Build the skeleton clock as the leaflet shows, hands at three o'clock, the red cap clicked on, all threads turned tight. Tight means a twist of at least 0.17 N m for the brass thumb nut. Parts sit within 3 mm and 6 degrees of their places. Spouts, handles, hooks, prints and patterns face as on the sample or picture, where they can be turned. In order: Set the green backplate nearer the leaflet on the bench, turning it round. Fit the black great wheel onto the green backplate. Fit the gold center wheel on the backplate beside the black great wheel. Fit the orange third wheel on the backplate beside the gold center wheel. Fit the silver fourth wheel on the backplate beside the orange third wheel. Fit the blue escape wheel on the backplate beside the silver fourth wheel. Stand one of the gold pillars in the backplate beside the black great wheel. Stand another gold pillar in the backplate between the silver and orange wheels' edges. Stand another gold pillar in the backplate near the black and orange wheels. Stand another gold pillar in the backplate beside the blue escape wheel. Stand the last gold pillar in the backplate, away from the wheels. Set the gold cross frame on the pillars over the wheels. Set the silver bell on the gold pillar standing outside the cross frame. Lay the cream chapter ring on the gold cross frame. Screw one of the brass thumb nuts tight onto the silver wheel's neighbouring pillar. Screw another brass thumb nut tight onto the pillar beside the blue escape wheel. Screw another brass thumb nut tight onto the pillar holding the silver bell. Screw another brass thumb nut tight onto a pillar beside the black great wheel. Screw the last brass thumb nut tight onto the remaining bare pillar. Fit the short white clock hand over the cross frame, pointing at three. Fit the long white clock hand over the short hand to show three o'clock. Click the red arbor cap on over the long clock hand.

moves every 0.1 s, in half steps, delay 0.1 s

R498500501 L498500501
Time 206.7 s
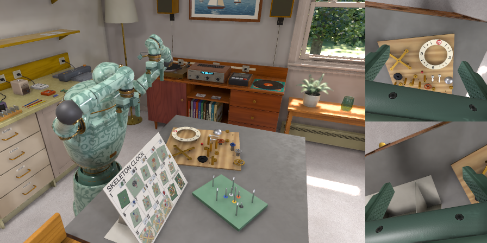C528 R436640525499600500548500588110e394603468 L461619598499600500549500587110e473601659

B501500497
B502498489
R500498500 L500498500 B504497478
B506495468
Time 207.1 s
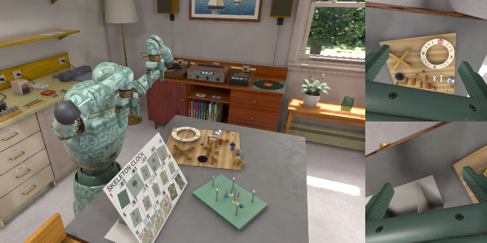C528 R435641523499600500550501587110e392603467 L462619595499600500551500586110e474601657

B509494458
B511493449
B512491440
B512490434
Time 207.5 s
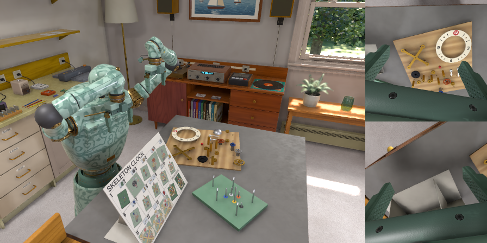C528 R427640508499600500561501579110e379602460 L464619576499600500562500579110e483601638

L496498499 B514489429
B515489425
B515488423
B515488421
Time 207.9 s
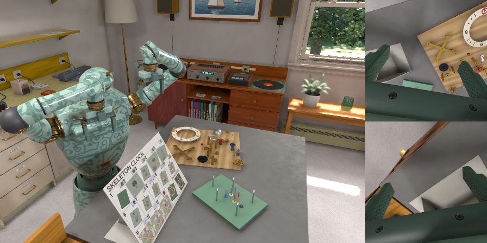C528 R410640488499600500577501563110e353602452 L460619546499600501578500563110e493601604

B515488422
B515489424
B514489429
B513490434
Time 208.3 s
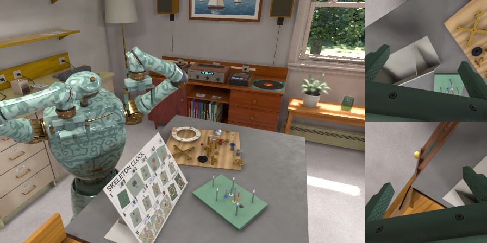C528 R387640471499600500590500544110e323603449 L450619516499600501590500543110e495601564

B512491440
B510492448
B508494457
B507495466
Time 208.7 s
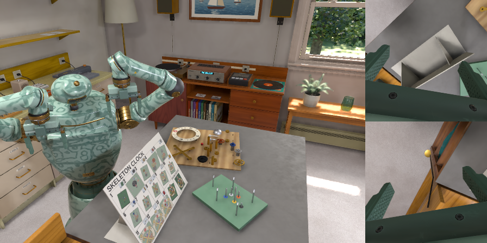C528 R368641462500600501596500527110e299603452 L437619495500600501596500527110e490601533

B505497477
B502498488
hold
hold
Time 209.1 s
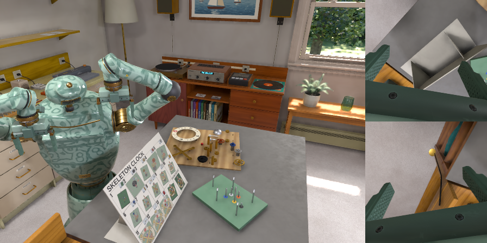C528 R361641460499600501598500521110e290603455 L432619489500600501598500521110e486601521

hold
hold
hold
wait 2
R499488502e499490504 L499488504e497484513
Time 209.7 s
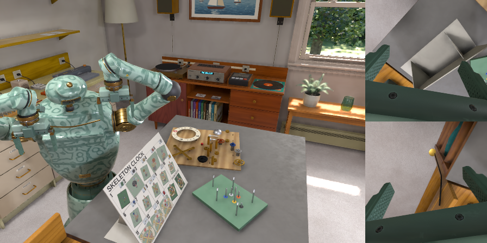C528 R361640461499600500598500521110e290602455 L432619489500600501598500521110e486601521

R499470504e499472511 L498470507e493460527
R498452509498500499500e499458517 L498454509498500499500e490446530
R498446507e500452521 L500446506e487442529
R500450500e500452521 L500448500e484436538
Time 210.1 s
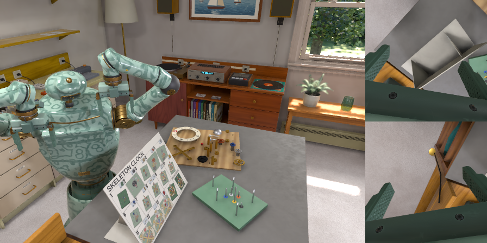C528 R361634461500600500598500521110e290597457 L432613491500600500598500521110e484594526

R501458496e501456518 L501456496e482434540
R499470498501500502500e499464513 L501470496e489446528
R499486496e500478506 L501486496501500502500e497468513
R501498496502500499500
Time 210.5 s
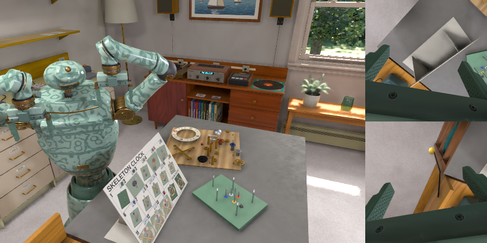C528 R361625461499600500598501521110e290587461 L432603490500600500598500521110e481580533

L501502498500500500500
R500498500500500500500
hold
R499498504 L499496504500500500500
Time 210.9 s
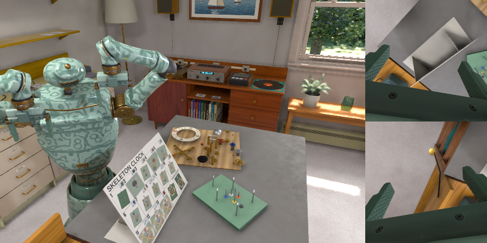C528 R361625460499600501598500521110e290587461 L432604489500600501598500521110e481579533

hold
L498502499503500503500
L494504500504500507500
L492504500505502511500
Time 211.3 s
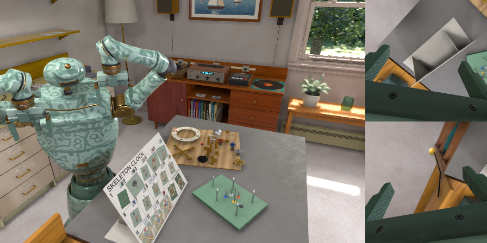C528 R361625460499600501598501521110e290587461 L432604489499600502598501521110e481579533

L492506500508502514500
L487508499510502520500e510516493
L483510499511502524500e512518492
L482508497514500529500e515524487
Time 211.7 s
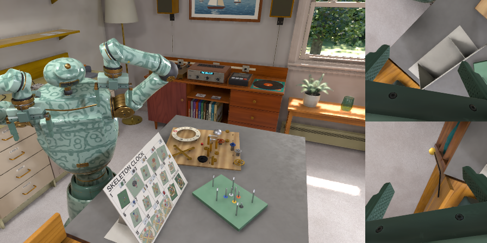C528 R361625460499600501598501521110e290587461 L430605489487599508597511520110e483582531

L481506497518498534500e518528484
L476504496519496538500e520534484
L476498494520496542500e521536486
L475492492521494546500
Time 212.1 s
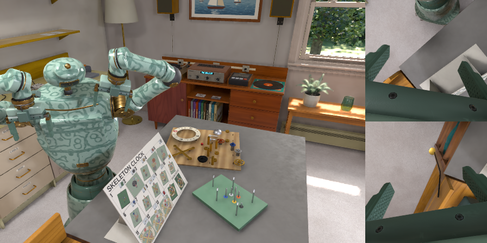C528 R361625460499600501598500521110e290587461 L425607488463591519592532524110e487588528

L478484488525490551500
L481478483530486554500
L487468475533482557500
L495460466536478563500
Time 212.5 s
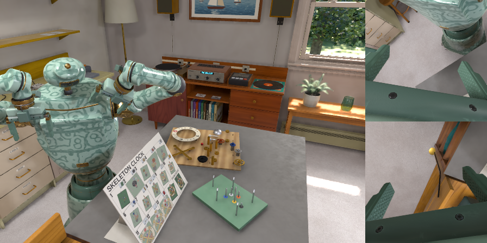C528 R361625461499600501598500521110e290587461 L421603485431566530572558538110e492598525

L508454456539474564500
L526450445544470567500
L545448431548466568500
L568454417552462568500
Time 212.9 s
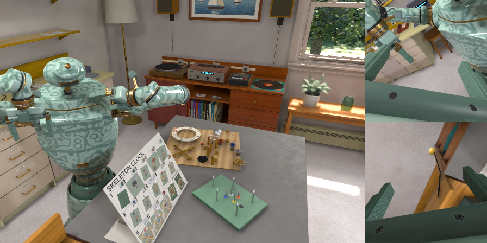C528 R361625460499600501598500521110e290587461 L423594475405516527531567568110e497610525

L593464403557460571500e519564522
L620480396560458573500e518564526
L646500393564456573500e515556533
L670526394567456575500e513548540
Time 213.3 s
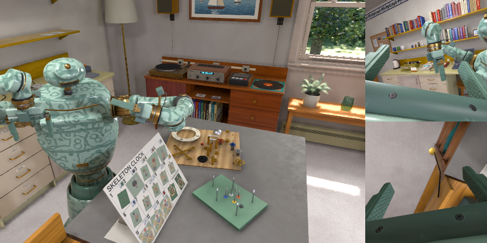C528 R361625460499600501598500521110e290587461 L443586454408460493478534592110e501622529

L691556403569458576500e510544545
L707588415570458578500
L717618437570456580500
L713640459568452572500
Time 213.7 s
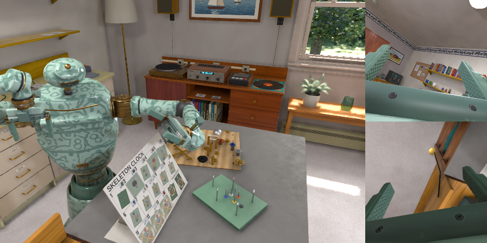C528 R361625460499600501598500521110e290587461 L484598433451436441450465579110e503632538

L675632465562448545500
L621602466557450511500
L585578470556458491500
L573570480556464484500
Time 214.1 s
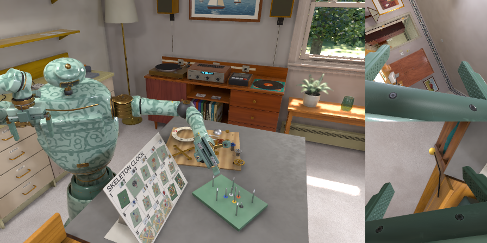C528 R361625461499600501598501521110e290587461 L522625424498463407449420533110e504635544

L571570493556468484500
L566572506555472489500
L561572518556476491500
L556568528556480491500
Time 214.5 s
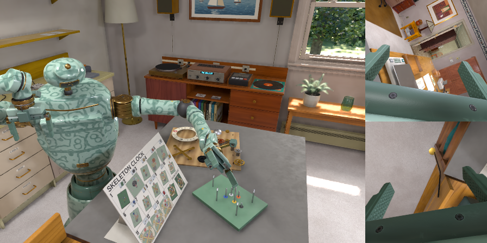C528 R361625460499600501598501521110e290587461 L537642422520503402439422486110e504634545

L548566537554484493500
L540564545553488496500
L531560552553490498500
L524552556551492498500
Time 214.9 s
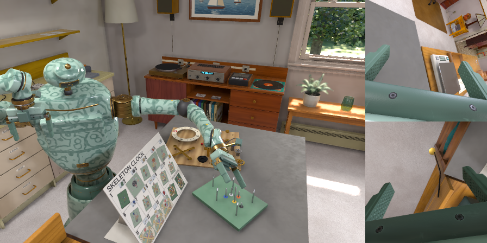C528 R361625460499600501598501521110e290587461 L547657429532540414440438449110e504633544

L518546557548496499500
L515540560546498500500
L510534559542500501500
L506530559540502501500
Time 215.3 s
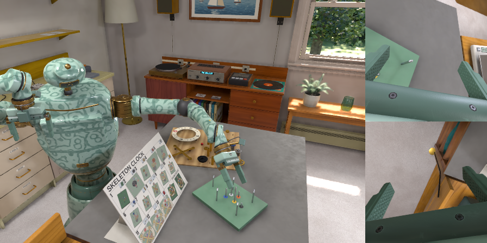C528 R361625461499600501598501521110e290587461 L552668441535567435441461429110e504632544

L504524557538502502500
L501518554534504503500
L499512548530504504500
L500510544526504503500
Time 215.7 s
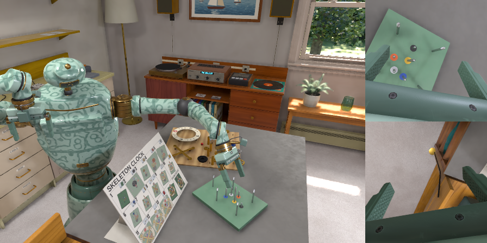C528 R361625460499600501598501521110e290587461 L552674454532583455440481422110e504631544

L499506540523504502500
L498504536521504502500
L498502530518504503500
L498502523513504503500
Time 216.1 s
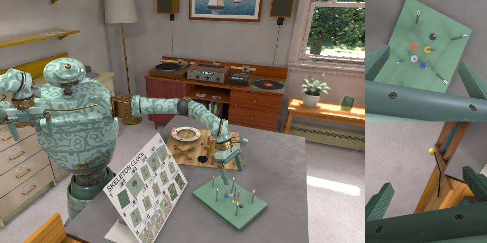C528 R361625461499600501598501521110e290587461 L552675462529591470437494422110e504631544

L499500517511504501500
L499500513506502500500
hold
L499500504502500499500
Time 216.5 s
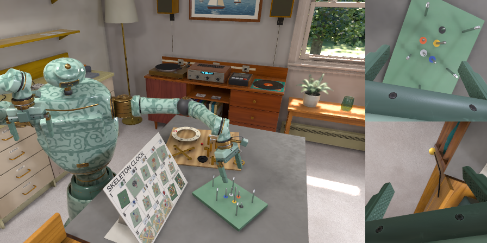C528 R361625460499600501598501521110e290587461 L552676466527593476435499424110e504630544

L499498502
hold
hold
hold
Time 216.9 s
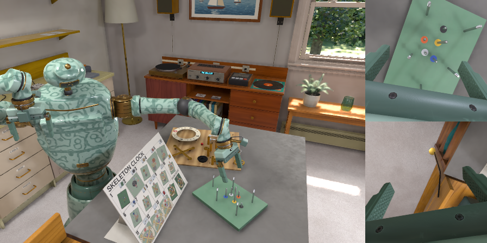C528 R361625460499600501598501521110e290587461 L552676467528593477435500424110e504630544

L498516501500500500467
L498534501
L497550503
L495562504
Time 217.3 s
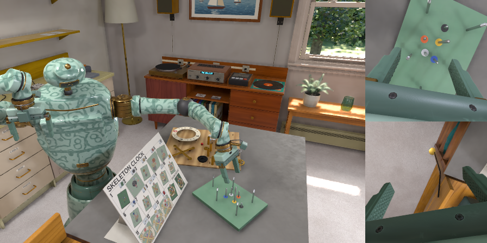C528 R361625460499600501598501521110e290587461 L552681467528593477435500424077e504631544

L497562503
L496554501
L498546501
L498540501
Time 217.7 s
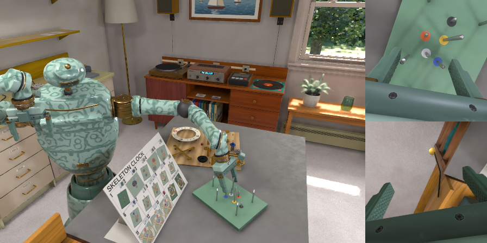C528 R361625460499600501598501521110e290587461 L551694467528593477435500424077e504634544

L501530502
L501518502
L498508501
hold
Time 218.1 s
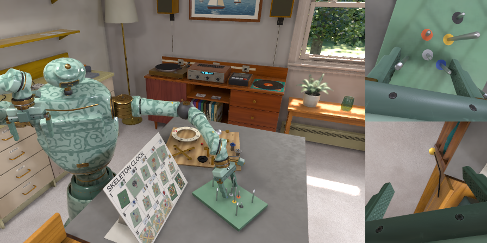C528 R361625461499600501598501521110e290587461 L551700467528593477435500424077e503636543

hold
L500498500499502502460
L500498500499500502460
L500498500500500500460
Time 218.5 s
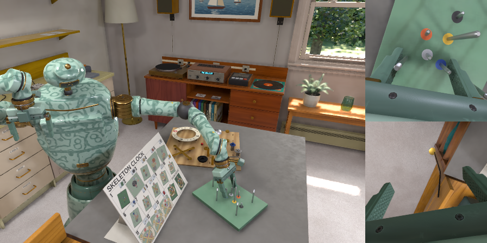C528 R361625461499600501598501521110e290587461 L551700467527593477435500424064e503636543

L498498499500500500490
L498498499500500500490
L498498499500500500490
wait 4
L498490499
L498482499
L498476499
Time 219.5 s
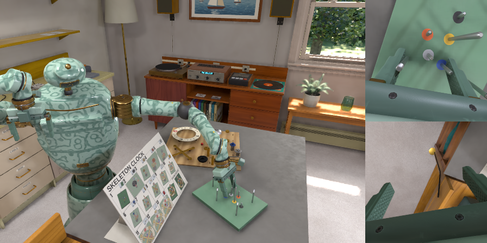C528 R361625460499600501598501521110e290587461 L551700467526594476435499424065e503636544

L498470499
L498470499
hold
hold
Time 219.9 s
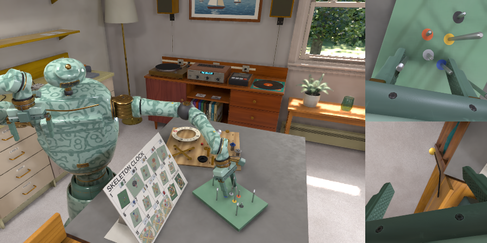C528 R361625460499600501598501521110e290587461 L551699467526594479435501424065e503635543

hold
L492472500494494500500
L490468501494486502500
L490470501495478505500
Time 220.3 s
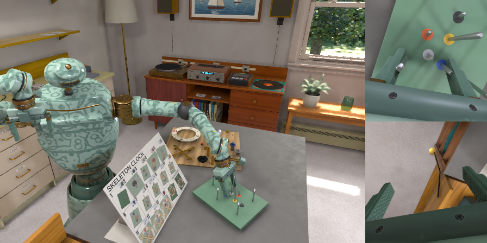C528 R362625460499600501598501521110e290587461 L551698467527594480438502422065e503635543

L486466502495472505500
L486470502495468505500
L485476500495470505500
L485482500495470504500
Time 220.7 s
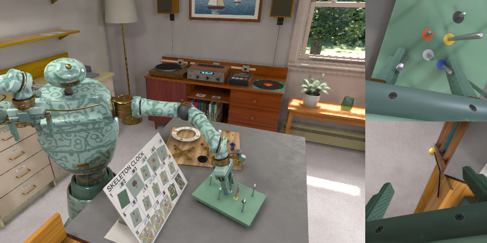C528 R361625460499600501598501521110e290587461 L549695467526596488458500409065e503635540

L485482500496468501500
L485482500496468501500
L488482501496470501500
L487482499496470501500
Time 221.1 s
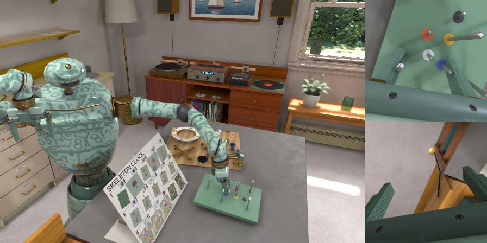C528 R361625460499600501598501521110e290587461 L547695467525597497484501401065e503635536

L487482499496470499500
L487480499497470497500
L488480501497470497500
L488482501497468497500
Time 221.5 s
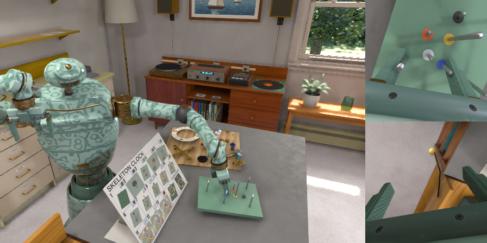C528 R361625460499600501598501521110e290587461 L545695467524597505510503400065e502635531

L487482499496470495500
L487482499498470494500e498492486
L487480499498470494500e497492488
L487480499498468492500e497494488
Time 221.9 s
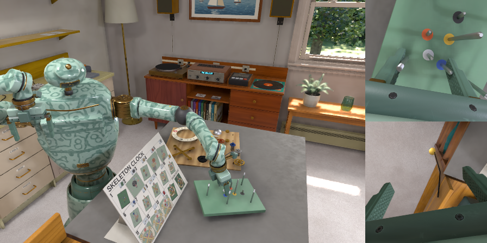C528 R361625460499600501598501521110e290587461 L543696467522597513535504407065e501634527

L487480499499470490500e497494488
L489482499499470490500e496494487
L489482499499470490500e496494487
L489482499499470490500e496494487
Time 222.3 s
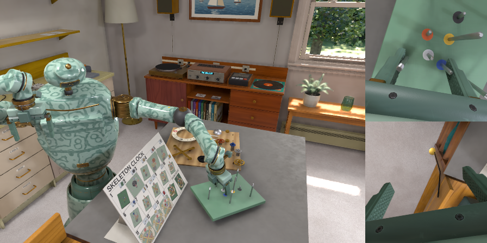C528 R361625460499600501598501521110e290587461 L541695467521596521559504419065e499634523

L488480501501470489500e494494487
L488480501499470490500e495494491
L488482501499470490500e495494491
L487484504500470492500e495494491
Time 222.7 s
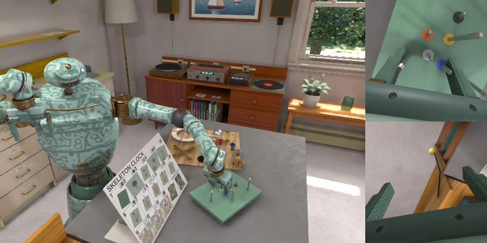C528 R361625460499600501598501521110e290586461 L539695467519594527578503437065e498634518

L486482502498470494500e496494493
L487482504498470494500e498494492
L485482506500470494500e498494492
L487482506500470494500e498492492
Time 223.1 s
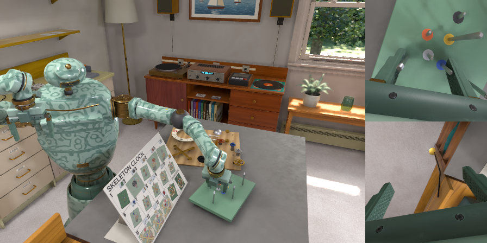C528 R361625460499600501598501521110e290587461 L536695468511594532591503459065e496634516

L485482504500470494500e496492495
L479482514502470493500e504492507
L473482522502472493500e512486521
L465482533503478495500e518486543
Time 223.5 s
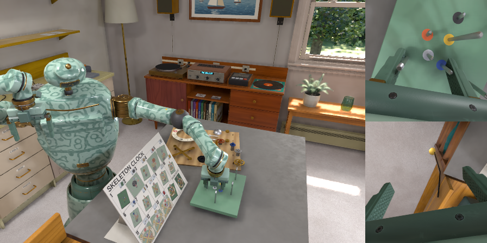C528 R361625460499600501598501521110e290587461 L532695470503594534599502484065e496633515

L461484540503486495500e521488552
L469488531503494495500e515492537
L480494518e508496521
L490498507e502500508
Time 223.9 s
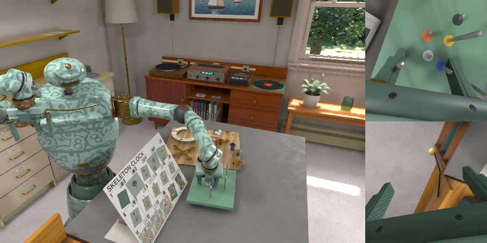C528 R361625460499600501598501521110e290587461 L526696477500594535600502494065e500632525

L497500503503500497500e498500494
L498500501e497502488
L498500501503500495500e498502492
L498502501e499502498
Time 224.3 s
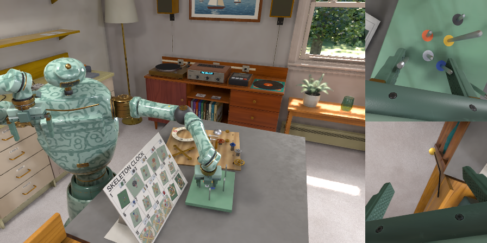C528 R361625460499600501598501521110e290587461 L525699478501593536600501494065e500633525

L498502501e501502502
L499498502e502500508
L499498502e502500508
Le503502512
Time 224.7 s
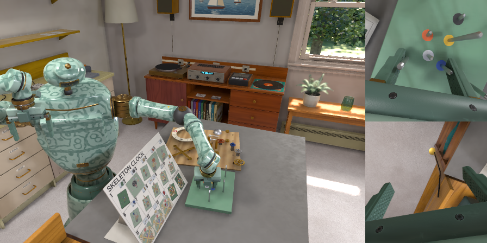C528 R361625460499600501598501521110e290586461 L525700477501593537600501494065e500633524

hold
hold
L500486500500500500500
hold
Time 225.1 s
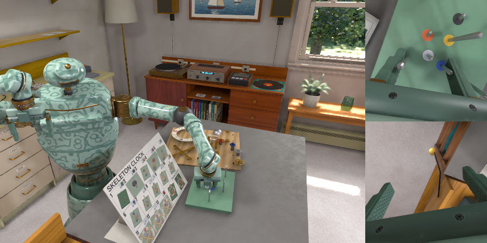C528 R361625460499600501598501521110e290587461 L525700477501593537600501494065e500634524

L498486501
hold
hold
hold
L498484501
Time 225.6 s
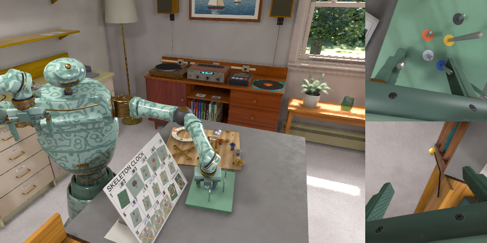C528 R361625460499600501598501521110e290587461 L525700477501593537600501494065e500634524

hold
hold
hold
L498484501500500500500
hold
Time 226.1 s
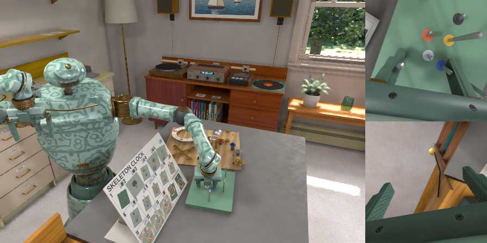C528 R361625460499600501598501521110e290587461 L525700477501593537600502494065e500634524

hold
hold
L496484499499500498510
L497498503499500498509
hold
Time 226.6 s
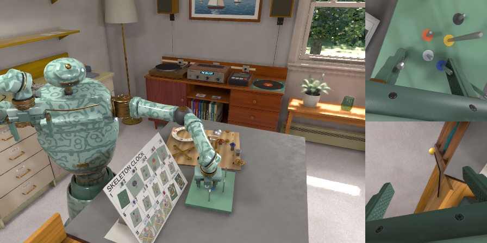C528 R361625460499600501598501522110e290587461 L525699477501593537600502494075e500634524

L499502502
hold
L501496502498500499500
L499488504
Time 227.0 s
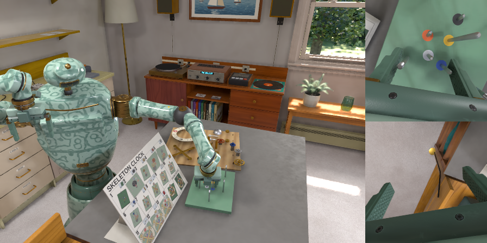C528 R361625460499600501598501521110e290587461 L525700477501593537600501494074e500634524

L499466504
L501438502
L502420506
L500418515498500499500
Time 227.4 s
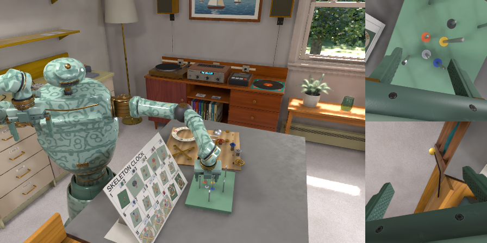C528 R361625460499600501598501521110e290587461 L525690478502593536600501494074e500631526

L500434535494500500500
L501458562490500501460
L501480585486498502460
L500494596482498503460
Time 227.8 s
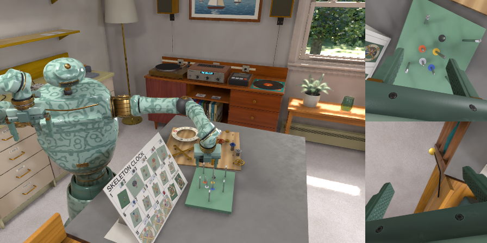C528 R361625460499600501598500521110e290587461 L525678488502596529600500493053e503627538

L499500600482500503486
L499502600484500502500
L499504600484500502500
Re498500501 L501506599482500503500e464548608
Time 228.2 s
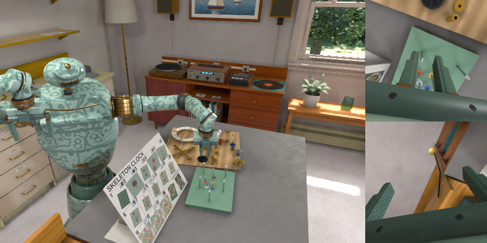C528 R361625460499600501598500521110e290587461 L525678509501599516600500494024e502633565

L500512598482500503500e455556600
L499518594484500502500e449554591
L498530575488500501500e454546567
L499546548492500500500e463550539
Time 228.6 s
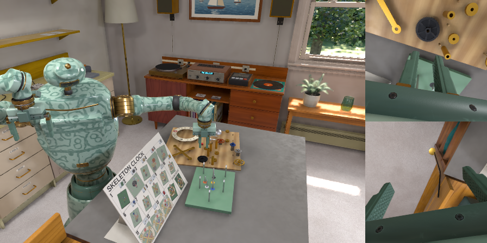C528 R361625461499600501598501521110e290587461 L525681529500600502600500494024e492644587

L499548527e474544520
L499534513
L499518504
L499506502
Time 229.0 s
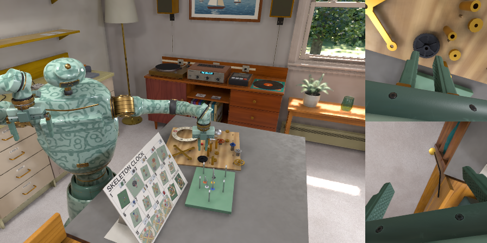C528 R361625461499600501598501521110e290587461 L525690534500600500600500493024e486653593

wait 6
L501498502
hold
hold
L500500500
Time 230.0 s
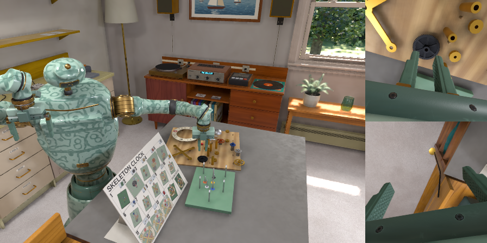C528 R361625461499600501598501521110e290587461 L525690535500600500600500494024e486653593

L499516498
L499534496
L501546498e490534494
L501550498e488540493
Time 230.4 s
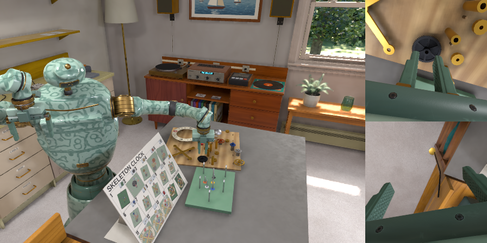C528 R361625461499600501598501521110e290587461 L525695534500600500600500494024e486655593

L499540498
L498524501
L498510501
hold
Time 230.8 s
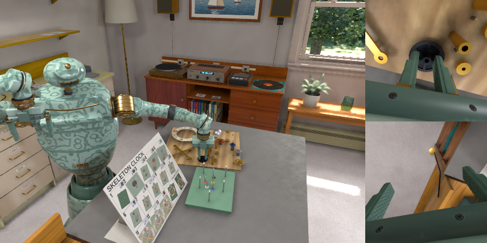C528 R361625461499600501598501521110e290587461 L525703534500600500600500494024e484661592

hold
L500502500500500500476
hold
hold
hold
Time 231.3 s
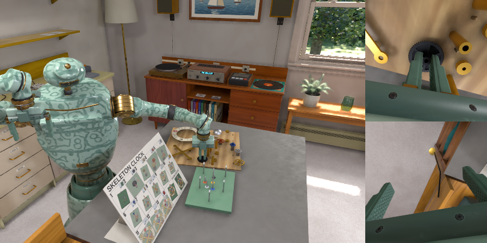C528 R361625461499600501598500521110e290587461 L525703533500600500600500494012e484661591

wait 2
L501486502
L502468499
L504440491e518464497
L506420478e531452483
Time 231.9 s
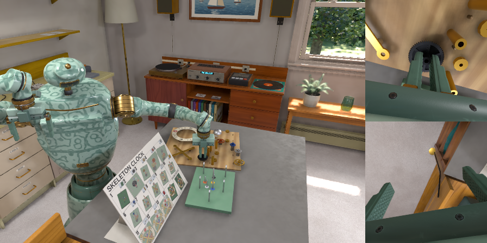C528 R361625461499600501598501521110e290587461 L526698533500600500600500494012e485659592

L512420455e542446463
L518434433501502502500
L523448419498504501500
L525460412498504501500
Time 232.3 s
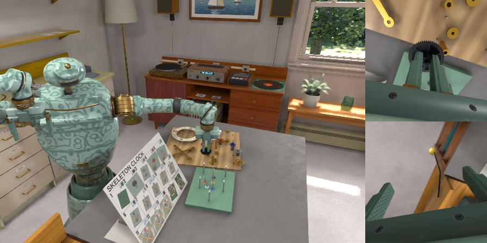C528 R361625461499600501598501521110e290586461 L529682522499600500600501493012e493647584

L524466408
L523472411499502498500
L520478424499504498500
L517486441
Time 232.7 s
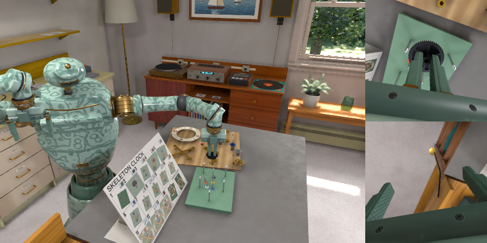C528 R361625460499600501598501521110e290587461 L534676502499600500600501490012e501636567

L511498464
L506508486
L503508497
hold
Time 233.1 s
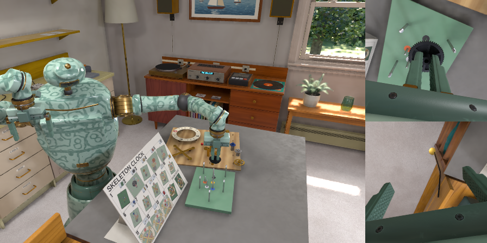C528 R361625460499600501598501521110e290587461 L536676495499600500599501490012e503631559

hold
hold
L498512501
L498530501
L498542501
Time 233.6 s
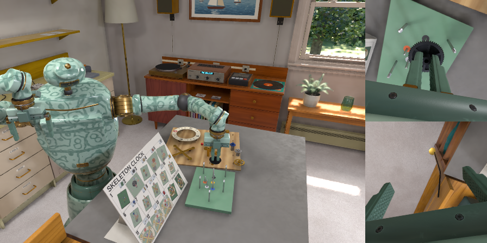C528 R361625461499600501598501521110e290587461 L536677495499600500599501490012e503631559

L498546501
L498550501499502498500
L498550499
L499538498
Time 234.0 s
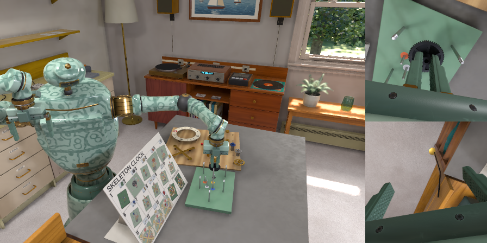C528 R361625461499600501598501521110e290587461 L536688495499600500599501489012e503632559

L500526500
L498518501
L498514501
hold
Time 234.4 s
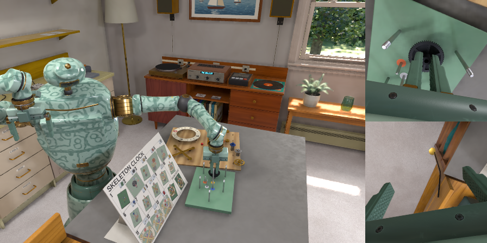C528 R361625461499600501598501521110e290587461 L536695495500600500599500489012e503633559

hold
hold
L499508502
L501518502
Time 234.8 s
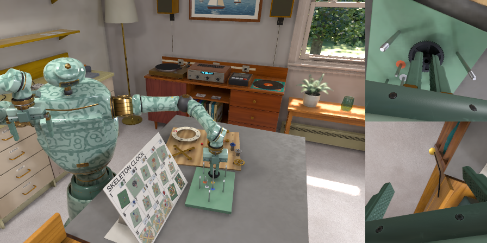C528 R361625461499600501598501521110e290587461 L536696495500600500599500489012e503633559

L500518500
L498512501
L498506501
hold
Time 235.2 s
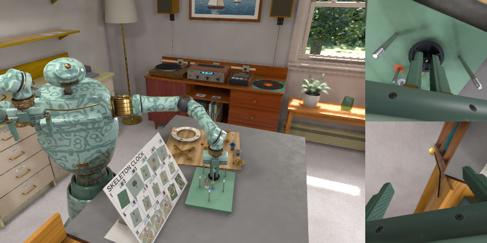C528 R361625460499600501598501521110e290587461 L536700494500600500599500489012e503633558

hold
L500498500
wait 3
L500500500500500500510
L500500500500500500509
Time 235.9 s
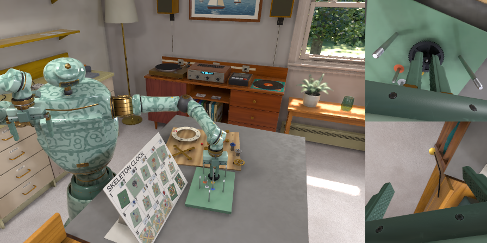C528 R361625461499600501598501521110e290587461 L536700494500600500599500489012e503633558

hold
hold
L499498502
L499488502
L501474502
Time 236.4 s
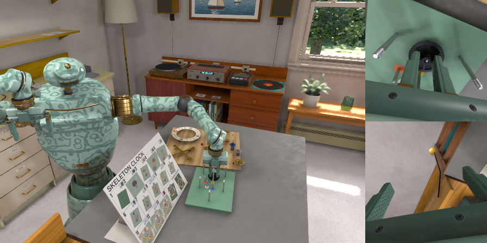C528 R361625460499600501598501521110e290587461 L536700495500600500599500489021e503633558

L500452500
L501430502
L508422506
L518424512
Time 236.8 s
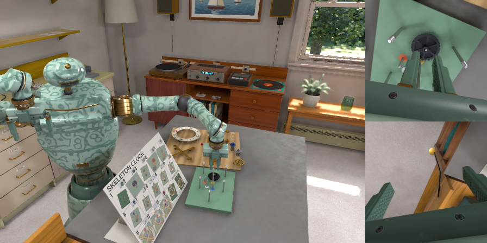C528 R361625461499600501598501521110e290587461 L536688495500600500599500489021e503633559

L540444524
L563468539
L571486545
L566496542
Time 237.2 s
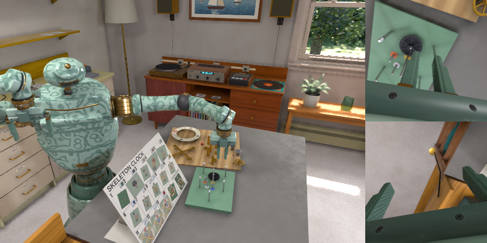C528 R361625461499600501598500521110e290587461 L546677501499600499599501489021e503631559

L550498530
L530500519
L516500512
hold
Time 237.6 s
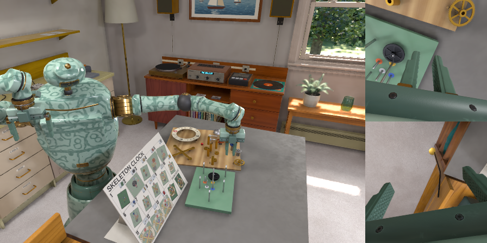C528 R361625460499600501598500521110e290587461 L556677507499600500599501489021e503630556

hold
hold
B499501499
B493504497
B483510494
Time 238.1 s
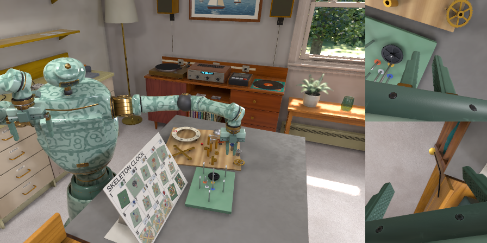C528 R361625461499600501598500521110e290587461 L556677507500600500599500489021e503630556

B474516490
B468520487
B464522485
B463523484
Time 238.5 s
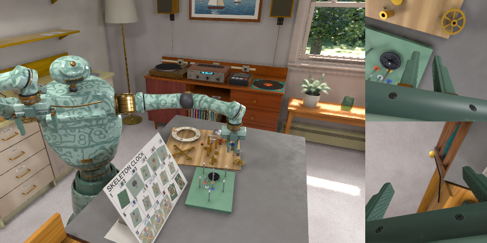C528 R362625472499600501598500519110e291586475 L559677513500600500599500486021e507630564

B464523485
B468520487
B475516490
B483510493
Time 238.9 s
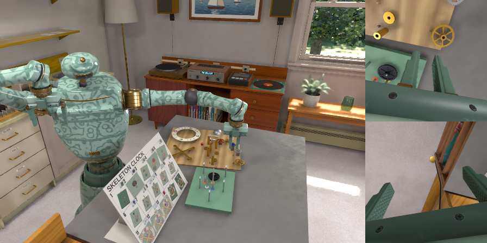C528 R364625490499600500599501514110e294587495 L563677521500600500598500482021e513630574

B492504496
hold
hold
hold
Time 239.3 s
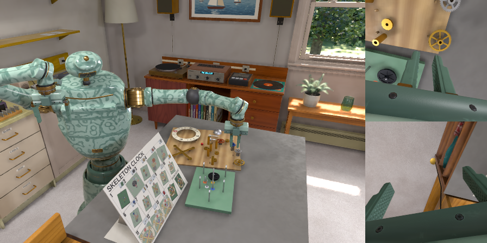C528 R365625494499600501599501513110e294587501 L563677523500600500598500480021e515630577

hold
hold
hold
L508510500500500500503
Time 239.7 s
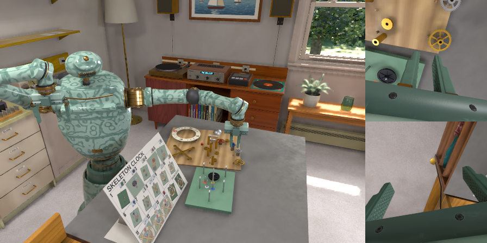C528 R365625494499600501599501513110e294587501 L564677523500600500598500480021e515630577

L519522501
L531536500
L537542498
L531534498
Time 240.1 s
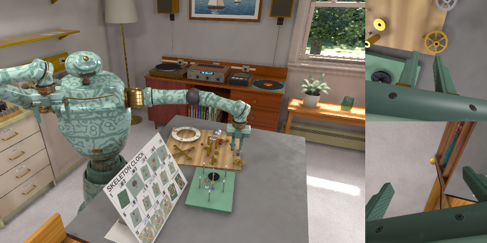C528 R365625494499600501599501513110e294587501 L567682523500600500598500480024e515630573

L521520500
L511508501
L502502501
hold
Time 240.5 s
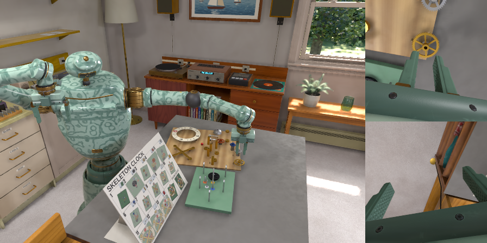C528 R365625494499600501599501513110e294587501 L572688523500600500598500480024e514630566

hold
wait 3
L498500499
hold
hold
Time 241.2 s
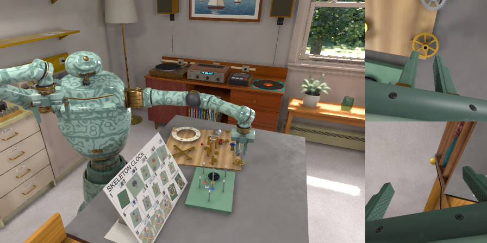C528 R365625494499600501599501513110e294587501 L572688522500600500598500480024e515630567

hold
L499516502
L499536502
L498550501
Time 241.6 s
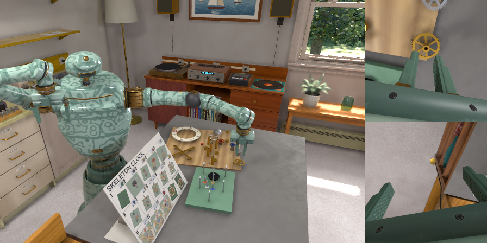C528 R365625494499600501599500513110e294587501 L572690523500600500598500480024e515631567

L500554500
L501540502
L501522502500500500500
L498510501
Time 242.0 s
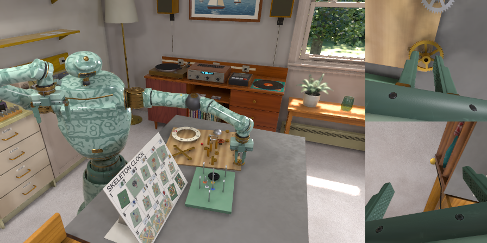C528 R365625494499600501599501513110e294587501 L572701523500600500598500480024e514634565

hold
hold
L500502500500500500476
hold
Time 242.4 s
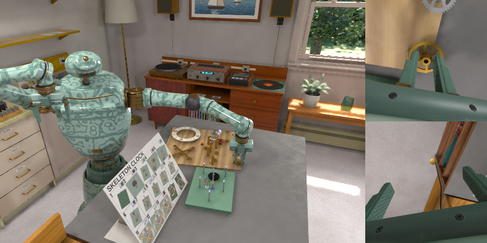C528 R365625494499600501599500513110e294587501 L572701522500600500598500480022e514634565

hold
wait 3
L500488500
L498470499
L484448486
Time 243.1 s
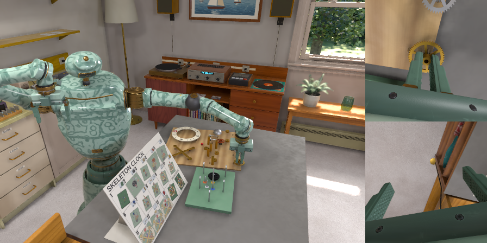C528 R365625494499600501599501513110e294587501 L572700522500600500598500480012e514634565

L469436471500498500500
L455434457
L446440449500496500500
L441444444
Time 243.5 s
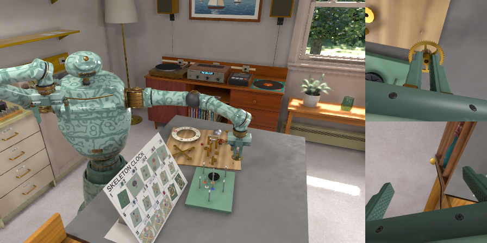C528 R365625494499600501599501513110e294586501 L566688516500600500598500481012e515631568

L438448443501498502500
L435456439501496502500e496480478
L432466436
L432474434498496501500
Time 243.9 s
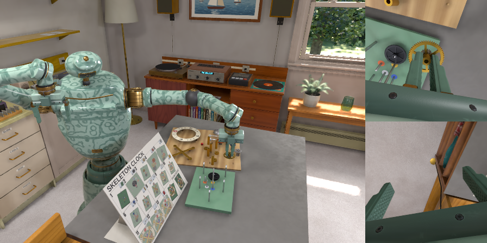C528 R365625494499600501599501513110e294587501 L552677504500600500599500484012e514627565

L432484436
L438490443498498501500
L450496454501498502500
L469504471501498502500
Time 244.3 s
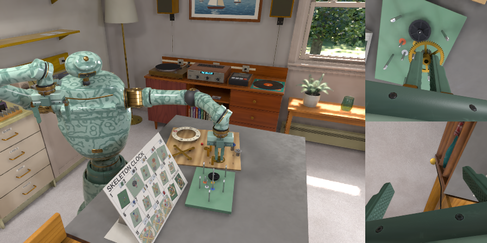C528 R365625494499600501599501513110e294587501 L538673490500600500599500486012e513624558

L486510487
L495508497
hold
hold
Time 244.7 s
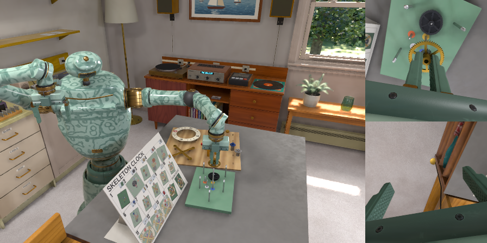C528 R365625494499600501599501513110e294587501 L534675486499600500599501487012e512624555

hold
hold
hold
L501498502
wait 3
L499504502
L499512502
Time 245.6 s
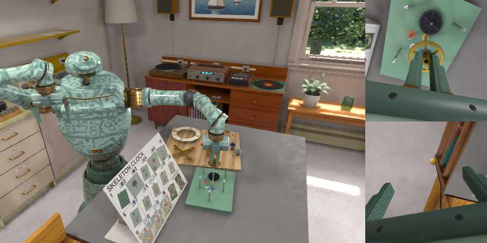C528 R365625494499600501599501513110e294587501 L534675486499600500599501487012e512624555

L499514502
L499514502498500501500
L499512502
L500508500
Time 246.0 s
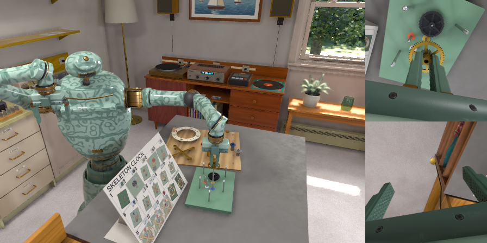C528 R365625494499600501599501513110e294587501 L534678486499600499599501487012e512626556

L500504500
hold
hold
L499510502
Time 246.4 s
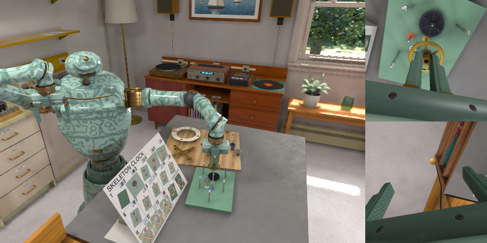C528 R365625494499600501599501513110e294587501 L534679486499600499599501487012e512626556

L501524502
L501536502
L501544502
L501548502
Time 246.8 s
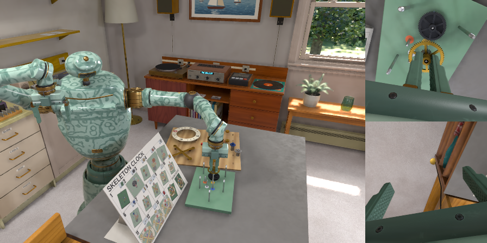C528 R365625494499600501599501513110e294587501 L534685486499600499599501487012e512627556

L499546502
L499542502
L501538502e498504494
L501526502
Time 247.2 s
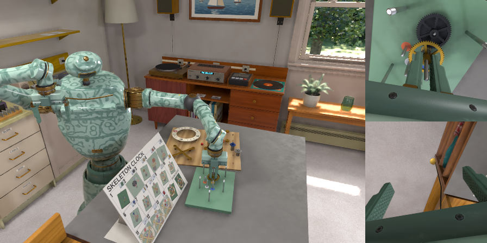C528 R365625494499600501599501513110e294587501 L534696486499600499599501487012e512631555

L499514502
hold
hold
L500498500
hold
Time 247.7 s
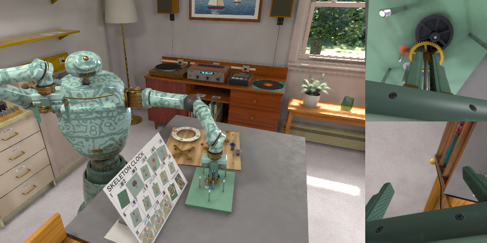C528 R365625494499600501599500513110e294586501 L534698486499600499599501487012e512631555

hold
hold
L499498502500500500510
L499498502500500500509
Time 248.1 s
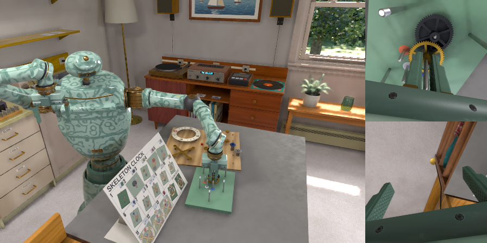C528 R365625494499600501599501513110e294586501 L534698486499600499599501487013e512631554

hold
L500488500
L500474500
L500450500
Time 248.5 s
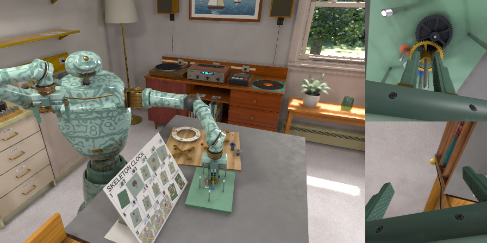C528 R365625494499600501599501513110e294586501 L534697486499600499599501487021e512631555

L501428502
L500422508
L503430518500500500503
L510454543
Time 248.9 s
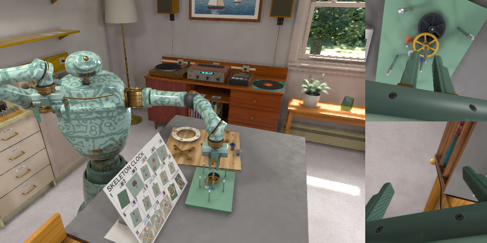C528 R365625494499600501599501513110e294586501 L534682487499600499599501487021e512627557

L517482570
L521498590
L523506597502500499500
L524510601
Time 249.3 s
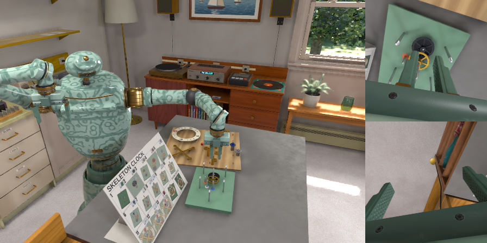C528 R365625494499600501599501513110e294586501 L538678503499600499599500487024e515628570

L524510601
L524510601
Re498500501 L524510599e486532577
L522510600e483534571
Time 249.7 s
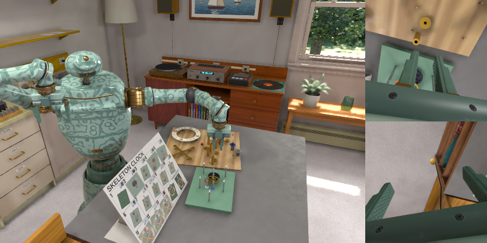C528 R365625494499600501599500513110e294586501 L543681525500600499599500487024e514634589

L522510600e480530568
L524510599e476528563
L524510599e475524559
L524508599502498499500e472520556
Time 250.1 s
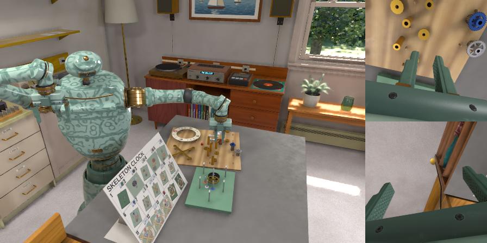C528 R365625494499600501599500513110e294586501 L548683546500600499599500487024e509641605

L524510599e472520549
L521508590e474520541
L518508580e476518534
L514506558e485512521
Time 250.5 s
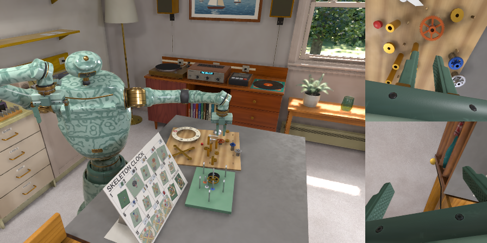C528 R365625494499600501599500513110e294586501 L553685567500600499599500487024e503646616

L508504535e494508508
L502500516
L502498506
hold
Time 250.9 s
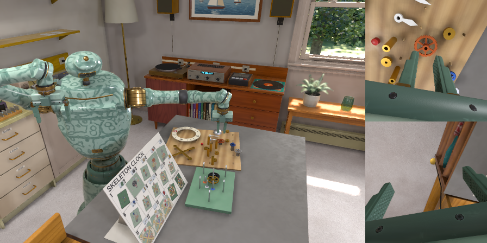C528 R365625494499600501599500513110e294586501 L555686574500600500599500487024e500648619

hold
hold
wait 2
L499500498
hold
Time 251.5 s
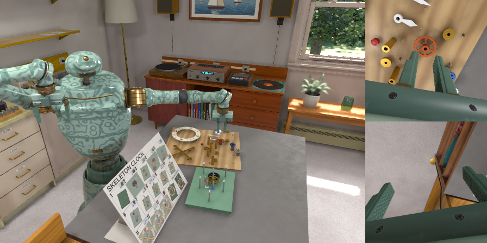C528 R365625494499600501599501513110e294586501 L555686574500600500599500487024e500648619

hold
hold
L498516501
L498536499
L499552496
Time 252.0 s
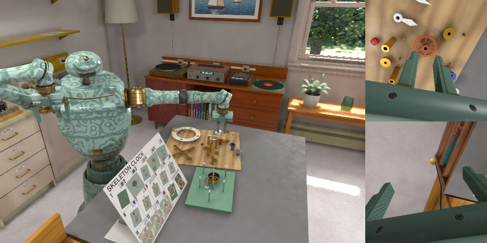C528 R365625494499600501599501513110e294586501 L555687574500600500599500487024e500648619

L499556498e494534493
L498542499e494532493
L498524501500500500500e497516497
L500510500
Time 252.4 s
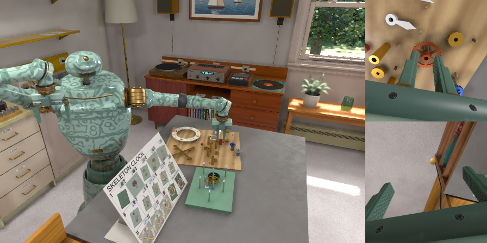C528 R365625494499600501599501513110e294586501 L555698573500600500599500487024e499655618

hold
L501502502
L501502502500500500476
hold
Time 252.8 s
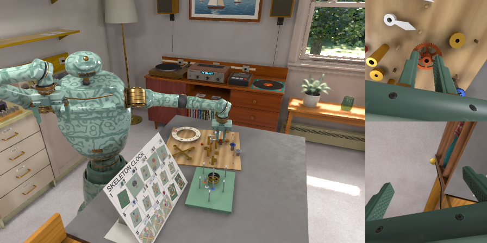C528 R365625494499600501599500513110e294586501 L555699573500600500599500487024e499655618

hold
hold
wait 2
L498486501
L498468501
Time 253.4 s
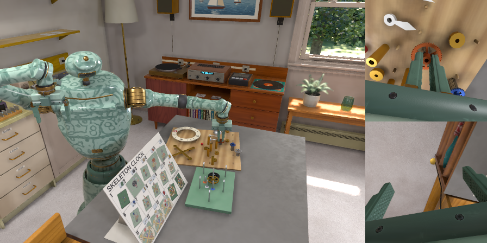C528 R365625494499600501599500513110e294586501 L555699573500600500599500487012e499655618

L497440490
L494420479e517458493
L483428455
L477446432
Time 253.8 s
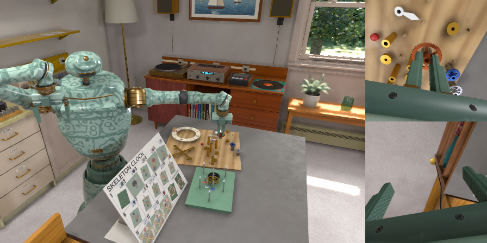C528 R365625494499600501599501513110e294586501 L553686569500600500599500487012e501648618

L472466416500498500500
L468480409e529476455
L467486403498498501500e527484449
L467486403498498501500e526480443
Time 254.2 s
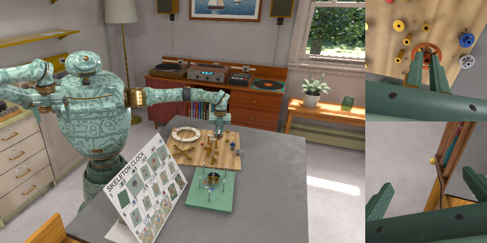C528 R365625494499600501599501513110e294586501 L547679551500600500599500488012e506640611

L465484404e525478439
L465484404498498501500
L467484405
L467484405498498501500
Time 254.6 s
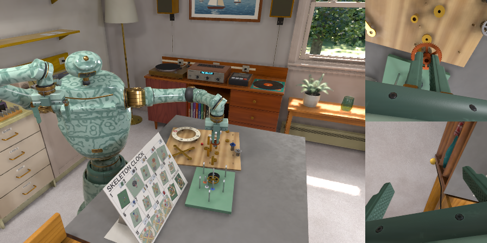C528 R365625494499600501599501513110e294586501 L540676529500600500600500490012e512636597

L467486405
L467486403500498500500
L467484403
L465484406498498499500
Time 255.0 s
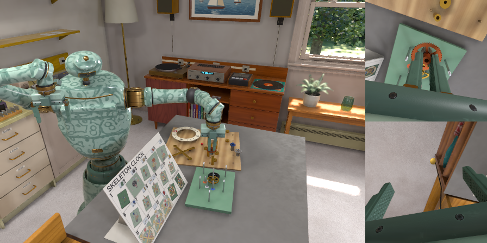C528 R365625494499600501599501513110e294586501 L532673508499600501600501491012e515630580

L466488408498498499500
L469494413498498501500
L477512432e488488441
L486530456
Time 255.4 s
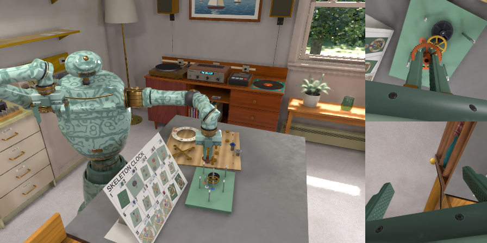C528 R365625494499600501599501513110e294586501 L525672488499600500600501493012e513627561

L495530481
L499524496
L501514502
hold
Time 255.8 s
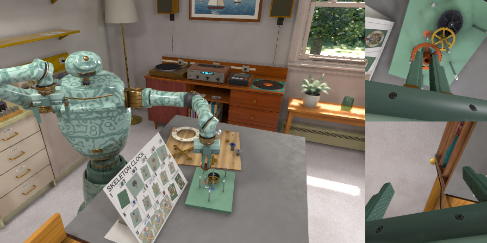C528 R365625494499600501599501513110e294586501 L524678484499600500600501493012e512627556

hold
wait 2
L501504510
L500514516
L499528513
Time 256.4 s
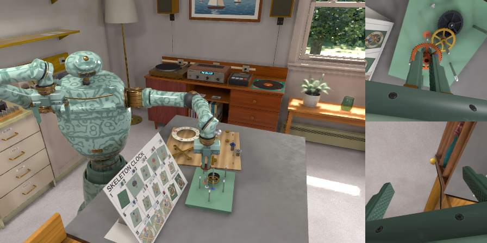C528 R365625494499600501599501513110e294586501 L524679485499600499600501493012e513628557

L500538506
L501536502
L501526502
L499516502
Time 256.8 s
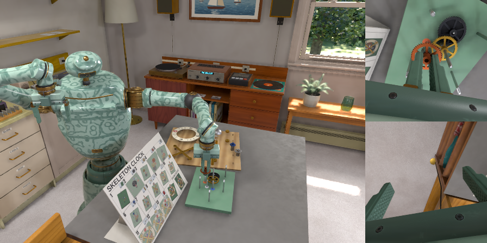C528 R365625494499600501599501513110e294586501 L524686486499600500600501493012e513630558

L500512500
hold
hold
hold
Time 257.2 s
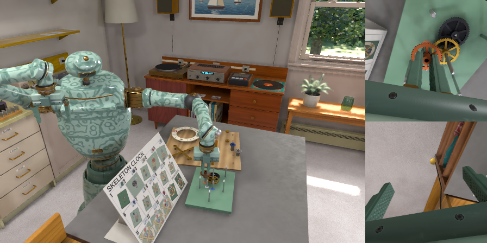C528 R365625494499600501599501513110e294586501 L524690486499600500600501493012e513631558

L499498502
hold
L501504502
L500514500
L500522500
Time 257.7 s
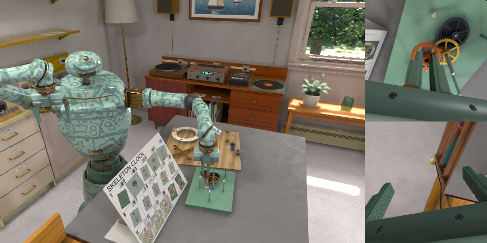C528 R365625494499600501599501513110e294586501 L524690486499600499600501493012e513631558

L499528502
L499526502
L501518502
L501508502
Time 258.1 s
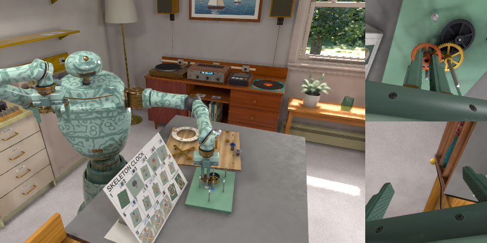C528 R365625494499600501599501513110e294586501 L524696486499600499600501493012e513632558

hold
hold
L498502501500500500510
L498502501500500500509
hold
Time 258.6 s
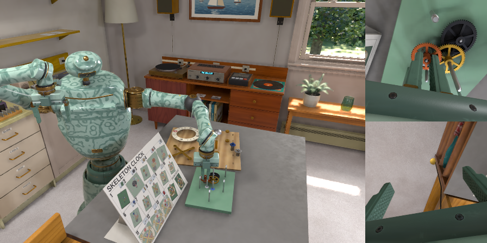C528 R365625494499600501599500513110e294586501 L524697486499600499600501493017e513633558

hold
L501492502
L501476502
L500452500
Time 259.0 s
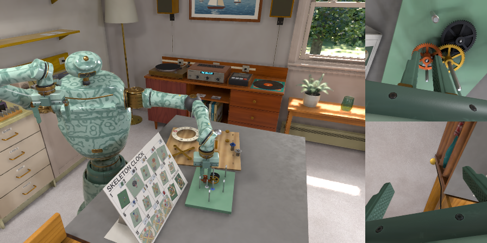C528 R365625494499600501599501513110e294586501 L524696486499600499600501493021e513633558

L500428500
L507422509500498500500
L522436525
L540460545500496500503
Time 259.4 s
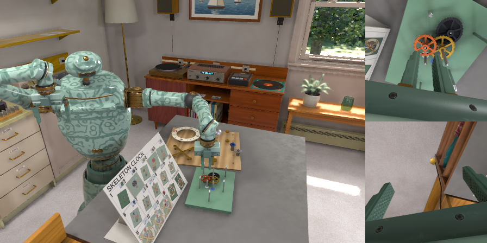C528 R365625494499600501599500513110e294586501 L525681488499600499600501494021e513630559

L558484565502494499500
L568500579502494499500
L571508582
L571510582500496500500
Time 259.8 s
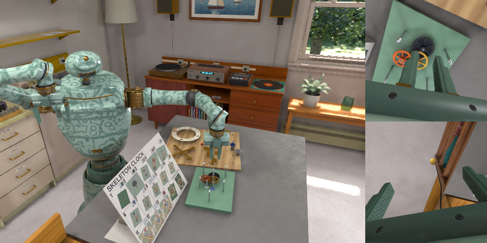C528 R365625494499600501599500513110e294586501 L538678502499600499600501497024e515630569

L568510581502494499500
L568510581501494498500
L570510580501494498500
L571508582500494500500
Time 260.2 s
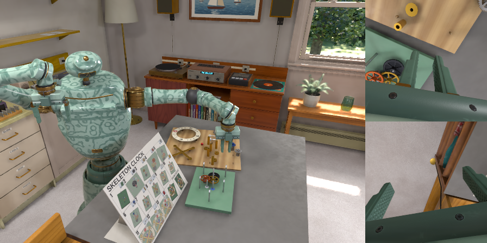C528 R365625494499600501599500513110e294586501 L554681520500600500600500501024e515631580

L568508581500496500500
L565508577502496499500
L559508569502496499500
L546506554501496498500
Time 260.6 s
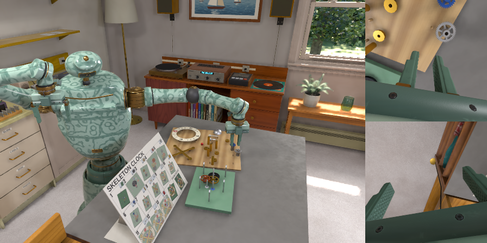C528 R365625494499600501599500513110e294586501 L569683537499600500600501505024e515631585

L531504535
L516500518
L506500507
L501500502500498500500
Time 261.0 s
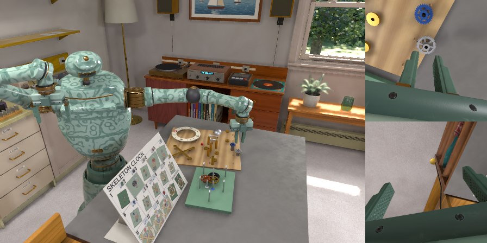C528 R365625494499600501599500513110e294586501 L575684544500600500600500506024e515631584

hold
hold
L499516498
L499536498
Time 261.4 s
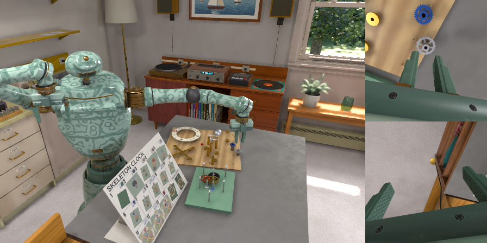C528 R365625494499600501599501513110e294586501 L575684544500600500600500507024e515631584

L498552501
L498556501
L498542501
L500524500
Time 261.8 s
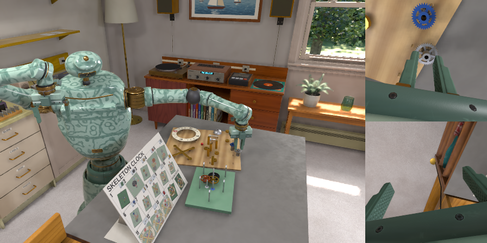C528 R365625494499600501599501513110e294586501 L574696543500600500600500507024e515632584

L501510502
hold
L501502502500500500476
hold
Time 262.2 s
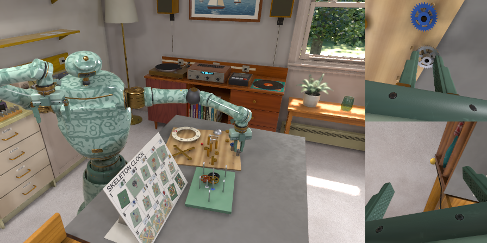C528 R365625494499600501599500513110e294586501 L574698543500600500600500507024e515633583

hold
hold
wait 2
L498484501
L495468497
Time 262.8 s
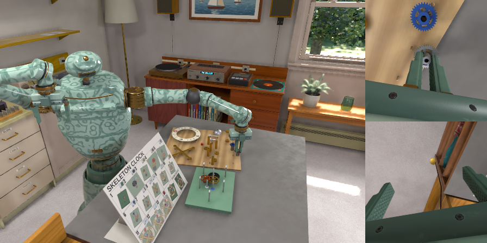C528 R365625494499600501599500513110e294586501 L574697543500600500600500507012e515633583

L481452476500498500500
L466446453500496500500
L453450436500494500500
L444460426500494500500
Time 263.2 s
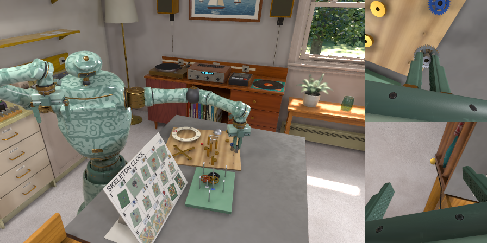C528 R365625494499600501599501513110e294586501 L569687536500600500600500509012e515632584

L440464419500494500500
L438464420498492501500
L439464422498492501500
L441464421501494502500
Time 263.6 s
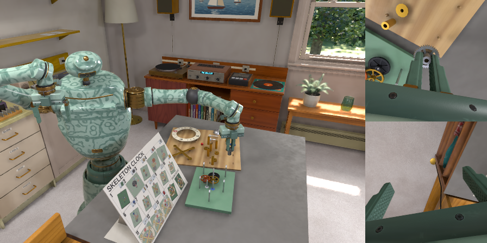C528 R365625494499600501599501513110e294586501 L556679519501600500599500514012e515631580

L440464419501494502500
L440466419500492500500
L438470420498492501500e495486443
L438476420498494501500
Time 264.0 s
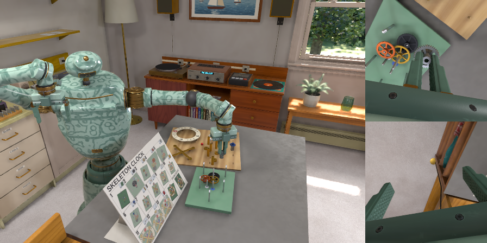C528 R365625494499600501599501513110e294586501 L543672501500600500598500520012e515630568

L440484419500494500500
L441496421500492500500
L448508434
L461518451498496501500
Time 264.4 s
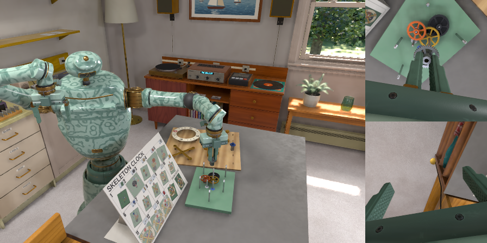C528 R365625494499600501599501513110e294586501 L530670484500600500597500525012e512627554

L478538473
L492554492
L498548501
L501530502
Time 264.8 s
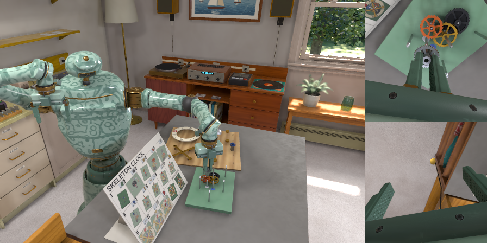C528 R365625494499600501599501513110e294586501 L526679478499600500597501526012e510630549

L501514502
hold
hold
hold
L500506500
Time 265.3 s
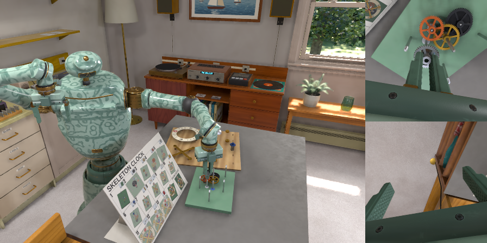C528 R365625494499600501599501513110e294586501 L526682478499600500597501526012e510631549

L500514500
L500516500498500501500
L500514500
L500508500
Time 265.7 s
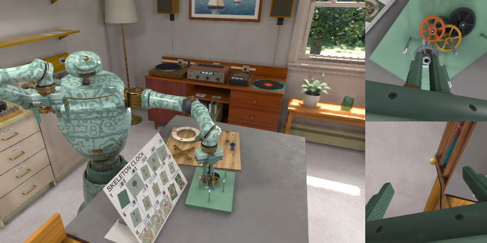C528 R365625494499600501599501513110e294586501 L526685478499600499597501526012e510632549

hold
hold
L499510502
L499524502
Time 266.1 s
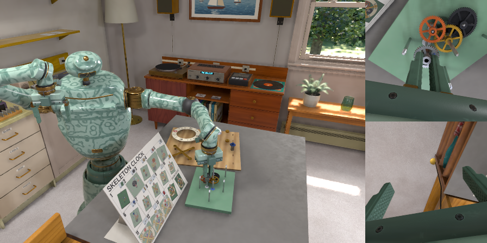C528 R365625494499600501599501513110e294586501 L526686478499600499597501526012e510633549

L501534502
L500536500
L500528500
L500516500
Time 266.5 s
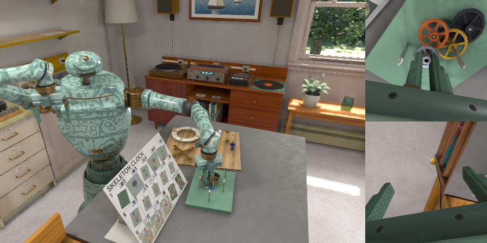C528 R365625494499600501599501513110e294586501 L526694478499600499597501526012e510635549

hold
hold
hold
L501502502501500502510
L501502502500500500509
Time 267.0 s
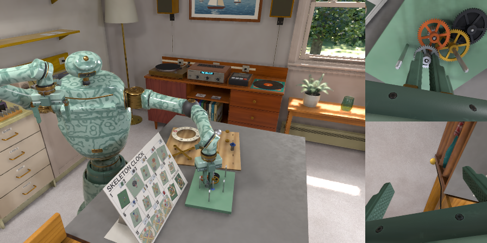C528 R365625494499600501599500513110e294586501 L526695478499600499597501526012e510636549

hold
hold
L501492502
L501476502
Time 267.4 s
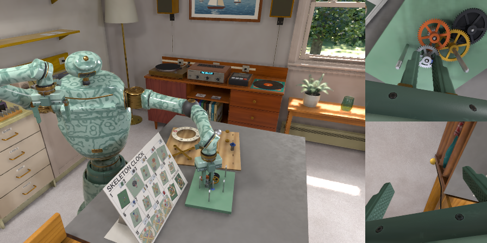C528 R365625494499600501599500513110e294586501 L526695478499600499597501526021e510636549

L500450500
L498426501
L503426512501498502500
L515448531
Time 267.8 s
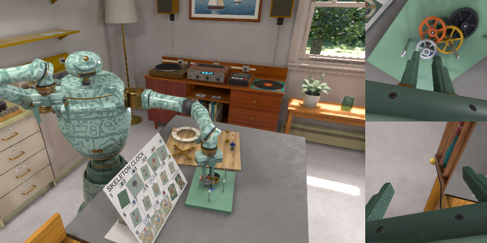C528 R365625494499600501599501513110e294586501 L526685478499600499597501526021e510633550

L530472556500498500503
L545488579500496500500
L551498592502496499500
L552502596502496499500
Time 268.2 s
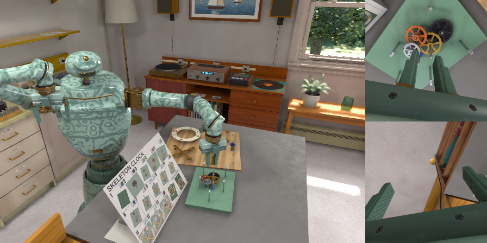C528 R365625494499600501599500513110e294586501 L532678489499600499596502528024e513631560

L552504596502496499500
L552504598500494500500
L552506598500494500500
L552506598502496499500
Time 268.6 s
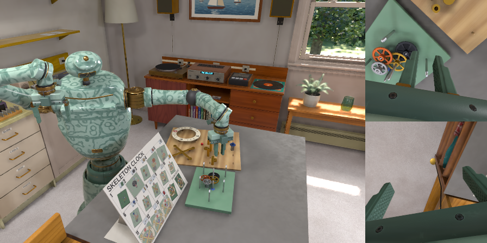C528 R365625494499600501599500513110e294586501 L544679510499600499595501532024e515631577

L552506596502496499500e494504560
L552506596502496499500e493506556
L552504596502496499500e491508550
L552504598500494500500
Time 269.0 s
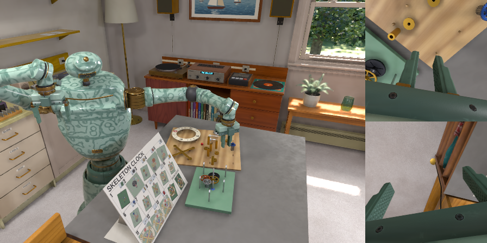C528 R365625494499600501599500513110e294587501 L555680531500600500594500534024e514631591

L549506594
L544506583502496499500
L535504565
L522502542
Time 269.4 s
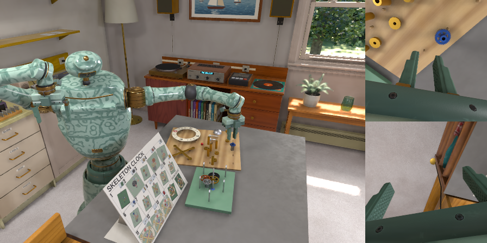C528 R365625494499600501599500513110e294586501 L566682551499600500593501538024e512632599

L513500523
hold
L501498502500498500500
hold
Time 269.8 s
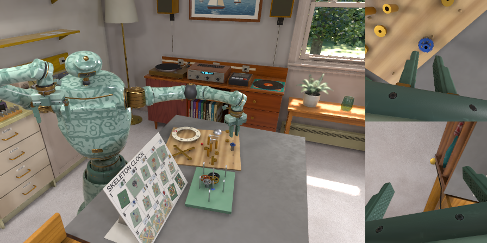C528 R365625494499600501599500513110e294586501 L570682557500600500592500538024e511632600

hold
L500510500
L500522500
L500538500
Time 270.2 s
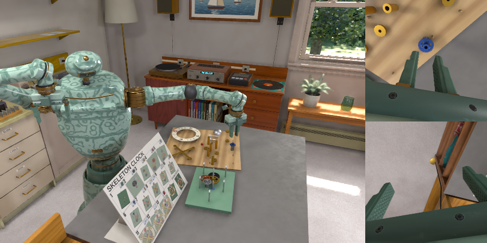C528 R365625494499600501599501513110e294586501 L570683557500600500592500539024e511632600

L500548500499500498500
L500546500e502510499
L498536501e502512499
L498524499
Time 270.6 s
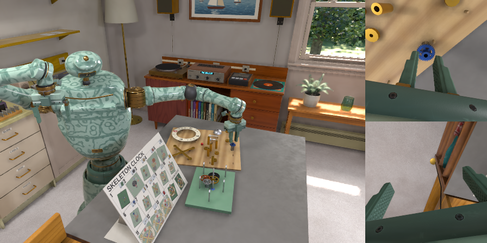C528 R365625494499600501599501513110e294586501 L570692557500600500592500539024e511633600

L500514500
hold
hold
hold
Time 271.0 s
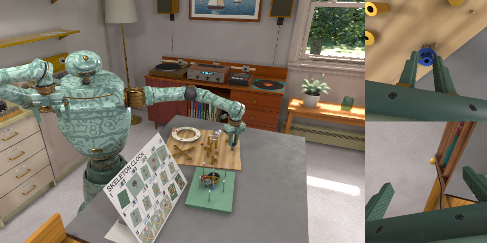C528 R365625494499600501599500513110e294586501 L570696557500600500592500539024e511634600

L499502502500500500476
hold
L501502502
hold
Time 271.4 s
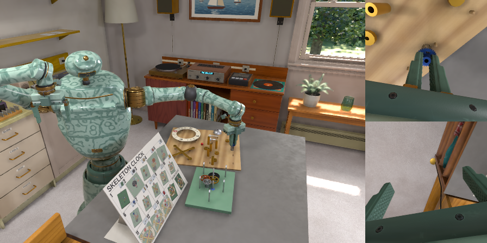C528 R365625494499600501599500513110e294586501 L569696557500600500592500539012e511634600

hold
hold
L500486500
L498468494
L486452471
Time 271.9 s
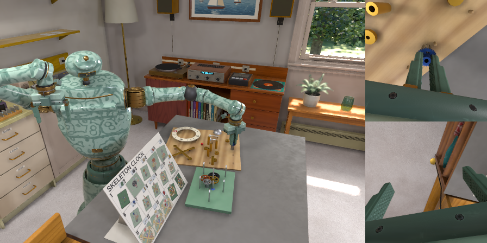C528 R365625494499600501599501513110e294586501 L570694557500600500592500539012e511634600

L472448445
L464456425
L461464411
L457468406
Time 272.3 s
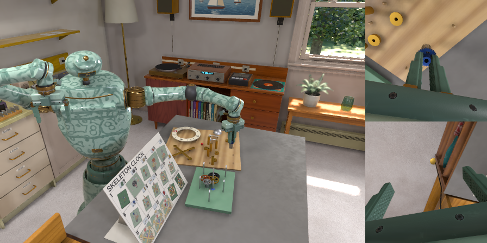C528 R365625494499600501599501513110e294586501 L564684544501600500592499539012e512632597

L457468406
L457470406
L457470406
L457470406499502502500
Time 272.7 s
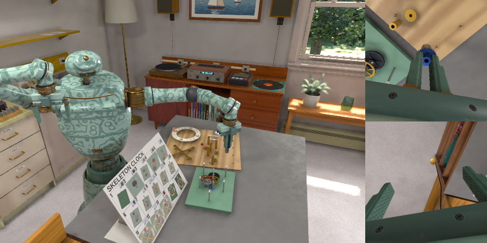C528 R365625494499600501599501513110e294586501 L554677523500600500592500539012e515631585

L458468408
L455468407
L455470407
L457476406e486482421
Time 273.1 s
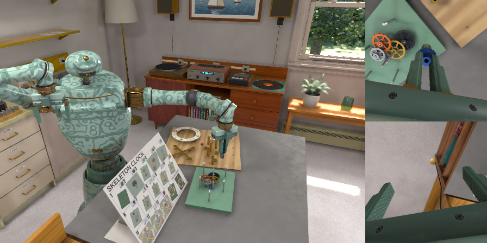C528 R365625494499600501599501513110e294586501 L545671502499600500593501538012e515630569

L457482406
L458490410
L463506419
L474530443
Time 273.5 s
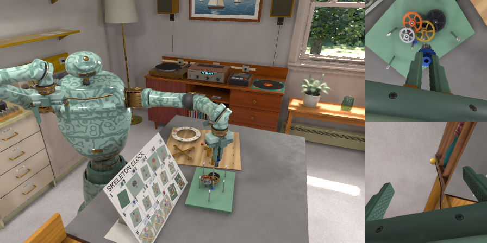C528 R365625494499600501599501513110e294586501 L535668482499600500593501538012e511626550

L485550467
L494548485498502501500
L497532497
L498514501
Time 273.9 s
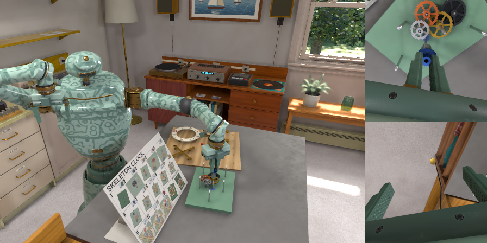C528 R365625494499600501599501513110e294586501 L532678475498600500593501537012e507629542

hold
L501498502
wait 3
L500506500
L500516500
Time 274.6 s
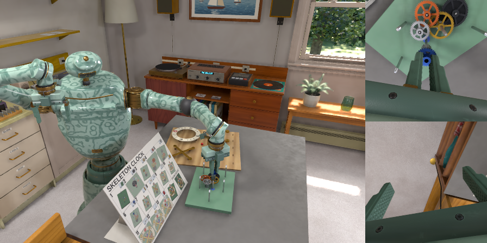C528 R365625494499600501599501513110e294586501 L532679475498600500593502537012e508630543

L500518500
L499514502
L499506502
hold
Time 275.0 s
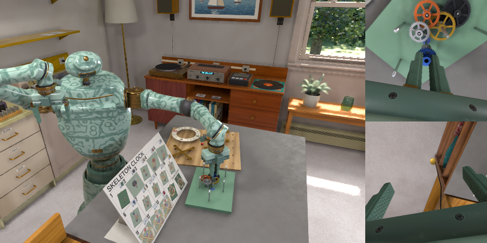C528 R365625494499600501599501513110e294586501 L532682475498600500593502537012e508631543

L500498500502500499500
hold
hold
L499514502
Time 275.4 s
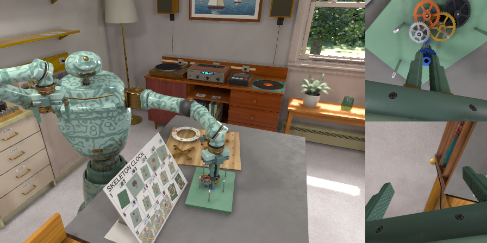C528 R365625494499600501599501513110e294586501 L532683475499600501593501537012e507631542

L499530502
L501540502
L501542502
L501534502
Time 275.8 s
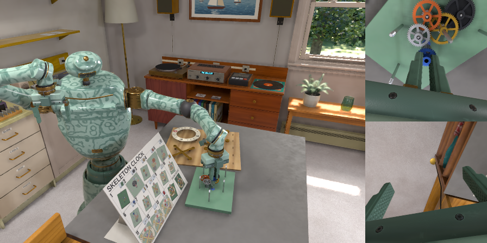C528 R365625494499600501599501513110e294586501 L532688475499600500593501537012e508634543

L498520501
hold
L499502502
L501502502500500500500
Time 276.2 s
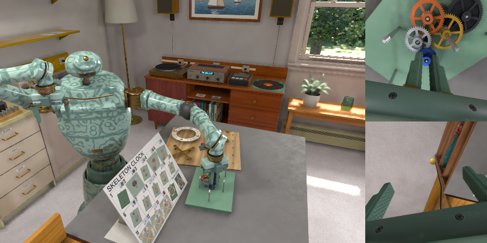C528 R365625494499600501599500513110e294586501 L532693475499600500593501537012e507636542

hold
L500498500
hold
hold
hold
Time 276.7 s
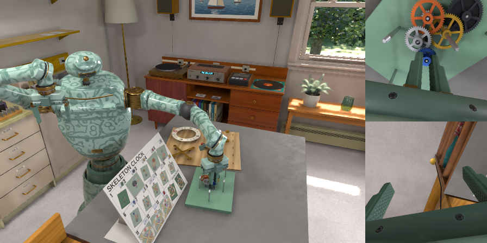C528 R365625494499600501599501513110e294587501 L532693475499600500593501537012e507636542

L501500502500500500510
L501500502500500500509
L499498502
L499488502
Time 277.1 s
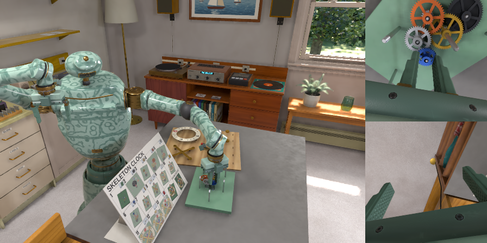C528 R365625494499600501599500513110e294586501 L532693475499600500593501537021e507636542

L501474502
L499450504
L499430513500500500503
L501436533
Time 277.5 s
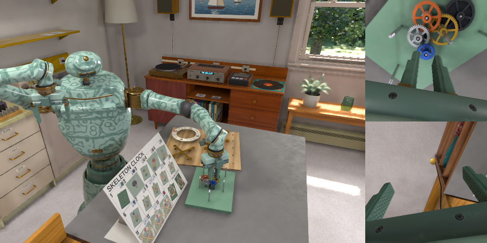C528 R365625494499600501599501513110e294586501 L532686475499600500593501537021e508634543

L504458557
L505480577500500500500
L504494595
L504500603
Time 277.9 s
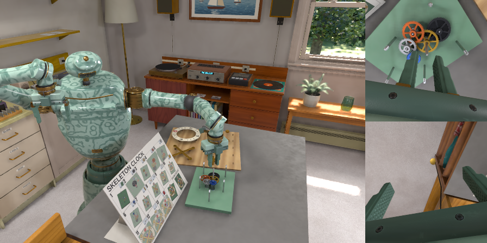C528 R365625494499600501599500513110e294586501 L533678489500600500593500537024e512631556

L504502605
L504504605
L504506605
L502506605
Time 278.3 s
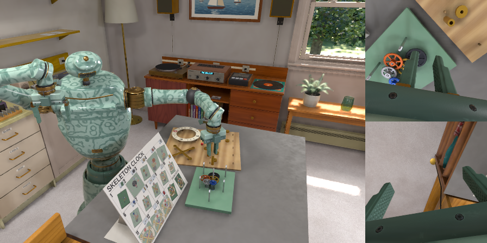C528 R365625494499600501599500513110e294587501 L534678511500600500593500537024e515631578

L502504605e485504594
L504504605e478508591
L504506605e472508587
L504506605502500499500e466506586
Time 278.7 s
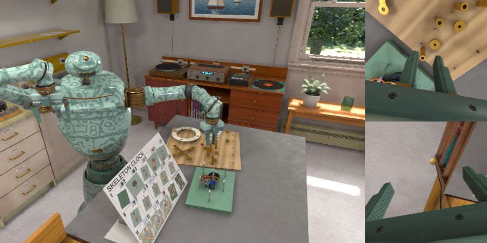C528 R365625494499600501599500513110e294586501 L535679534500600500593500537024e511632600

L504504603e461506584
L504504605e458508578
L504504605e452512574
L503504593e457512560
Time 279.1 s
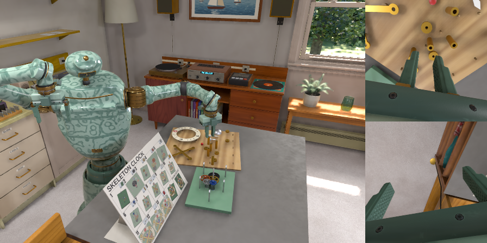C528 R365625494499600501599500513110e294586501 L536681557500600500593500537024e503633618

L504502580e462508548
L502502560e472504533
L500502537e481506520
L500500516
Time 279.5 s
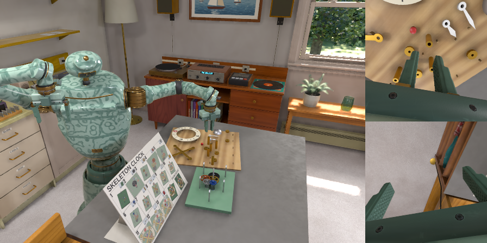C528 R365625494499600501599501513110e294586501 L536681572500600500593500537024e494636629

hold
hold
hold
hold
L501512502
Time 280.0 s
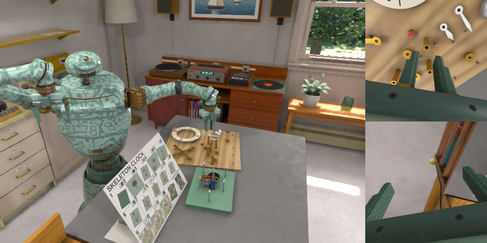C528 R365625494499600501599501513110e294587501 L537681573500600500593500537024e493636630

L501526502
L501540502
L502550499e499534496
L502548499e496534499
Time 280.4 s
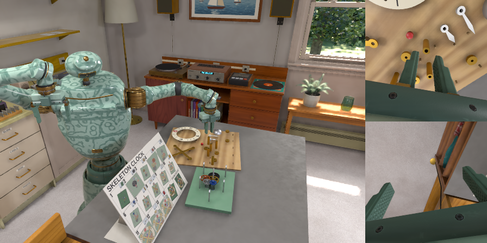C528 R365625494499600501599501513110e294587501 L537687573500600500593500537024e493639631

L500540500e496528499
L498528501e496514501
L500516500e498506501
L500506500e498506501
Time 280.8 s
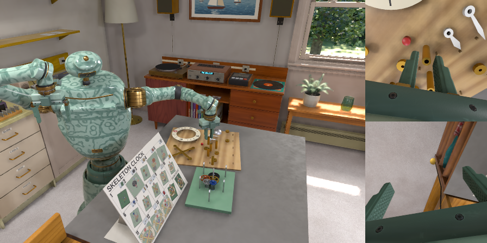C528 R365625494499600501599500513110e294586501 L537696573500600500593500537024e492644630

L500500500
hold
L499500502500500500476
hold
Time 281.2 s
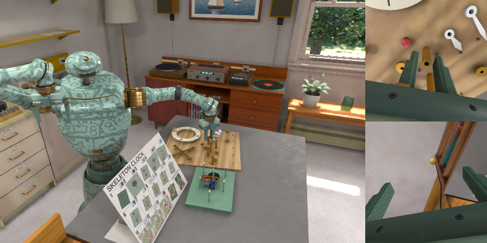C528 R365625494499600501599501513110e294587501 L537697573500600500593500537024e492645630

L500498500
hold
hold
hold
L500482500
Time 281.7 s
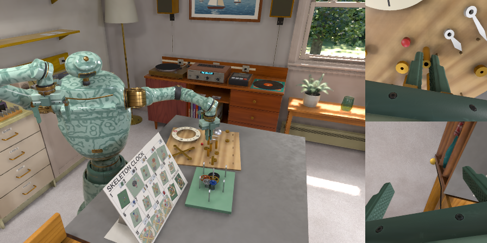C528 R365625494499600501599501513110e294587501 L537697573500600500593500537012e492645630

L501464498
L502440485e514466492
L504422470e524460481
L509430443500498500500
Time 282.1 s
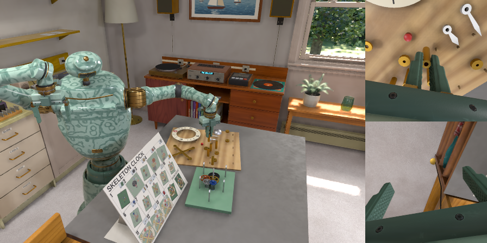C528 R365625494499600501599501513110e294586501 L537689572500600500593500537012e493641629

L515448419
L517468404500498500500e552478425
L518482400
L517488398
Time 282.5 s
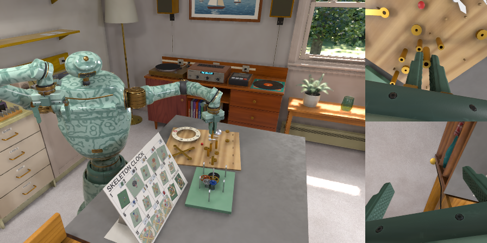C528 R365625494499600501599501513110e294587501 L540677556500600501592500538012e503632617

L518488400498498501500
L519486399
L519486397499498498500
L517488398499498498500
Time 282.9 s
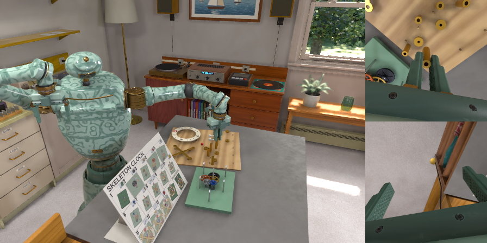C528 R365625494499600501599501513110e294587501 L544675533498600500592501539012e512630597

L518488400499498498500
L519486399e505500391
L519488399498498499500e495492391
L517492412
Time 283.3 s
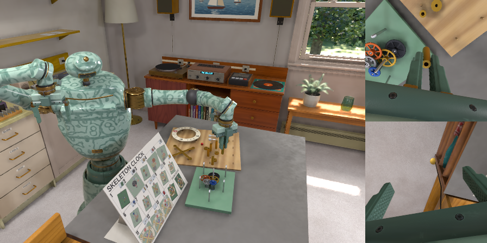C528 R365625494499600501599501513110e294587501 L548672511498600501591501541012e515631573

L515496429499498496500
L510506456
L505512480499500498500
L503508495
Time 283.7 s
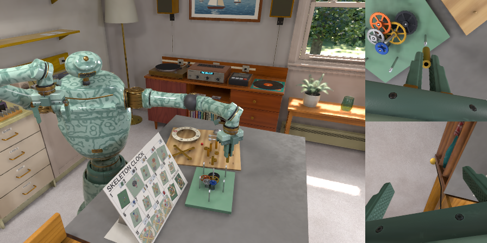C528 R365625494499600501599501513110e294586501 L551672495499600500591501542012e512629555

hold
hold
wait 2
L501498504
hold
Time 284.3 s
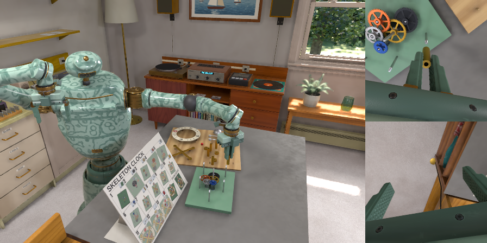C528 R365625494499600501599501513110e294586501 L551674494499600500591501542012e512630554

hold
hold
L495504505
L491510511
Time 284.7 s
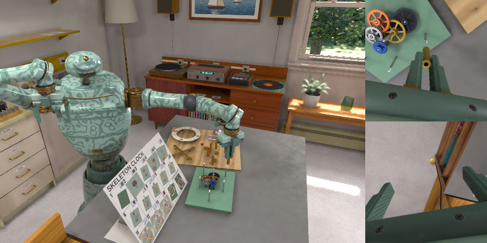C528 R365625494499600501599501513110e294586501 L551674494499600500591501542012e512630554

L493514510
L496512507
L497512503501500502500
L499510502
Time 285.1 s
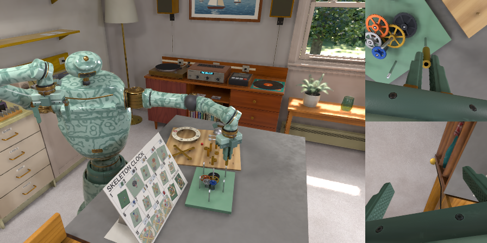C528 R365625494499600501599501513110e294586501 L550677496499600500591501542012e513631558

L501506502
hold
hold
L501512502
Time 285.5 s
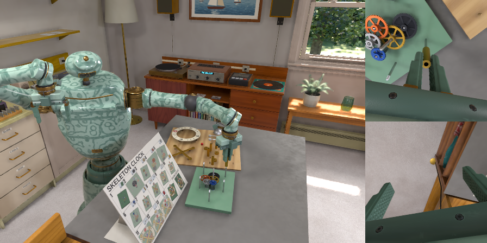C528 R365625494499600501599501513110e294586501 L550678496498600500591502542012e513631557

L501528502
L501542502
L501560502
L502572501
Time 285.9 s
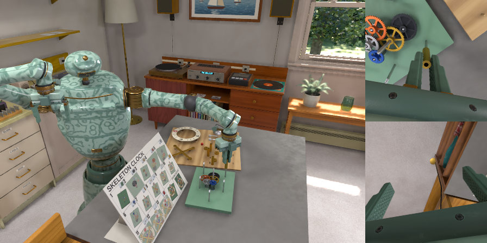C528 R364625495500600501599500513110e294586501 L550684496499600499591501542012e513632558

L499548502
L499528502
L501518502
L501510502
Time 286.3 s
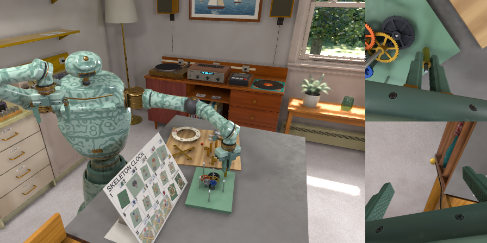C528 R365625494499600501599500513110e294586501 L550694496498600500591501542012e513636558

hold
hold
L501500502500500500510
L499500502500500500509
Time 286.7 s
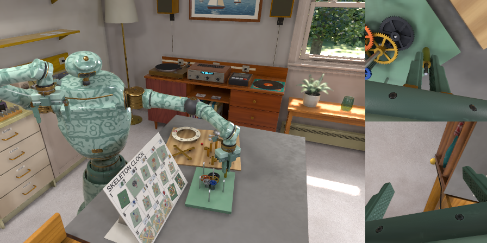C528 R365625494499600501599500513110e294586501 L550695496498600500591501542013e513636558

hold
hold
L500488500
L500472500
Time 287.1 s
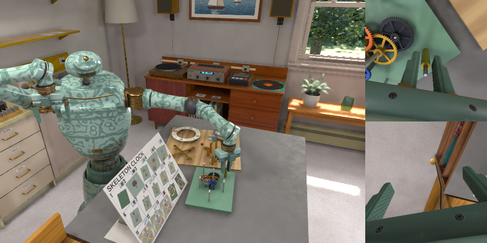C528 R365625494499600501599501513110e294586501 L550695496498600500591501542021e513636558

L499452502
L498434507
L495440526500500500503
L490466559
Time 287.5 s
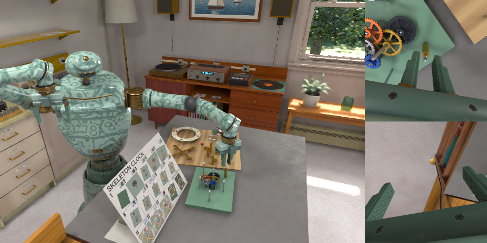C528 R365625494499600501599501513110e294586501 L549684497499600500591501542023e513634559

L484488585
L481498603500500500500
L478500608
L477500610e487492616
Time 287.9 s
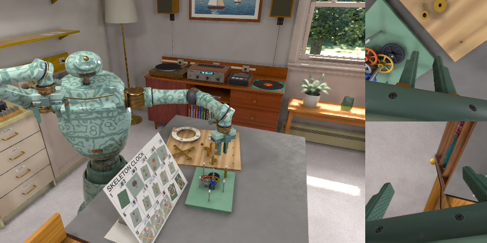C528 R365625494499600501599501513110e294586501 L546681516500600500591500541024e515631578

L477500610
L477502610
L478502606502500499500
L479502597e464498585
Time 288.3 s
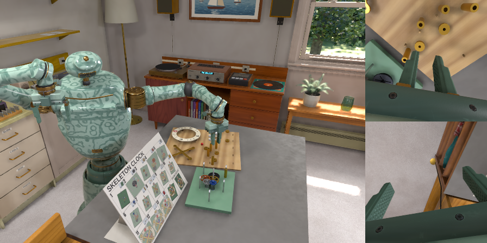C528 R365625494499600501599501513110e294586501 L541681540500600500591500542024e510629602

L484502577e468500563
L489502551e478500539
L495500526
hold
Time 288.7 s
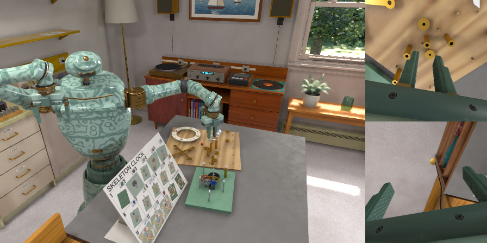C528 R365625494499600501599501513110e294587501 L538681554501600500591499541024e503629617

L499500504
hold
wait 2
L500510500
L500526500
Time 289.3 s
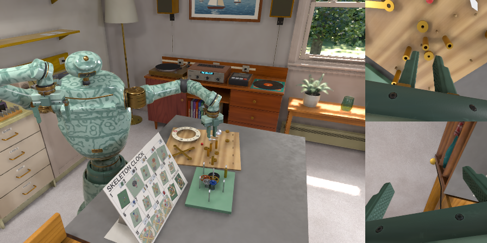C528 R365625494499600501599501513110e294586501 L538681554500600500591500541024e503628618

L500542500
L498550501e500520500
L498548501
L500538500
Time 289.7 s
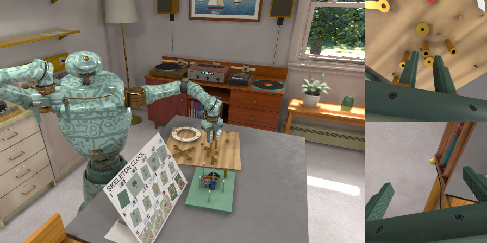C528 R365625494499600501599500513110e294587501 L538690554500600500591500542024e503631618

L500526500
L499516502
hold
L500500500
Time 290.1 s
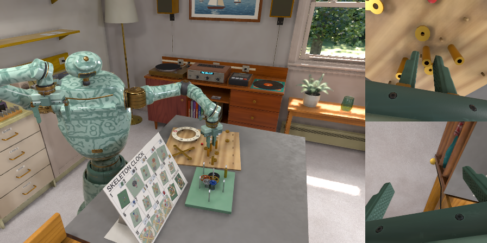C528 R365625494499600501599500513110e294587501 L538697554500600500591500542024e503633617

hold
L500500500500500500476
hold
hold
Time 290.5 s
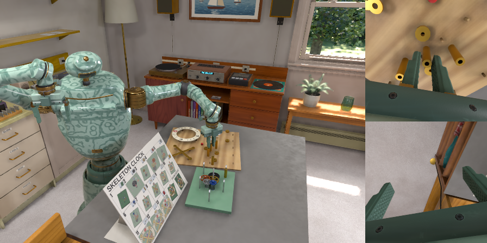C528 R365625494499600501599501513110e294587501 L538697554500600500591500542012e503633617

hold
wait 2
L501484502
L500464500
L497440497e500488500
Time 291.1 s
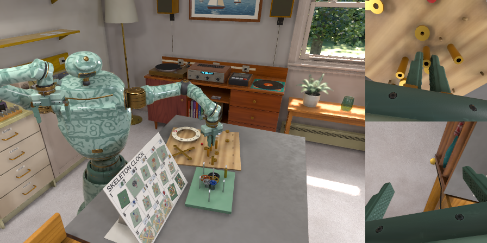C528 R365625494499600501599501513110e294587501 L538695554500600500591500542012e503632617

L495424489e503484495
L491428467e512480478
L487444446e522482461
L482464422e529490442
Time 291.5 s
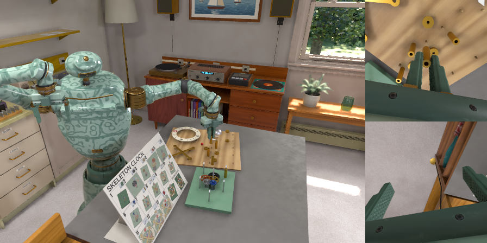C528 R365625494499600501599501513110e294587501 L537680549500600500591500542012e504629616

L479476408498500501500e532496429
L475482403e529502425
L475482403e527506418
L475482403
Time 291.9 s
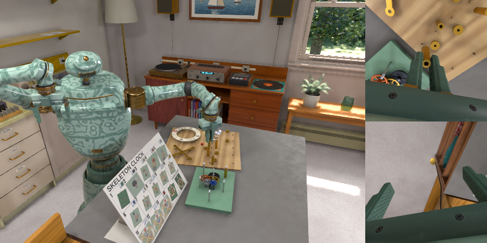C528 R365625494499600501599501513110e294586501 L532675530500600500591500541012e511627601

L475482403
L475488403
L475490403498502501500
L475492403
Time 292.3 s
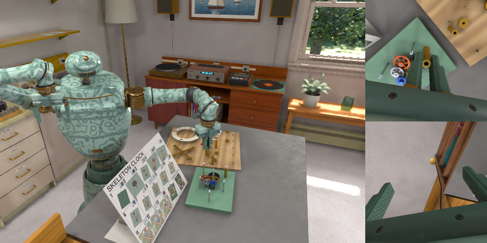C528 R365625494499600501599501513110e294586501 L527672508499600500591501541012e515630581

L475496403
L475498403
L476498405
L479498417
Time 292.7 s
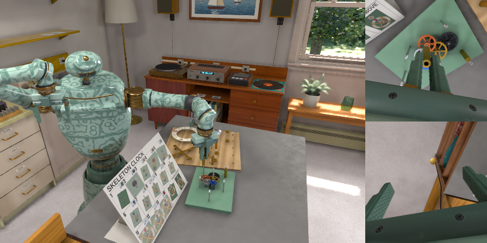C528 R365625494499600501599501513110e294586501 L521671486499600500591501541012e513633559

L484500434
L491506461
L497512482
L501510496
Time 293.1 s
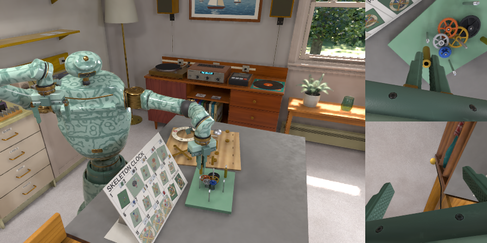C528 R365625494499600501599501513110e294586501 L518672474499600500591501541012e508634544

hold
hold
L499498502
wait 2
L498506509
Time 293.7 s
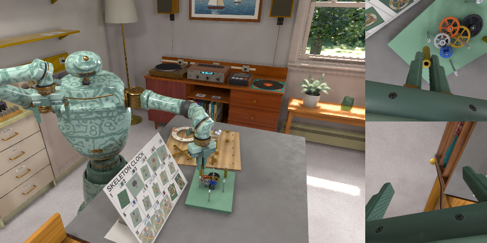C528 R365625494499600501599501513110e294586501 L518673474499600499591501541012e508634544

L496512516501502502500
L496514516
L498514509
L499514504
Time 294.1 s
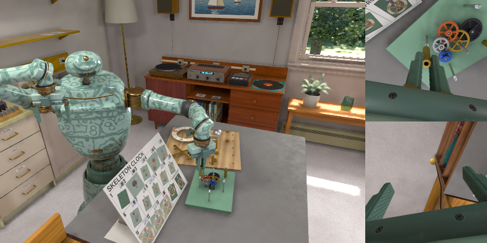C528 R365625494499600501599501513110e294586501 L518675476498600500592502540012e509635547

L499510502
L501504502
hold
hold
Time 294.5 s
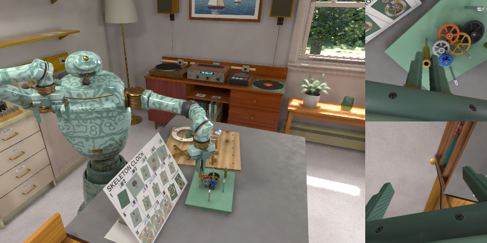C528 R365625494499600501599501513110e294586501 L517678476498600500592502540012e509636547

hold
L500514500
L498530501
L499542502
L501548502
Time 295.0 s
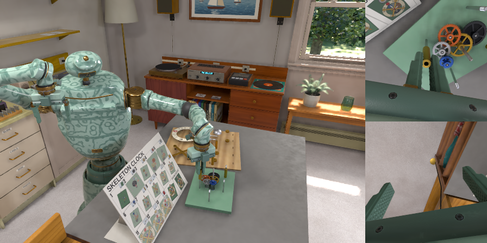C528 R365625494499600501599501513110e294586501 L517682476498600500592502540012e509638548

L500548500
L498544501
L499532502
L501520502
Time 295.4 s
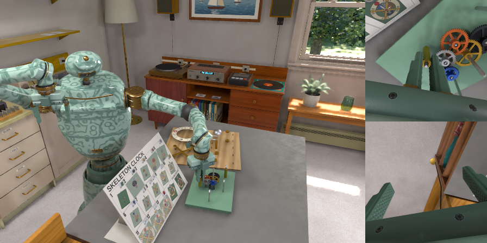C528 R365625494499600501599501513110e294586501 L517692476498600500592502540012e509641548

hold
hold
hold
L500500500
hold
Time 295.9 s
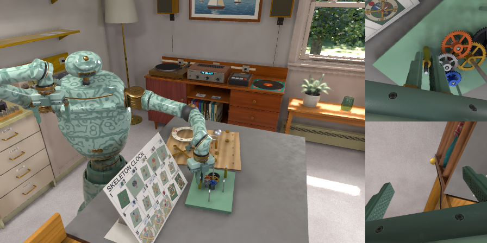C528 R365625494499600501599500513110e294586501 L517694476498600500592502540012e509642549

hold
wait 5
L500498500500500500510
L500498500500500500509
hold
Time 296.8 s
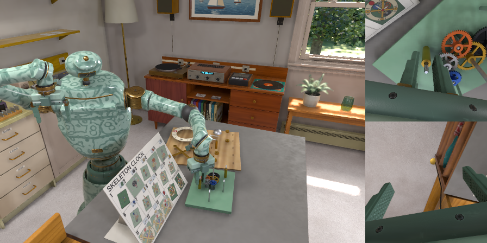C528 R365625494499600501599501513110e294586501 L518694476498600500592502540022e509642548

L499490502
L499476502
L499456504
L500436508500500500503
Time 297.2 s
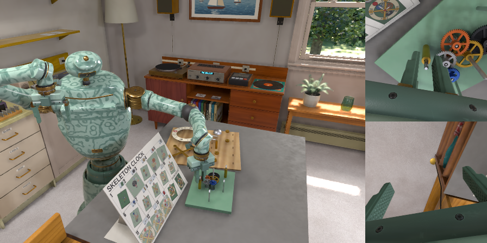C528 R365625494499600501599501513110e294586501 L517691476498600500592502540021e509641548

L507442531
L515466560
L521486583
L523496597
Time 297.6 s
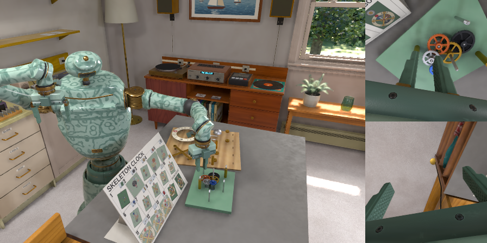C528 R365625494499600501599500513110e294586501 L520681486499600500592501540024e512637555

L523500604502500499500
L525500605
L525500605
L525500605500500500500
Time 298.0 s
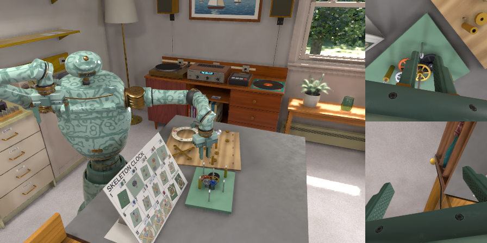C528 R365625494499600501599500513110e294586501 L525681508500600500592500540024e515632577

L523500606
L523500604e476470594
L523500597e475480580
L520500586e475482565
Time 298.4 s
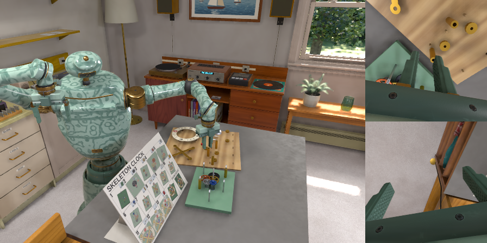C528 R365625494499600501599500513110e294586501 L530681530500600499592500540024e511624598

L516500566e479488550
L510500543
L504500522
hold
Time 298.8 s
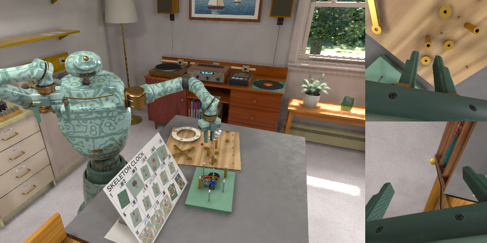C528 R365625494499600501599500513110e294586501 L533682543500600499592500540024e507621610

L501500502
hold
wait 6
L500510500
L500524500
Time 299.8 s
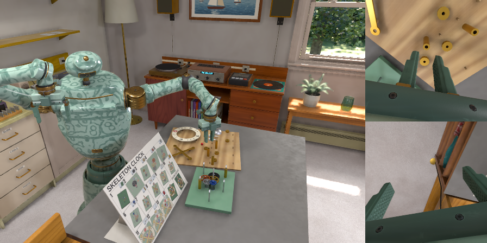C528 R365625494499600501599501513110e294586501 L533682543500600500592500540024e506621610

L500540500
L501552502
L499548502
L499538502
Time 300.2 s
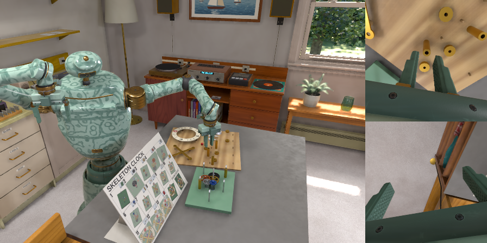C528 R365625494499600501599500513110e294586501 L534690543500600500592500540024e507622609

L500526500
L500516500
Le501508502
hold
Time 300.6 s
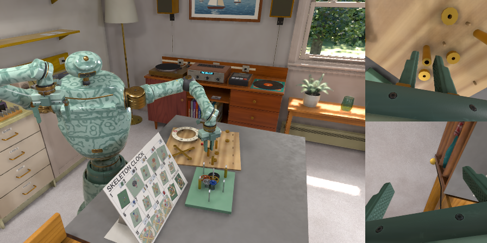C528 R365625494499600501599500513110e294586501 L534697543500600500592500540024e508623608

hold
L500500500500500500476
hold
hold
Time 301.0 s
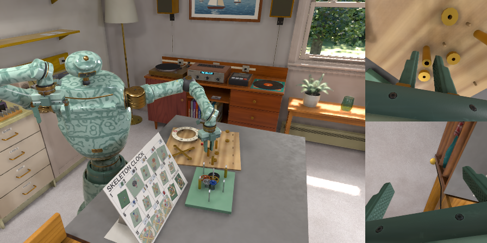C528 R365625494499600501599501513110e294586501 L534697543500600500592500540013e508624609

hold
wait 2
L498484501
L497466497
L495448481
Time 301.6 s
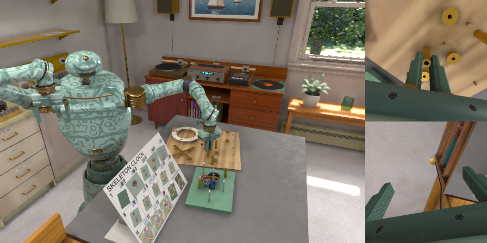C528 R365625494499600501599501513110e294586501 L533696543500600500592500540012e508624609

L493434460
L489434439500502500500
L485442423e523514440
L482452414500502500500
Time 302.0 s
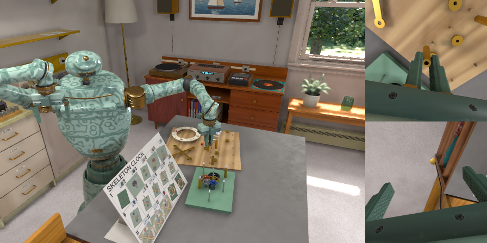C528 R365625494499600501599501513110e294586501 L532683535500600500592500539012e509622604

L481458410
L480466408500502500500
L481474410
L484486419498502501500
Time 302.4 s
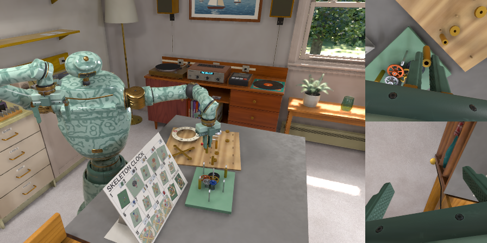C528 R365625494499600501599501513110e294586501 L528673515499600500592501538012e514628586

L486496433498502501500
L491506459
L495512483
L499510496
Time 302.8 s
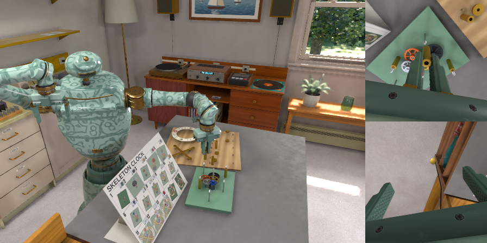C528 R365625494499600501599501513110e294586501 L525672501499600500593501537012e515633571

hold
hold
hold
L496504507
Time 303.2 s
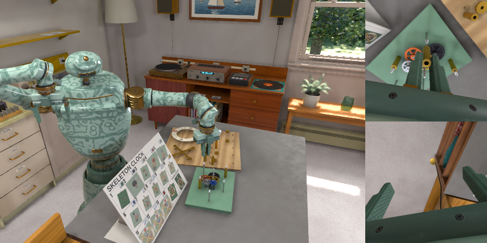C528 R365625494499600501599501513110e294586501 L525674500499600500593501537012e515634571

L493510510
L496512509
L497512505501502502500
L499512502
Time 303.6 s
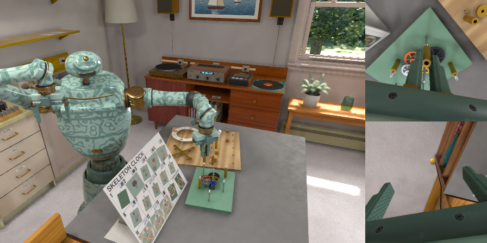C528 R365625494499600501599501513110e294586501 L524676502499600500593501537012e515633573

L499510502
L501506502
hold
hold
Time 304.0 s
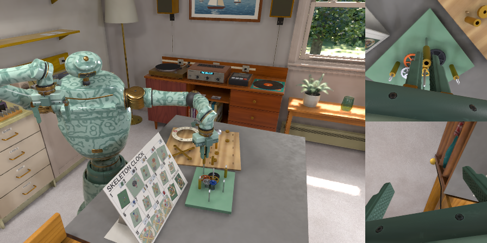C528 R365625494499600501599501513110e294587501 L524678502498600500593502536012e515633573

L498498501
L498500501
L500512500
L501528502
L499542502
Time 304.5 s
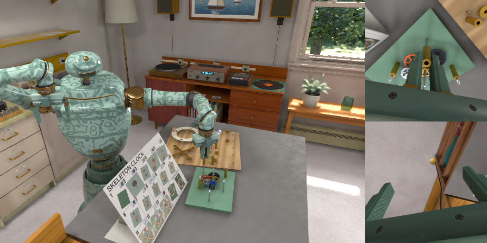C528 R365625494499600501599501513110e294586501 L524680502498600500593502536012e515634573

L499562502
L500576500
L500550500
L499528502
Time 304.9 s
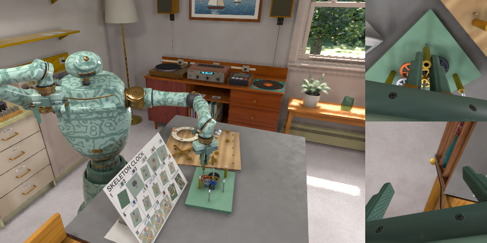C528 R365625494499600501599501513110e294587501 L524691502498600500593502536012e515635574

L498518501
L500508500
hold
hold
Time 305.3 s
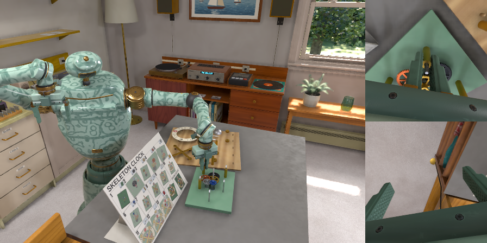C528 R365625494499600501599501513110e294587501 L524695502498600500593502536012e515635574

L501498502500500500510
L501500502500500500509
hold
hold
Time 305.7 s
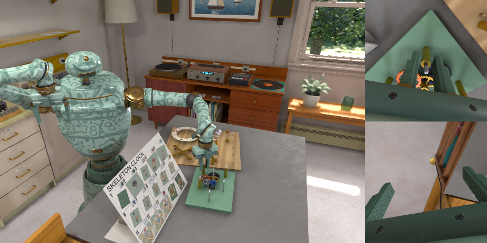C528 R365625494499600501599501513110e294586501 L524695502498600500593502536021e515635574

L498496501
L498482501
L501464502
L509444510
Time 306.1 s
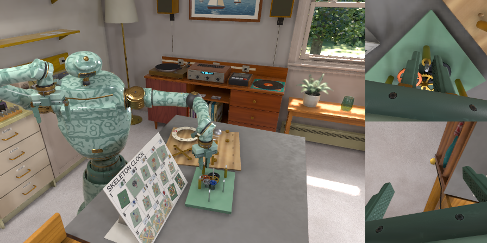C528 R365625494499600501599501513110e294587501 L524693502498600500593502536021e515635574

L519430522
L538442546499500498500
L556464565
L559480569502500499500
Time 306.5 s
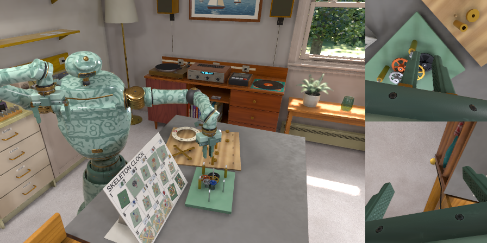C528 R365625494499600501599500513110e294586501 L530680509499600499593501536021e515631579

L553486562
L535492544501500498500e497490528
L522494527
L510496514
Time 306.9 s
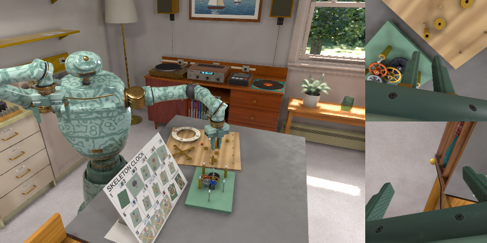C528 R365625494499600501599500513110e294586501 L540678520500600500593500536021e514626588

hold
hold
hold
B501499501
B504497503
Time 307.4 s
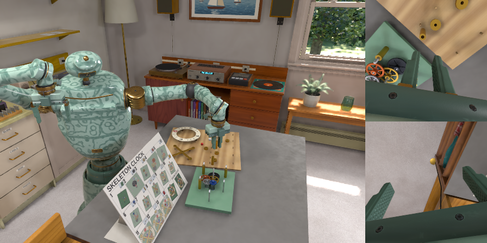C528 R365625494499600501599501513110e294586501 L541678522500600500593500536021e514626589

B508494507
B513491511
B517489514
B520487516
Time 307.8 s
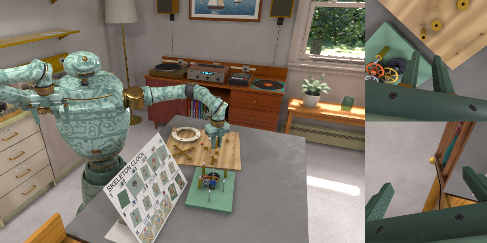C528 R365625491499600501599501515110e294586496 L540678521500600500592500538021e512626588

B522485518
B524483519
B525483520
B525483521
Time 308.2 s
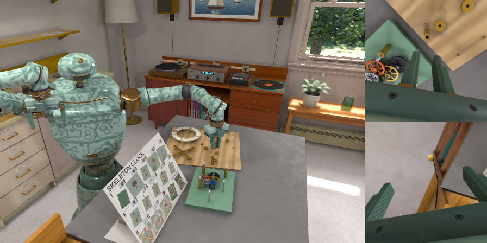C528 R365625480499600501598501520110e295586482 L539678520500600500590500543021e507626585

B524483520
B523484519
B520486517
B517488514
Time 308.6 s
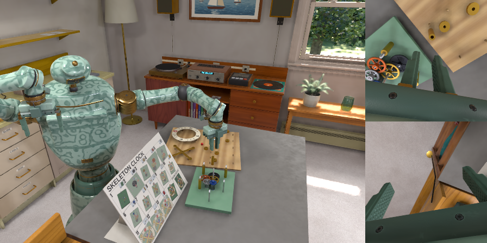C528 R367625468499600501597501526110e296586465 L537678519500600500587500549021e502626582

B514490511
B510493508
B505496504
hold
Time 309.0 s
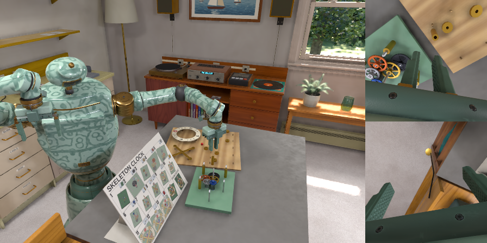C528 R368625461499600501596500530110e297586456 L536678518500600500586500552021e498626580

hold
hold
hold
L501508512500500500503
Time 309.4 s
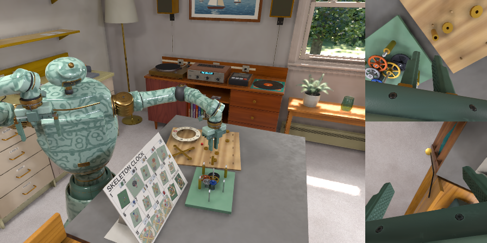C528 R368625461499600501596501530110e297586455 L536678518500600500586500552021e498626579

L503516526
L504516530
L503514524
hold
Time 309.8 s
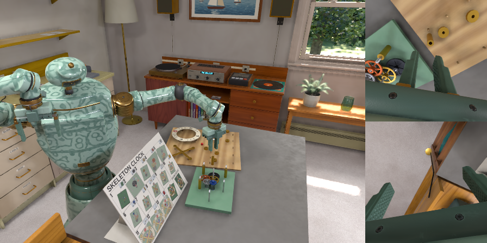C528 R368625461499600501596501530110e297586455 L537680522500600500585500552024e497625582

L499502504
hold
hold
hold
L501510502
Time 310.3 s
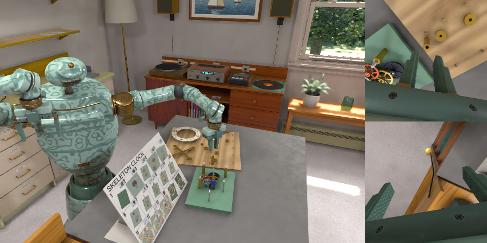C528 R368625461499600501596501530110e297586455 L537682523500600500586500552024e496624584

L501524502
L501542502
L502552501
L501548502
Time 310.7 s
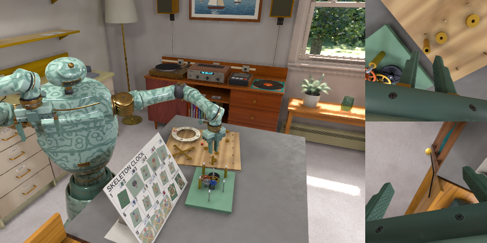C528 R368625461499600501596501530110e297586455 L537687524500600500585500552024e497625583

L501538502
L498526501
L498516501
hold
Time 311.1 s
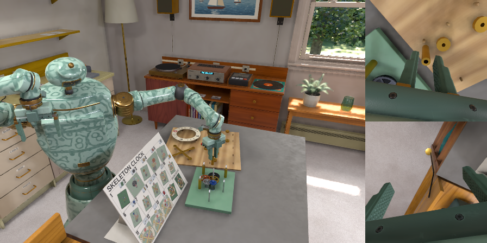C528 R368625461499600501596501530110e297586455 L538696524500600500585500552024e497626582

L500500500
hold
L500498500500500500476
hold
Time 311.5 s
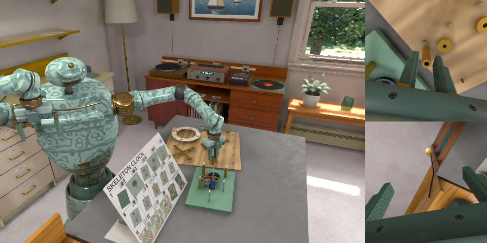C528 R368625461499600501596501530110e297586455 L538697524500600500585500552024e497626582

hold
hold
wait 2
L500484500
L499468496
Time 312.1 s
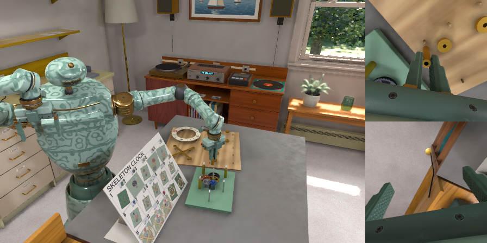C528 R368625461499600501596501530110e297586455 L538697524500600500585500552012e497626582

L500448479
L505436457
L507436436501502502500
L509442421
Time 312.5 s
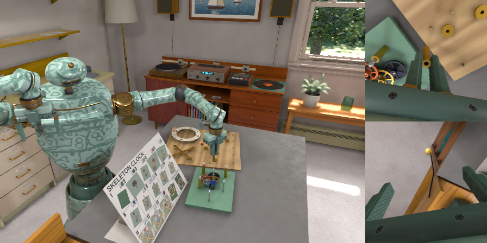C528 R368625461499600500596501530110e297586455 L538685517500600500586500552012e498626579

L510446416
L509448414
L509452412499502498500e507512400
L508458409
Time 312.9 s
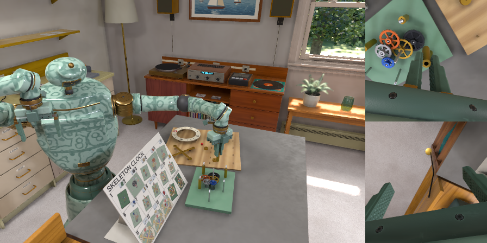C528 R368625461499600500596501530110e297586455 L540673499499600500586501551012e502634561

L508474404498502501500
L510496404
L511510414499502498500
L507516429
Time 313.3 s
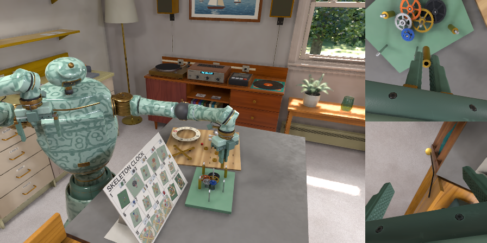C528 R368625460499600500596501530110e297586455 L543669478498600500587502549012e501633536

L504518455499502498500
L502516479
L502510493
hold
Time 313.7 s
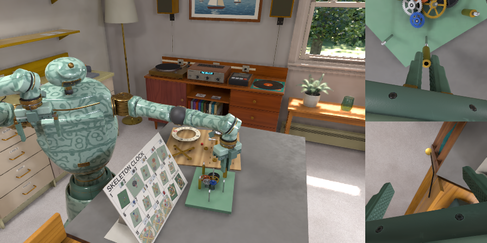C528 R368625460499600500595501530110e297586455 L543673469498600500587502548012e496632522

hold
hold
L501506502
L501512502
L499514502499500498500
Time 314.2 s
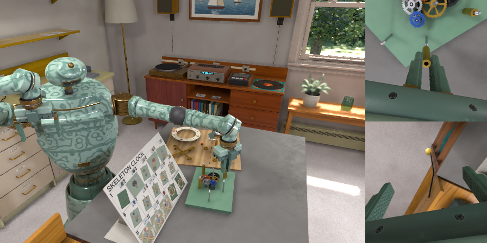C528 R368625461499600501596501530110e297586455 L544674469499600500588501548012e496633522

L499514502
L500512500
L500510500
hold
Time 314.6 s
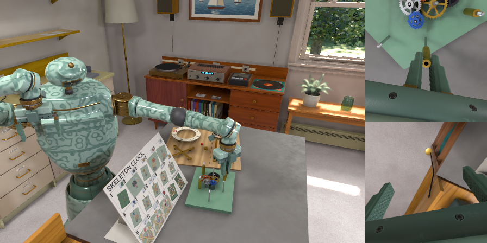C528 R368625461499600501596501530110e297586455 L544677470499600500587501548012e496635523

hold
hold
L498512501
L498528501
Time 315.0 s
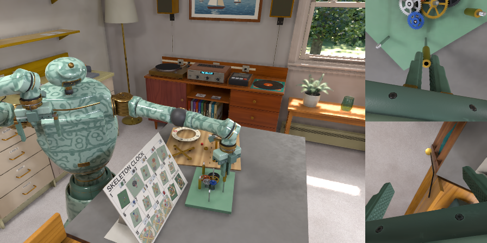C528 R368625461499600501596501530110e297586455 L544678469499600500587501548012e497635523

L501542502
L501562502
L502578501
L502554499
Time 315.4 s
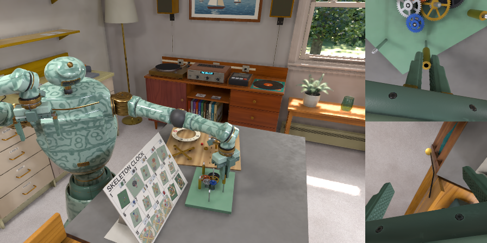C528 R367625461500600500596500530110e297586455 L543686470500600499587500548012e497639524

L500528500
L500518500
hold
L500500500
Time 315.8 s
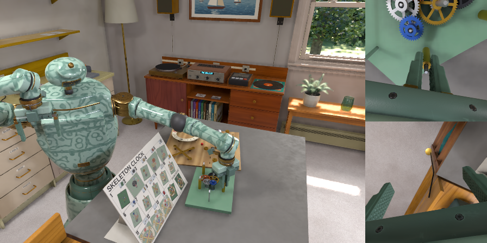C528 R368625461499600501596500530110e297586455 L544695470499600500587501548012e496643524

hold
hold
L500498500500500500510
L500498500500500500509
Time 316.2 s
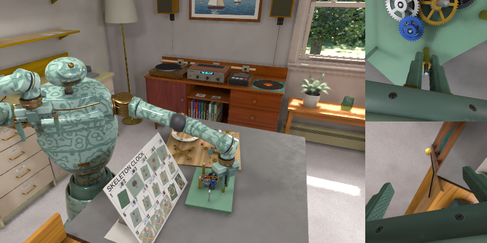C528 R368625461499600501596500530110e297586455 L544695470499600500587501549017e496643524

L498496501
L498482501
L501466502
L501444510
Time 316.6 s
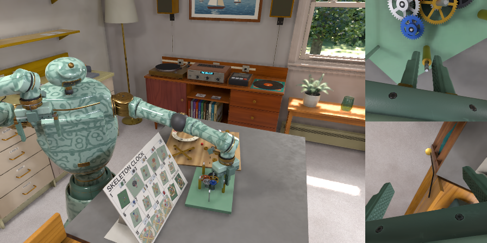C528 R368625460499600501596501530110e297586455 L544692469499600500587501549021e496642524

L500430523500500500503
L501438554
L502458582
L505480598
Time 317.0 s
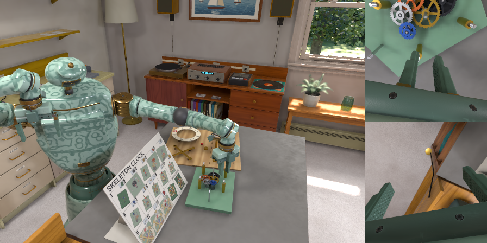C528 R368625460499600501595500530110e297586455 L544680478500600500588500548024e499638531

L504494603
L502502605
L503504607
L503504607
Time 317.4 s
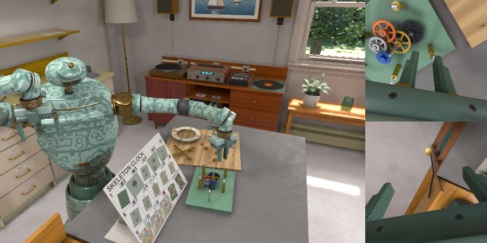C528 R368625460499600501596500530110e297586455 L545679500500600500588500548024e503636555

L505504607
L505504607
L503504607e475460580
L503504607
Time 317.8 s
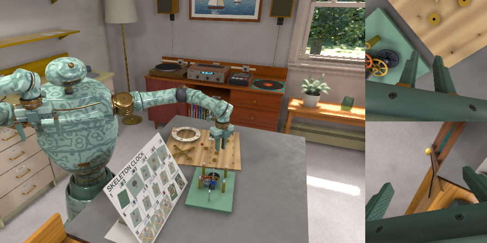C528 R368625461499600501596500530110e297586455 L546680523500600500587500549024e499627576

L502504605
L504502605502500499500
L504502603
L502504595
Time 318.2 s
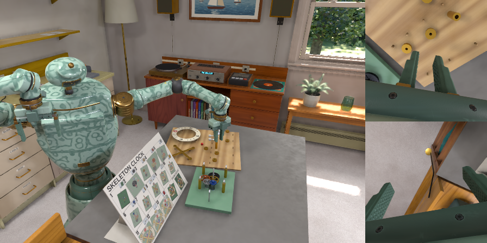C528 R368625461499600501596500530110e297586455 L547681546500600500587500549024e492619591

L502502581e475496538
L502502558
L501502535
L500500515
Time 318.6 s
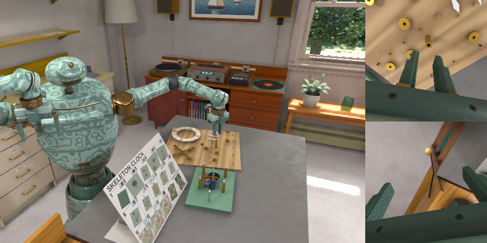C528 R368625461499600501596500530110e297586455 L547682561500600500587500549024e486618600

hold
hold
hold
L500510500
L500524500
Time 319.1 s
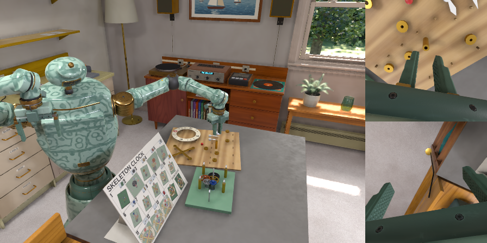C528 R368625461499600501596501530110e297586455 L547682562500600500587500549024e486617600

L502542499
L502552499
L499548498
L498538499
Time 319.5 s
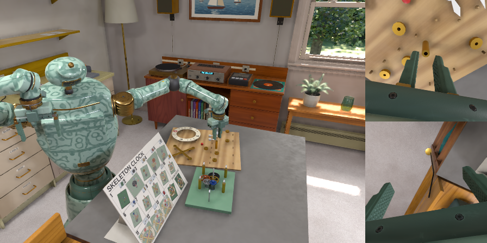C528 R368625461499600501596500530110e297586455 L547690562500600500587500549024e487619599

L498526501
L500516500
hold
hold
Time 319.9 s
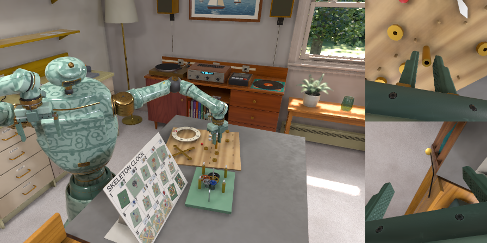C528 R368625461499600501596500530110e297586455 L547697562500600500587500549024e488621598

L499498502500500500476
hold
hold
hold
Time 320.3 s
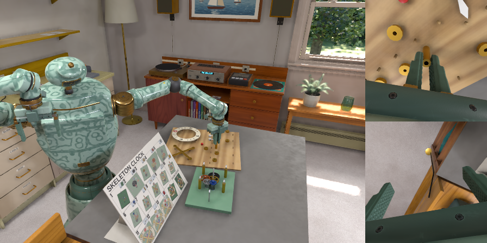C528 R368625461499600501596501530110e297586455 L547697562500600500587500549012e488621598

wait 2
L500482500
L498464494
L493454469e503496495
L489450439
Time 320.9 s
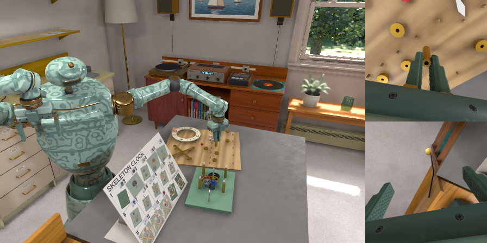C528 R368625461499600501596501530110e297586455 L547692561500600500587500549012e488620599

L485456415500498500500
L481466403
L482470399498498501500
L482468399
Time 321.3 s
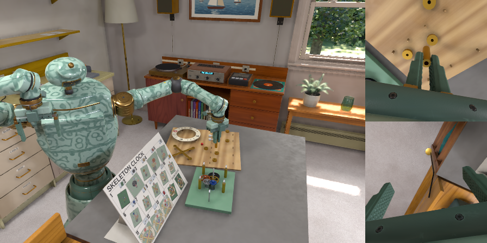C528 R368625461499600500596501530110e297586455 L544683541500600500587500549012e491619593

L480468400
L480468400500498500500
L482470399
L482470399
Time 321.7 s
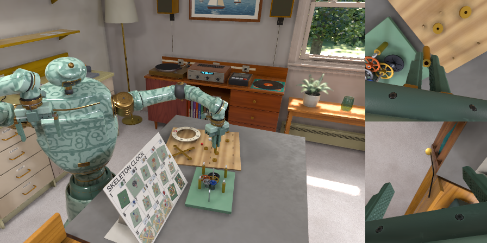C528 R368625461499600500596501530110e297586455 L540676519499600500586500551012e498624581

L480470400498498501500
L480470398e515538404
L481476395499498498500
L481482395499498498500
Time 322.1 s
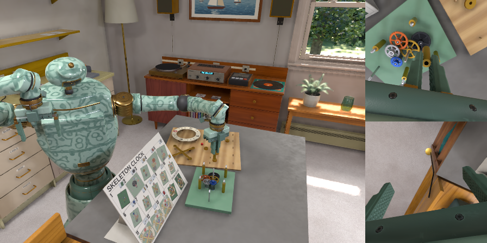C528 R368625461499600500595501530110e297586455 L536670497499600500586501551012e502634561

L479496396
L479504396
L480510398499498498500
L480514400
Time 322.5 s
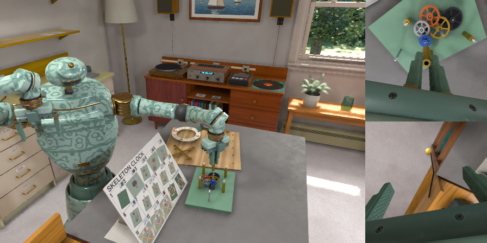C528 R368625461499600500596501530110e297586455 L531669473499600500585501552012e501637538

L483514409
L485514423498498501500
L491518453
L496520478
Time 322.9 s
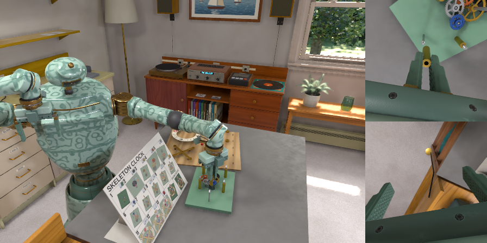C528 R368625460499600500596501530110e297586455 L527672455498600500585502553012e493636517

L501514496
hold
hold
hold
hold
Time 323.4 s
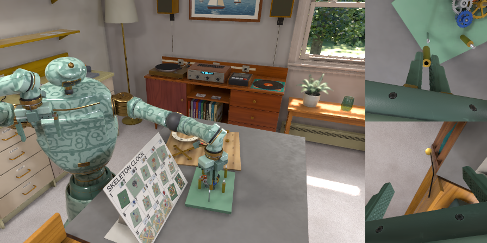C528 R368625460499600501596501530110e297586455 L527675453499600499584501554012e492637514

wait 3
L498504509
L494510514
L495514512
L496514507501502502500
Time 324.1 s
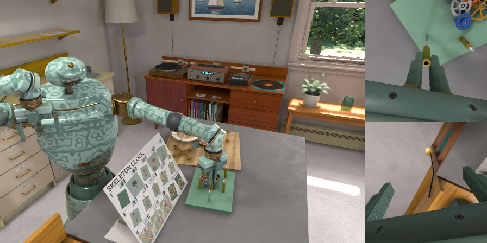C528 R368625460499600501596500530110e297586455 L527676455499600499584501554012e493638517

L497512503
L499508502
L501504502
hold
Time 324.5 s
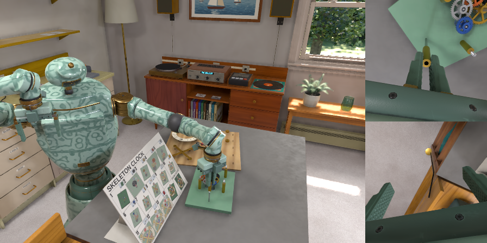C528 R368625460499600501596500530110e297586455 L526679456498600500585502553012e494640518

hold
L499512502
L499528502
L501540502
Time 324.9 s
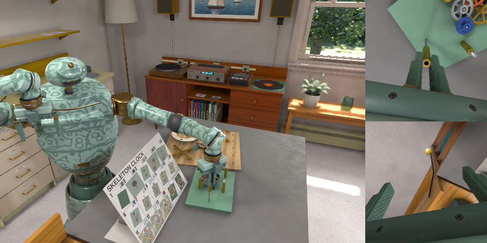C528 R368625460499600501596500530110e297586455 L526680456498600500585502553012e494641518

L501556502
L502570499504500501500
L501544502
L501526502
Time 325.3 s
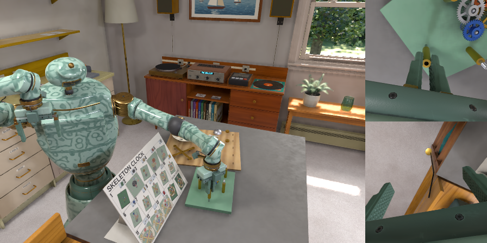C528 R368625460499600501596501530110e297586455 L526690455498600501585502553012e493645519

L501516502
L501508502
hold
hold
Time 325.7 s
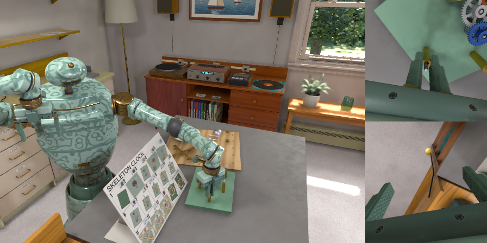C528 R368625460499600501596500530110e297586455 L526694455498600500585501553012e493647519

L501502502500500500510
L501502502500500500509
hold
hold
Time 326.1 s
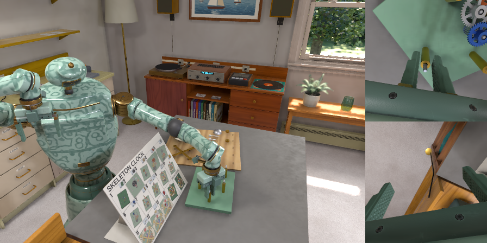C528 R368625461499600501595501530110e297586455 L527695456498600500585501553021e493647519

L498488501
L498472501
L496454507
L494438522
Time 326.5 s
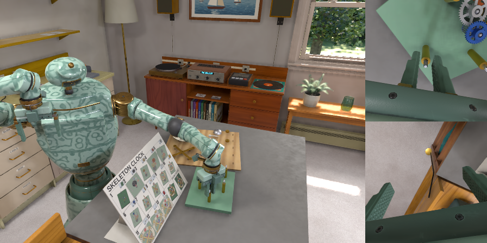C528 R368625460499600501596501530110e297586455 L526691456498600500585501553021e493646519

L486442547
L478464577500498500500
L471484597500498500500
L467494605
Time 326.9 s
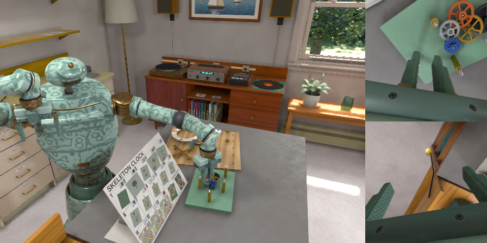C528 R368625460499600501595500530110e297586455 L523681468499600500584501553021e499643532

L463498606
L465500605501500502500
L465500605
L466500607
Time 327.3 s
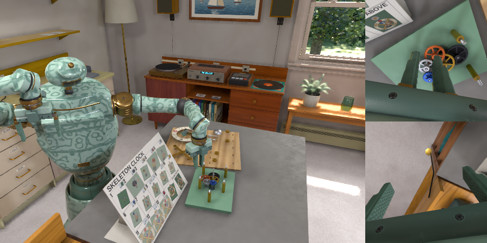C528 R368625460499600501596500530110e297586455 L515681491500600500584500554021e502637559

L466500607
L467500605
L467500605
L466502607e442440591
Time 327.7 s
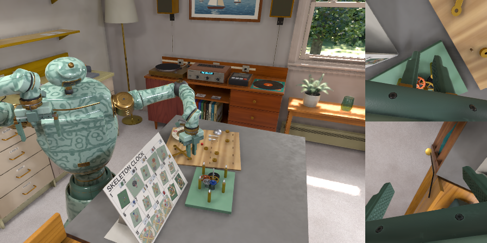C528 R368625461499600501596500530110e297586455 L508681513500600500584500554021e497621582

L466502607500498500500e436454589
L468500607e428462585
L468500600e424470577
L470500592e425482567
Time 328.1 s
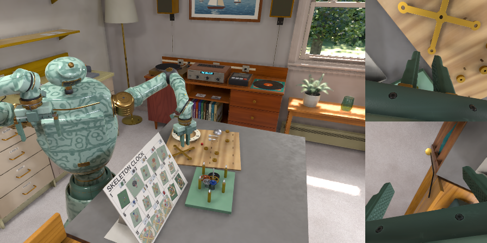C528 R368625461499600501596501530110e297586455 L501682536500600499584500555021e482610602

L478500570e439490550
L486500547e459494532
L493500527e477496515
L497500511e493498504
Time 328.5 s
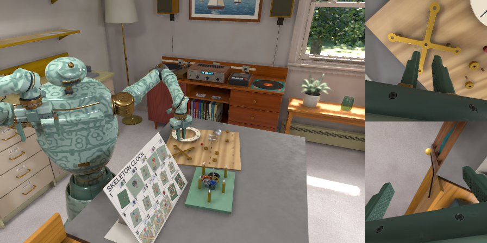C528 R368625461499600501596500530110e297586455 L497682550500600499584500555021e469607613

hold
hold
hold
L497516503
L494534508
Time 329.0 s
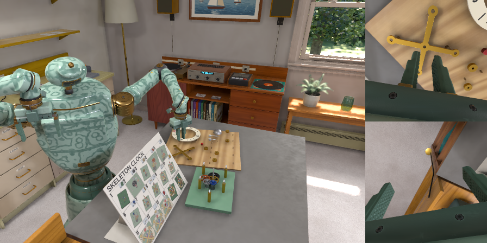C528 R368625461499600501596501530110e297586455 L496682550500600500584500555021e468607614

L493554512e505524503
L492566515501500502500e509530504
L491568513e511528501
L493558510500498500500e510522499
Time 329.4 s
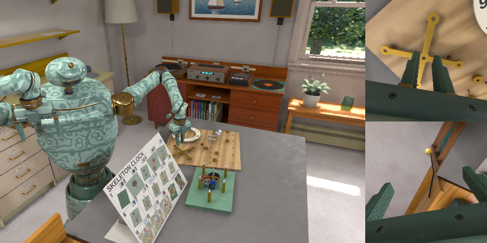C528 R368625461499600501596500530110e297586455 L495693552499600500584501555021e469611615

L495540505e508516498
L499522502
L500510500
L500502500
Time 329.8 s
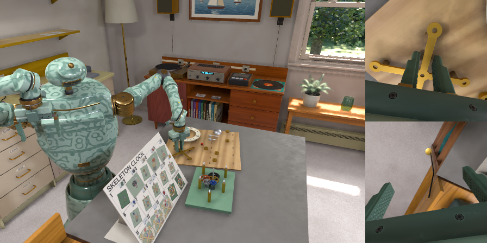C528 R368625461499600501596500530110e297586455 L494703554499600500583501555021e471615614

hold
L498498501500500500479
hold
hold
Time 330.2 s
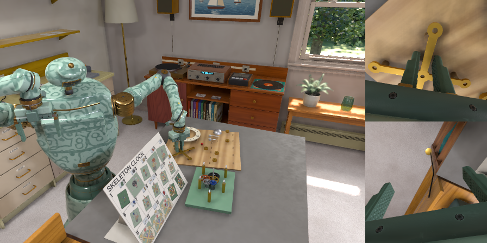C528 R368625461499600501596501530110e297586455 L494703554499600500583501555011e471615614

hold
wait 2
L500484500
L503466495
L516450475
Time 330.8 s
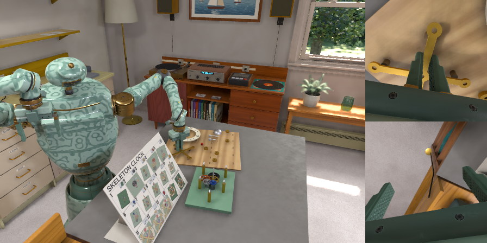C528 R368625461499600501596501530110e297586455 L494701553499600500583501555011e471614614

L530442452500502500500e530492475
L539442433e545500460
L544446426e552502450
L546450421e555508443
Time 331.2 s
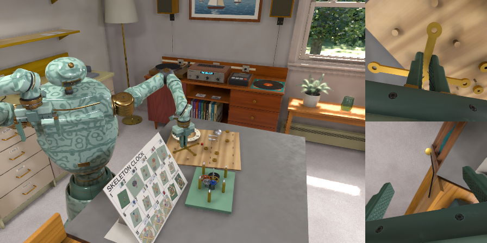C528 R368625461499600500596501530110e297586455 L501689542499600500584501555011e477612609

L548454418498502499500e555514437
L548464418e554522433
L551472415499502498500e554530425
L552482413499502498500e552544417
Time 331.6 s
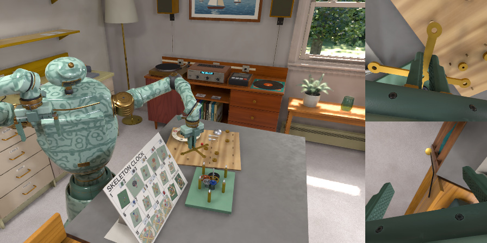C528 R368625461499600500595501530110e297586455 L512680524498600500584501554011e489615595

L552490411
L554494410499502498500
L550496413
L545500423
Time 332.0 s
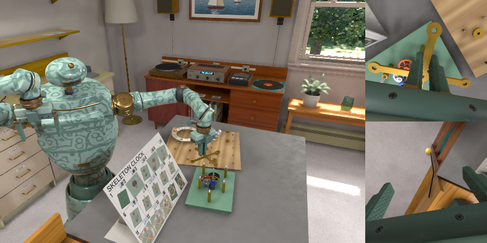C528 R368625461499600500596501530110e297586455 L523678505498600500585502552011e499627576

L537502438499502496500
L525508462
L512512482
L505510496
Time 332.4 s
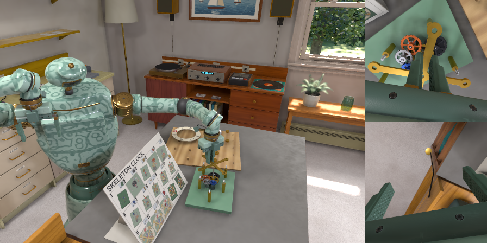C528 R368625460499600501595501530110e297586455 L530680493499600500586501552011e502637559

hold
L501498502
hold
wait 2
L498506501
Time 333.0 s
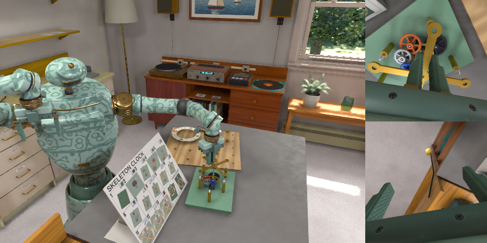C528 R368625461499600501596501530110e297586455 L530681493499600500586501551011e502638559

L496512499502500501500
L498514499
L499514498
L498516501
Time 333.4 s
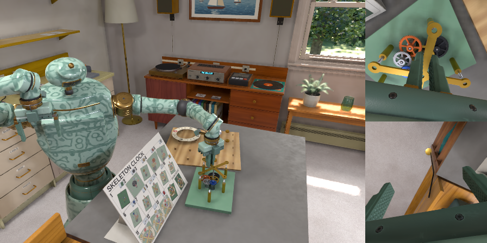C528 R368625460499600501596501530110e297586455 L530684492499600501586501551011e502638558

L498514501
L500512500
L500510500
L499506502
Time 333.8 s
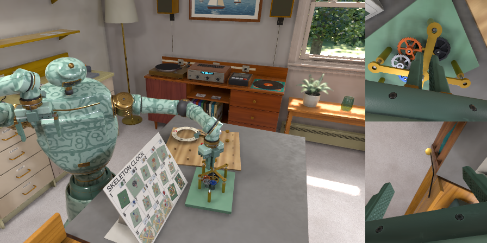C528 R368625461499600501596501530110e297586455 L530687492499600501586501551011e502639558

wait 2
L500498500
hold
L500502500
L500506500
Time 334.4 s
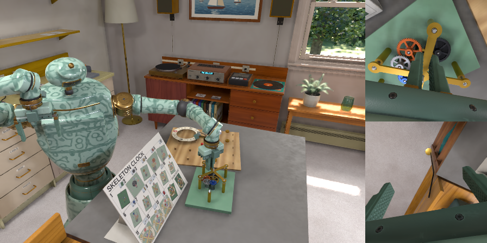C528 R368625460499600501596501530110e297586455 L530688492499600501586501552011e502639558

L498510501
L498510501
L498510501
L500508500
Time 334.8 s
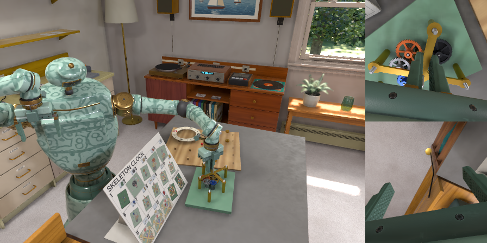C528 R368625461499600501596501530110e297586455 L530690492499600501586501552011e502640558

L500504500
hold
L499500502
hold
L499500502502500501510
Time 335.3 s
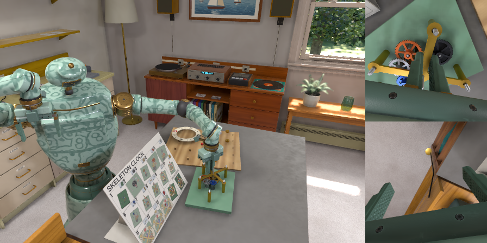C528 R368625461499600501596501530110e297586455 L530691492499600500586501552011e502640559

L499500502502500501509
L500500500500500500500
hold
L499496502
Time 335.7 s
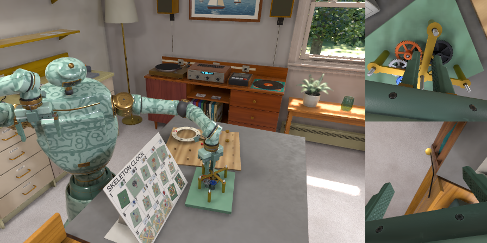C528 R368625460499600501596501530110e297586455 L530692492499600501586501552020e502640559

L499482502
L501462502
L501444504
L501436512500500500540
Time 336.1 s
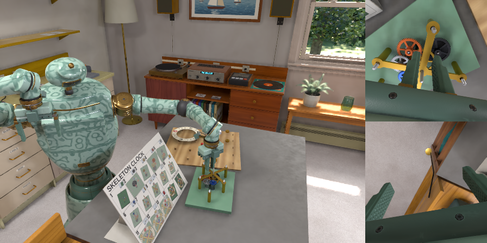C528 R368625461499600501596501530110e297586455 L530686492499600501586501551020e502639559

L507454542500500500540
L516480572500500500531
L520498594
L521506604
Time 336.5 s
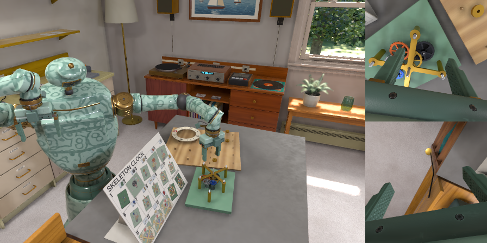C528 R368625461499600501595501530110e297586455 L532678504499600501586500551065e502633566

L521508606e474444578
L523508606e470454571
L523510606e470464562
L522510608
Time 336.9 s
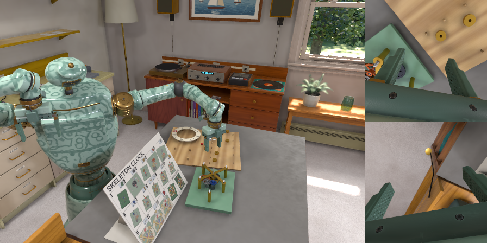C528 R368625461499600501596500530110e297586455 L537681526499600500586501552065e496621583

L522510608
L524508608
L523508606
L521510606e471498539
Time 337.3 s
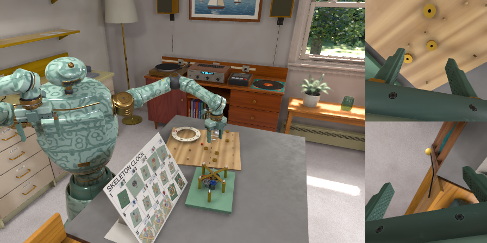C528 R368625461499600501596500530110e297586455 L543683550499600500586501552065e489615595

L521510606e476506534
L521510606e479508529
L521510606e486508523
L523510606e485514521
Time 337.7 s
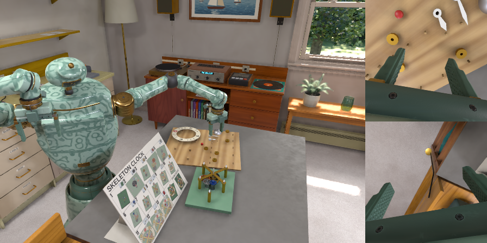C528 R368625461499600501596500530110e297587455 L547686573499600500586501552065e484616602

L523510606
L521510604
L519508597
L517506584
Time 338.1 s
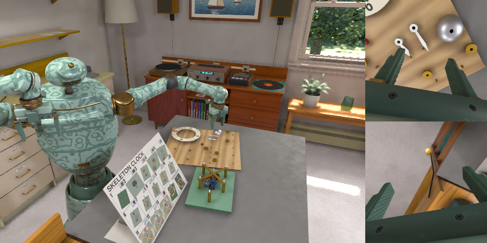C528 R368625461499600501596500530110e297586455 L552688596500600500586500552065e482619606

L515504560
L510502535
L504500513
hold
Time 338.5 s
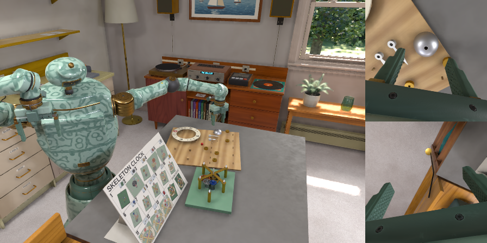C528 R368625461499600501596500530110e297586455 L555689608500600500586500552065e483623605

hold
hold
hold
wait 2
L499512498
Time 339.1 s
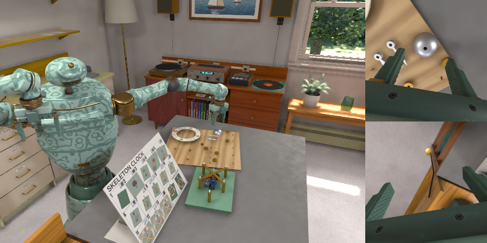C528 R368625461499600501596501530110e297586455 L555689608500600500586500552065e483623605

L501528498
L501546496
L501556496
L501552498
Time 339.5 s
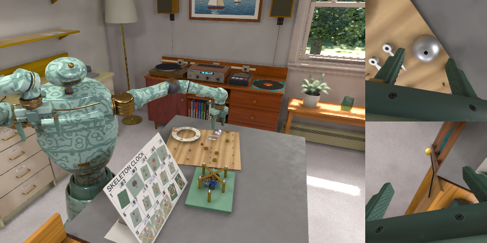C528 R368625461499600501596500530110e297586455 L555697607500600500586500552065e484626604

L500542500
L500530500
L500518500
hold
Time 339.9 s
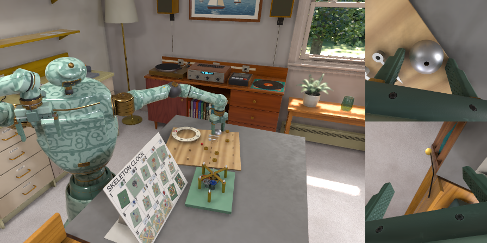C528 R368625461499600501596500530110e297586455 L556705607500600500586500552065e486630603

L498502501
hold
L498502501500500500460
L498502501500500500460
L501502502500500500460
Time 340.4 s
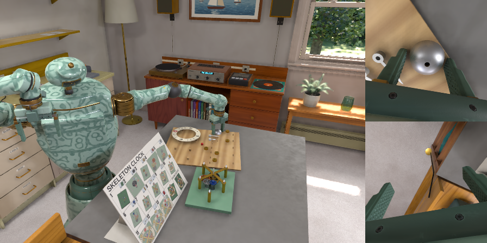C528 R368625461499600501596500530110e297586455 L555706607500600500585500552053e486631603

L501502502500502500490
L501502502500502500490
L500502500500500500490
hold
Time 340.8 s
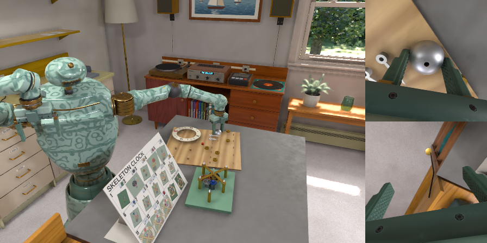C528 R368625461499600501596500530110e297586455 L555705607500600500586500551052e486631602

L500504500
hold
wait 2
L500486500
L498470494
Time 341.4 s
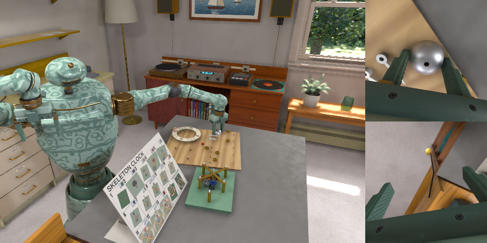C528 R368625461499600501596500530110e297586455 L555705607500600500586500551052e486631602

L494458471500500500490
L491452444500498500490
L486460421500498500490
L484472405
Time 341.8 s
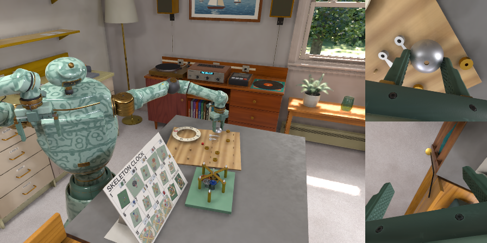C528 R368625461499600501596501530110e297586455 L554696598500600500585500552049e484625604

L482478397
L481480395e507486488
L482480397e510494485
L484478397500498500500
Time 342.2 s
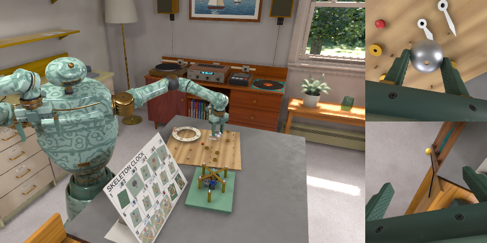C528 R368625461499600501596501530110e297586455 L550692576500600500585500552049e484620603

L484478397500498500500
L482480397
L482480399
L482480397498498501500
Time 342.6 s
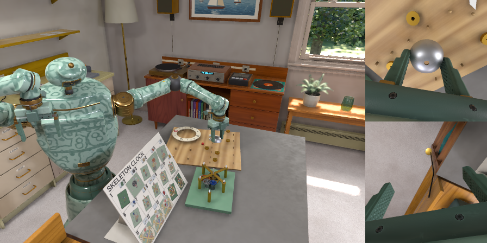C528 R368625461499600500596501530110e297586455 L546687553500600501585500553049e489618596

L482480397
L482480399e528526453
L482478397
L484478397
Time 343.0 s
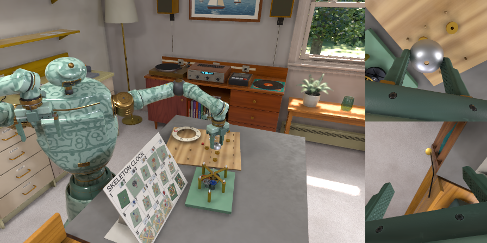C528 R368625461499600500596501530110e297586455 L542683530499600500584501554049e495621587

L482480397499498498500
L482482397
L482484397498498501500
L482486397
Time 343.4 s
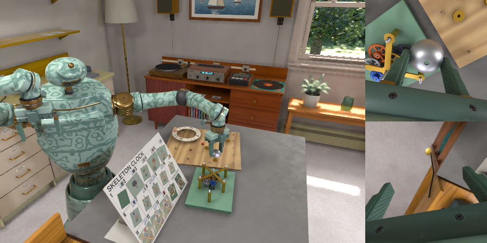C528 R368625461499600500596501530110e297586455 L538679508499600500584500555049e501630572

L482490397
L482494397e500524402
L481498395499498498500
L481500395
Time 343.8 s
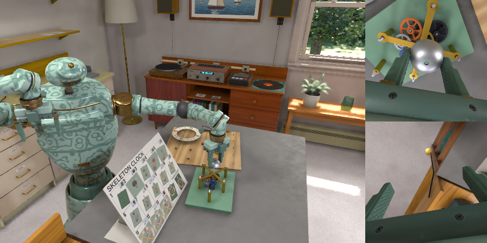C528 R368625461499600500595501530110e297586455 L535677485499600500583501555049e502638550

L482504397
L482508399
L483510409
L486510421
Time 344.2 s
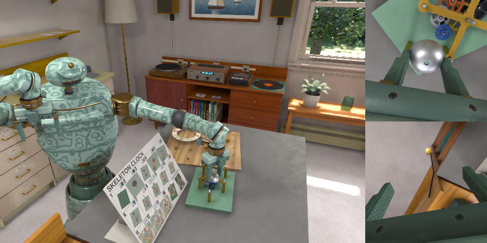C528 R368625460499600500596501530110e297586455 L531679462499600500583501556049e497639527

L491506444498498501500
L495504468
L499502488499500498500
hold
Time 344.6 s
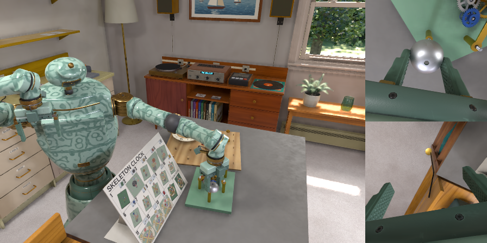C528 R368625460499600501595501530110e297586455 L529680451498600500583502556049e490637511

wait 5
L501496502
hold
hold
L499498502
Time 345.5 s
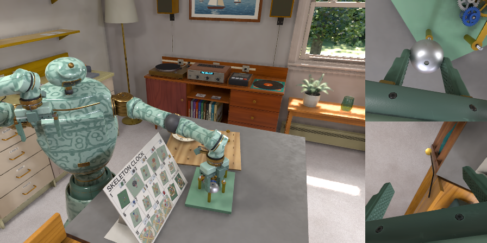C528 R368625460499600501596501530110e297586455 L529680451499600500583501556049e490637511

hold
L499500502
L494508510501500502500
L488516518503500503500
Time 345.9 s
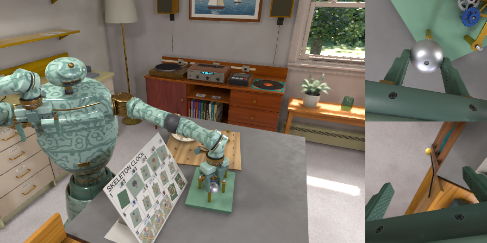C528 R368625460499600501596501530110e297586455 L529680451499600500583501556049e490637512

L488526518503500503500
L490534515503500503500
L494532508
L499526504
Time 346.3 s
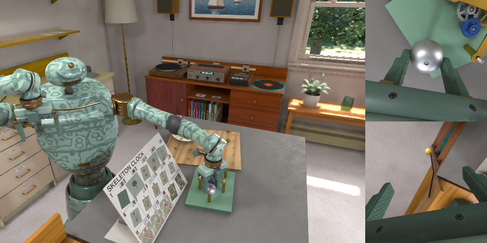C528 R368625461499600501596500530110e297586455 L527686455497600502583502556049e492642516

L499520502
L498514501
hold
hold
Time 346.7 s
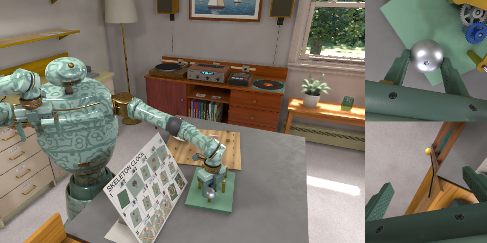C528 R368625460499600501596501530110e297586455 L526691455496600502583502556049e492644516

hold
L501504502
L501510502
L498510501
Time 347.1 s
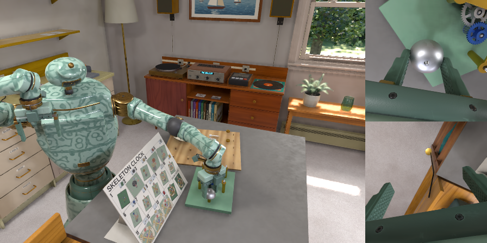C528 R368625461499600501596501530110e297586455 L526692455497600502583502556049e492644516

L498506501
L498502501
hold
hold
L500502500500500500510
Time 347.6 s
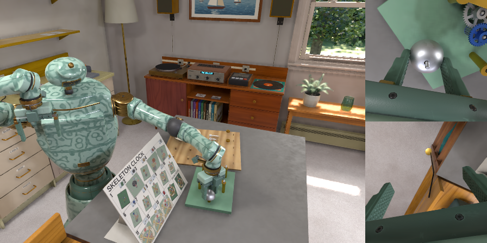C528 R368625461499600501596500530110e297586455 L526694455497600502583502556049e492645517

L500502500500500500509
hold
hold
L499494502
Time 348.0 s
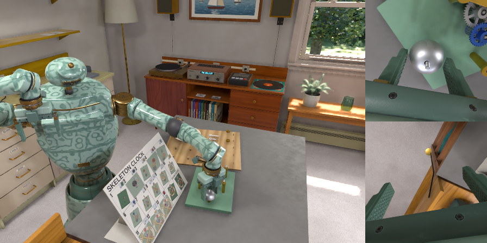C528 R368625460499600501596501530110e297586455 L526694455497600502583502556058e492645516

L499482502
L499466504
L499444519
L498434538
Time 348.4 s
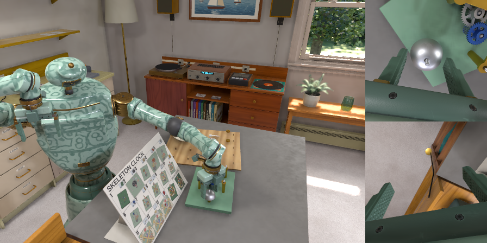C528 R368625460499600501596501530110e297586455 L526691455497600502583502556058e493644517

L498446567
L495466593499500498500
L492480606
L493486608
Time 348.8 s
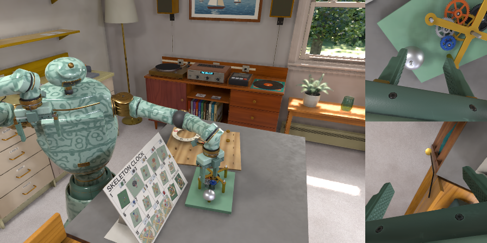C528 R368625460499600501595500530110e297586455 L526679469498600502583501556058e499641533

L493492608501500502500
L491496608
L493496608500500500500
L493496608
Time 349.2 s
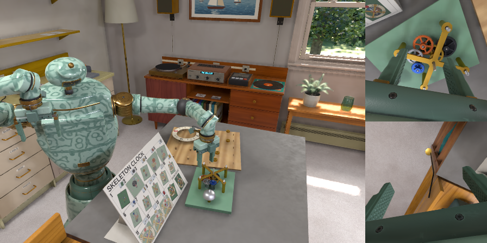C528 R368625460499600501596500530110e297586455 L524678492499600501583500556058e502636559

L493498610
L493498610e463442604
L493498608498500501500e456450595
L492498606
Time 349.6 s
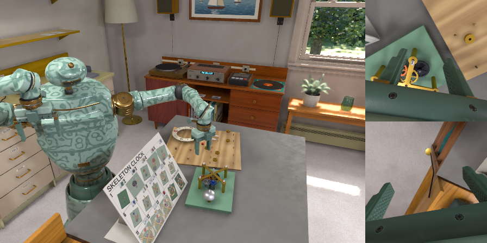C528 R368625461499600501596500530110e297586455 L523677515500600501583500556058e497623582

L492498598
L494498583
L496500559
L498500536
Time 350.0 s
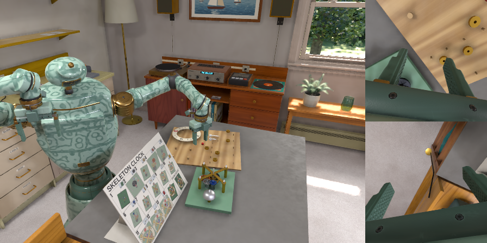C528 R368625461499600501596500530110e297586455 L521677536500600500583500556058e486615599

L499498517
L500498506
Le501508502
hold
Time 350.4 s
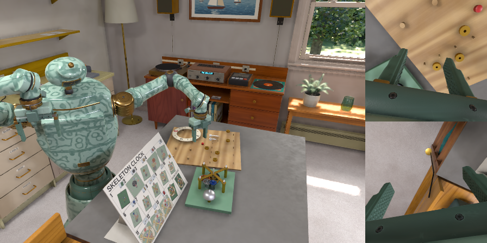C528 R368625461499600501596501530110e297586455 L521677541500600500583500556058e483614602

hold
B500500501
B502498509
B506495525
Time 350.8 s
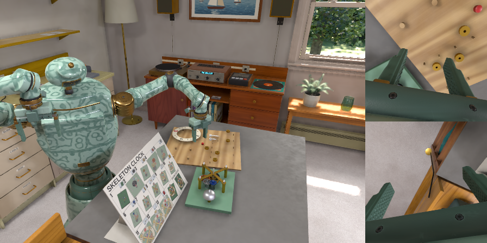C528 R368625461499600501595500530110e297586455 L521677541499600500582500557058e483615603

B510492542
B513490555
B515489562
B516488565
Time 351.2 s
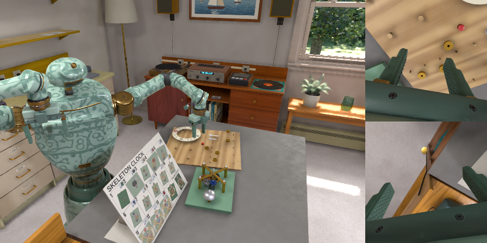C528 R378625458499600500591500540110e308586444 L521677555499600500575500566058e476615612

B515489562
B513490553
B510492540
B506495524
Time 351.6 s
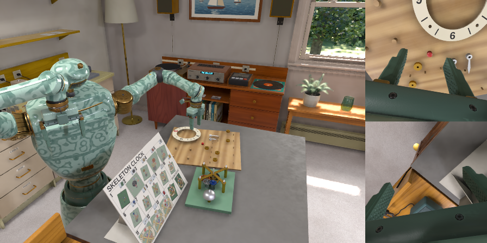C528 R394625455499600500582501557110e328586429 L517677577499600500562500578058e463615625

hold
hold
hold
hold
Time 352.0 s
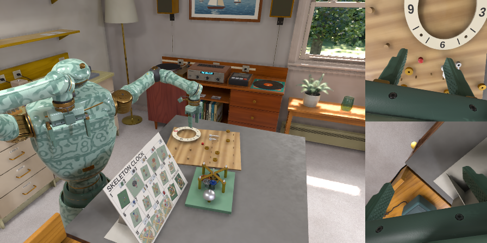C528 R398625455499600500580501560110e333586426 L515677582500600500559500581058e459615628

hold
L498500509500514500480
L499498519500530500500
L499498534500552500500
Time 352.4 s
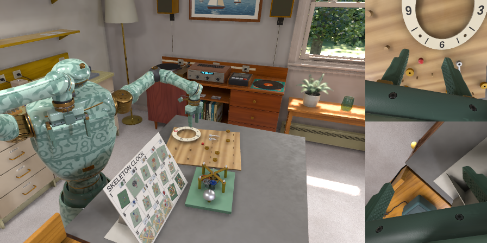C528 R398625455499600500580501560110e333586426 L515677583500600500565500576039e459615628

L500500546500574500500e476526519
L501500554501584502500e476534519
L499498554501586502500e478532517
L499498548500580500500e479528514
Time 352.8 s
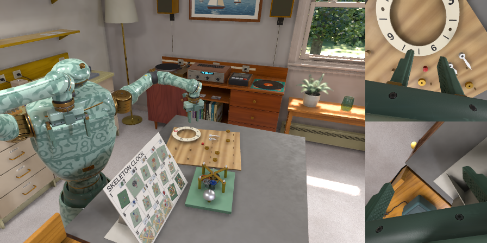C528 R398625455499600500580500560110e333586426 L515677593499600500595501531038e454620631

L499500540500568500500e482526511
L500500529502548499500
L499498519502530499500
L498498509
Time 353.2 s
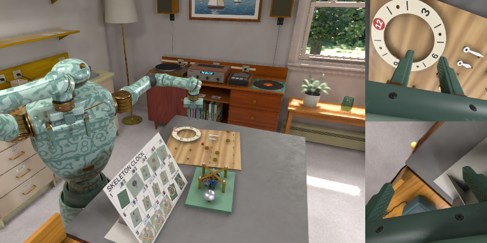C528 R398625455499600500580500560110e333586426 L515677601500600500599500486038e451625634

hold
L500500500500500500500
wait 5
L499500498
hold
hold
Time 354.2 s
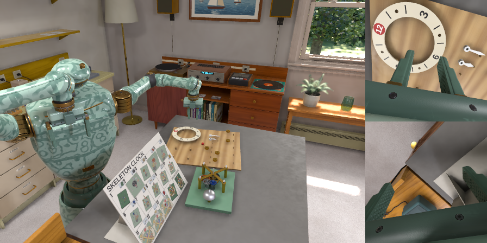C528 R398625455499600500580501560110e333586426 L515677601500600500599500483038e450626634

hold
L505512496
L510528493
L519546486
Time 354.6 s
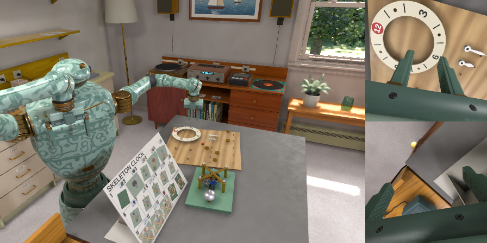C528 R398625455499600500580500560110e333586426 L516679601500600500599500483038e451626634

L524560481e528528488
L525566478500502500500e531528485
L524566481e531522483
L518560484e527518484
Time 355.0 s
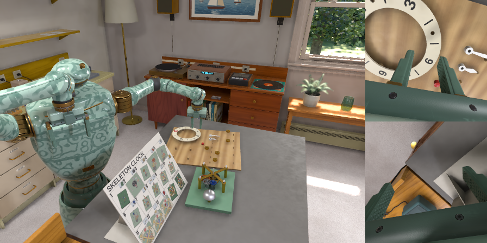C528 R398625455499600500580500560110e333586426 L521693597499600500598501483038e457631631

L513550488
L507534494
L501520498
L500508500
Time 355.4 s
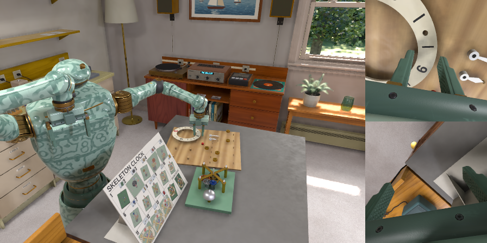C528 R398625455499600500580500560110e333586426 L524703594499600500598501483038e461633628

hold
hold
L498498501498500501462
hold
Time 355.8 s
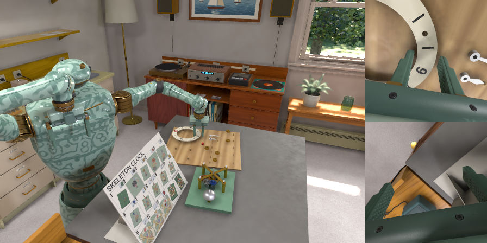C528 R398625455499600500580501560110e333586426 L524703594500600500598500483037e461634628

hold
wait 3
L499482498
L500464494500496500500
L502456468500480500500
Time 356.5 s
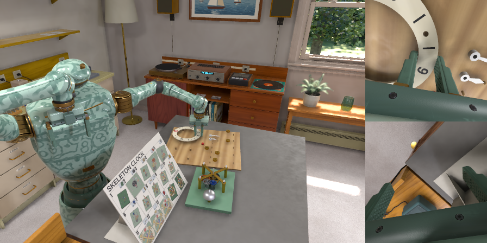C528 R398625455499600500580501560110e333586426 L524702594500600499598500483028e461633628

L506456438500464500500e528488482
L510460416501450502500e545488469
L512462401500442500500e551486461
L511464397500440500500e555492453
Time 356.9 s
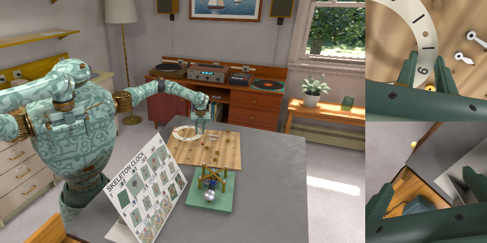C528 R398625455499600500580501560110e333586426 L525693582500600499600500508027e466630625

L509464398500440500500
L511462397500438500500
L510464395498438501500
L510468395498438501500
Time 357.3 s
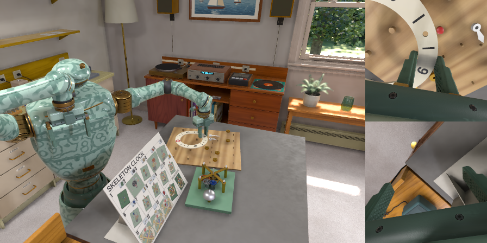C528 R398625455499600500580501560110e333586426 L528685560500600500585500552027e479629613

L510470395500436500500
L510476393500436500500
L510482393498436501500
L510490393498436501500e533502412
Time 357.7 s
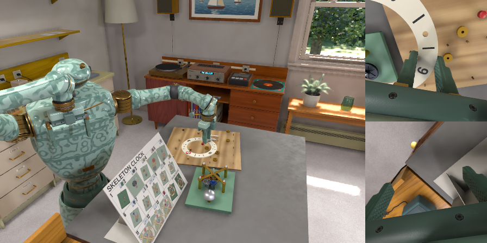C528 R398625455499600500580501560110e333586426 L530679536499600500551500586027e490632596

L511494397498438499500e528494413
L509502414499448498500
L507510436498460501500
L502518464498478499500
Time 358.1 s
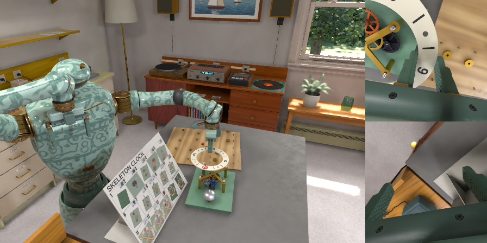C528 R398625455499600500580501560110e333587426 L533678515499600501509499600027e497632577

L501522489498492499500
L500514500
hold
hold
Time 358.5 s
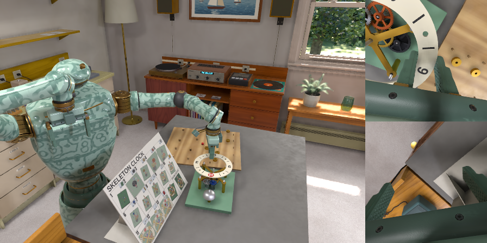C528 R398625455499600500580501560110e333586426 L533683510499600500498500600027e498633572

hold
hold
hold
L501504487
L503510474498502499500
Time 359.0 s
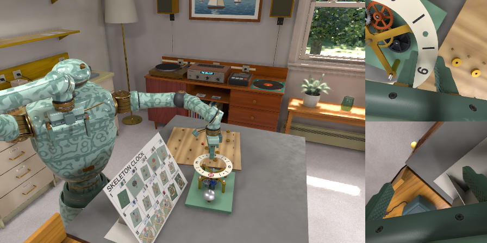C528 R398625455499600500580501560110e333586426 L533683509499600500498500600027e498633573

L503512474496504499500
L501512481
L500514492498502501500
L499512498
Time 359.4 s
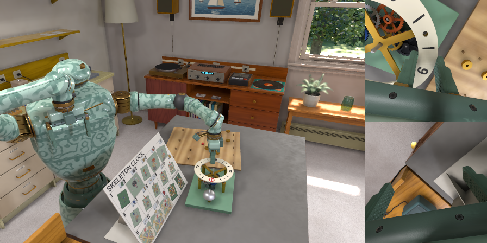C528 R398625455499600500580501560110e333586426 L534686505499600498500502600027e498634568

L500506500
hold
hold
L498502501
L499508502
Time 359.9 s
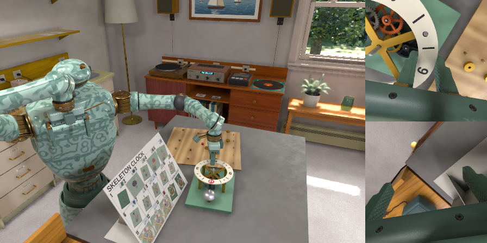C528 R398625455499600500580501560110e333586426 L534688504499600498501502600027e498635568

L499510502
L498510501
hold
hold
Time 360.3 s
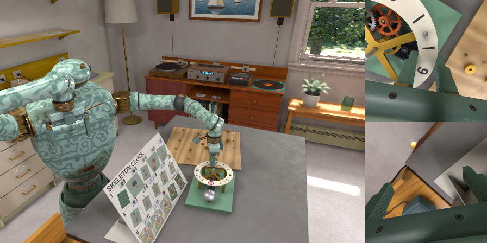C528 R398625455499600500580501560110e333586426 L534690505499600498501502600027e498636568

hold
L500500500500500500510
L500500500500500500509
L498496501
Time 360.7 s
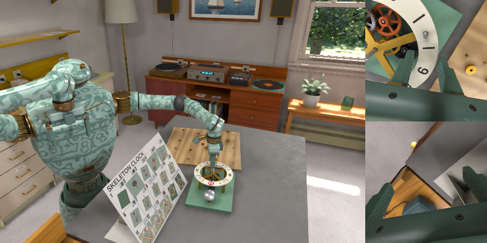C528 R398625455499600500580501560110e333586426 L534691504499600498501502600037e498636568

L498482501
L499466502
L499456504
L500456515502498499497
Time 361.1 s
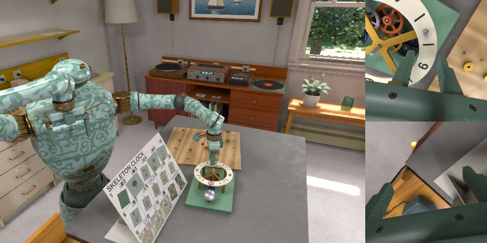C528 R398625455499600500580501560110e333586426 L534686505499600498501502600036e498635568

L499474540502494499500
L497496569500490500500
L496512590500488500500
L497520601500486500500
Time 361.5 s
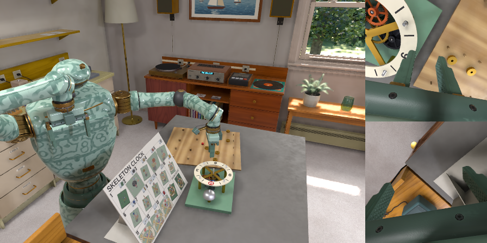C528 R398625455499600500580500560110e333586426 L534682515499600498495502600033e497633576

L498522602502486499500
L498520602502486499500
L496520603502486501500
L495520601501488502500
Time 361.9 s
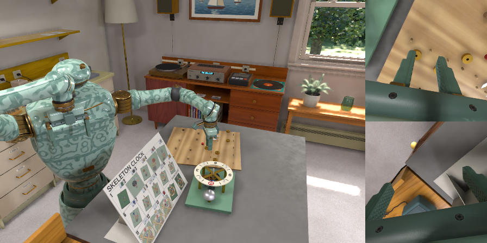C528 R398625455499600500580500560110e333587426 L533687538500600499485501599033e491633595

L497518592500488500500
L497516578502490499500
L499512554502492499500
L499506534
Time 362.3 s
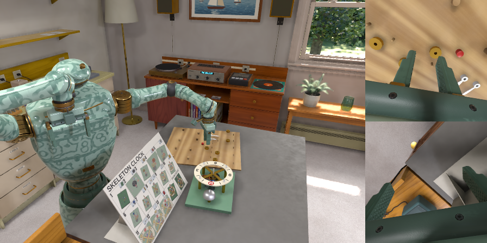C528 R398625455499600500580500560110e333586426 L532691556500600500477500597033e483631608

L499502517500498500500
hold
hold
hold
L502508501500504500500
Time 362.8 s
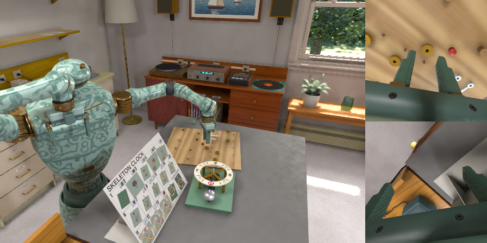C528 R398625455499600500580501560110e333586426 L532692559500600500475500597033e481630611

L503520503500508500500
L504536505500512500500
L504546507500514500500
L504544505500512500500
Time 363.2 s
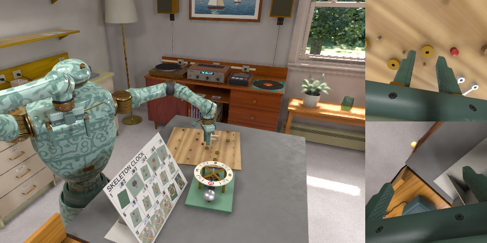C528 R398625455499600500580501560110e333586426 L533696560500600500480500598033e481630610

L501534504
L499524502
L500514500
L500506500500500500500
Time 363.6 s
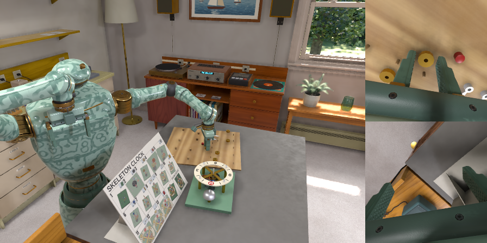C528 R398625455499600500580501560110e333586426 L534704561500600500485500599033e482631609

hold
hold
L498498501500500500467
hold
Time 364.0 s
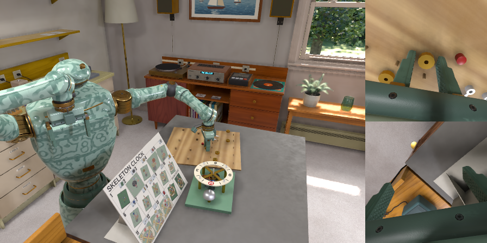C528 R398625455499600500580501560110e333586426 L534705561500600500485500599033e483631609

hold
hold
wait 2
L500482500
L498466494
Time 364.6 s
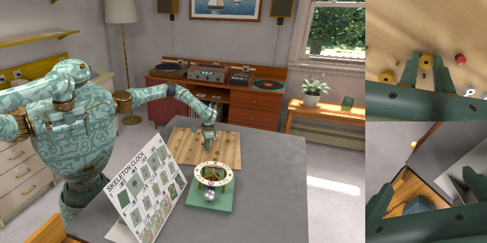C528 R398625455499600500580501560110e333586426 L534705561500600500486500599023e482631609

L496452470500496500500
L493444446500492500500
L489450422500488500500
L485460409500486500500
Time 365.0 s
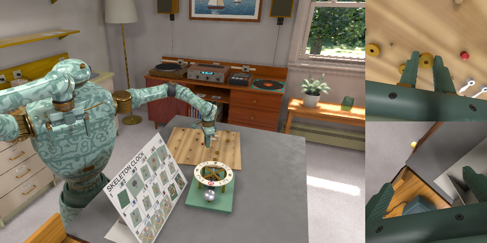C528 R398625455499600500580501560110e333586426 L533694552500600500481500598023e484631607

L485464400500486500500
L485466400498484501500e536502434
L485466402498484501500
L485464402498486501500
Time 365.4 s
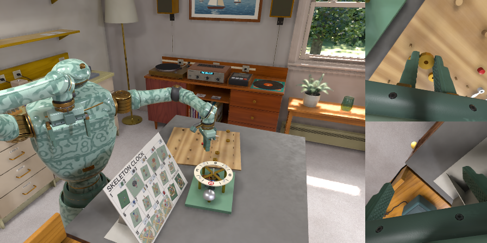C528 R398625455499600500580501560110e333586426 L529687531499600500470500595023e491633595

L485470400500486500500
L484474399499484498500
L484482399498484499500
L484488399498486501500
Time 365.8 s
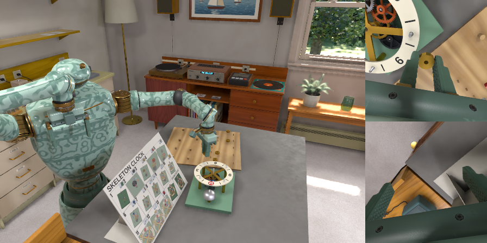C528 R398625455499600500580501560110e333586426 L526680509499600500460500591023e497632577

L484492399498486501500
L485496400500484500500
L485498411499486498500
L488500429498490499500
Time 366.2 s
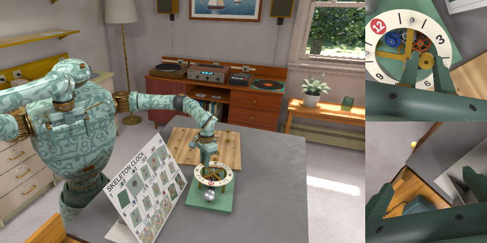C528 R398625455499600500580501560110e333586426 L523679487498600500449499586023e498631557

L494510456498494499500
L497516480
L499510496
L500502500500500500500
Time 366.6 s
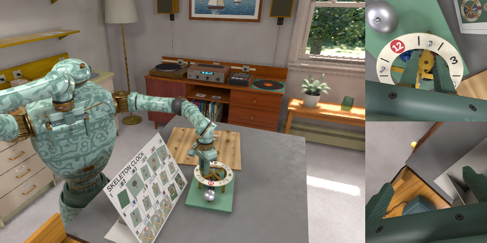C528 R398625455499600500580501560110e333586426 L522682478499600499446500584023e497632547

hold
hold
hold
L489504499
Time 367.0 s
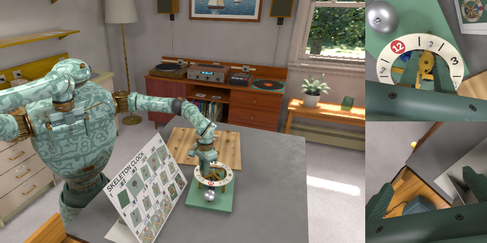C528 R398625455499600500580501560110e333586426 L522682478499600499446500584023e497632546

L482510495
L481512493502500499500
L484512494
L489512497
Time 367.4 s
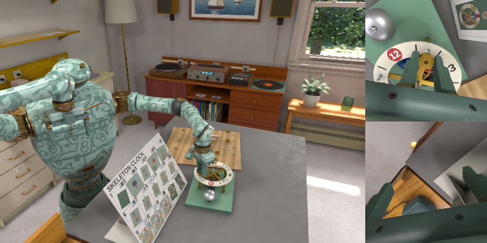C528 R398625455499600500580501560110e333586426 L518684477499600500446499584023e497632546

L496512499
L500512500
L500510500
L499506502
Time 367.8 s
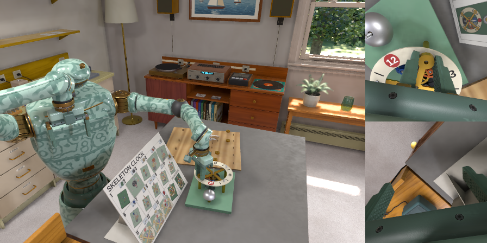C528 R398625455499600500580501560110e333586426 L518687476499600500446499584023e497634546

hold
hold
L498502501500544500500
L498502501500588500500
L498502501500604500500
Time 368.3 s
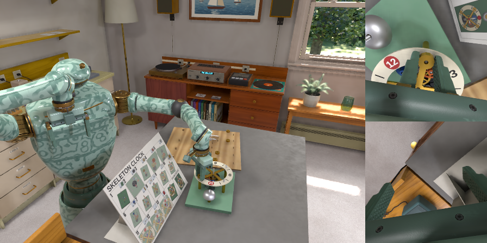C528 R398625455499600500580501560110e333586426 L518687476499600500457499590023e497635546

L499502502501608502500
L499502502501608502500
L501502502501608502500
L501502502502608499500
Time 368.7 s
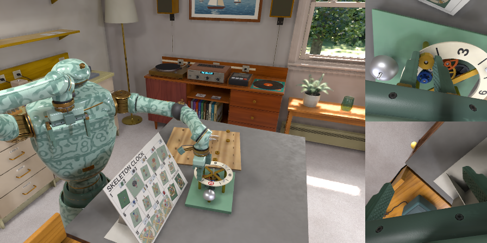C528 R398625455499600500580500560110e333586426 L518687476499600500535500594022e496638546

L501502502502608499500
L501502502502608501500
L501502502501602502500
L501502502500578500500
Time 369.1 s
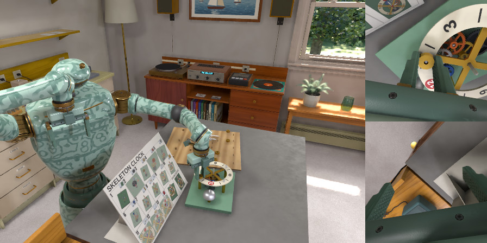C528 R398625455499600500580500560110e333586426 L518687476499600500592501540022e496641545

L501502502500552500500
L501502502500540500500
L501502502500536500500
L501502502500536500500
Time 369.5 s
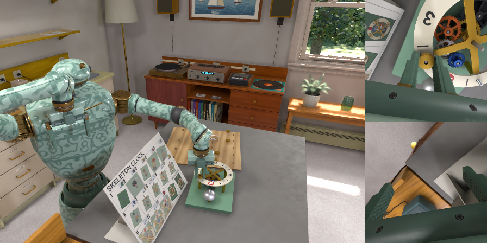C528 R398625455499600500580500560110e333586426 L518687476499600500600501495022e495643545

L501502502500540500500
L501502502500566500500
L501502502500592500500
L501502502502604501500
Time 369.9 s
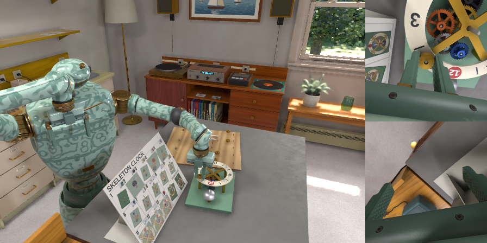C528 R398625455499600500580500560110e333586426 L518687476499600500592500460022e495645544

L501502502502608501500
L501502502501608502500
L501502502501608502500
L501502502500608500500
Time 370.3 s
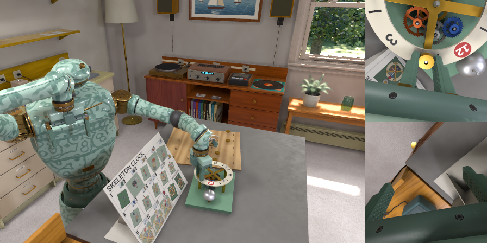C528 R398625455499600500580500560110e333586426 L518687476499600500536500407022e494648543

L501500502502608499500e491524490
L501500502502608501500
L501500502501608502500
L501502502500608500500e496510495
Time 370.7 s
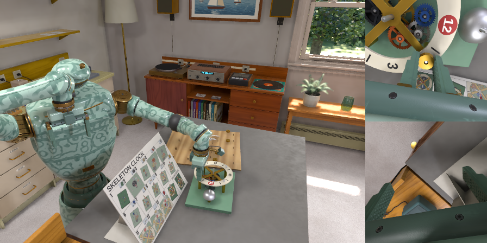C528 R398625455499600500580501560110e333586426 L518688476499600500457500410022e493653541

L500502500500606500500
L500502500502606501500e497502497
L501500502502600501500
L501500502500562500500
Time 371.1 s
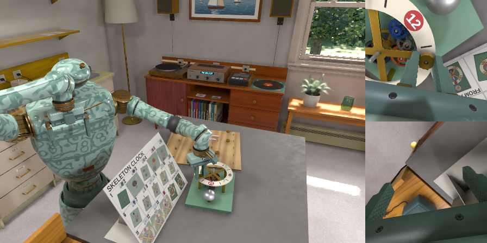C528 R398625455499600500580501560110e333586426 L518688476499600500405500470022e492654540

hold
hold
L500500500500500500500
hold
L500502500500500500510
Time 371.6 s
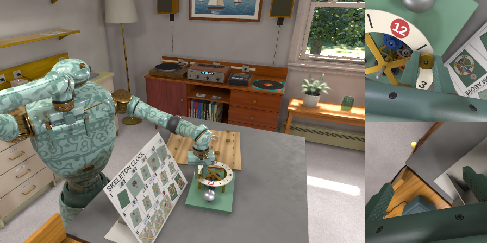C528 R398625455499600500580500560110e333586426 L518688476499600500400499497022e491655540

L501500502500496500500
L501500502500488500500
L500500500500454500500
L498498501499416498500
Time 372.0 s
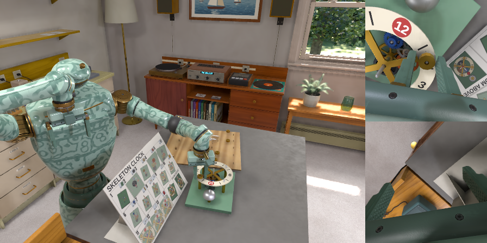C528 R398625455499600500580501560110e333586426 L518688476499600500401499488032e491655540

L499498502499400498500
L501498502499398498500
L500498500498398499500
L498498501498398501500
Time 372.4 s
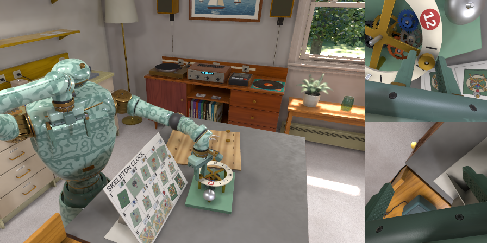C528 R398625455499600500580501560110e333586426 L518688476500600501435500424032e493651542

L498498501500398500500
L500498500500398500500
L501498502499398498500
L499498502499398498500
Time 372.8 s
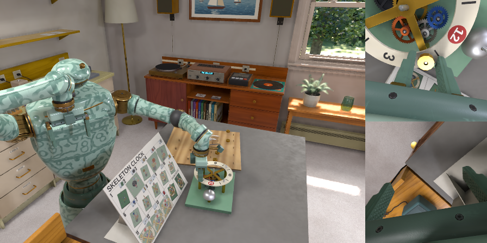C528 R398625455499600500580500560110e333586426 L518688476499600500507500400032e494647543

L498498501499398498500
L500498500500398500500
L500500500500398500500
L498498501499398498500
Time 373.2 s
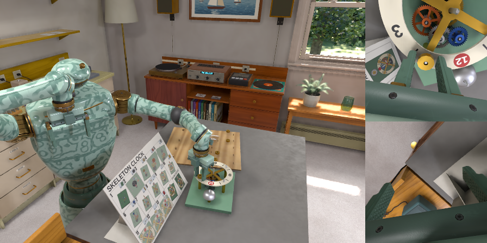C528 R398625455499600500580501560110e333586426 L518688476499600501575501434032e495643544

L499498502499396498500
L498498501498398499500
L500498500498398501500
L501498502500398500500
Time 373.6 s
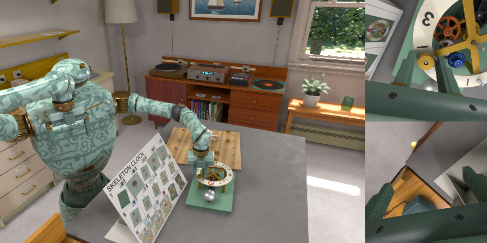C528 R398625455499600500580501560110e333586426 L518688476500600500600500506032e496640545

L499498502500396500500
L498498501499398498500
L500498500499398498500
L500500500500398500500
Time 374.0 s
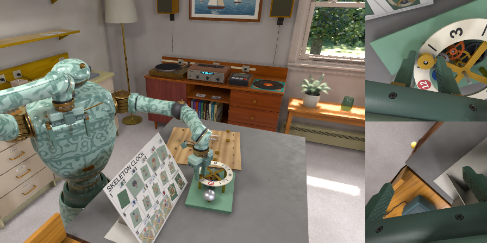C528 R398625455499600500580501560110e333586426 L518688477500600501567500575032e496637546

L498498501498398501500
L498498501498398499500
L501498502499398498500
L498500501500402500500
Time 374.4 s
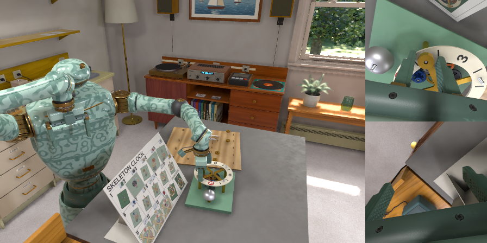C528 R398625455499600500580501560110e333586426 L518688476500600500495500600032e497634546

L498498501500426500500
L498498501500452500468
hold
L500498500500504500500
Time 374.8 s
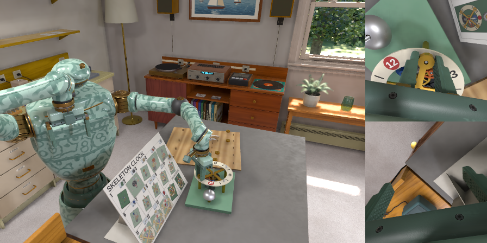C528 R398625455499600500580501560110e333586426 L518688476499600500448499586024e497631546

L500498500500546500500
L500498500500584500500
L501498502500600500500
L499498502500602500500
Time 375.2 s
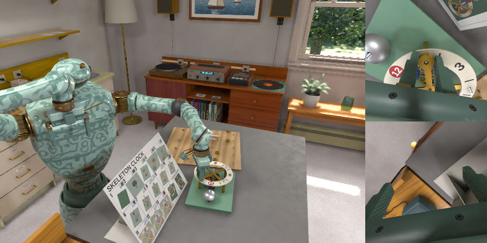C528 R398625455499600500580501560110e333586426 L518688476500600500488500599024e497633546

L499498502501604502500
L499498502501604502500
L498498501501604502500
L499498502501604502500
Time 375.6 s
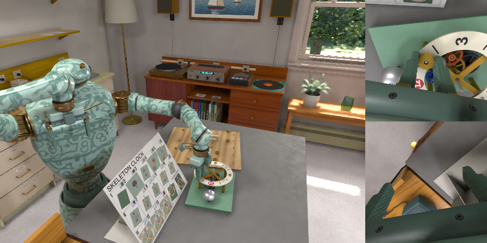C528 R398625455499600500580500560110e333586426 L518688476500600500562500579024e496636546

L501498502501602502500
L501498502501602502500
L501498502501602502500
L501498502501602502500
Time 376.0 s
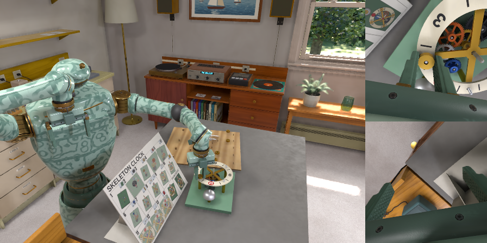C528 R398625455499600500580500560110e333586426 L518688476500600500599500512024e496640545

L501498502501604502500
L501498502500604500500
L501498502500602500500
L501498502502602501500
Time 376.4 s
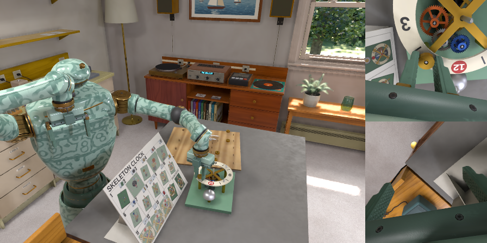C528 R398625455499600500580500560110e333586426 L517688476500600500579500438024e495643545

L501498502502604501500
L501498502501604502500
L501498502500602500500
L501498502502602499500
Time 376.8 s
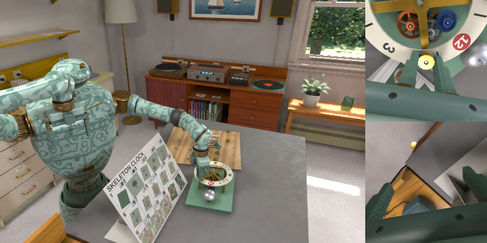C528 R398625455499600500580500560110e333586426 L517688476499600500513500401024e495647544

L501498502502604499500
L501498502502604499500
L501498502502604499500
L501498502502604499500
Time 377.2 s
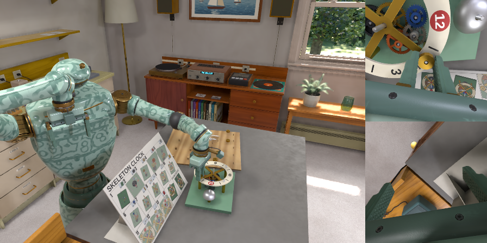C528 R398625455499600500580500560110e333586426 L517688476499600500439499421024e494650543

L501498502502602499500
L500498500502602501500
L500498500501604502500
L500498500500596500500
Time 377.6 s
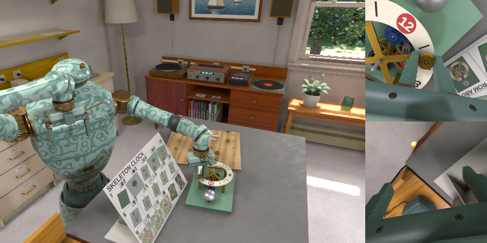C528 R398625455499600500580500560110e333586426 L518688477499600501401499487024e492653541

L500498500500560500500
hold
hold
hold
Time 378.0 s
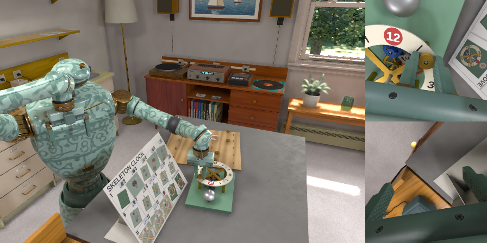C528 R398625455499600500580500560110e333586426 L518688477500600500403500523024e491656540

L500498500500496500510
L500498500500488500509
L500498500500452500500e502496501
L498500501500416500500
L498500501500400500500
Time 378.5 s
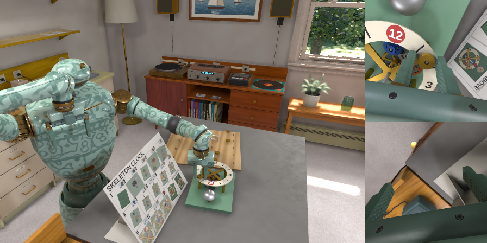C528 R398625455499600500580501560110e333586426 L518688476500600500400500507033e491655540

L499498502499398498500
L499498502499398498500
L500498500498398499500
L500498500498398499500
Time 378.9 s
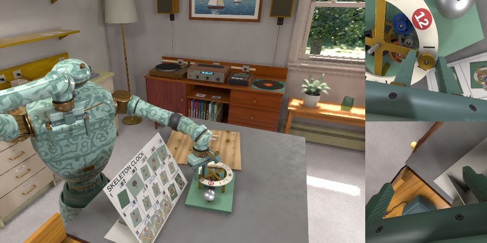C528 R398625455499600500580501560110e333586426 L518688477500600501423500436033e493651542

L498498501500398500500
L499498502500396500500
L501498502499396498500
L500498500499398498500
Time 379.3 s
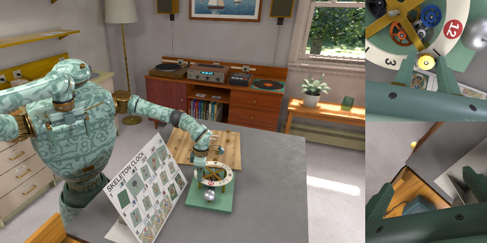C528 R398625455499600500580501560110e333586426 L518688477499600500491500400033e495647544

L498500501500398500500
L498498501500398500500
L498498501499398498500
L501498502499398498500
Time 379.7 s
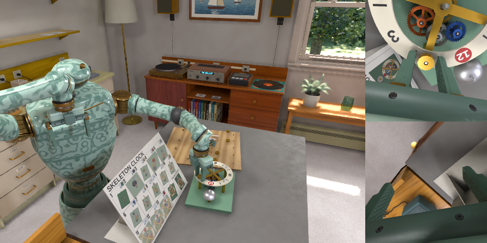C528 R398625455499600500580501560110e333586426 L518688476499600501563501423033e495643545

L500498500498398499500
L500498500498398499500
L498498501500398500500
L499498502500398500500
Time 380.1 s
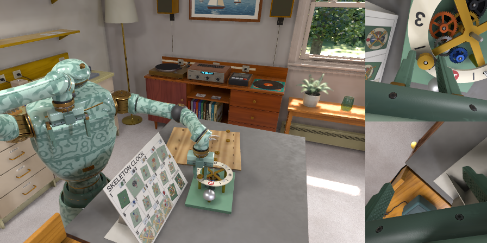C528 R398625455499600500580501560110e333586426 L518688476500600500599500489033e496640546

L498498501500398500500
L500498500500398500500
L500498500499398498500
L499500502499398498500
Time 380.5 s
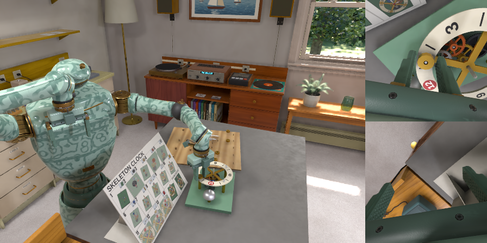C528 R398625455499600500580501560110e333586426 L518688476499600501579500562033e496637545

L499498502498398499500
L498498501498398499500
L500498500500402500500
L500500500500424500500
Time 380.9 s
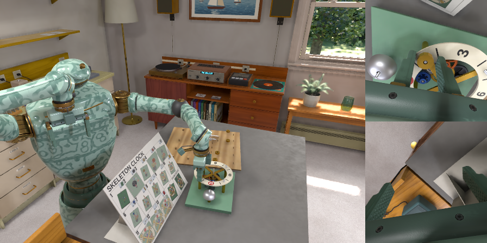C528 R398625455499600500580501560110e333586426 L518688477500600500512500599033e497634546

L498498501500452500467
L498498501500478500500
L498498501500504500500
L498498501500548500500
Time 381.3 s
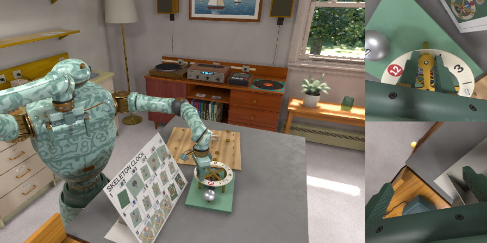C528 R398625455499600500580501560110e333586426 L518688476499600500472499596023e497632546

L498498501500588500500
L499498502501604502500
L499498502501606502500
L499498502501604502500
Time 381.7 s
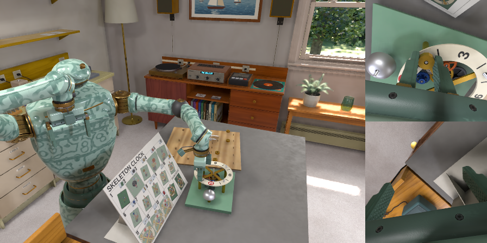C528 R398625455499600500580501560110e333586426 L518688476500600500526500596023e497635546

L499498502500604500500
L499498502500606500500
L499498502501606502500
L499498502502606501500
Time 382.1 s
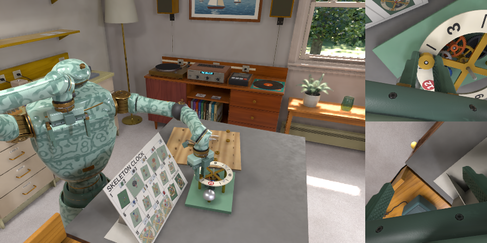C528 R398625455499600500580500560110e333586426 L518688476500600500588500548023e496638546

L501498502502606499500
L501498502500604500500
L501498502500604500500
L501498502501606502500
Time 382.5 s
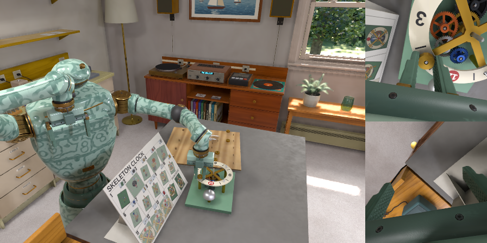C528 R398625455499600500580500560110e333586426 L517688476500600500596500471023e496642545

L501498502501606502500
L501498502500606500500
L501498502500606500500
L501498502502606499500
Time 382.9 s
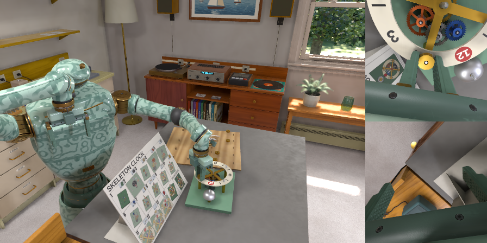C528 R398625455499600500580500560110e333586426 L517688476499600500545500411023e495645545

L501498502502604499500
L501498502501604502500
L499498502501606502500
L499498502500606500500
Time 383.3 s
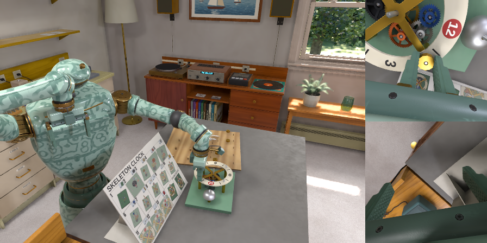C528 R398625455499600500580500560110e333586426 L518688476499600500468500405022e494649543

L499498502500606500500
L499498502502606499500
L501498502502606501500e487522485
L501498502502606501500
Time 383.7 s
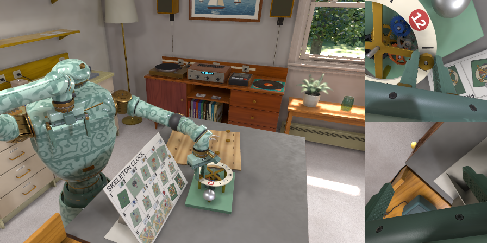C528 R398625455499600500580500560110e333586426 L518688476500600500409500458022e493652542

L501498502500598500500
L501498502500560500500
L501498502500520500500
hold
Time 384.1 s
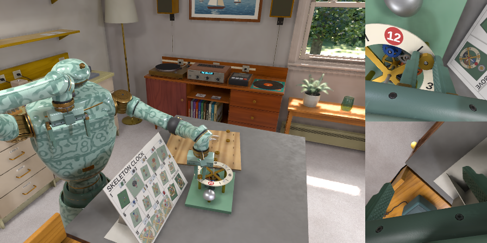C528 R398625455499600500580500560110e333586426 L518688476499600500402499522022e491656540

L501498502500500500500
hold
L501498502500498500510
L501498502500496500500
L499498502500488500500
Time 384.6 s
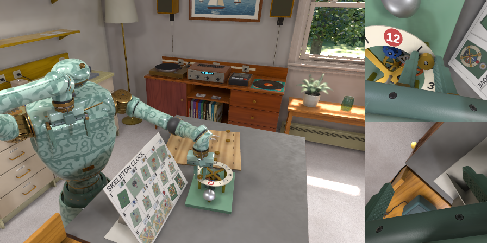C528 R398625455499600500580500560110e333586426 L518688476500600500403500523032e491656540

L498498501500452500500
L498498501500416500500
L500498500499400498500
L500498500499398498500
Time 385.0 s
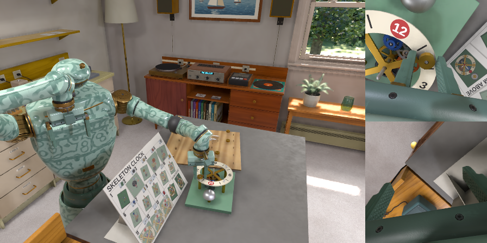C528 R398625455499600500580500560110e333586426 L518688477499600501401499489032e492654541

L498500501498398499500
L498498501498398499500
L501498502500398500500
L500498500500398500500
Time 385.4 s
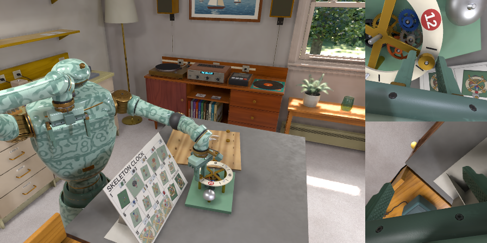C528 R398625455499600500580501560110e333586426 L518688476500600500437500422032e494650543

L498500501499398498500
L499498502499398498500
L501498502500398500500
L500500500500398500500
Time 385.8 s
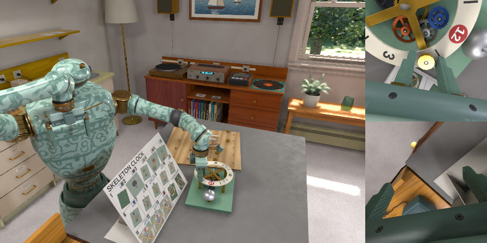C528 R398625455499600500580500560110e333586426 L518688477500600500510500400032e495646544

L498498501499398498500
L499498502499396498500
L501498502499396498500
L500500500500398500500
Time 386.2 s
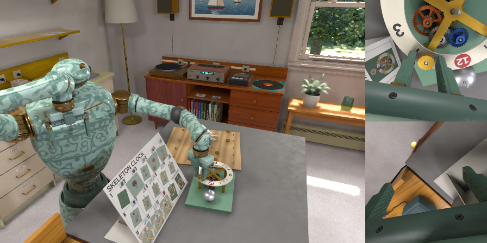C528 R398625455499600500580501560110e333586426 L518688477500600500577500436032e496643545

L499498498498398501500
L498498501499398498500
L499498502499398498500
L499498502498398501500
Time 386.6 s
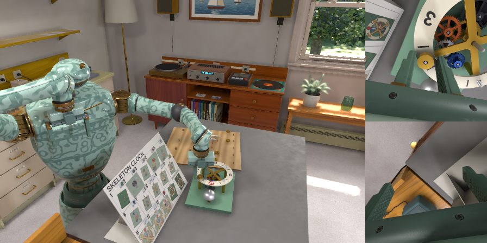C528 R398625455499600500580501560110e333586426 L518688476500600501600500509032e496639545

L500498500498398501500
L500498500499398498500
L498498501499398498500
L498498501500398500500
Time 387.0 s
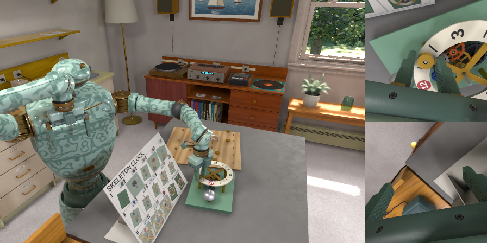C528 R398625455499600500580501560110e333586426 L518688476500600500565500576032e496636546

L498500501500398500500
L500500500500402500500
L501498502499424498500
L501498502499452498468
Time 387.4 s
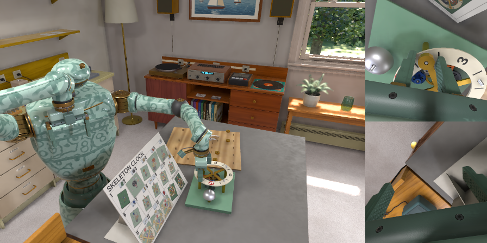C528 R398625455499600500580500560110e333586426 L518688476499600500494499600032e497633546

hold
L498500501500506500500
L498500501501548502500
L498500501501586502500
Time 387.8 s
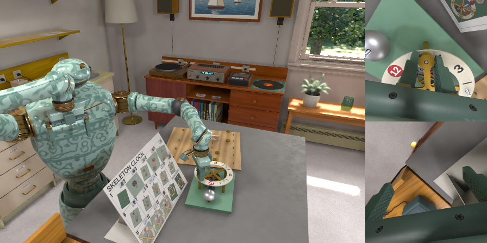C528 R398625455499600500580501560110e333586426 L518688476500600500475500597023e497632546

L498500501501602502500
L499500502501606502500
L499500502501606502500
L499500502501606502500
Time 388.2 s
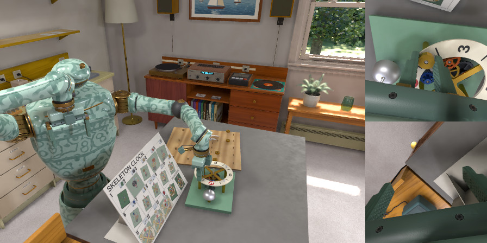C528 R398625455499600500580500560110e333586426 L518688476500600500545500589023e496636546

L499500502501606502500
L499500502501606502500
L499500502501606502500
L499500502501604502500
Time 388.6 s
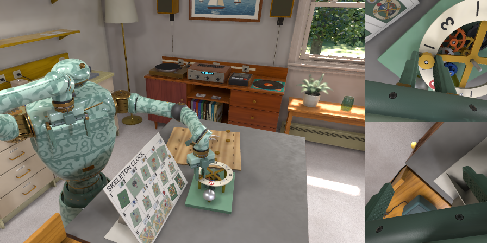C528 R398625455499600500580500560110e333586426 L518688476500600500596500529023e496639545

L501500502501606502500
L501500504502606501500
L501498504502604501500
L501498504502604501500
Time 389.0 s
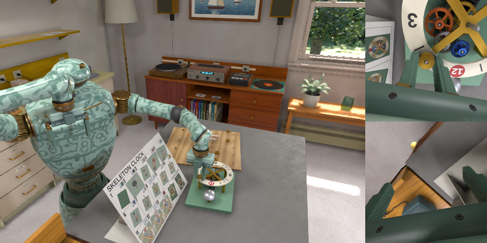C528 R398625455499600500580500560110e333586426 L517688476500600500588500452023e496643545

L501498502502606499500
L501498502502602499500
L502498501502576501500
L502500501502550501500
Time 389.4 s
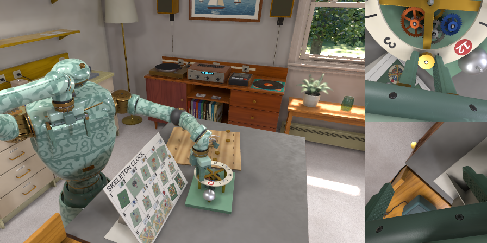C528 R398625455499600500580500560110e333586426 L517688476500600500528500404023e495646544

L502500501502538499500
L502500501502536499500
L502500501502536499500
L502500501502534499500
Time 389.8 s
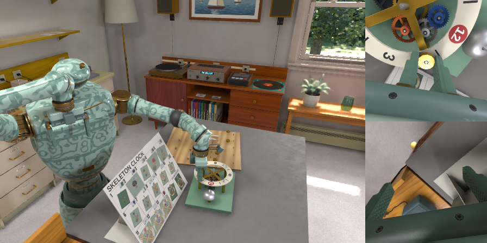C528 R398625455499600500580500560110e333586426 L517688476499600500495500400023e494647544

L502500501502534499500
L500500500500488500500
hold
hold
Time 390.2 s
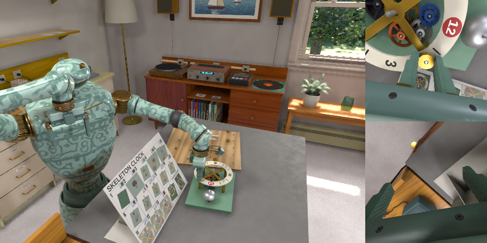C528 R398625455499600500580500560110e333586426 L517688476499600500482500402023e494648544

hold
hold
L500500500500524500500
L500500500500548500500
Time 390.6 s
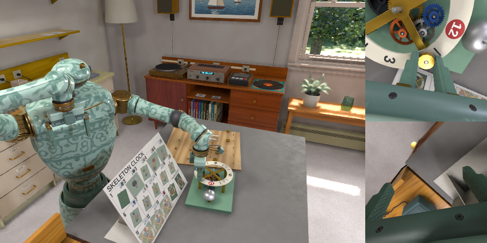C528 R398625455499600500580500560110e333586426 L517688476499600500484500401023e494648544

L500500500500536500500
hold
L500500500500502500500
hold
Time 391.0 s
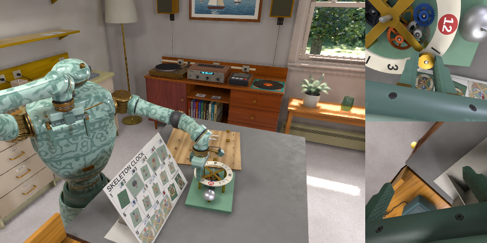C528 R398625455499600500580500560110e333586426 L517688476499600500464499407023e494649544

L500500500500502500500
L500500500500514500500
L500500500500528500500
L500500500500534500500
L500500500500530500500
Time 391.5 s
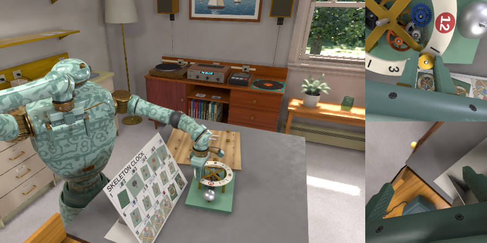C528 R398625455499600500580500560110e333586426 L517688477499600500455499411023e494649543

L500500500500518500500
L500500500500508500500
hold
hold
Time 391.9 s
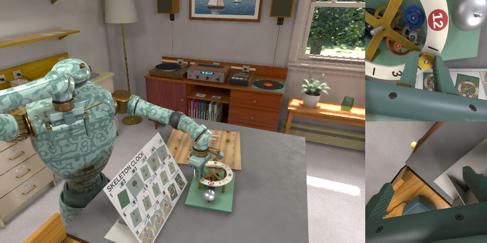C528 R398625455499600500580500560110e333586426 L517688477499600499442499418023e494650543

L500500500500524500500
L500500500500546500500
L500500500500536500500
hold
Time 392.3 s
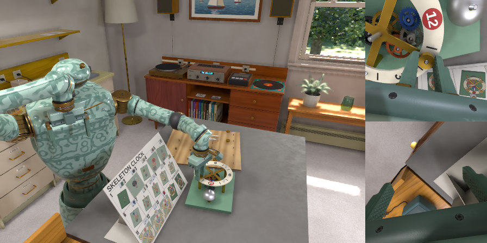C528 R398625455499600500580500560110e333586426 L517688477499600499429499429023e493651543

hold
L500500500502514499500
L500500500502530499500
L500500500500536500500
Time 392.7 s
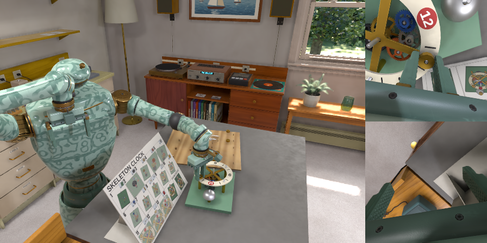C528 R398625455499600500580501560110e333586426 L517688477499600499423499437023e493651543

L500500500500534500500
L500500500502522499500
hold
hold
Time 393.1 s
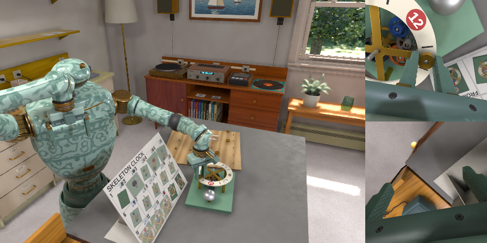C528 R398625455499600500580501560110e333586426 L517688477499600499410499456023e493652542

L499500498500526500500
L500500500500548500500
L500500500500536500500
hold
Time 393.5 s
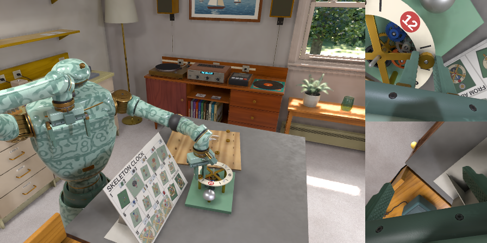C528 R398625455499600500580501560110e333586426 L517688477499600499404499473023e493653542

hold
L498500499502516499500
L498500499500532500500
L498500499500538500500
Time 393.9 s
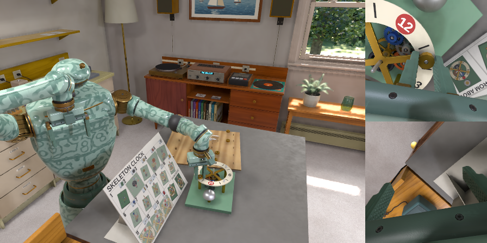C528 R398625455499600500580501560110e333586426 L517688477499600500402499483023e492653542

L498500499500536500500
L498500499500522500500
hold
hold
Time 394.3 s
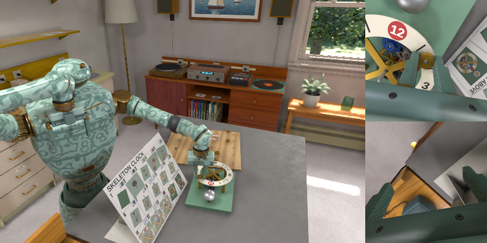C528 R398625455499600500580501560110e333586426 L518688477499600499400499506023e492654541

L498500499500526500500e493510491
L498500499500546500500
L498500499500534500500
hold
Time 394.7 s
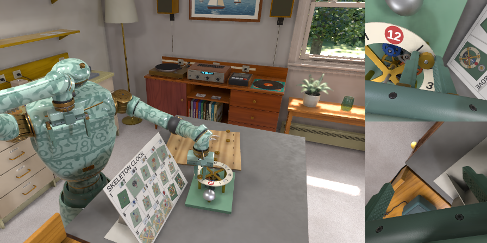C528 R398625455499600500580501560110e333586426 L518688477499600499403499523023e491656540

hold
L498500499500498500510
L498500499500490500509
L498500501502462499500
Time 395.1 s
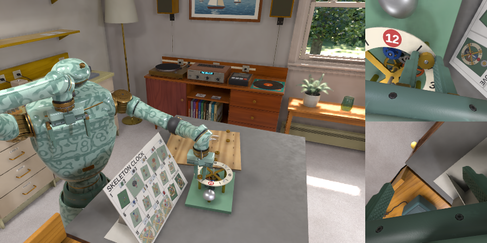C528 R398625455499600500580501560110e333586426 L517688476499600499404499528034e491656540

L500500500500434500500
L501500502500422500500
L501500504500422500500
L501500504500420500500
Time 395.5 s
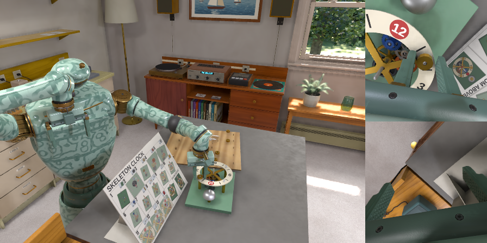C528 R398625455499600500580500560110e333586426 L517688476499600500401499487032e492654541

L499500502500424500500
L499500502500442500500
L500498500500462500468
hold
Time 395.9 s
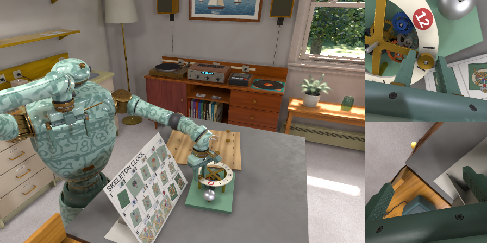C528 R398625455499600500580501560110e333586426 L517688477499600500422499438033e493651543

L496500501500502500500
L499500502500520500500
L498500501500532500500
L498500501500538500500
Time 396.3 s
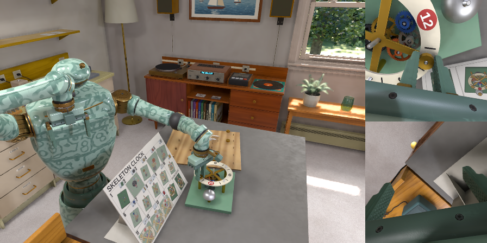C528 R398625455499600500580501560110e333586426 L518688476499600500423499436022e493651543

L498500501500536500500
L499500502500522500500
hold
hold
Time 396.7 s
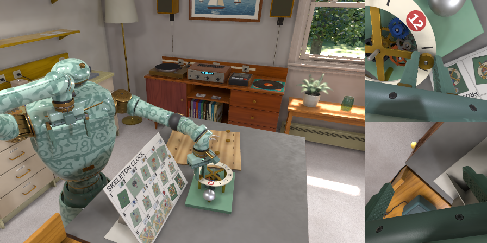C528 R398625455499600500580500560110e333586426 L518688476499600500411499455022e493652542

L498500501500522500500
L498500501500540500500
L498500501500530500500
hold
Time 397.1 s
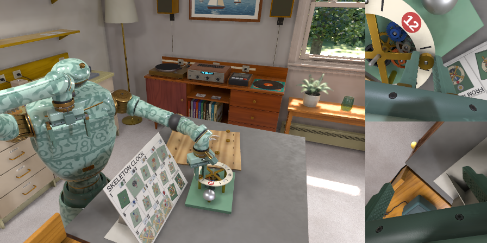C528 R398625455499600500580501560110e333586426 L518688476499600500405499469022e493652542

hold
L499500502501520502500
L499500502501534502500
L499500502500526500500
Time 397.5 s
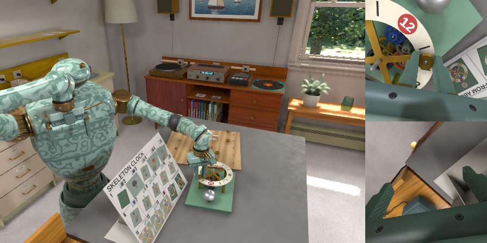C528 R398625455499600500580500560110e333586426 L518688476499600500403499478022e492653542

hold
hold
L498498501500500500500
hold
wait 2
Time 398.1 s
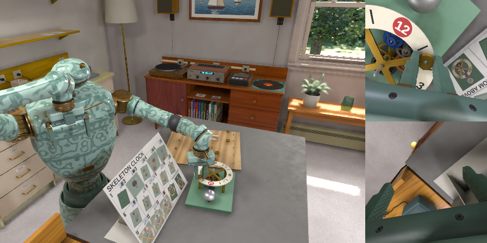C528 R398625455499600500580501560110e333586426 L518688476499600500401499488022e492653541

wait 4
L498498501500500500510
L498498501500500500509
hold
L501490502
L499476504500502500500
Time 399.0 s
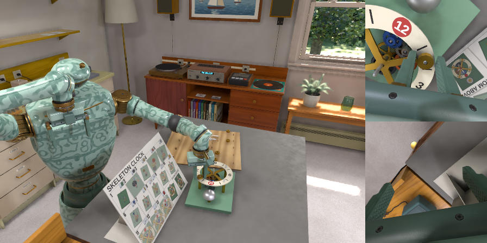C528 R398625455499600500580500560110e333586426 L517688476499600500401499488031e492653541

L501466518500494500500
L504462543500482500500
L507472569500468500500
L511486590500458500500
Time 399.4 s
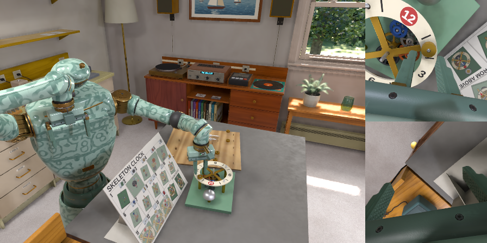C528 R398625455499600500580500560110e333586426 L518682481500600500402499482031e494649546

L510494603501452502500
L511496605501450502500
L511496607500450500500
L511496607500450500500
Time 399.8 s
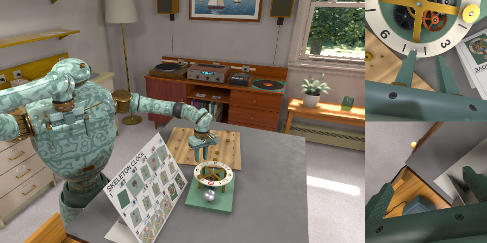C528 R398625455499600500580500560110e333586426 L520680501499600499413499450031e497645567

L511494607501450502500
L511494607502450501500
L509496607502450499500
L509496606500450500500
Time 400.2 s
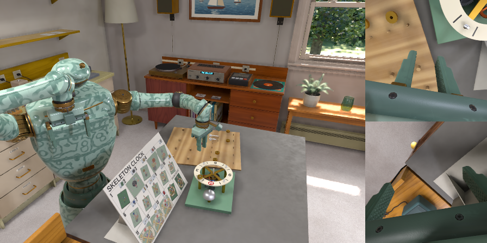C528 R398625455499600500580500560110e333586426 L523679524499600500438499422031e493638589

L511496605500452500500
L511496605502452499500
L511494605502452499500
L511494605500452500500
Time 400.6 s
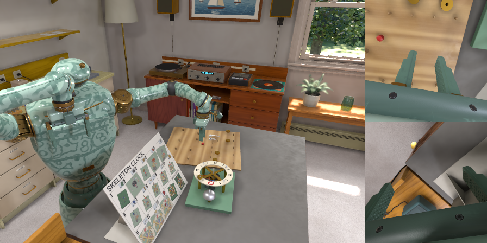C528 R398625455499600500580500560110e333586426 L525679547500600500471500404031e484627607

L511494605500450500500
L508494604500450500500
L508496595500456500500e459474532
L508496581500464500500
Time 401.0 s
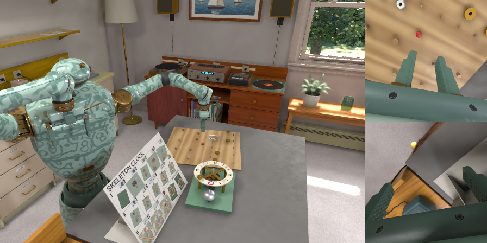C528 R398625455499600500580500560110e333586426 L527678570500600500509500400031e473616618

L507498560502472499500
L503498539502482499500
L502498520502490499500
L500498508
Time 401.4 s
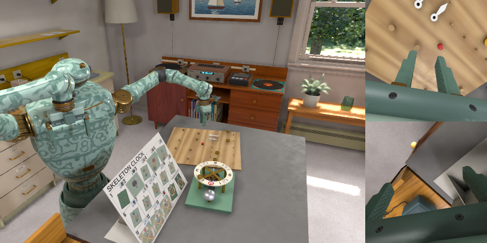C528 R398625455499600500580500560110e333586426 L529677584500600500531500405031e467613621

L501498502500500500500
hold
hold
B499501495
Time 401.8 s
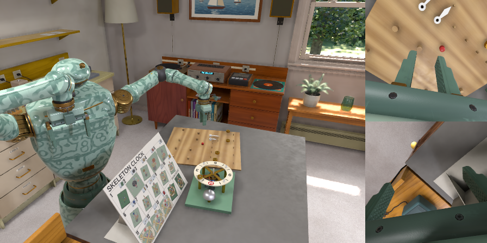C528 R398625455499600500580501560110e333586426 L529677585500600500532500405031e467612622

B497503484
B495505468
B493508454
B491510442
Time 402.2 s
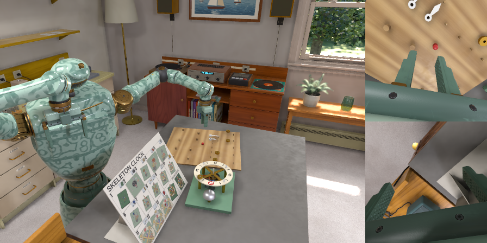C528 R394625455499600500583501556110e327586429 L531677578500600500527500404031e471612618

L498500501 B490511435
B489511432
B489512432
B490511437
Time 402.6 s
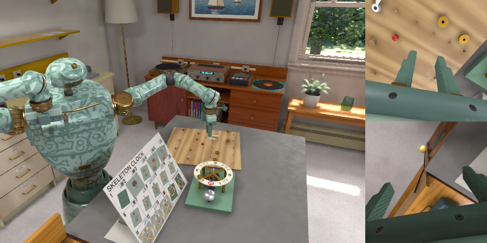C528 R377625455499600500592501539110e307586443 L535677550500600500509500400031e483612601

B492509446
B493507459
B495504474
B498502489
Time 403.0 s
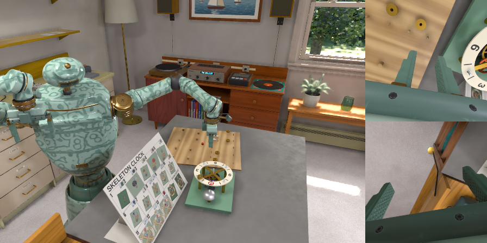C528 R362625458499600501597500524110e291586458 L534677526500600500492500400031e492612584

hold
hold
hold
hold
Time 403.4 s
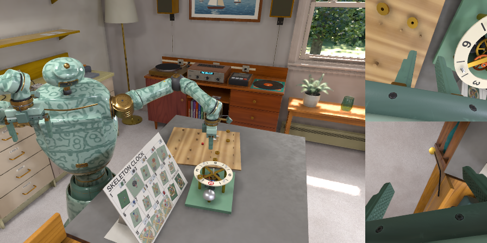C528 R361625459499600501598501522110e290586460 L534677523500600500490500400031e492612582

hold
hold
L501502502500486500503
L504506505500470500500
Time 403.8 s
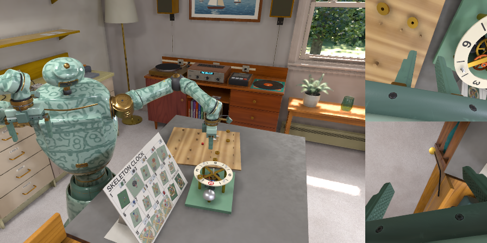C528 R361625459499600501598501522110e290586460 L534677523500600500491500400031e492612582

L507512509500448500500
L510516512499428498500
L512518513499418498500
L512518513499414498500
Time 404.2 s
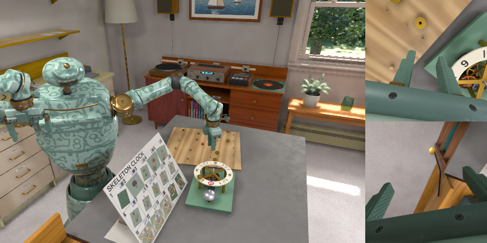C528 R361625459499600501598501522110e290586460 L535680525500600500535500406034e492610581

L512518513499414498500
L512518513498414499500e500492494
L512518513498414499500
L512520513500414500500
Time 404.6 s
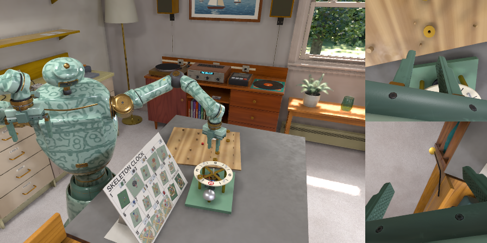C528 R361625459499600501598501522110e290586460 L538685528500600500585500448034e492607580

L511520511500414500500
L510518512499416498500
L510516512499422498500
L509514510500432500500
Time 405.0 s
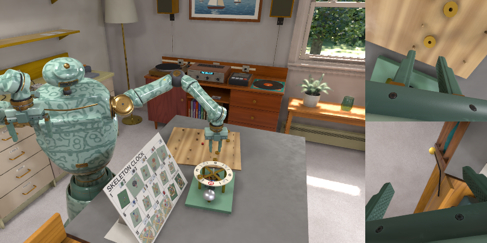C528 R361625459499600501598501522110e290586460 L541689530500600500600500510034e493605576

L506510507500452500500
L504506505500472500500
L501502504499486498500
hold
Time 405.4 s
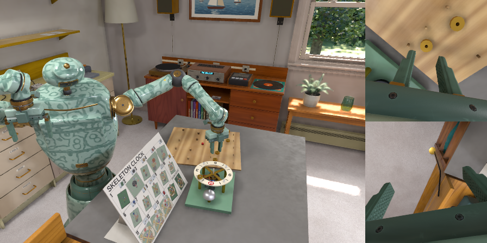C528 R361625459499600501598501522110e290586460 L542691532500600500591500541034e493604574

hold
L500498500
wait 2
L500510500
L501522502
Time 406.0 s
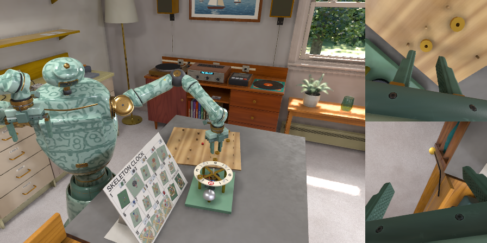C528 R361625459499600501598501522110e290586460 L542691532500600500591499542034e493603574

L499538502501502502500
L499548502
L500546500
L500536500
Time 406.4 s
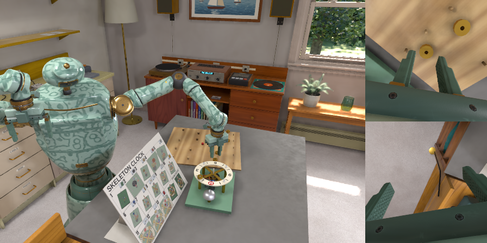C528 R361625459499600501598500522110e290586460 L542699532499600500591500541034e495608573

L499524502
L499514502
hold
hold
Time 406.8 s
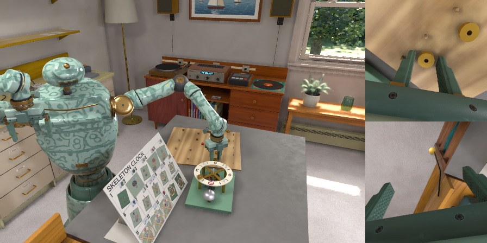C528 R361625459499600501598500522110e290586460 L542705532500600500591500541034e496610571

L500498500498500499466
hold
L500498500500500500500
hold
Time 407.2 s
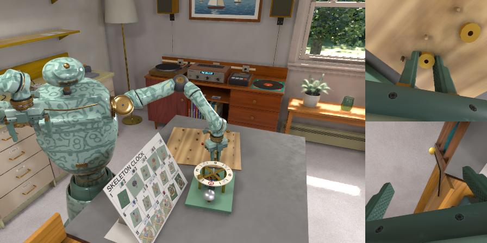C528 R361625459499600501598501522110e290586460 L542706532500600500591500541024e496610572

hold
hold
L499482502
L499466502
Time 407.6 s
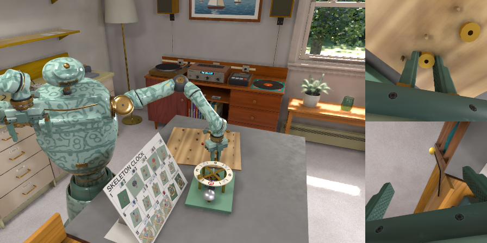C528 R361625459499600501598501522110e290586460 L542705532500600500591500541024e496610572

L500462500
L500468500
L500482500
hold
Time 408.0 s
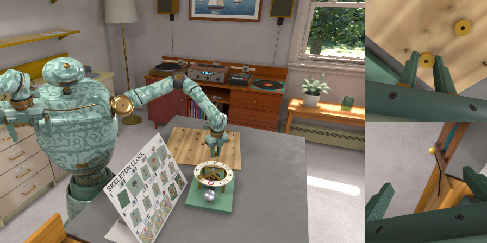C528 R361625459499600501598501522110e290586460 L542698532500600500591500541024e495607573

hold
hold
Le501512510
Le500524521
Le500530523
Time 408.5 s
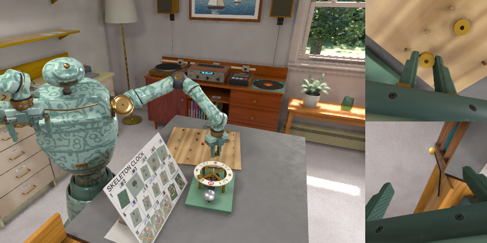C528 R361625459499600501598500522110e290586460 L542698532500600500591500541024e495608574

Le500532523
Le500532521
L499500502e499532519
Le499534517
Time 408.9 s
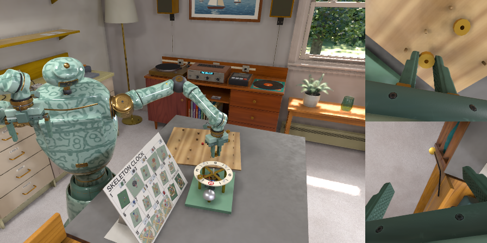C528 R361625459499600501598500522110e290586460 L542698532500600500591500541024e495614579

Le498532515
Le499534513
Le497532513
Le500534508
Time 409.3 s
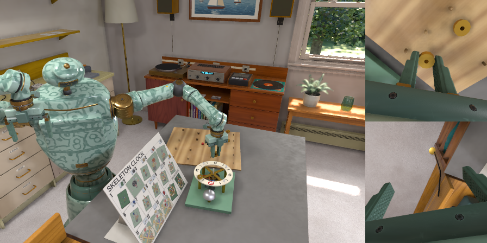C528 R361625459499600501598500522110e290586460 L542698532500600500592500540024e494622582

Le498536509
Le496536509
Le499534504
hold
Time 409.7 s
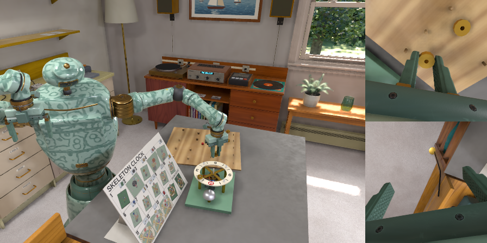C528 R361625459499600501598500522110e290586460 L542698532500600500592500540024e494629584

hold
hold
L500500500
hold
L500498500500498500500
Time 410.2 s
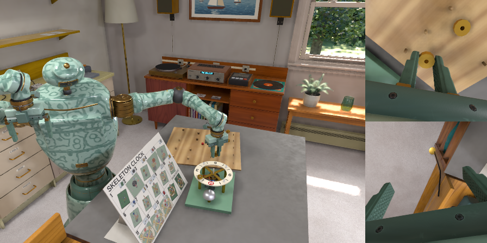C528 R361625459499600501598501522110e290586460 L542698532500600500592500540024e494632585

L500490494500492500500
L500480484500482500500
L501464466500462500500
L504450447500442500500e518494462
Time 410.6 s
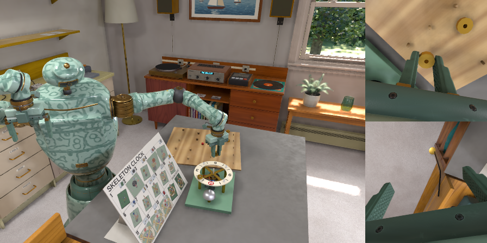C528 R361625459499600501598501522110e290586460 L542695529500600500587500550024e494631584

L504446432500426500500e521498450
L506446424499416498500
L505458422499412498500
L505474422498412499500
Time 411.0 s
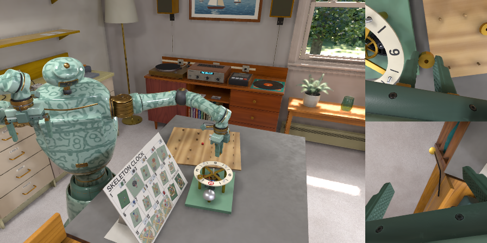C528 R361625459499600501598501522110e290586460 L544683514500600500546500589024e499629573

L505484422498412499500
L505490420500410500500
L505494420500410500500
L505498422499412498500
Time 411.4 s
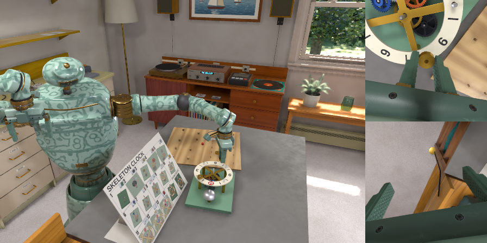C528 R361625459499600501598501522110e290586460 L545680496498600500480500598024e503630557

L506498424499412498500
L504496426499416498500
L503498437499430498500
L504500453499446498500
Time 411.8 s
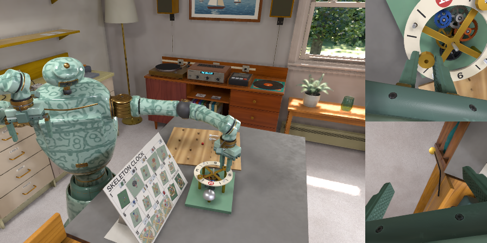C528 R361625459499600501598501522110e290586460 L546680480498600500426499567024e503632539

L503504472498466499500e497494468
L503508487498484499500
L501506496499494498500
hold
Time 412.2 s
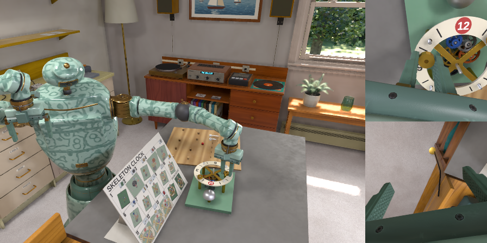C528 R361625459499600501598501522110e290586460 L546682474499600499413499549024e501632531

hold
hold
L495504495
L488508487
L487510483
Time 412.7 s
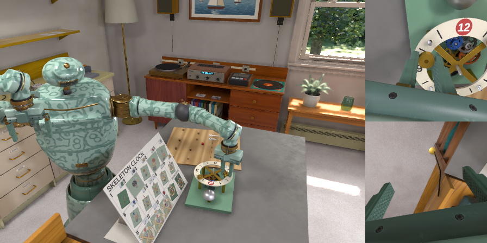C528 R361625459499600501598501522110e290586460 L546682473499600499413500549024e501632531

L489512484498500501500
L493514491
L498514499
L498512501
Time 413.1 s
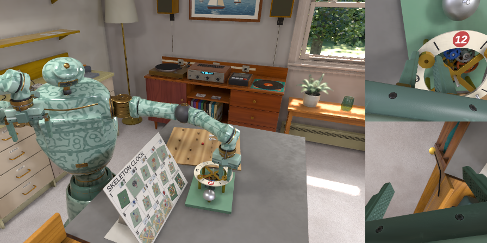C528 R361625459499600501598501522110e290586460 L544685470499600499413500549024e501633529

L498510501
hold
hold
L501502502500546500500
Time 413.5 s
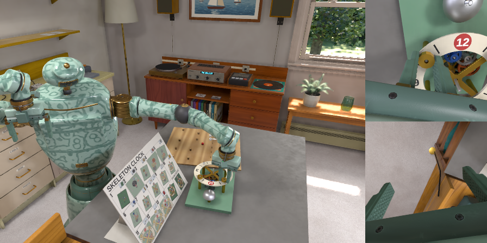C528 R361625459499600501598501522110e290586460 L544687470499600498413500549024e501634530

L500502500500592500500
L500502500500608500500
L498502501498610501500
L499502502498612501500
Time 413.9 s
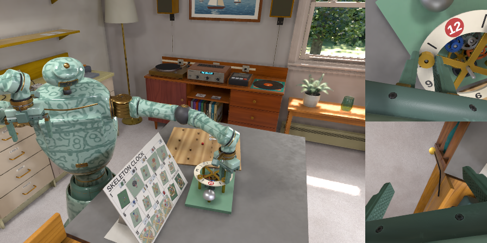C528 R361625459499600501598501522110e290586460 L544687470499600499450500587024e501635529

L499502502500612500500
L499502502500612500500
L499502502498610501500
L499502502498610501500e501498504
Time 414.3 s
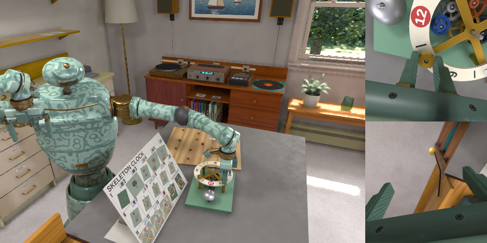C528 R361625459499600501598501522110e290586460 L544687470498600499531502595024e501636528

L499500504500610500500
L499500504500610500500
L499500504500606500500
L499500504500580500500
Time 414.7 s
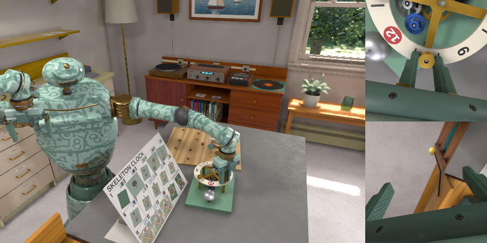C528 R361625459499600501598500522110e290586460 L544687469499600499591502542024e501636528

L500500506500552500500
L500500506500540500500
L502500506500538500500
L502500506500538500500
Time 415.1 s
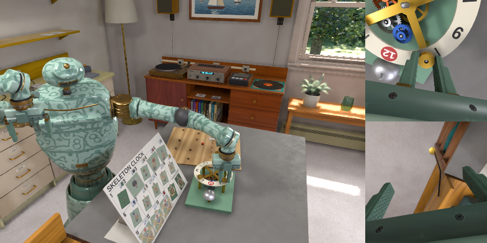C528 R361625459499600501598500522110e290586460 L543687469499600499600501496024e501637528

L502500506500542500500
L502500506500566500500
L502500506500594500500
L502500506499608498500
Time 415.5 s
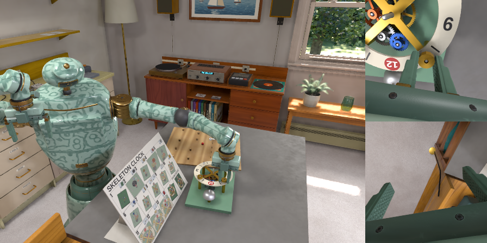C528 R360625459499600501598500522110e290586460 L543687469498600498592501460024e501638528

L502500506499610498500
L504500505499610498500
L504500505498610499500
L504500505498612499500e503500503
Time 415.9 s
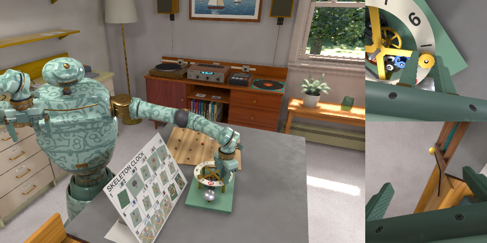C528 R360625459499600501598500522110e290586460 L543688470498600499533500406024e500639528

L503500503498610499500
L503500503498610499500
L505500503498610499500
L505500503498610499500
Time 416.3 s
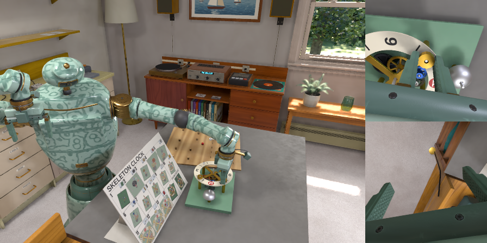C528 R360625459499600501598500522110e290586460 L543688470498600499453498412024e500640528

L502500501498602501500
L502500501498564501500
L502500501498524501500
hold
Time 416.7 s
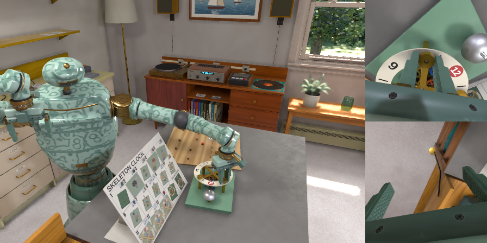C528 R361625459499600501598500522110e290586460 L543688470498600499408498461024e500641528

hold
L500500500500500500500
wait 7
L500500500500500500510
L500500500500498500509
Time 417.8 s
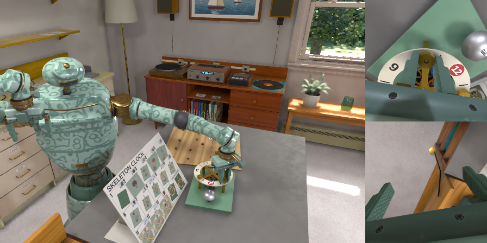C528 R361625459499600501598500522110e290586460 L543688470498600499407498463024e500641528

L502500499500488500500
L501498502500450500500
L501498502500412500500
L501498502500396500500
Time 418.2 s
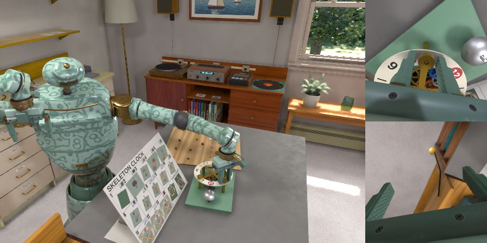C528 R361625459499600501598501522110e290586460 L543688470498600499415498448033e500641528

L500500500500392500500
L498500501500390500500
L498498501500390500500
L500498500500392500500
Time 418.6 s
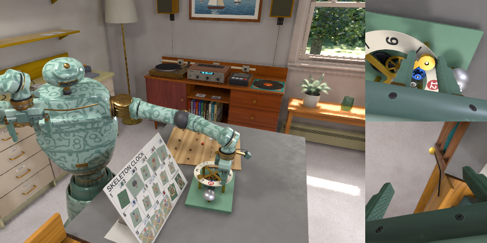C528 R361625459499600501598501522110e290586460 L543688470498600498479498402033e500640528

L501498502501392502500
L501498502502392501500
L501498502502392499500
L498498501500392500500e503488503
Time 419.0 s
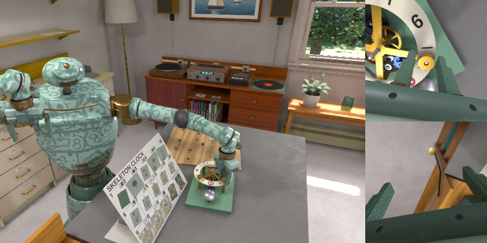C528 R361625459499600501598501522110e290586460 L544688470498600499557500418033e500640528

L498498501500392500500
L501498502500392500500
L498500501501392502500
L498500501501390502500
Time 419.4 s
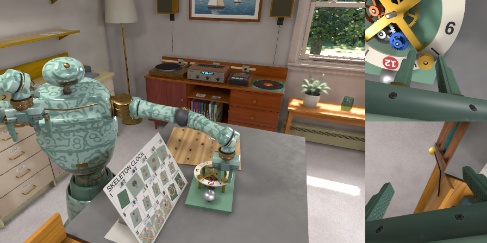C528 R361625459499600501598501522110e290586460 L544688470499600499599501486033e501638529

L500498500500392500500
L501498502500392500500
L499498502501392502500
L498500501502392501500
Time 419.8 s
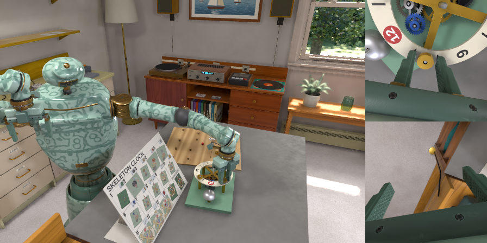C528 R361625459499600501598501522110e290586460 L544688470499600498577502563033e501637529

L500498500502392499500
L500498500500392500500
L501498502500396500500e501490504
L499498502500420500500
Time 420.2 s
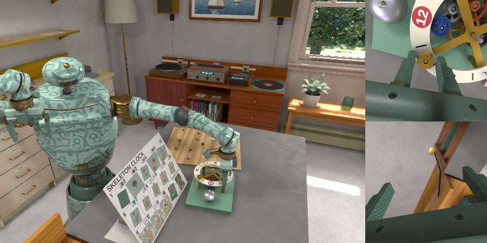C528 R361625459499600501598501522110e290586460 L544688470499600499506501600033e501636529

L498498501500448500467
hold
L501500502500506500500
L501500502500548500500
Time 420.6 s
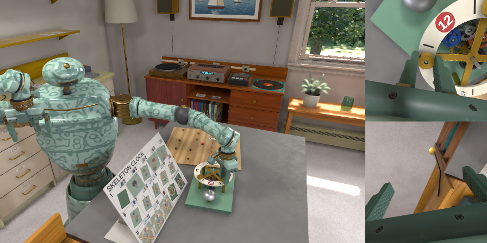C528 R361625459499600501598501522110e290586460 L543688470498600499465501594024e501635529

L501500502500584500500
L501500502498600501500
L501500502498604501500
L501500502498606499500
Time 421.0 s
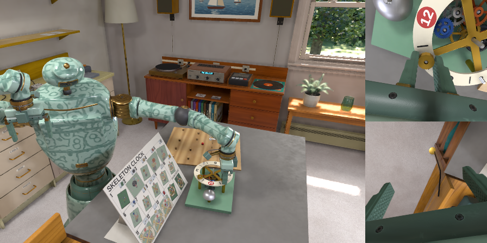C528 R361625459499600501598500522110e290586460 L543688470498600499517501599024e501636529

L501500502498604499500
L501500502498604501500
L501500502500606500500
L501500502500606500500e499498502
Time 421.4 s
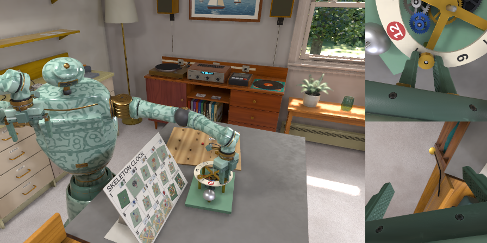C528 R361625459499600501598500522110e290586460 L543688470499600499582502557024e501638528

L501500502498604501500
L501500502498604501500
L501500504500600500500
L501500504500576500500
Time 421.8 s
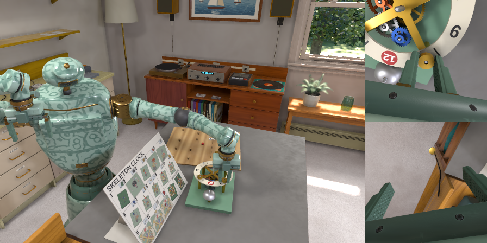C528 R360625459499600501598500522110e290586460 L543688470498600499598501481024e501638529

L501500502500548500500
L501500502500536500500
L501500502500534500500
L501500504500534500500
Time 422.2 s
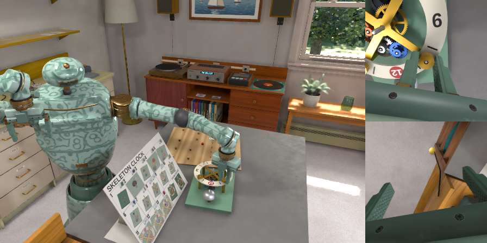C528 R361625459499600501598500522110e290586460 L543688470498600499580501440024e500639528

L501500504500540500500
L501500502498564501500
L501500502498590501500
L501500502498602499500
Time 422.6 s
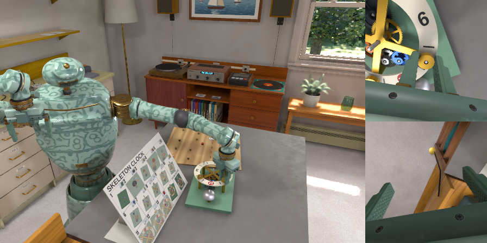C528 R361625459499600501598500522110e290586460 L543688470498600499554500416024e500639528

L501500502498604499500
L501500502498604499500
L501498502498604499500
L501498502498604499500
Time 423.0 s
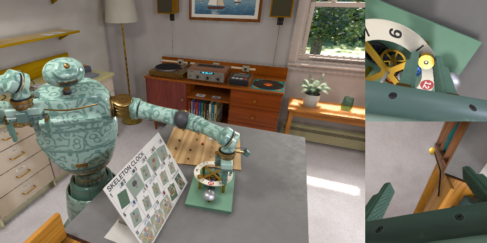C528 R361625459499600501598500522110e290586460 L543688470498600499479499402024e500641528

L501498502498606501500e501498502
L501498502498606501500
L501498502498598501500
L501498502498560501500
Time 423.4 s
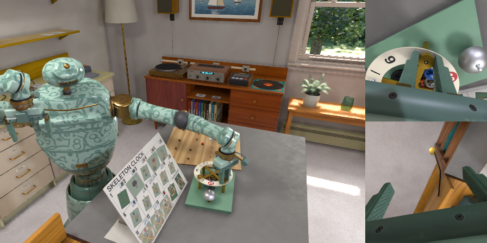C528 R360625459499600501598500522110e290586460 L543688470499600499415498447024e500641528

hold
hold
hold
L501498502500496500510
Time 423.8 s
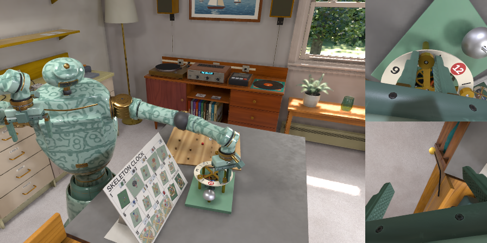C528 R361625459499600501598500522110e290586460 L543688470499600499404498471024e500642528

L501498502500488500509
L500498500498452501500
L500500500498414501500
L498498501500396500500
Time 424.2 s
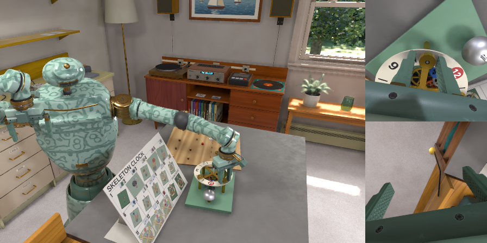C528 R361625459499600501598501522110e290586460 L544688470499600499415498448033e500641528

L498498501501394502500
L500498500501396502500
L500500500502396499500
L498500501502394499500
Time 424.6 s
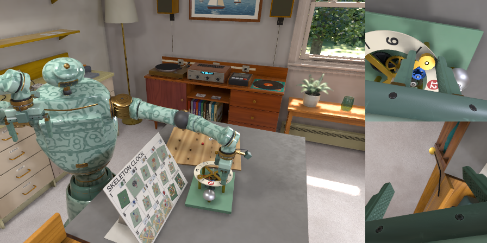C528 R361625459499600501598501522110e290586460 L544688470498600499478498402033e500641528

L499498502500394500500
L501498502500394500500
L500498500500394500500e501488504
L498498501500394500500
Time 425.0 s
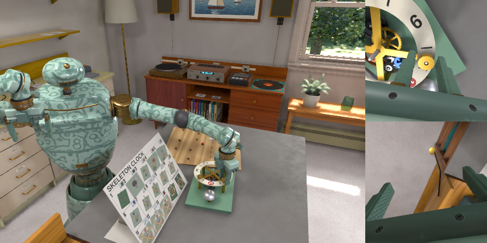C528 R361625459499600501598501522110e290586460 L544688470499600499555500416033e500640528

L499498502501394502500
L501500502501396502500
L500500500500396500500
L498498501500394500500
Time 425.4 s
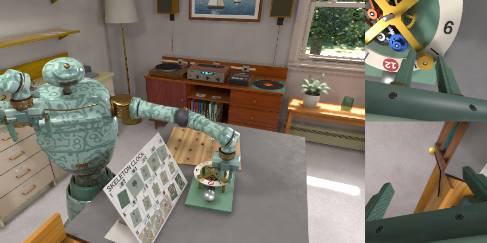C528 R361625459499600501598501522110e290586460 L544688470498600499598501481033e501638529

L498498501501394502500
L500498500501394502500
L500498500502394499500
L499500502502394499500
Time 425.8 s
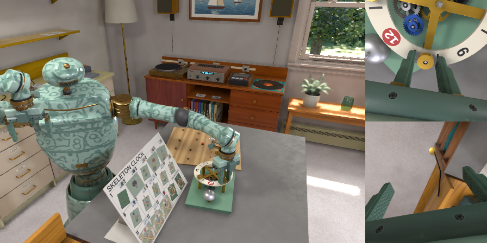C528 R361625459499600501598501522110e290586460 L544688470498600498582502558033e501637529

L499500502500400500500
L500498500500422500500
L500498500500450500467
hold
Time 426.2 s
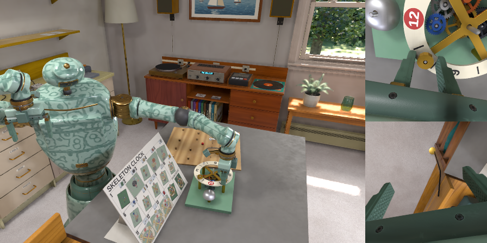C528 R361625459499600501598501522110e290586460 L544688470499600499529501596033e501637529

L499498502500506500500
L501498502500548500500e500494500
L501498502500588500500
L501498502498606501500
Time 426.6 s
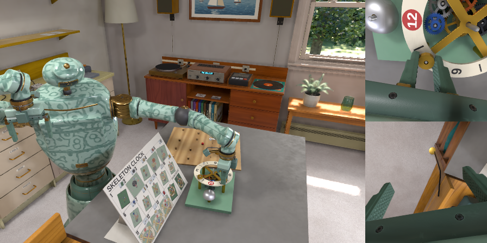C528 R361625459499600501598500522110e290586460 L543688470499600499547502588023e501636529

L501498502498612501500
L501498502500610500500
L501498502500610500500
L501498502500610500500
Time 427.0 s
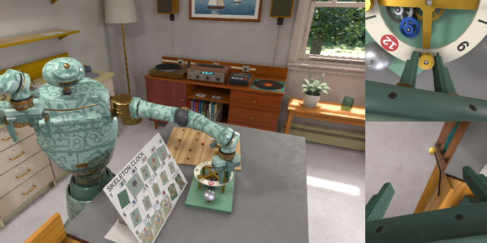C528 R361625459499600501598501522110e290586460 L543688470498600499597502524023e501637529

L501498502498608501500
L501498502498610501500
L501498504499610498500
L501498504499610498500
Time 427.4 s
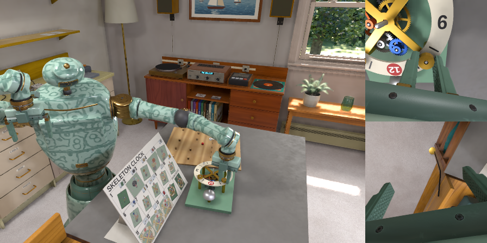C528 R361625459499600501598501522110e290586460 L543688470498600499583501444023e500639528

L501498502499610498500
L501498502498610499500e502498501
L501498502498610501500
L501498502498610501500
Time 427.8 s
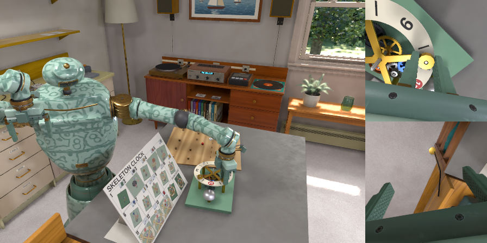C528 R361625459499600501598500522110e290586460 L543688470498600499515499401023e500640528

L501498502498610499500
L501498502498610499500
L501498502498608499500
L501498502500608500500
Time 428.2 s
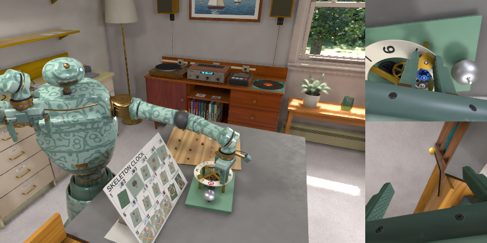C528 R361625459499600501598500522110e290586460 L543688470498600499437498423023e500641528

L501498502500602500500
L501498502500564500500
L501498502500522500500
hold
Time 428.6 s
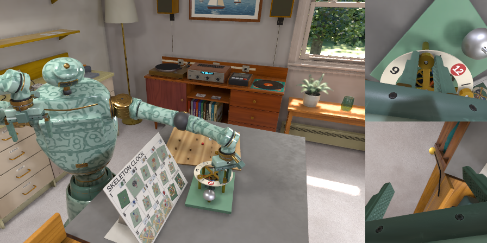C528 R361625459499600501598500522110e290586460 L543688470498600499404498471023e500642527

hold
L501498502500496500510
L501498502500486500500
L501498502500452500500
L500498500500414500500
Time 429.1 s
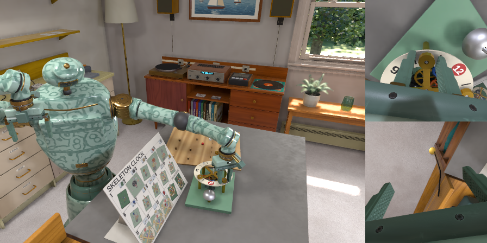C528 R361625459499600501598501522110e290586460 L544688470498600499406498467033e500642527

L500498500500398500500
L499500502500396500500e505488505
L498498501500394500500
L498498501500394500500
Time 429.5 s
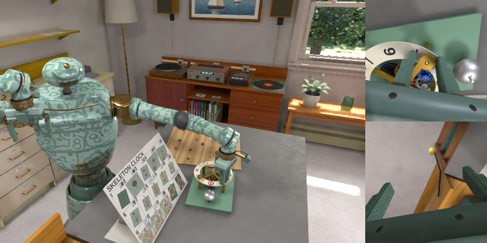C528 R361625459499600501598501522110e290586460 L544688470498600499450498414033e500641528

L500498500502394499500
L501500502502394501500
L498500501501394502500
L498498501500394500500
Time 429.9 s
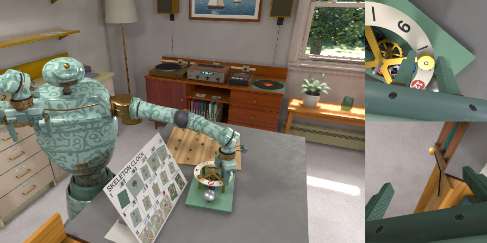C528 R361625459499600501598501522110e290586460 L544688470498600499527499404033e500640528

L501498502500396500500
L501498502500394500500
L500498500502394499500
L498498501502396499500
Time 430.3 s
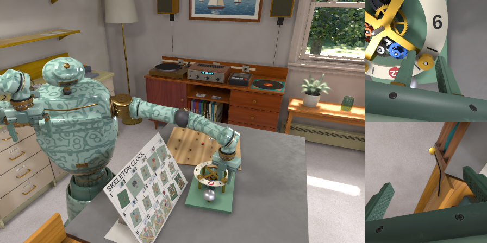C528 R361625459499600501598501522110e290586460 L544688470498600498588501453033e501639529

L498500501501394502500
L501498502500394500500e501488504
L500498500500394500500
L498498501500394500500
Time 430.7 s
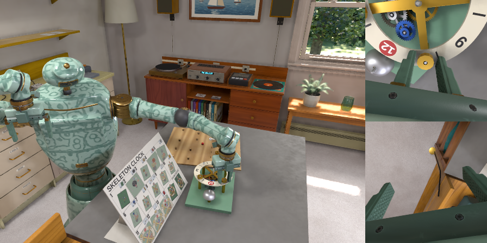C528 R361625459499600501598501522110e290586460 L544688470499600499595502531033e501637529

L498500501501396502500
L500498500501400502500
L500498500500422500500
L499498502500450500467
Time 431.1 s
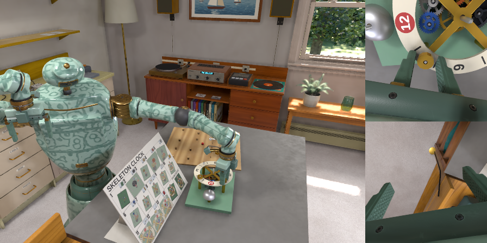C528 R361625459499600501598501522110e290586460 L544688470498600499545502589033e501636528

hold
L500500500500506500500
L501500502499550498500
L501500502499588498500
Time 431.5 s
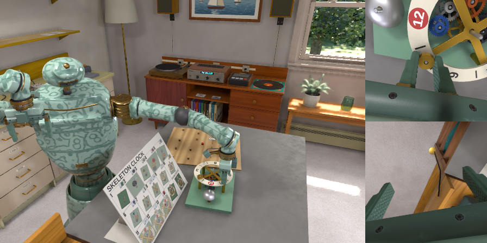C528 R361625459499600501598500522110e290586460 L543688470498600499527502596023e501636529

L501500502500606500500
L501500502500610500500
L501500502498610501500
L501500502498610501500
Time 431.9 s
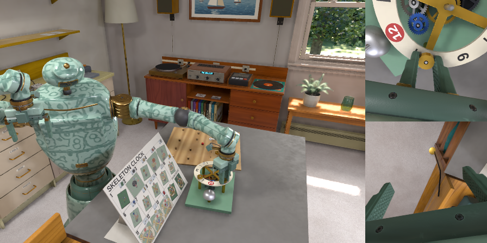C528 R361625459499600501598500522110e290586460 L543688470498600499585502553023e501638528

L501500502500608500500e499496502
L501500502500610500500
L501500502498610501500
L501498502498610499500
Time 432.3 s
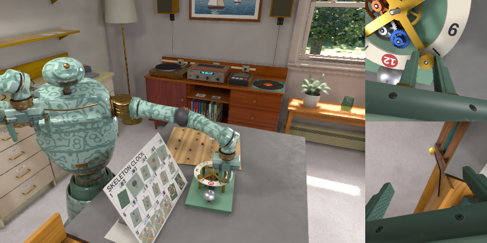C528 R361625459499600501598500522110e290586460 L543688470498600499596501473023e501638528

L501498502499610498500
L501498502500610500500
L501498502500608500500
L501498502499608498500
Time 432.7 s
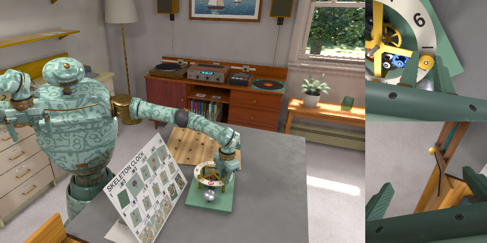C528 R361625459499600501598501522110e290586460 L543688470498600499544500410022e500639528

L501498502498610499500
L501498502498610501500
L501498502498610501500
L501498502498610499500
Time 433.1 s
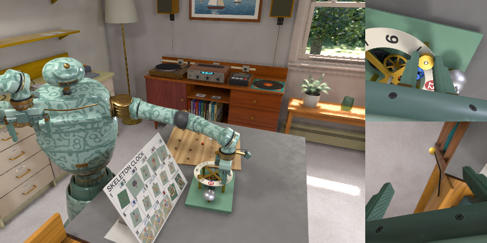C528 R361625459499600501598500522110e290586460 L543688470498600499464498407022e500641528

L501498502498610499500
L501498502498602501500
L501498502498562501500
L501498502500522500500
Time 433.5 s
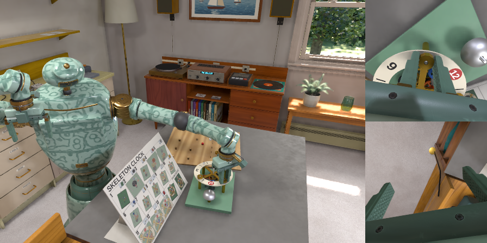C528 R361625459499600501598500522110e290586460 L543688470498600499407498462022e500642527

hold
hold
L501498502500496500510
L501498502500486500500
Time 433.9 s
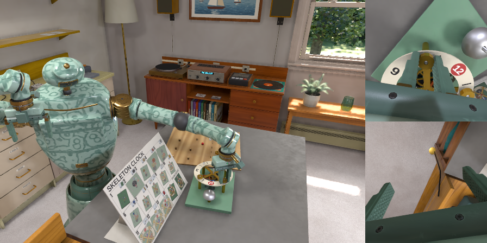C528 R361625459499600501598500522110e290586460 L543688470498600499404498472022e500642527

L501498502500450500500
L498500501500414500500e504490505
L498500501500398500500
L501498502500394500500
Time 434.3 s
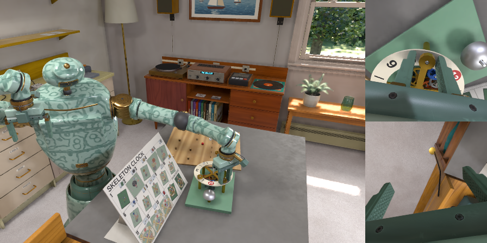C528 R361625459499600501598501522110e290586460 L544688470498600499420498440032e500641528

L498498501500394500500
L498498501500394500500
L500498500500394500500
L501498502501394502500
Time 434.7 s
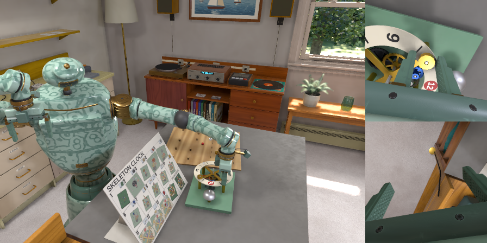C528 R361625459499600501598501522110e290586460 L543688470499600499488498401032e500640528

L501500502501394502500
L498500501502396499500
L498498501502394499500
L500498500500394500500e501488502
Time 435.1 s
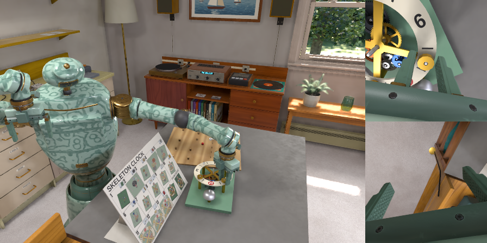C528 R361625459499600501598501522110e290586460 L544688470499600499563500422032e500640528

L501498502500394500500
L499498502501394502500
L498500501501396502500
L500500500500396500500
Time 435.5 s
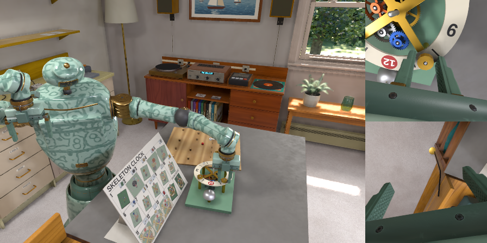C528 R361625459499600501598501522110e290586460 L544688470498600499600501492032e501638529

L500498500500394500500
L499498502501394502500
L499500502501394502500
L500500500502398499500
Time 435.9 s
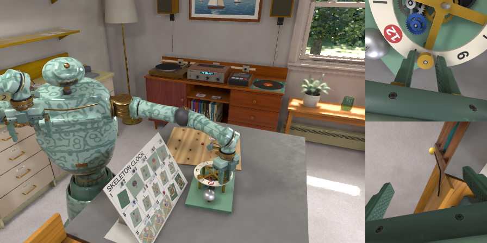C528 R361625459499600501598501522110e290586460 L544688470498600498576502565032e501637529

L500498500502422499500
L498498501500450500468
hold
L499498502500502500500
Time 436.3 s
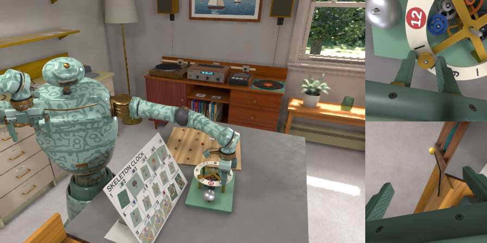C528 R361625459499600501598501522110e290586460 L544688470499600499526501597024e501637529

L501498502500526500500
L501498502500544500500
L501500502498552501500
L499500502498556501500
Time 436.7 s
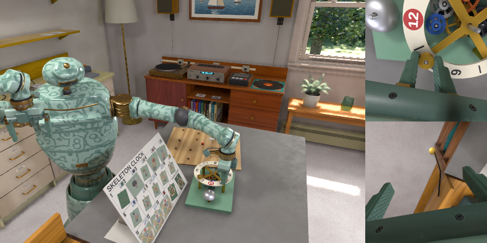C528 R361625459499600501598500522110e290586460 L543688470499600499541502591023e501637528

L499500502500558500500
L499498502500558500500e501496502
L501498502500556500500
L501498502500556500500
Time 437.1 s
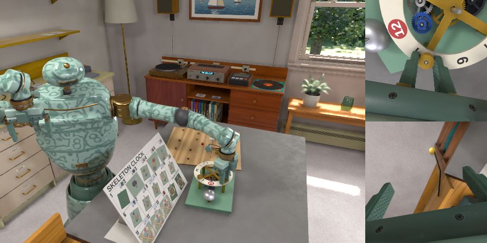C528 R361625459499600501598501522110e290586460 L543688470498600499575502566023e501637529

L501498502498558501500
L501498502498558501500
L501498502498556501500
L501498502500556500500
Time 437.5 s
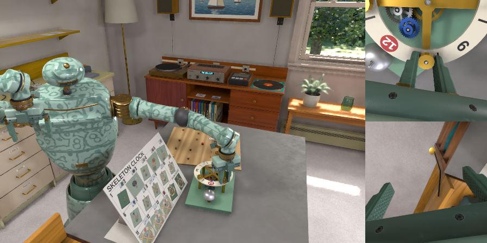C528 R361625459499600501598500522110e290586460 L543688470499600499596502528023e501638528

L501498502500556500500
L501498502498556501500
L501498502498558501500
L501498504500558500500
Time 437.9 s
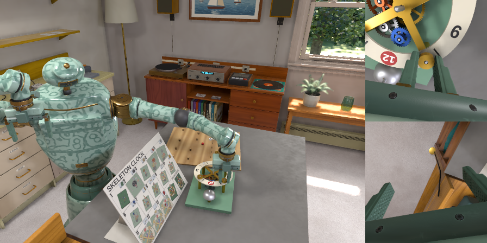C528 R361625459499600501598500522110e290586460 L543688470498600499599501486023e500638528

L501498502500556500500
L501498502500556500500
L501498502500558500500
L501498502500558500500
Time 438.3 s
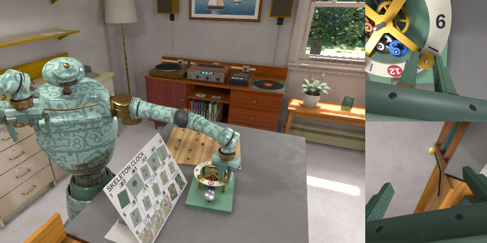C528 R361625459499600501598500522110e290586460 L543688470498600499584501445023e500639528

L501498502500556500500
L501498502498554501500
L501498502498542501500
L501498502500526500500
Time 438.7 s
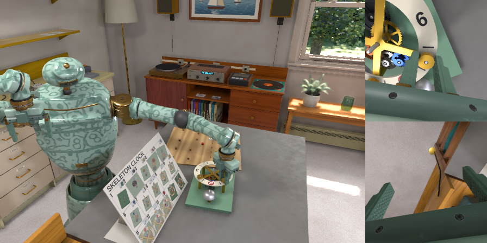C528 R361625459499600501598500522110e290586460 L543688470498600499553500415023e500640528

L501498502500520500500
L501498502499518498500
L501498502499518498500e503494503
L501498502500520500500
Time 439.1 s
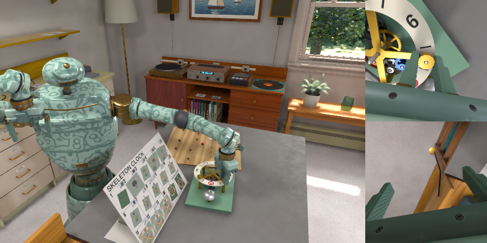C528 R361625459499600501598500522110e290586460 L543688470498600499538500407023e500640528

L501498502500520500500
L501498502500518500500
L501498502500518500500
L501498502500518500500
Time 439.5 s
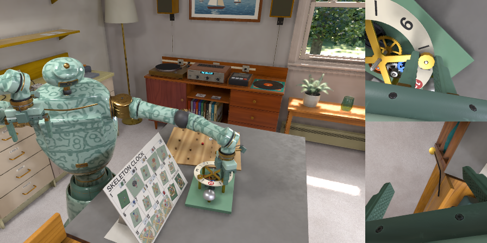C528 R361625459499600501598500522110e290586460 L543688470498600499524499403023e500640528

L501498502500520500500
L501498502499520498500
L501498502500498500500
hold
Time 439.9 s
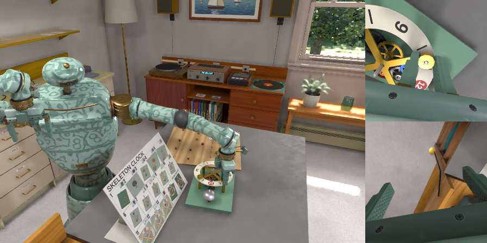C528 R361625459499600501598500522110e290586460 L543688470498600499510499400023e500640528

hold
hold
hold
L498498501500520500500
L498498501500542500500
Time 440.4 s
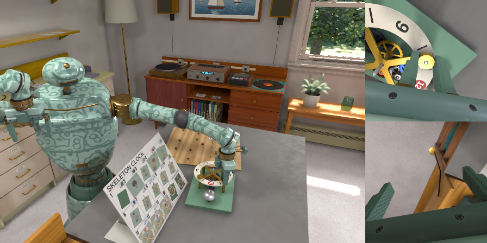C528 R361625459499600501598501522110e290586460 L543688470498600499514499401023e500640528

L498498501500550500500
L501498502500548500500
L501498502500530500500
hold
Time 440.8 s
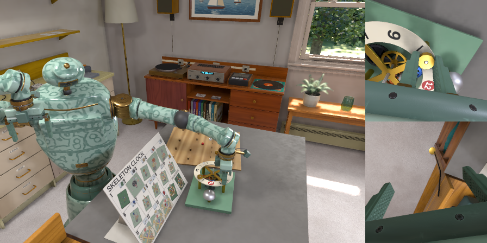C528 R361625459499600501598501522110e290586460 L543688470498600499480499402022e500640528

hold
L500498500498526501500
L500498500498546501500
L498498501500534500500
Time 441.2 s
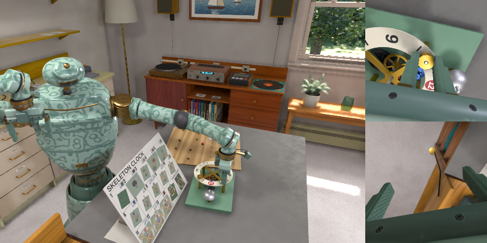C528 R361625459499600501598501522110e290586460 L543688470498600499469499405022e500641527

hold
hold
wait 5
L498498501498498501510
L498498501498496501500
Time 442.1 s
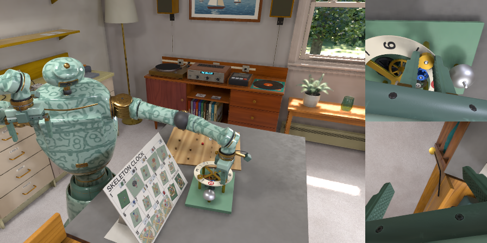C528 R361625459499600501598501522110e290586460 L543688470498600499456499410022e500641527

L499498502500494500500
L499498502500488500500
L500498500500456500500
L500500500502426499500
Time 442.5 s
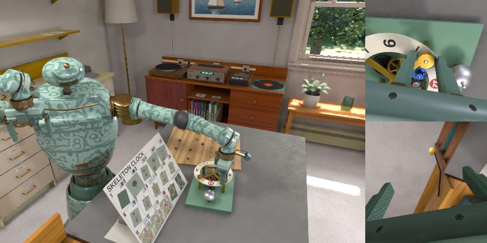C528 R361625459499600501598501522110e290586460 L543688470498600499461498408032e500641528

L500500500502434499500
L499498502500456500468
L499498502
L501498502500500500500
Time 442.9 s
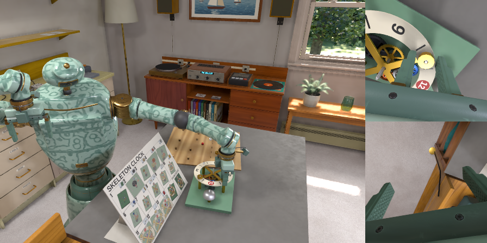C528 R361625459499600501598501522110e290586460 L543688470498600499505499400027e500640528

L500498500500518500500
L500498500500532500500
L501498502500540500500
L501498502500538500500
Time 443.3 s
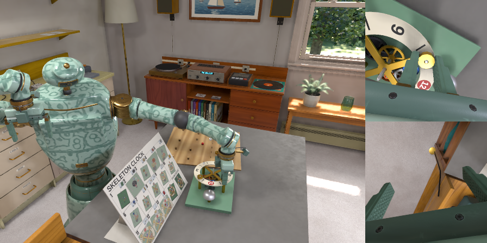C528 R361625459499600501598501522110e290586460 L543688470498600499496499400023e500641528

L500498500500526500500
L498498501
hold
hold
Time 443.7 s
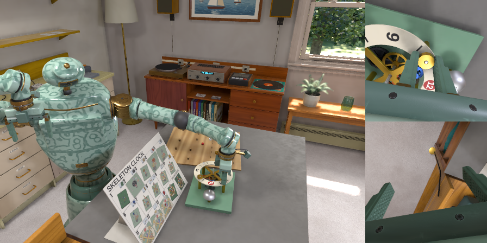C528 R361625459499600501598501522110e290586460 L543688470498600499478499402024e500641527

L498498501500502500510
L498498501500502500509
hold
hold
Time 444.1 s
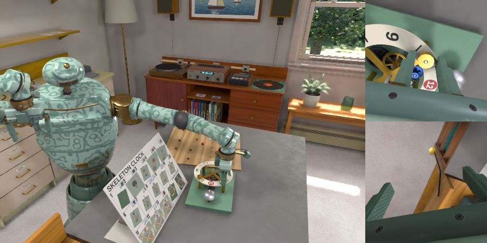C528 R361625459499600501598501522110e290586460 L543688470498600499478499403033e500641527

L501492502
L501476502
L500462515500490500500
L501454533499476498500
L502460558499458498503
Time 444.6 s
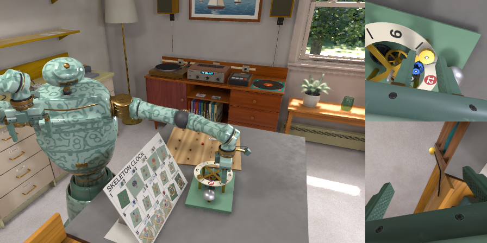C528 R361625459499600501598501522110e290586460 L543684471498600499480499402033e500639528

L504474582500438500500
L504490596501426502500
L503502601501422502500
L504512603502422499500
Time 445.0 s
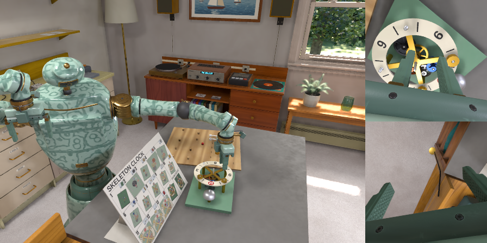C528 R361625459499600501598500522110e290586460 L544678487499600499523499403036e503634546

L504516603502424499500
L503518601500424500500e482458584
L503520601500424500500e478466577
L503522601500424500500e477468567
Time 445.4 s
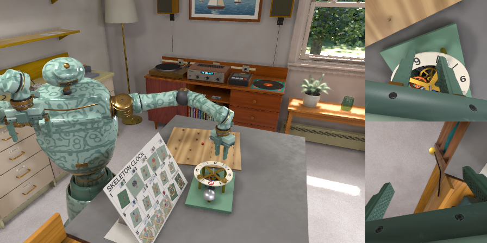C528 R361625459499600501598500522110e290586460 L545682509500600500573500431036e500625567

L503524601500426500500e473464559
L503522599500428500500
L504520595500428500500
L503518584500434500500
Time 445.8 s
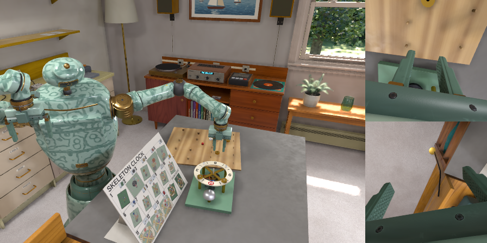C528 R361625459499600501598500522110e290586460 L546687531500600500598500482036e494618581

L501516570502448499500
L502510551502462499500
L501506533500476500500
L501502518500486500500
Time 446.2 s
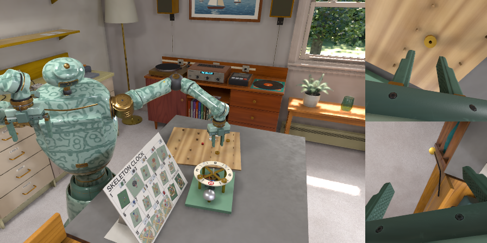C528 R361625459499600501598500522110e290586460 L546691546500600500597500523036e490613586

L500500506
hold
hold
hold
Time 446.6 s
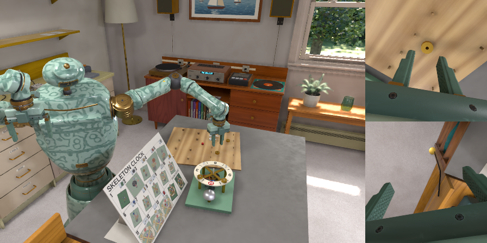C528 R361625459499600501598501522110e290586460 L546691548500600500596500529036e489612587

hold
hold
L500500500
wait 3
L502510499500494500500
L502522501500486500500
L502536501500478500500
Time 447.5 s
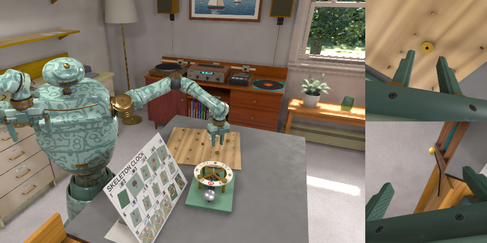C528 R361625459499600501598500522110e290586460 L546692548500600500595500531036e490613587

L502544499499472498500
L502544499499478498500
L502538499500488500500
L500528500e505516496
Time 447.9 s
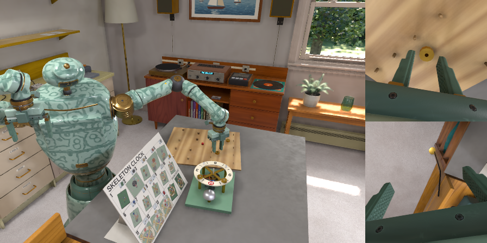C528 R361625459499600501598500522110e290586460 L547701548500600500588500547036e492615584

L498518501
hold
L500500500
L500500500500500500464
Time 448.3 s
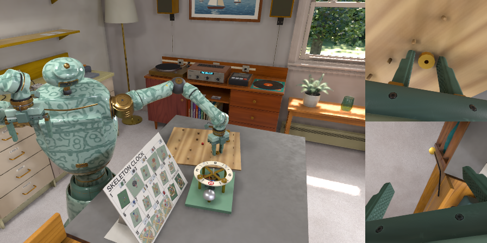C528 R361625459499600501598500522110e290586460 L547706548500600500587500548036e493617583

hold
hold
hold
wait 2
L500484500
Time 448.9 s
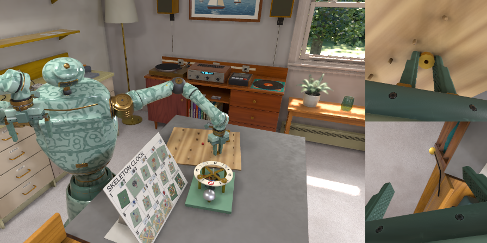C528 R361625459499600501598501522110e290586460 L547706548500600500587500548023e493617583

L499466496500496500500
L494450477500484500500
L489440453499472498500
L487444431498460501500
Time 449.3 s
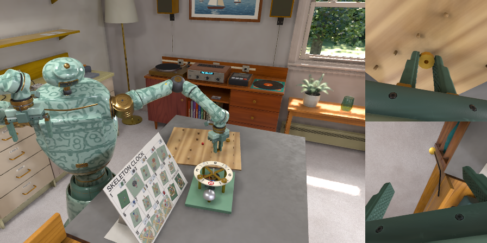C528 R361625459499600501598501522110e290586460 L547699546500600500585500553023e492615584

L484454413498448501500
L482460405498444501500
L480460406498444501500e518506462
L480460406498442501500e520514459
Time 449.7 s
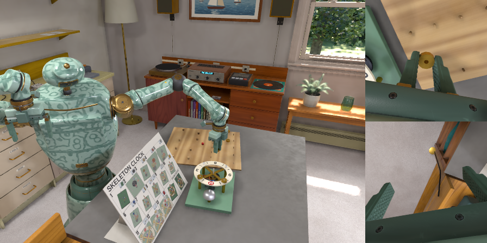C528 R361625459499600501598501522110e290586460 L543688528500600500561500580023e494611577

L479464404499440498500e521520455
L479470402499440498500
L480472400498440499500
L480478398498440501500
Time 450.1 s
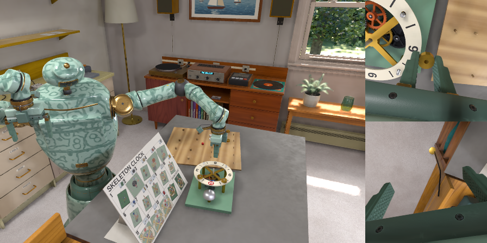C528 R361625459499600501598501522110e290586460 L539681507500600500521500598023e499616567

L480486400498438501500e517630414
L483496403498436499500e504622397
L481498395498436499500
L477504396498438499500
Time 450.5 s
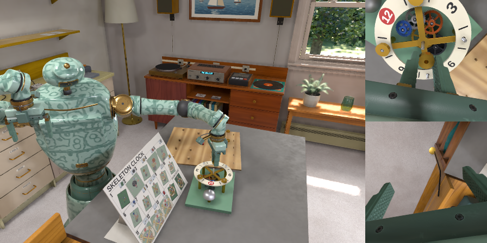C528 R361625459499600501598501522110e290586460 L535678486498600499475500597023e503639549

L478508400499442498500e484512405
L483510416499450498500e485494423
L485510432498460499500e486492442
L491512459498474499500
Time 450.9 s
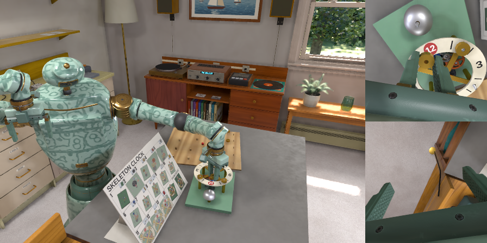C528 R361625459499600501598501522110e290586460 L530680465498600500437499578023e499644528

L497514480498488499500
L500508494
hold
hold
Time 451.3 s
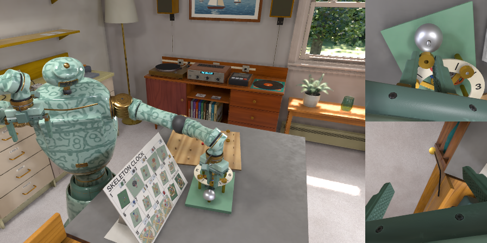C528 R361625459499600501598501522110e290586460 L529683459499600499428500569023e498644523

hold
hold
L492504494
L487510489501498502500
L486514487
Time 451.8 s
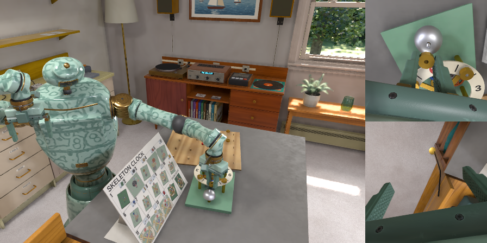C528 R361625459499600501598501522110e290586460 L528684458499600499428500569023e498645523

L489514491
L493514496
L498512499
L500512500
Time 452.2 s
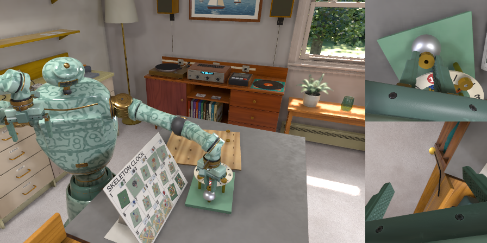C528 R361625459499600501598501522110e290586460 L526687456498600499427499569023e497646521

L500510500
hold
L500500500
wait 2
L500500500500544500500
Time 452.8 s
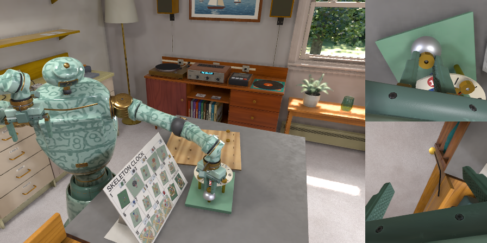C528 R361625459499600501598500522110e290586460 L526689456498600499427499569022e497647521

L500500500500588500500
L500500500500604500500
L500500500498604501500
L499500502498604501500
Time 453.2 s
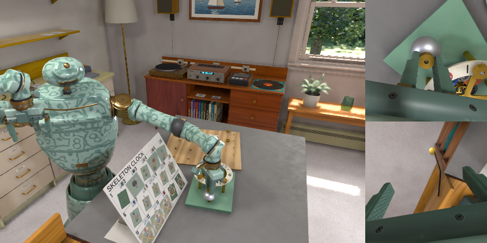C528 R361625459499600501598501522110e290586460 L526689456498600500471500596022e496648520

L499500502498604501500
L499500502498604501500e495516495
L499500502498604499500
L499500502498604501500
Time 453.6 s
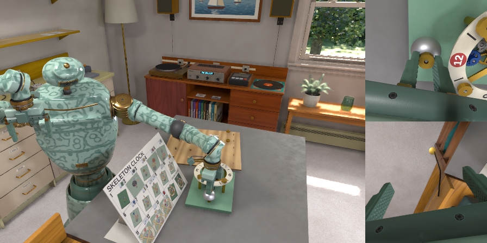C528 R361625459499600501598501522110e290586460 L526689456498600499548502588022e495650519

L499500502498602501500
L499500502498602501500
L501500504500604500500
L501500504500604500500e492514492
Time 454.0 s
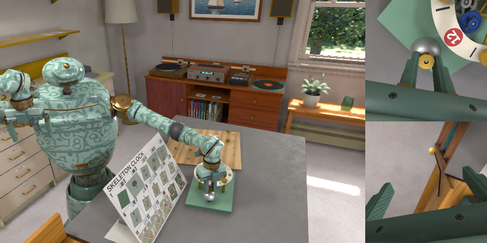C528 R361625459499600501598500522110e290586460 L526689456498600499596502528022e494652518

L501500504498604501500
L501500504498604501500
L501500504500604500500
L501500504500604500500e499502498
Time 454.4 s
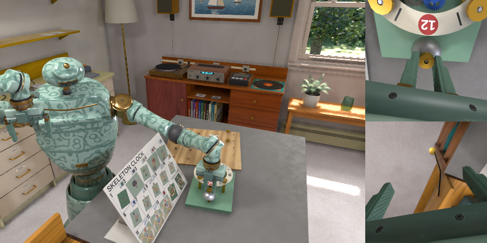C528 R360625459499600501598500522110e290586460 L526689456498600499587501451022e493655517

L503500503500604500500
L503500503500604500500e501498502
L503500503498604501500
L503500503498604501500
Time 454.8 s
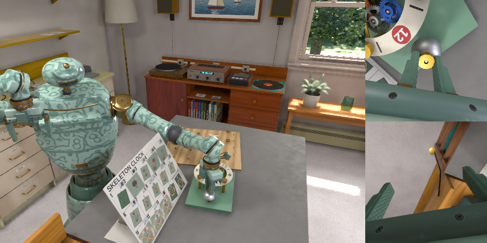C528 R360625459499600501598500522110e290586460 L526689456498600499527500404022e493655516

L502500501498602501500e501498504
L502500501498602499500
L502500501498598499500
L502500501498574501500e504496505
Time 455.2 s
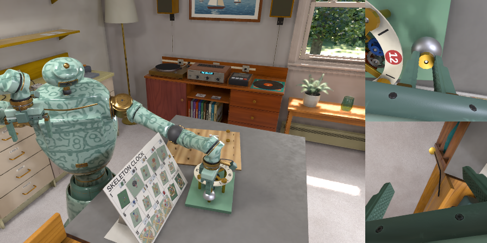C528 R360625459499600501598500522110e290586460 L526689456498600500451499413022e492655516

L502500501498550501500
L502500501498538501500
L502500501498534501500
L502500499498532501500
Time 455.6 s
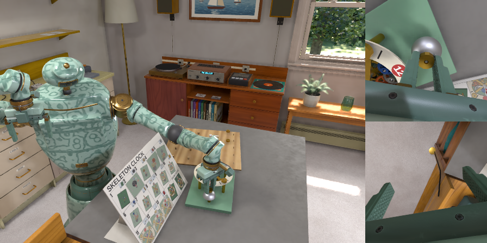C528 R360625459499600501598500522110e290586460 L526689456498600500418498443022e493655516

L502500499498538501500
L502500499498564501500e503498503
L502500499498582501500
L502500499498556501500
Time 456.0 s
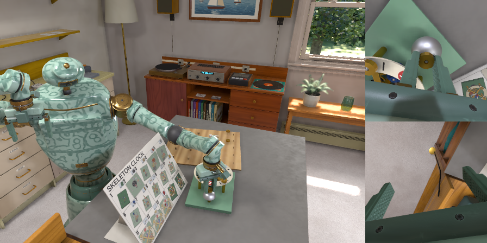C528 R360625459499600501598500522110e290586460 L526689456498600500403498475022e493655516

L502500499498520501500
hold
hold
L500500500500500500500
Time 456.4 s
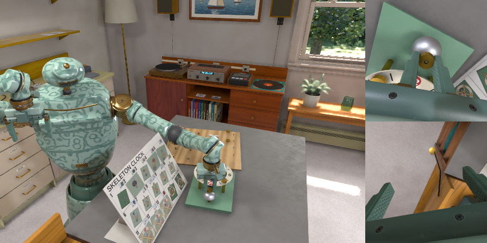C528 R360625459499600501598500522110e290586460 L526689456498600500400498500022e492656516

hold
hold
hold
L500500500500500500500
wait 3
L500500500500500500510
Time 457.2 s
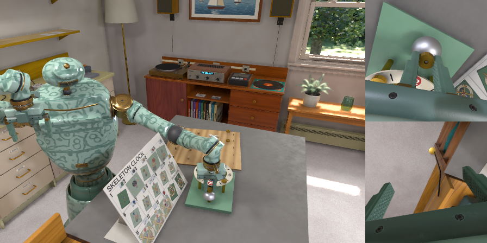C528 R361625459499600501598500522110e290586460 L526689456498600500400498501022e492656516

L500500500498496501500
L500500500498486501500
L501498502500448500500
L501498502500410500500
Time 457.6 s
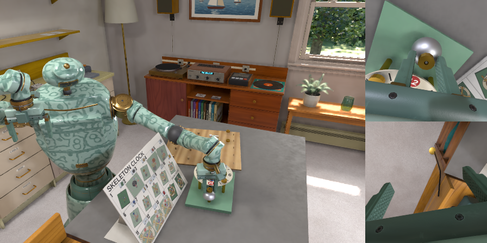C528 R361625459499600501598501522110e290586460 L526689456498600499400498491032e493656516

L500498500500394500500
L500500500500392500500
L501500502500392500500
L498498501500392500500
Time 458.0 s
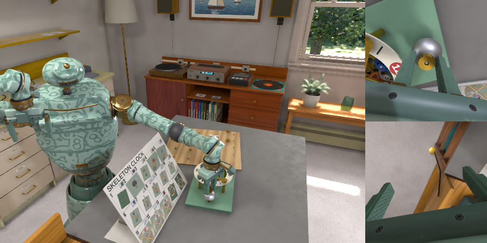C528 R361625459499600501598501522110e290586460 L526689456498600499437498423032e494653518

L498498501502392499500
L501498502502392499500
L501498502500392500500
L500498500500390500500
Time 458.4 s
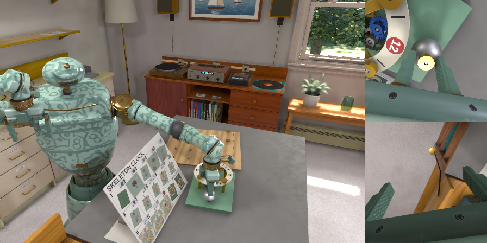C528 R361625459499600501598501522110e290586460 L526689456498600499513500401032e495651519

L498498501501392502500
L498498501501392502500
L501498502502392499500
L501500502502390499500
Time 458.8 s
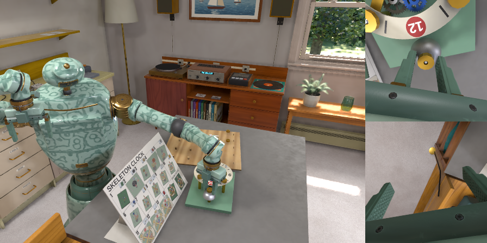C528 R361625459499600501598501522110e290586460 L526689456498600499582501443032e497648521

L501498502500390500500
L498498501500392500500
L498498501502392499500
L500498500500390500500
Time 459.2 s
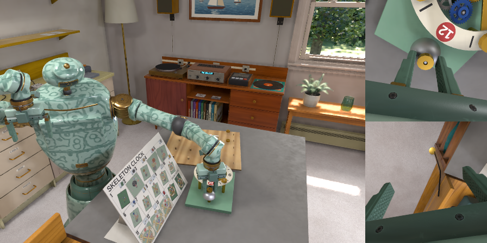C528 R361625459499600501598501522110e290586460 L526689456498600499598502522032e497646522

L501500502500392500500
L501498502501396502500
L500498500501420502500
L498498501500450500468
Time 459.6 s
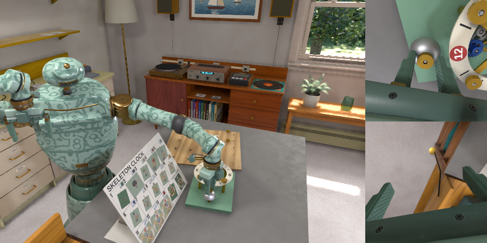C528 R361625459499600501598501522110e290586460 L527689456498600499553502584032e498644522

L498498501500478500500
L501498502500504500500
L501498502500548500500
L501498502500586500500
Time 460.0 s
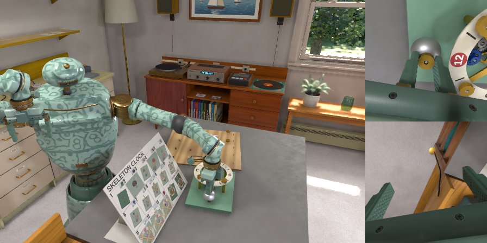C528 R361625459499600501598500522110e290586460 L526689456498600499547502588024e498644522

L501498502498602501500
L501498502498606501500
L501498502498606501500
L501498502498604501500
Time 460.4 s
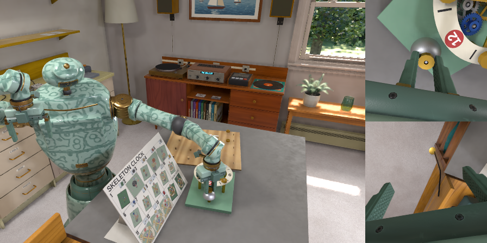C528 R361625459499600501598500522110e290586460 L526689456498600500595502531024e497645521

L501498502498604501500
L501498502498606501500
L501498502498606501500
L501498502498604501500
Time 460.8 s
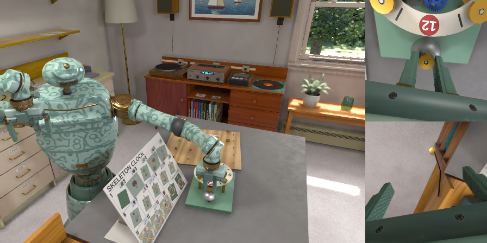C528 R361625459499600501598500522110e290586460 L526689456498600499589501454024e497647521

L501498502498604501500e494516493
L501498502498604501500
L502498501498604501500
L502498501498606501500
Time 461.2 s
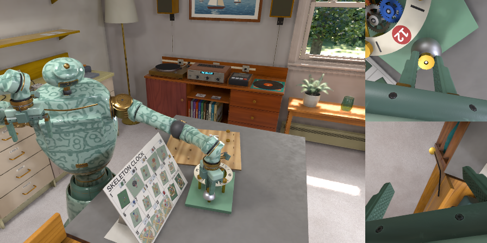C528 R361625459499600501598500522110e290586460 L526689456498600499529500404024e496650520

L502498501498606499500
L502498501498604499500
L502498501498604499500
L502498501498600501500
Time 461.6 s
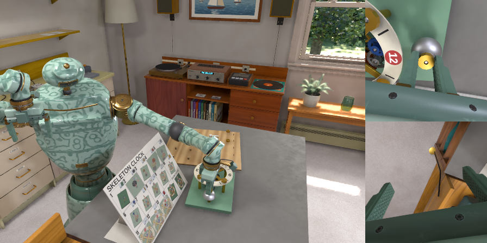C528 R361625459499600501598500522110e290586460 L526689456498600500452499412024e495652518

L502498501498576501500
L501498502498550501500
L501498502498538501500
L500498500498534501500
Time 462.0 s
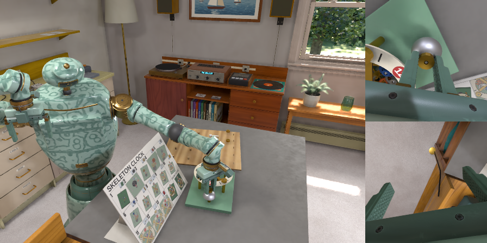C528 R361625459499600501598500522110e290586460 L526689456498600500415499448024e494653517

L501498502498534501500
L501498502498538501500
L501498502498564501500
L501498502498584501500e493512491
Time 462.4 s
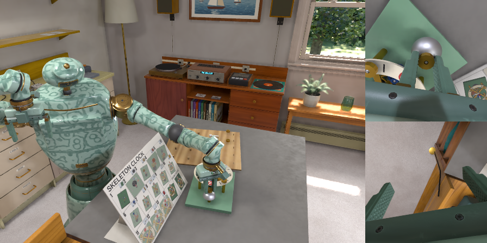C528 R361625459499600501598500522110e290586460 L526689456499600500403499476024e494654517

L501498502499558502500
L500498500499520502500
hold
hold
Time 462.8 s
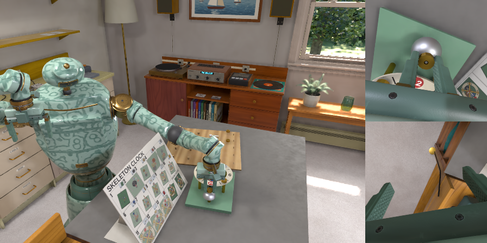C528 R361625459499600501598500522110e290586460 L526689456498600500401499510024e492656516

L501498502498496501510
L501498502498486501509
L501498502501450502500
L500498500501414502500
L500498500500398500500
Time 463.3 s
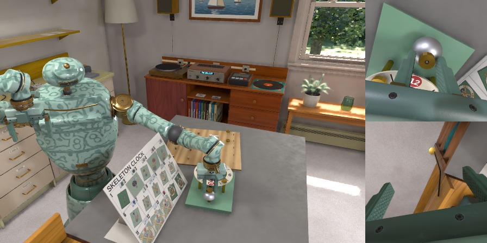C528 R361625459499600501598501522110e290586460 L526689456498600499400498493033e493655517

L498500501502394499500
L498500501502394499500
L498498501500394500500
L500498500500394500500
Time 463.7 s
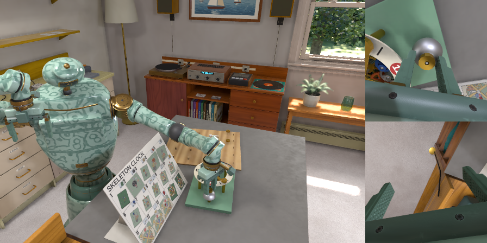C528 R361625459499600501598501522110e290586460 L526689456498600500435499424033e494653518

L501498502500394500500
L499498502500394500500
L498498501502394499500
L500498500502394499500
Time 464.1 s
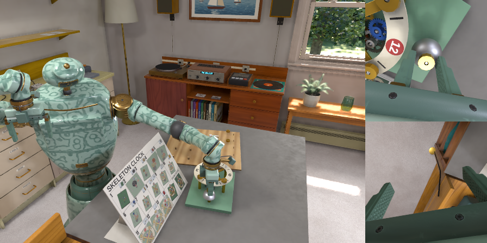C528 R361625459499600501598501522110e290586460 L526689456498600499509499400033e496651520

L500498500500396500500
L500498500500394500500
L501498502500394500500
L499500502500396500500
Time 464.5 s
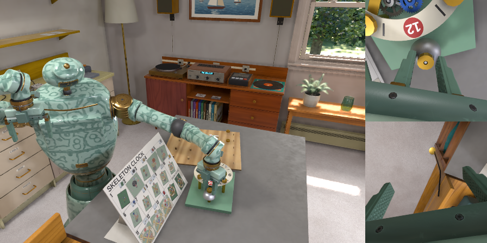C528 R361625459499600501598501522110e290586460 L526689456498600499578501438033e497648521

L499498502501396502500
L500498500501394502500
L500498500502394499500
L500498500502394499500
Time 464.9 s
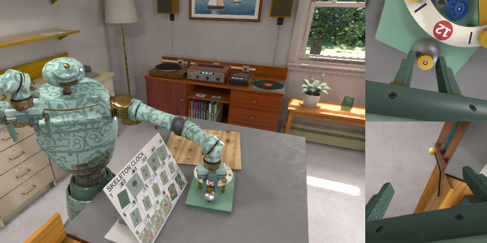C528 R361625459499600501598501522110e290586460 L526689456498600499599502513033e497646521

L499500502500398500500
L499498502500422500500
L501498502500450500467
hold
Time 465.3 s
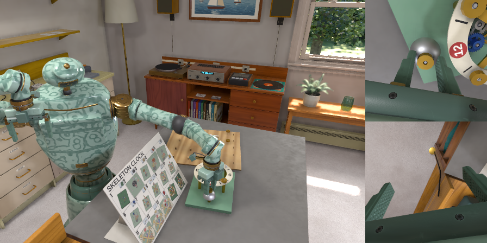C528 R361625459499600501598501522110e290586460 L526689456498600499566502575033e498644522

L500500500500506500500
L501500502500550500500
L501500502500590500500
L501500502498606501500
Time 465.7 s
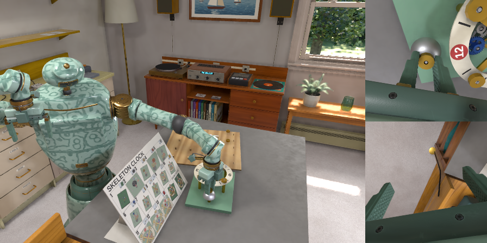C528 R361625459499600501598500522110e290586460 L526689456498600499571502570023e498645522

L501500502498610501500
L501500502500610500500
L501500502500610500500
L501500502498610501500
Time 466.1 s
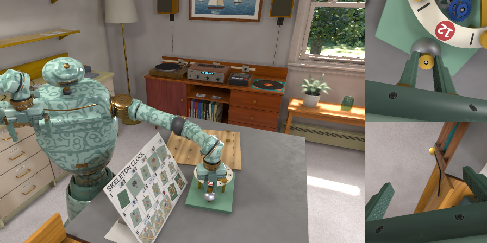C528 R361625459499600501598500522110e290586460 L526689456498600499600502496023e497646521

L501500502498610501500e495516495
L501500502500608500500
L501500502499608498500
L501500502498610499500
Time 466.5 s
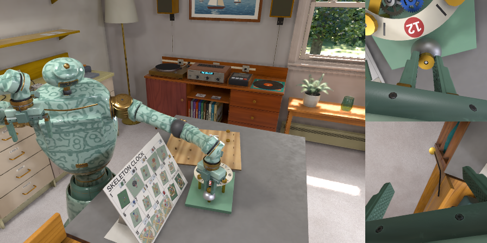C528 R361625459499600501598500522110e290586460 L526689456498600499564501423023e496649520

L501500502498610501500
L501500502498610501500
L501500502498610501500
L501500502498610501500
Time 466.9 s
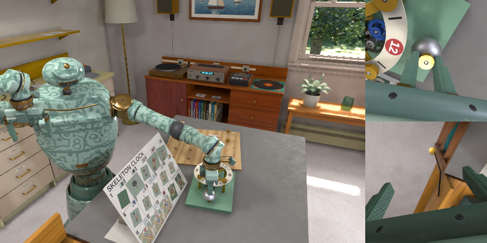C528 R361625459499600501598500522110e290586460 L526689456498600500487499401023e495651519

L501498502498610501500
L501498502498610501500
L501498502498610501500
L501498502498608501500e491516490
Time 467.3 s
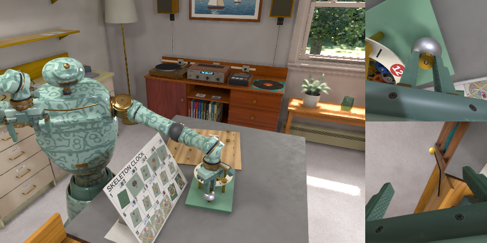C528 R361625459499600501598500522110e290586460 L526689456498600500417498444023e494653518

L501498502498602501500
L501498502498564501500
hold
hold
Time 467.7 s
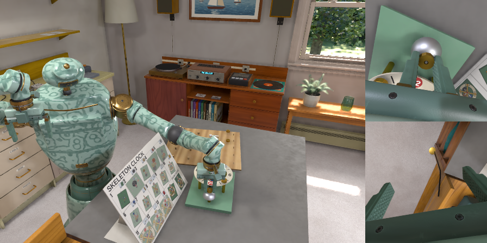C528 R361625459499600501598500522110e290586460 L526689456498600499400498509022e493656516

L500498500500500500500
hold
hold
L501498502500496500510
L501498502500486500500
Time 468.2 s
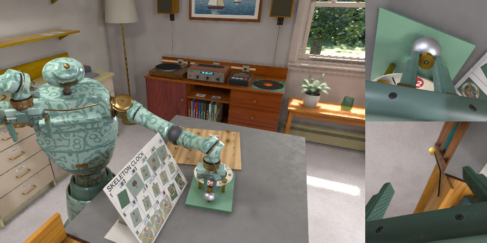C528 R361625459499600501598500522110e290586460 L526689456498600499401498511022e493656516

L500500500500452500500
L500500500500416500500
L498498501502400499500
L498498501502396499500
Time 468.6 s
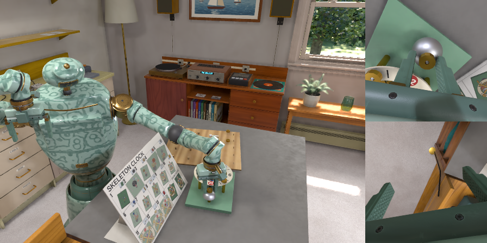C528 R361625459499600501598501522110e290586460 L526690456498600499403498475032e493655517

L500498500500396500500
L501498502500396500500
L499498502500396500500
L498498501500396500500
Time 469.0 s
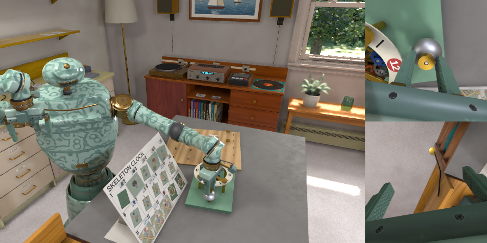C528 R361625459499600501598501522110e290586460 L526689456498600499449498414032e495652519

L500500500500396500500
L501500502502398499500
L501498502500398500500
L500498500500396500500
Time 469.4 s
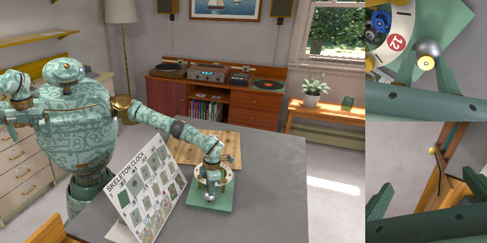C528 R361625459499600501598501522110e290586460 L526689456498600499525500403032e496650520

L498498501501396502500
L498498501501396502500
L501498502502396499500
L501498502502398499500
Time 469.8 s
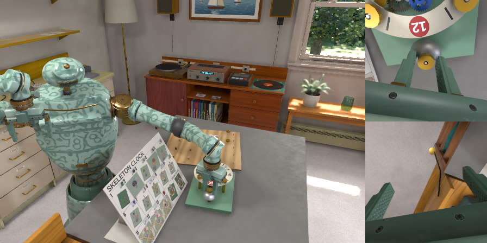C528 R361625459499600501598501522110e290586460 L526689456498600499586501450032e497648521

L498498501500398500500
L498500501500396500500
L500498500500396500500
L501498502500402500500
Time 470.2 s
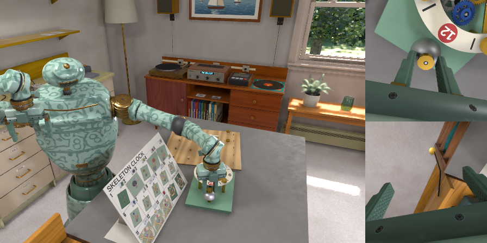C528 R361625459499600501598501522110e290586460 L526689456498600499597502525032e498646522

L501498502500424500500
L500498500501452502468
L498500501501478502500
L498500501500504500500
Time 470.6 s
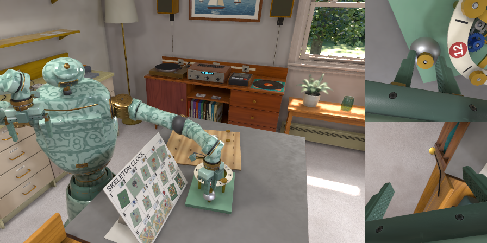C528 R361625459499600501598501522110e290586460 L526689456498600499567502574030e498645522

L501500502500548500500
L501500502500588500500
L501500502498606501500
L501500502498608501500
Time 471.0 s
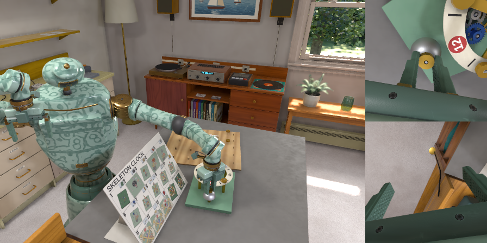C528 R360625459499600501598500522110e290586460 L526689456498600500587502549022e497645521

L501500502498608501500
L501500502498608501500
L501500502498608501500
L501500502498606501500
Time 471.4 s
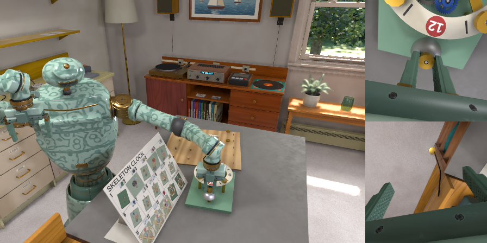C528 R360625459499600501598500522110e290586460 L526689456498600499595502469022e497647521

L501500502498606501500
L501500502498608501500e494516493
L502500501498608501500
L502500501498606499500
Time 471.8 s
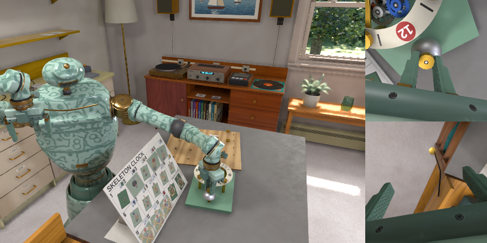C528 R361625459499600501598500522110e290586460 L526689456498600499543500410022e496650520

L502500501498606499500
L502500501498608499500
L502500501498608499500
L502500501498608499500
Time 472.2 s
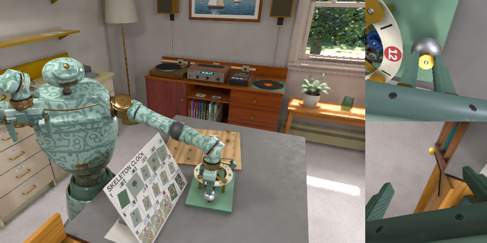C528 R360625459499600501598500522110e290586460 L526689456498600500464499407022e495652519

L502500501498608501500
L502500501498606501500
L500498500498606501500e492514492
L500498500498600501500
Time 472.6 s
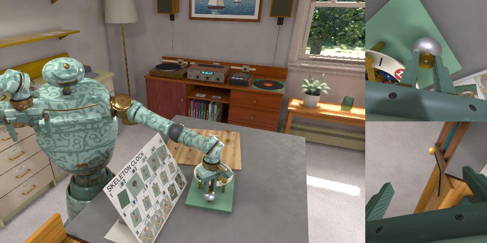C528 R360625459499600501598500522110e290586460 L526689456498600500407498462022e494654517

L500498500498562501500
L500498500498522501500
hold
hold
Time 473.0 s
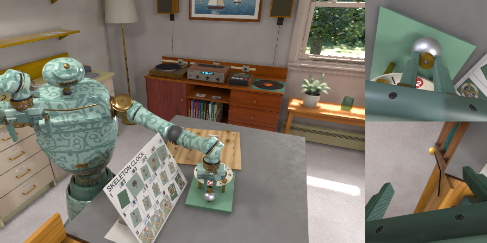C528 R361625459499600501598500522110e290586460 L526690456499600500400499509022e493656516

L501498502498496501510
L501498502498486501500
L500498500498452501500
L500500500500416500500
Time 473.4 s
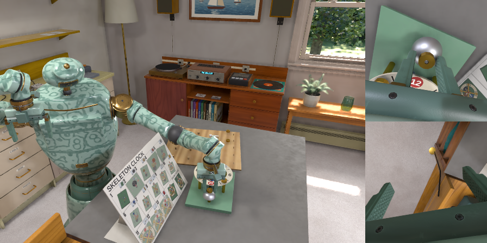C528 R361625459499600501598501522110e290586460 L526689456498600500400498505032e493656517

L498500501500398500500
L498498501500394500500
L501498502500394500500
L500498500501396502500
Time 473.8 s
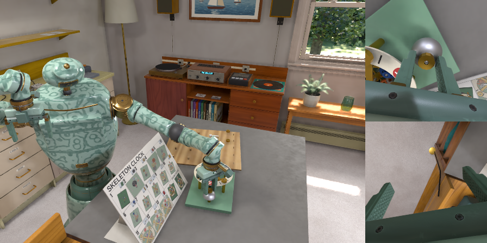C528 R361625459499600501598501522110e290586460 L526689456498600499421498438032e494654518

L500498500501396502500
L501500502502394499500
L499500502502394499500
L498498501500394500500
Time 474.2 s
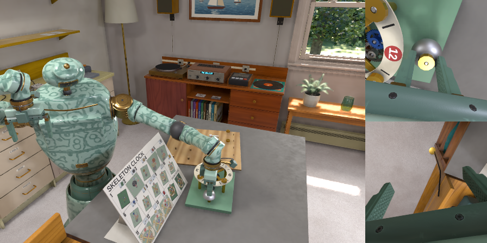C528 R361625459499600501598501522110e290586460 L526690456498600499489499401032e495651519

L500498500500394500500
L500498500502394499500
L501498502502396499500
L499498502500396500500
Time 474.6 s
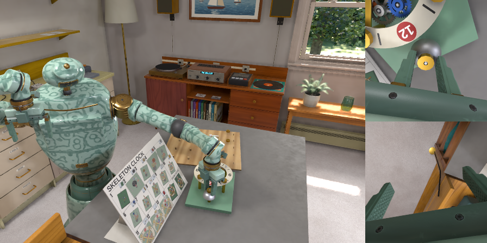C528 R361625459499600501598501522110e290586460 L526690456498600499564501423032e496649520

L499498502500394500500
L500498500500394500500
L500498500500396500500
L498500501501400502500
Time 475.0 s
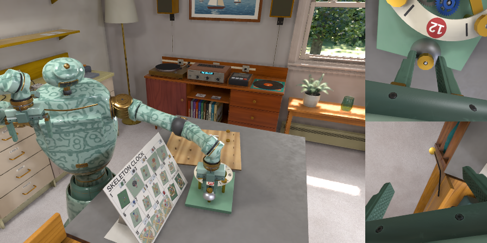C528 R361625459499600501598501522110e290586460 L526689456498600499600502493032e497647522

L499498502501422502500
L501498502500450500500
L500498500500476500500
hold
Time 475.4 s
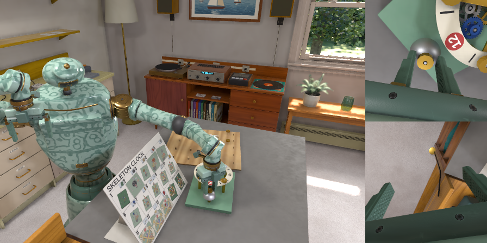C528 R361625459499600501598501522110e290586460 L526689456498600499587502549032e498645522

hold
L500500500500500500468
hold
hold
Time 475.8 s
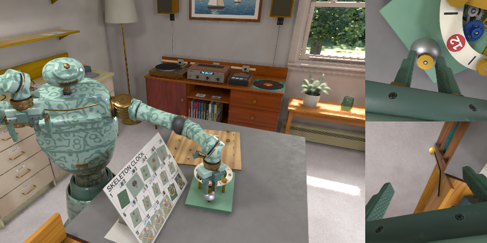C528 R361625459499600501598501522110e290586460 L526690456498600499585502552030e498645522

L501498502
hold
L501498502500504500500
L501498502500510500500
L501498502500528500500
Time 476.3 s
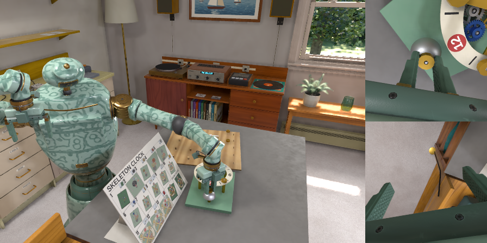C528 R361625459499600501598500522110e290586460 L526690456498600499586503551023e498645522

L501498502499548498500
L501498502499558498500
L501498502500558500500
L501498502500558500500
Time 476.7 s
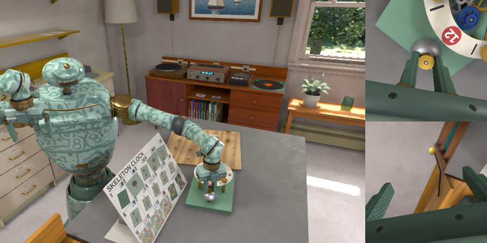C528 R361625459499600501598501522110e290586460 L526690456498600499597502522023e497646522

L501498502500556500500
L501498502500556500500
L501498502500556500500
L501498502500556500500
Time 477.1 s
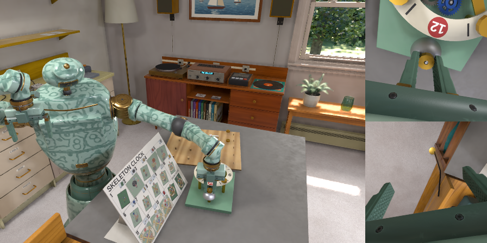C528 R361625459499600501598500522110e290586460 L526690456498600499598502479023e497647521

L501498502500556500500
L501498502500556500500
L501498502498556501500e495512495
L501498502498556501500
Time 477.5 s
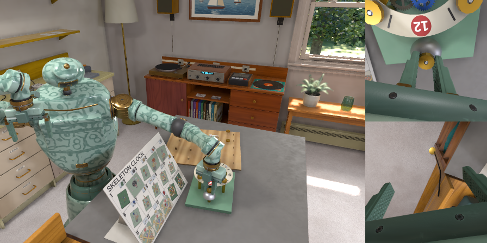C528 R361625459499600501598500522110e290586460 L526690456498600499580501441023e497648521

L501498502500556500500
L501498502500556500500
L501498502500556500500
L501498502499556498500
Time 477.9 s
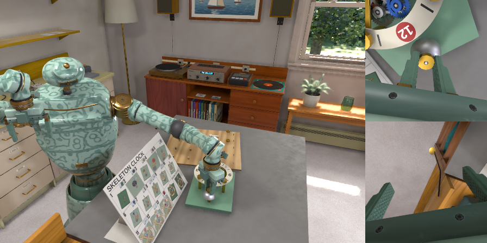C528 R361625459499600501598501522110e290586460 L526690456498600499549501413022e496650520

L501498502499556498500
L501498502500556500500
L501498502498554501500
L501498502498540501500
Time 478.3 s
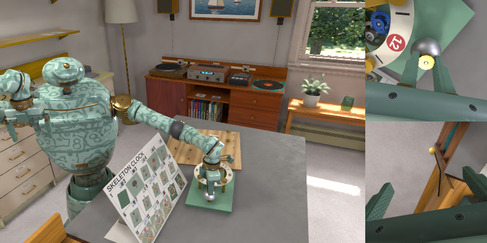C528 R361625459499600501598500522110e290586460 L526690456498600500508500400022e495651519

L501498502500526500500
L501498502500520500500
L501498502500518500500
L501498502500518500500
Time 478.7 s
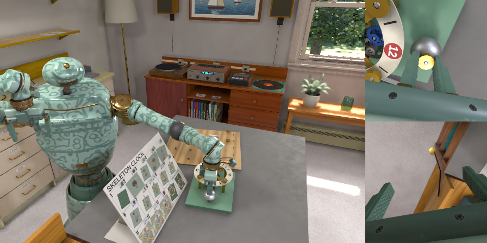C528 R361625459499600501598500522110e290586460 L526690456498600499484499401022e495652519

L501498502500520500500
L501498502498534501500
L501498502498548501500
L501498502498554501500
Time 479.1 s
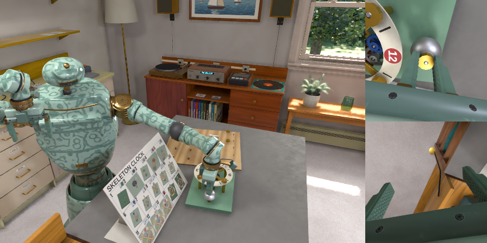C528 R361625459499600501598500522110e290586460 L526690456498600499465499406022e495652519

L501498502498552501500
L501498502498534501500
L501498502500488500500
hold
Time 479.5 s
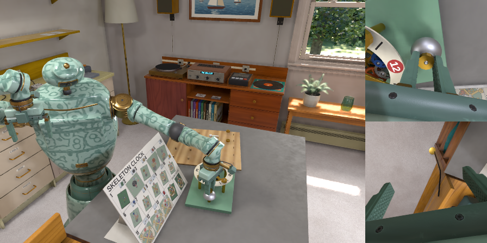C528 R360625459499600501598500522110e290586460 L526690456498600500436499424022e494653518

hold
hold
hold
L501498502500518500500
L501498502500536500500
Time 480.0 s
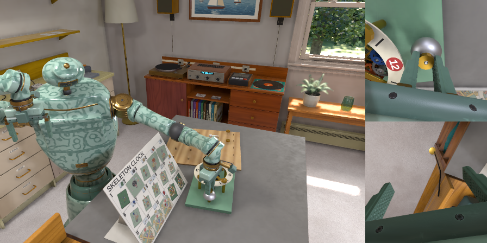C528 R361625459499600501598500522110e290586460 L526690456498600500443499418022e494653518

L501498502500544500500
L501498502500544500500
L501498502498528501500
hold
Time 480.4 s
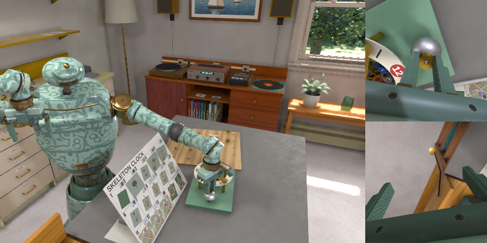C528 R361625459499600501598500522110e290586460 L526690456498600500421499438022e494653518

hold
L501498502500526500500
L501498502500546500500
L501498502500534500500
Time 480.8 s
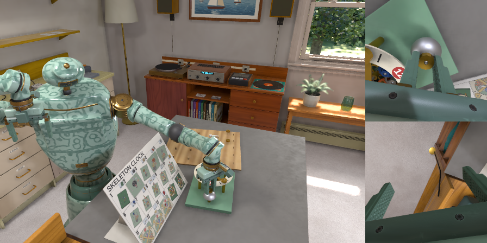C528 R361625459499600501598500522110e290586460 L526690456498600500415498448022e494654518

hold
hold
L501498502500502500510
L501498502500502500509
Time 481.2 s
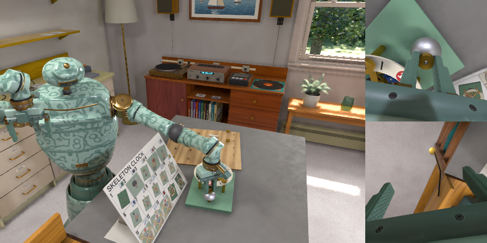C528 R361625459499600501598500522110e290586460 L526690456499600500408499461022e494654518

hold
hold
L498496501
L499482502500498500500
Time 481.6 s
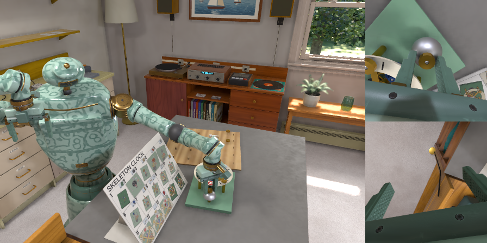C528 R361625459499600501598501522110e290586460 L526689456498600500408499462031e494654518

L502466508500496500500
L510458528500486500500
L518458555500472500500e531466558
L529468581500460500500
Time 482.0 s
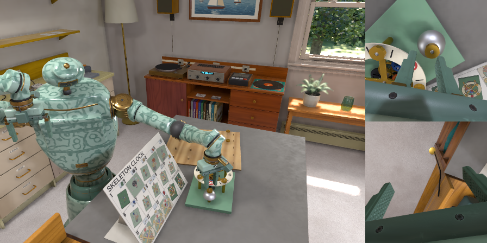C528 R361625459499600501598500522110e290586460 L528682460499600500411499454031e495651520

L533478597500452500500
L535486604500448500500
L535492604500448500500
L535494604500448500500
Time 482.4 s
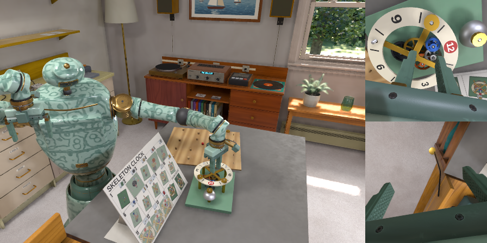C528 R361625459499600501598500522110e290586460 L535678481499600500433499426031e502643540

L535496604500448500500
L535494602500450500500
L534494600500450500500
L532496591500454500500
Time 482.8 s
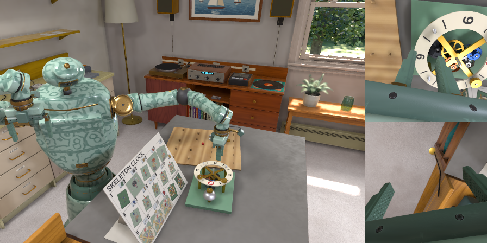C528 R361625459499600501598500522110e290586460 L543678503500600500467500406031e502624561

L528496577500462500500
L519498555500474500500
L511498532502484499500
L504498515
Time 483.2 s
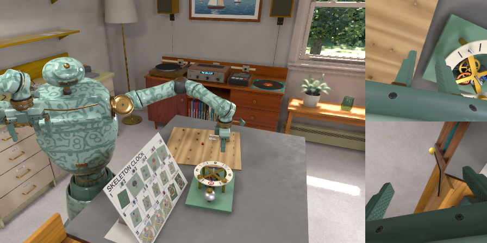C528 R361625459499600501598500522110e290586460 L548678518500600499492499400031e498612569

hold
hold
hold
B498502503
B492507510
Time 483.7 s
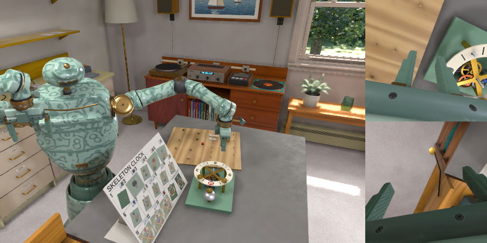C528 R361625459499600501598501522110e290586460 L549678519500600500493500400031e497612569

B483513520
B475518529
B470522535
B469523537
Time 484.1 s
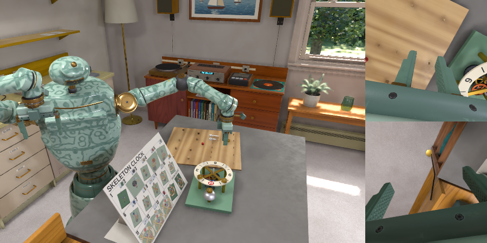C528 R370625466499600501596500527110e299586463 L554678537500600501499501400031e500612584

B471522534
B476518528
B484513520
B492506510
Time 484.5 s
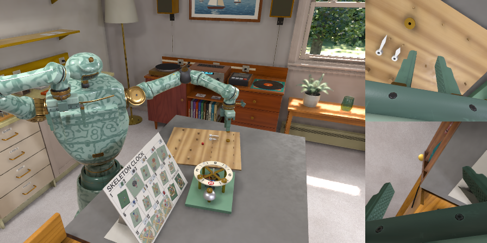C528 R386625483499600500593501537110e315586472 L562678572499600500509500400031e503612613

hold
hold
hold
hold
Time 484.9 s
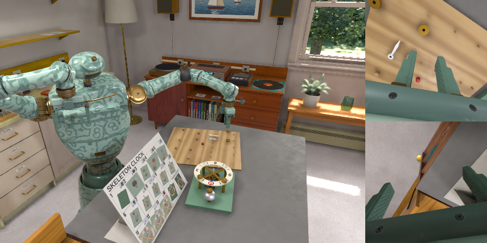C528 R388625485499600501592501538110e318586474 L562677577500600500511500401031e503612618

hold
hold
L502502508500486500503
L505508519500466500500
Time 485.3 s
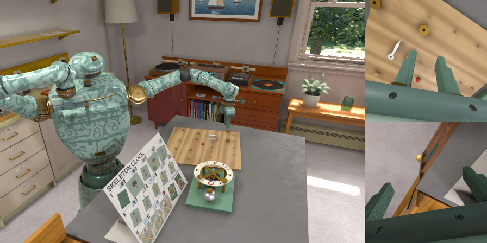C528 R388625485499600500592501538110e318586474 L563678577500600500511500401031e503612618

L510514535499440498500
L512518549499420498500
L513520554499408498500
L516522556499404498500
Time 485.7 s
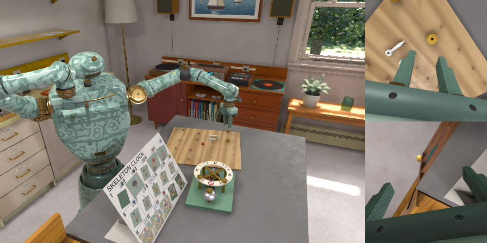C528 R388625485499600500592500538110e318586474 L565681584500600500551500414034e503609618

L516522556500404500500
L518522555500404500500
L518522555501404498500e504510499
L515522554501406498500e502520508
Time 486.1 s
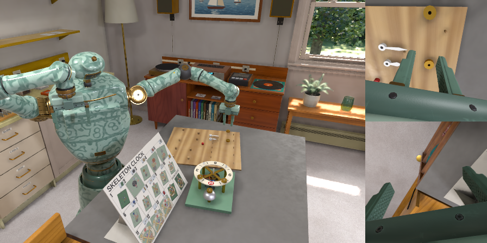C528 R388625485499600500592500538110e318586474 L568686596499600500595500470034e503608617

L513520548499414498500e503524510
L512516542500426500500e503522503
L507512531500448500500e504516501
L503506520500468500500e501512504
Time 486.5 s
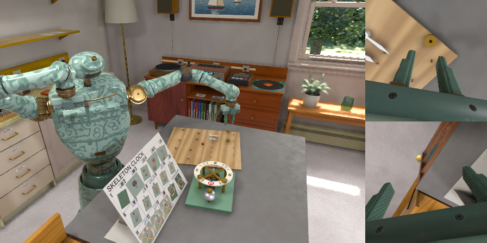C528 R388625485499600500592500538110e318586474 L572690607500600500594500534034e504613618

L502502508502486499500
L501500502502496499500
hold
hold
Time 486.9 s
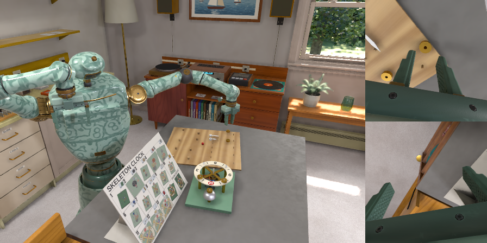C528 R388625485499600500592500538110e318586474 L572692610500600500588500548034e504615619

hold
L498510501500498500500
L498522501500492500500
L499538498500486500500
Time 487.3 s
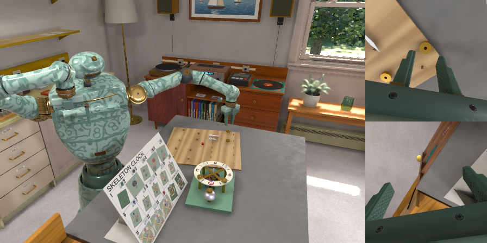C528 R388625485499600500592500538110e318586474 L572693609500600500587500550034e504615619

L499548498499482498500
L499546498499486498500
L500536500
L500524500500498500500
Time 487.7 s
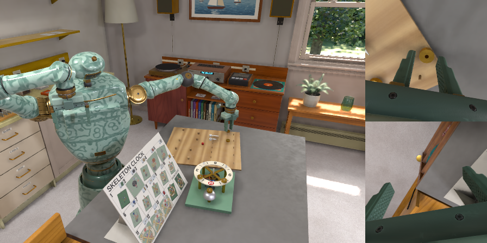C528 R388625485499600500592501538110e318586474 L572703609500600500581500559034e505619617

L500514500
L499506502
hold
hold
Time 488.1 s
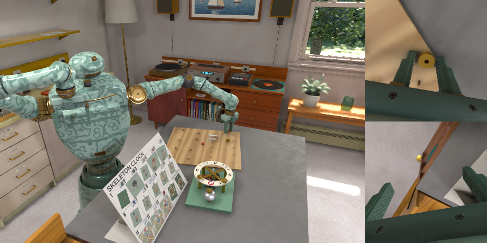C528 R388625485499600500592501538110e318586474 L572706609500600500581500559034e506621616

L500498500500500500466
hold
hold
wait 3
L498482501
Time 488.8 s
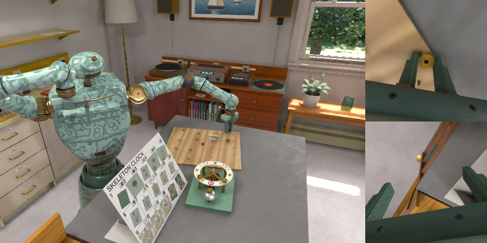C528 R388625485499600500592501538110e318586474 L572706609500600500581500559024e506621616

L498466501
L498462501
L500468500
L500482500
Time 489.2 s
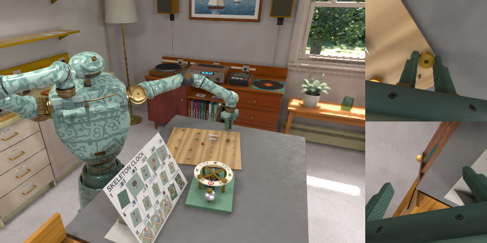C528 R388625485499600500592501538110e318586474 L572700609500600500581500559024e505618617

hold
L500498500
hold
hold
Le498508507
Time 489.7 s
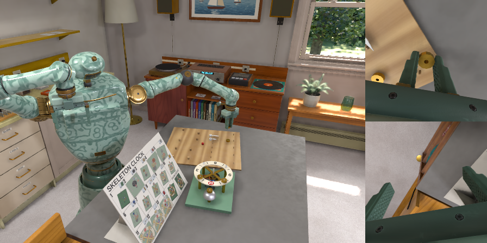C528 R388625485499600500592501538110e318586474 L572698609500600500581500559024e505617618

Le496516514
L499500502e494518516
Le496518514
Le497518511
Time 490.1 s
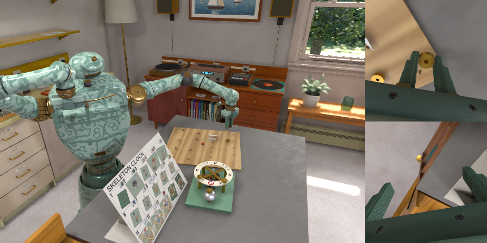C528 R388625485499600500592500538110e318586474 L572698609500600500581500559024e504620620

Le497520511
Le497522511
Le496520509
Le496522509
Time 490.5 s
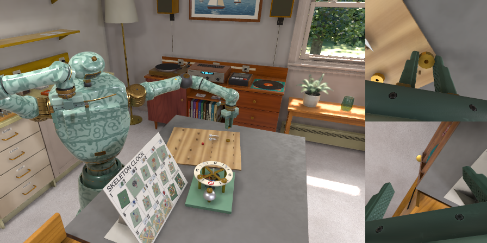C528 R388625485499600500592500538110e318586474 L572698609500600500581500559024e503624623

Le498520507
L498500501e498520507
Le498522507
L500500500e495522505
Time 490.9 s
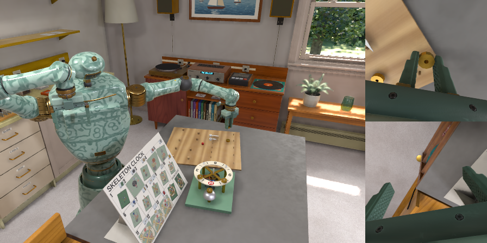C528 R388625485499600501592501538110e318586474 L572698609500600500581500559024e502629624

Le497518503
hold
hold
hold
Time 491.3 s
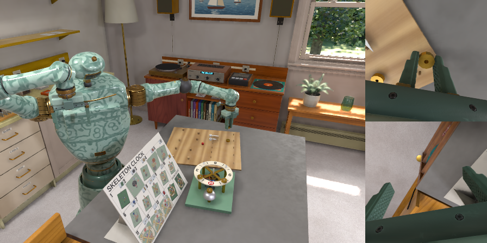C528 R388625485499600501592501538110e318586474 L572698609500600500581500559024e502632625

L496496487500492500500
L493494469500484500500
L489490445500472500500
L486484421498460501500
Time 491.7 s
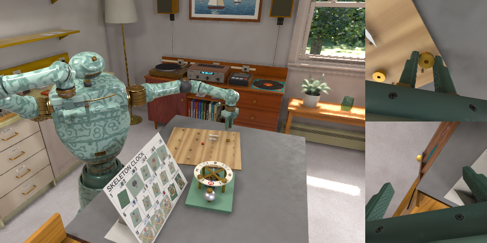C528 R388625485499600500592501538110e318586474 L572697606500600500577500563024e502632625

L482482407498454501500
L481482402500452500500
L481482402500450500500
L481482402498448501500
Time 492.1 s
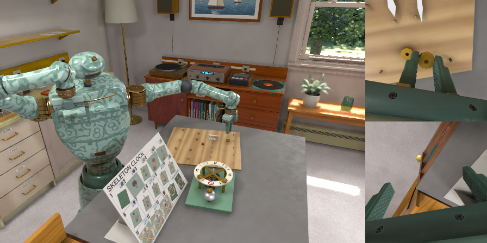C528 R388625485499600500592501538110e318586474 L568694587500600500553500585024e505630621

L480482400498448501500
L480482400498450501500
L481482402499450498500
L481482402499448498500
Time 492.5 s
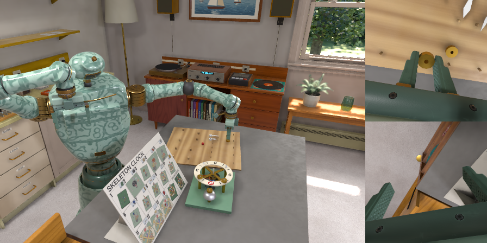C528 R388625485499600500592501538110e318586474 L564690565499600500517501599024e509631612

L481482402498448501500
L483482401498450501500
L483482401500450500500e513496428
L481482402500448500500e509496423
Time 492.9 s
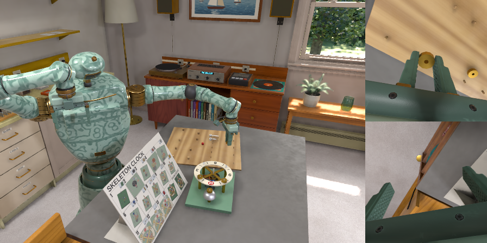C528 R388625485499600500592501538110e318586474 L560686543499600499478501598024e513633598

L481480402499448498500e505496422
L479484404500450500500
L481482402498450501500
L481482403498452501500
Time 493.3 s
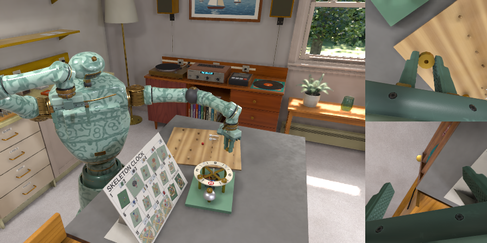C528 R388625485499600500592501538110e318586474 L556683521498600500443499582024e514631580

L483484416499458498500
L486486433499464498500
L491490455499476498500
L494494472500486500500
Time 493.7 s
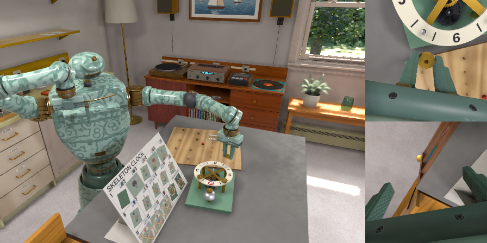C528 R388625485499600500592501538110e318586474 L552680502498600499420499559024e511629562

L497496488
hold
hold
hold
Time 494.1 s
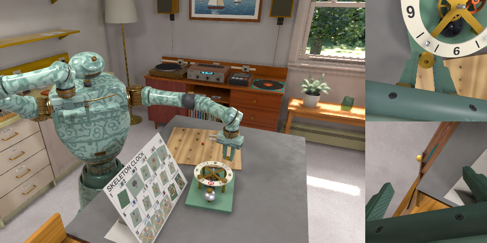C528 R388625485499600500592501538110e318586474 L551679499498600499416499554024e510629558

hold
hold
L501500502
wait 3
L495508497
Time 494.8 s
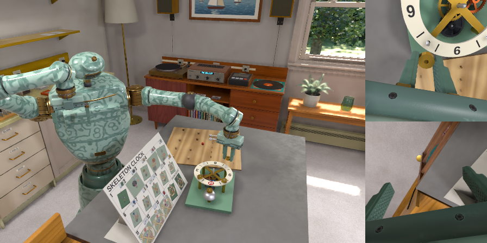C528 R388625485499600501592501538110e318586474 L552679499498600499416499554024e510629558

L492518492
L493524490
L493524490
L494520493500498500500
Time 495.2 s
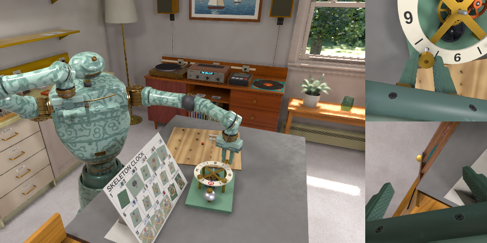C528 R388625485499600501592501538110e318586474 L550683497498600499416499554024e509631557

L498516499
L501514502
L501510502
L501506502
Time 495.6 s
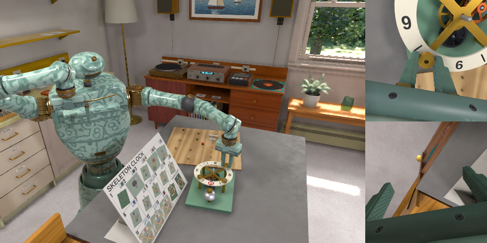C528 R388625485499600500592501538110e318586474 L550687496498600499416499554024e509632556

hold
hold
L501502502500546500500
L501502502500592500500
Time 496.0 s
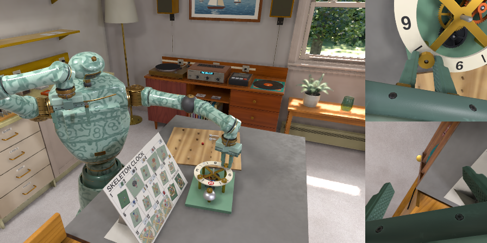C528 R388625485499600500592500538110e318586474 L550687496498600499418499557024e509633556

L499502502500608500500
L499502502498608501500
L499502502498610501500e501502502
L499502502498610501500
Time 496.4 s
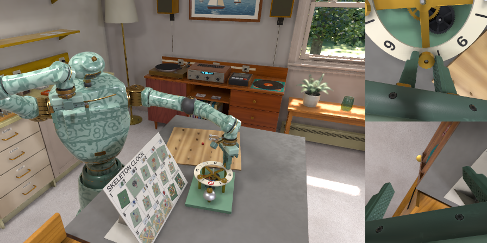C528 R388625485499600501592500538110e318586474 L550687496498600499484501599024e509634556

L499502504498610501500
L499502504498610501500
L499502504500610500500
L499502504500610500500
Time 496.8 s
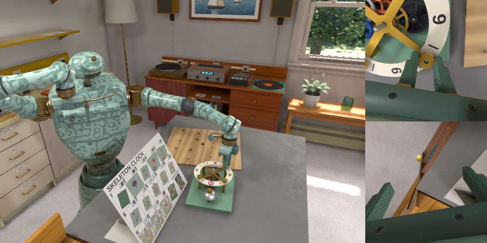C528 R388625485499600501592500538110e318586474 L550687496498600499562502579024e509635556

L499502504500610500500
L500502506500610500500
L500502506498610501500
L500502506501610502500
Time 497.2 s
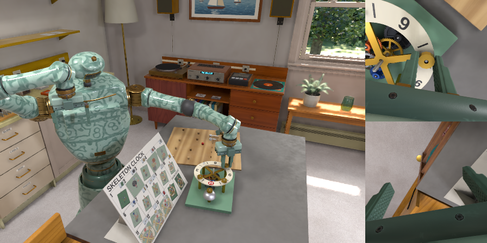C528 R388625485499600501592500538110e318586474 L550687495499600499600501508024e509637555

L502502506500610500500
L502502506500610500500e501500502
L502502506500610500500
L502502506500610500500
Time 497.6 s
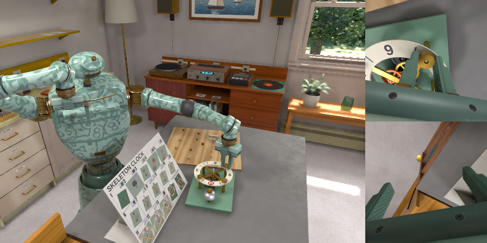C528 R388625485499600501592500538110e318586474 L549687496498600499573500432024e508638555

L504502505500610500500
L504502505500608500500
L504502505500608500500
L504502505498610501500
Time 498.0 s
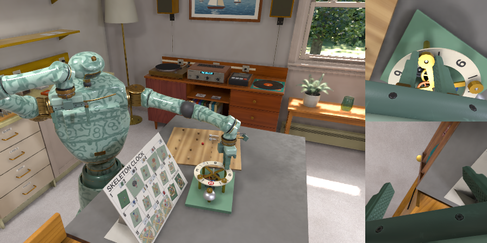C528 R388625485499600501592500538110e318586474 L549687496498600499500499400024e508640555

L503502503498610501500
L503502503498610501500
L503502503498610501500
L503502503498602501500
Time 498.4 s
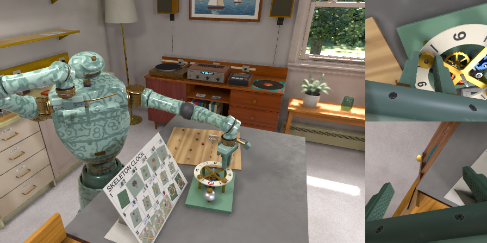C528 R388625485499600500592500538110e318586474 L549688496498600500427498432024e508641554

L502502501498562501500
L502502501498522501500
hold
hold
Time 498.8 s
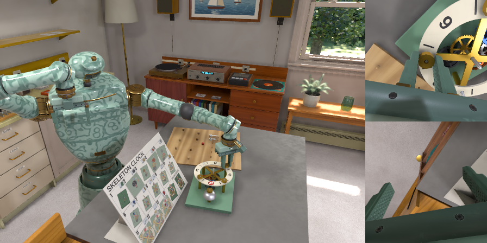C528 R388625485499600500592500538110e318586474 L550688496498600500407498464024e507642554

L500500500500500500500
hold
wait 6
L500500500500500500510
L501500502500498500509
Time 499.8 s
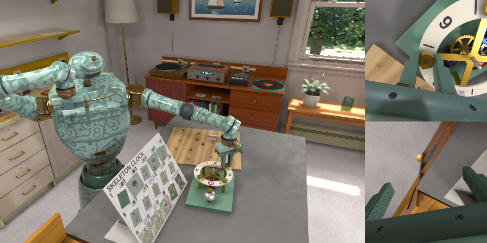C528 R388625485499600500592500538110e318586474 L550688496498600500407498464024e507642554

L502500501498488501500
L501500502498452501500
L501498502500414500500
L500498500502398499500
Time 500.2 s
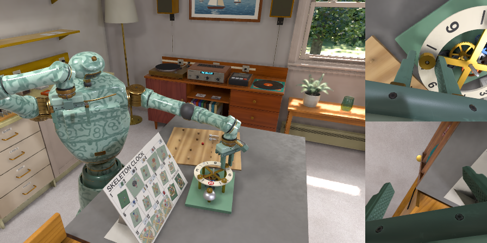C528 R388625485499600500592501538110e318586474 L550688496498600499419498442033e508642554

L498500501502396499500
L498500501502394499500
L501498502502394499500
L501498502500394500500
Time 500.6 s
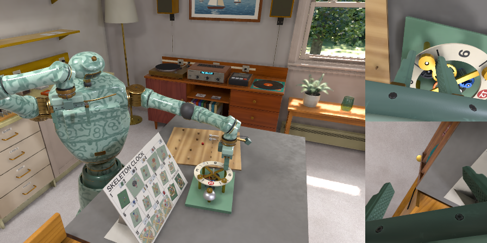C528 R388625485499600500592501538110e318586474 L550688496498600500485499401033e508641554

L499498502500394500500
L499498502502394499500e503488503
L500498500502394499500
L500498500500396500500
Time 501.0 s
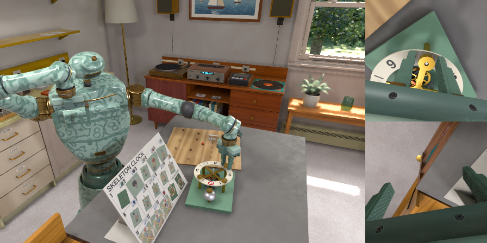C528 R388625485499600500592501538110e318586474 L550688496498600499561501421033e508640555

L498498501500396500500
L499500502502394499500
L498500501502394499500
L500498500500394500500
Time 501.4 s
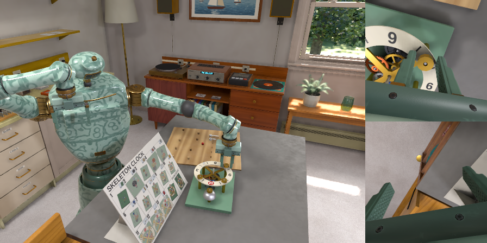C528 R388625485499600500592501538110e318586474 L550688496498600499599502488033e508639555

L500498500500394500500
L501498502500394500500
L499498502502394499500
L498498501502394499500e502484499
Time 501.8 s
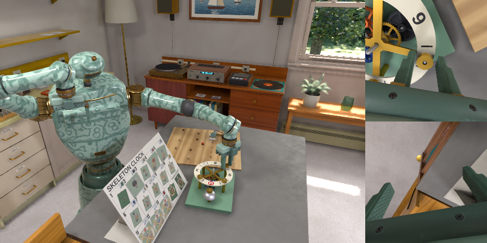C528 R388625485499600500592501538110e318586474 L550688496498600499577502564033e509638556

L498498501500400500500
L501498502500422500500
L501498502500450500467
L498498501500478500500
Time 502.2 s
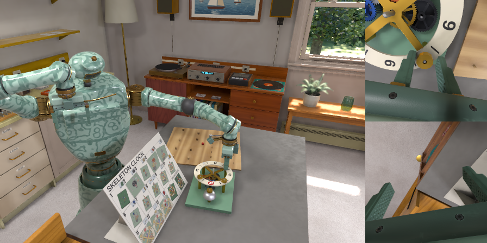C528 R388625485499600500592501538110e318586474 L550688496498600500522501598033e509636556

L501498502500504500500
L501498504500546500500
L501500504500584500500
L501500504498602501500
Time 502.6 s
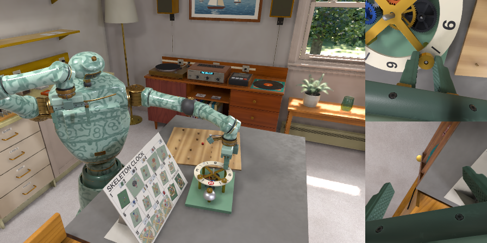C528 R388625485499600501592500538110e318586474 L550688496498600499539501592023e509636556

L501498504498604501500
L501498504500604500500
L501498504500604500500
L501498504498604501500
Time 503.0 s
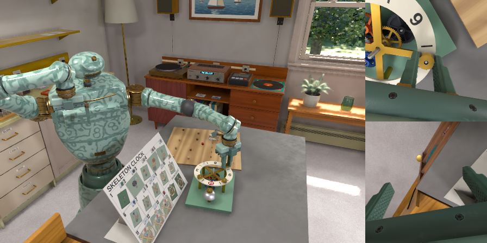C528 R388625485499600501592500538110e318586474 L550688496498600499592502539022e509638555

L501498504498604501500
L501498504500604500500
L501498504500604500500
L501498504500604500500
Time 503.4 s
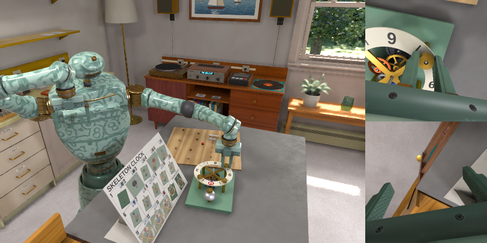C528 R388625485499600501592500538110e318586474 L550688496498600499593502463022e508639555

L501498504500604500500
L501498504498604501500e501500502
L501498504498604501500
L501498504498604499500
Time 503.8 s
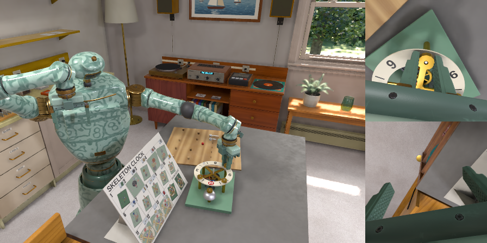C528 R388625485499600501592500538110e318586474 L550688496498600499540500408022e508640554

L501498504498604499500
L501498504498604501500
L501498504498604501500
L501498504498604501500
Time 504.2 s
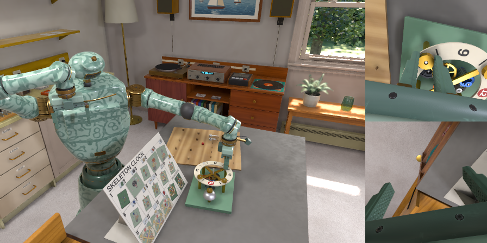C528 R388625485499600501592500538110e318586474 L550688496498600499464499407022e508641554

L501498504498604501500
L501498504498604501500
L501498504498598501500
L501498504498562501500
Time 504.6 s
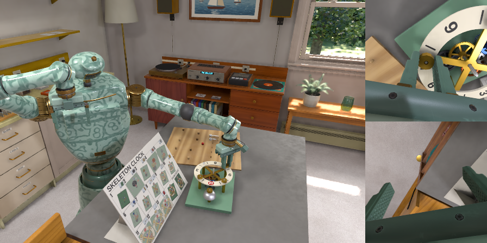C528 R388625485499600501592500538110e318586474 L550688496498600499409498458022e507643554

hold
hold
hold
L501498502
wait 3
L501498504500498500510
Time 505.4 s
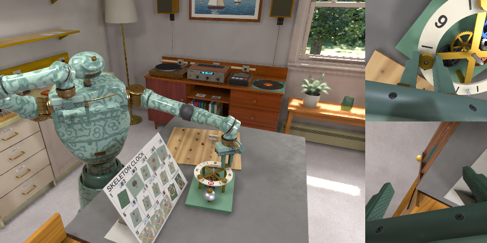C528 R388625485499600501592500538110e318586474 L550688496498600499403498475022e507643554

L501498504500488500500
L501498504500454500500
L501498502502418499500
L500500500502400499500
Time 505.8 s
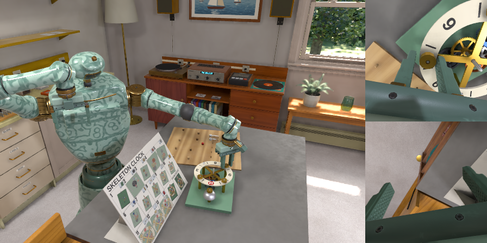C528 R388625485499600500592501538110e318586474 L550688496498600499412498452032e507643554

L498500501500396500500
L498498501500396500500
L498498501502398499500
L500498500502398499500
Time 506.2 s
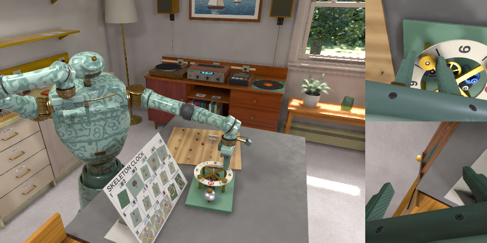C528 R388625485499600500592501538110e318586474 L550688496498600499472499404032e508643554

L500498500500398500500
L499498502500396500500
L499498502502396499500e504490505
L500498500502398499500
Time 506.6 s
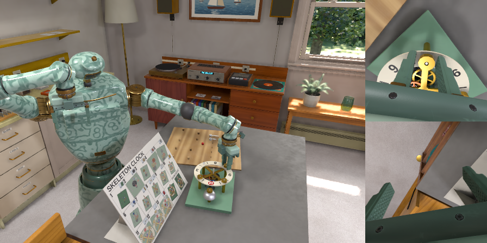C528 R388625485499600500592501538110e318586474 L550688496498600499548500412032e508642554

L500498500500398500500
L499500502500398500500
L499498502502398499500
L500498500502396499500
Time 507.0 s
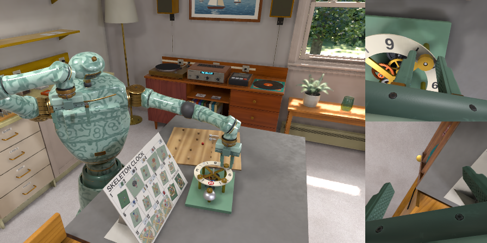C528 R388625485499600500592501538110e318586474 L550688496498600499596501471032e508640555

L500498500500396500500
L498498501500398500500
L499498502500398500500
L499500502500398500500e503488503
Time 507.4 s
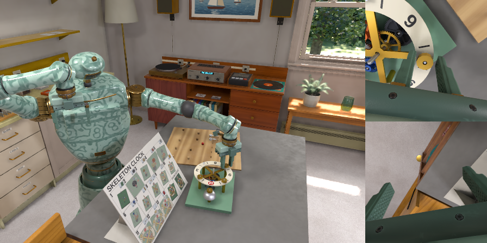C528 R388625485499600500592501538110e318586474 L550688496498600499588502547032e508639555

L500500500502402499500
L500498500500424500500
L498498501500450500468
L501498502
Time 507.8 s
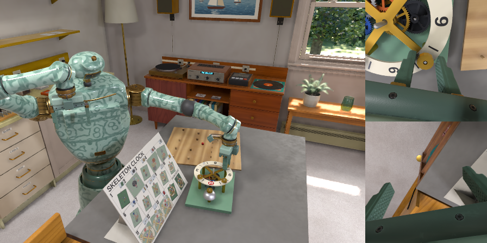C528 R388625485499600501592501538110e318586474 L550688496498600499543501590031e509637555

L501498504500506500500
L501498504500548500500
L501498504500588500500
L501498504498606501500
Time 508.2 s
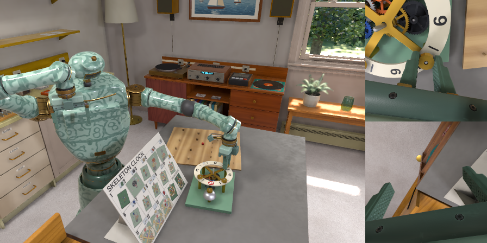C528 R388625485499600501592500538110e318586474 L550688496498600499559502581022e508638555

L501498504498608501500
L501498504498608501500
L501498504498608501500
L501498504498610501500
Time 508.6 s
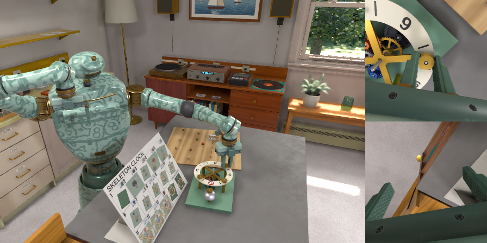C528 R388625485499600501592500538110e318586474 L550688496498600499599502514022e508639555

L501498504500610500500
L501498504500608500500
L501498504498608501500
L501498504498610501500e502500501
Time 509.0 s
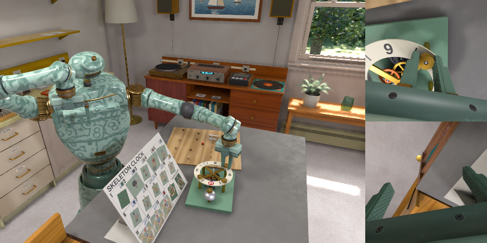C528 R388625485499600501592500538110e318586474 L550688496498600499578501437022e508641554

L501498504500610500500
L501498504500610500500
L501498504498610501500
L501498504498608501500
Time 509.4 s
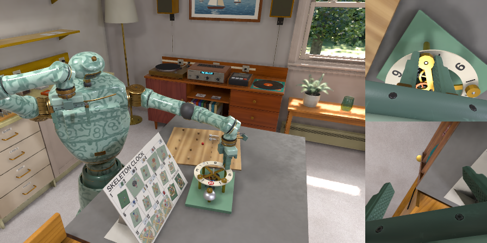C528 R388625485499600501592500538110e318586474 L550688496498600499508500400022e508641554

L501498504498608501500
L501498504498608501500
L501498504498610501500
L501498504498610501500
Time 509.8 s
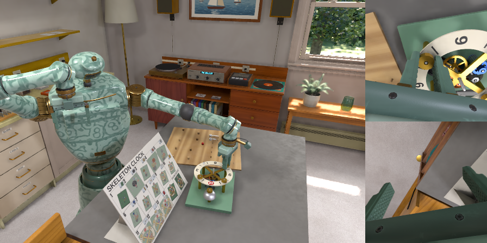C528 R388625485499600501592500538110e318586474 L550688496498600500433499426022e507643553

L501498504498602501500
L501498504498564501500
L501498504498524501500
hold
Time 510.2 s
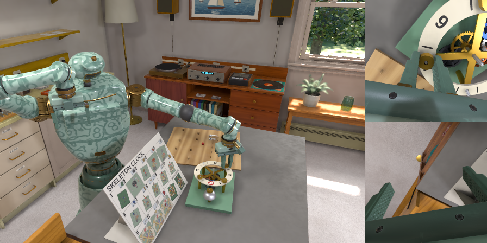C528 R388625485499600501592500538110e318586474 L550688496498600500403498475022e507644553

hold
L501498502500500500500
hold
hold
hold
L501498502
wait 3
L501498502500500500510
L501498502500498500500
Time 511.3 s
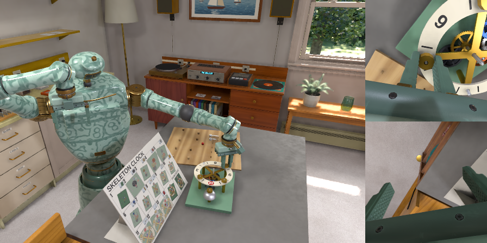C528 R388625485499600501592500538110e318586474 L550688496498600500403498475022e507644553

L501498502500488500500
L501498502500452500500
L499498502500412500500
L498498501500394500500
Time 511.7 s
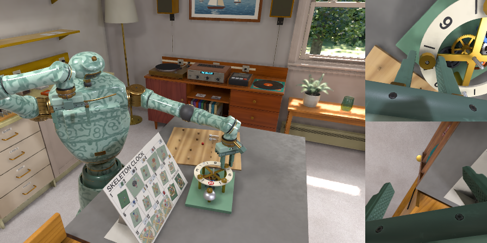C528 R388625485499600500592501538110e318586474 L550688496498600500409498459032e507644553

L500498500500392500500
L500498500502392499500
L499500502502392499500
L498500501500392500500
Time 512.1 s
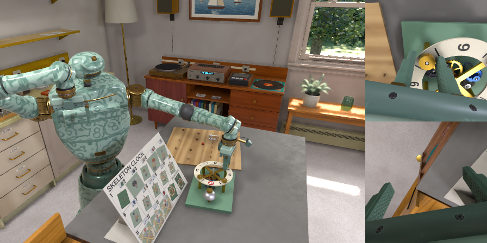C528 R388625485499600500592501538110e318586474 L550688496498600499466499406032e507643553

L501498502500390500500
L500498500502390499500
L498498501502392499500e503488503
L498498501502392499500
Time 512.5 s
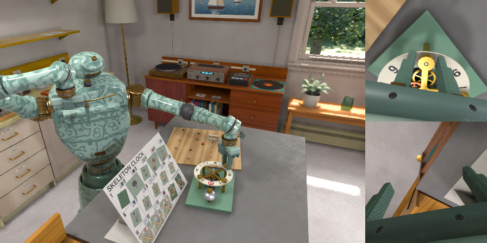C528 R388625485499600500592501538110e318586474 L550688496498600499547500412032e507642554

L501498502500392500500
L498500501500392500500
L499498502500390500500
L501498502502390499500
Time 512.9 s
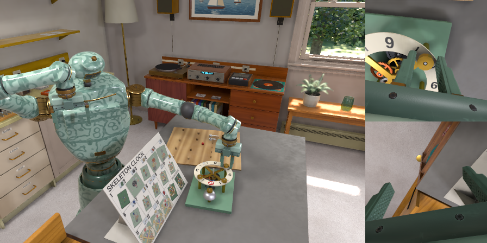C528 R388625485499600500592501538110e318586474 L550688496498600499596501474032e508641555

L500498500502392499500
L498500499500392500500
L498498501500392500500
L501498502500392500500
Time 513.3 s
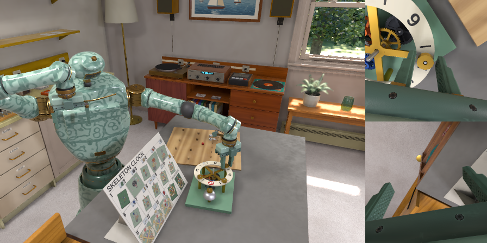C528 R388625485499600501592500538110e318586474 L550688496498600499585502553032e508640555

L501498502500396500500
L499498502500420500500
L498498501500448500468
L500498500500476500500e501492498
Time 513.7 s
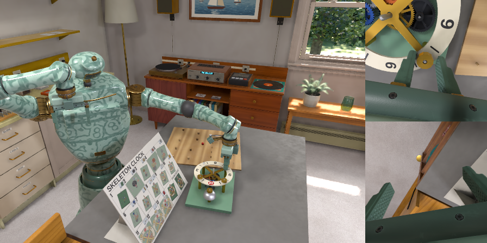C528 R388625485499600501592501538110e318586474 L550688496498600499527501596032e508639556

L500500500500504500500
L501500502500546500500
L501500502500584500500
L501500502500602500500
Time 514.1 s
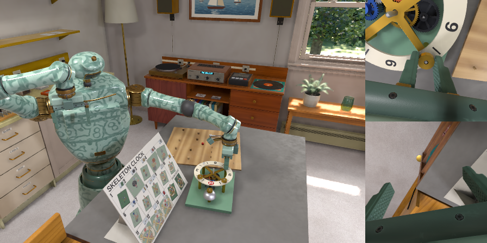C528 R388625485499600501592500538110e318586474 L550688496498600499531502595024e508638555

L501500502500604500500
L501500504498602501500
L501500504498602501500
L501500504498602501500
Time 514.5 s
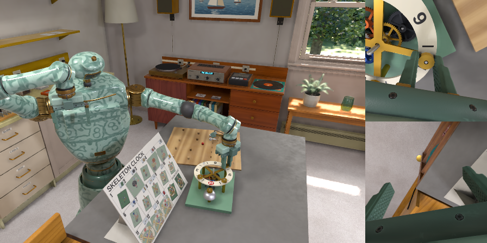C528 R388625485499600501592500538110e318586474 L550688496498600499589502546024e508640555

L501500502498602501500
L501500504500602500500
L501500504500602500500
L501500504500602500500
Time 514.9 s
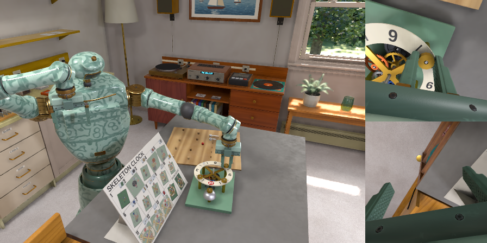C528 R388625485499600501592500538110e318586474 L550688496499600499596501471024e508641555

L501500504500604500500e500498500
L501500504498604501500
L501500504499602502500
L503500503500602500500
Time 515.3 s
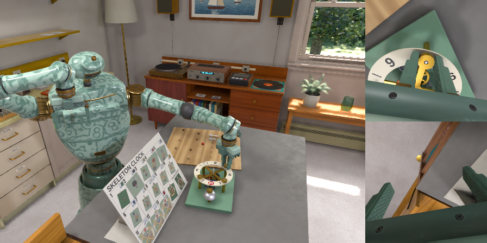C528 R388625485499600501592500538110e318586474 L550688496498600499547500412024e508642554

L503500503500602500500
L503500503500602500500
L503500503498602501500
L503500503498602501500
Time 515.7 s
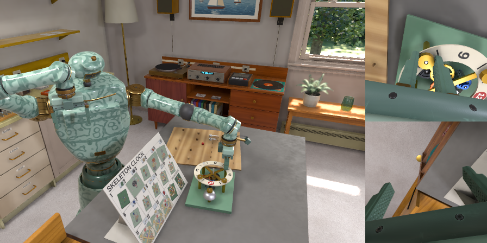C528 R388625485499600501592500538110e318586474 L550688496498600500472499404024e507643553

L502500501498602501500
L502500501498604501500
L501500502496596501500
L501500502498560501500
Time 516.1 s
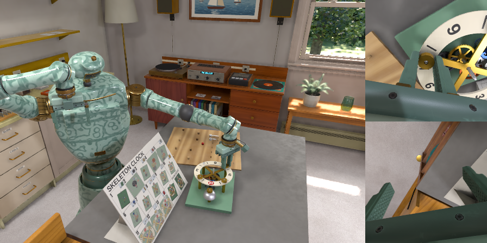C528 R388625485499600500592500538110e318586474 L550688496498600500412499452024e506644552

hold
hold
hold
L501498502500496500510
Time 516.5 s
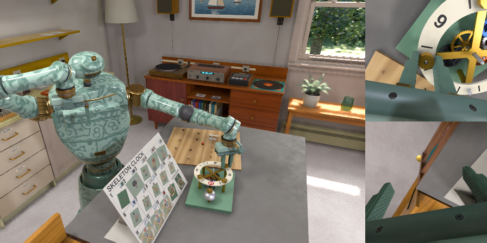C528 R388625485499600501592500538110e318586474 L550688496499600500403499477024e506645553

L501498502500486500509
L501498502500450500500
L500500500500414500500
L500500500500398500500
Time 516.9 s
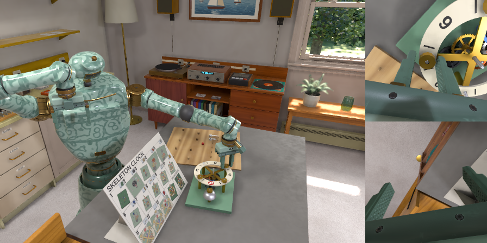C528 R388625485499600500592501538110e318586474 L550688496499600500408499460033e507644553

L498498501500394500500e506490507
L498498501500394500500
L501498502500394500500
L500498500502394499500
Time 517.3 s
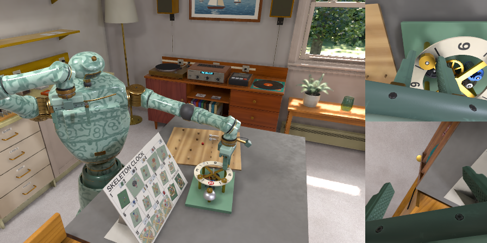C528 R388625485499600500592501538110e318586474 L550688496498600499464499407033e507643554

L498498501502394499500
L498498501500394500500
L501500502500394500500
L500498500502394499500
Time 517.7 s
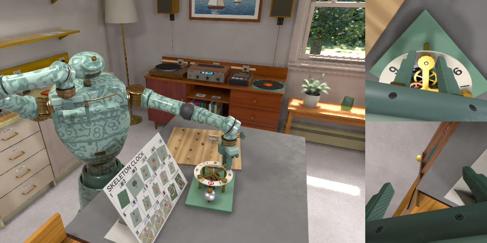C528 R388625485499600500592500538110e318586474 L550688496498600499542500409033e508642554

L501498502502394499500
L499500502500394500500
L499500502500394500500
L500498500502394499500
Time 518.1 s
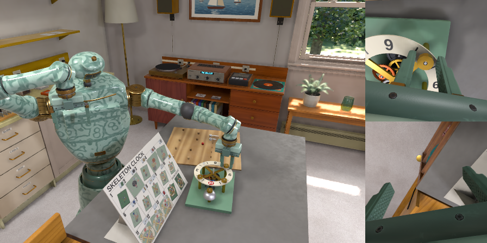C528 R388625485499600501592501538110e318586474 L550688496498600499595501468033e508641555

L500498500502394499500e502488499
L498498501500394500500
L499500502500392500500
L500498500500394500500
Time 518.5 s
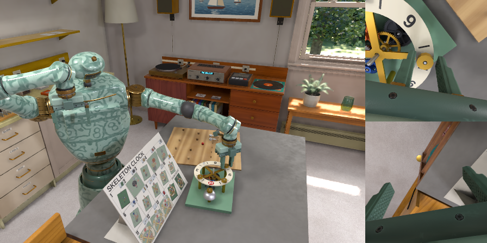C528 R388625485499600501592501538110e318586474 L550688496499600500589502546033e508640555

L500498500500398500500
L498500501500422500500
L499498502500450500500
L501498502500476500500
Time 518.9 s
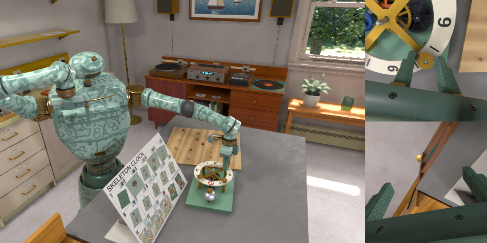C528 R388625485499600500592500538110e318586474 L550688496498600499536501593033e509639555

L500500500500492500500
hold
L498498501500500500467
hold
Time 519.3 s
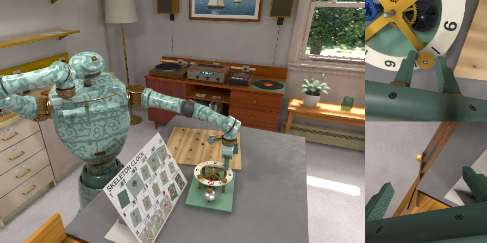C528 R388625485499600500592501538110e318586474 L550688496498600499525501597033e509639555

L501498502
hold
L501498502500502500500
L501498502500504500500
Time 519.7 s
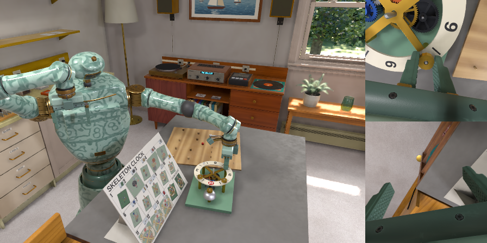C528 R388625485499600501592500538110e318586474 L550688496498600499526501597022e508639555

L501498502500512500500
L501498502500548500500
L501498502498584501500
L501498502498600501500
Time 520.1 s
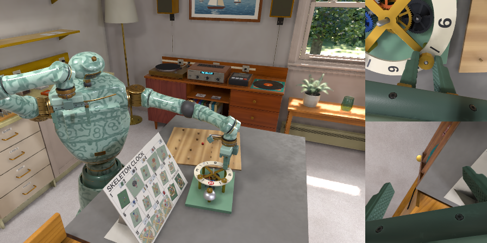C528 R388625485499600501592500538110e318586474 L550688496498600499549501587022e508639555

L501498502498604501500
L501498502498606501500
L501500502498604501500e500498500
L501500502500604500500
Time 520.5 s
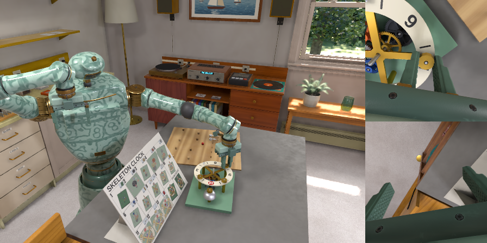C528 R388625485499600501592500538110e318586474 L550688496498600499596502527022e508641555

L501500504500604500500
L501500502500604500500
L501500502498604501500
L501500502499604502500
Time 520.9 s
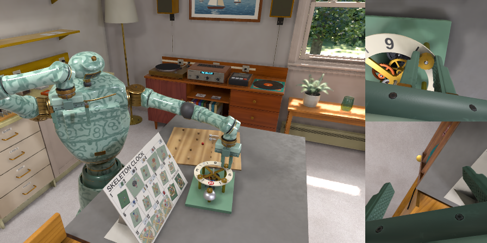C528 R388625485499600501592500538110e318586474 L550688496499600499587501451022e508641555

L501500502500604500500
L501500502500604500500
L501500502500604500500
L501500502498604501500
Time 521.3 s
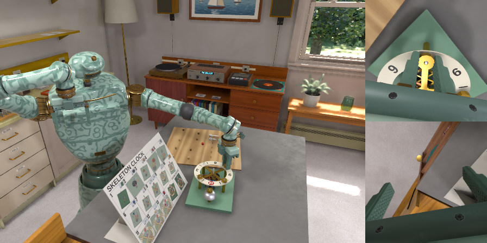C528 R388625485499600501592500538110e318586474 L550688496499600499527500404022e507642554

L501500502498602501500
L501500502498586501500
L501500502498566501500
L501500502500536500500
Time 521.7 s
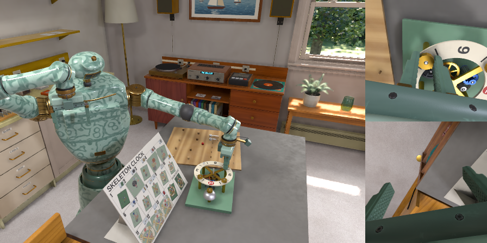C528 R388625485499600501592500538110e318586474 L550688496498600499460499408022e507644554

L501500504500514500500
hold
hold
L501498502500500500500
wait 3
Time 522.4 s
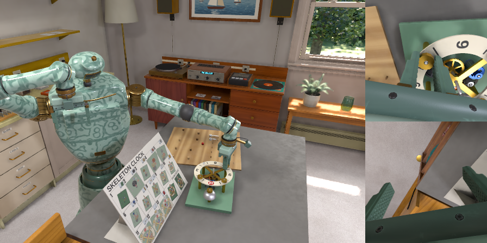C528 R388625485499600501592500538110e318586474 L550688496498600499451498413022e507644553

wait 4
L500498500500500500510
L500498500500500500509
hold
L499490502
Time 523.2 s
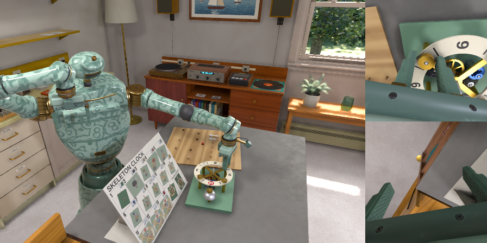C528 R388625485499600500592501538110e318586474 L550688496498600499451499413031e507644553

L500474506
L503464520500490500500
L507466540500476500503
L513480567500458500500
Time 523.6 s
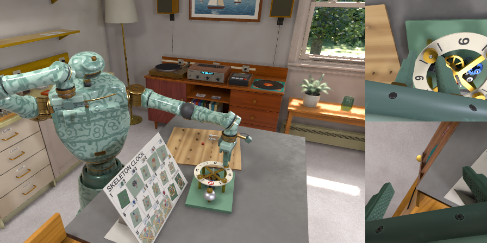C528 R388625485499600501592500538110e318586474 L550683499499600499455499411031e508642555

L519496590500444500500
L520506602500438500500
L519512605501436502500
L519514605502434501500
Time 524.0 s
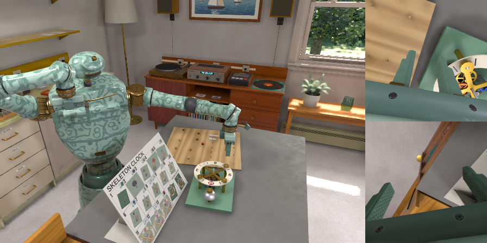C528 R388625485499600501592500538110e318586474 L554682518499600499496499400034e513642574

L521514604502436499500
L521514606500436500500
L521514606500436500500
L521512604500436500500
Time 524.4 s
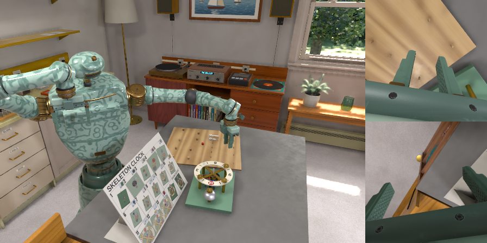C528 R388625485499600501592500538110e318586474 L559686541499600499544500410034e513638595

L520512602500436500500
L520512602502436499500
L518514603502438499500
L518512595500444500500
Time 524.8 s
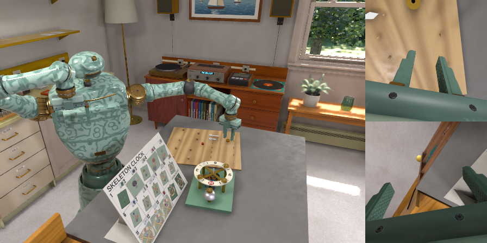C528 R388625485499600501592500538110e318586474 L564689564500600500581500442034e510629610

L516508579500452500500
L510506557500464500500
L506504538500476500500
L503502520502488499500
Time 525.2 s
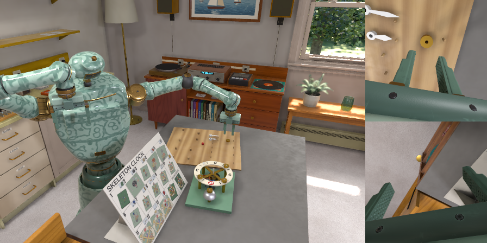C528 R388625485499600501592500538110e318586474 L567691579500600499596500471034e506622616

hold
hold
hold
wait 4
L498502501499486498500
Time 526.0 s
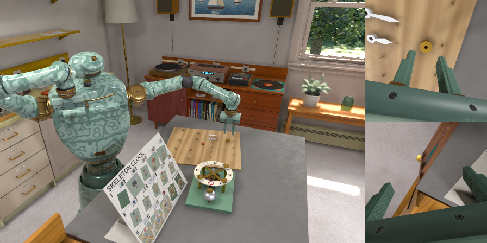C528 R388625485499600500592501538110e318586474 L567692580500600500597500475034e506621617

L498508501499470498500
L500514500500448500500e501508498
L500520500498428501500e501510498
L500524500498418499500
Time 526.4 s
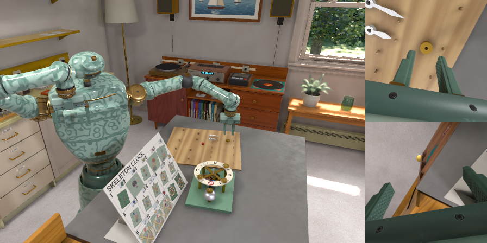C528 R388625485499600500592500538110e318586474 L567693580500600500600500497034e506622616

L498524501499416498500
L498522501500420500500
L498522501500430500500
L500524500500452500500
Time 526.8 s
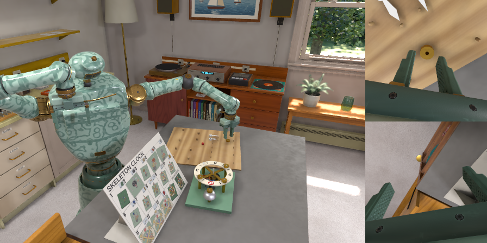C528 R388625485499600500592500538110e318586474 L567699580500600500583500556034e507623615

L500526500500472500500
L500522500
L499516502500498500466
L499508502
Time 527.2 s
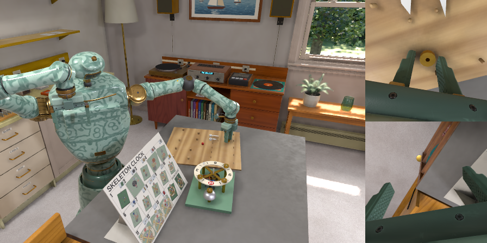C528 R388625485499600500592501538110e318586474 L567704580500600500566500575034e508624614

hold
hold
hold
hold
L500484500
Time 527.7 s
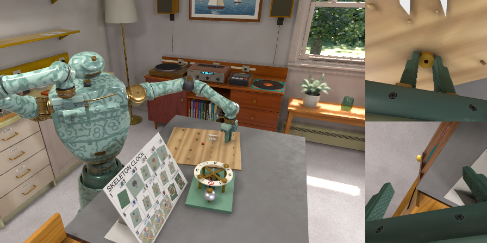C528 R388625485499600500592500538110e318586474 L567705580500600500566500575022e508625614

L496468495500496500500
L485454475499486498500
L474450451499476498500
L463458427500466500500
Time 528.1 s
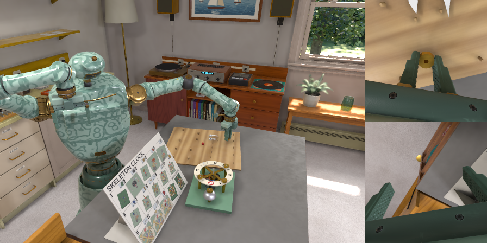C528 R388625485499600500592501538110e318586474 L566700578500600500563500578022e507622615

L455472413498460501500
L451478408498456501500
L451476408498454501500
L449476408498454501500
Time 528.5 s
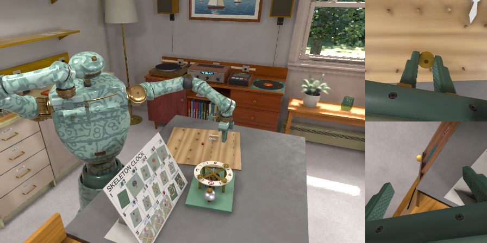C528 R388625485499600500592501538110e318586474 L557692560500600500538500593022e508623613

L451476408498454501500
L451476408498454501500
L451476408498454501500e514558438
L451476408498454501500e511546428
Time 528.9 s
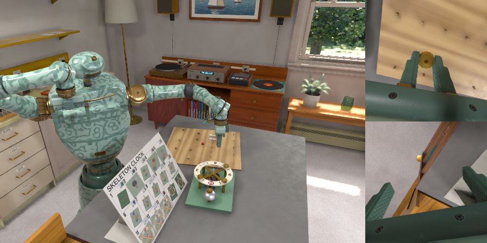C528 R388625485499600500592501538110e318586474 L546687540500600499505501600022e511634604

L451476406498454501500e508536419
L450478410501454502500
L452478412498456501500
L458484423498462501500
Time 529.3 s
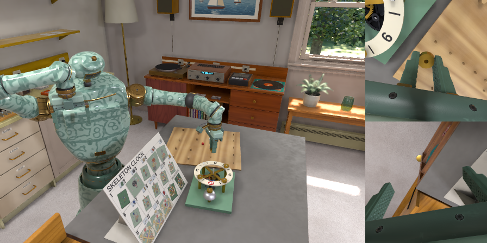C528 R388625485499600500592501538110e318586474 L535682520499600499471500596022e513642587

L466492437500468500500
L479502460500480500500
L489512482498490501500
L496510495
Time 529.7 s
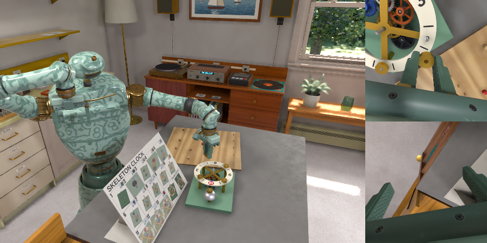C528 R388625485499600500592501538110e318586474 L528680505499600499450500586022e512644574

hold
hold
hold
hold
hold
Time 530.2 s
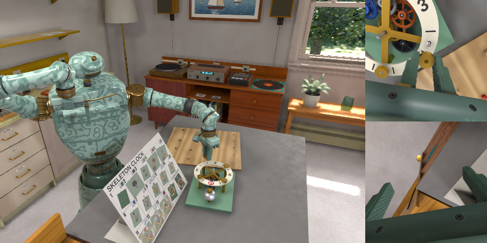C528 R388625485499600500592501538110e318586474 L527681505499600499448500586022e512644574

hold
L491504496
L483508492
L483512492
L488512493
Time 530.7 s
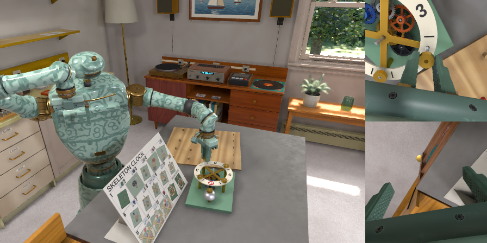C528 R388625485499600501592501538110e318586474 L525683503499600499448500586022e512645574

L493512496
L496512499
L499512502
L501510502
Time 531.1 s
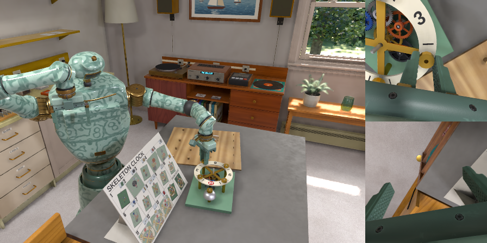C528 R388625485499600500592501538110e318586474 L524686503499600499448500586022e512646573

hold
hold
L500500500500542500500
L500500500500586500500e494518493
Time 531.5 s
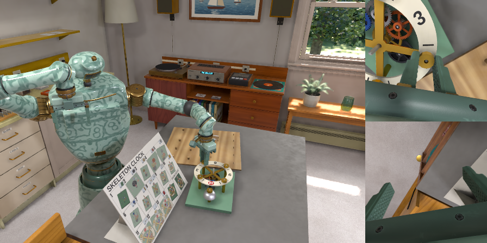C528 R388625485499600500592501538110e318586474 L524687503498600499452500588022e512647573

L498500501500602500500
L498500501500604500500
L499500502500604500500
L499500502498604499500e494524493
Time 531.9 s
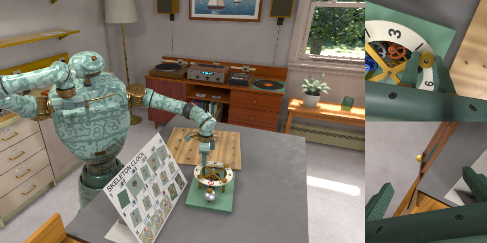C528 R388625485499600501592501538110e318586474 L524687502498600499526501596022e511650572

L499500502498604499500
L499500502500602500500
L499500502500604500500e497506497
L499500502500604500500
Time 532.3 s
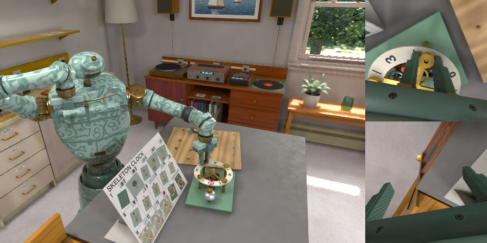C528 R388625485499600501592500538110e318586474 L524687502498600499587502549022e509655570

L501500504500604500500e501498502
L501500504499604498500
L501500504499602498500e501498502
L501500504499602498500e503494503
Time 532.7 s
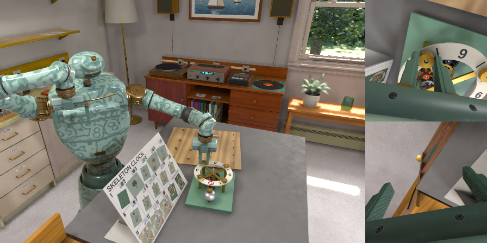C528 R388625485499600501592500538110e318586474 L524687502498600499596502473022e509655570

L501500504499604498500
L501500504499604498500e501500502
L503500503499604498500e503496503
L503500503499604498500
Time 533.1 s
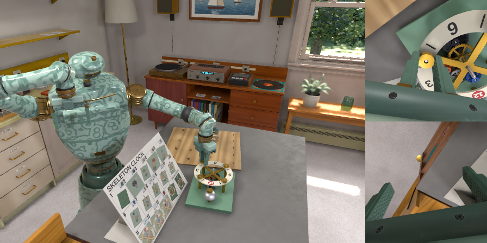C528 R388625485499600501592500538110e318586474 L524687502498600499549500413022e509655570

L503500503498604499500e501500502
L502500501498604499500
L502500501498604499500e501500502
L502500501498602499500
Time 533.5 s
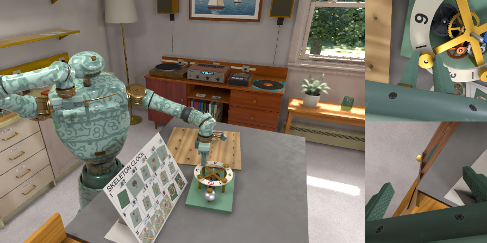C528 R388625485499600500592500538110e318586474 L524687503498600499472499404022e509655570

L502500501498602499500e501500504
L502500501498604499500e501496504
L502500501498604499500e501498502
L502500501498604499500e501500502
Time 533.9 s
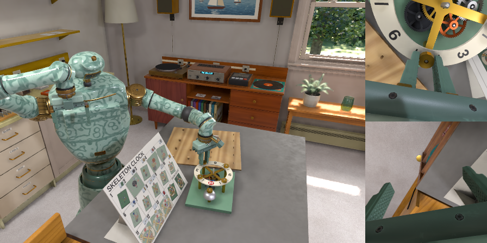C528 R388625485499600500592500538110e318586474 L524687503498600499412498452022e509655570

L502500499498604499500e501500502
L502500499499596498500
L500500500500558500500
L500500500498520501500
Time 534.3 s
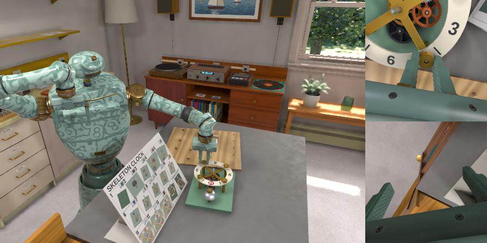C528 R388625485499600500592501538110e318586474 L524687503498600499402498522022e509655570

hold
L500500500500500500500
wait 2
L500500500500496500510
L500500500500488500500
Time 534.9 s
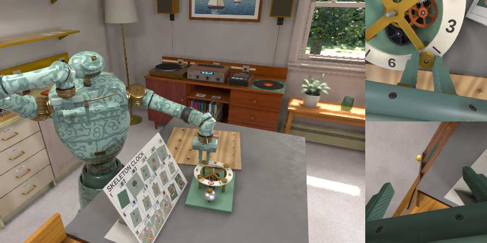C528 R388625485499600500592500538110e318586474 L524687503498600499403498525022e509656570

L500500500500454500500
L500498500500416500500
L501498502500400500500
L501498502500398500500
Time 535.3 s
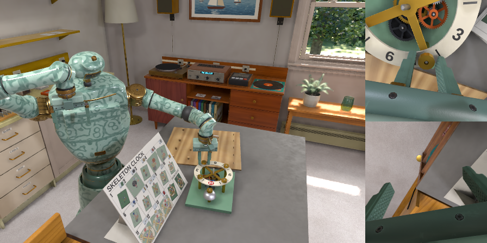C528 R388625485499600500592501538110e318586474 L524688502498600499400498491032e510653571

L498498501500398500500
L498498501500398500500
L501498502500398500500
L501498502501396502500
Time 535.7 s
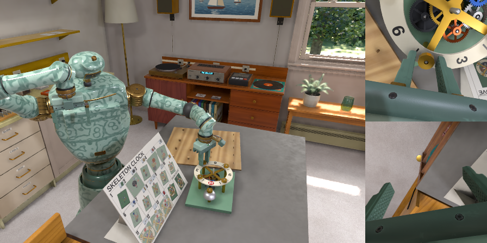C528 R388625485499600500592501538110e318586474 L524688503498600499435498424032e511649573

L498498501501396502500
L500498500502398499500
L501498502500398500500
L501498502500396500500
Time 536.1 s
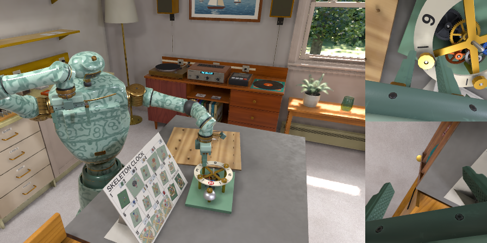C528 R388625485499600500592501538110e318586474 L524687503498600499508499400032e512645573

L498500501501398502500
L498498501501398502500
L501498502500398500500
L501498502500398500500
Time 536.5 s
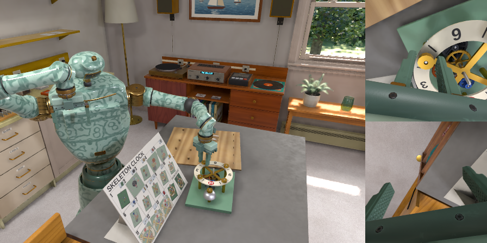C528 R388625485499600500592501538110e318586474 L524687503498600499576501435032e513642574

L498498501501398502500
L498500501501398502500
L500498500501396502500
L500498500500402500500
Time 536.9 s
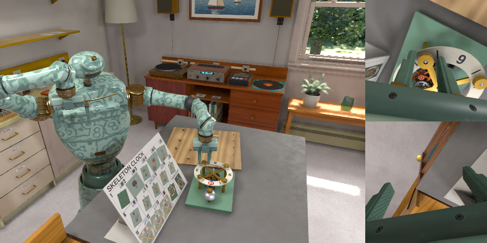C528 R388625485499600500592501538110e318586474 L524687503498600499600502507032e513640575

L498498501502424499500
L498498501500452500468
hold
L501500502500504500500
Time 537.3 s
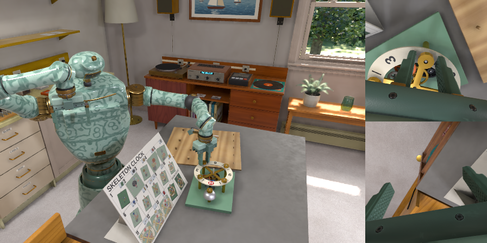C528 R388625485499600500592501538110e318586474 L524687502499600499580502560027e513638575

L501500502500544500500
L501500502500582500500
L501500502500598500500
L501500502500600500500
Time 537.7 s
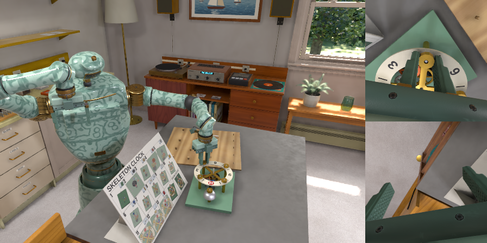C528 R388625485499600501592500538110e318586474 L524687502498600499594502534022e513639574

L501500502500600500500
L501500502498600501500
L501500502498600501500
L501500502499600498500
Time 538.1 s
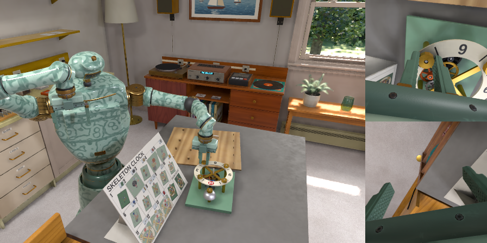C528 R388625485499600501592500538110e318586474 L524687502498600499591501459022e513642574

L501500502499600498500
L501500502499600498500
L501500502498600499500
L501500502498600499500
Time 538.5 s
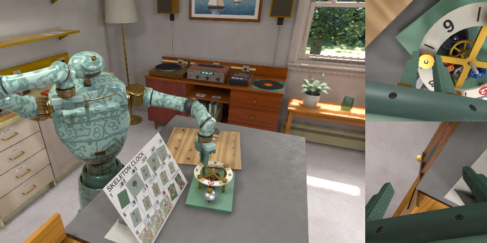C528 R388625485499600501592500538110e318586474 L524687502498600499538500408022e512644574

L501500502499600498500
L501500502499600498500
L501500502498600499500e495522497
L501500502498600499500
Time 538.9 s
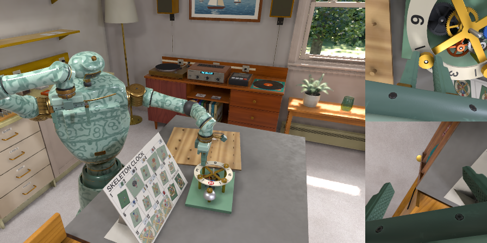C528 R388625485499600501592500538110e318586474 L524687503498600499464499407022e512647573

L501500502498600499500
L501498502498600501500
L501498502498600501500
L501498502498600501500
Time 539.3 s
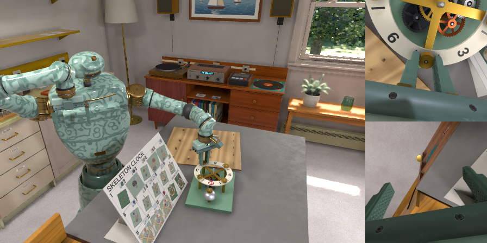C528 R388625485499600501592500538110e318586474 L524687503498600499410498458022e510651572

L501498502498600501500
L501500502498594501500e491526490
L501500502498558501500
hold
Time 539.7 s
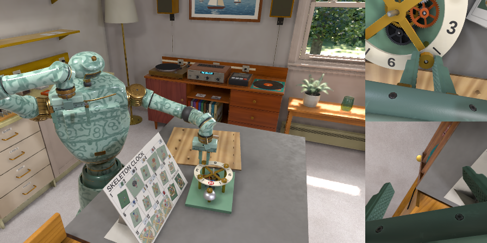C528 R388625485499600501592500538110e318586474 L524687503498600499405498530022e509656570

L501498502500502500500
hold
hold
L501498502500496500510
L501498502500486500500
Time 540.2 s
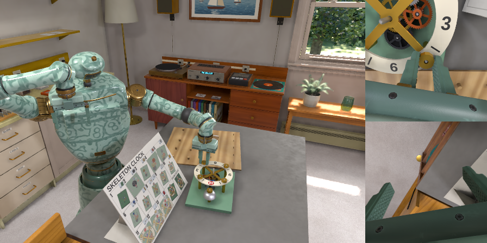C528 R388625485499600501592500538110e318586474 L524687503498600499408498539022e509656570

L500498500500448500500
L500500500500412500500
L498500501500394500500
L498498501500392500500
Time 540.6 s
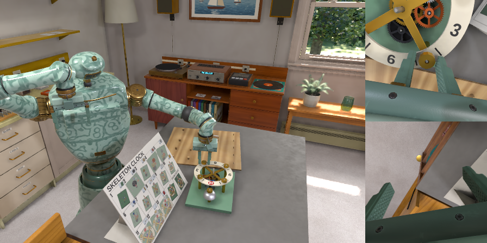C528 R388625485499600500592501538110e318586474 L524688503498600499400498503032e510654571

L500498500500392500500
L501498502501392502500
L499498502501392502500
L498498501500392500500
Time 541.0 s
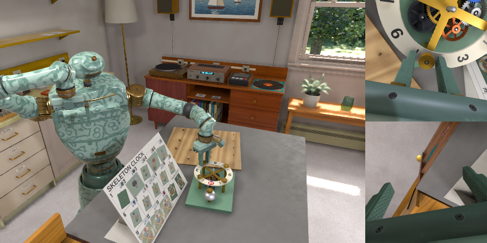C528 R388625485499600500592501538110e318586474 L524688503498600499430498428032e511649573

L500498500500392500500
L501498502501392502500
L501498502501392502500
L498500501502392499500
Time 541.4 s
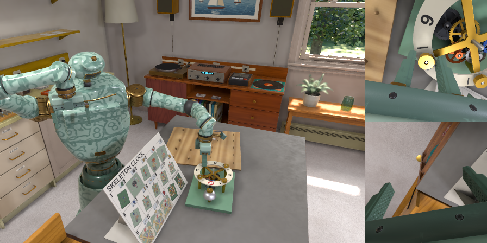C528 R388625485499600500592501538110e318586474 L524687503498600499505499400032e512645574

L498500501502390499500
L500498500500392500500
L501498502501392502500
L499498502501392502500
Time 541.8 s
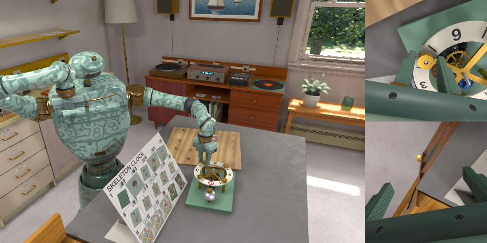C528 R388625485499600501592501538110e318586474 L524687503499600499577500436032e513642574

L498498501500392500500
L498498501500392500500
L500500500501392502500
L500500500501396502500
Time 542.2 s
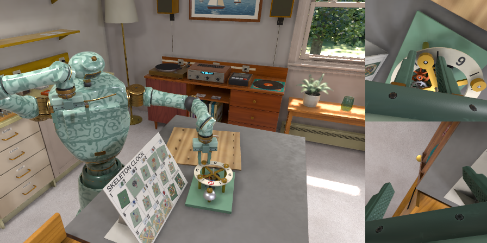C528 R388625485499600500592501538110e318586474 L524687503499600499599501513032e513640575

L500498500500420500500
L499498502500448500468
hold
L501498502500504500500
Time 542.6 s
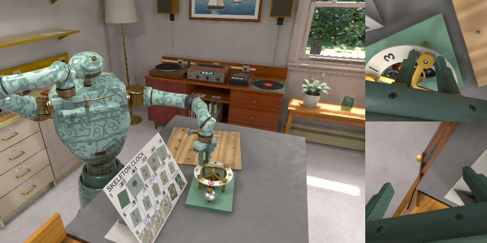C528 R388625485499600500592501538110e318586474 L524688502498600499574502567024e513638575

L501498502500546500500
L501498502500584500500
L501498502499600498500
L501498502499602498500
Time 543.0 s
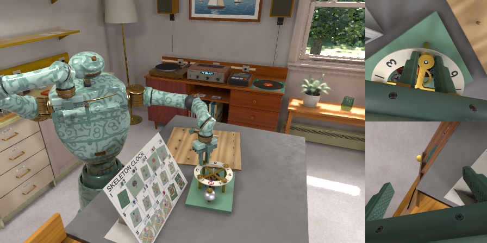C528 R388625485499600501592500538110e318586474 L524688502498600499591502542024e513639575

L501498502499602498500
L501498502499604498500
L501498502498604499500
L501498502498602499500
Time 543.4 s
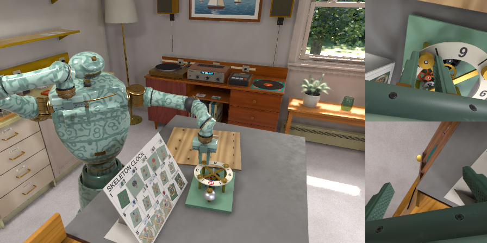C528 R388625485499600501592500538110e318586474 L524688502498600499594502466024e513642574

L501498502499602498500
L501498502499602498500
L501498502498604499500
L501498502498604499500
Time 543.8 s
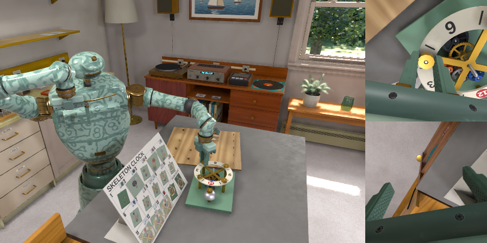C528 R388625485499600501592500538110e318586474 L524688503498600499543501410024e512644574

L501498502498602499500
L501498502498602499500
L501498502498604499500
L501498502498604499500e493522498
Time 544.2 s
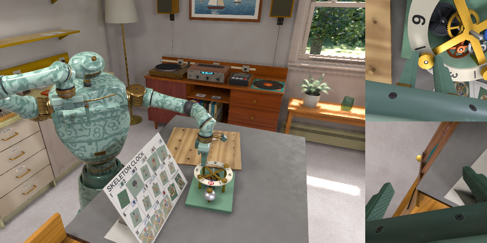C528 R388625485499600501592500538110e318586474 L524688503498600500467499406024e512647573

L501498502498602499500
L501498502498602501500
L501498502498602501500
L501498502498602501500
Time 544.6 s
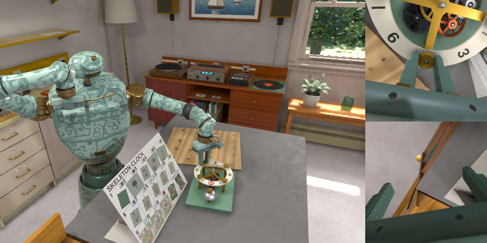C528 R388625485499600501592500538110e318586474 L524688503499600500410499457024e510651572

L501498502498602501500
L501498502498596501500
L501498502498560501500
hold
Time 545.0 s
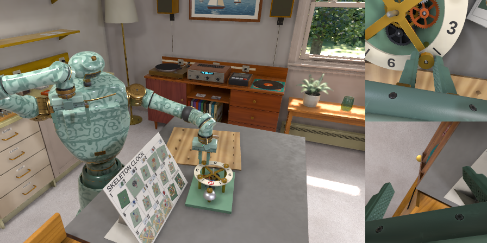C528 R388625485499600501592500538110e318586474 L524688503498600499405499531024e509655570

L501498502500504500500
hold
hold
L501498502500500500500
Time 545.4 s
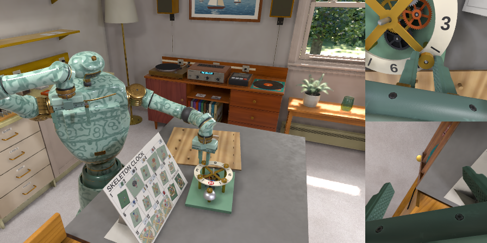C528 R388625485499600501592500538110e318586474 L524688503498600499408499540024e509656570

hold
hold
hold
L501498502500494500510
L501498502500484500509
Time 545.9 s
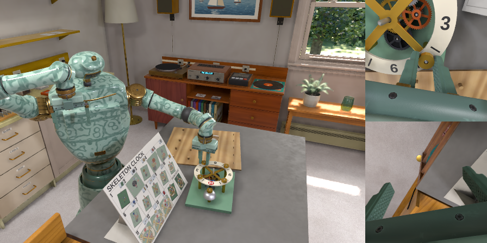C528 R388625485499600501592500538110e318586474 L524688503498600499409499541024e509656570

L501498502500450500500
L498498501501412502500
L498498501501396502500
L500498500500394500500
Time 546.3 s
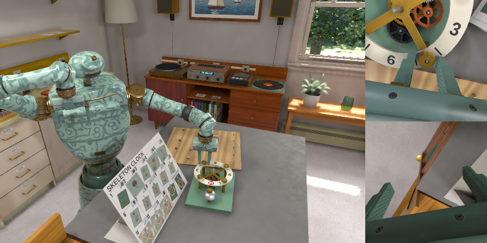C528 R388625485499600500592501538110e318586474 L524688503498600499400498505033e510653571

L500498500500394500500
L498500501500392500500
L498500501500392500500
L500498500501394502500
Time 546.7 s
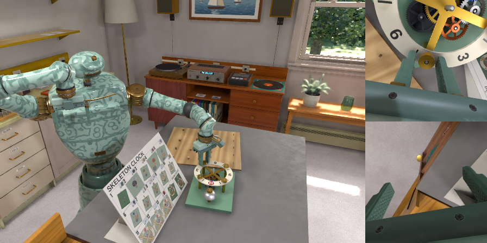C528 R388625485499600500592501538110e318586474 L524688503498600499428498431033e511649573

L500498500501394502500
L501498502502394499500
L499498502502394499500
L498498501500394500500
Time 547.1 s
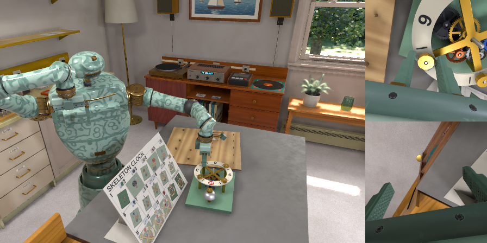C528 R388625485499600500592501538110e318586474 L524688503499600499501499400033e512645574

L500498500500394500500
L501498502501394502500
L499498502501394502500
L498500501500394500500
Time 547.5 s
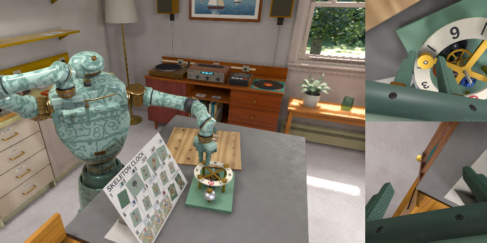C528 R388625485499600500592501538110e318586474 L524688503498600499573501431033e513642574

L498500501500394500500
L500498500500392500500
L500498500501392502500
L500498500501398502500
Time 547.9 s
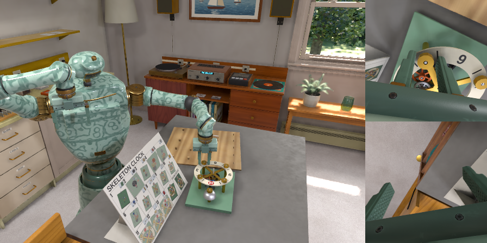C528 R388625485499600500592501538110e318586474 L524688503499600499600501506033e513640575

L499498502500422500500
L499498502500450500467
hold
L500500500500506500500
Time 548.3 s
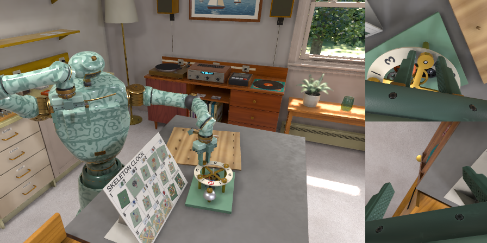C528 R388625485499600500592501538110e318586474 L524688503498600499579502561028e513638575

L502498499500548500500
L502498499500588500500
L500498500498608499500
L500498500498614499500
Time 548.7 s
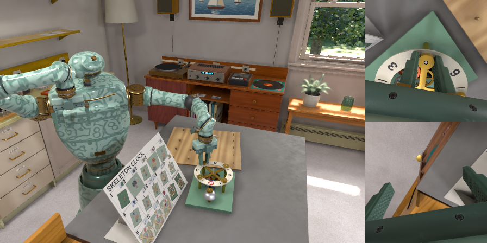C528 R388625485499600500592500538110e318586474 L524688503498600499594502533023e513639574

L500498500499612498500
L500498500499610498500
L500498500498610499500
L500498500498610499500
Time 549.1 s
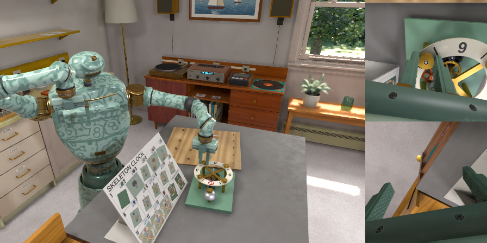C528 R388625485499600501592501538110e318586474 L524688503498600499587501451023e513642574

L500498500498610499500
L500498500498610499500
L500498500498610499500
L498498501498610499500
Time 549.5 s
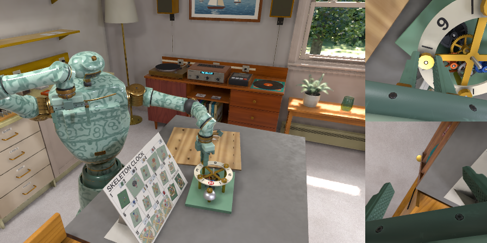C528 R388625485499600501592500538110e318586474 L524688503498600499522500402023e512644574

L499498502498610499500
L499498502500610500500
L499498502500610500500
L499498502500610500500
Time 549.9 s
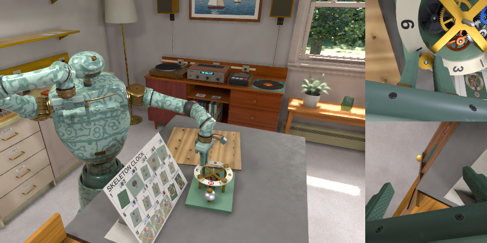C528 R388625485499600501592501538110e318586474 L524688502498600499442498418023e511648573

L501498502498608501500e492524494
L501498502498610501500
L501498502500610500500
L501498502499602498500
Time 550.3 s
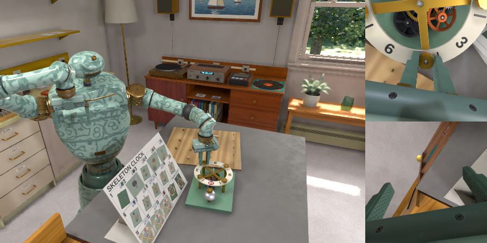C528 R388625485499600501592500538110e318586474 L524688502498600499401498488022e510652572

L501498502499562498500
L501498502500522500500
hold
hold
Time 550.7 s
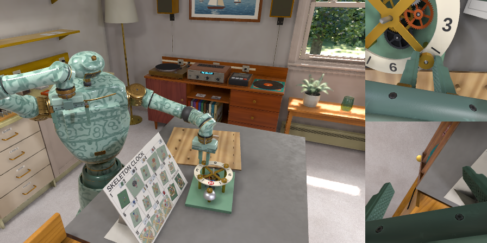C528 R388625485499600501592500538110e318586474 L524688502498600499407499537022e509655570

L501498502500496500510
L501498502500486500500
L501498502500450500500
L499500502500416500500
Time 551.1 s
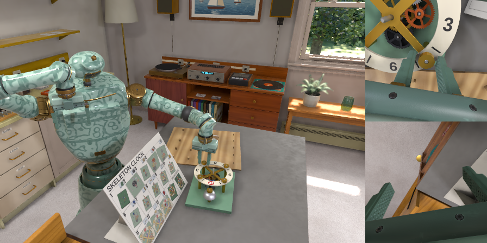C528 R388625485499600501592500538110e318586474 L524688503498600499406499533032e509654571

L498500501500400500500
L500498500500396500500
L501498502500396500500
L498498501501398502500
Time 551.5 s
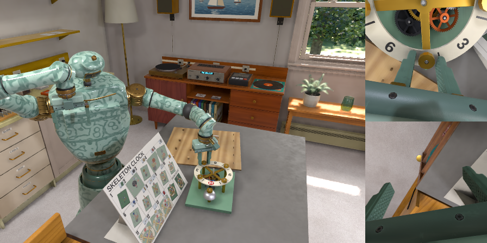C528 R388625485499600501592501538110e318586474 L524688503498600499407498464032e511650572

L498498501501398502500
L500498500500396500500
L500498500500396500500
L501498502500398500500
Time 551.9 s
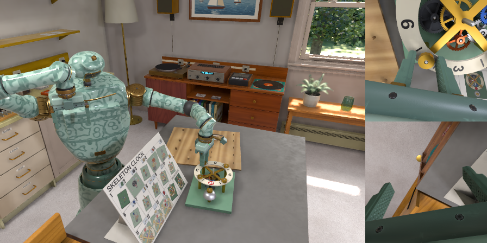C528 R388625485499600500592501538110e318586474 L524688503498600499460498409032e512646573

L501500502500398500500
L498498501501396502500
L498498501501396502500
L501498502502398499500
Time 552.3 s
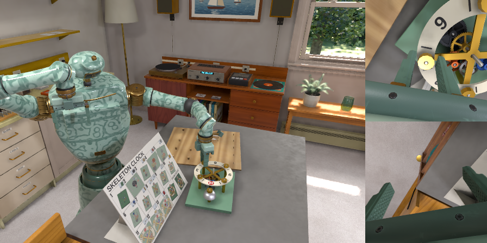C528 R388625485499600500592501538110e318586474 L524688503498600499536499407032e512643574

L500500500500398500500
L498500501501396502500
L499498502501398502500
L501498502500398500500
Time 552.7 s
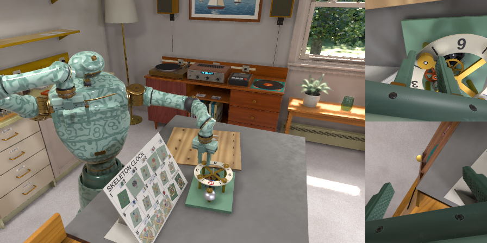C528 R388625485499600500592501538110e318586474 L524688503498600499591501460032e513641574

L500498500500396500500
L498498501501400502500
L498498501501424502500
L500498500500452500500
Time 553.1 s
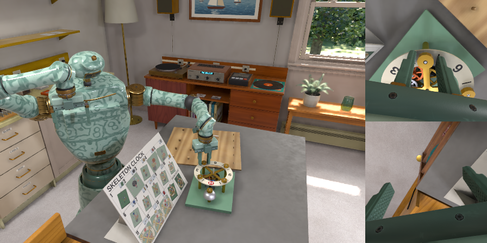C528 R388625485499600500592501538110e318586474 L524688503498600499594502535032e513639575

L500498500500476500500
L499500502
hold
L501500502500502500468
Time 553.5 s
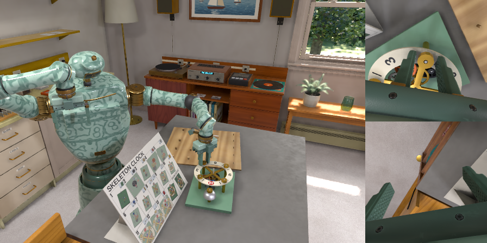C528 R388625485499600500592501538110e318586474 L524688503498600499583502556032e513638575

hold
L501498502
hold
hold
L501498502500502500500
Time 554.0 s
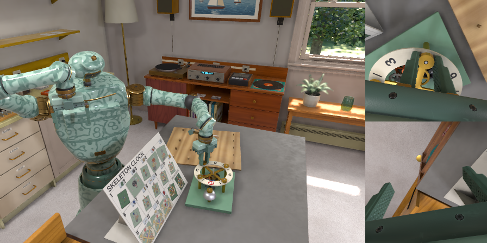C528 R388625485499600501592500538110e318586474 L524688503498600499584502555023e513638575

L501498502500512500500
L501498502500550500500
L501498502499588498500
L501498502499606498500
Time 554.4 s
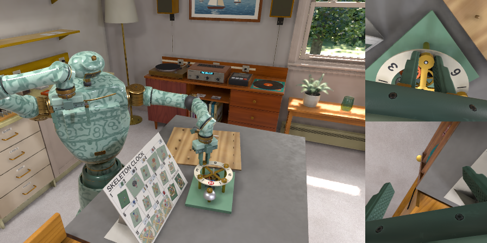C528 R388625485499600501592500538110e318586474 L524688503498600499595502532023e513639575

L501498502499610498500
L500498500500610500500
L500498500499610498500
L500498500498610499500
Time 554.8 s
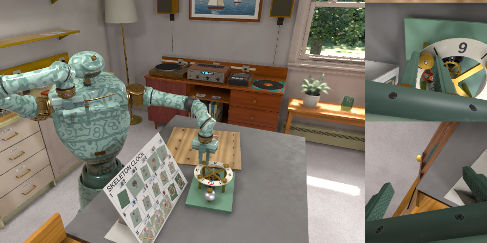C528 R388625485499600501592500538110e318586474 L524688503498600499587501451022e513641574

L501498502498608499500
L501498502499610498500
L501498502499610498500
L500498500498608499500
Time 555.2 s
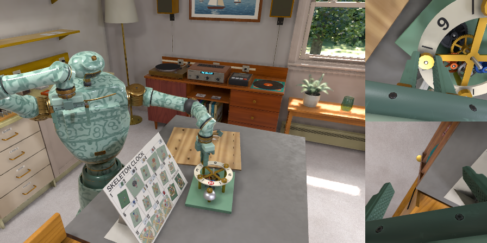C528 R388625485499600501592500538110e318586474 L524688503498600499522500403022e512644574

L500498500498608499500
L501498502498610499500
L501498502498606499500
L499498502498588499500
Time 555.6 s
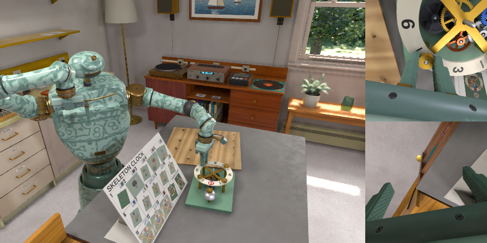C528 R388625485499600501592500538110e318586474 L524688502498600499444498417022e512647573

L501498502498566501500
L501498502500536500500
L501498502500512500500
hold
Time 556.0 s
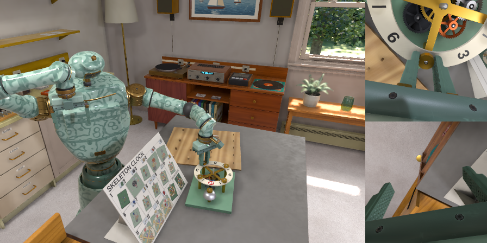C528 R388625485499600501592500538110e318586474 L524688502498600499416498446022e511649572

hold
L501498502500496500510
L501498502500494500500
hold
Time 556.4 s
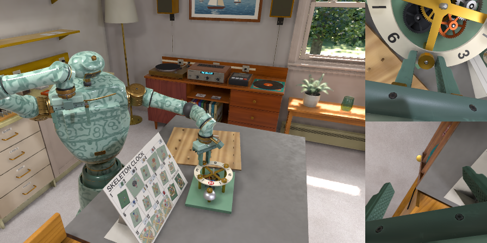C528 R388625485499600501592500538110e318586474 L524688503498600499416498446032e511649572

L498500501500492500500
L498500501500470500500
L499498502500446500500
L499498502500436500500
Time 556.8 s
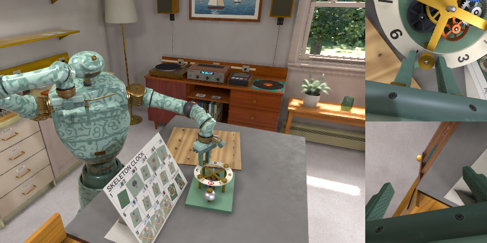C528 R388625485499600501592501538110e318586474 L524688503498600499426498433032e511648573

L498498501500436500500
L500498500500450500500
L500500500500468500500
L500498500500484500500
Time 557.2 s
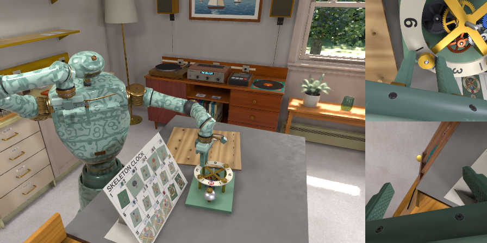C528 R388625485499600501592501538110e318586474 L524688503498600499460498408032e512646573

hold
hold
L499500502500502500468
hold
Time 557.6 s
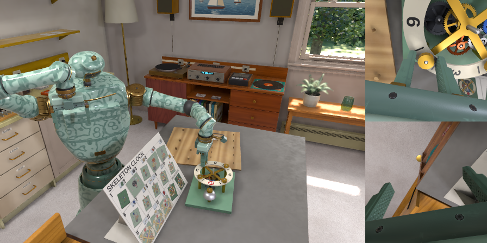C528 R388625485499600500592501538110e318586474 L524688503498600499464498407032e512646573

L501498502500500500500
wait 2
L501498502500502500500
L501498502500510500500
L501498502500528500500
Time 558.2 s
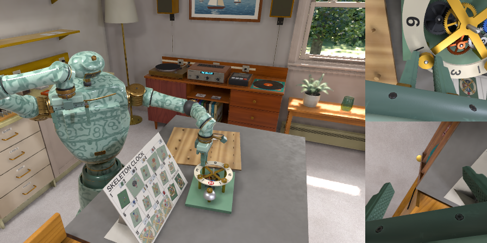C528 R388625485499600501592500538110e318586474 L524688503498600499463498407023e512646573

L501498502500542500500
L501498502500532500500
L501498502500514500500
hold
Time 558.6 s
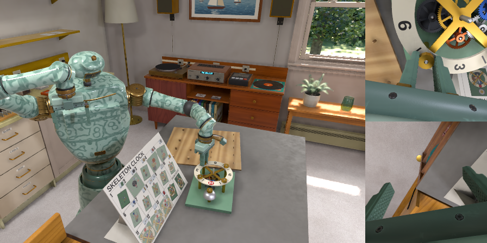C528 R388625485499600501592500538110e318586474 L524688503498600499444498417023e511647573

hold
L501498502500502500510
L501498502500502500509
hold
hold
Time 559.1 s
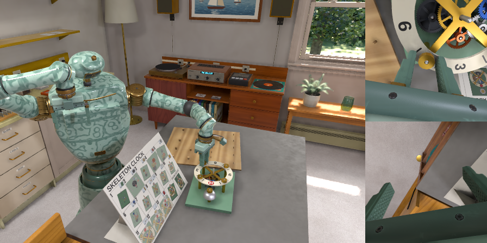C528 R388625485499600500592501538110e318586474 L524688503498600499443498418032e512647573

L498492501
L498476501
L502466514
L508466537500496500500
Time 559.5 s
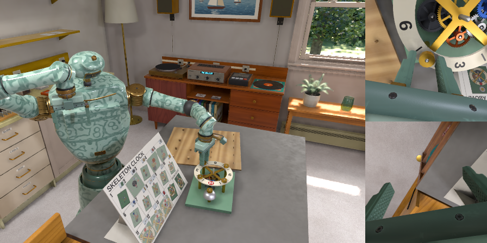C528 R388625485499600501592501538110e318586474 L524686503498600499443498418032e512646573

L516478564500492500494
L522494585500488500500
L523506597500488500500
L524510599500488500500
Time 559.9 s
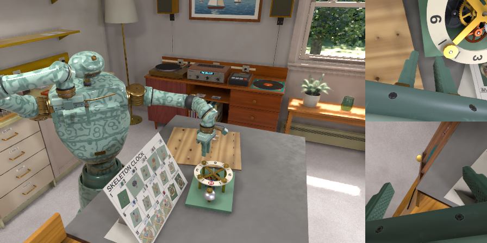C528 R388625485499600501592500538110e318586474 L527681515499600499448498415026e513641586

L524510599500488500500
L524512599502488499500
L524512599502488499500
L524514599500488500500
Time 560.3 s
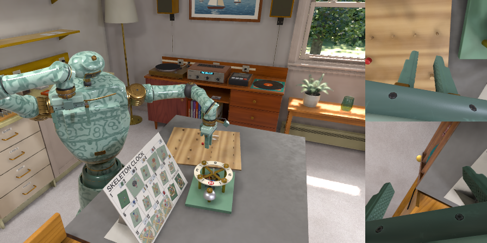C528 R388625485499600501592500538110e318586474 L532684537499600499456499410026e511630607

L524512599500488500500
L524512599502486499500
L524512599502486499500
L524512599500488500500
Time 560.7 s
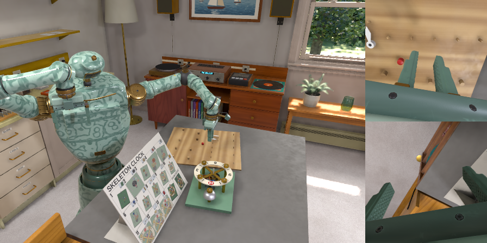C528 R388625485499600501592500538110e318586474 L538687559500600499465499406026e503616621

L522512594500488500500
L519510582500490500500
L513508563502492499500
L509504541502494499500
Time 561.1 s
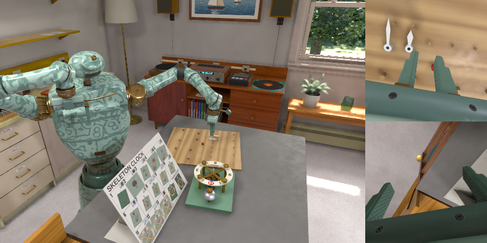C528 R388625485499600501592500538110e318586474 L543690579500600499473499404026e496610629

L506502523
hold
hold
hold
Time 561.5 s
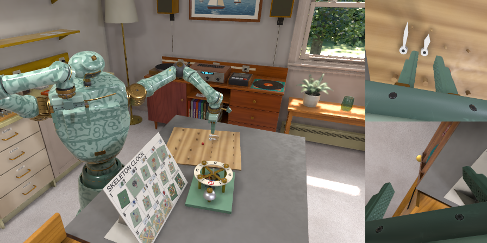C528 R388625485499600500592500538110e318586474 L544691585500600500476500403026e495609631

L496510501
L490522503
L487538504500498500500
L485550504
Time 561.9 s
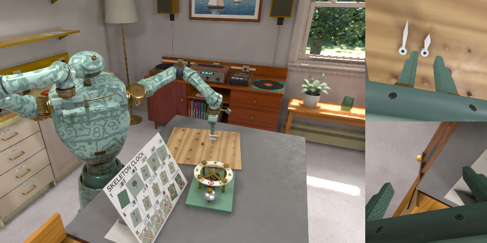C528 R388625485499600500592501538110e318586474 L543694585500600500476500403026e495609630

L487548504500498500500
L492536502
L497524503
L498514501
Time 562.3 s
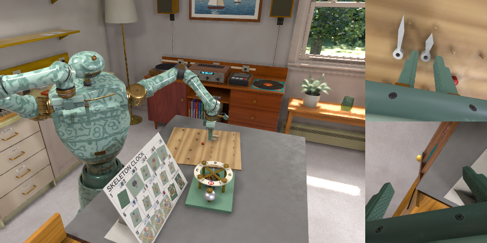C528 R388625485499600500592501538110e318586474 L541703586500600500477500403026e496611629

L500506500
hold
hold
L500500500500500500474
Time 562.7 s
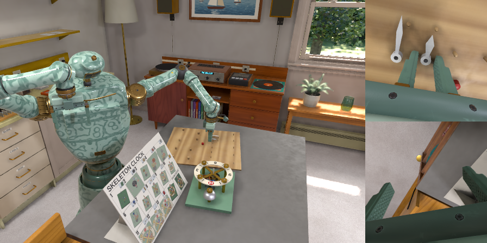C528 R388625485499600500592500538110e318586474 L541706586500600500477500403026e497612629

hold
hold
hold
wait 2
L501484502e494500508
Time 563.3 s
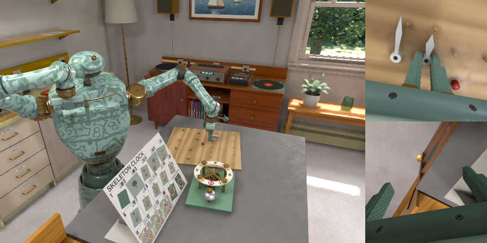C528 R388625485499600500592500538110e318586474 L541706585500600500477500403014e497612629

L499468498500496500500
L496456478500480500500
L494454458500462500500
L496462433500438500500
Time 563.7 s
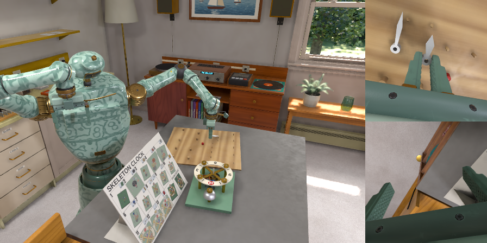C528 R388625485499600500592501538110e318586474 L541698582500600500488500401014e496611630

L494472410498420501500
L493476400498412501500
L492476398498408499500
L493476400499408498500
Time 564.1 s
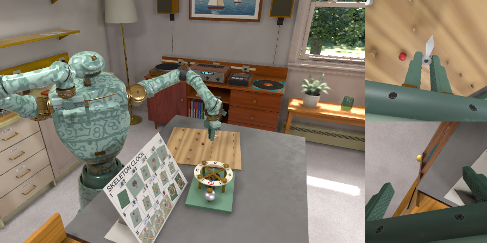C528 R388625485499600500592501538110e318586474 L539692563499600500546500411014e501611622

L493476400500408500500e535564449
L492476398498406499500e536594442
L492476398498406499500
L493474400498406499500
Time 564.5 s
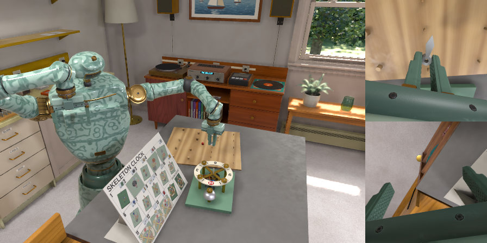C528 R388625485499600500592501538110e318586474 L538687541499600500592501461014e509625610

L493476400500406500500
L494474396499408498500
L491474394499408498500
L492474398499408498500
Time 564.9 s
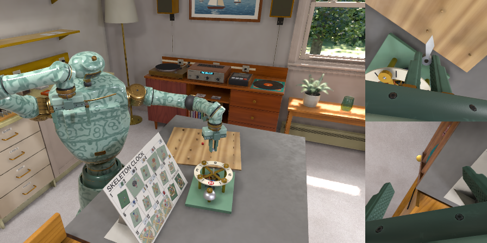C528 R388625485499600500592501538110e318586474 L536682519498600500595502530014e513645588

L493476400499408498500
L491480403499412498500
L492486411498418499500
L494492427498430499500
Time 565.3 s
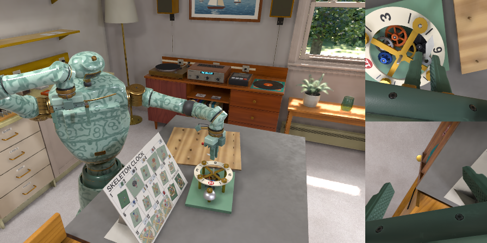C528 R388625485499600500592501538110e318586474 L535678497498600500556501583014e511643565

L496498443499446498500
L499504465499466498500
L500510484498484499500
L501508498498494501500
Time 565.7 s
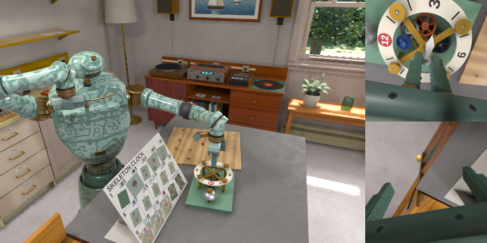C528 R388625485499600500592501538110e318586474 L534678487499600500525501597014e507640552

hold
L500498500
hold
hold
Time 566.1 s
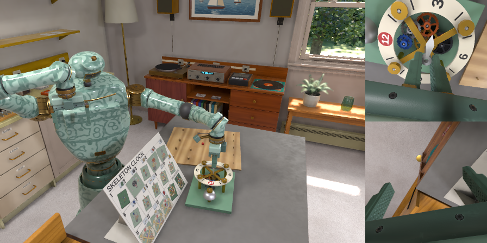C528 R388625485499600500592501538110e318586474 L534679486498600499524501597014e507641552

hold
L501506502500502500500
L501514502500506500500
L500516500
L500514500
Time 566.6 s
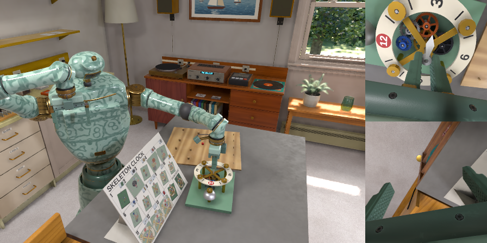C528 R388625485499600501592501538110e318586474 L534681486498600499526501597014e506641552

L498514501
L498512501
hold
hold
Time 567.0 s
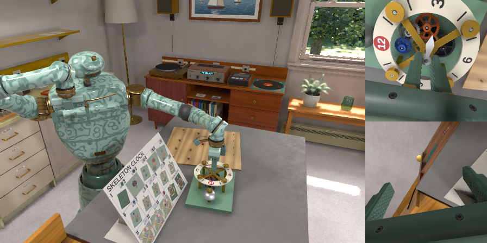C528 R388625485499600500592500538110e318586474 L534684486498600499526501597014e506643552

hold
L501518502
L501532502
L500532500
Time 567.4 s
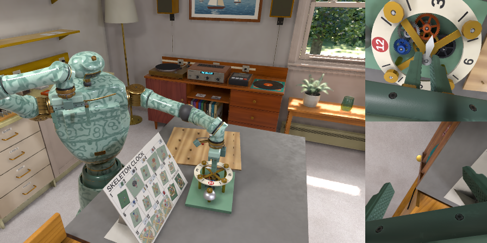C528 R388625485499600500592500538110e318586474 L534686486498600499526501597014e506644552

L500524500
L499514502
hold
L501506502500502500500
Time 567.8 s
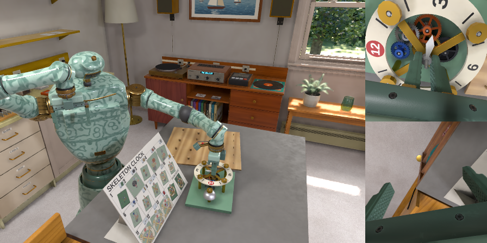C528 R388625485499600500592500538110e318586474 L534689486498600499526502597014e506646552

hold
hold
L500500500500500500500
hold
hold
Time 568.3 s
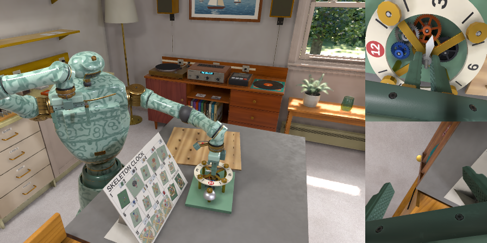C528 R388625485499600501592500538110e318586474 L534689486498600499527502596014e506646552

hold
L500500500500500500510
L500500500500500500509
hold
hold
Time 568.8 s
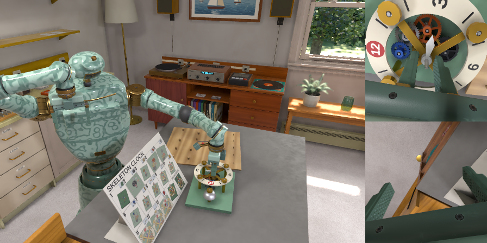C528 R388625485499600500592500538110e318586474 L534689486498600499527502596023e506646552

hold
L501488502
L499472502
L499454511
L502440520500498500503
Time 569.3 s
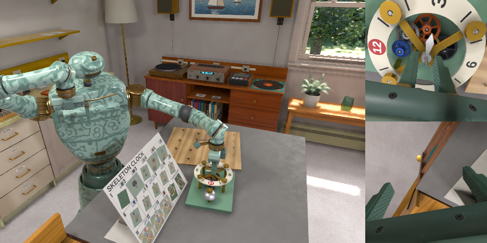C528 R388625485499600501592501538110e318586474 L534687486498600499527502596023e506644552

L504456551
L507482583500500500500
L508504604
L508510610502500499500
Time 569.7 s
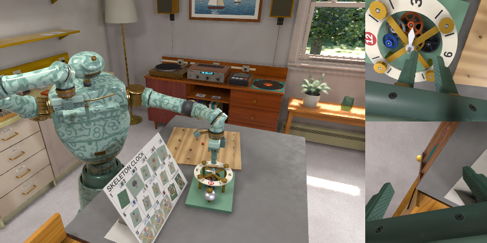C528 R388625485499600501592500538110e318586474 L535678497499600499526502596026e511641564

L508514610
L508514610
L508514612
L508514612
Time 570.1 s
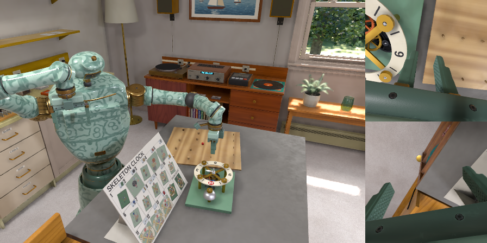C528 R388625485499600501592500538110e318586474 L537681520500600499526501597026e513639588

L507512612
L507512612
L508512610
L508514610
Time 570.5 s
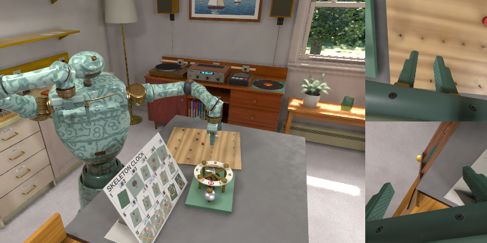C528 R388625485499600501592500538110e318586474 L538684545499600499526501597026e509627611

L508514610502500499500
L508512610e457460560
L508512610e455472556
L508512610e456478550
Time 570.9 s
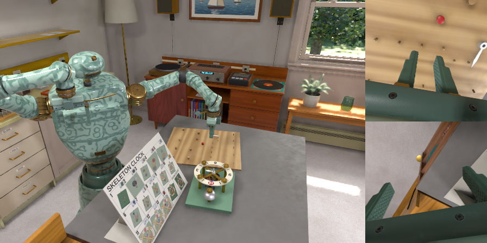C528 R388625485499600501592500538110e318586474 L540687568500600500526500597026e499615626

L508512602
L506510590
L504508567
L502504543
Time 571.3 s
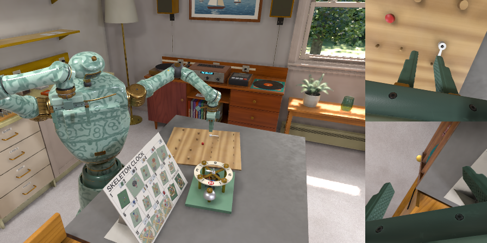C528 R388625485499600501592500538110e318586474 L542690590500600499526501597026e490611636

L502502520
hold
hold
L500510500
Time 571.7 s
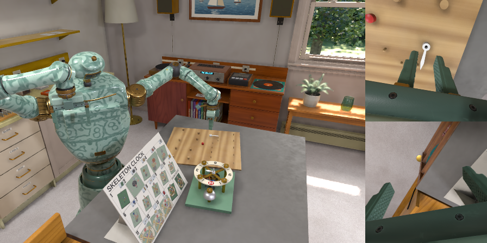C528 R388625485499600500592500538110e318586474 L542691596500600499526501597026e488610638

L500522500
L501538502500502500500
L501550502e513526496
L500548500
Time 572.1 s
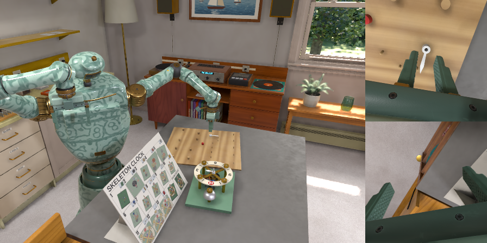C528 R388625485499600500592500538110e318586474 L543696596500600500526500596026e490612637

L500538500
L501524502
L500514500
L498506501
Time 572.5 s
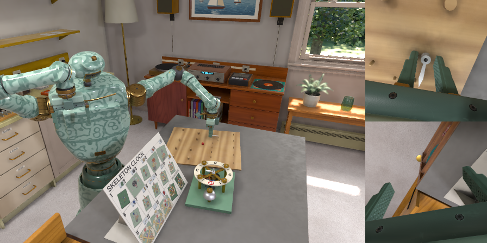C528 R388625485499600500592501538110e318586474 L543705596500600500527500596026e492616636

hold
L498500501500500500474
hold
hold
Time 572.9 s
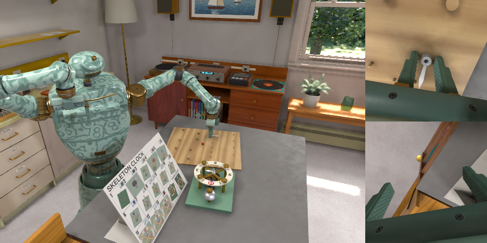C528 R388625485499600500592501538110e318586474 L543706596500600500526500596025e492616636

L501500502
hold
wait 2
L500484500
L500466500
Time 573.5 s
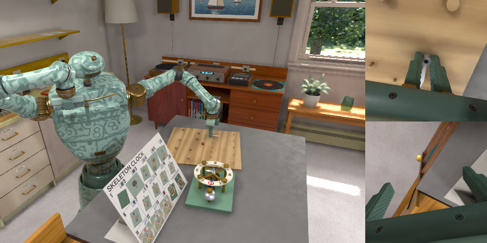C528 R388625485499600500592500538110e318586474 L543706596500600500527500596014e492616636

L498460492500502500500
L497464480500508500500
L495472454501520502500
L494476427501528502500
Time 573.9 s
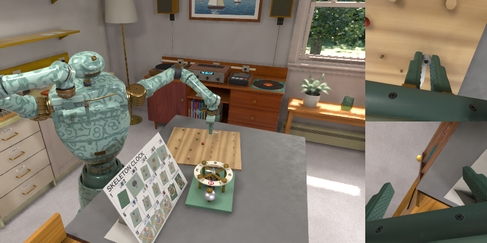C528 R388625485499600500592501538110e318586474 L542698594500600500529500596014e491613636

L494480412500534500500e531520470
L493480408500536500500e533528468
L491478409500536500500
L491478407500536500500
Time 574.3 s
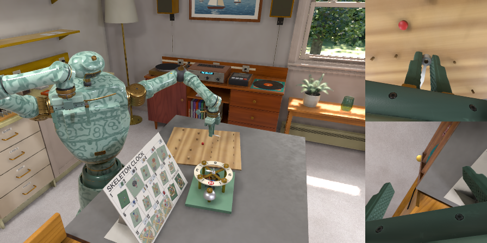C528 R388625485499600500592501538110e318586474 L541693577500600500552500586014e497617630

L493478407498536501500
L493478408498536501500
L491478409500536500500
L491478407500536500500
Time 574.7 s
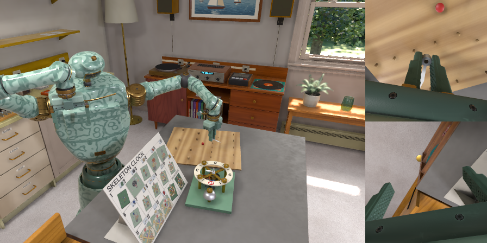C528 R388625485499600500592501538110e318586474 L539688556499600500573501568014e505623619

L493478407498536501500
L493478408498536501500
L491478409500536500500
L491478409499536498500
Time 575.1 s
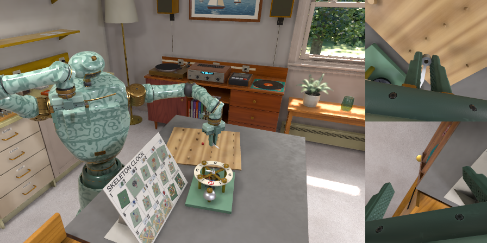C528 R388625485499600500592501538110e318586474 L538684536498600500589502545014e511632603

L491480409499536498500
L491480407498536501500e503514408
L491484409498536501500
L491486409499536498500
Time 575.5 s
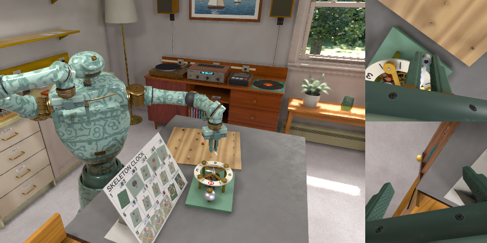C528 R388625485499600500592501538110e318586474 L536679516498600500598502519014e514638583

L491490409499536498500
L491494409498534499500
L491498417498532501500
L493502429500528500500
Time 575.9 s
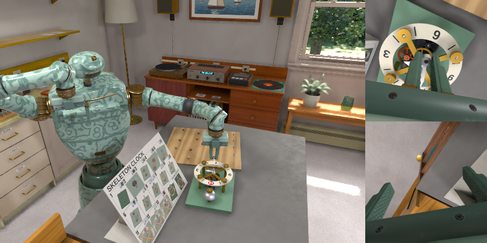C528 R388625485499600500592501538110e318586474 L534677495498600500600502491014e510640561

L496510455499518498500
L498516480498510499500
L501512496
hold
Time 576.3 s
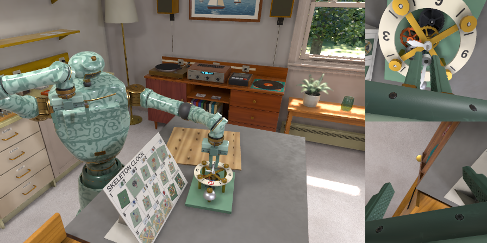C528 R388625485499600500592501538110e318586474 L533679484498600500597502476014e506640549

hold
hold
L502504508499502498500
L502510514501504498500
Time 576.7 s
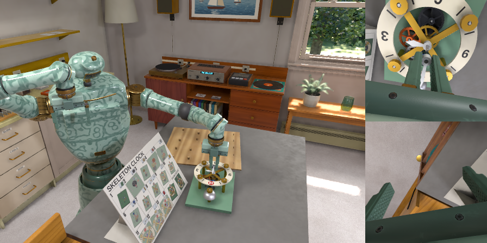C528 R388625485499600501592500538110e318586474 L533680484498600499597502476014e506640550

L501512512
L500514506
L501514502
L500512500
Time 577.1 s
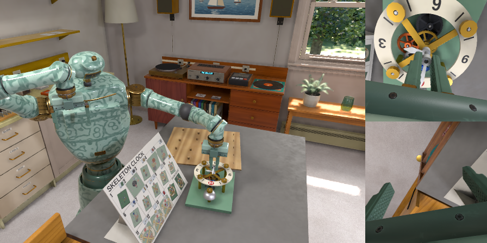C528 R388625485499600501592500538110e318586474 L534682486499600500597501474014e506642552

hold
hold
hold
L501510502
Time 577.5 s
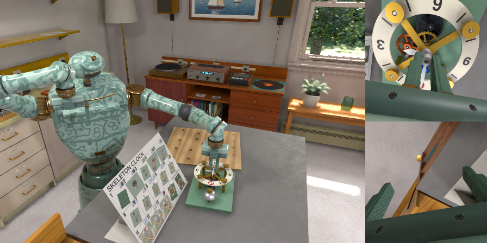C528 R388625485499600500592500538110e318586474 L534684486499600500597501474014e506643552

L501518502
L501520502
L501516502
L501510502
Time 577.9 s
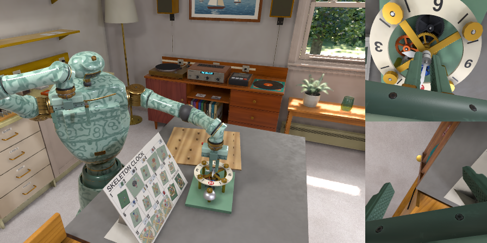C528 R388625485499600500592500538110e318586474 L534686486499600500597501474014e506644552

hold
hold
L500500500
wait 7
L500498500500500500510
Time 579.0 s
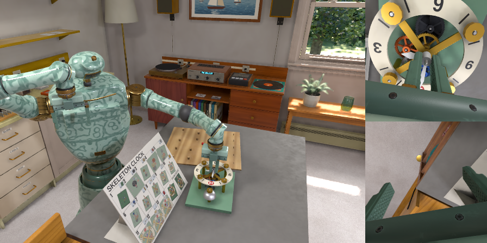C528 R388625485499600500592500538110e318586474 L534687486499600500597501474014e506644552

L500500500500500500509
hold
L499490502
L499476502
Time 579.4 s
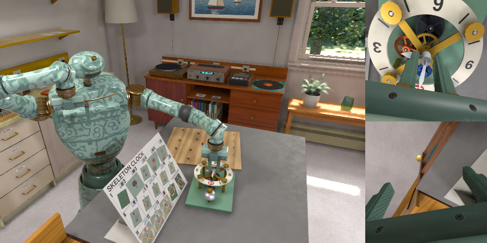C528 R388625485499600500592501538110e318586474 L534687486499600500597501474023e506644552

L499464513
L498456530
L497466557
L495488585
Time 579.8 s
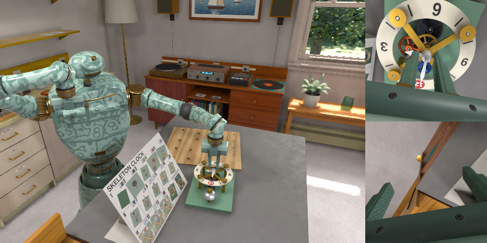C528 R388625485499600501592500538110e318586474 L533680489499600500597501474023e508641555

L494508604
L493516608
L493518608
L493518608
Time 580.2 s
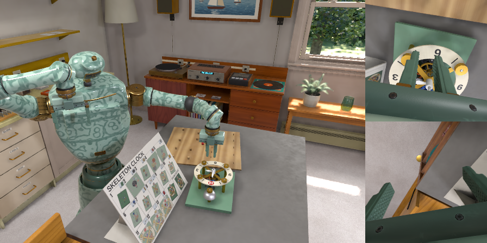C528 R388625485499600501592500538110e318586474 L532680509500600500597500474023e513641578

L493518608
L493518610
L493518610500502500500
L493518608
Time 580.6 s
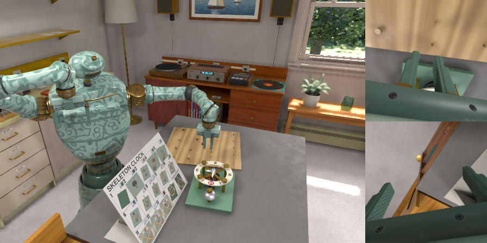C528 R388625485499600501592500538110e318586474 L531684533500600500597500474023e512633603

L493518608
L493518608e455440575
L493516602502500501500e454456567
L494514591
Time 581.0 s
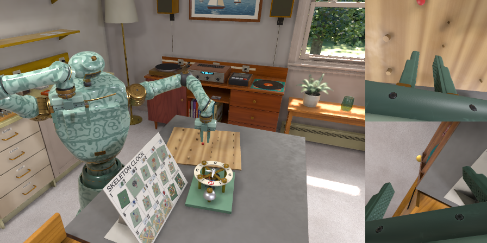C528 R388625485499600501592500538110e318586474 L529689556500600499597499474023e503618622

L495512570
L496508547
L498502523
L498500509
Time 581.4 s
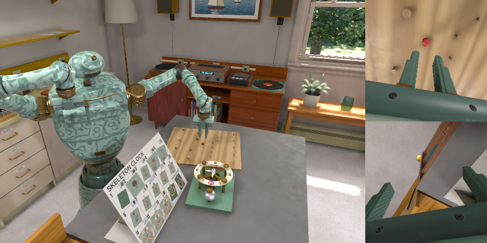C528 R388625485499600501592500538110e318586474 L528692571500600500597500474023e495612631

hold
hold
L500502500
L500518500
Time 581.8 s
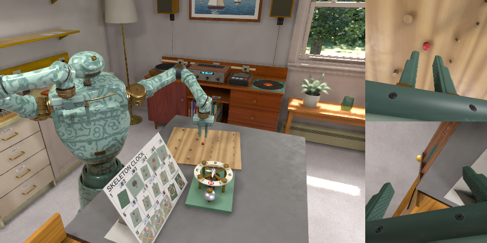C528 R388625485499600500592501538110e318586474 L528692573500600500597500474023e495612632

L500536500
L502550501
L501556502
L498544501
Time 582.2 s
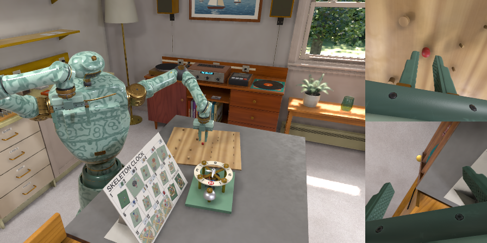C528 R388625485499600500592500538110e318586474 L528701573500600500597500474023e496614630

L498524501
L500510500
hold
hold
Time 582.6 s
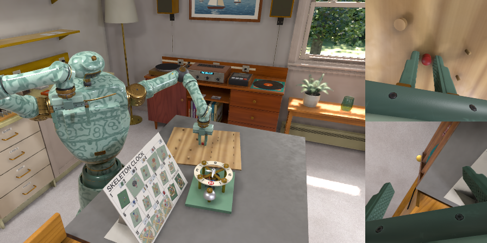C528 R388625485499600500592500538110e318586474 L528706573500600500597500474023e498616628

L500500500500500500477
hold
hold
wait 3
L500484500
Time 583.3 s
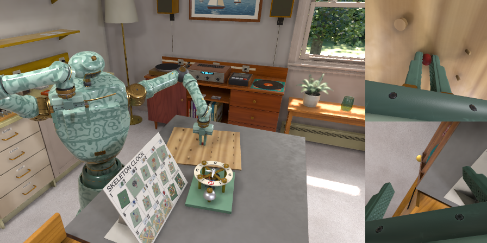C528 R388625485499600500592500538110e318586474 L528706572500600500597500474013e498616628

L500464494
L501452466e505504495
L503450437500498500500e520516476
L507458413e535530455
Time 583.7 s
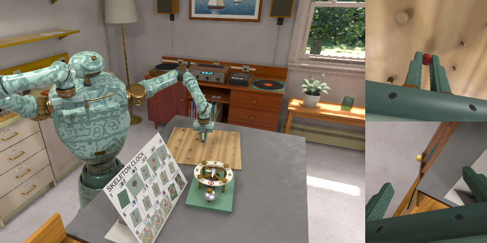C528 R388625485499600500592501538110e318586474 L528699569500600500597500474013e498615628

L505466399500498500500e542544443
L506470395
L506470395498496499500
L504470395
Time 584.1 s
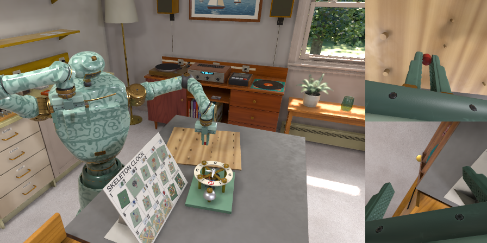C528 R388625485499600500592501538110e318586474 L530691549499600501597501475013e507624616

L503470393500498500500
L506470395500498500500
L506470395499498498500
L504472395499498498500
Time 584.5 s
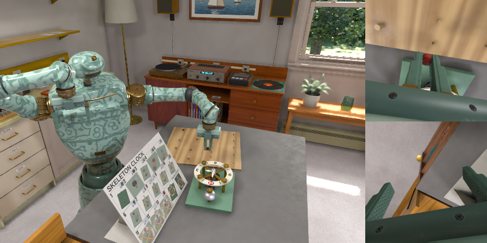C528 R388625485499600500592501538110e318586474 L531684525499600500597501477013e513637595

L504474395499498498500
L506476395499496498500
L506480395
L507488405
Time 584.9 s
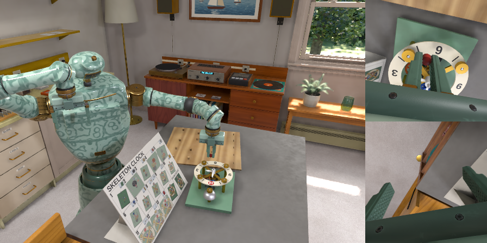C528 R388625485499600500592501538110e318586474 L532679502498600500598502479013e512641569

L505496422499498498500
L503508451
L502514479
L503512495
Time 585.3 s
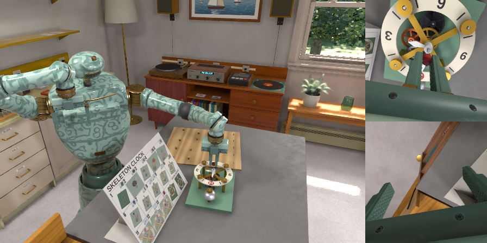C528 R388625485499600500592501538110e318586474 L533678485498600501598502481013e505640549

L502504499
hold
hold
hold
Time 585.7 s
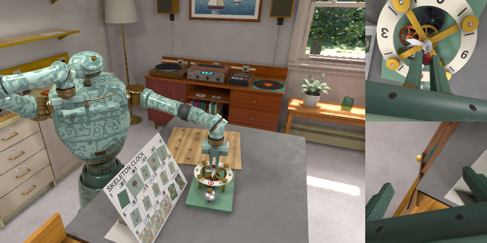C528 R388625485499600500592500538110e318586474 L533679484499600500598501481013e505641548

hold
hold
hold
L501498502
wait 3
L500504508
L500510515
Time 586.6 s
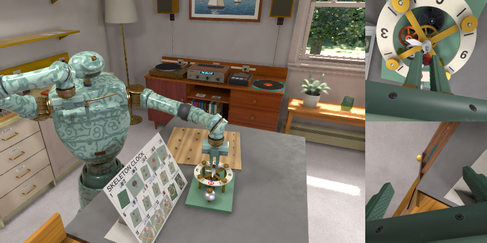C528 R388625485499600501592500538110e318586474 L533679484499600500598501481013e505641548

L501512512
L500512506
L499514502
L501514502
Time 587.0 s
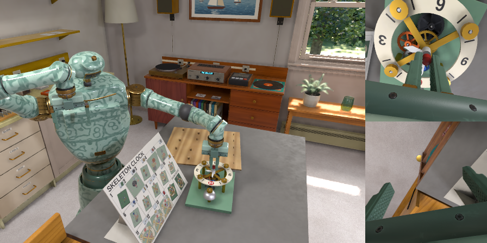C528 R388625485499600501592500538110e318586474 L533682486499600500598501481013e506642551

L501512502
L501510502
L501510502
hold
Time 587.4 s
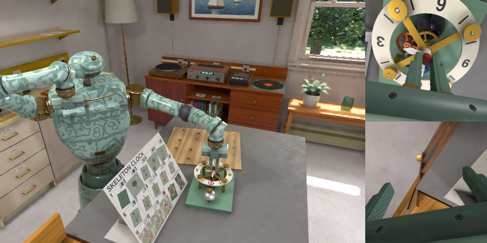C528 R388625485499600500592500538110e318586474 L534684486499600500598501481013e506643551

hold
L501502502
L501494502
hold
hold
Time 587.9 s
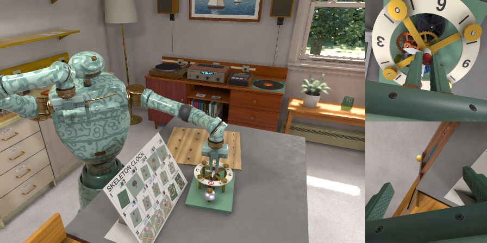C528 R388625485499600501592501538110e318586474 L533684486499600500598501481013e506643551

hold
hold
L499498502
hold
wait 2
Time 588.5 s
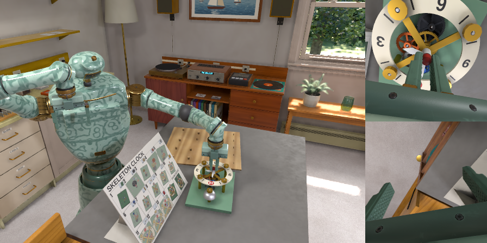C528 R388625485499600501592501538110e318586474 L533684486499600500598501481013e506643552

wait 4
L499498502500500500510
L499498502500500500509
hold
L500488500
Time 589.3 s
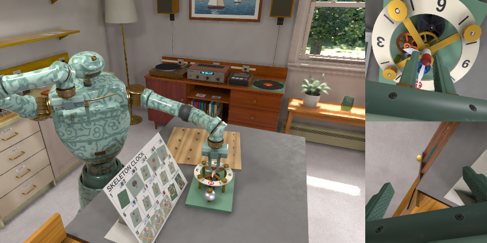C528 R388625485499600500592501538110e318586474 L533684486499600500598501481023e506643552

L500468500
L494444508499500498500
L482428517499500498527
L474424526
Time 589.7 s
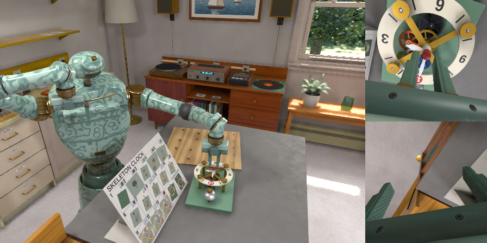C528 R388625485499600501592501538110e318586474 L533677487500600500598500481022e507640552

L467428532
L471442531
L481462522
L489480511
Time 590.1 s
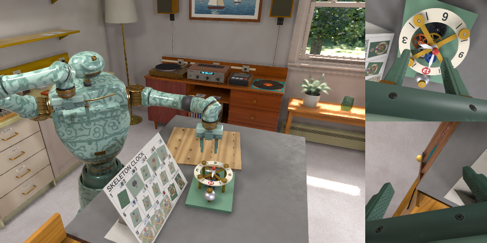C528 R388625485499600501592500538110e318586474 L527663493501600500598499481049e510633559

hold
L499498502
hold
hold
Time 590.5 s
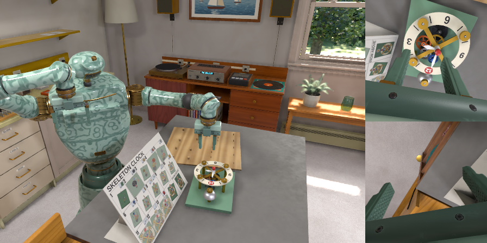C528 R388625485499600501592501538110e318586474 L526660494500600500598500481049e510631560

hold
hold
hold
hold
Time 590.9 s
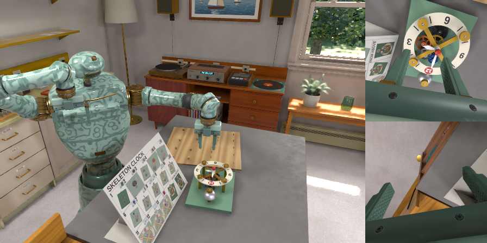C528 R388625485499600500592501538110e318586474 L526660494500600500598500481049e510631560

hold
hold
hold
hold
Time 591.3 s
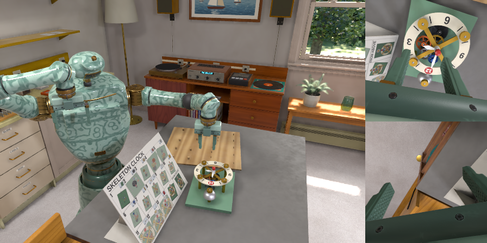C528 R388625485499600500592501538110e318586474 L526660494500600500598500481049e510631560

done
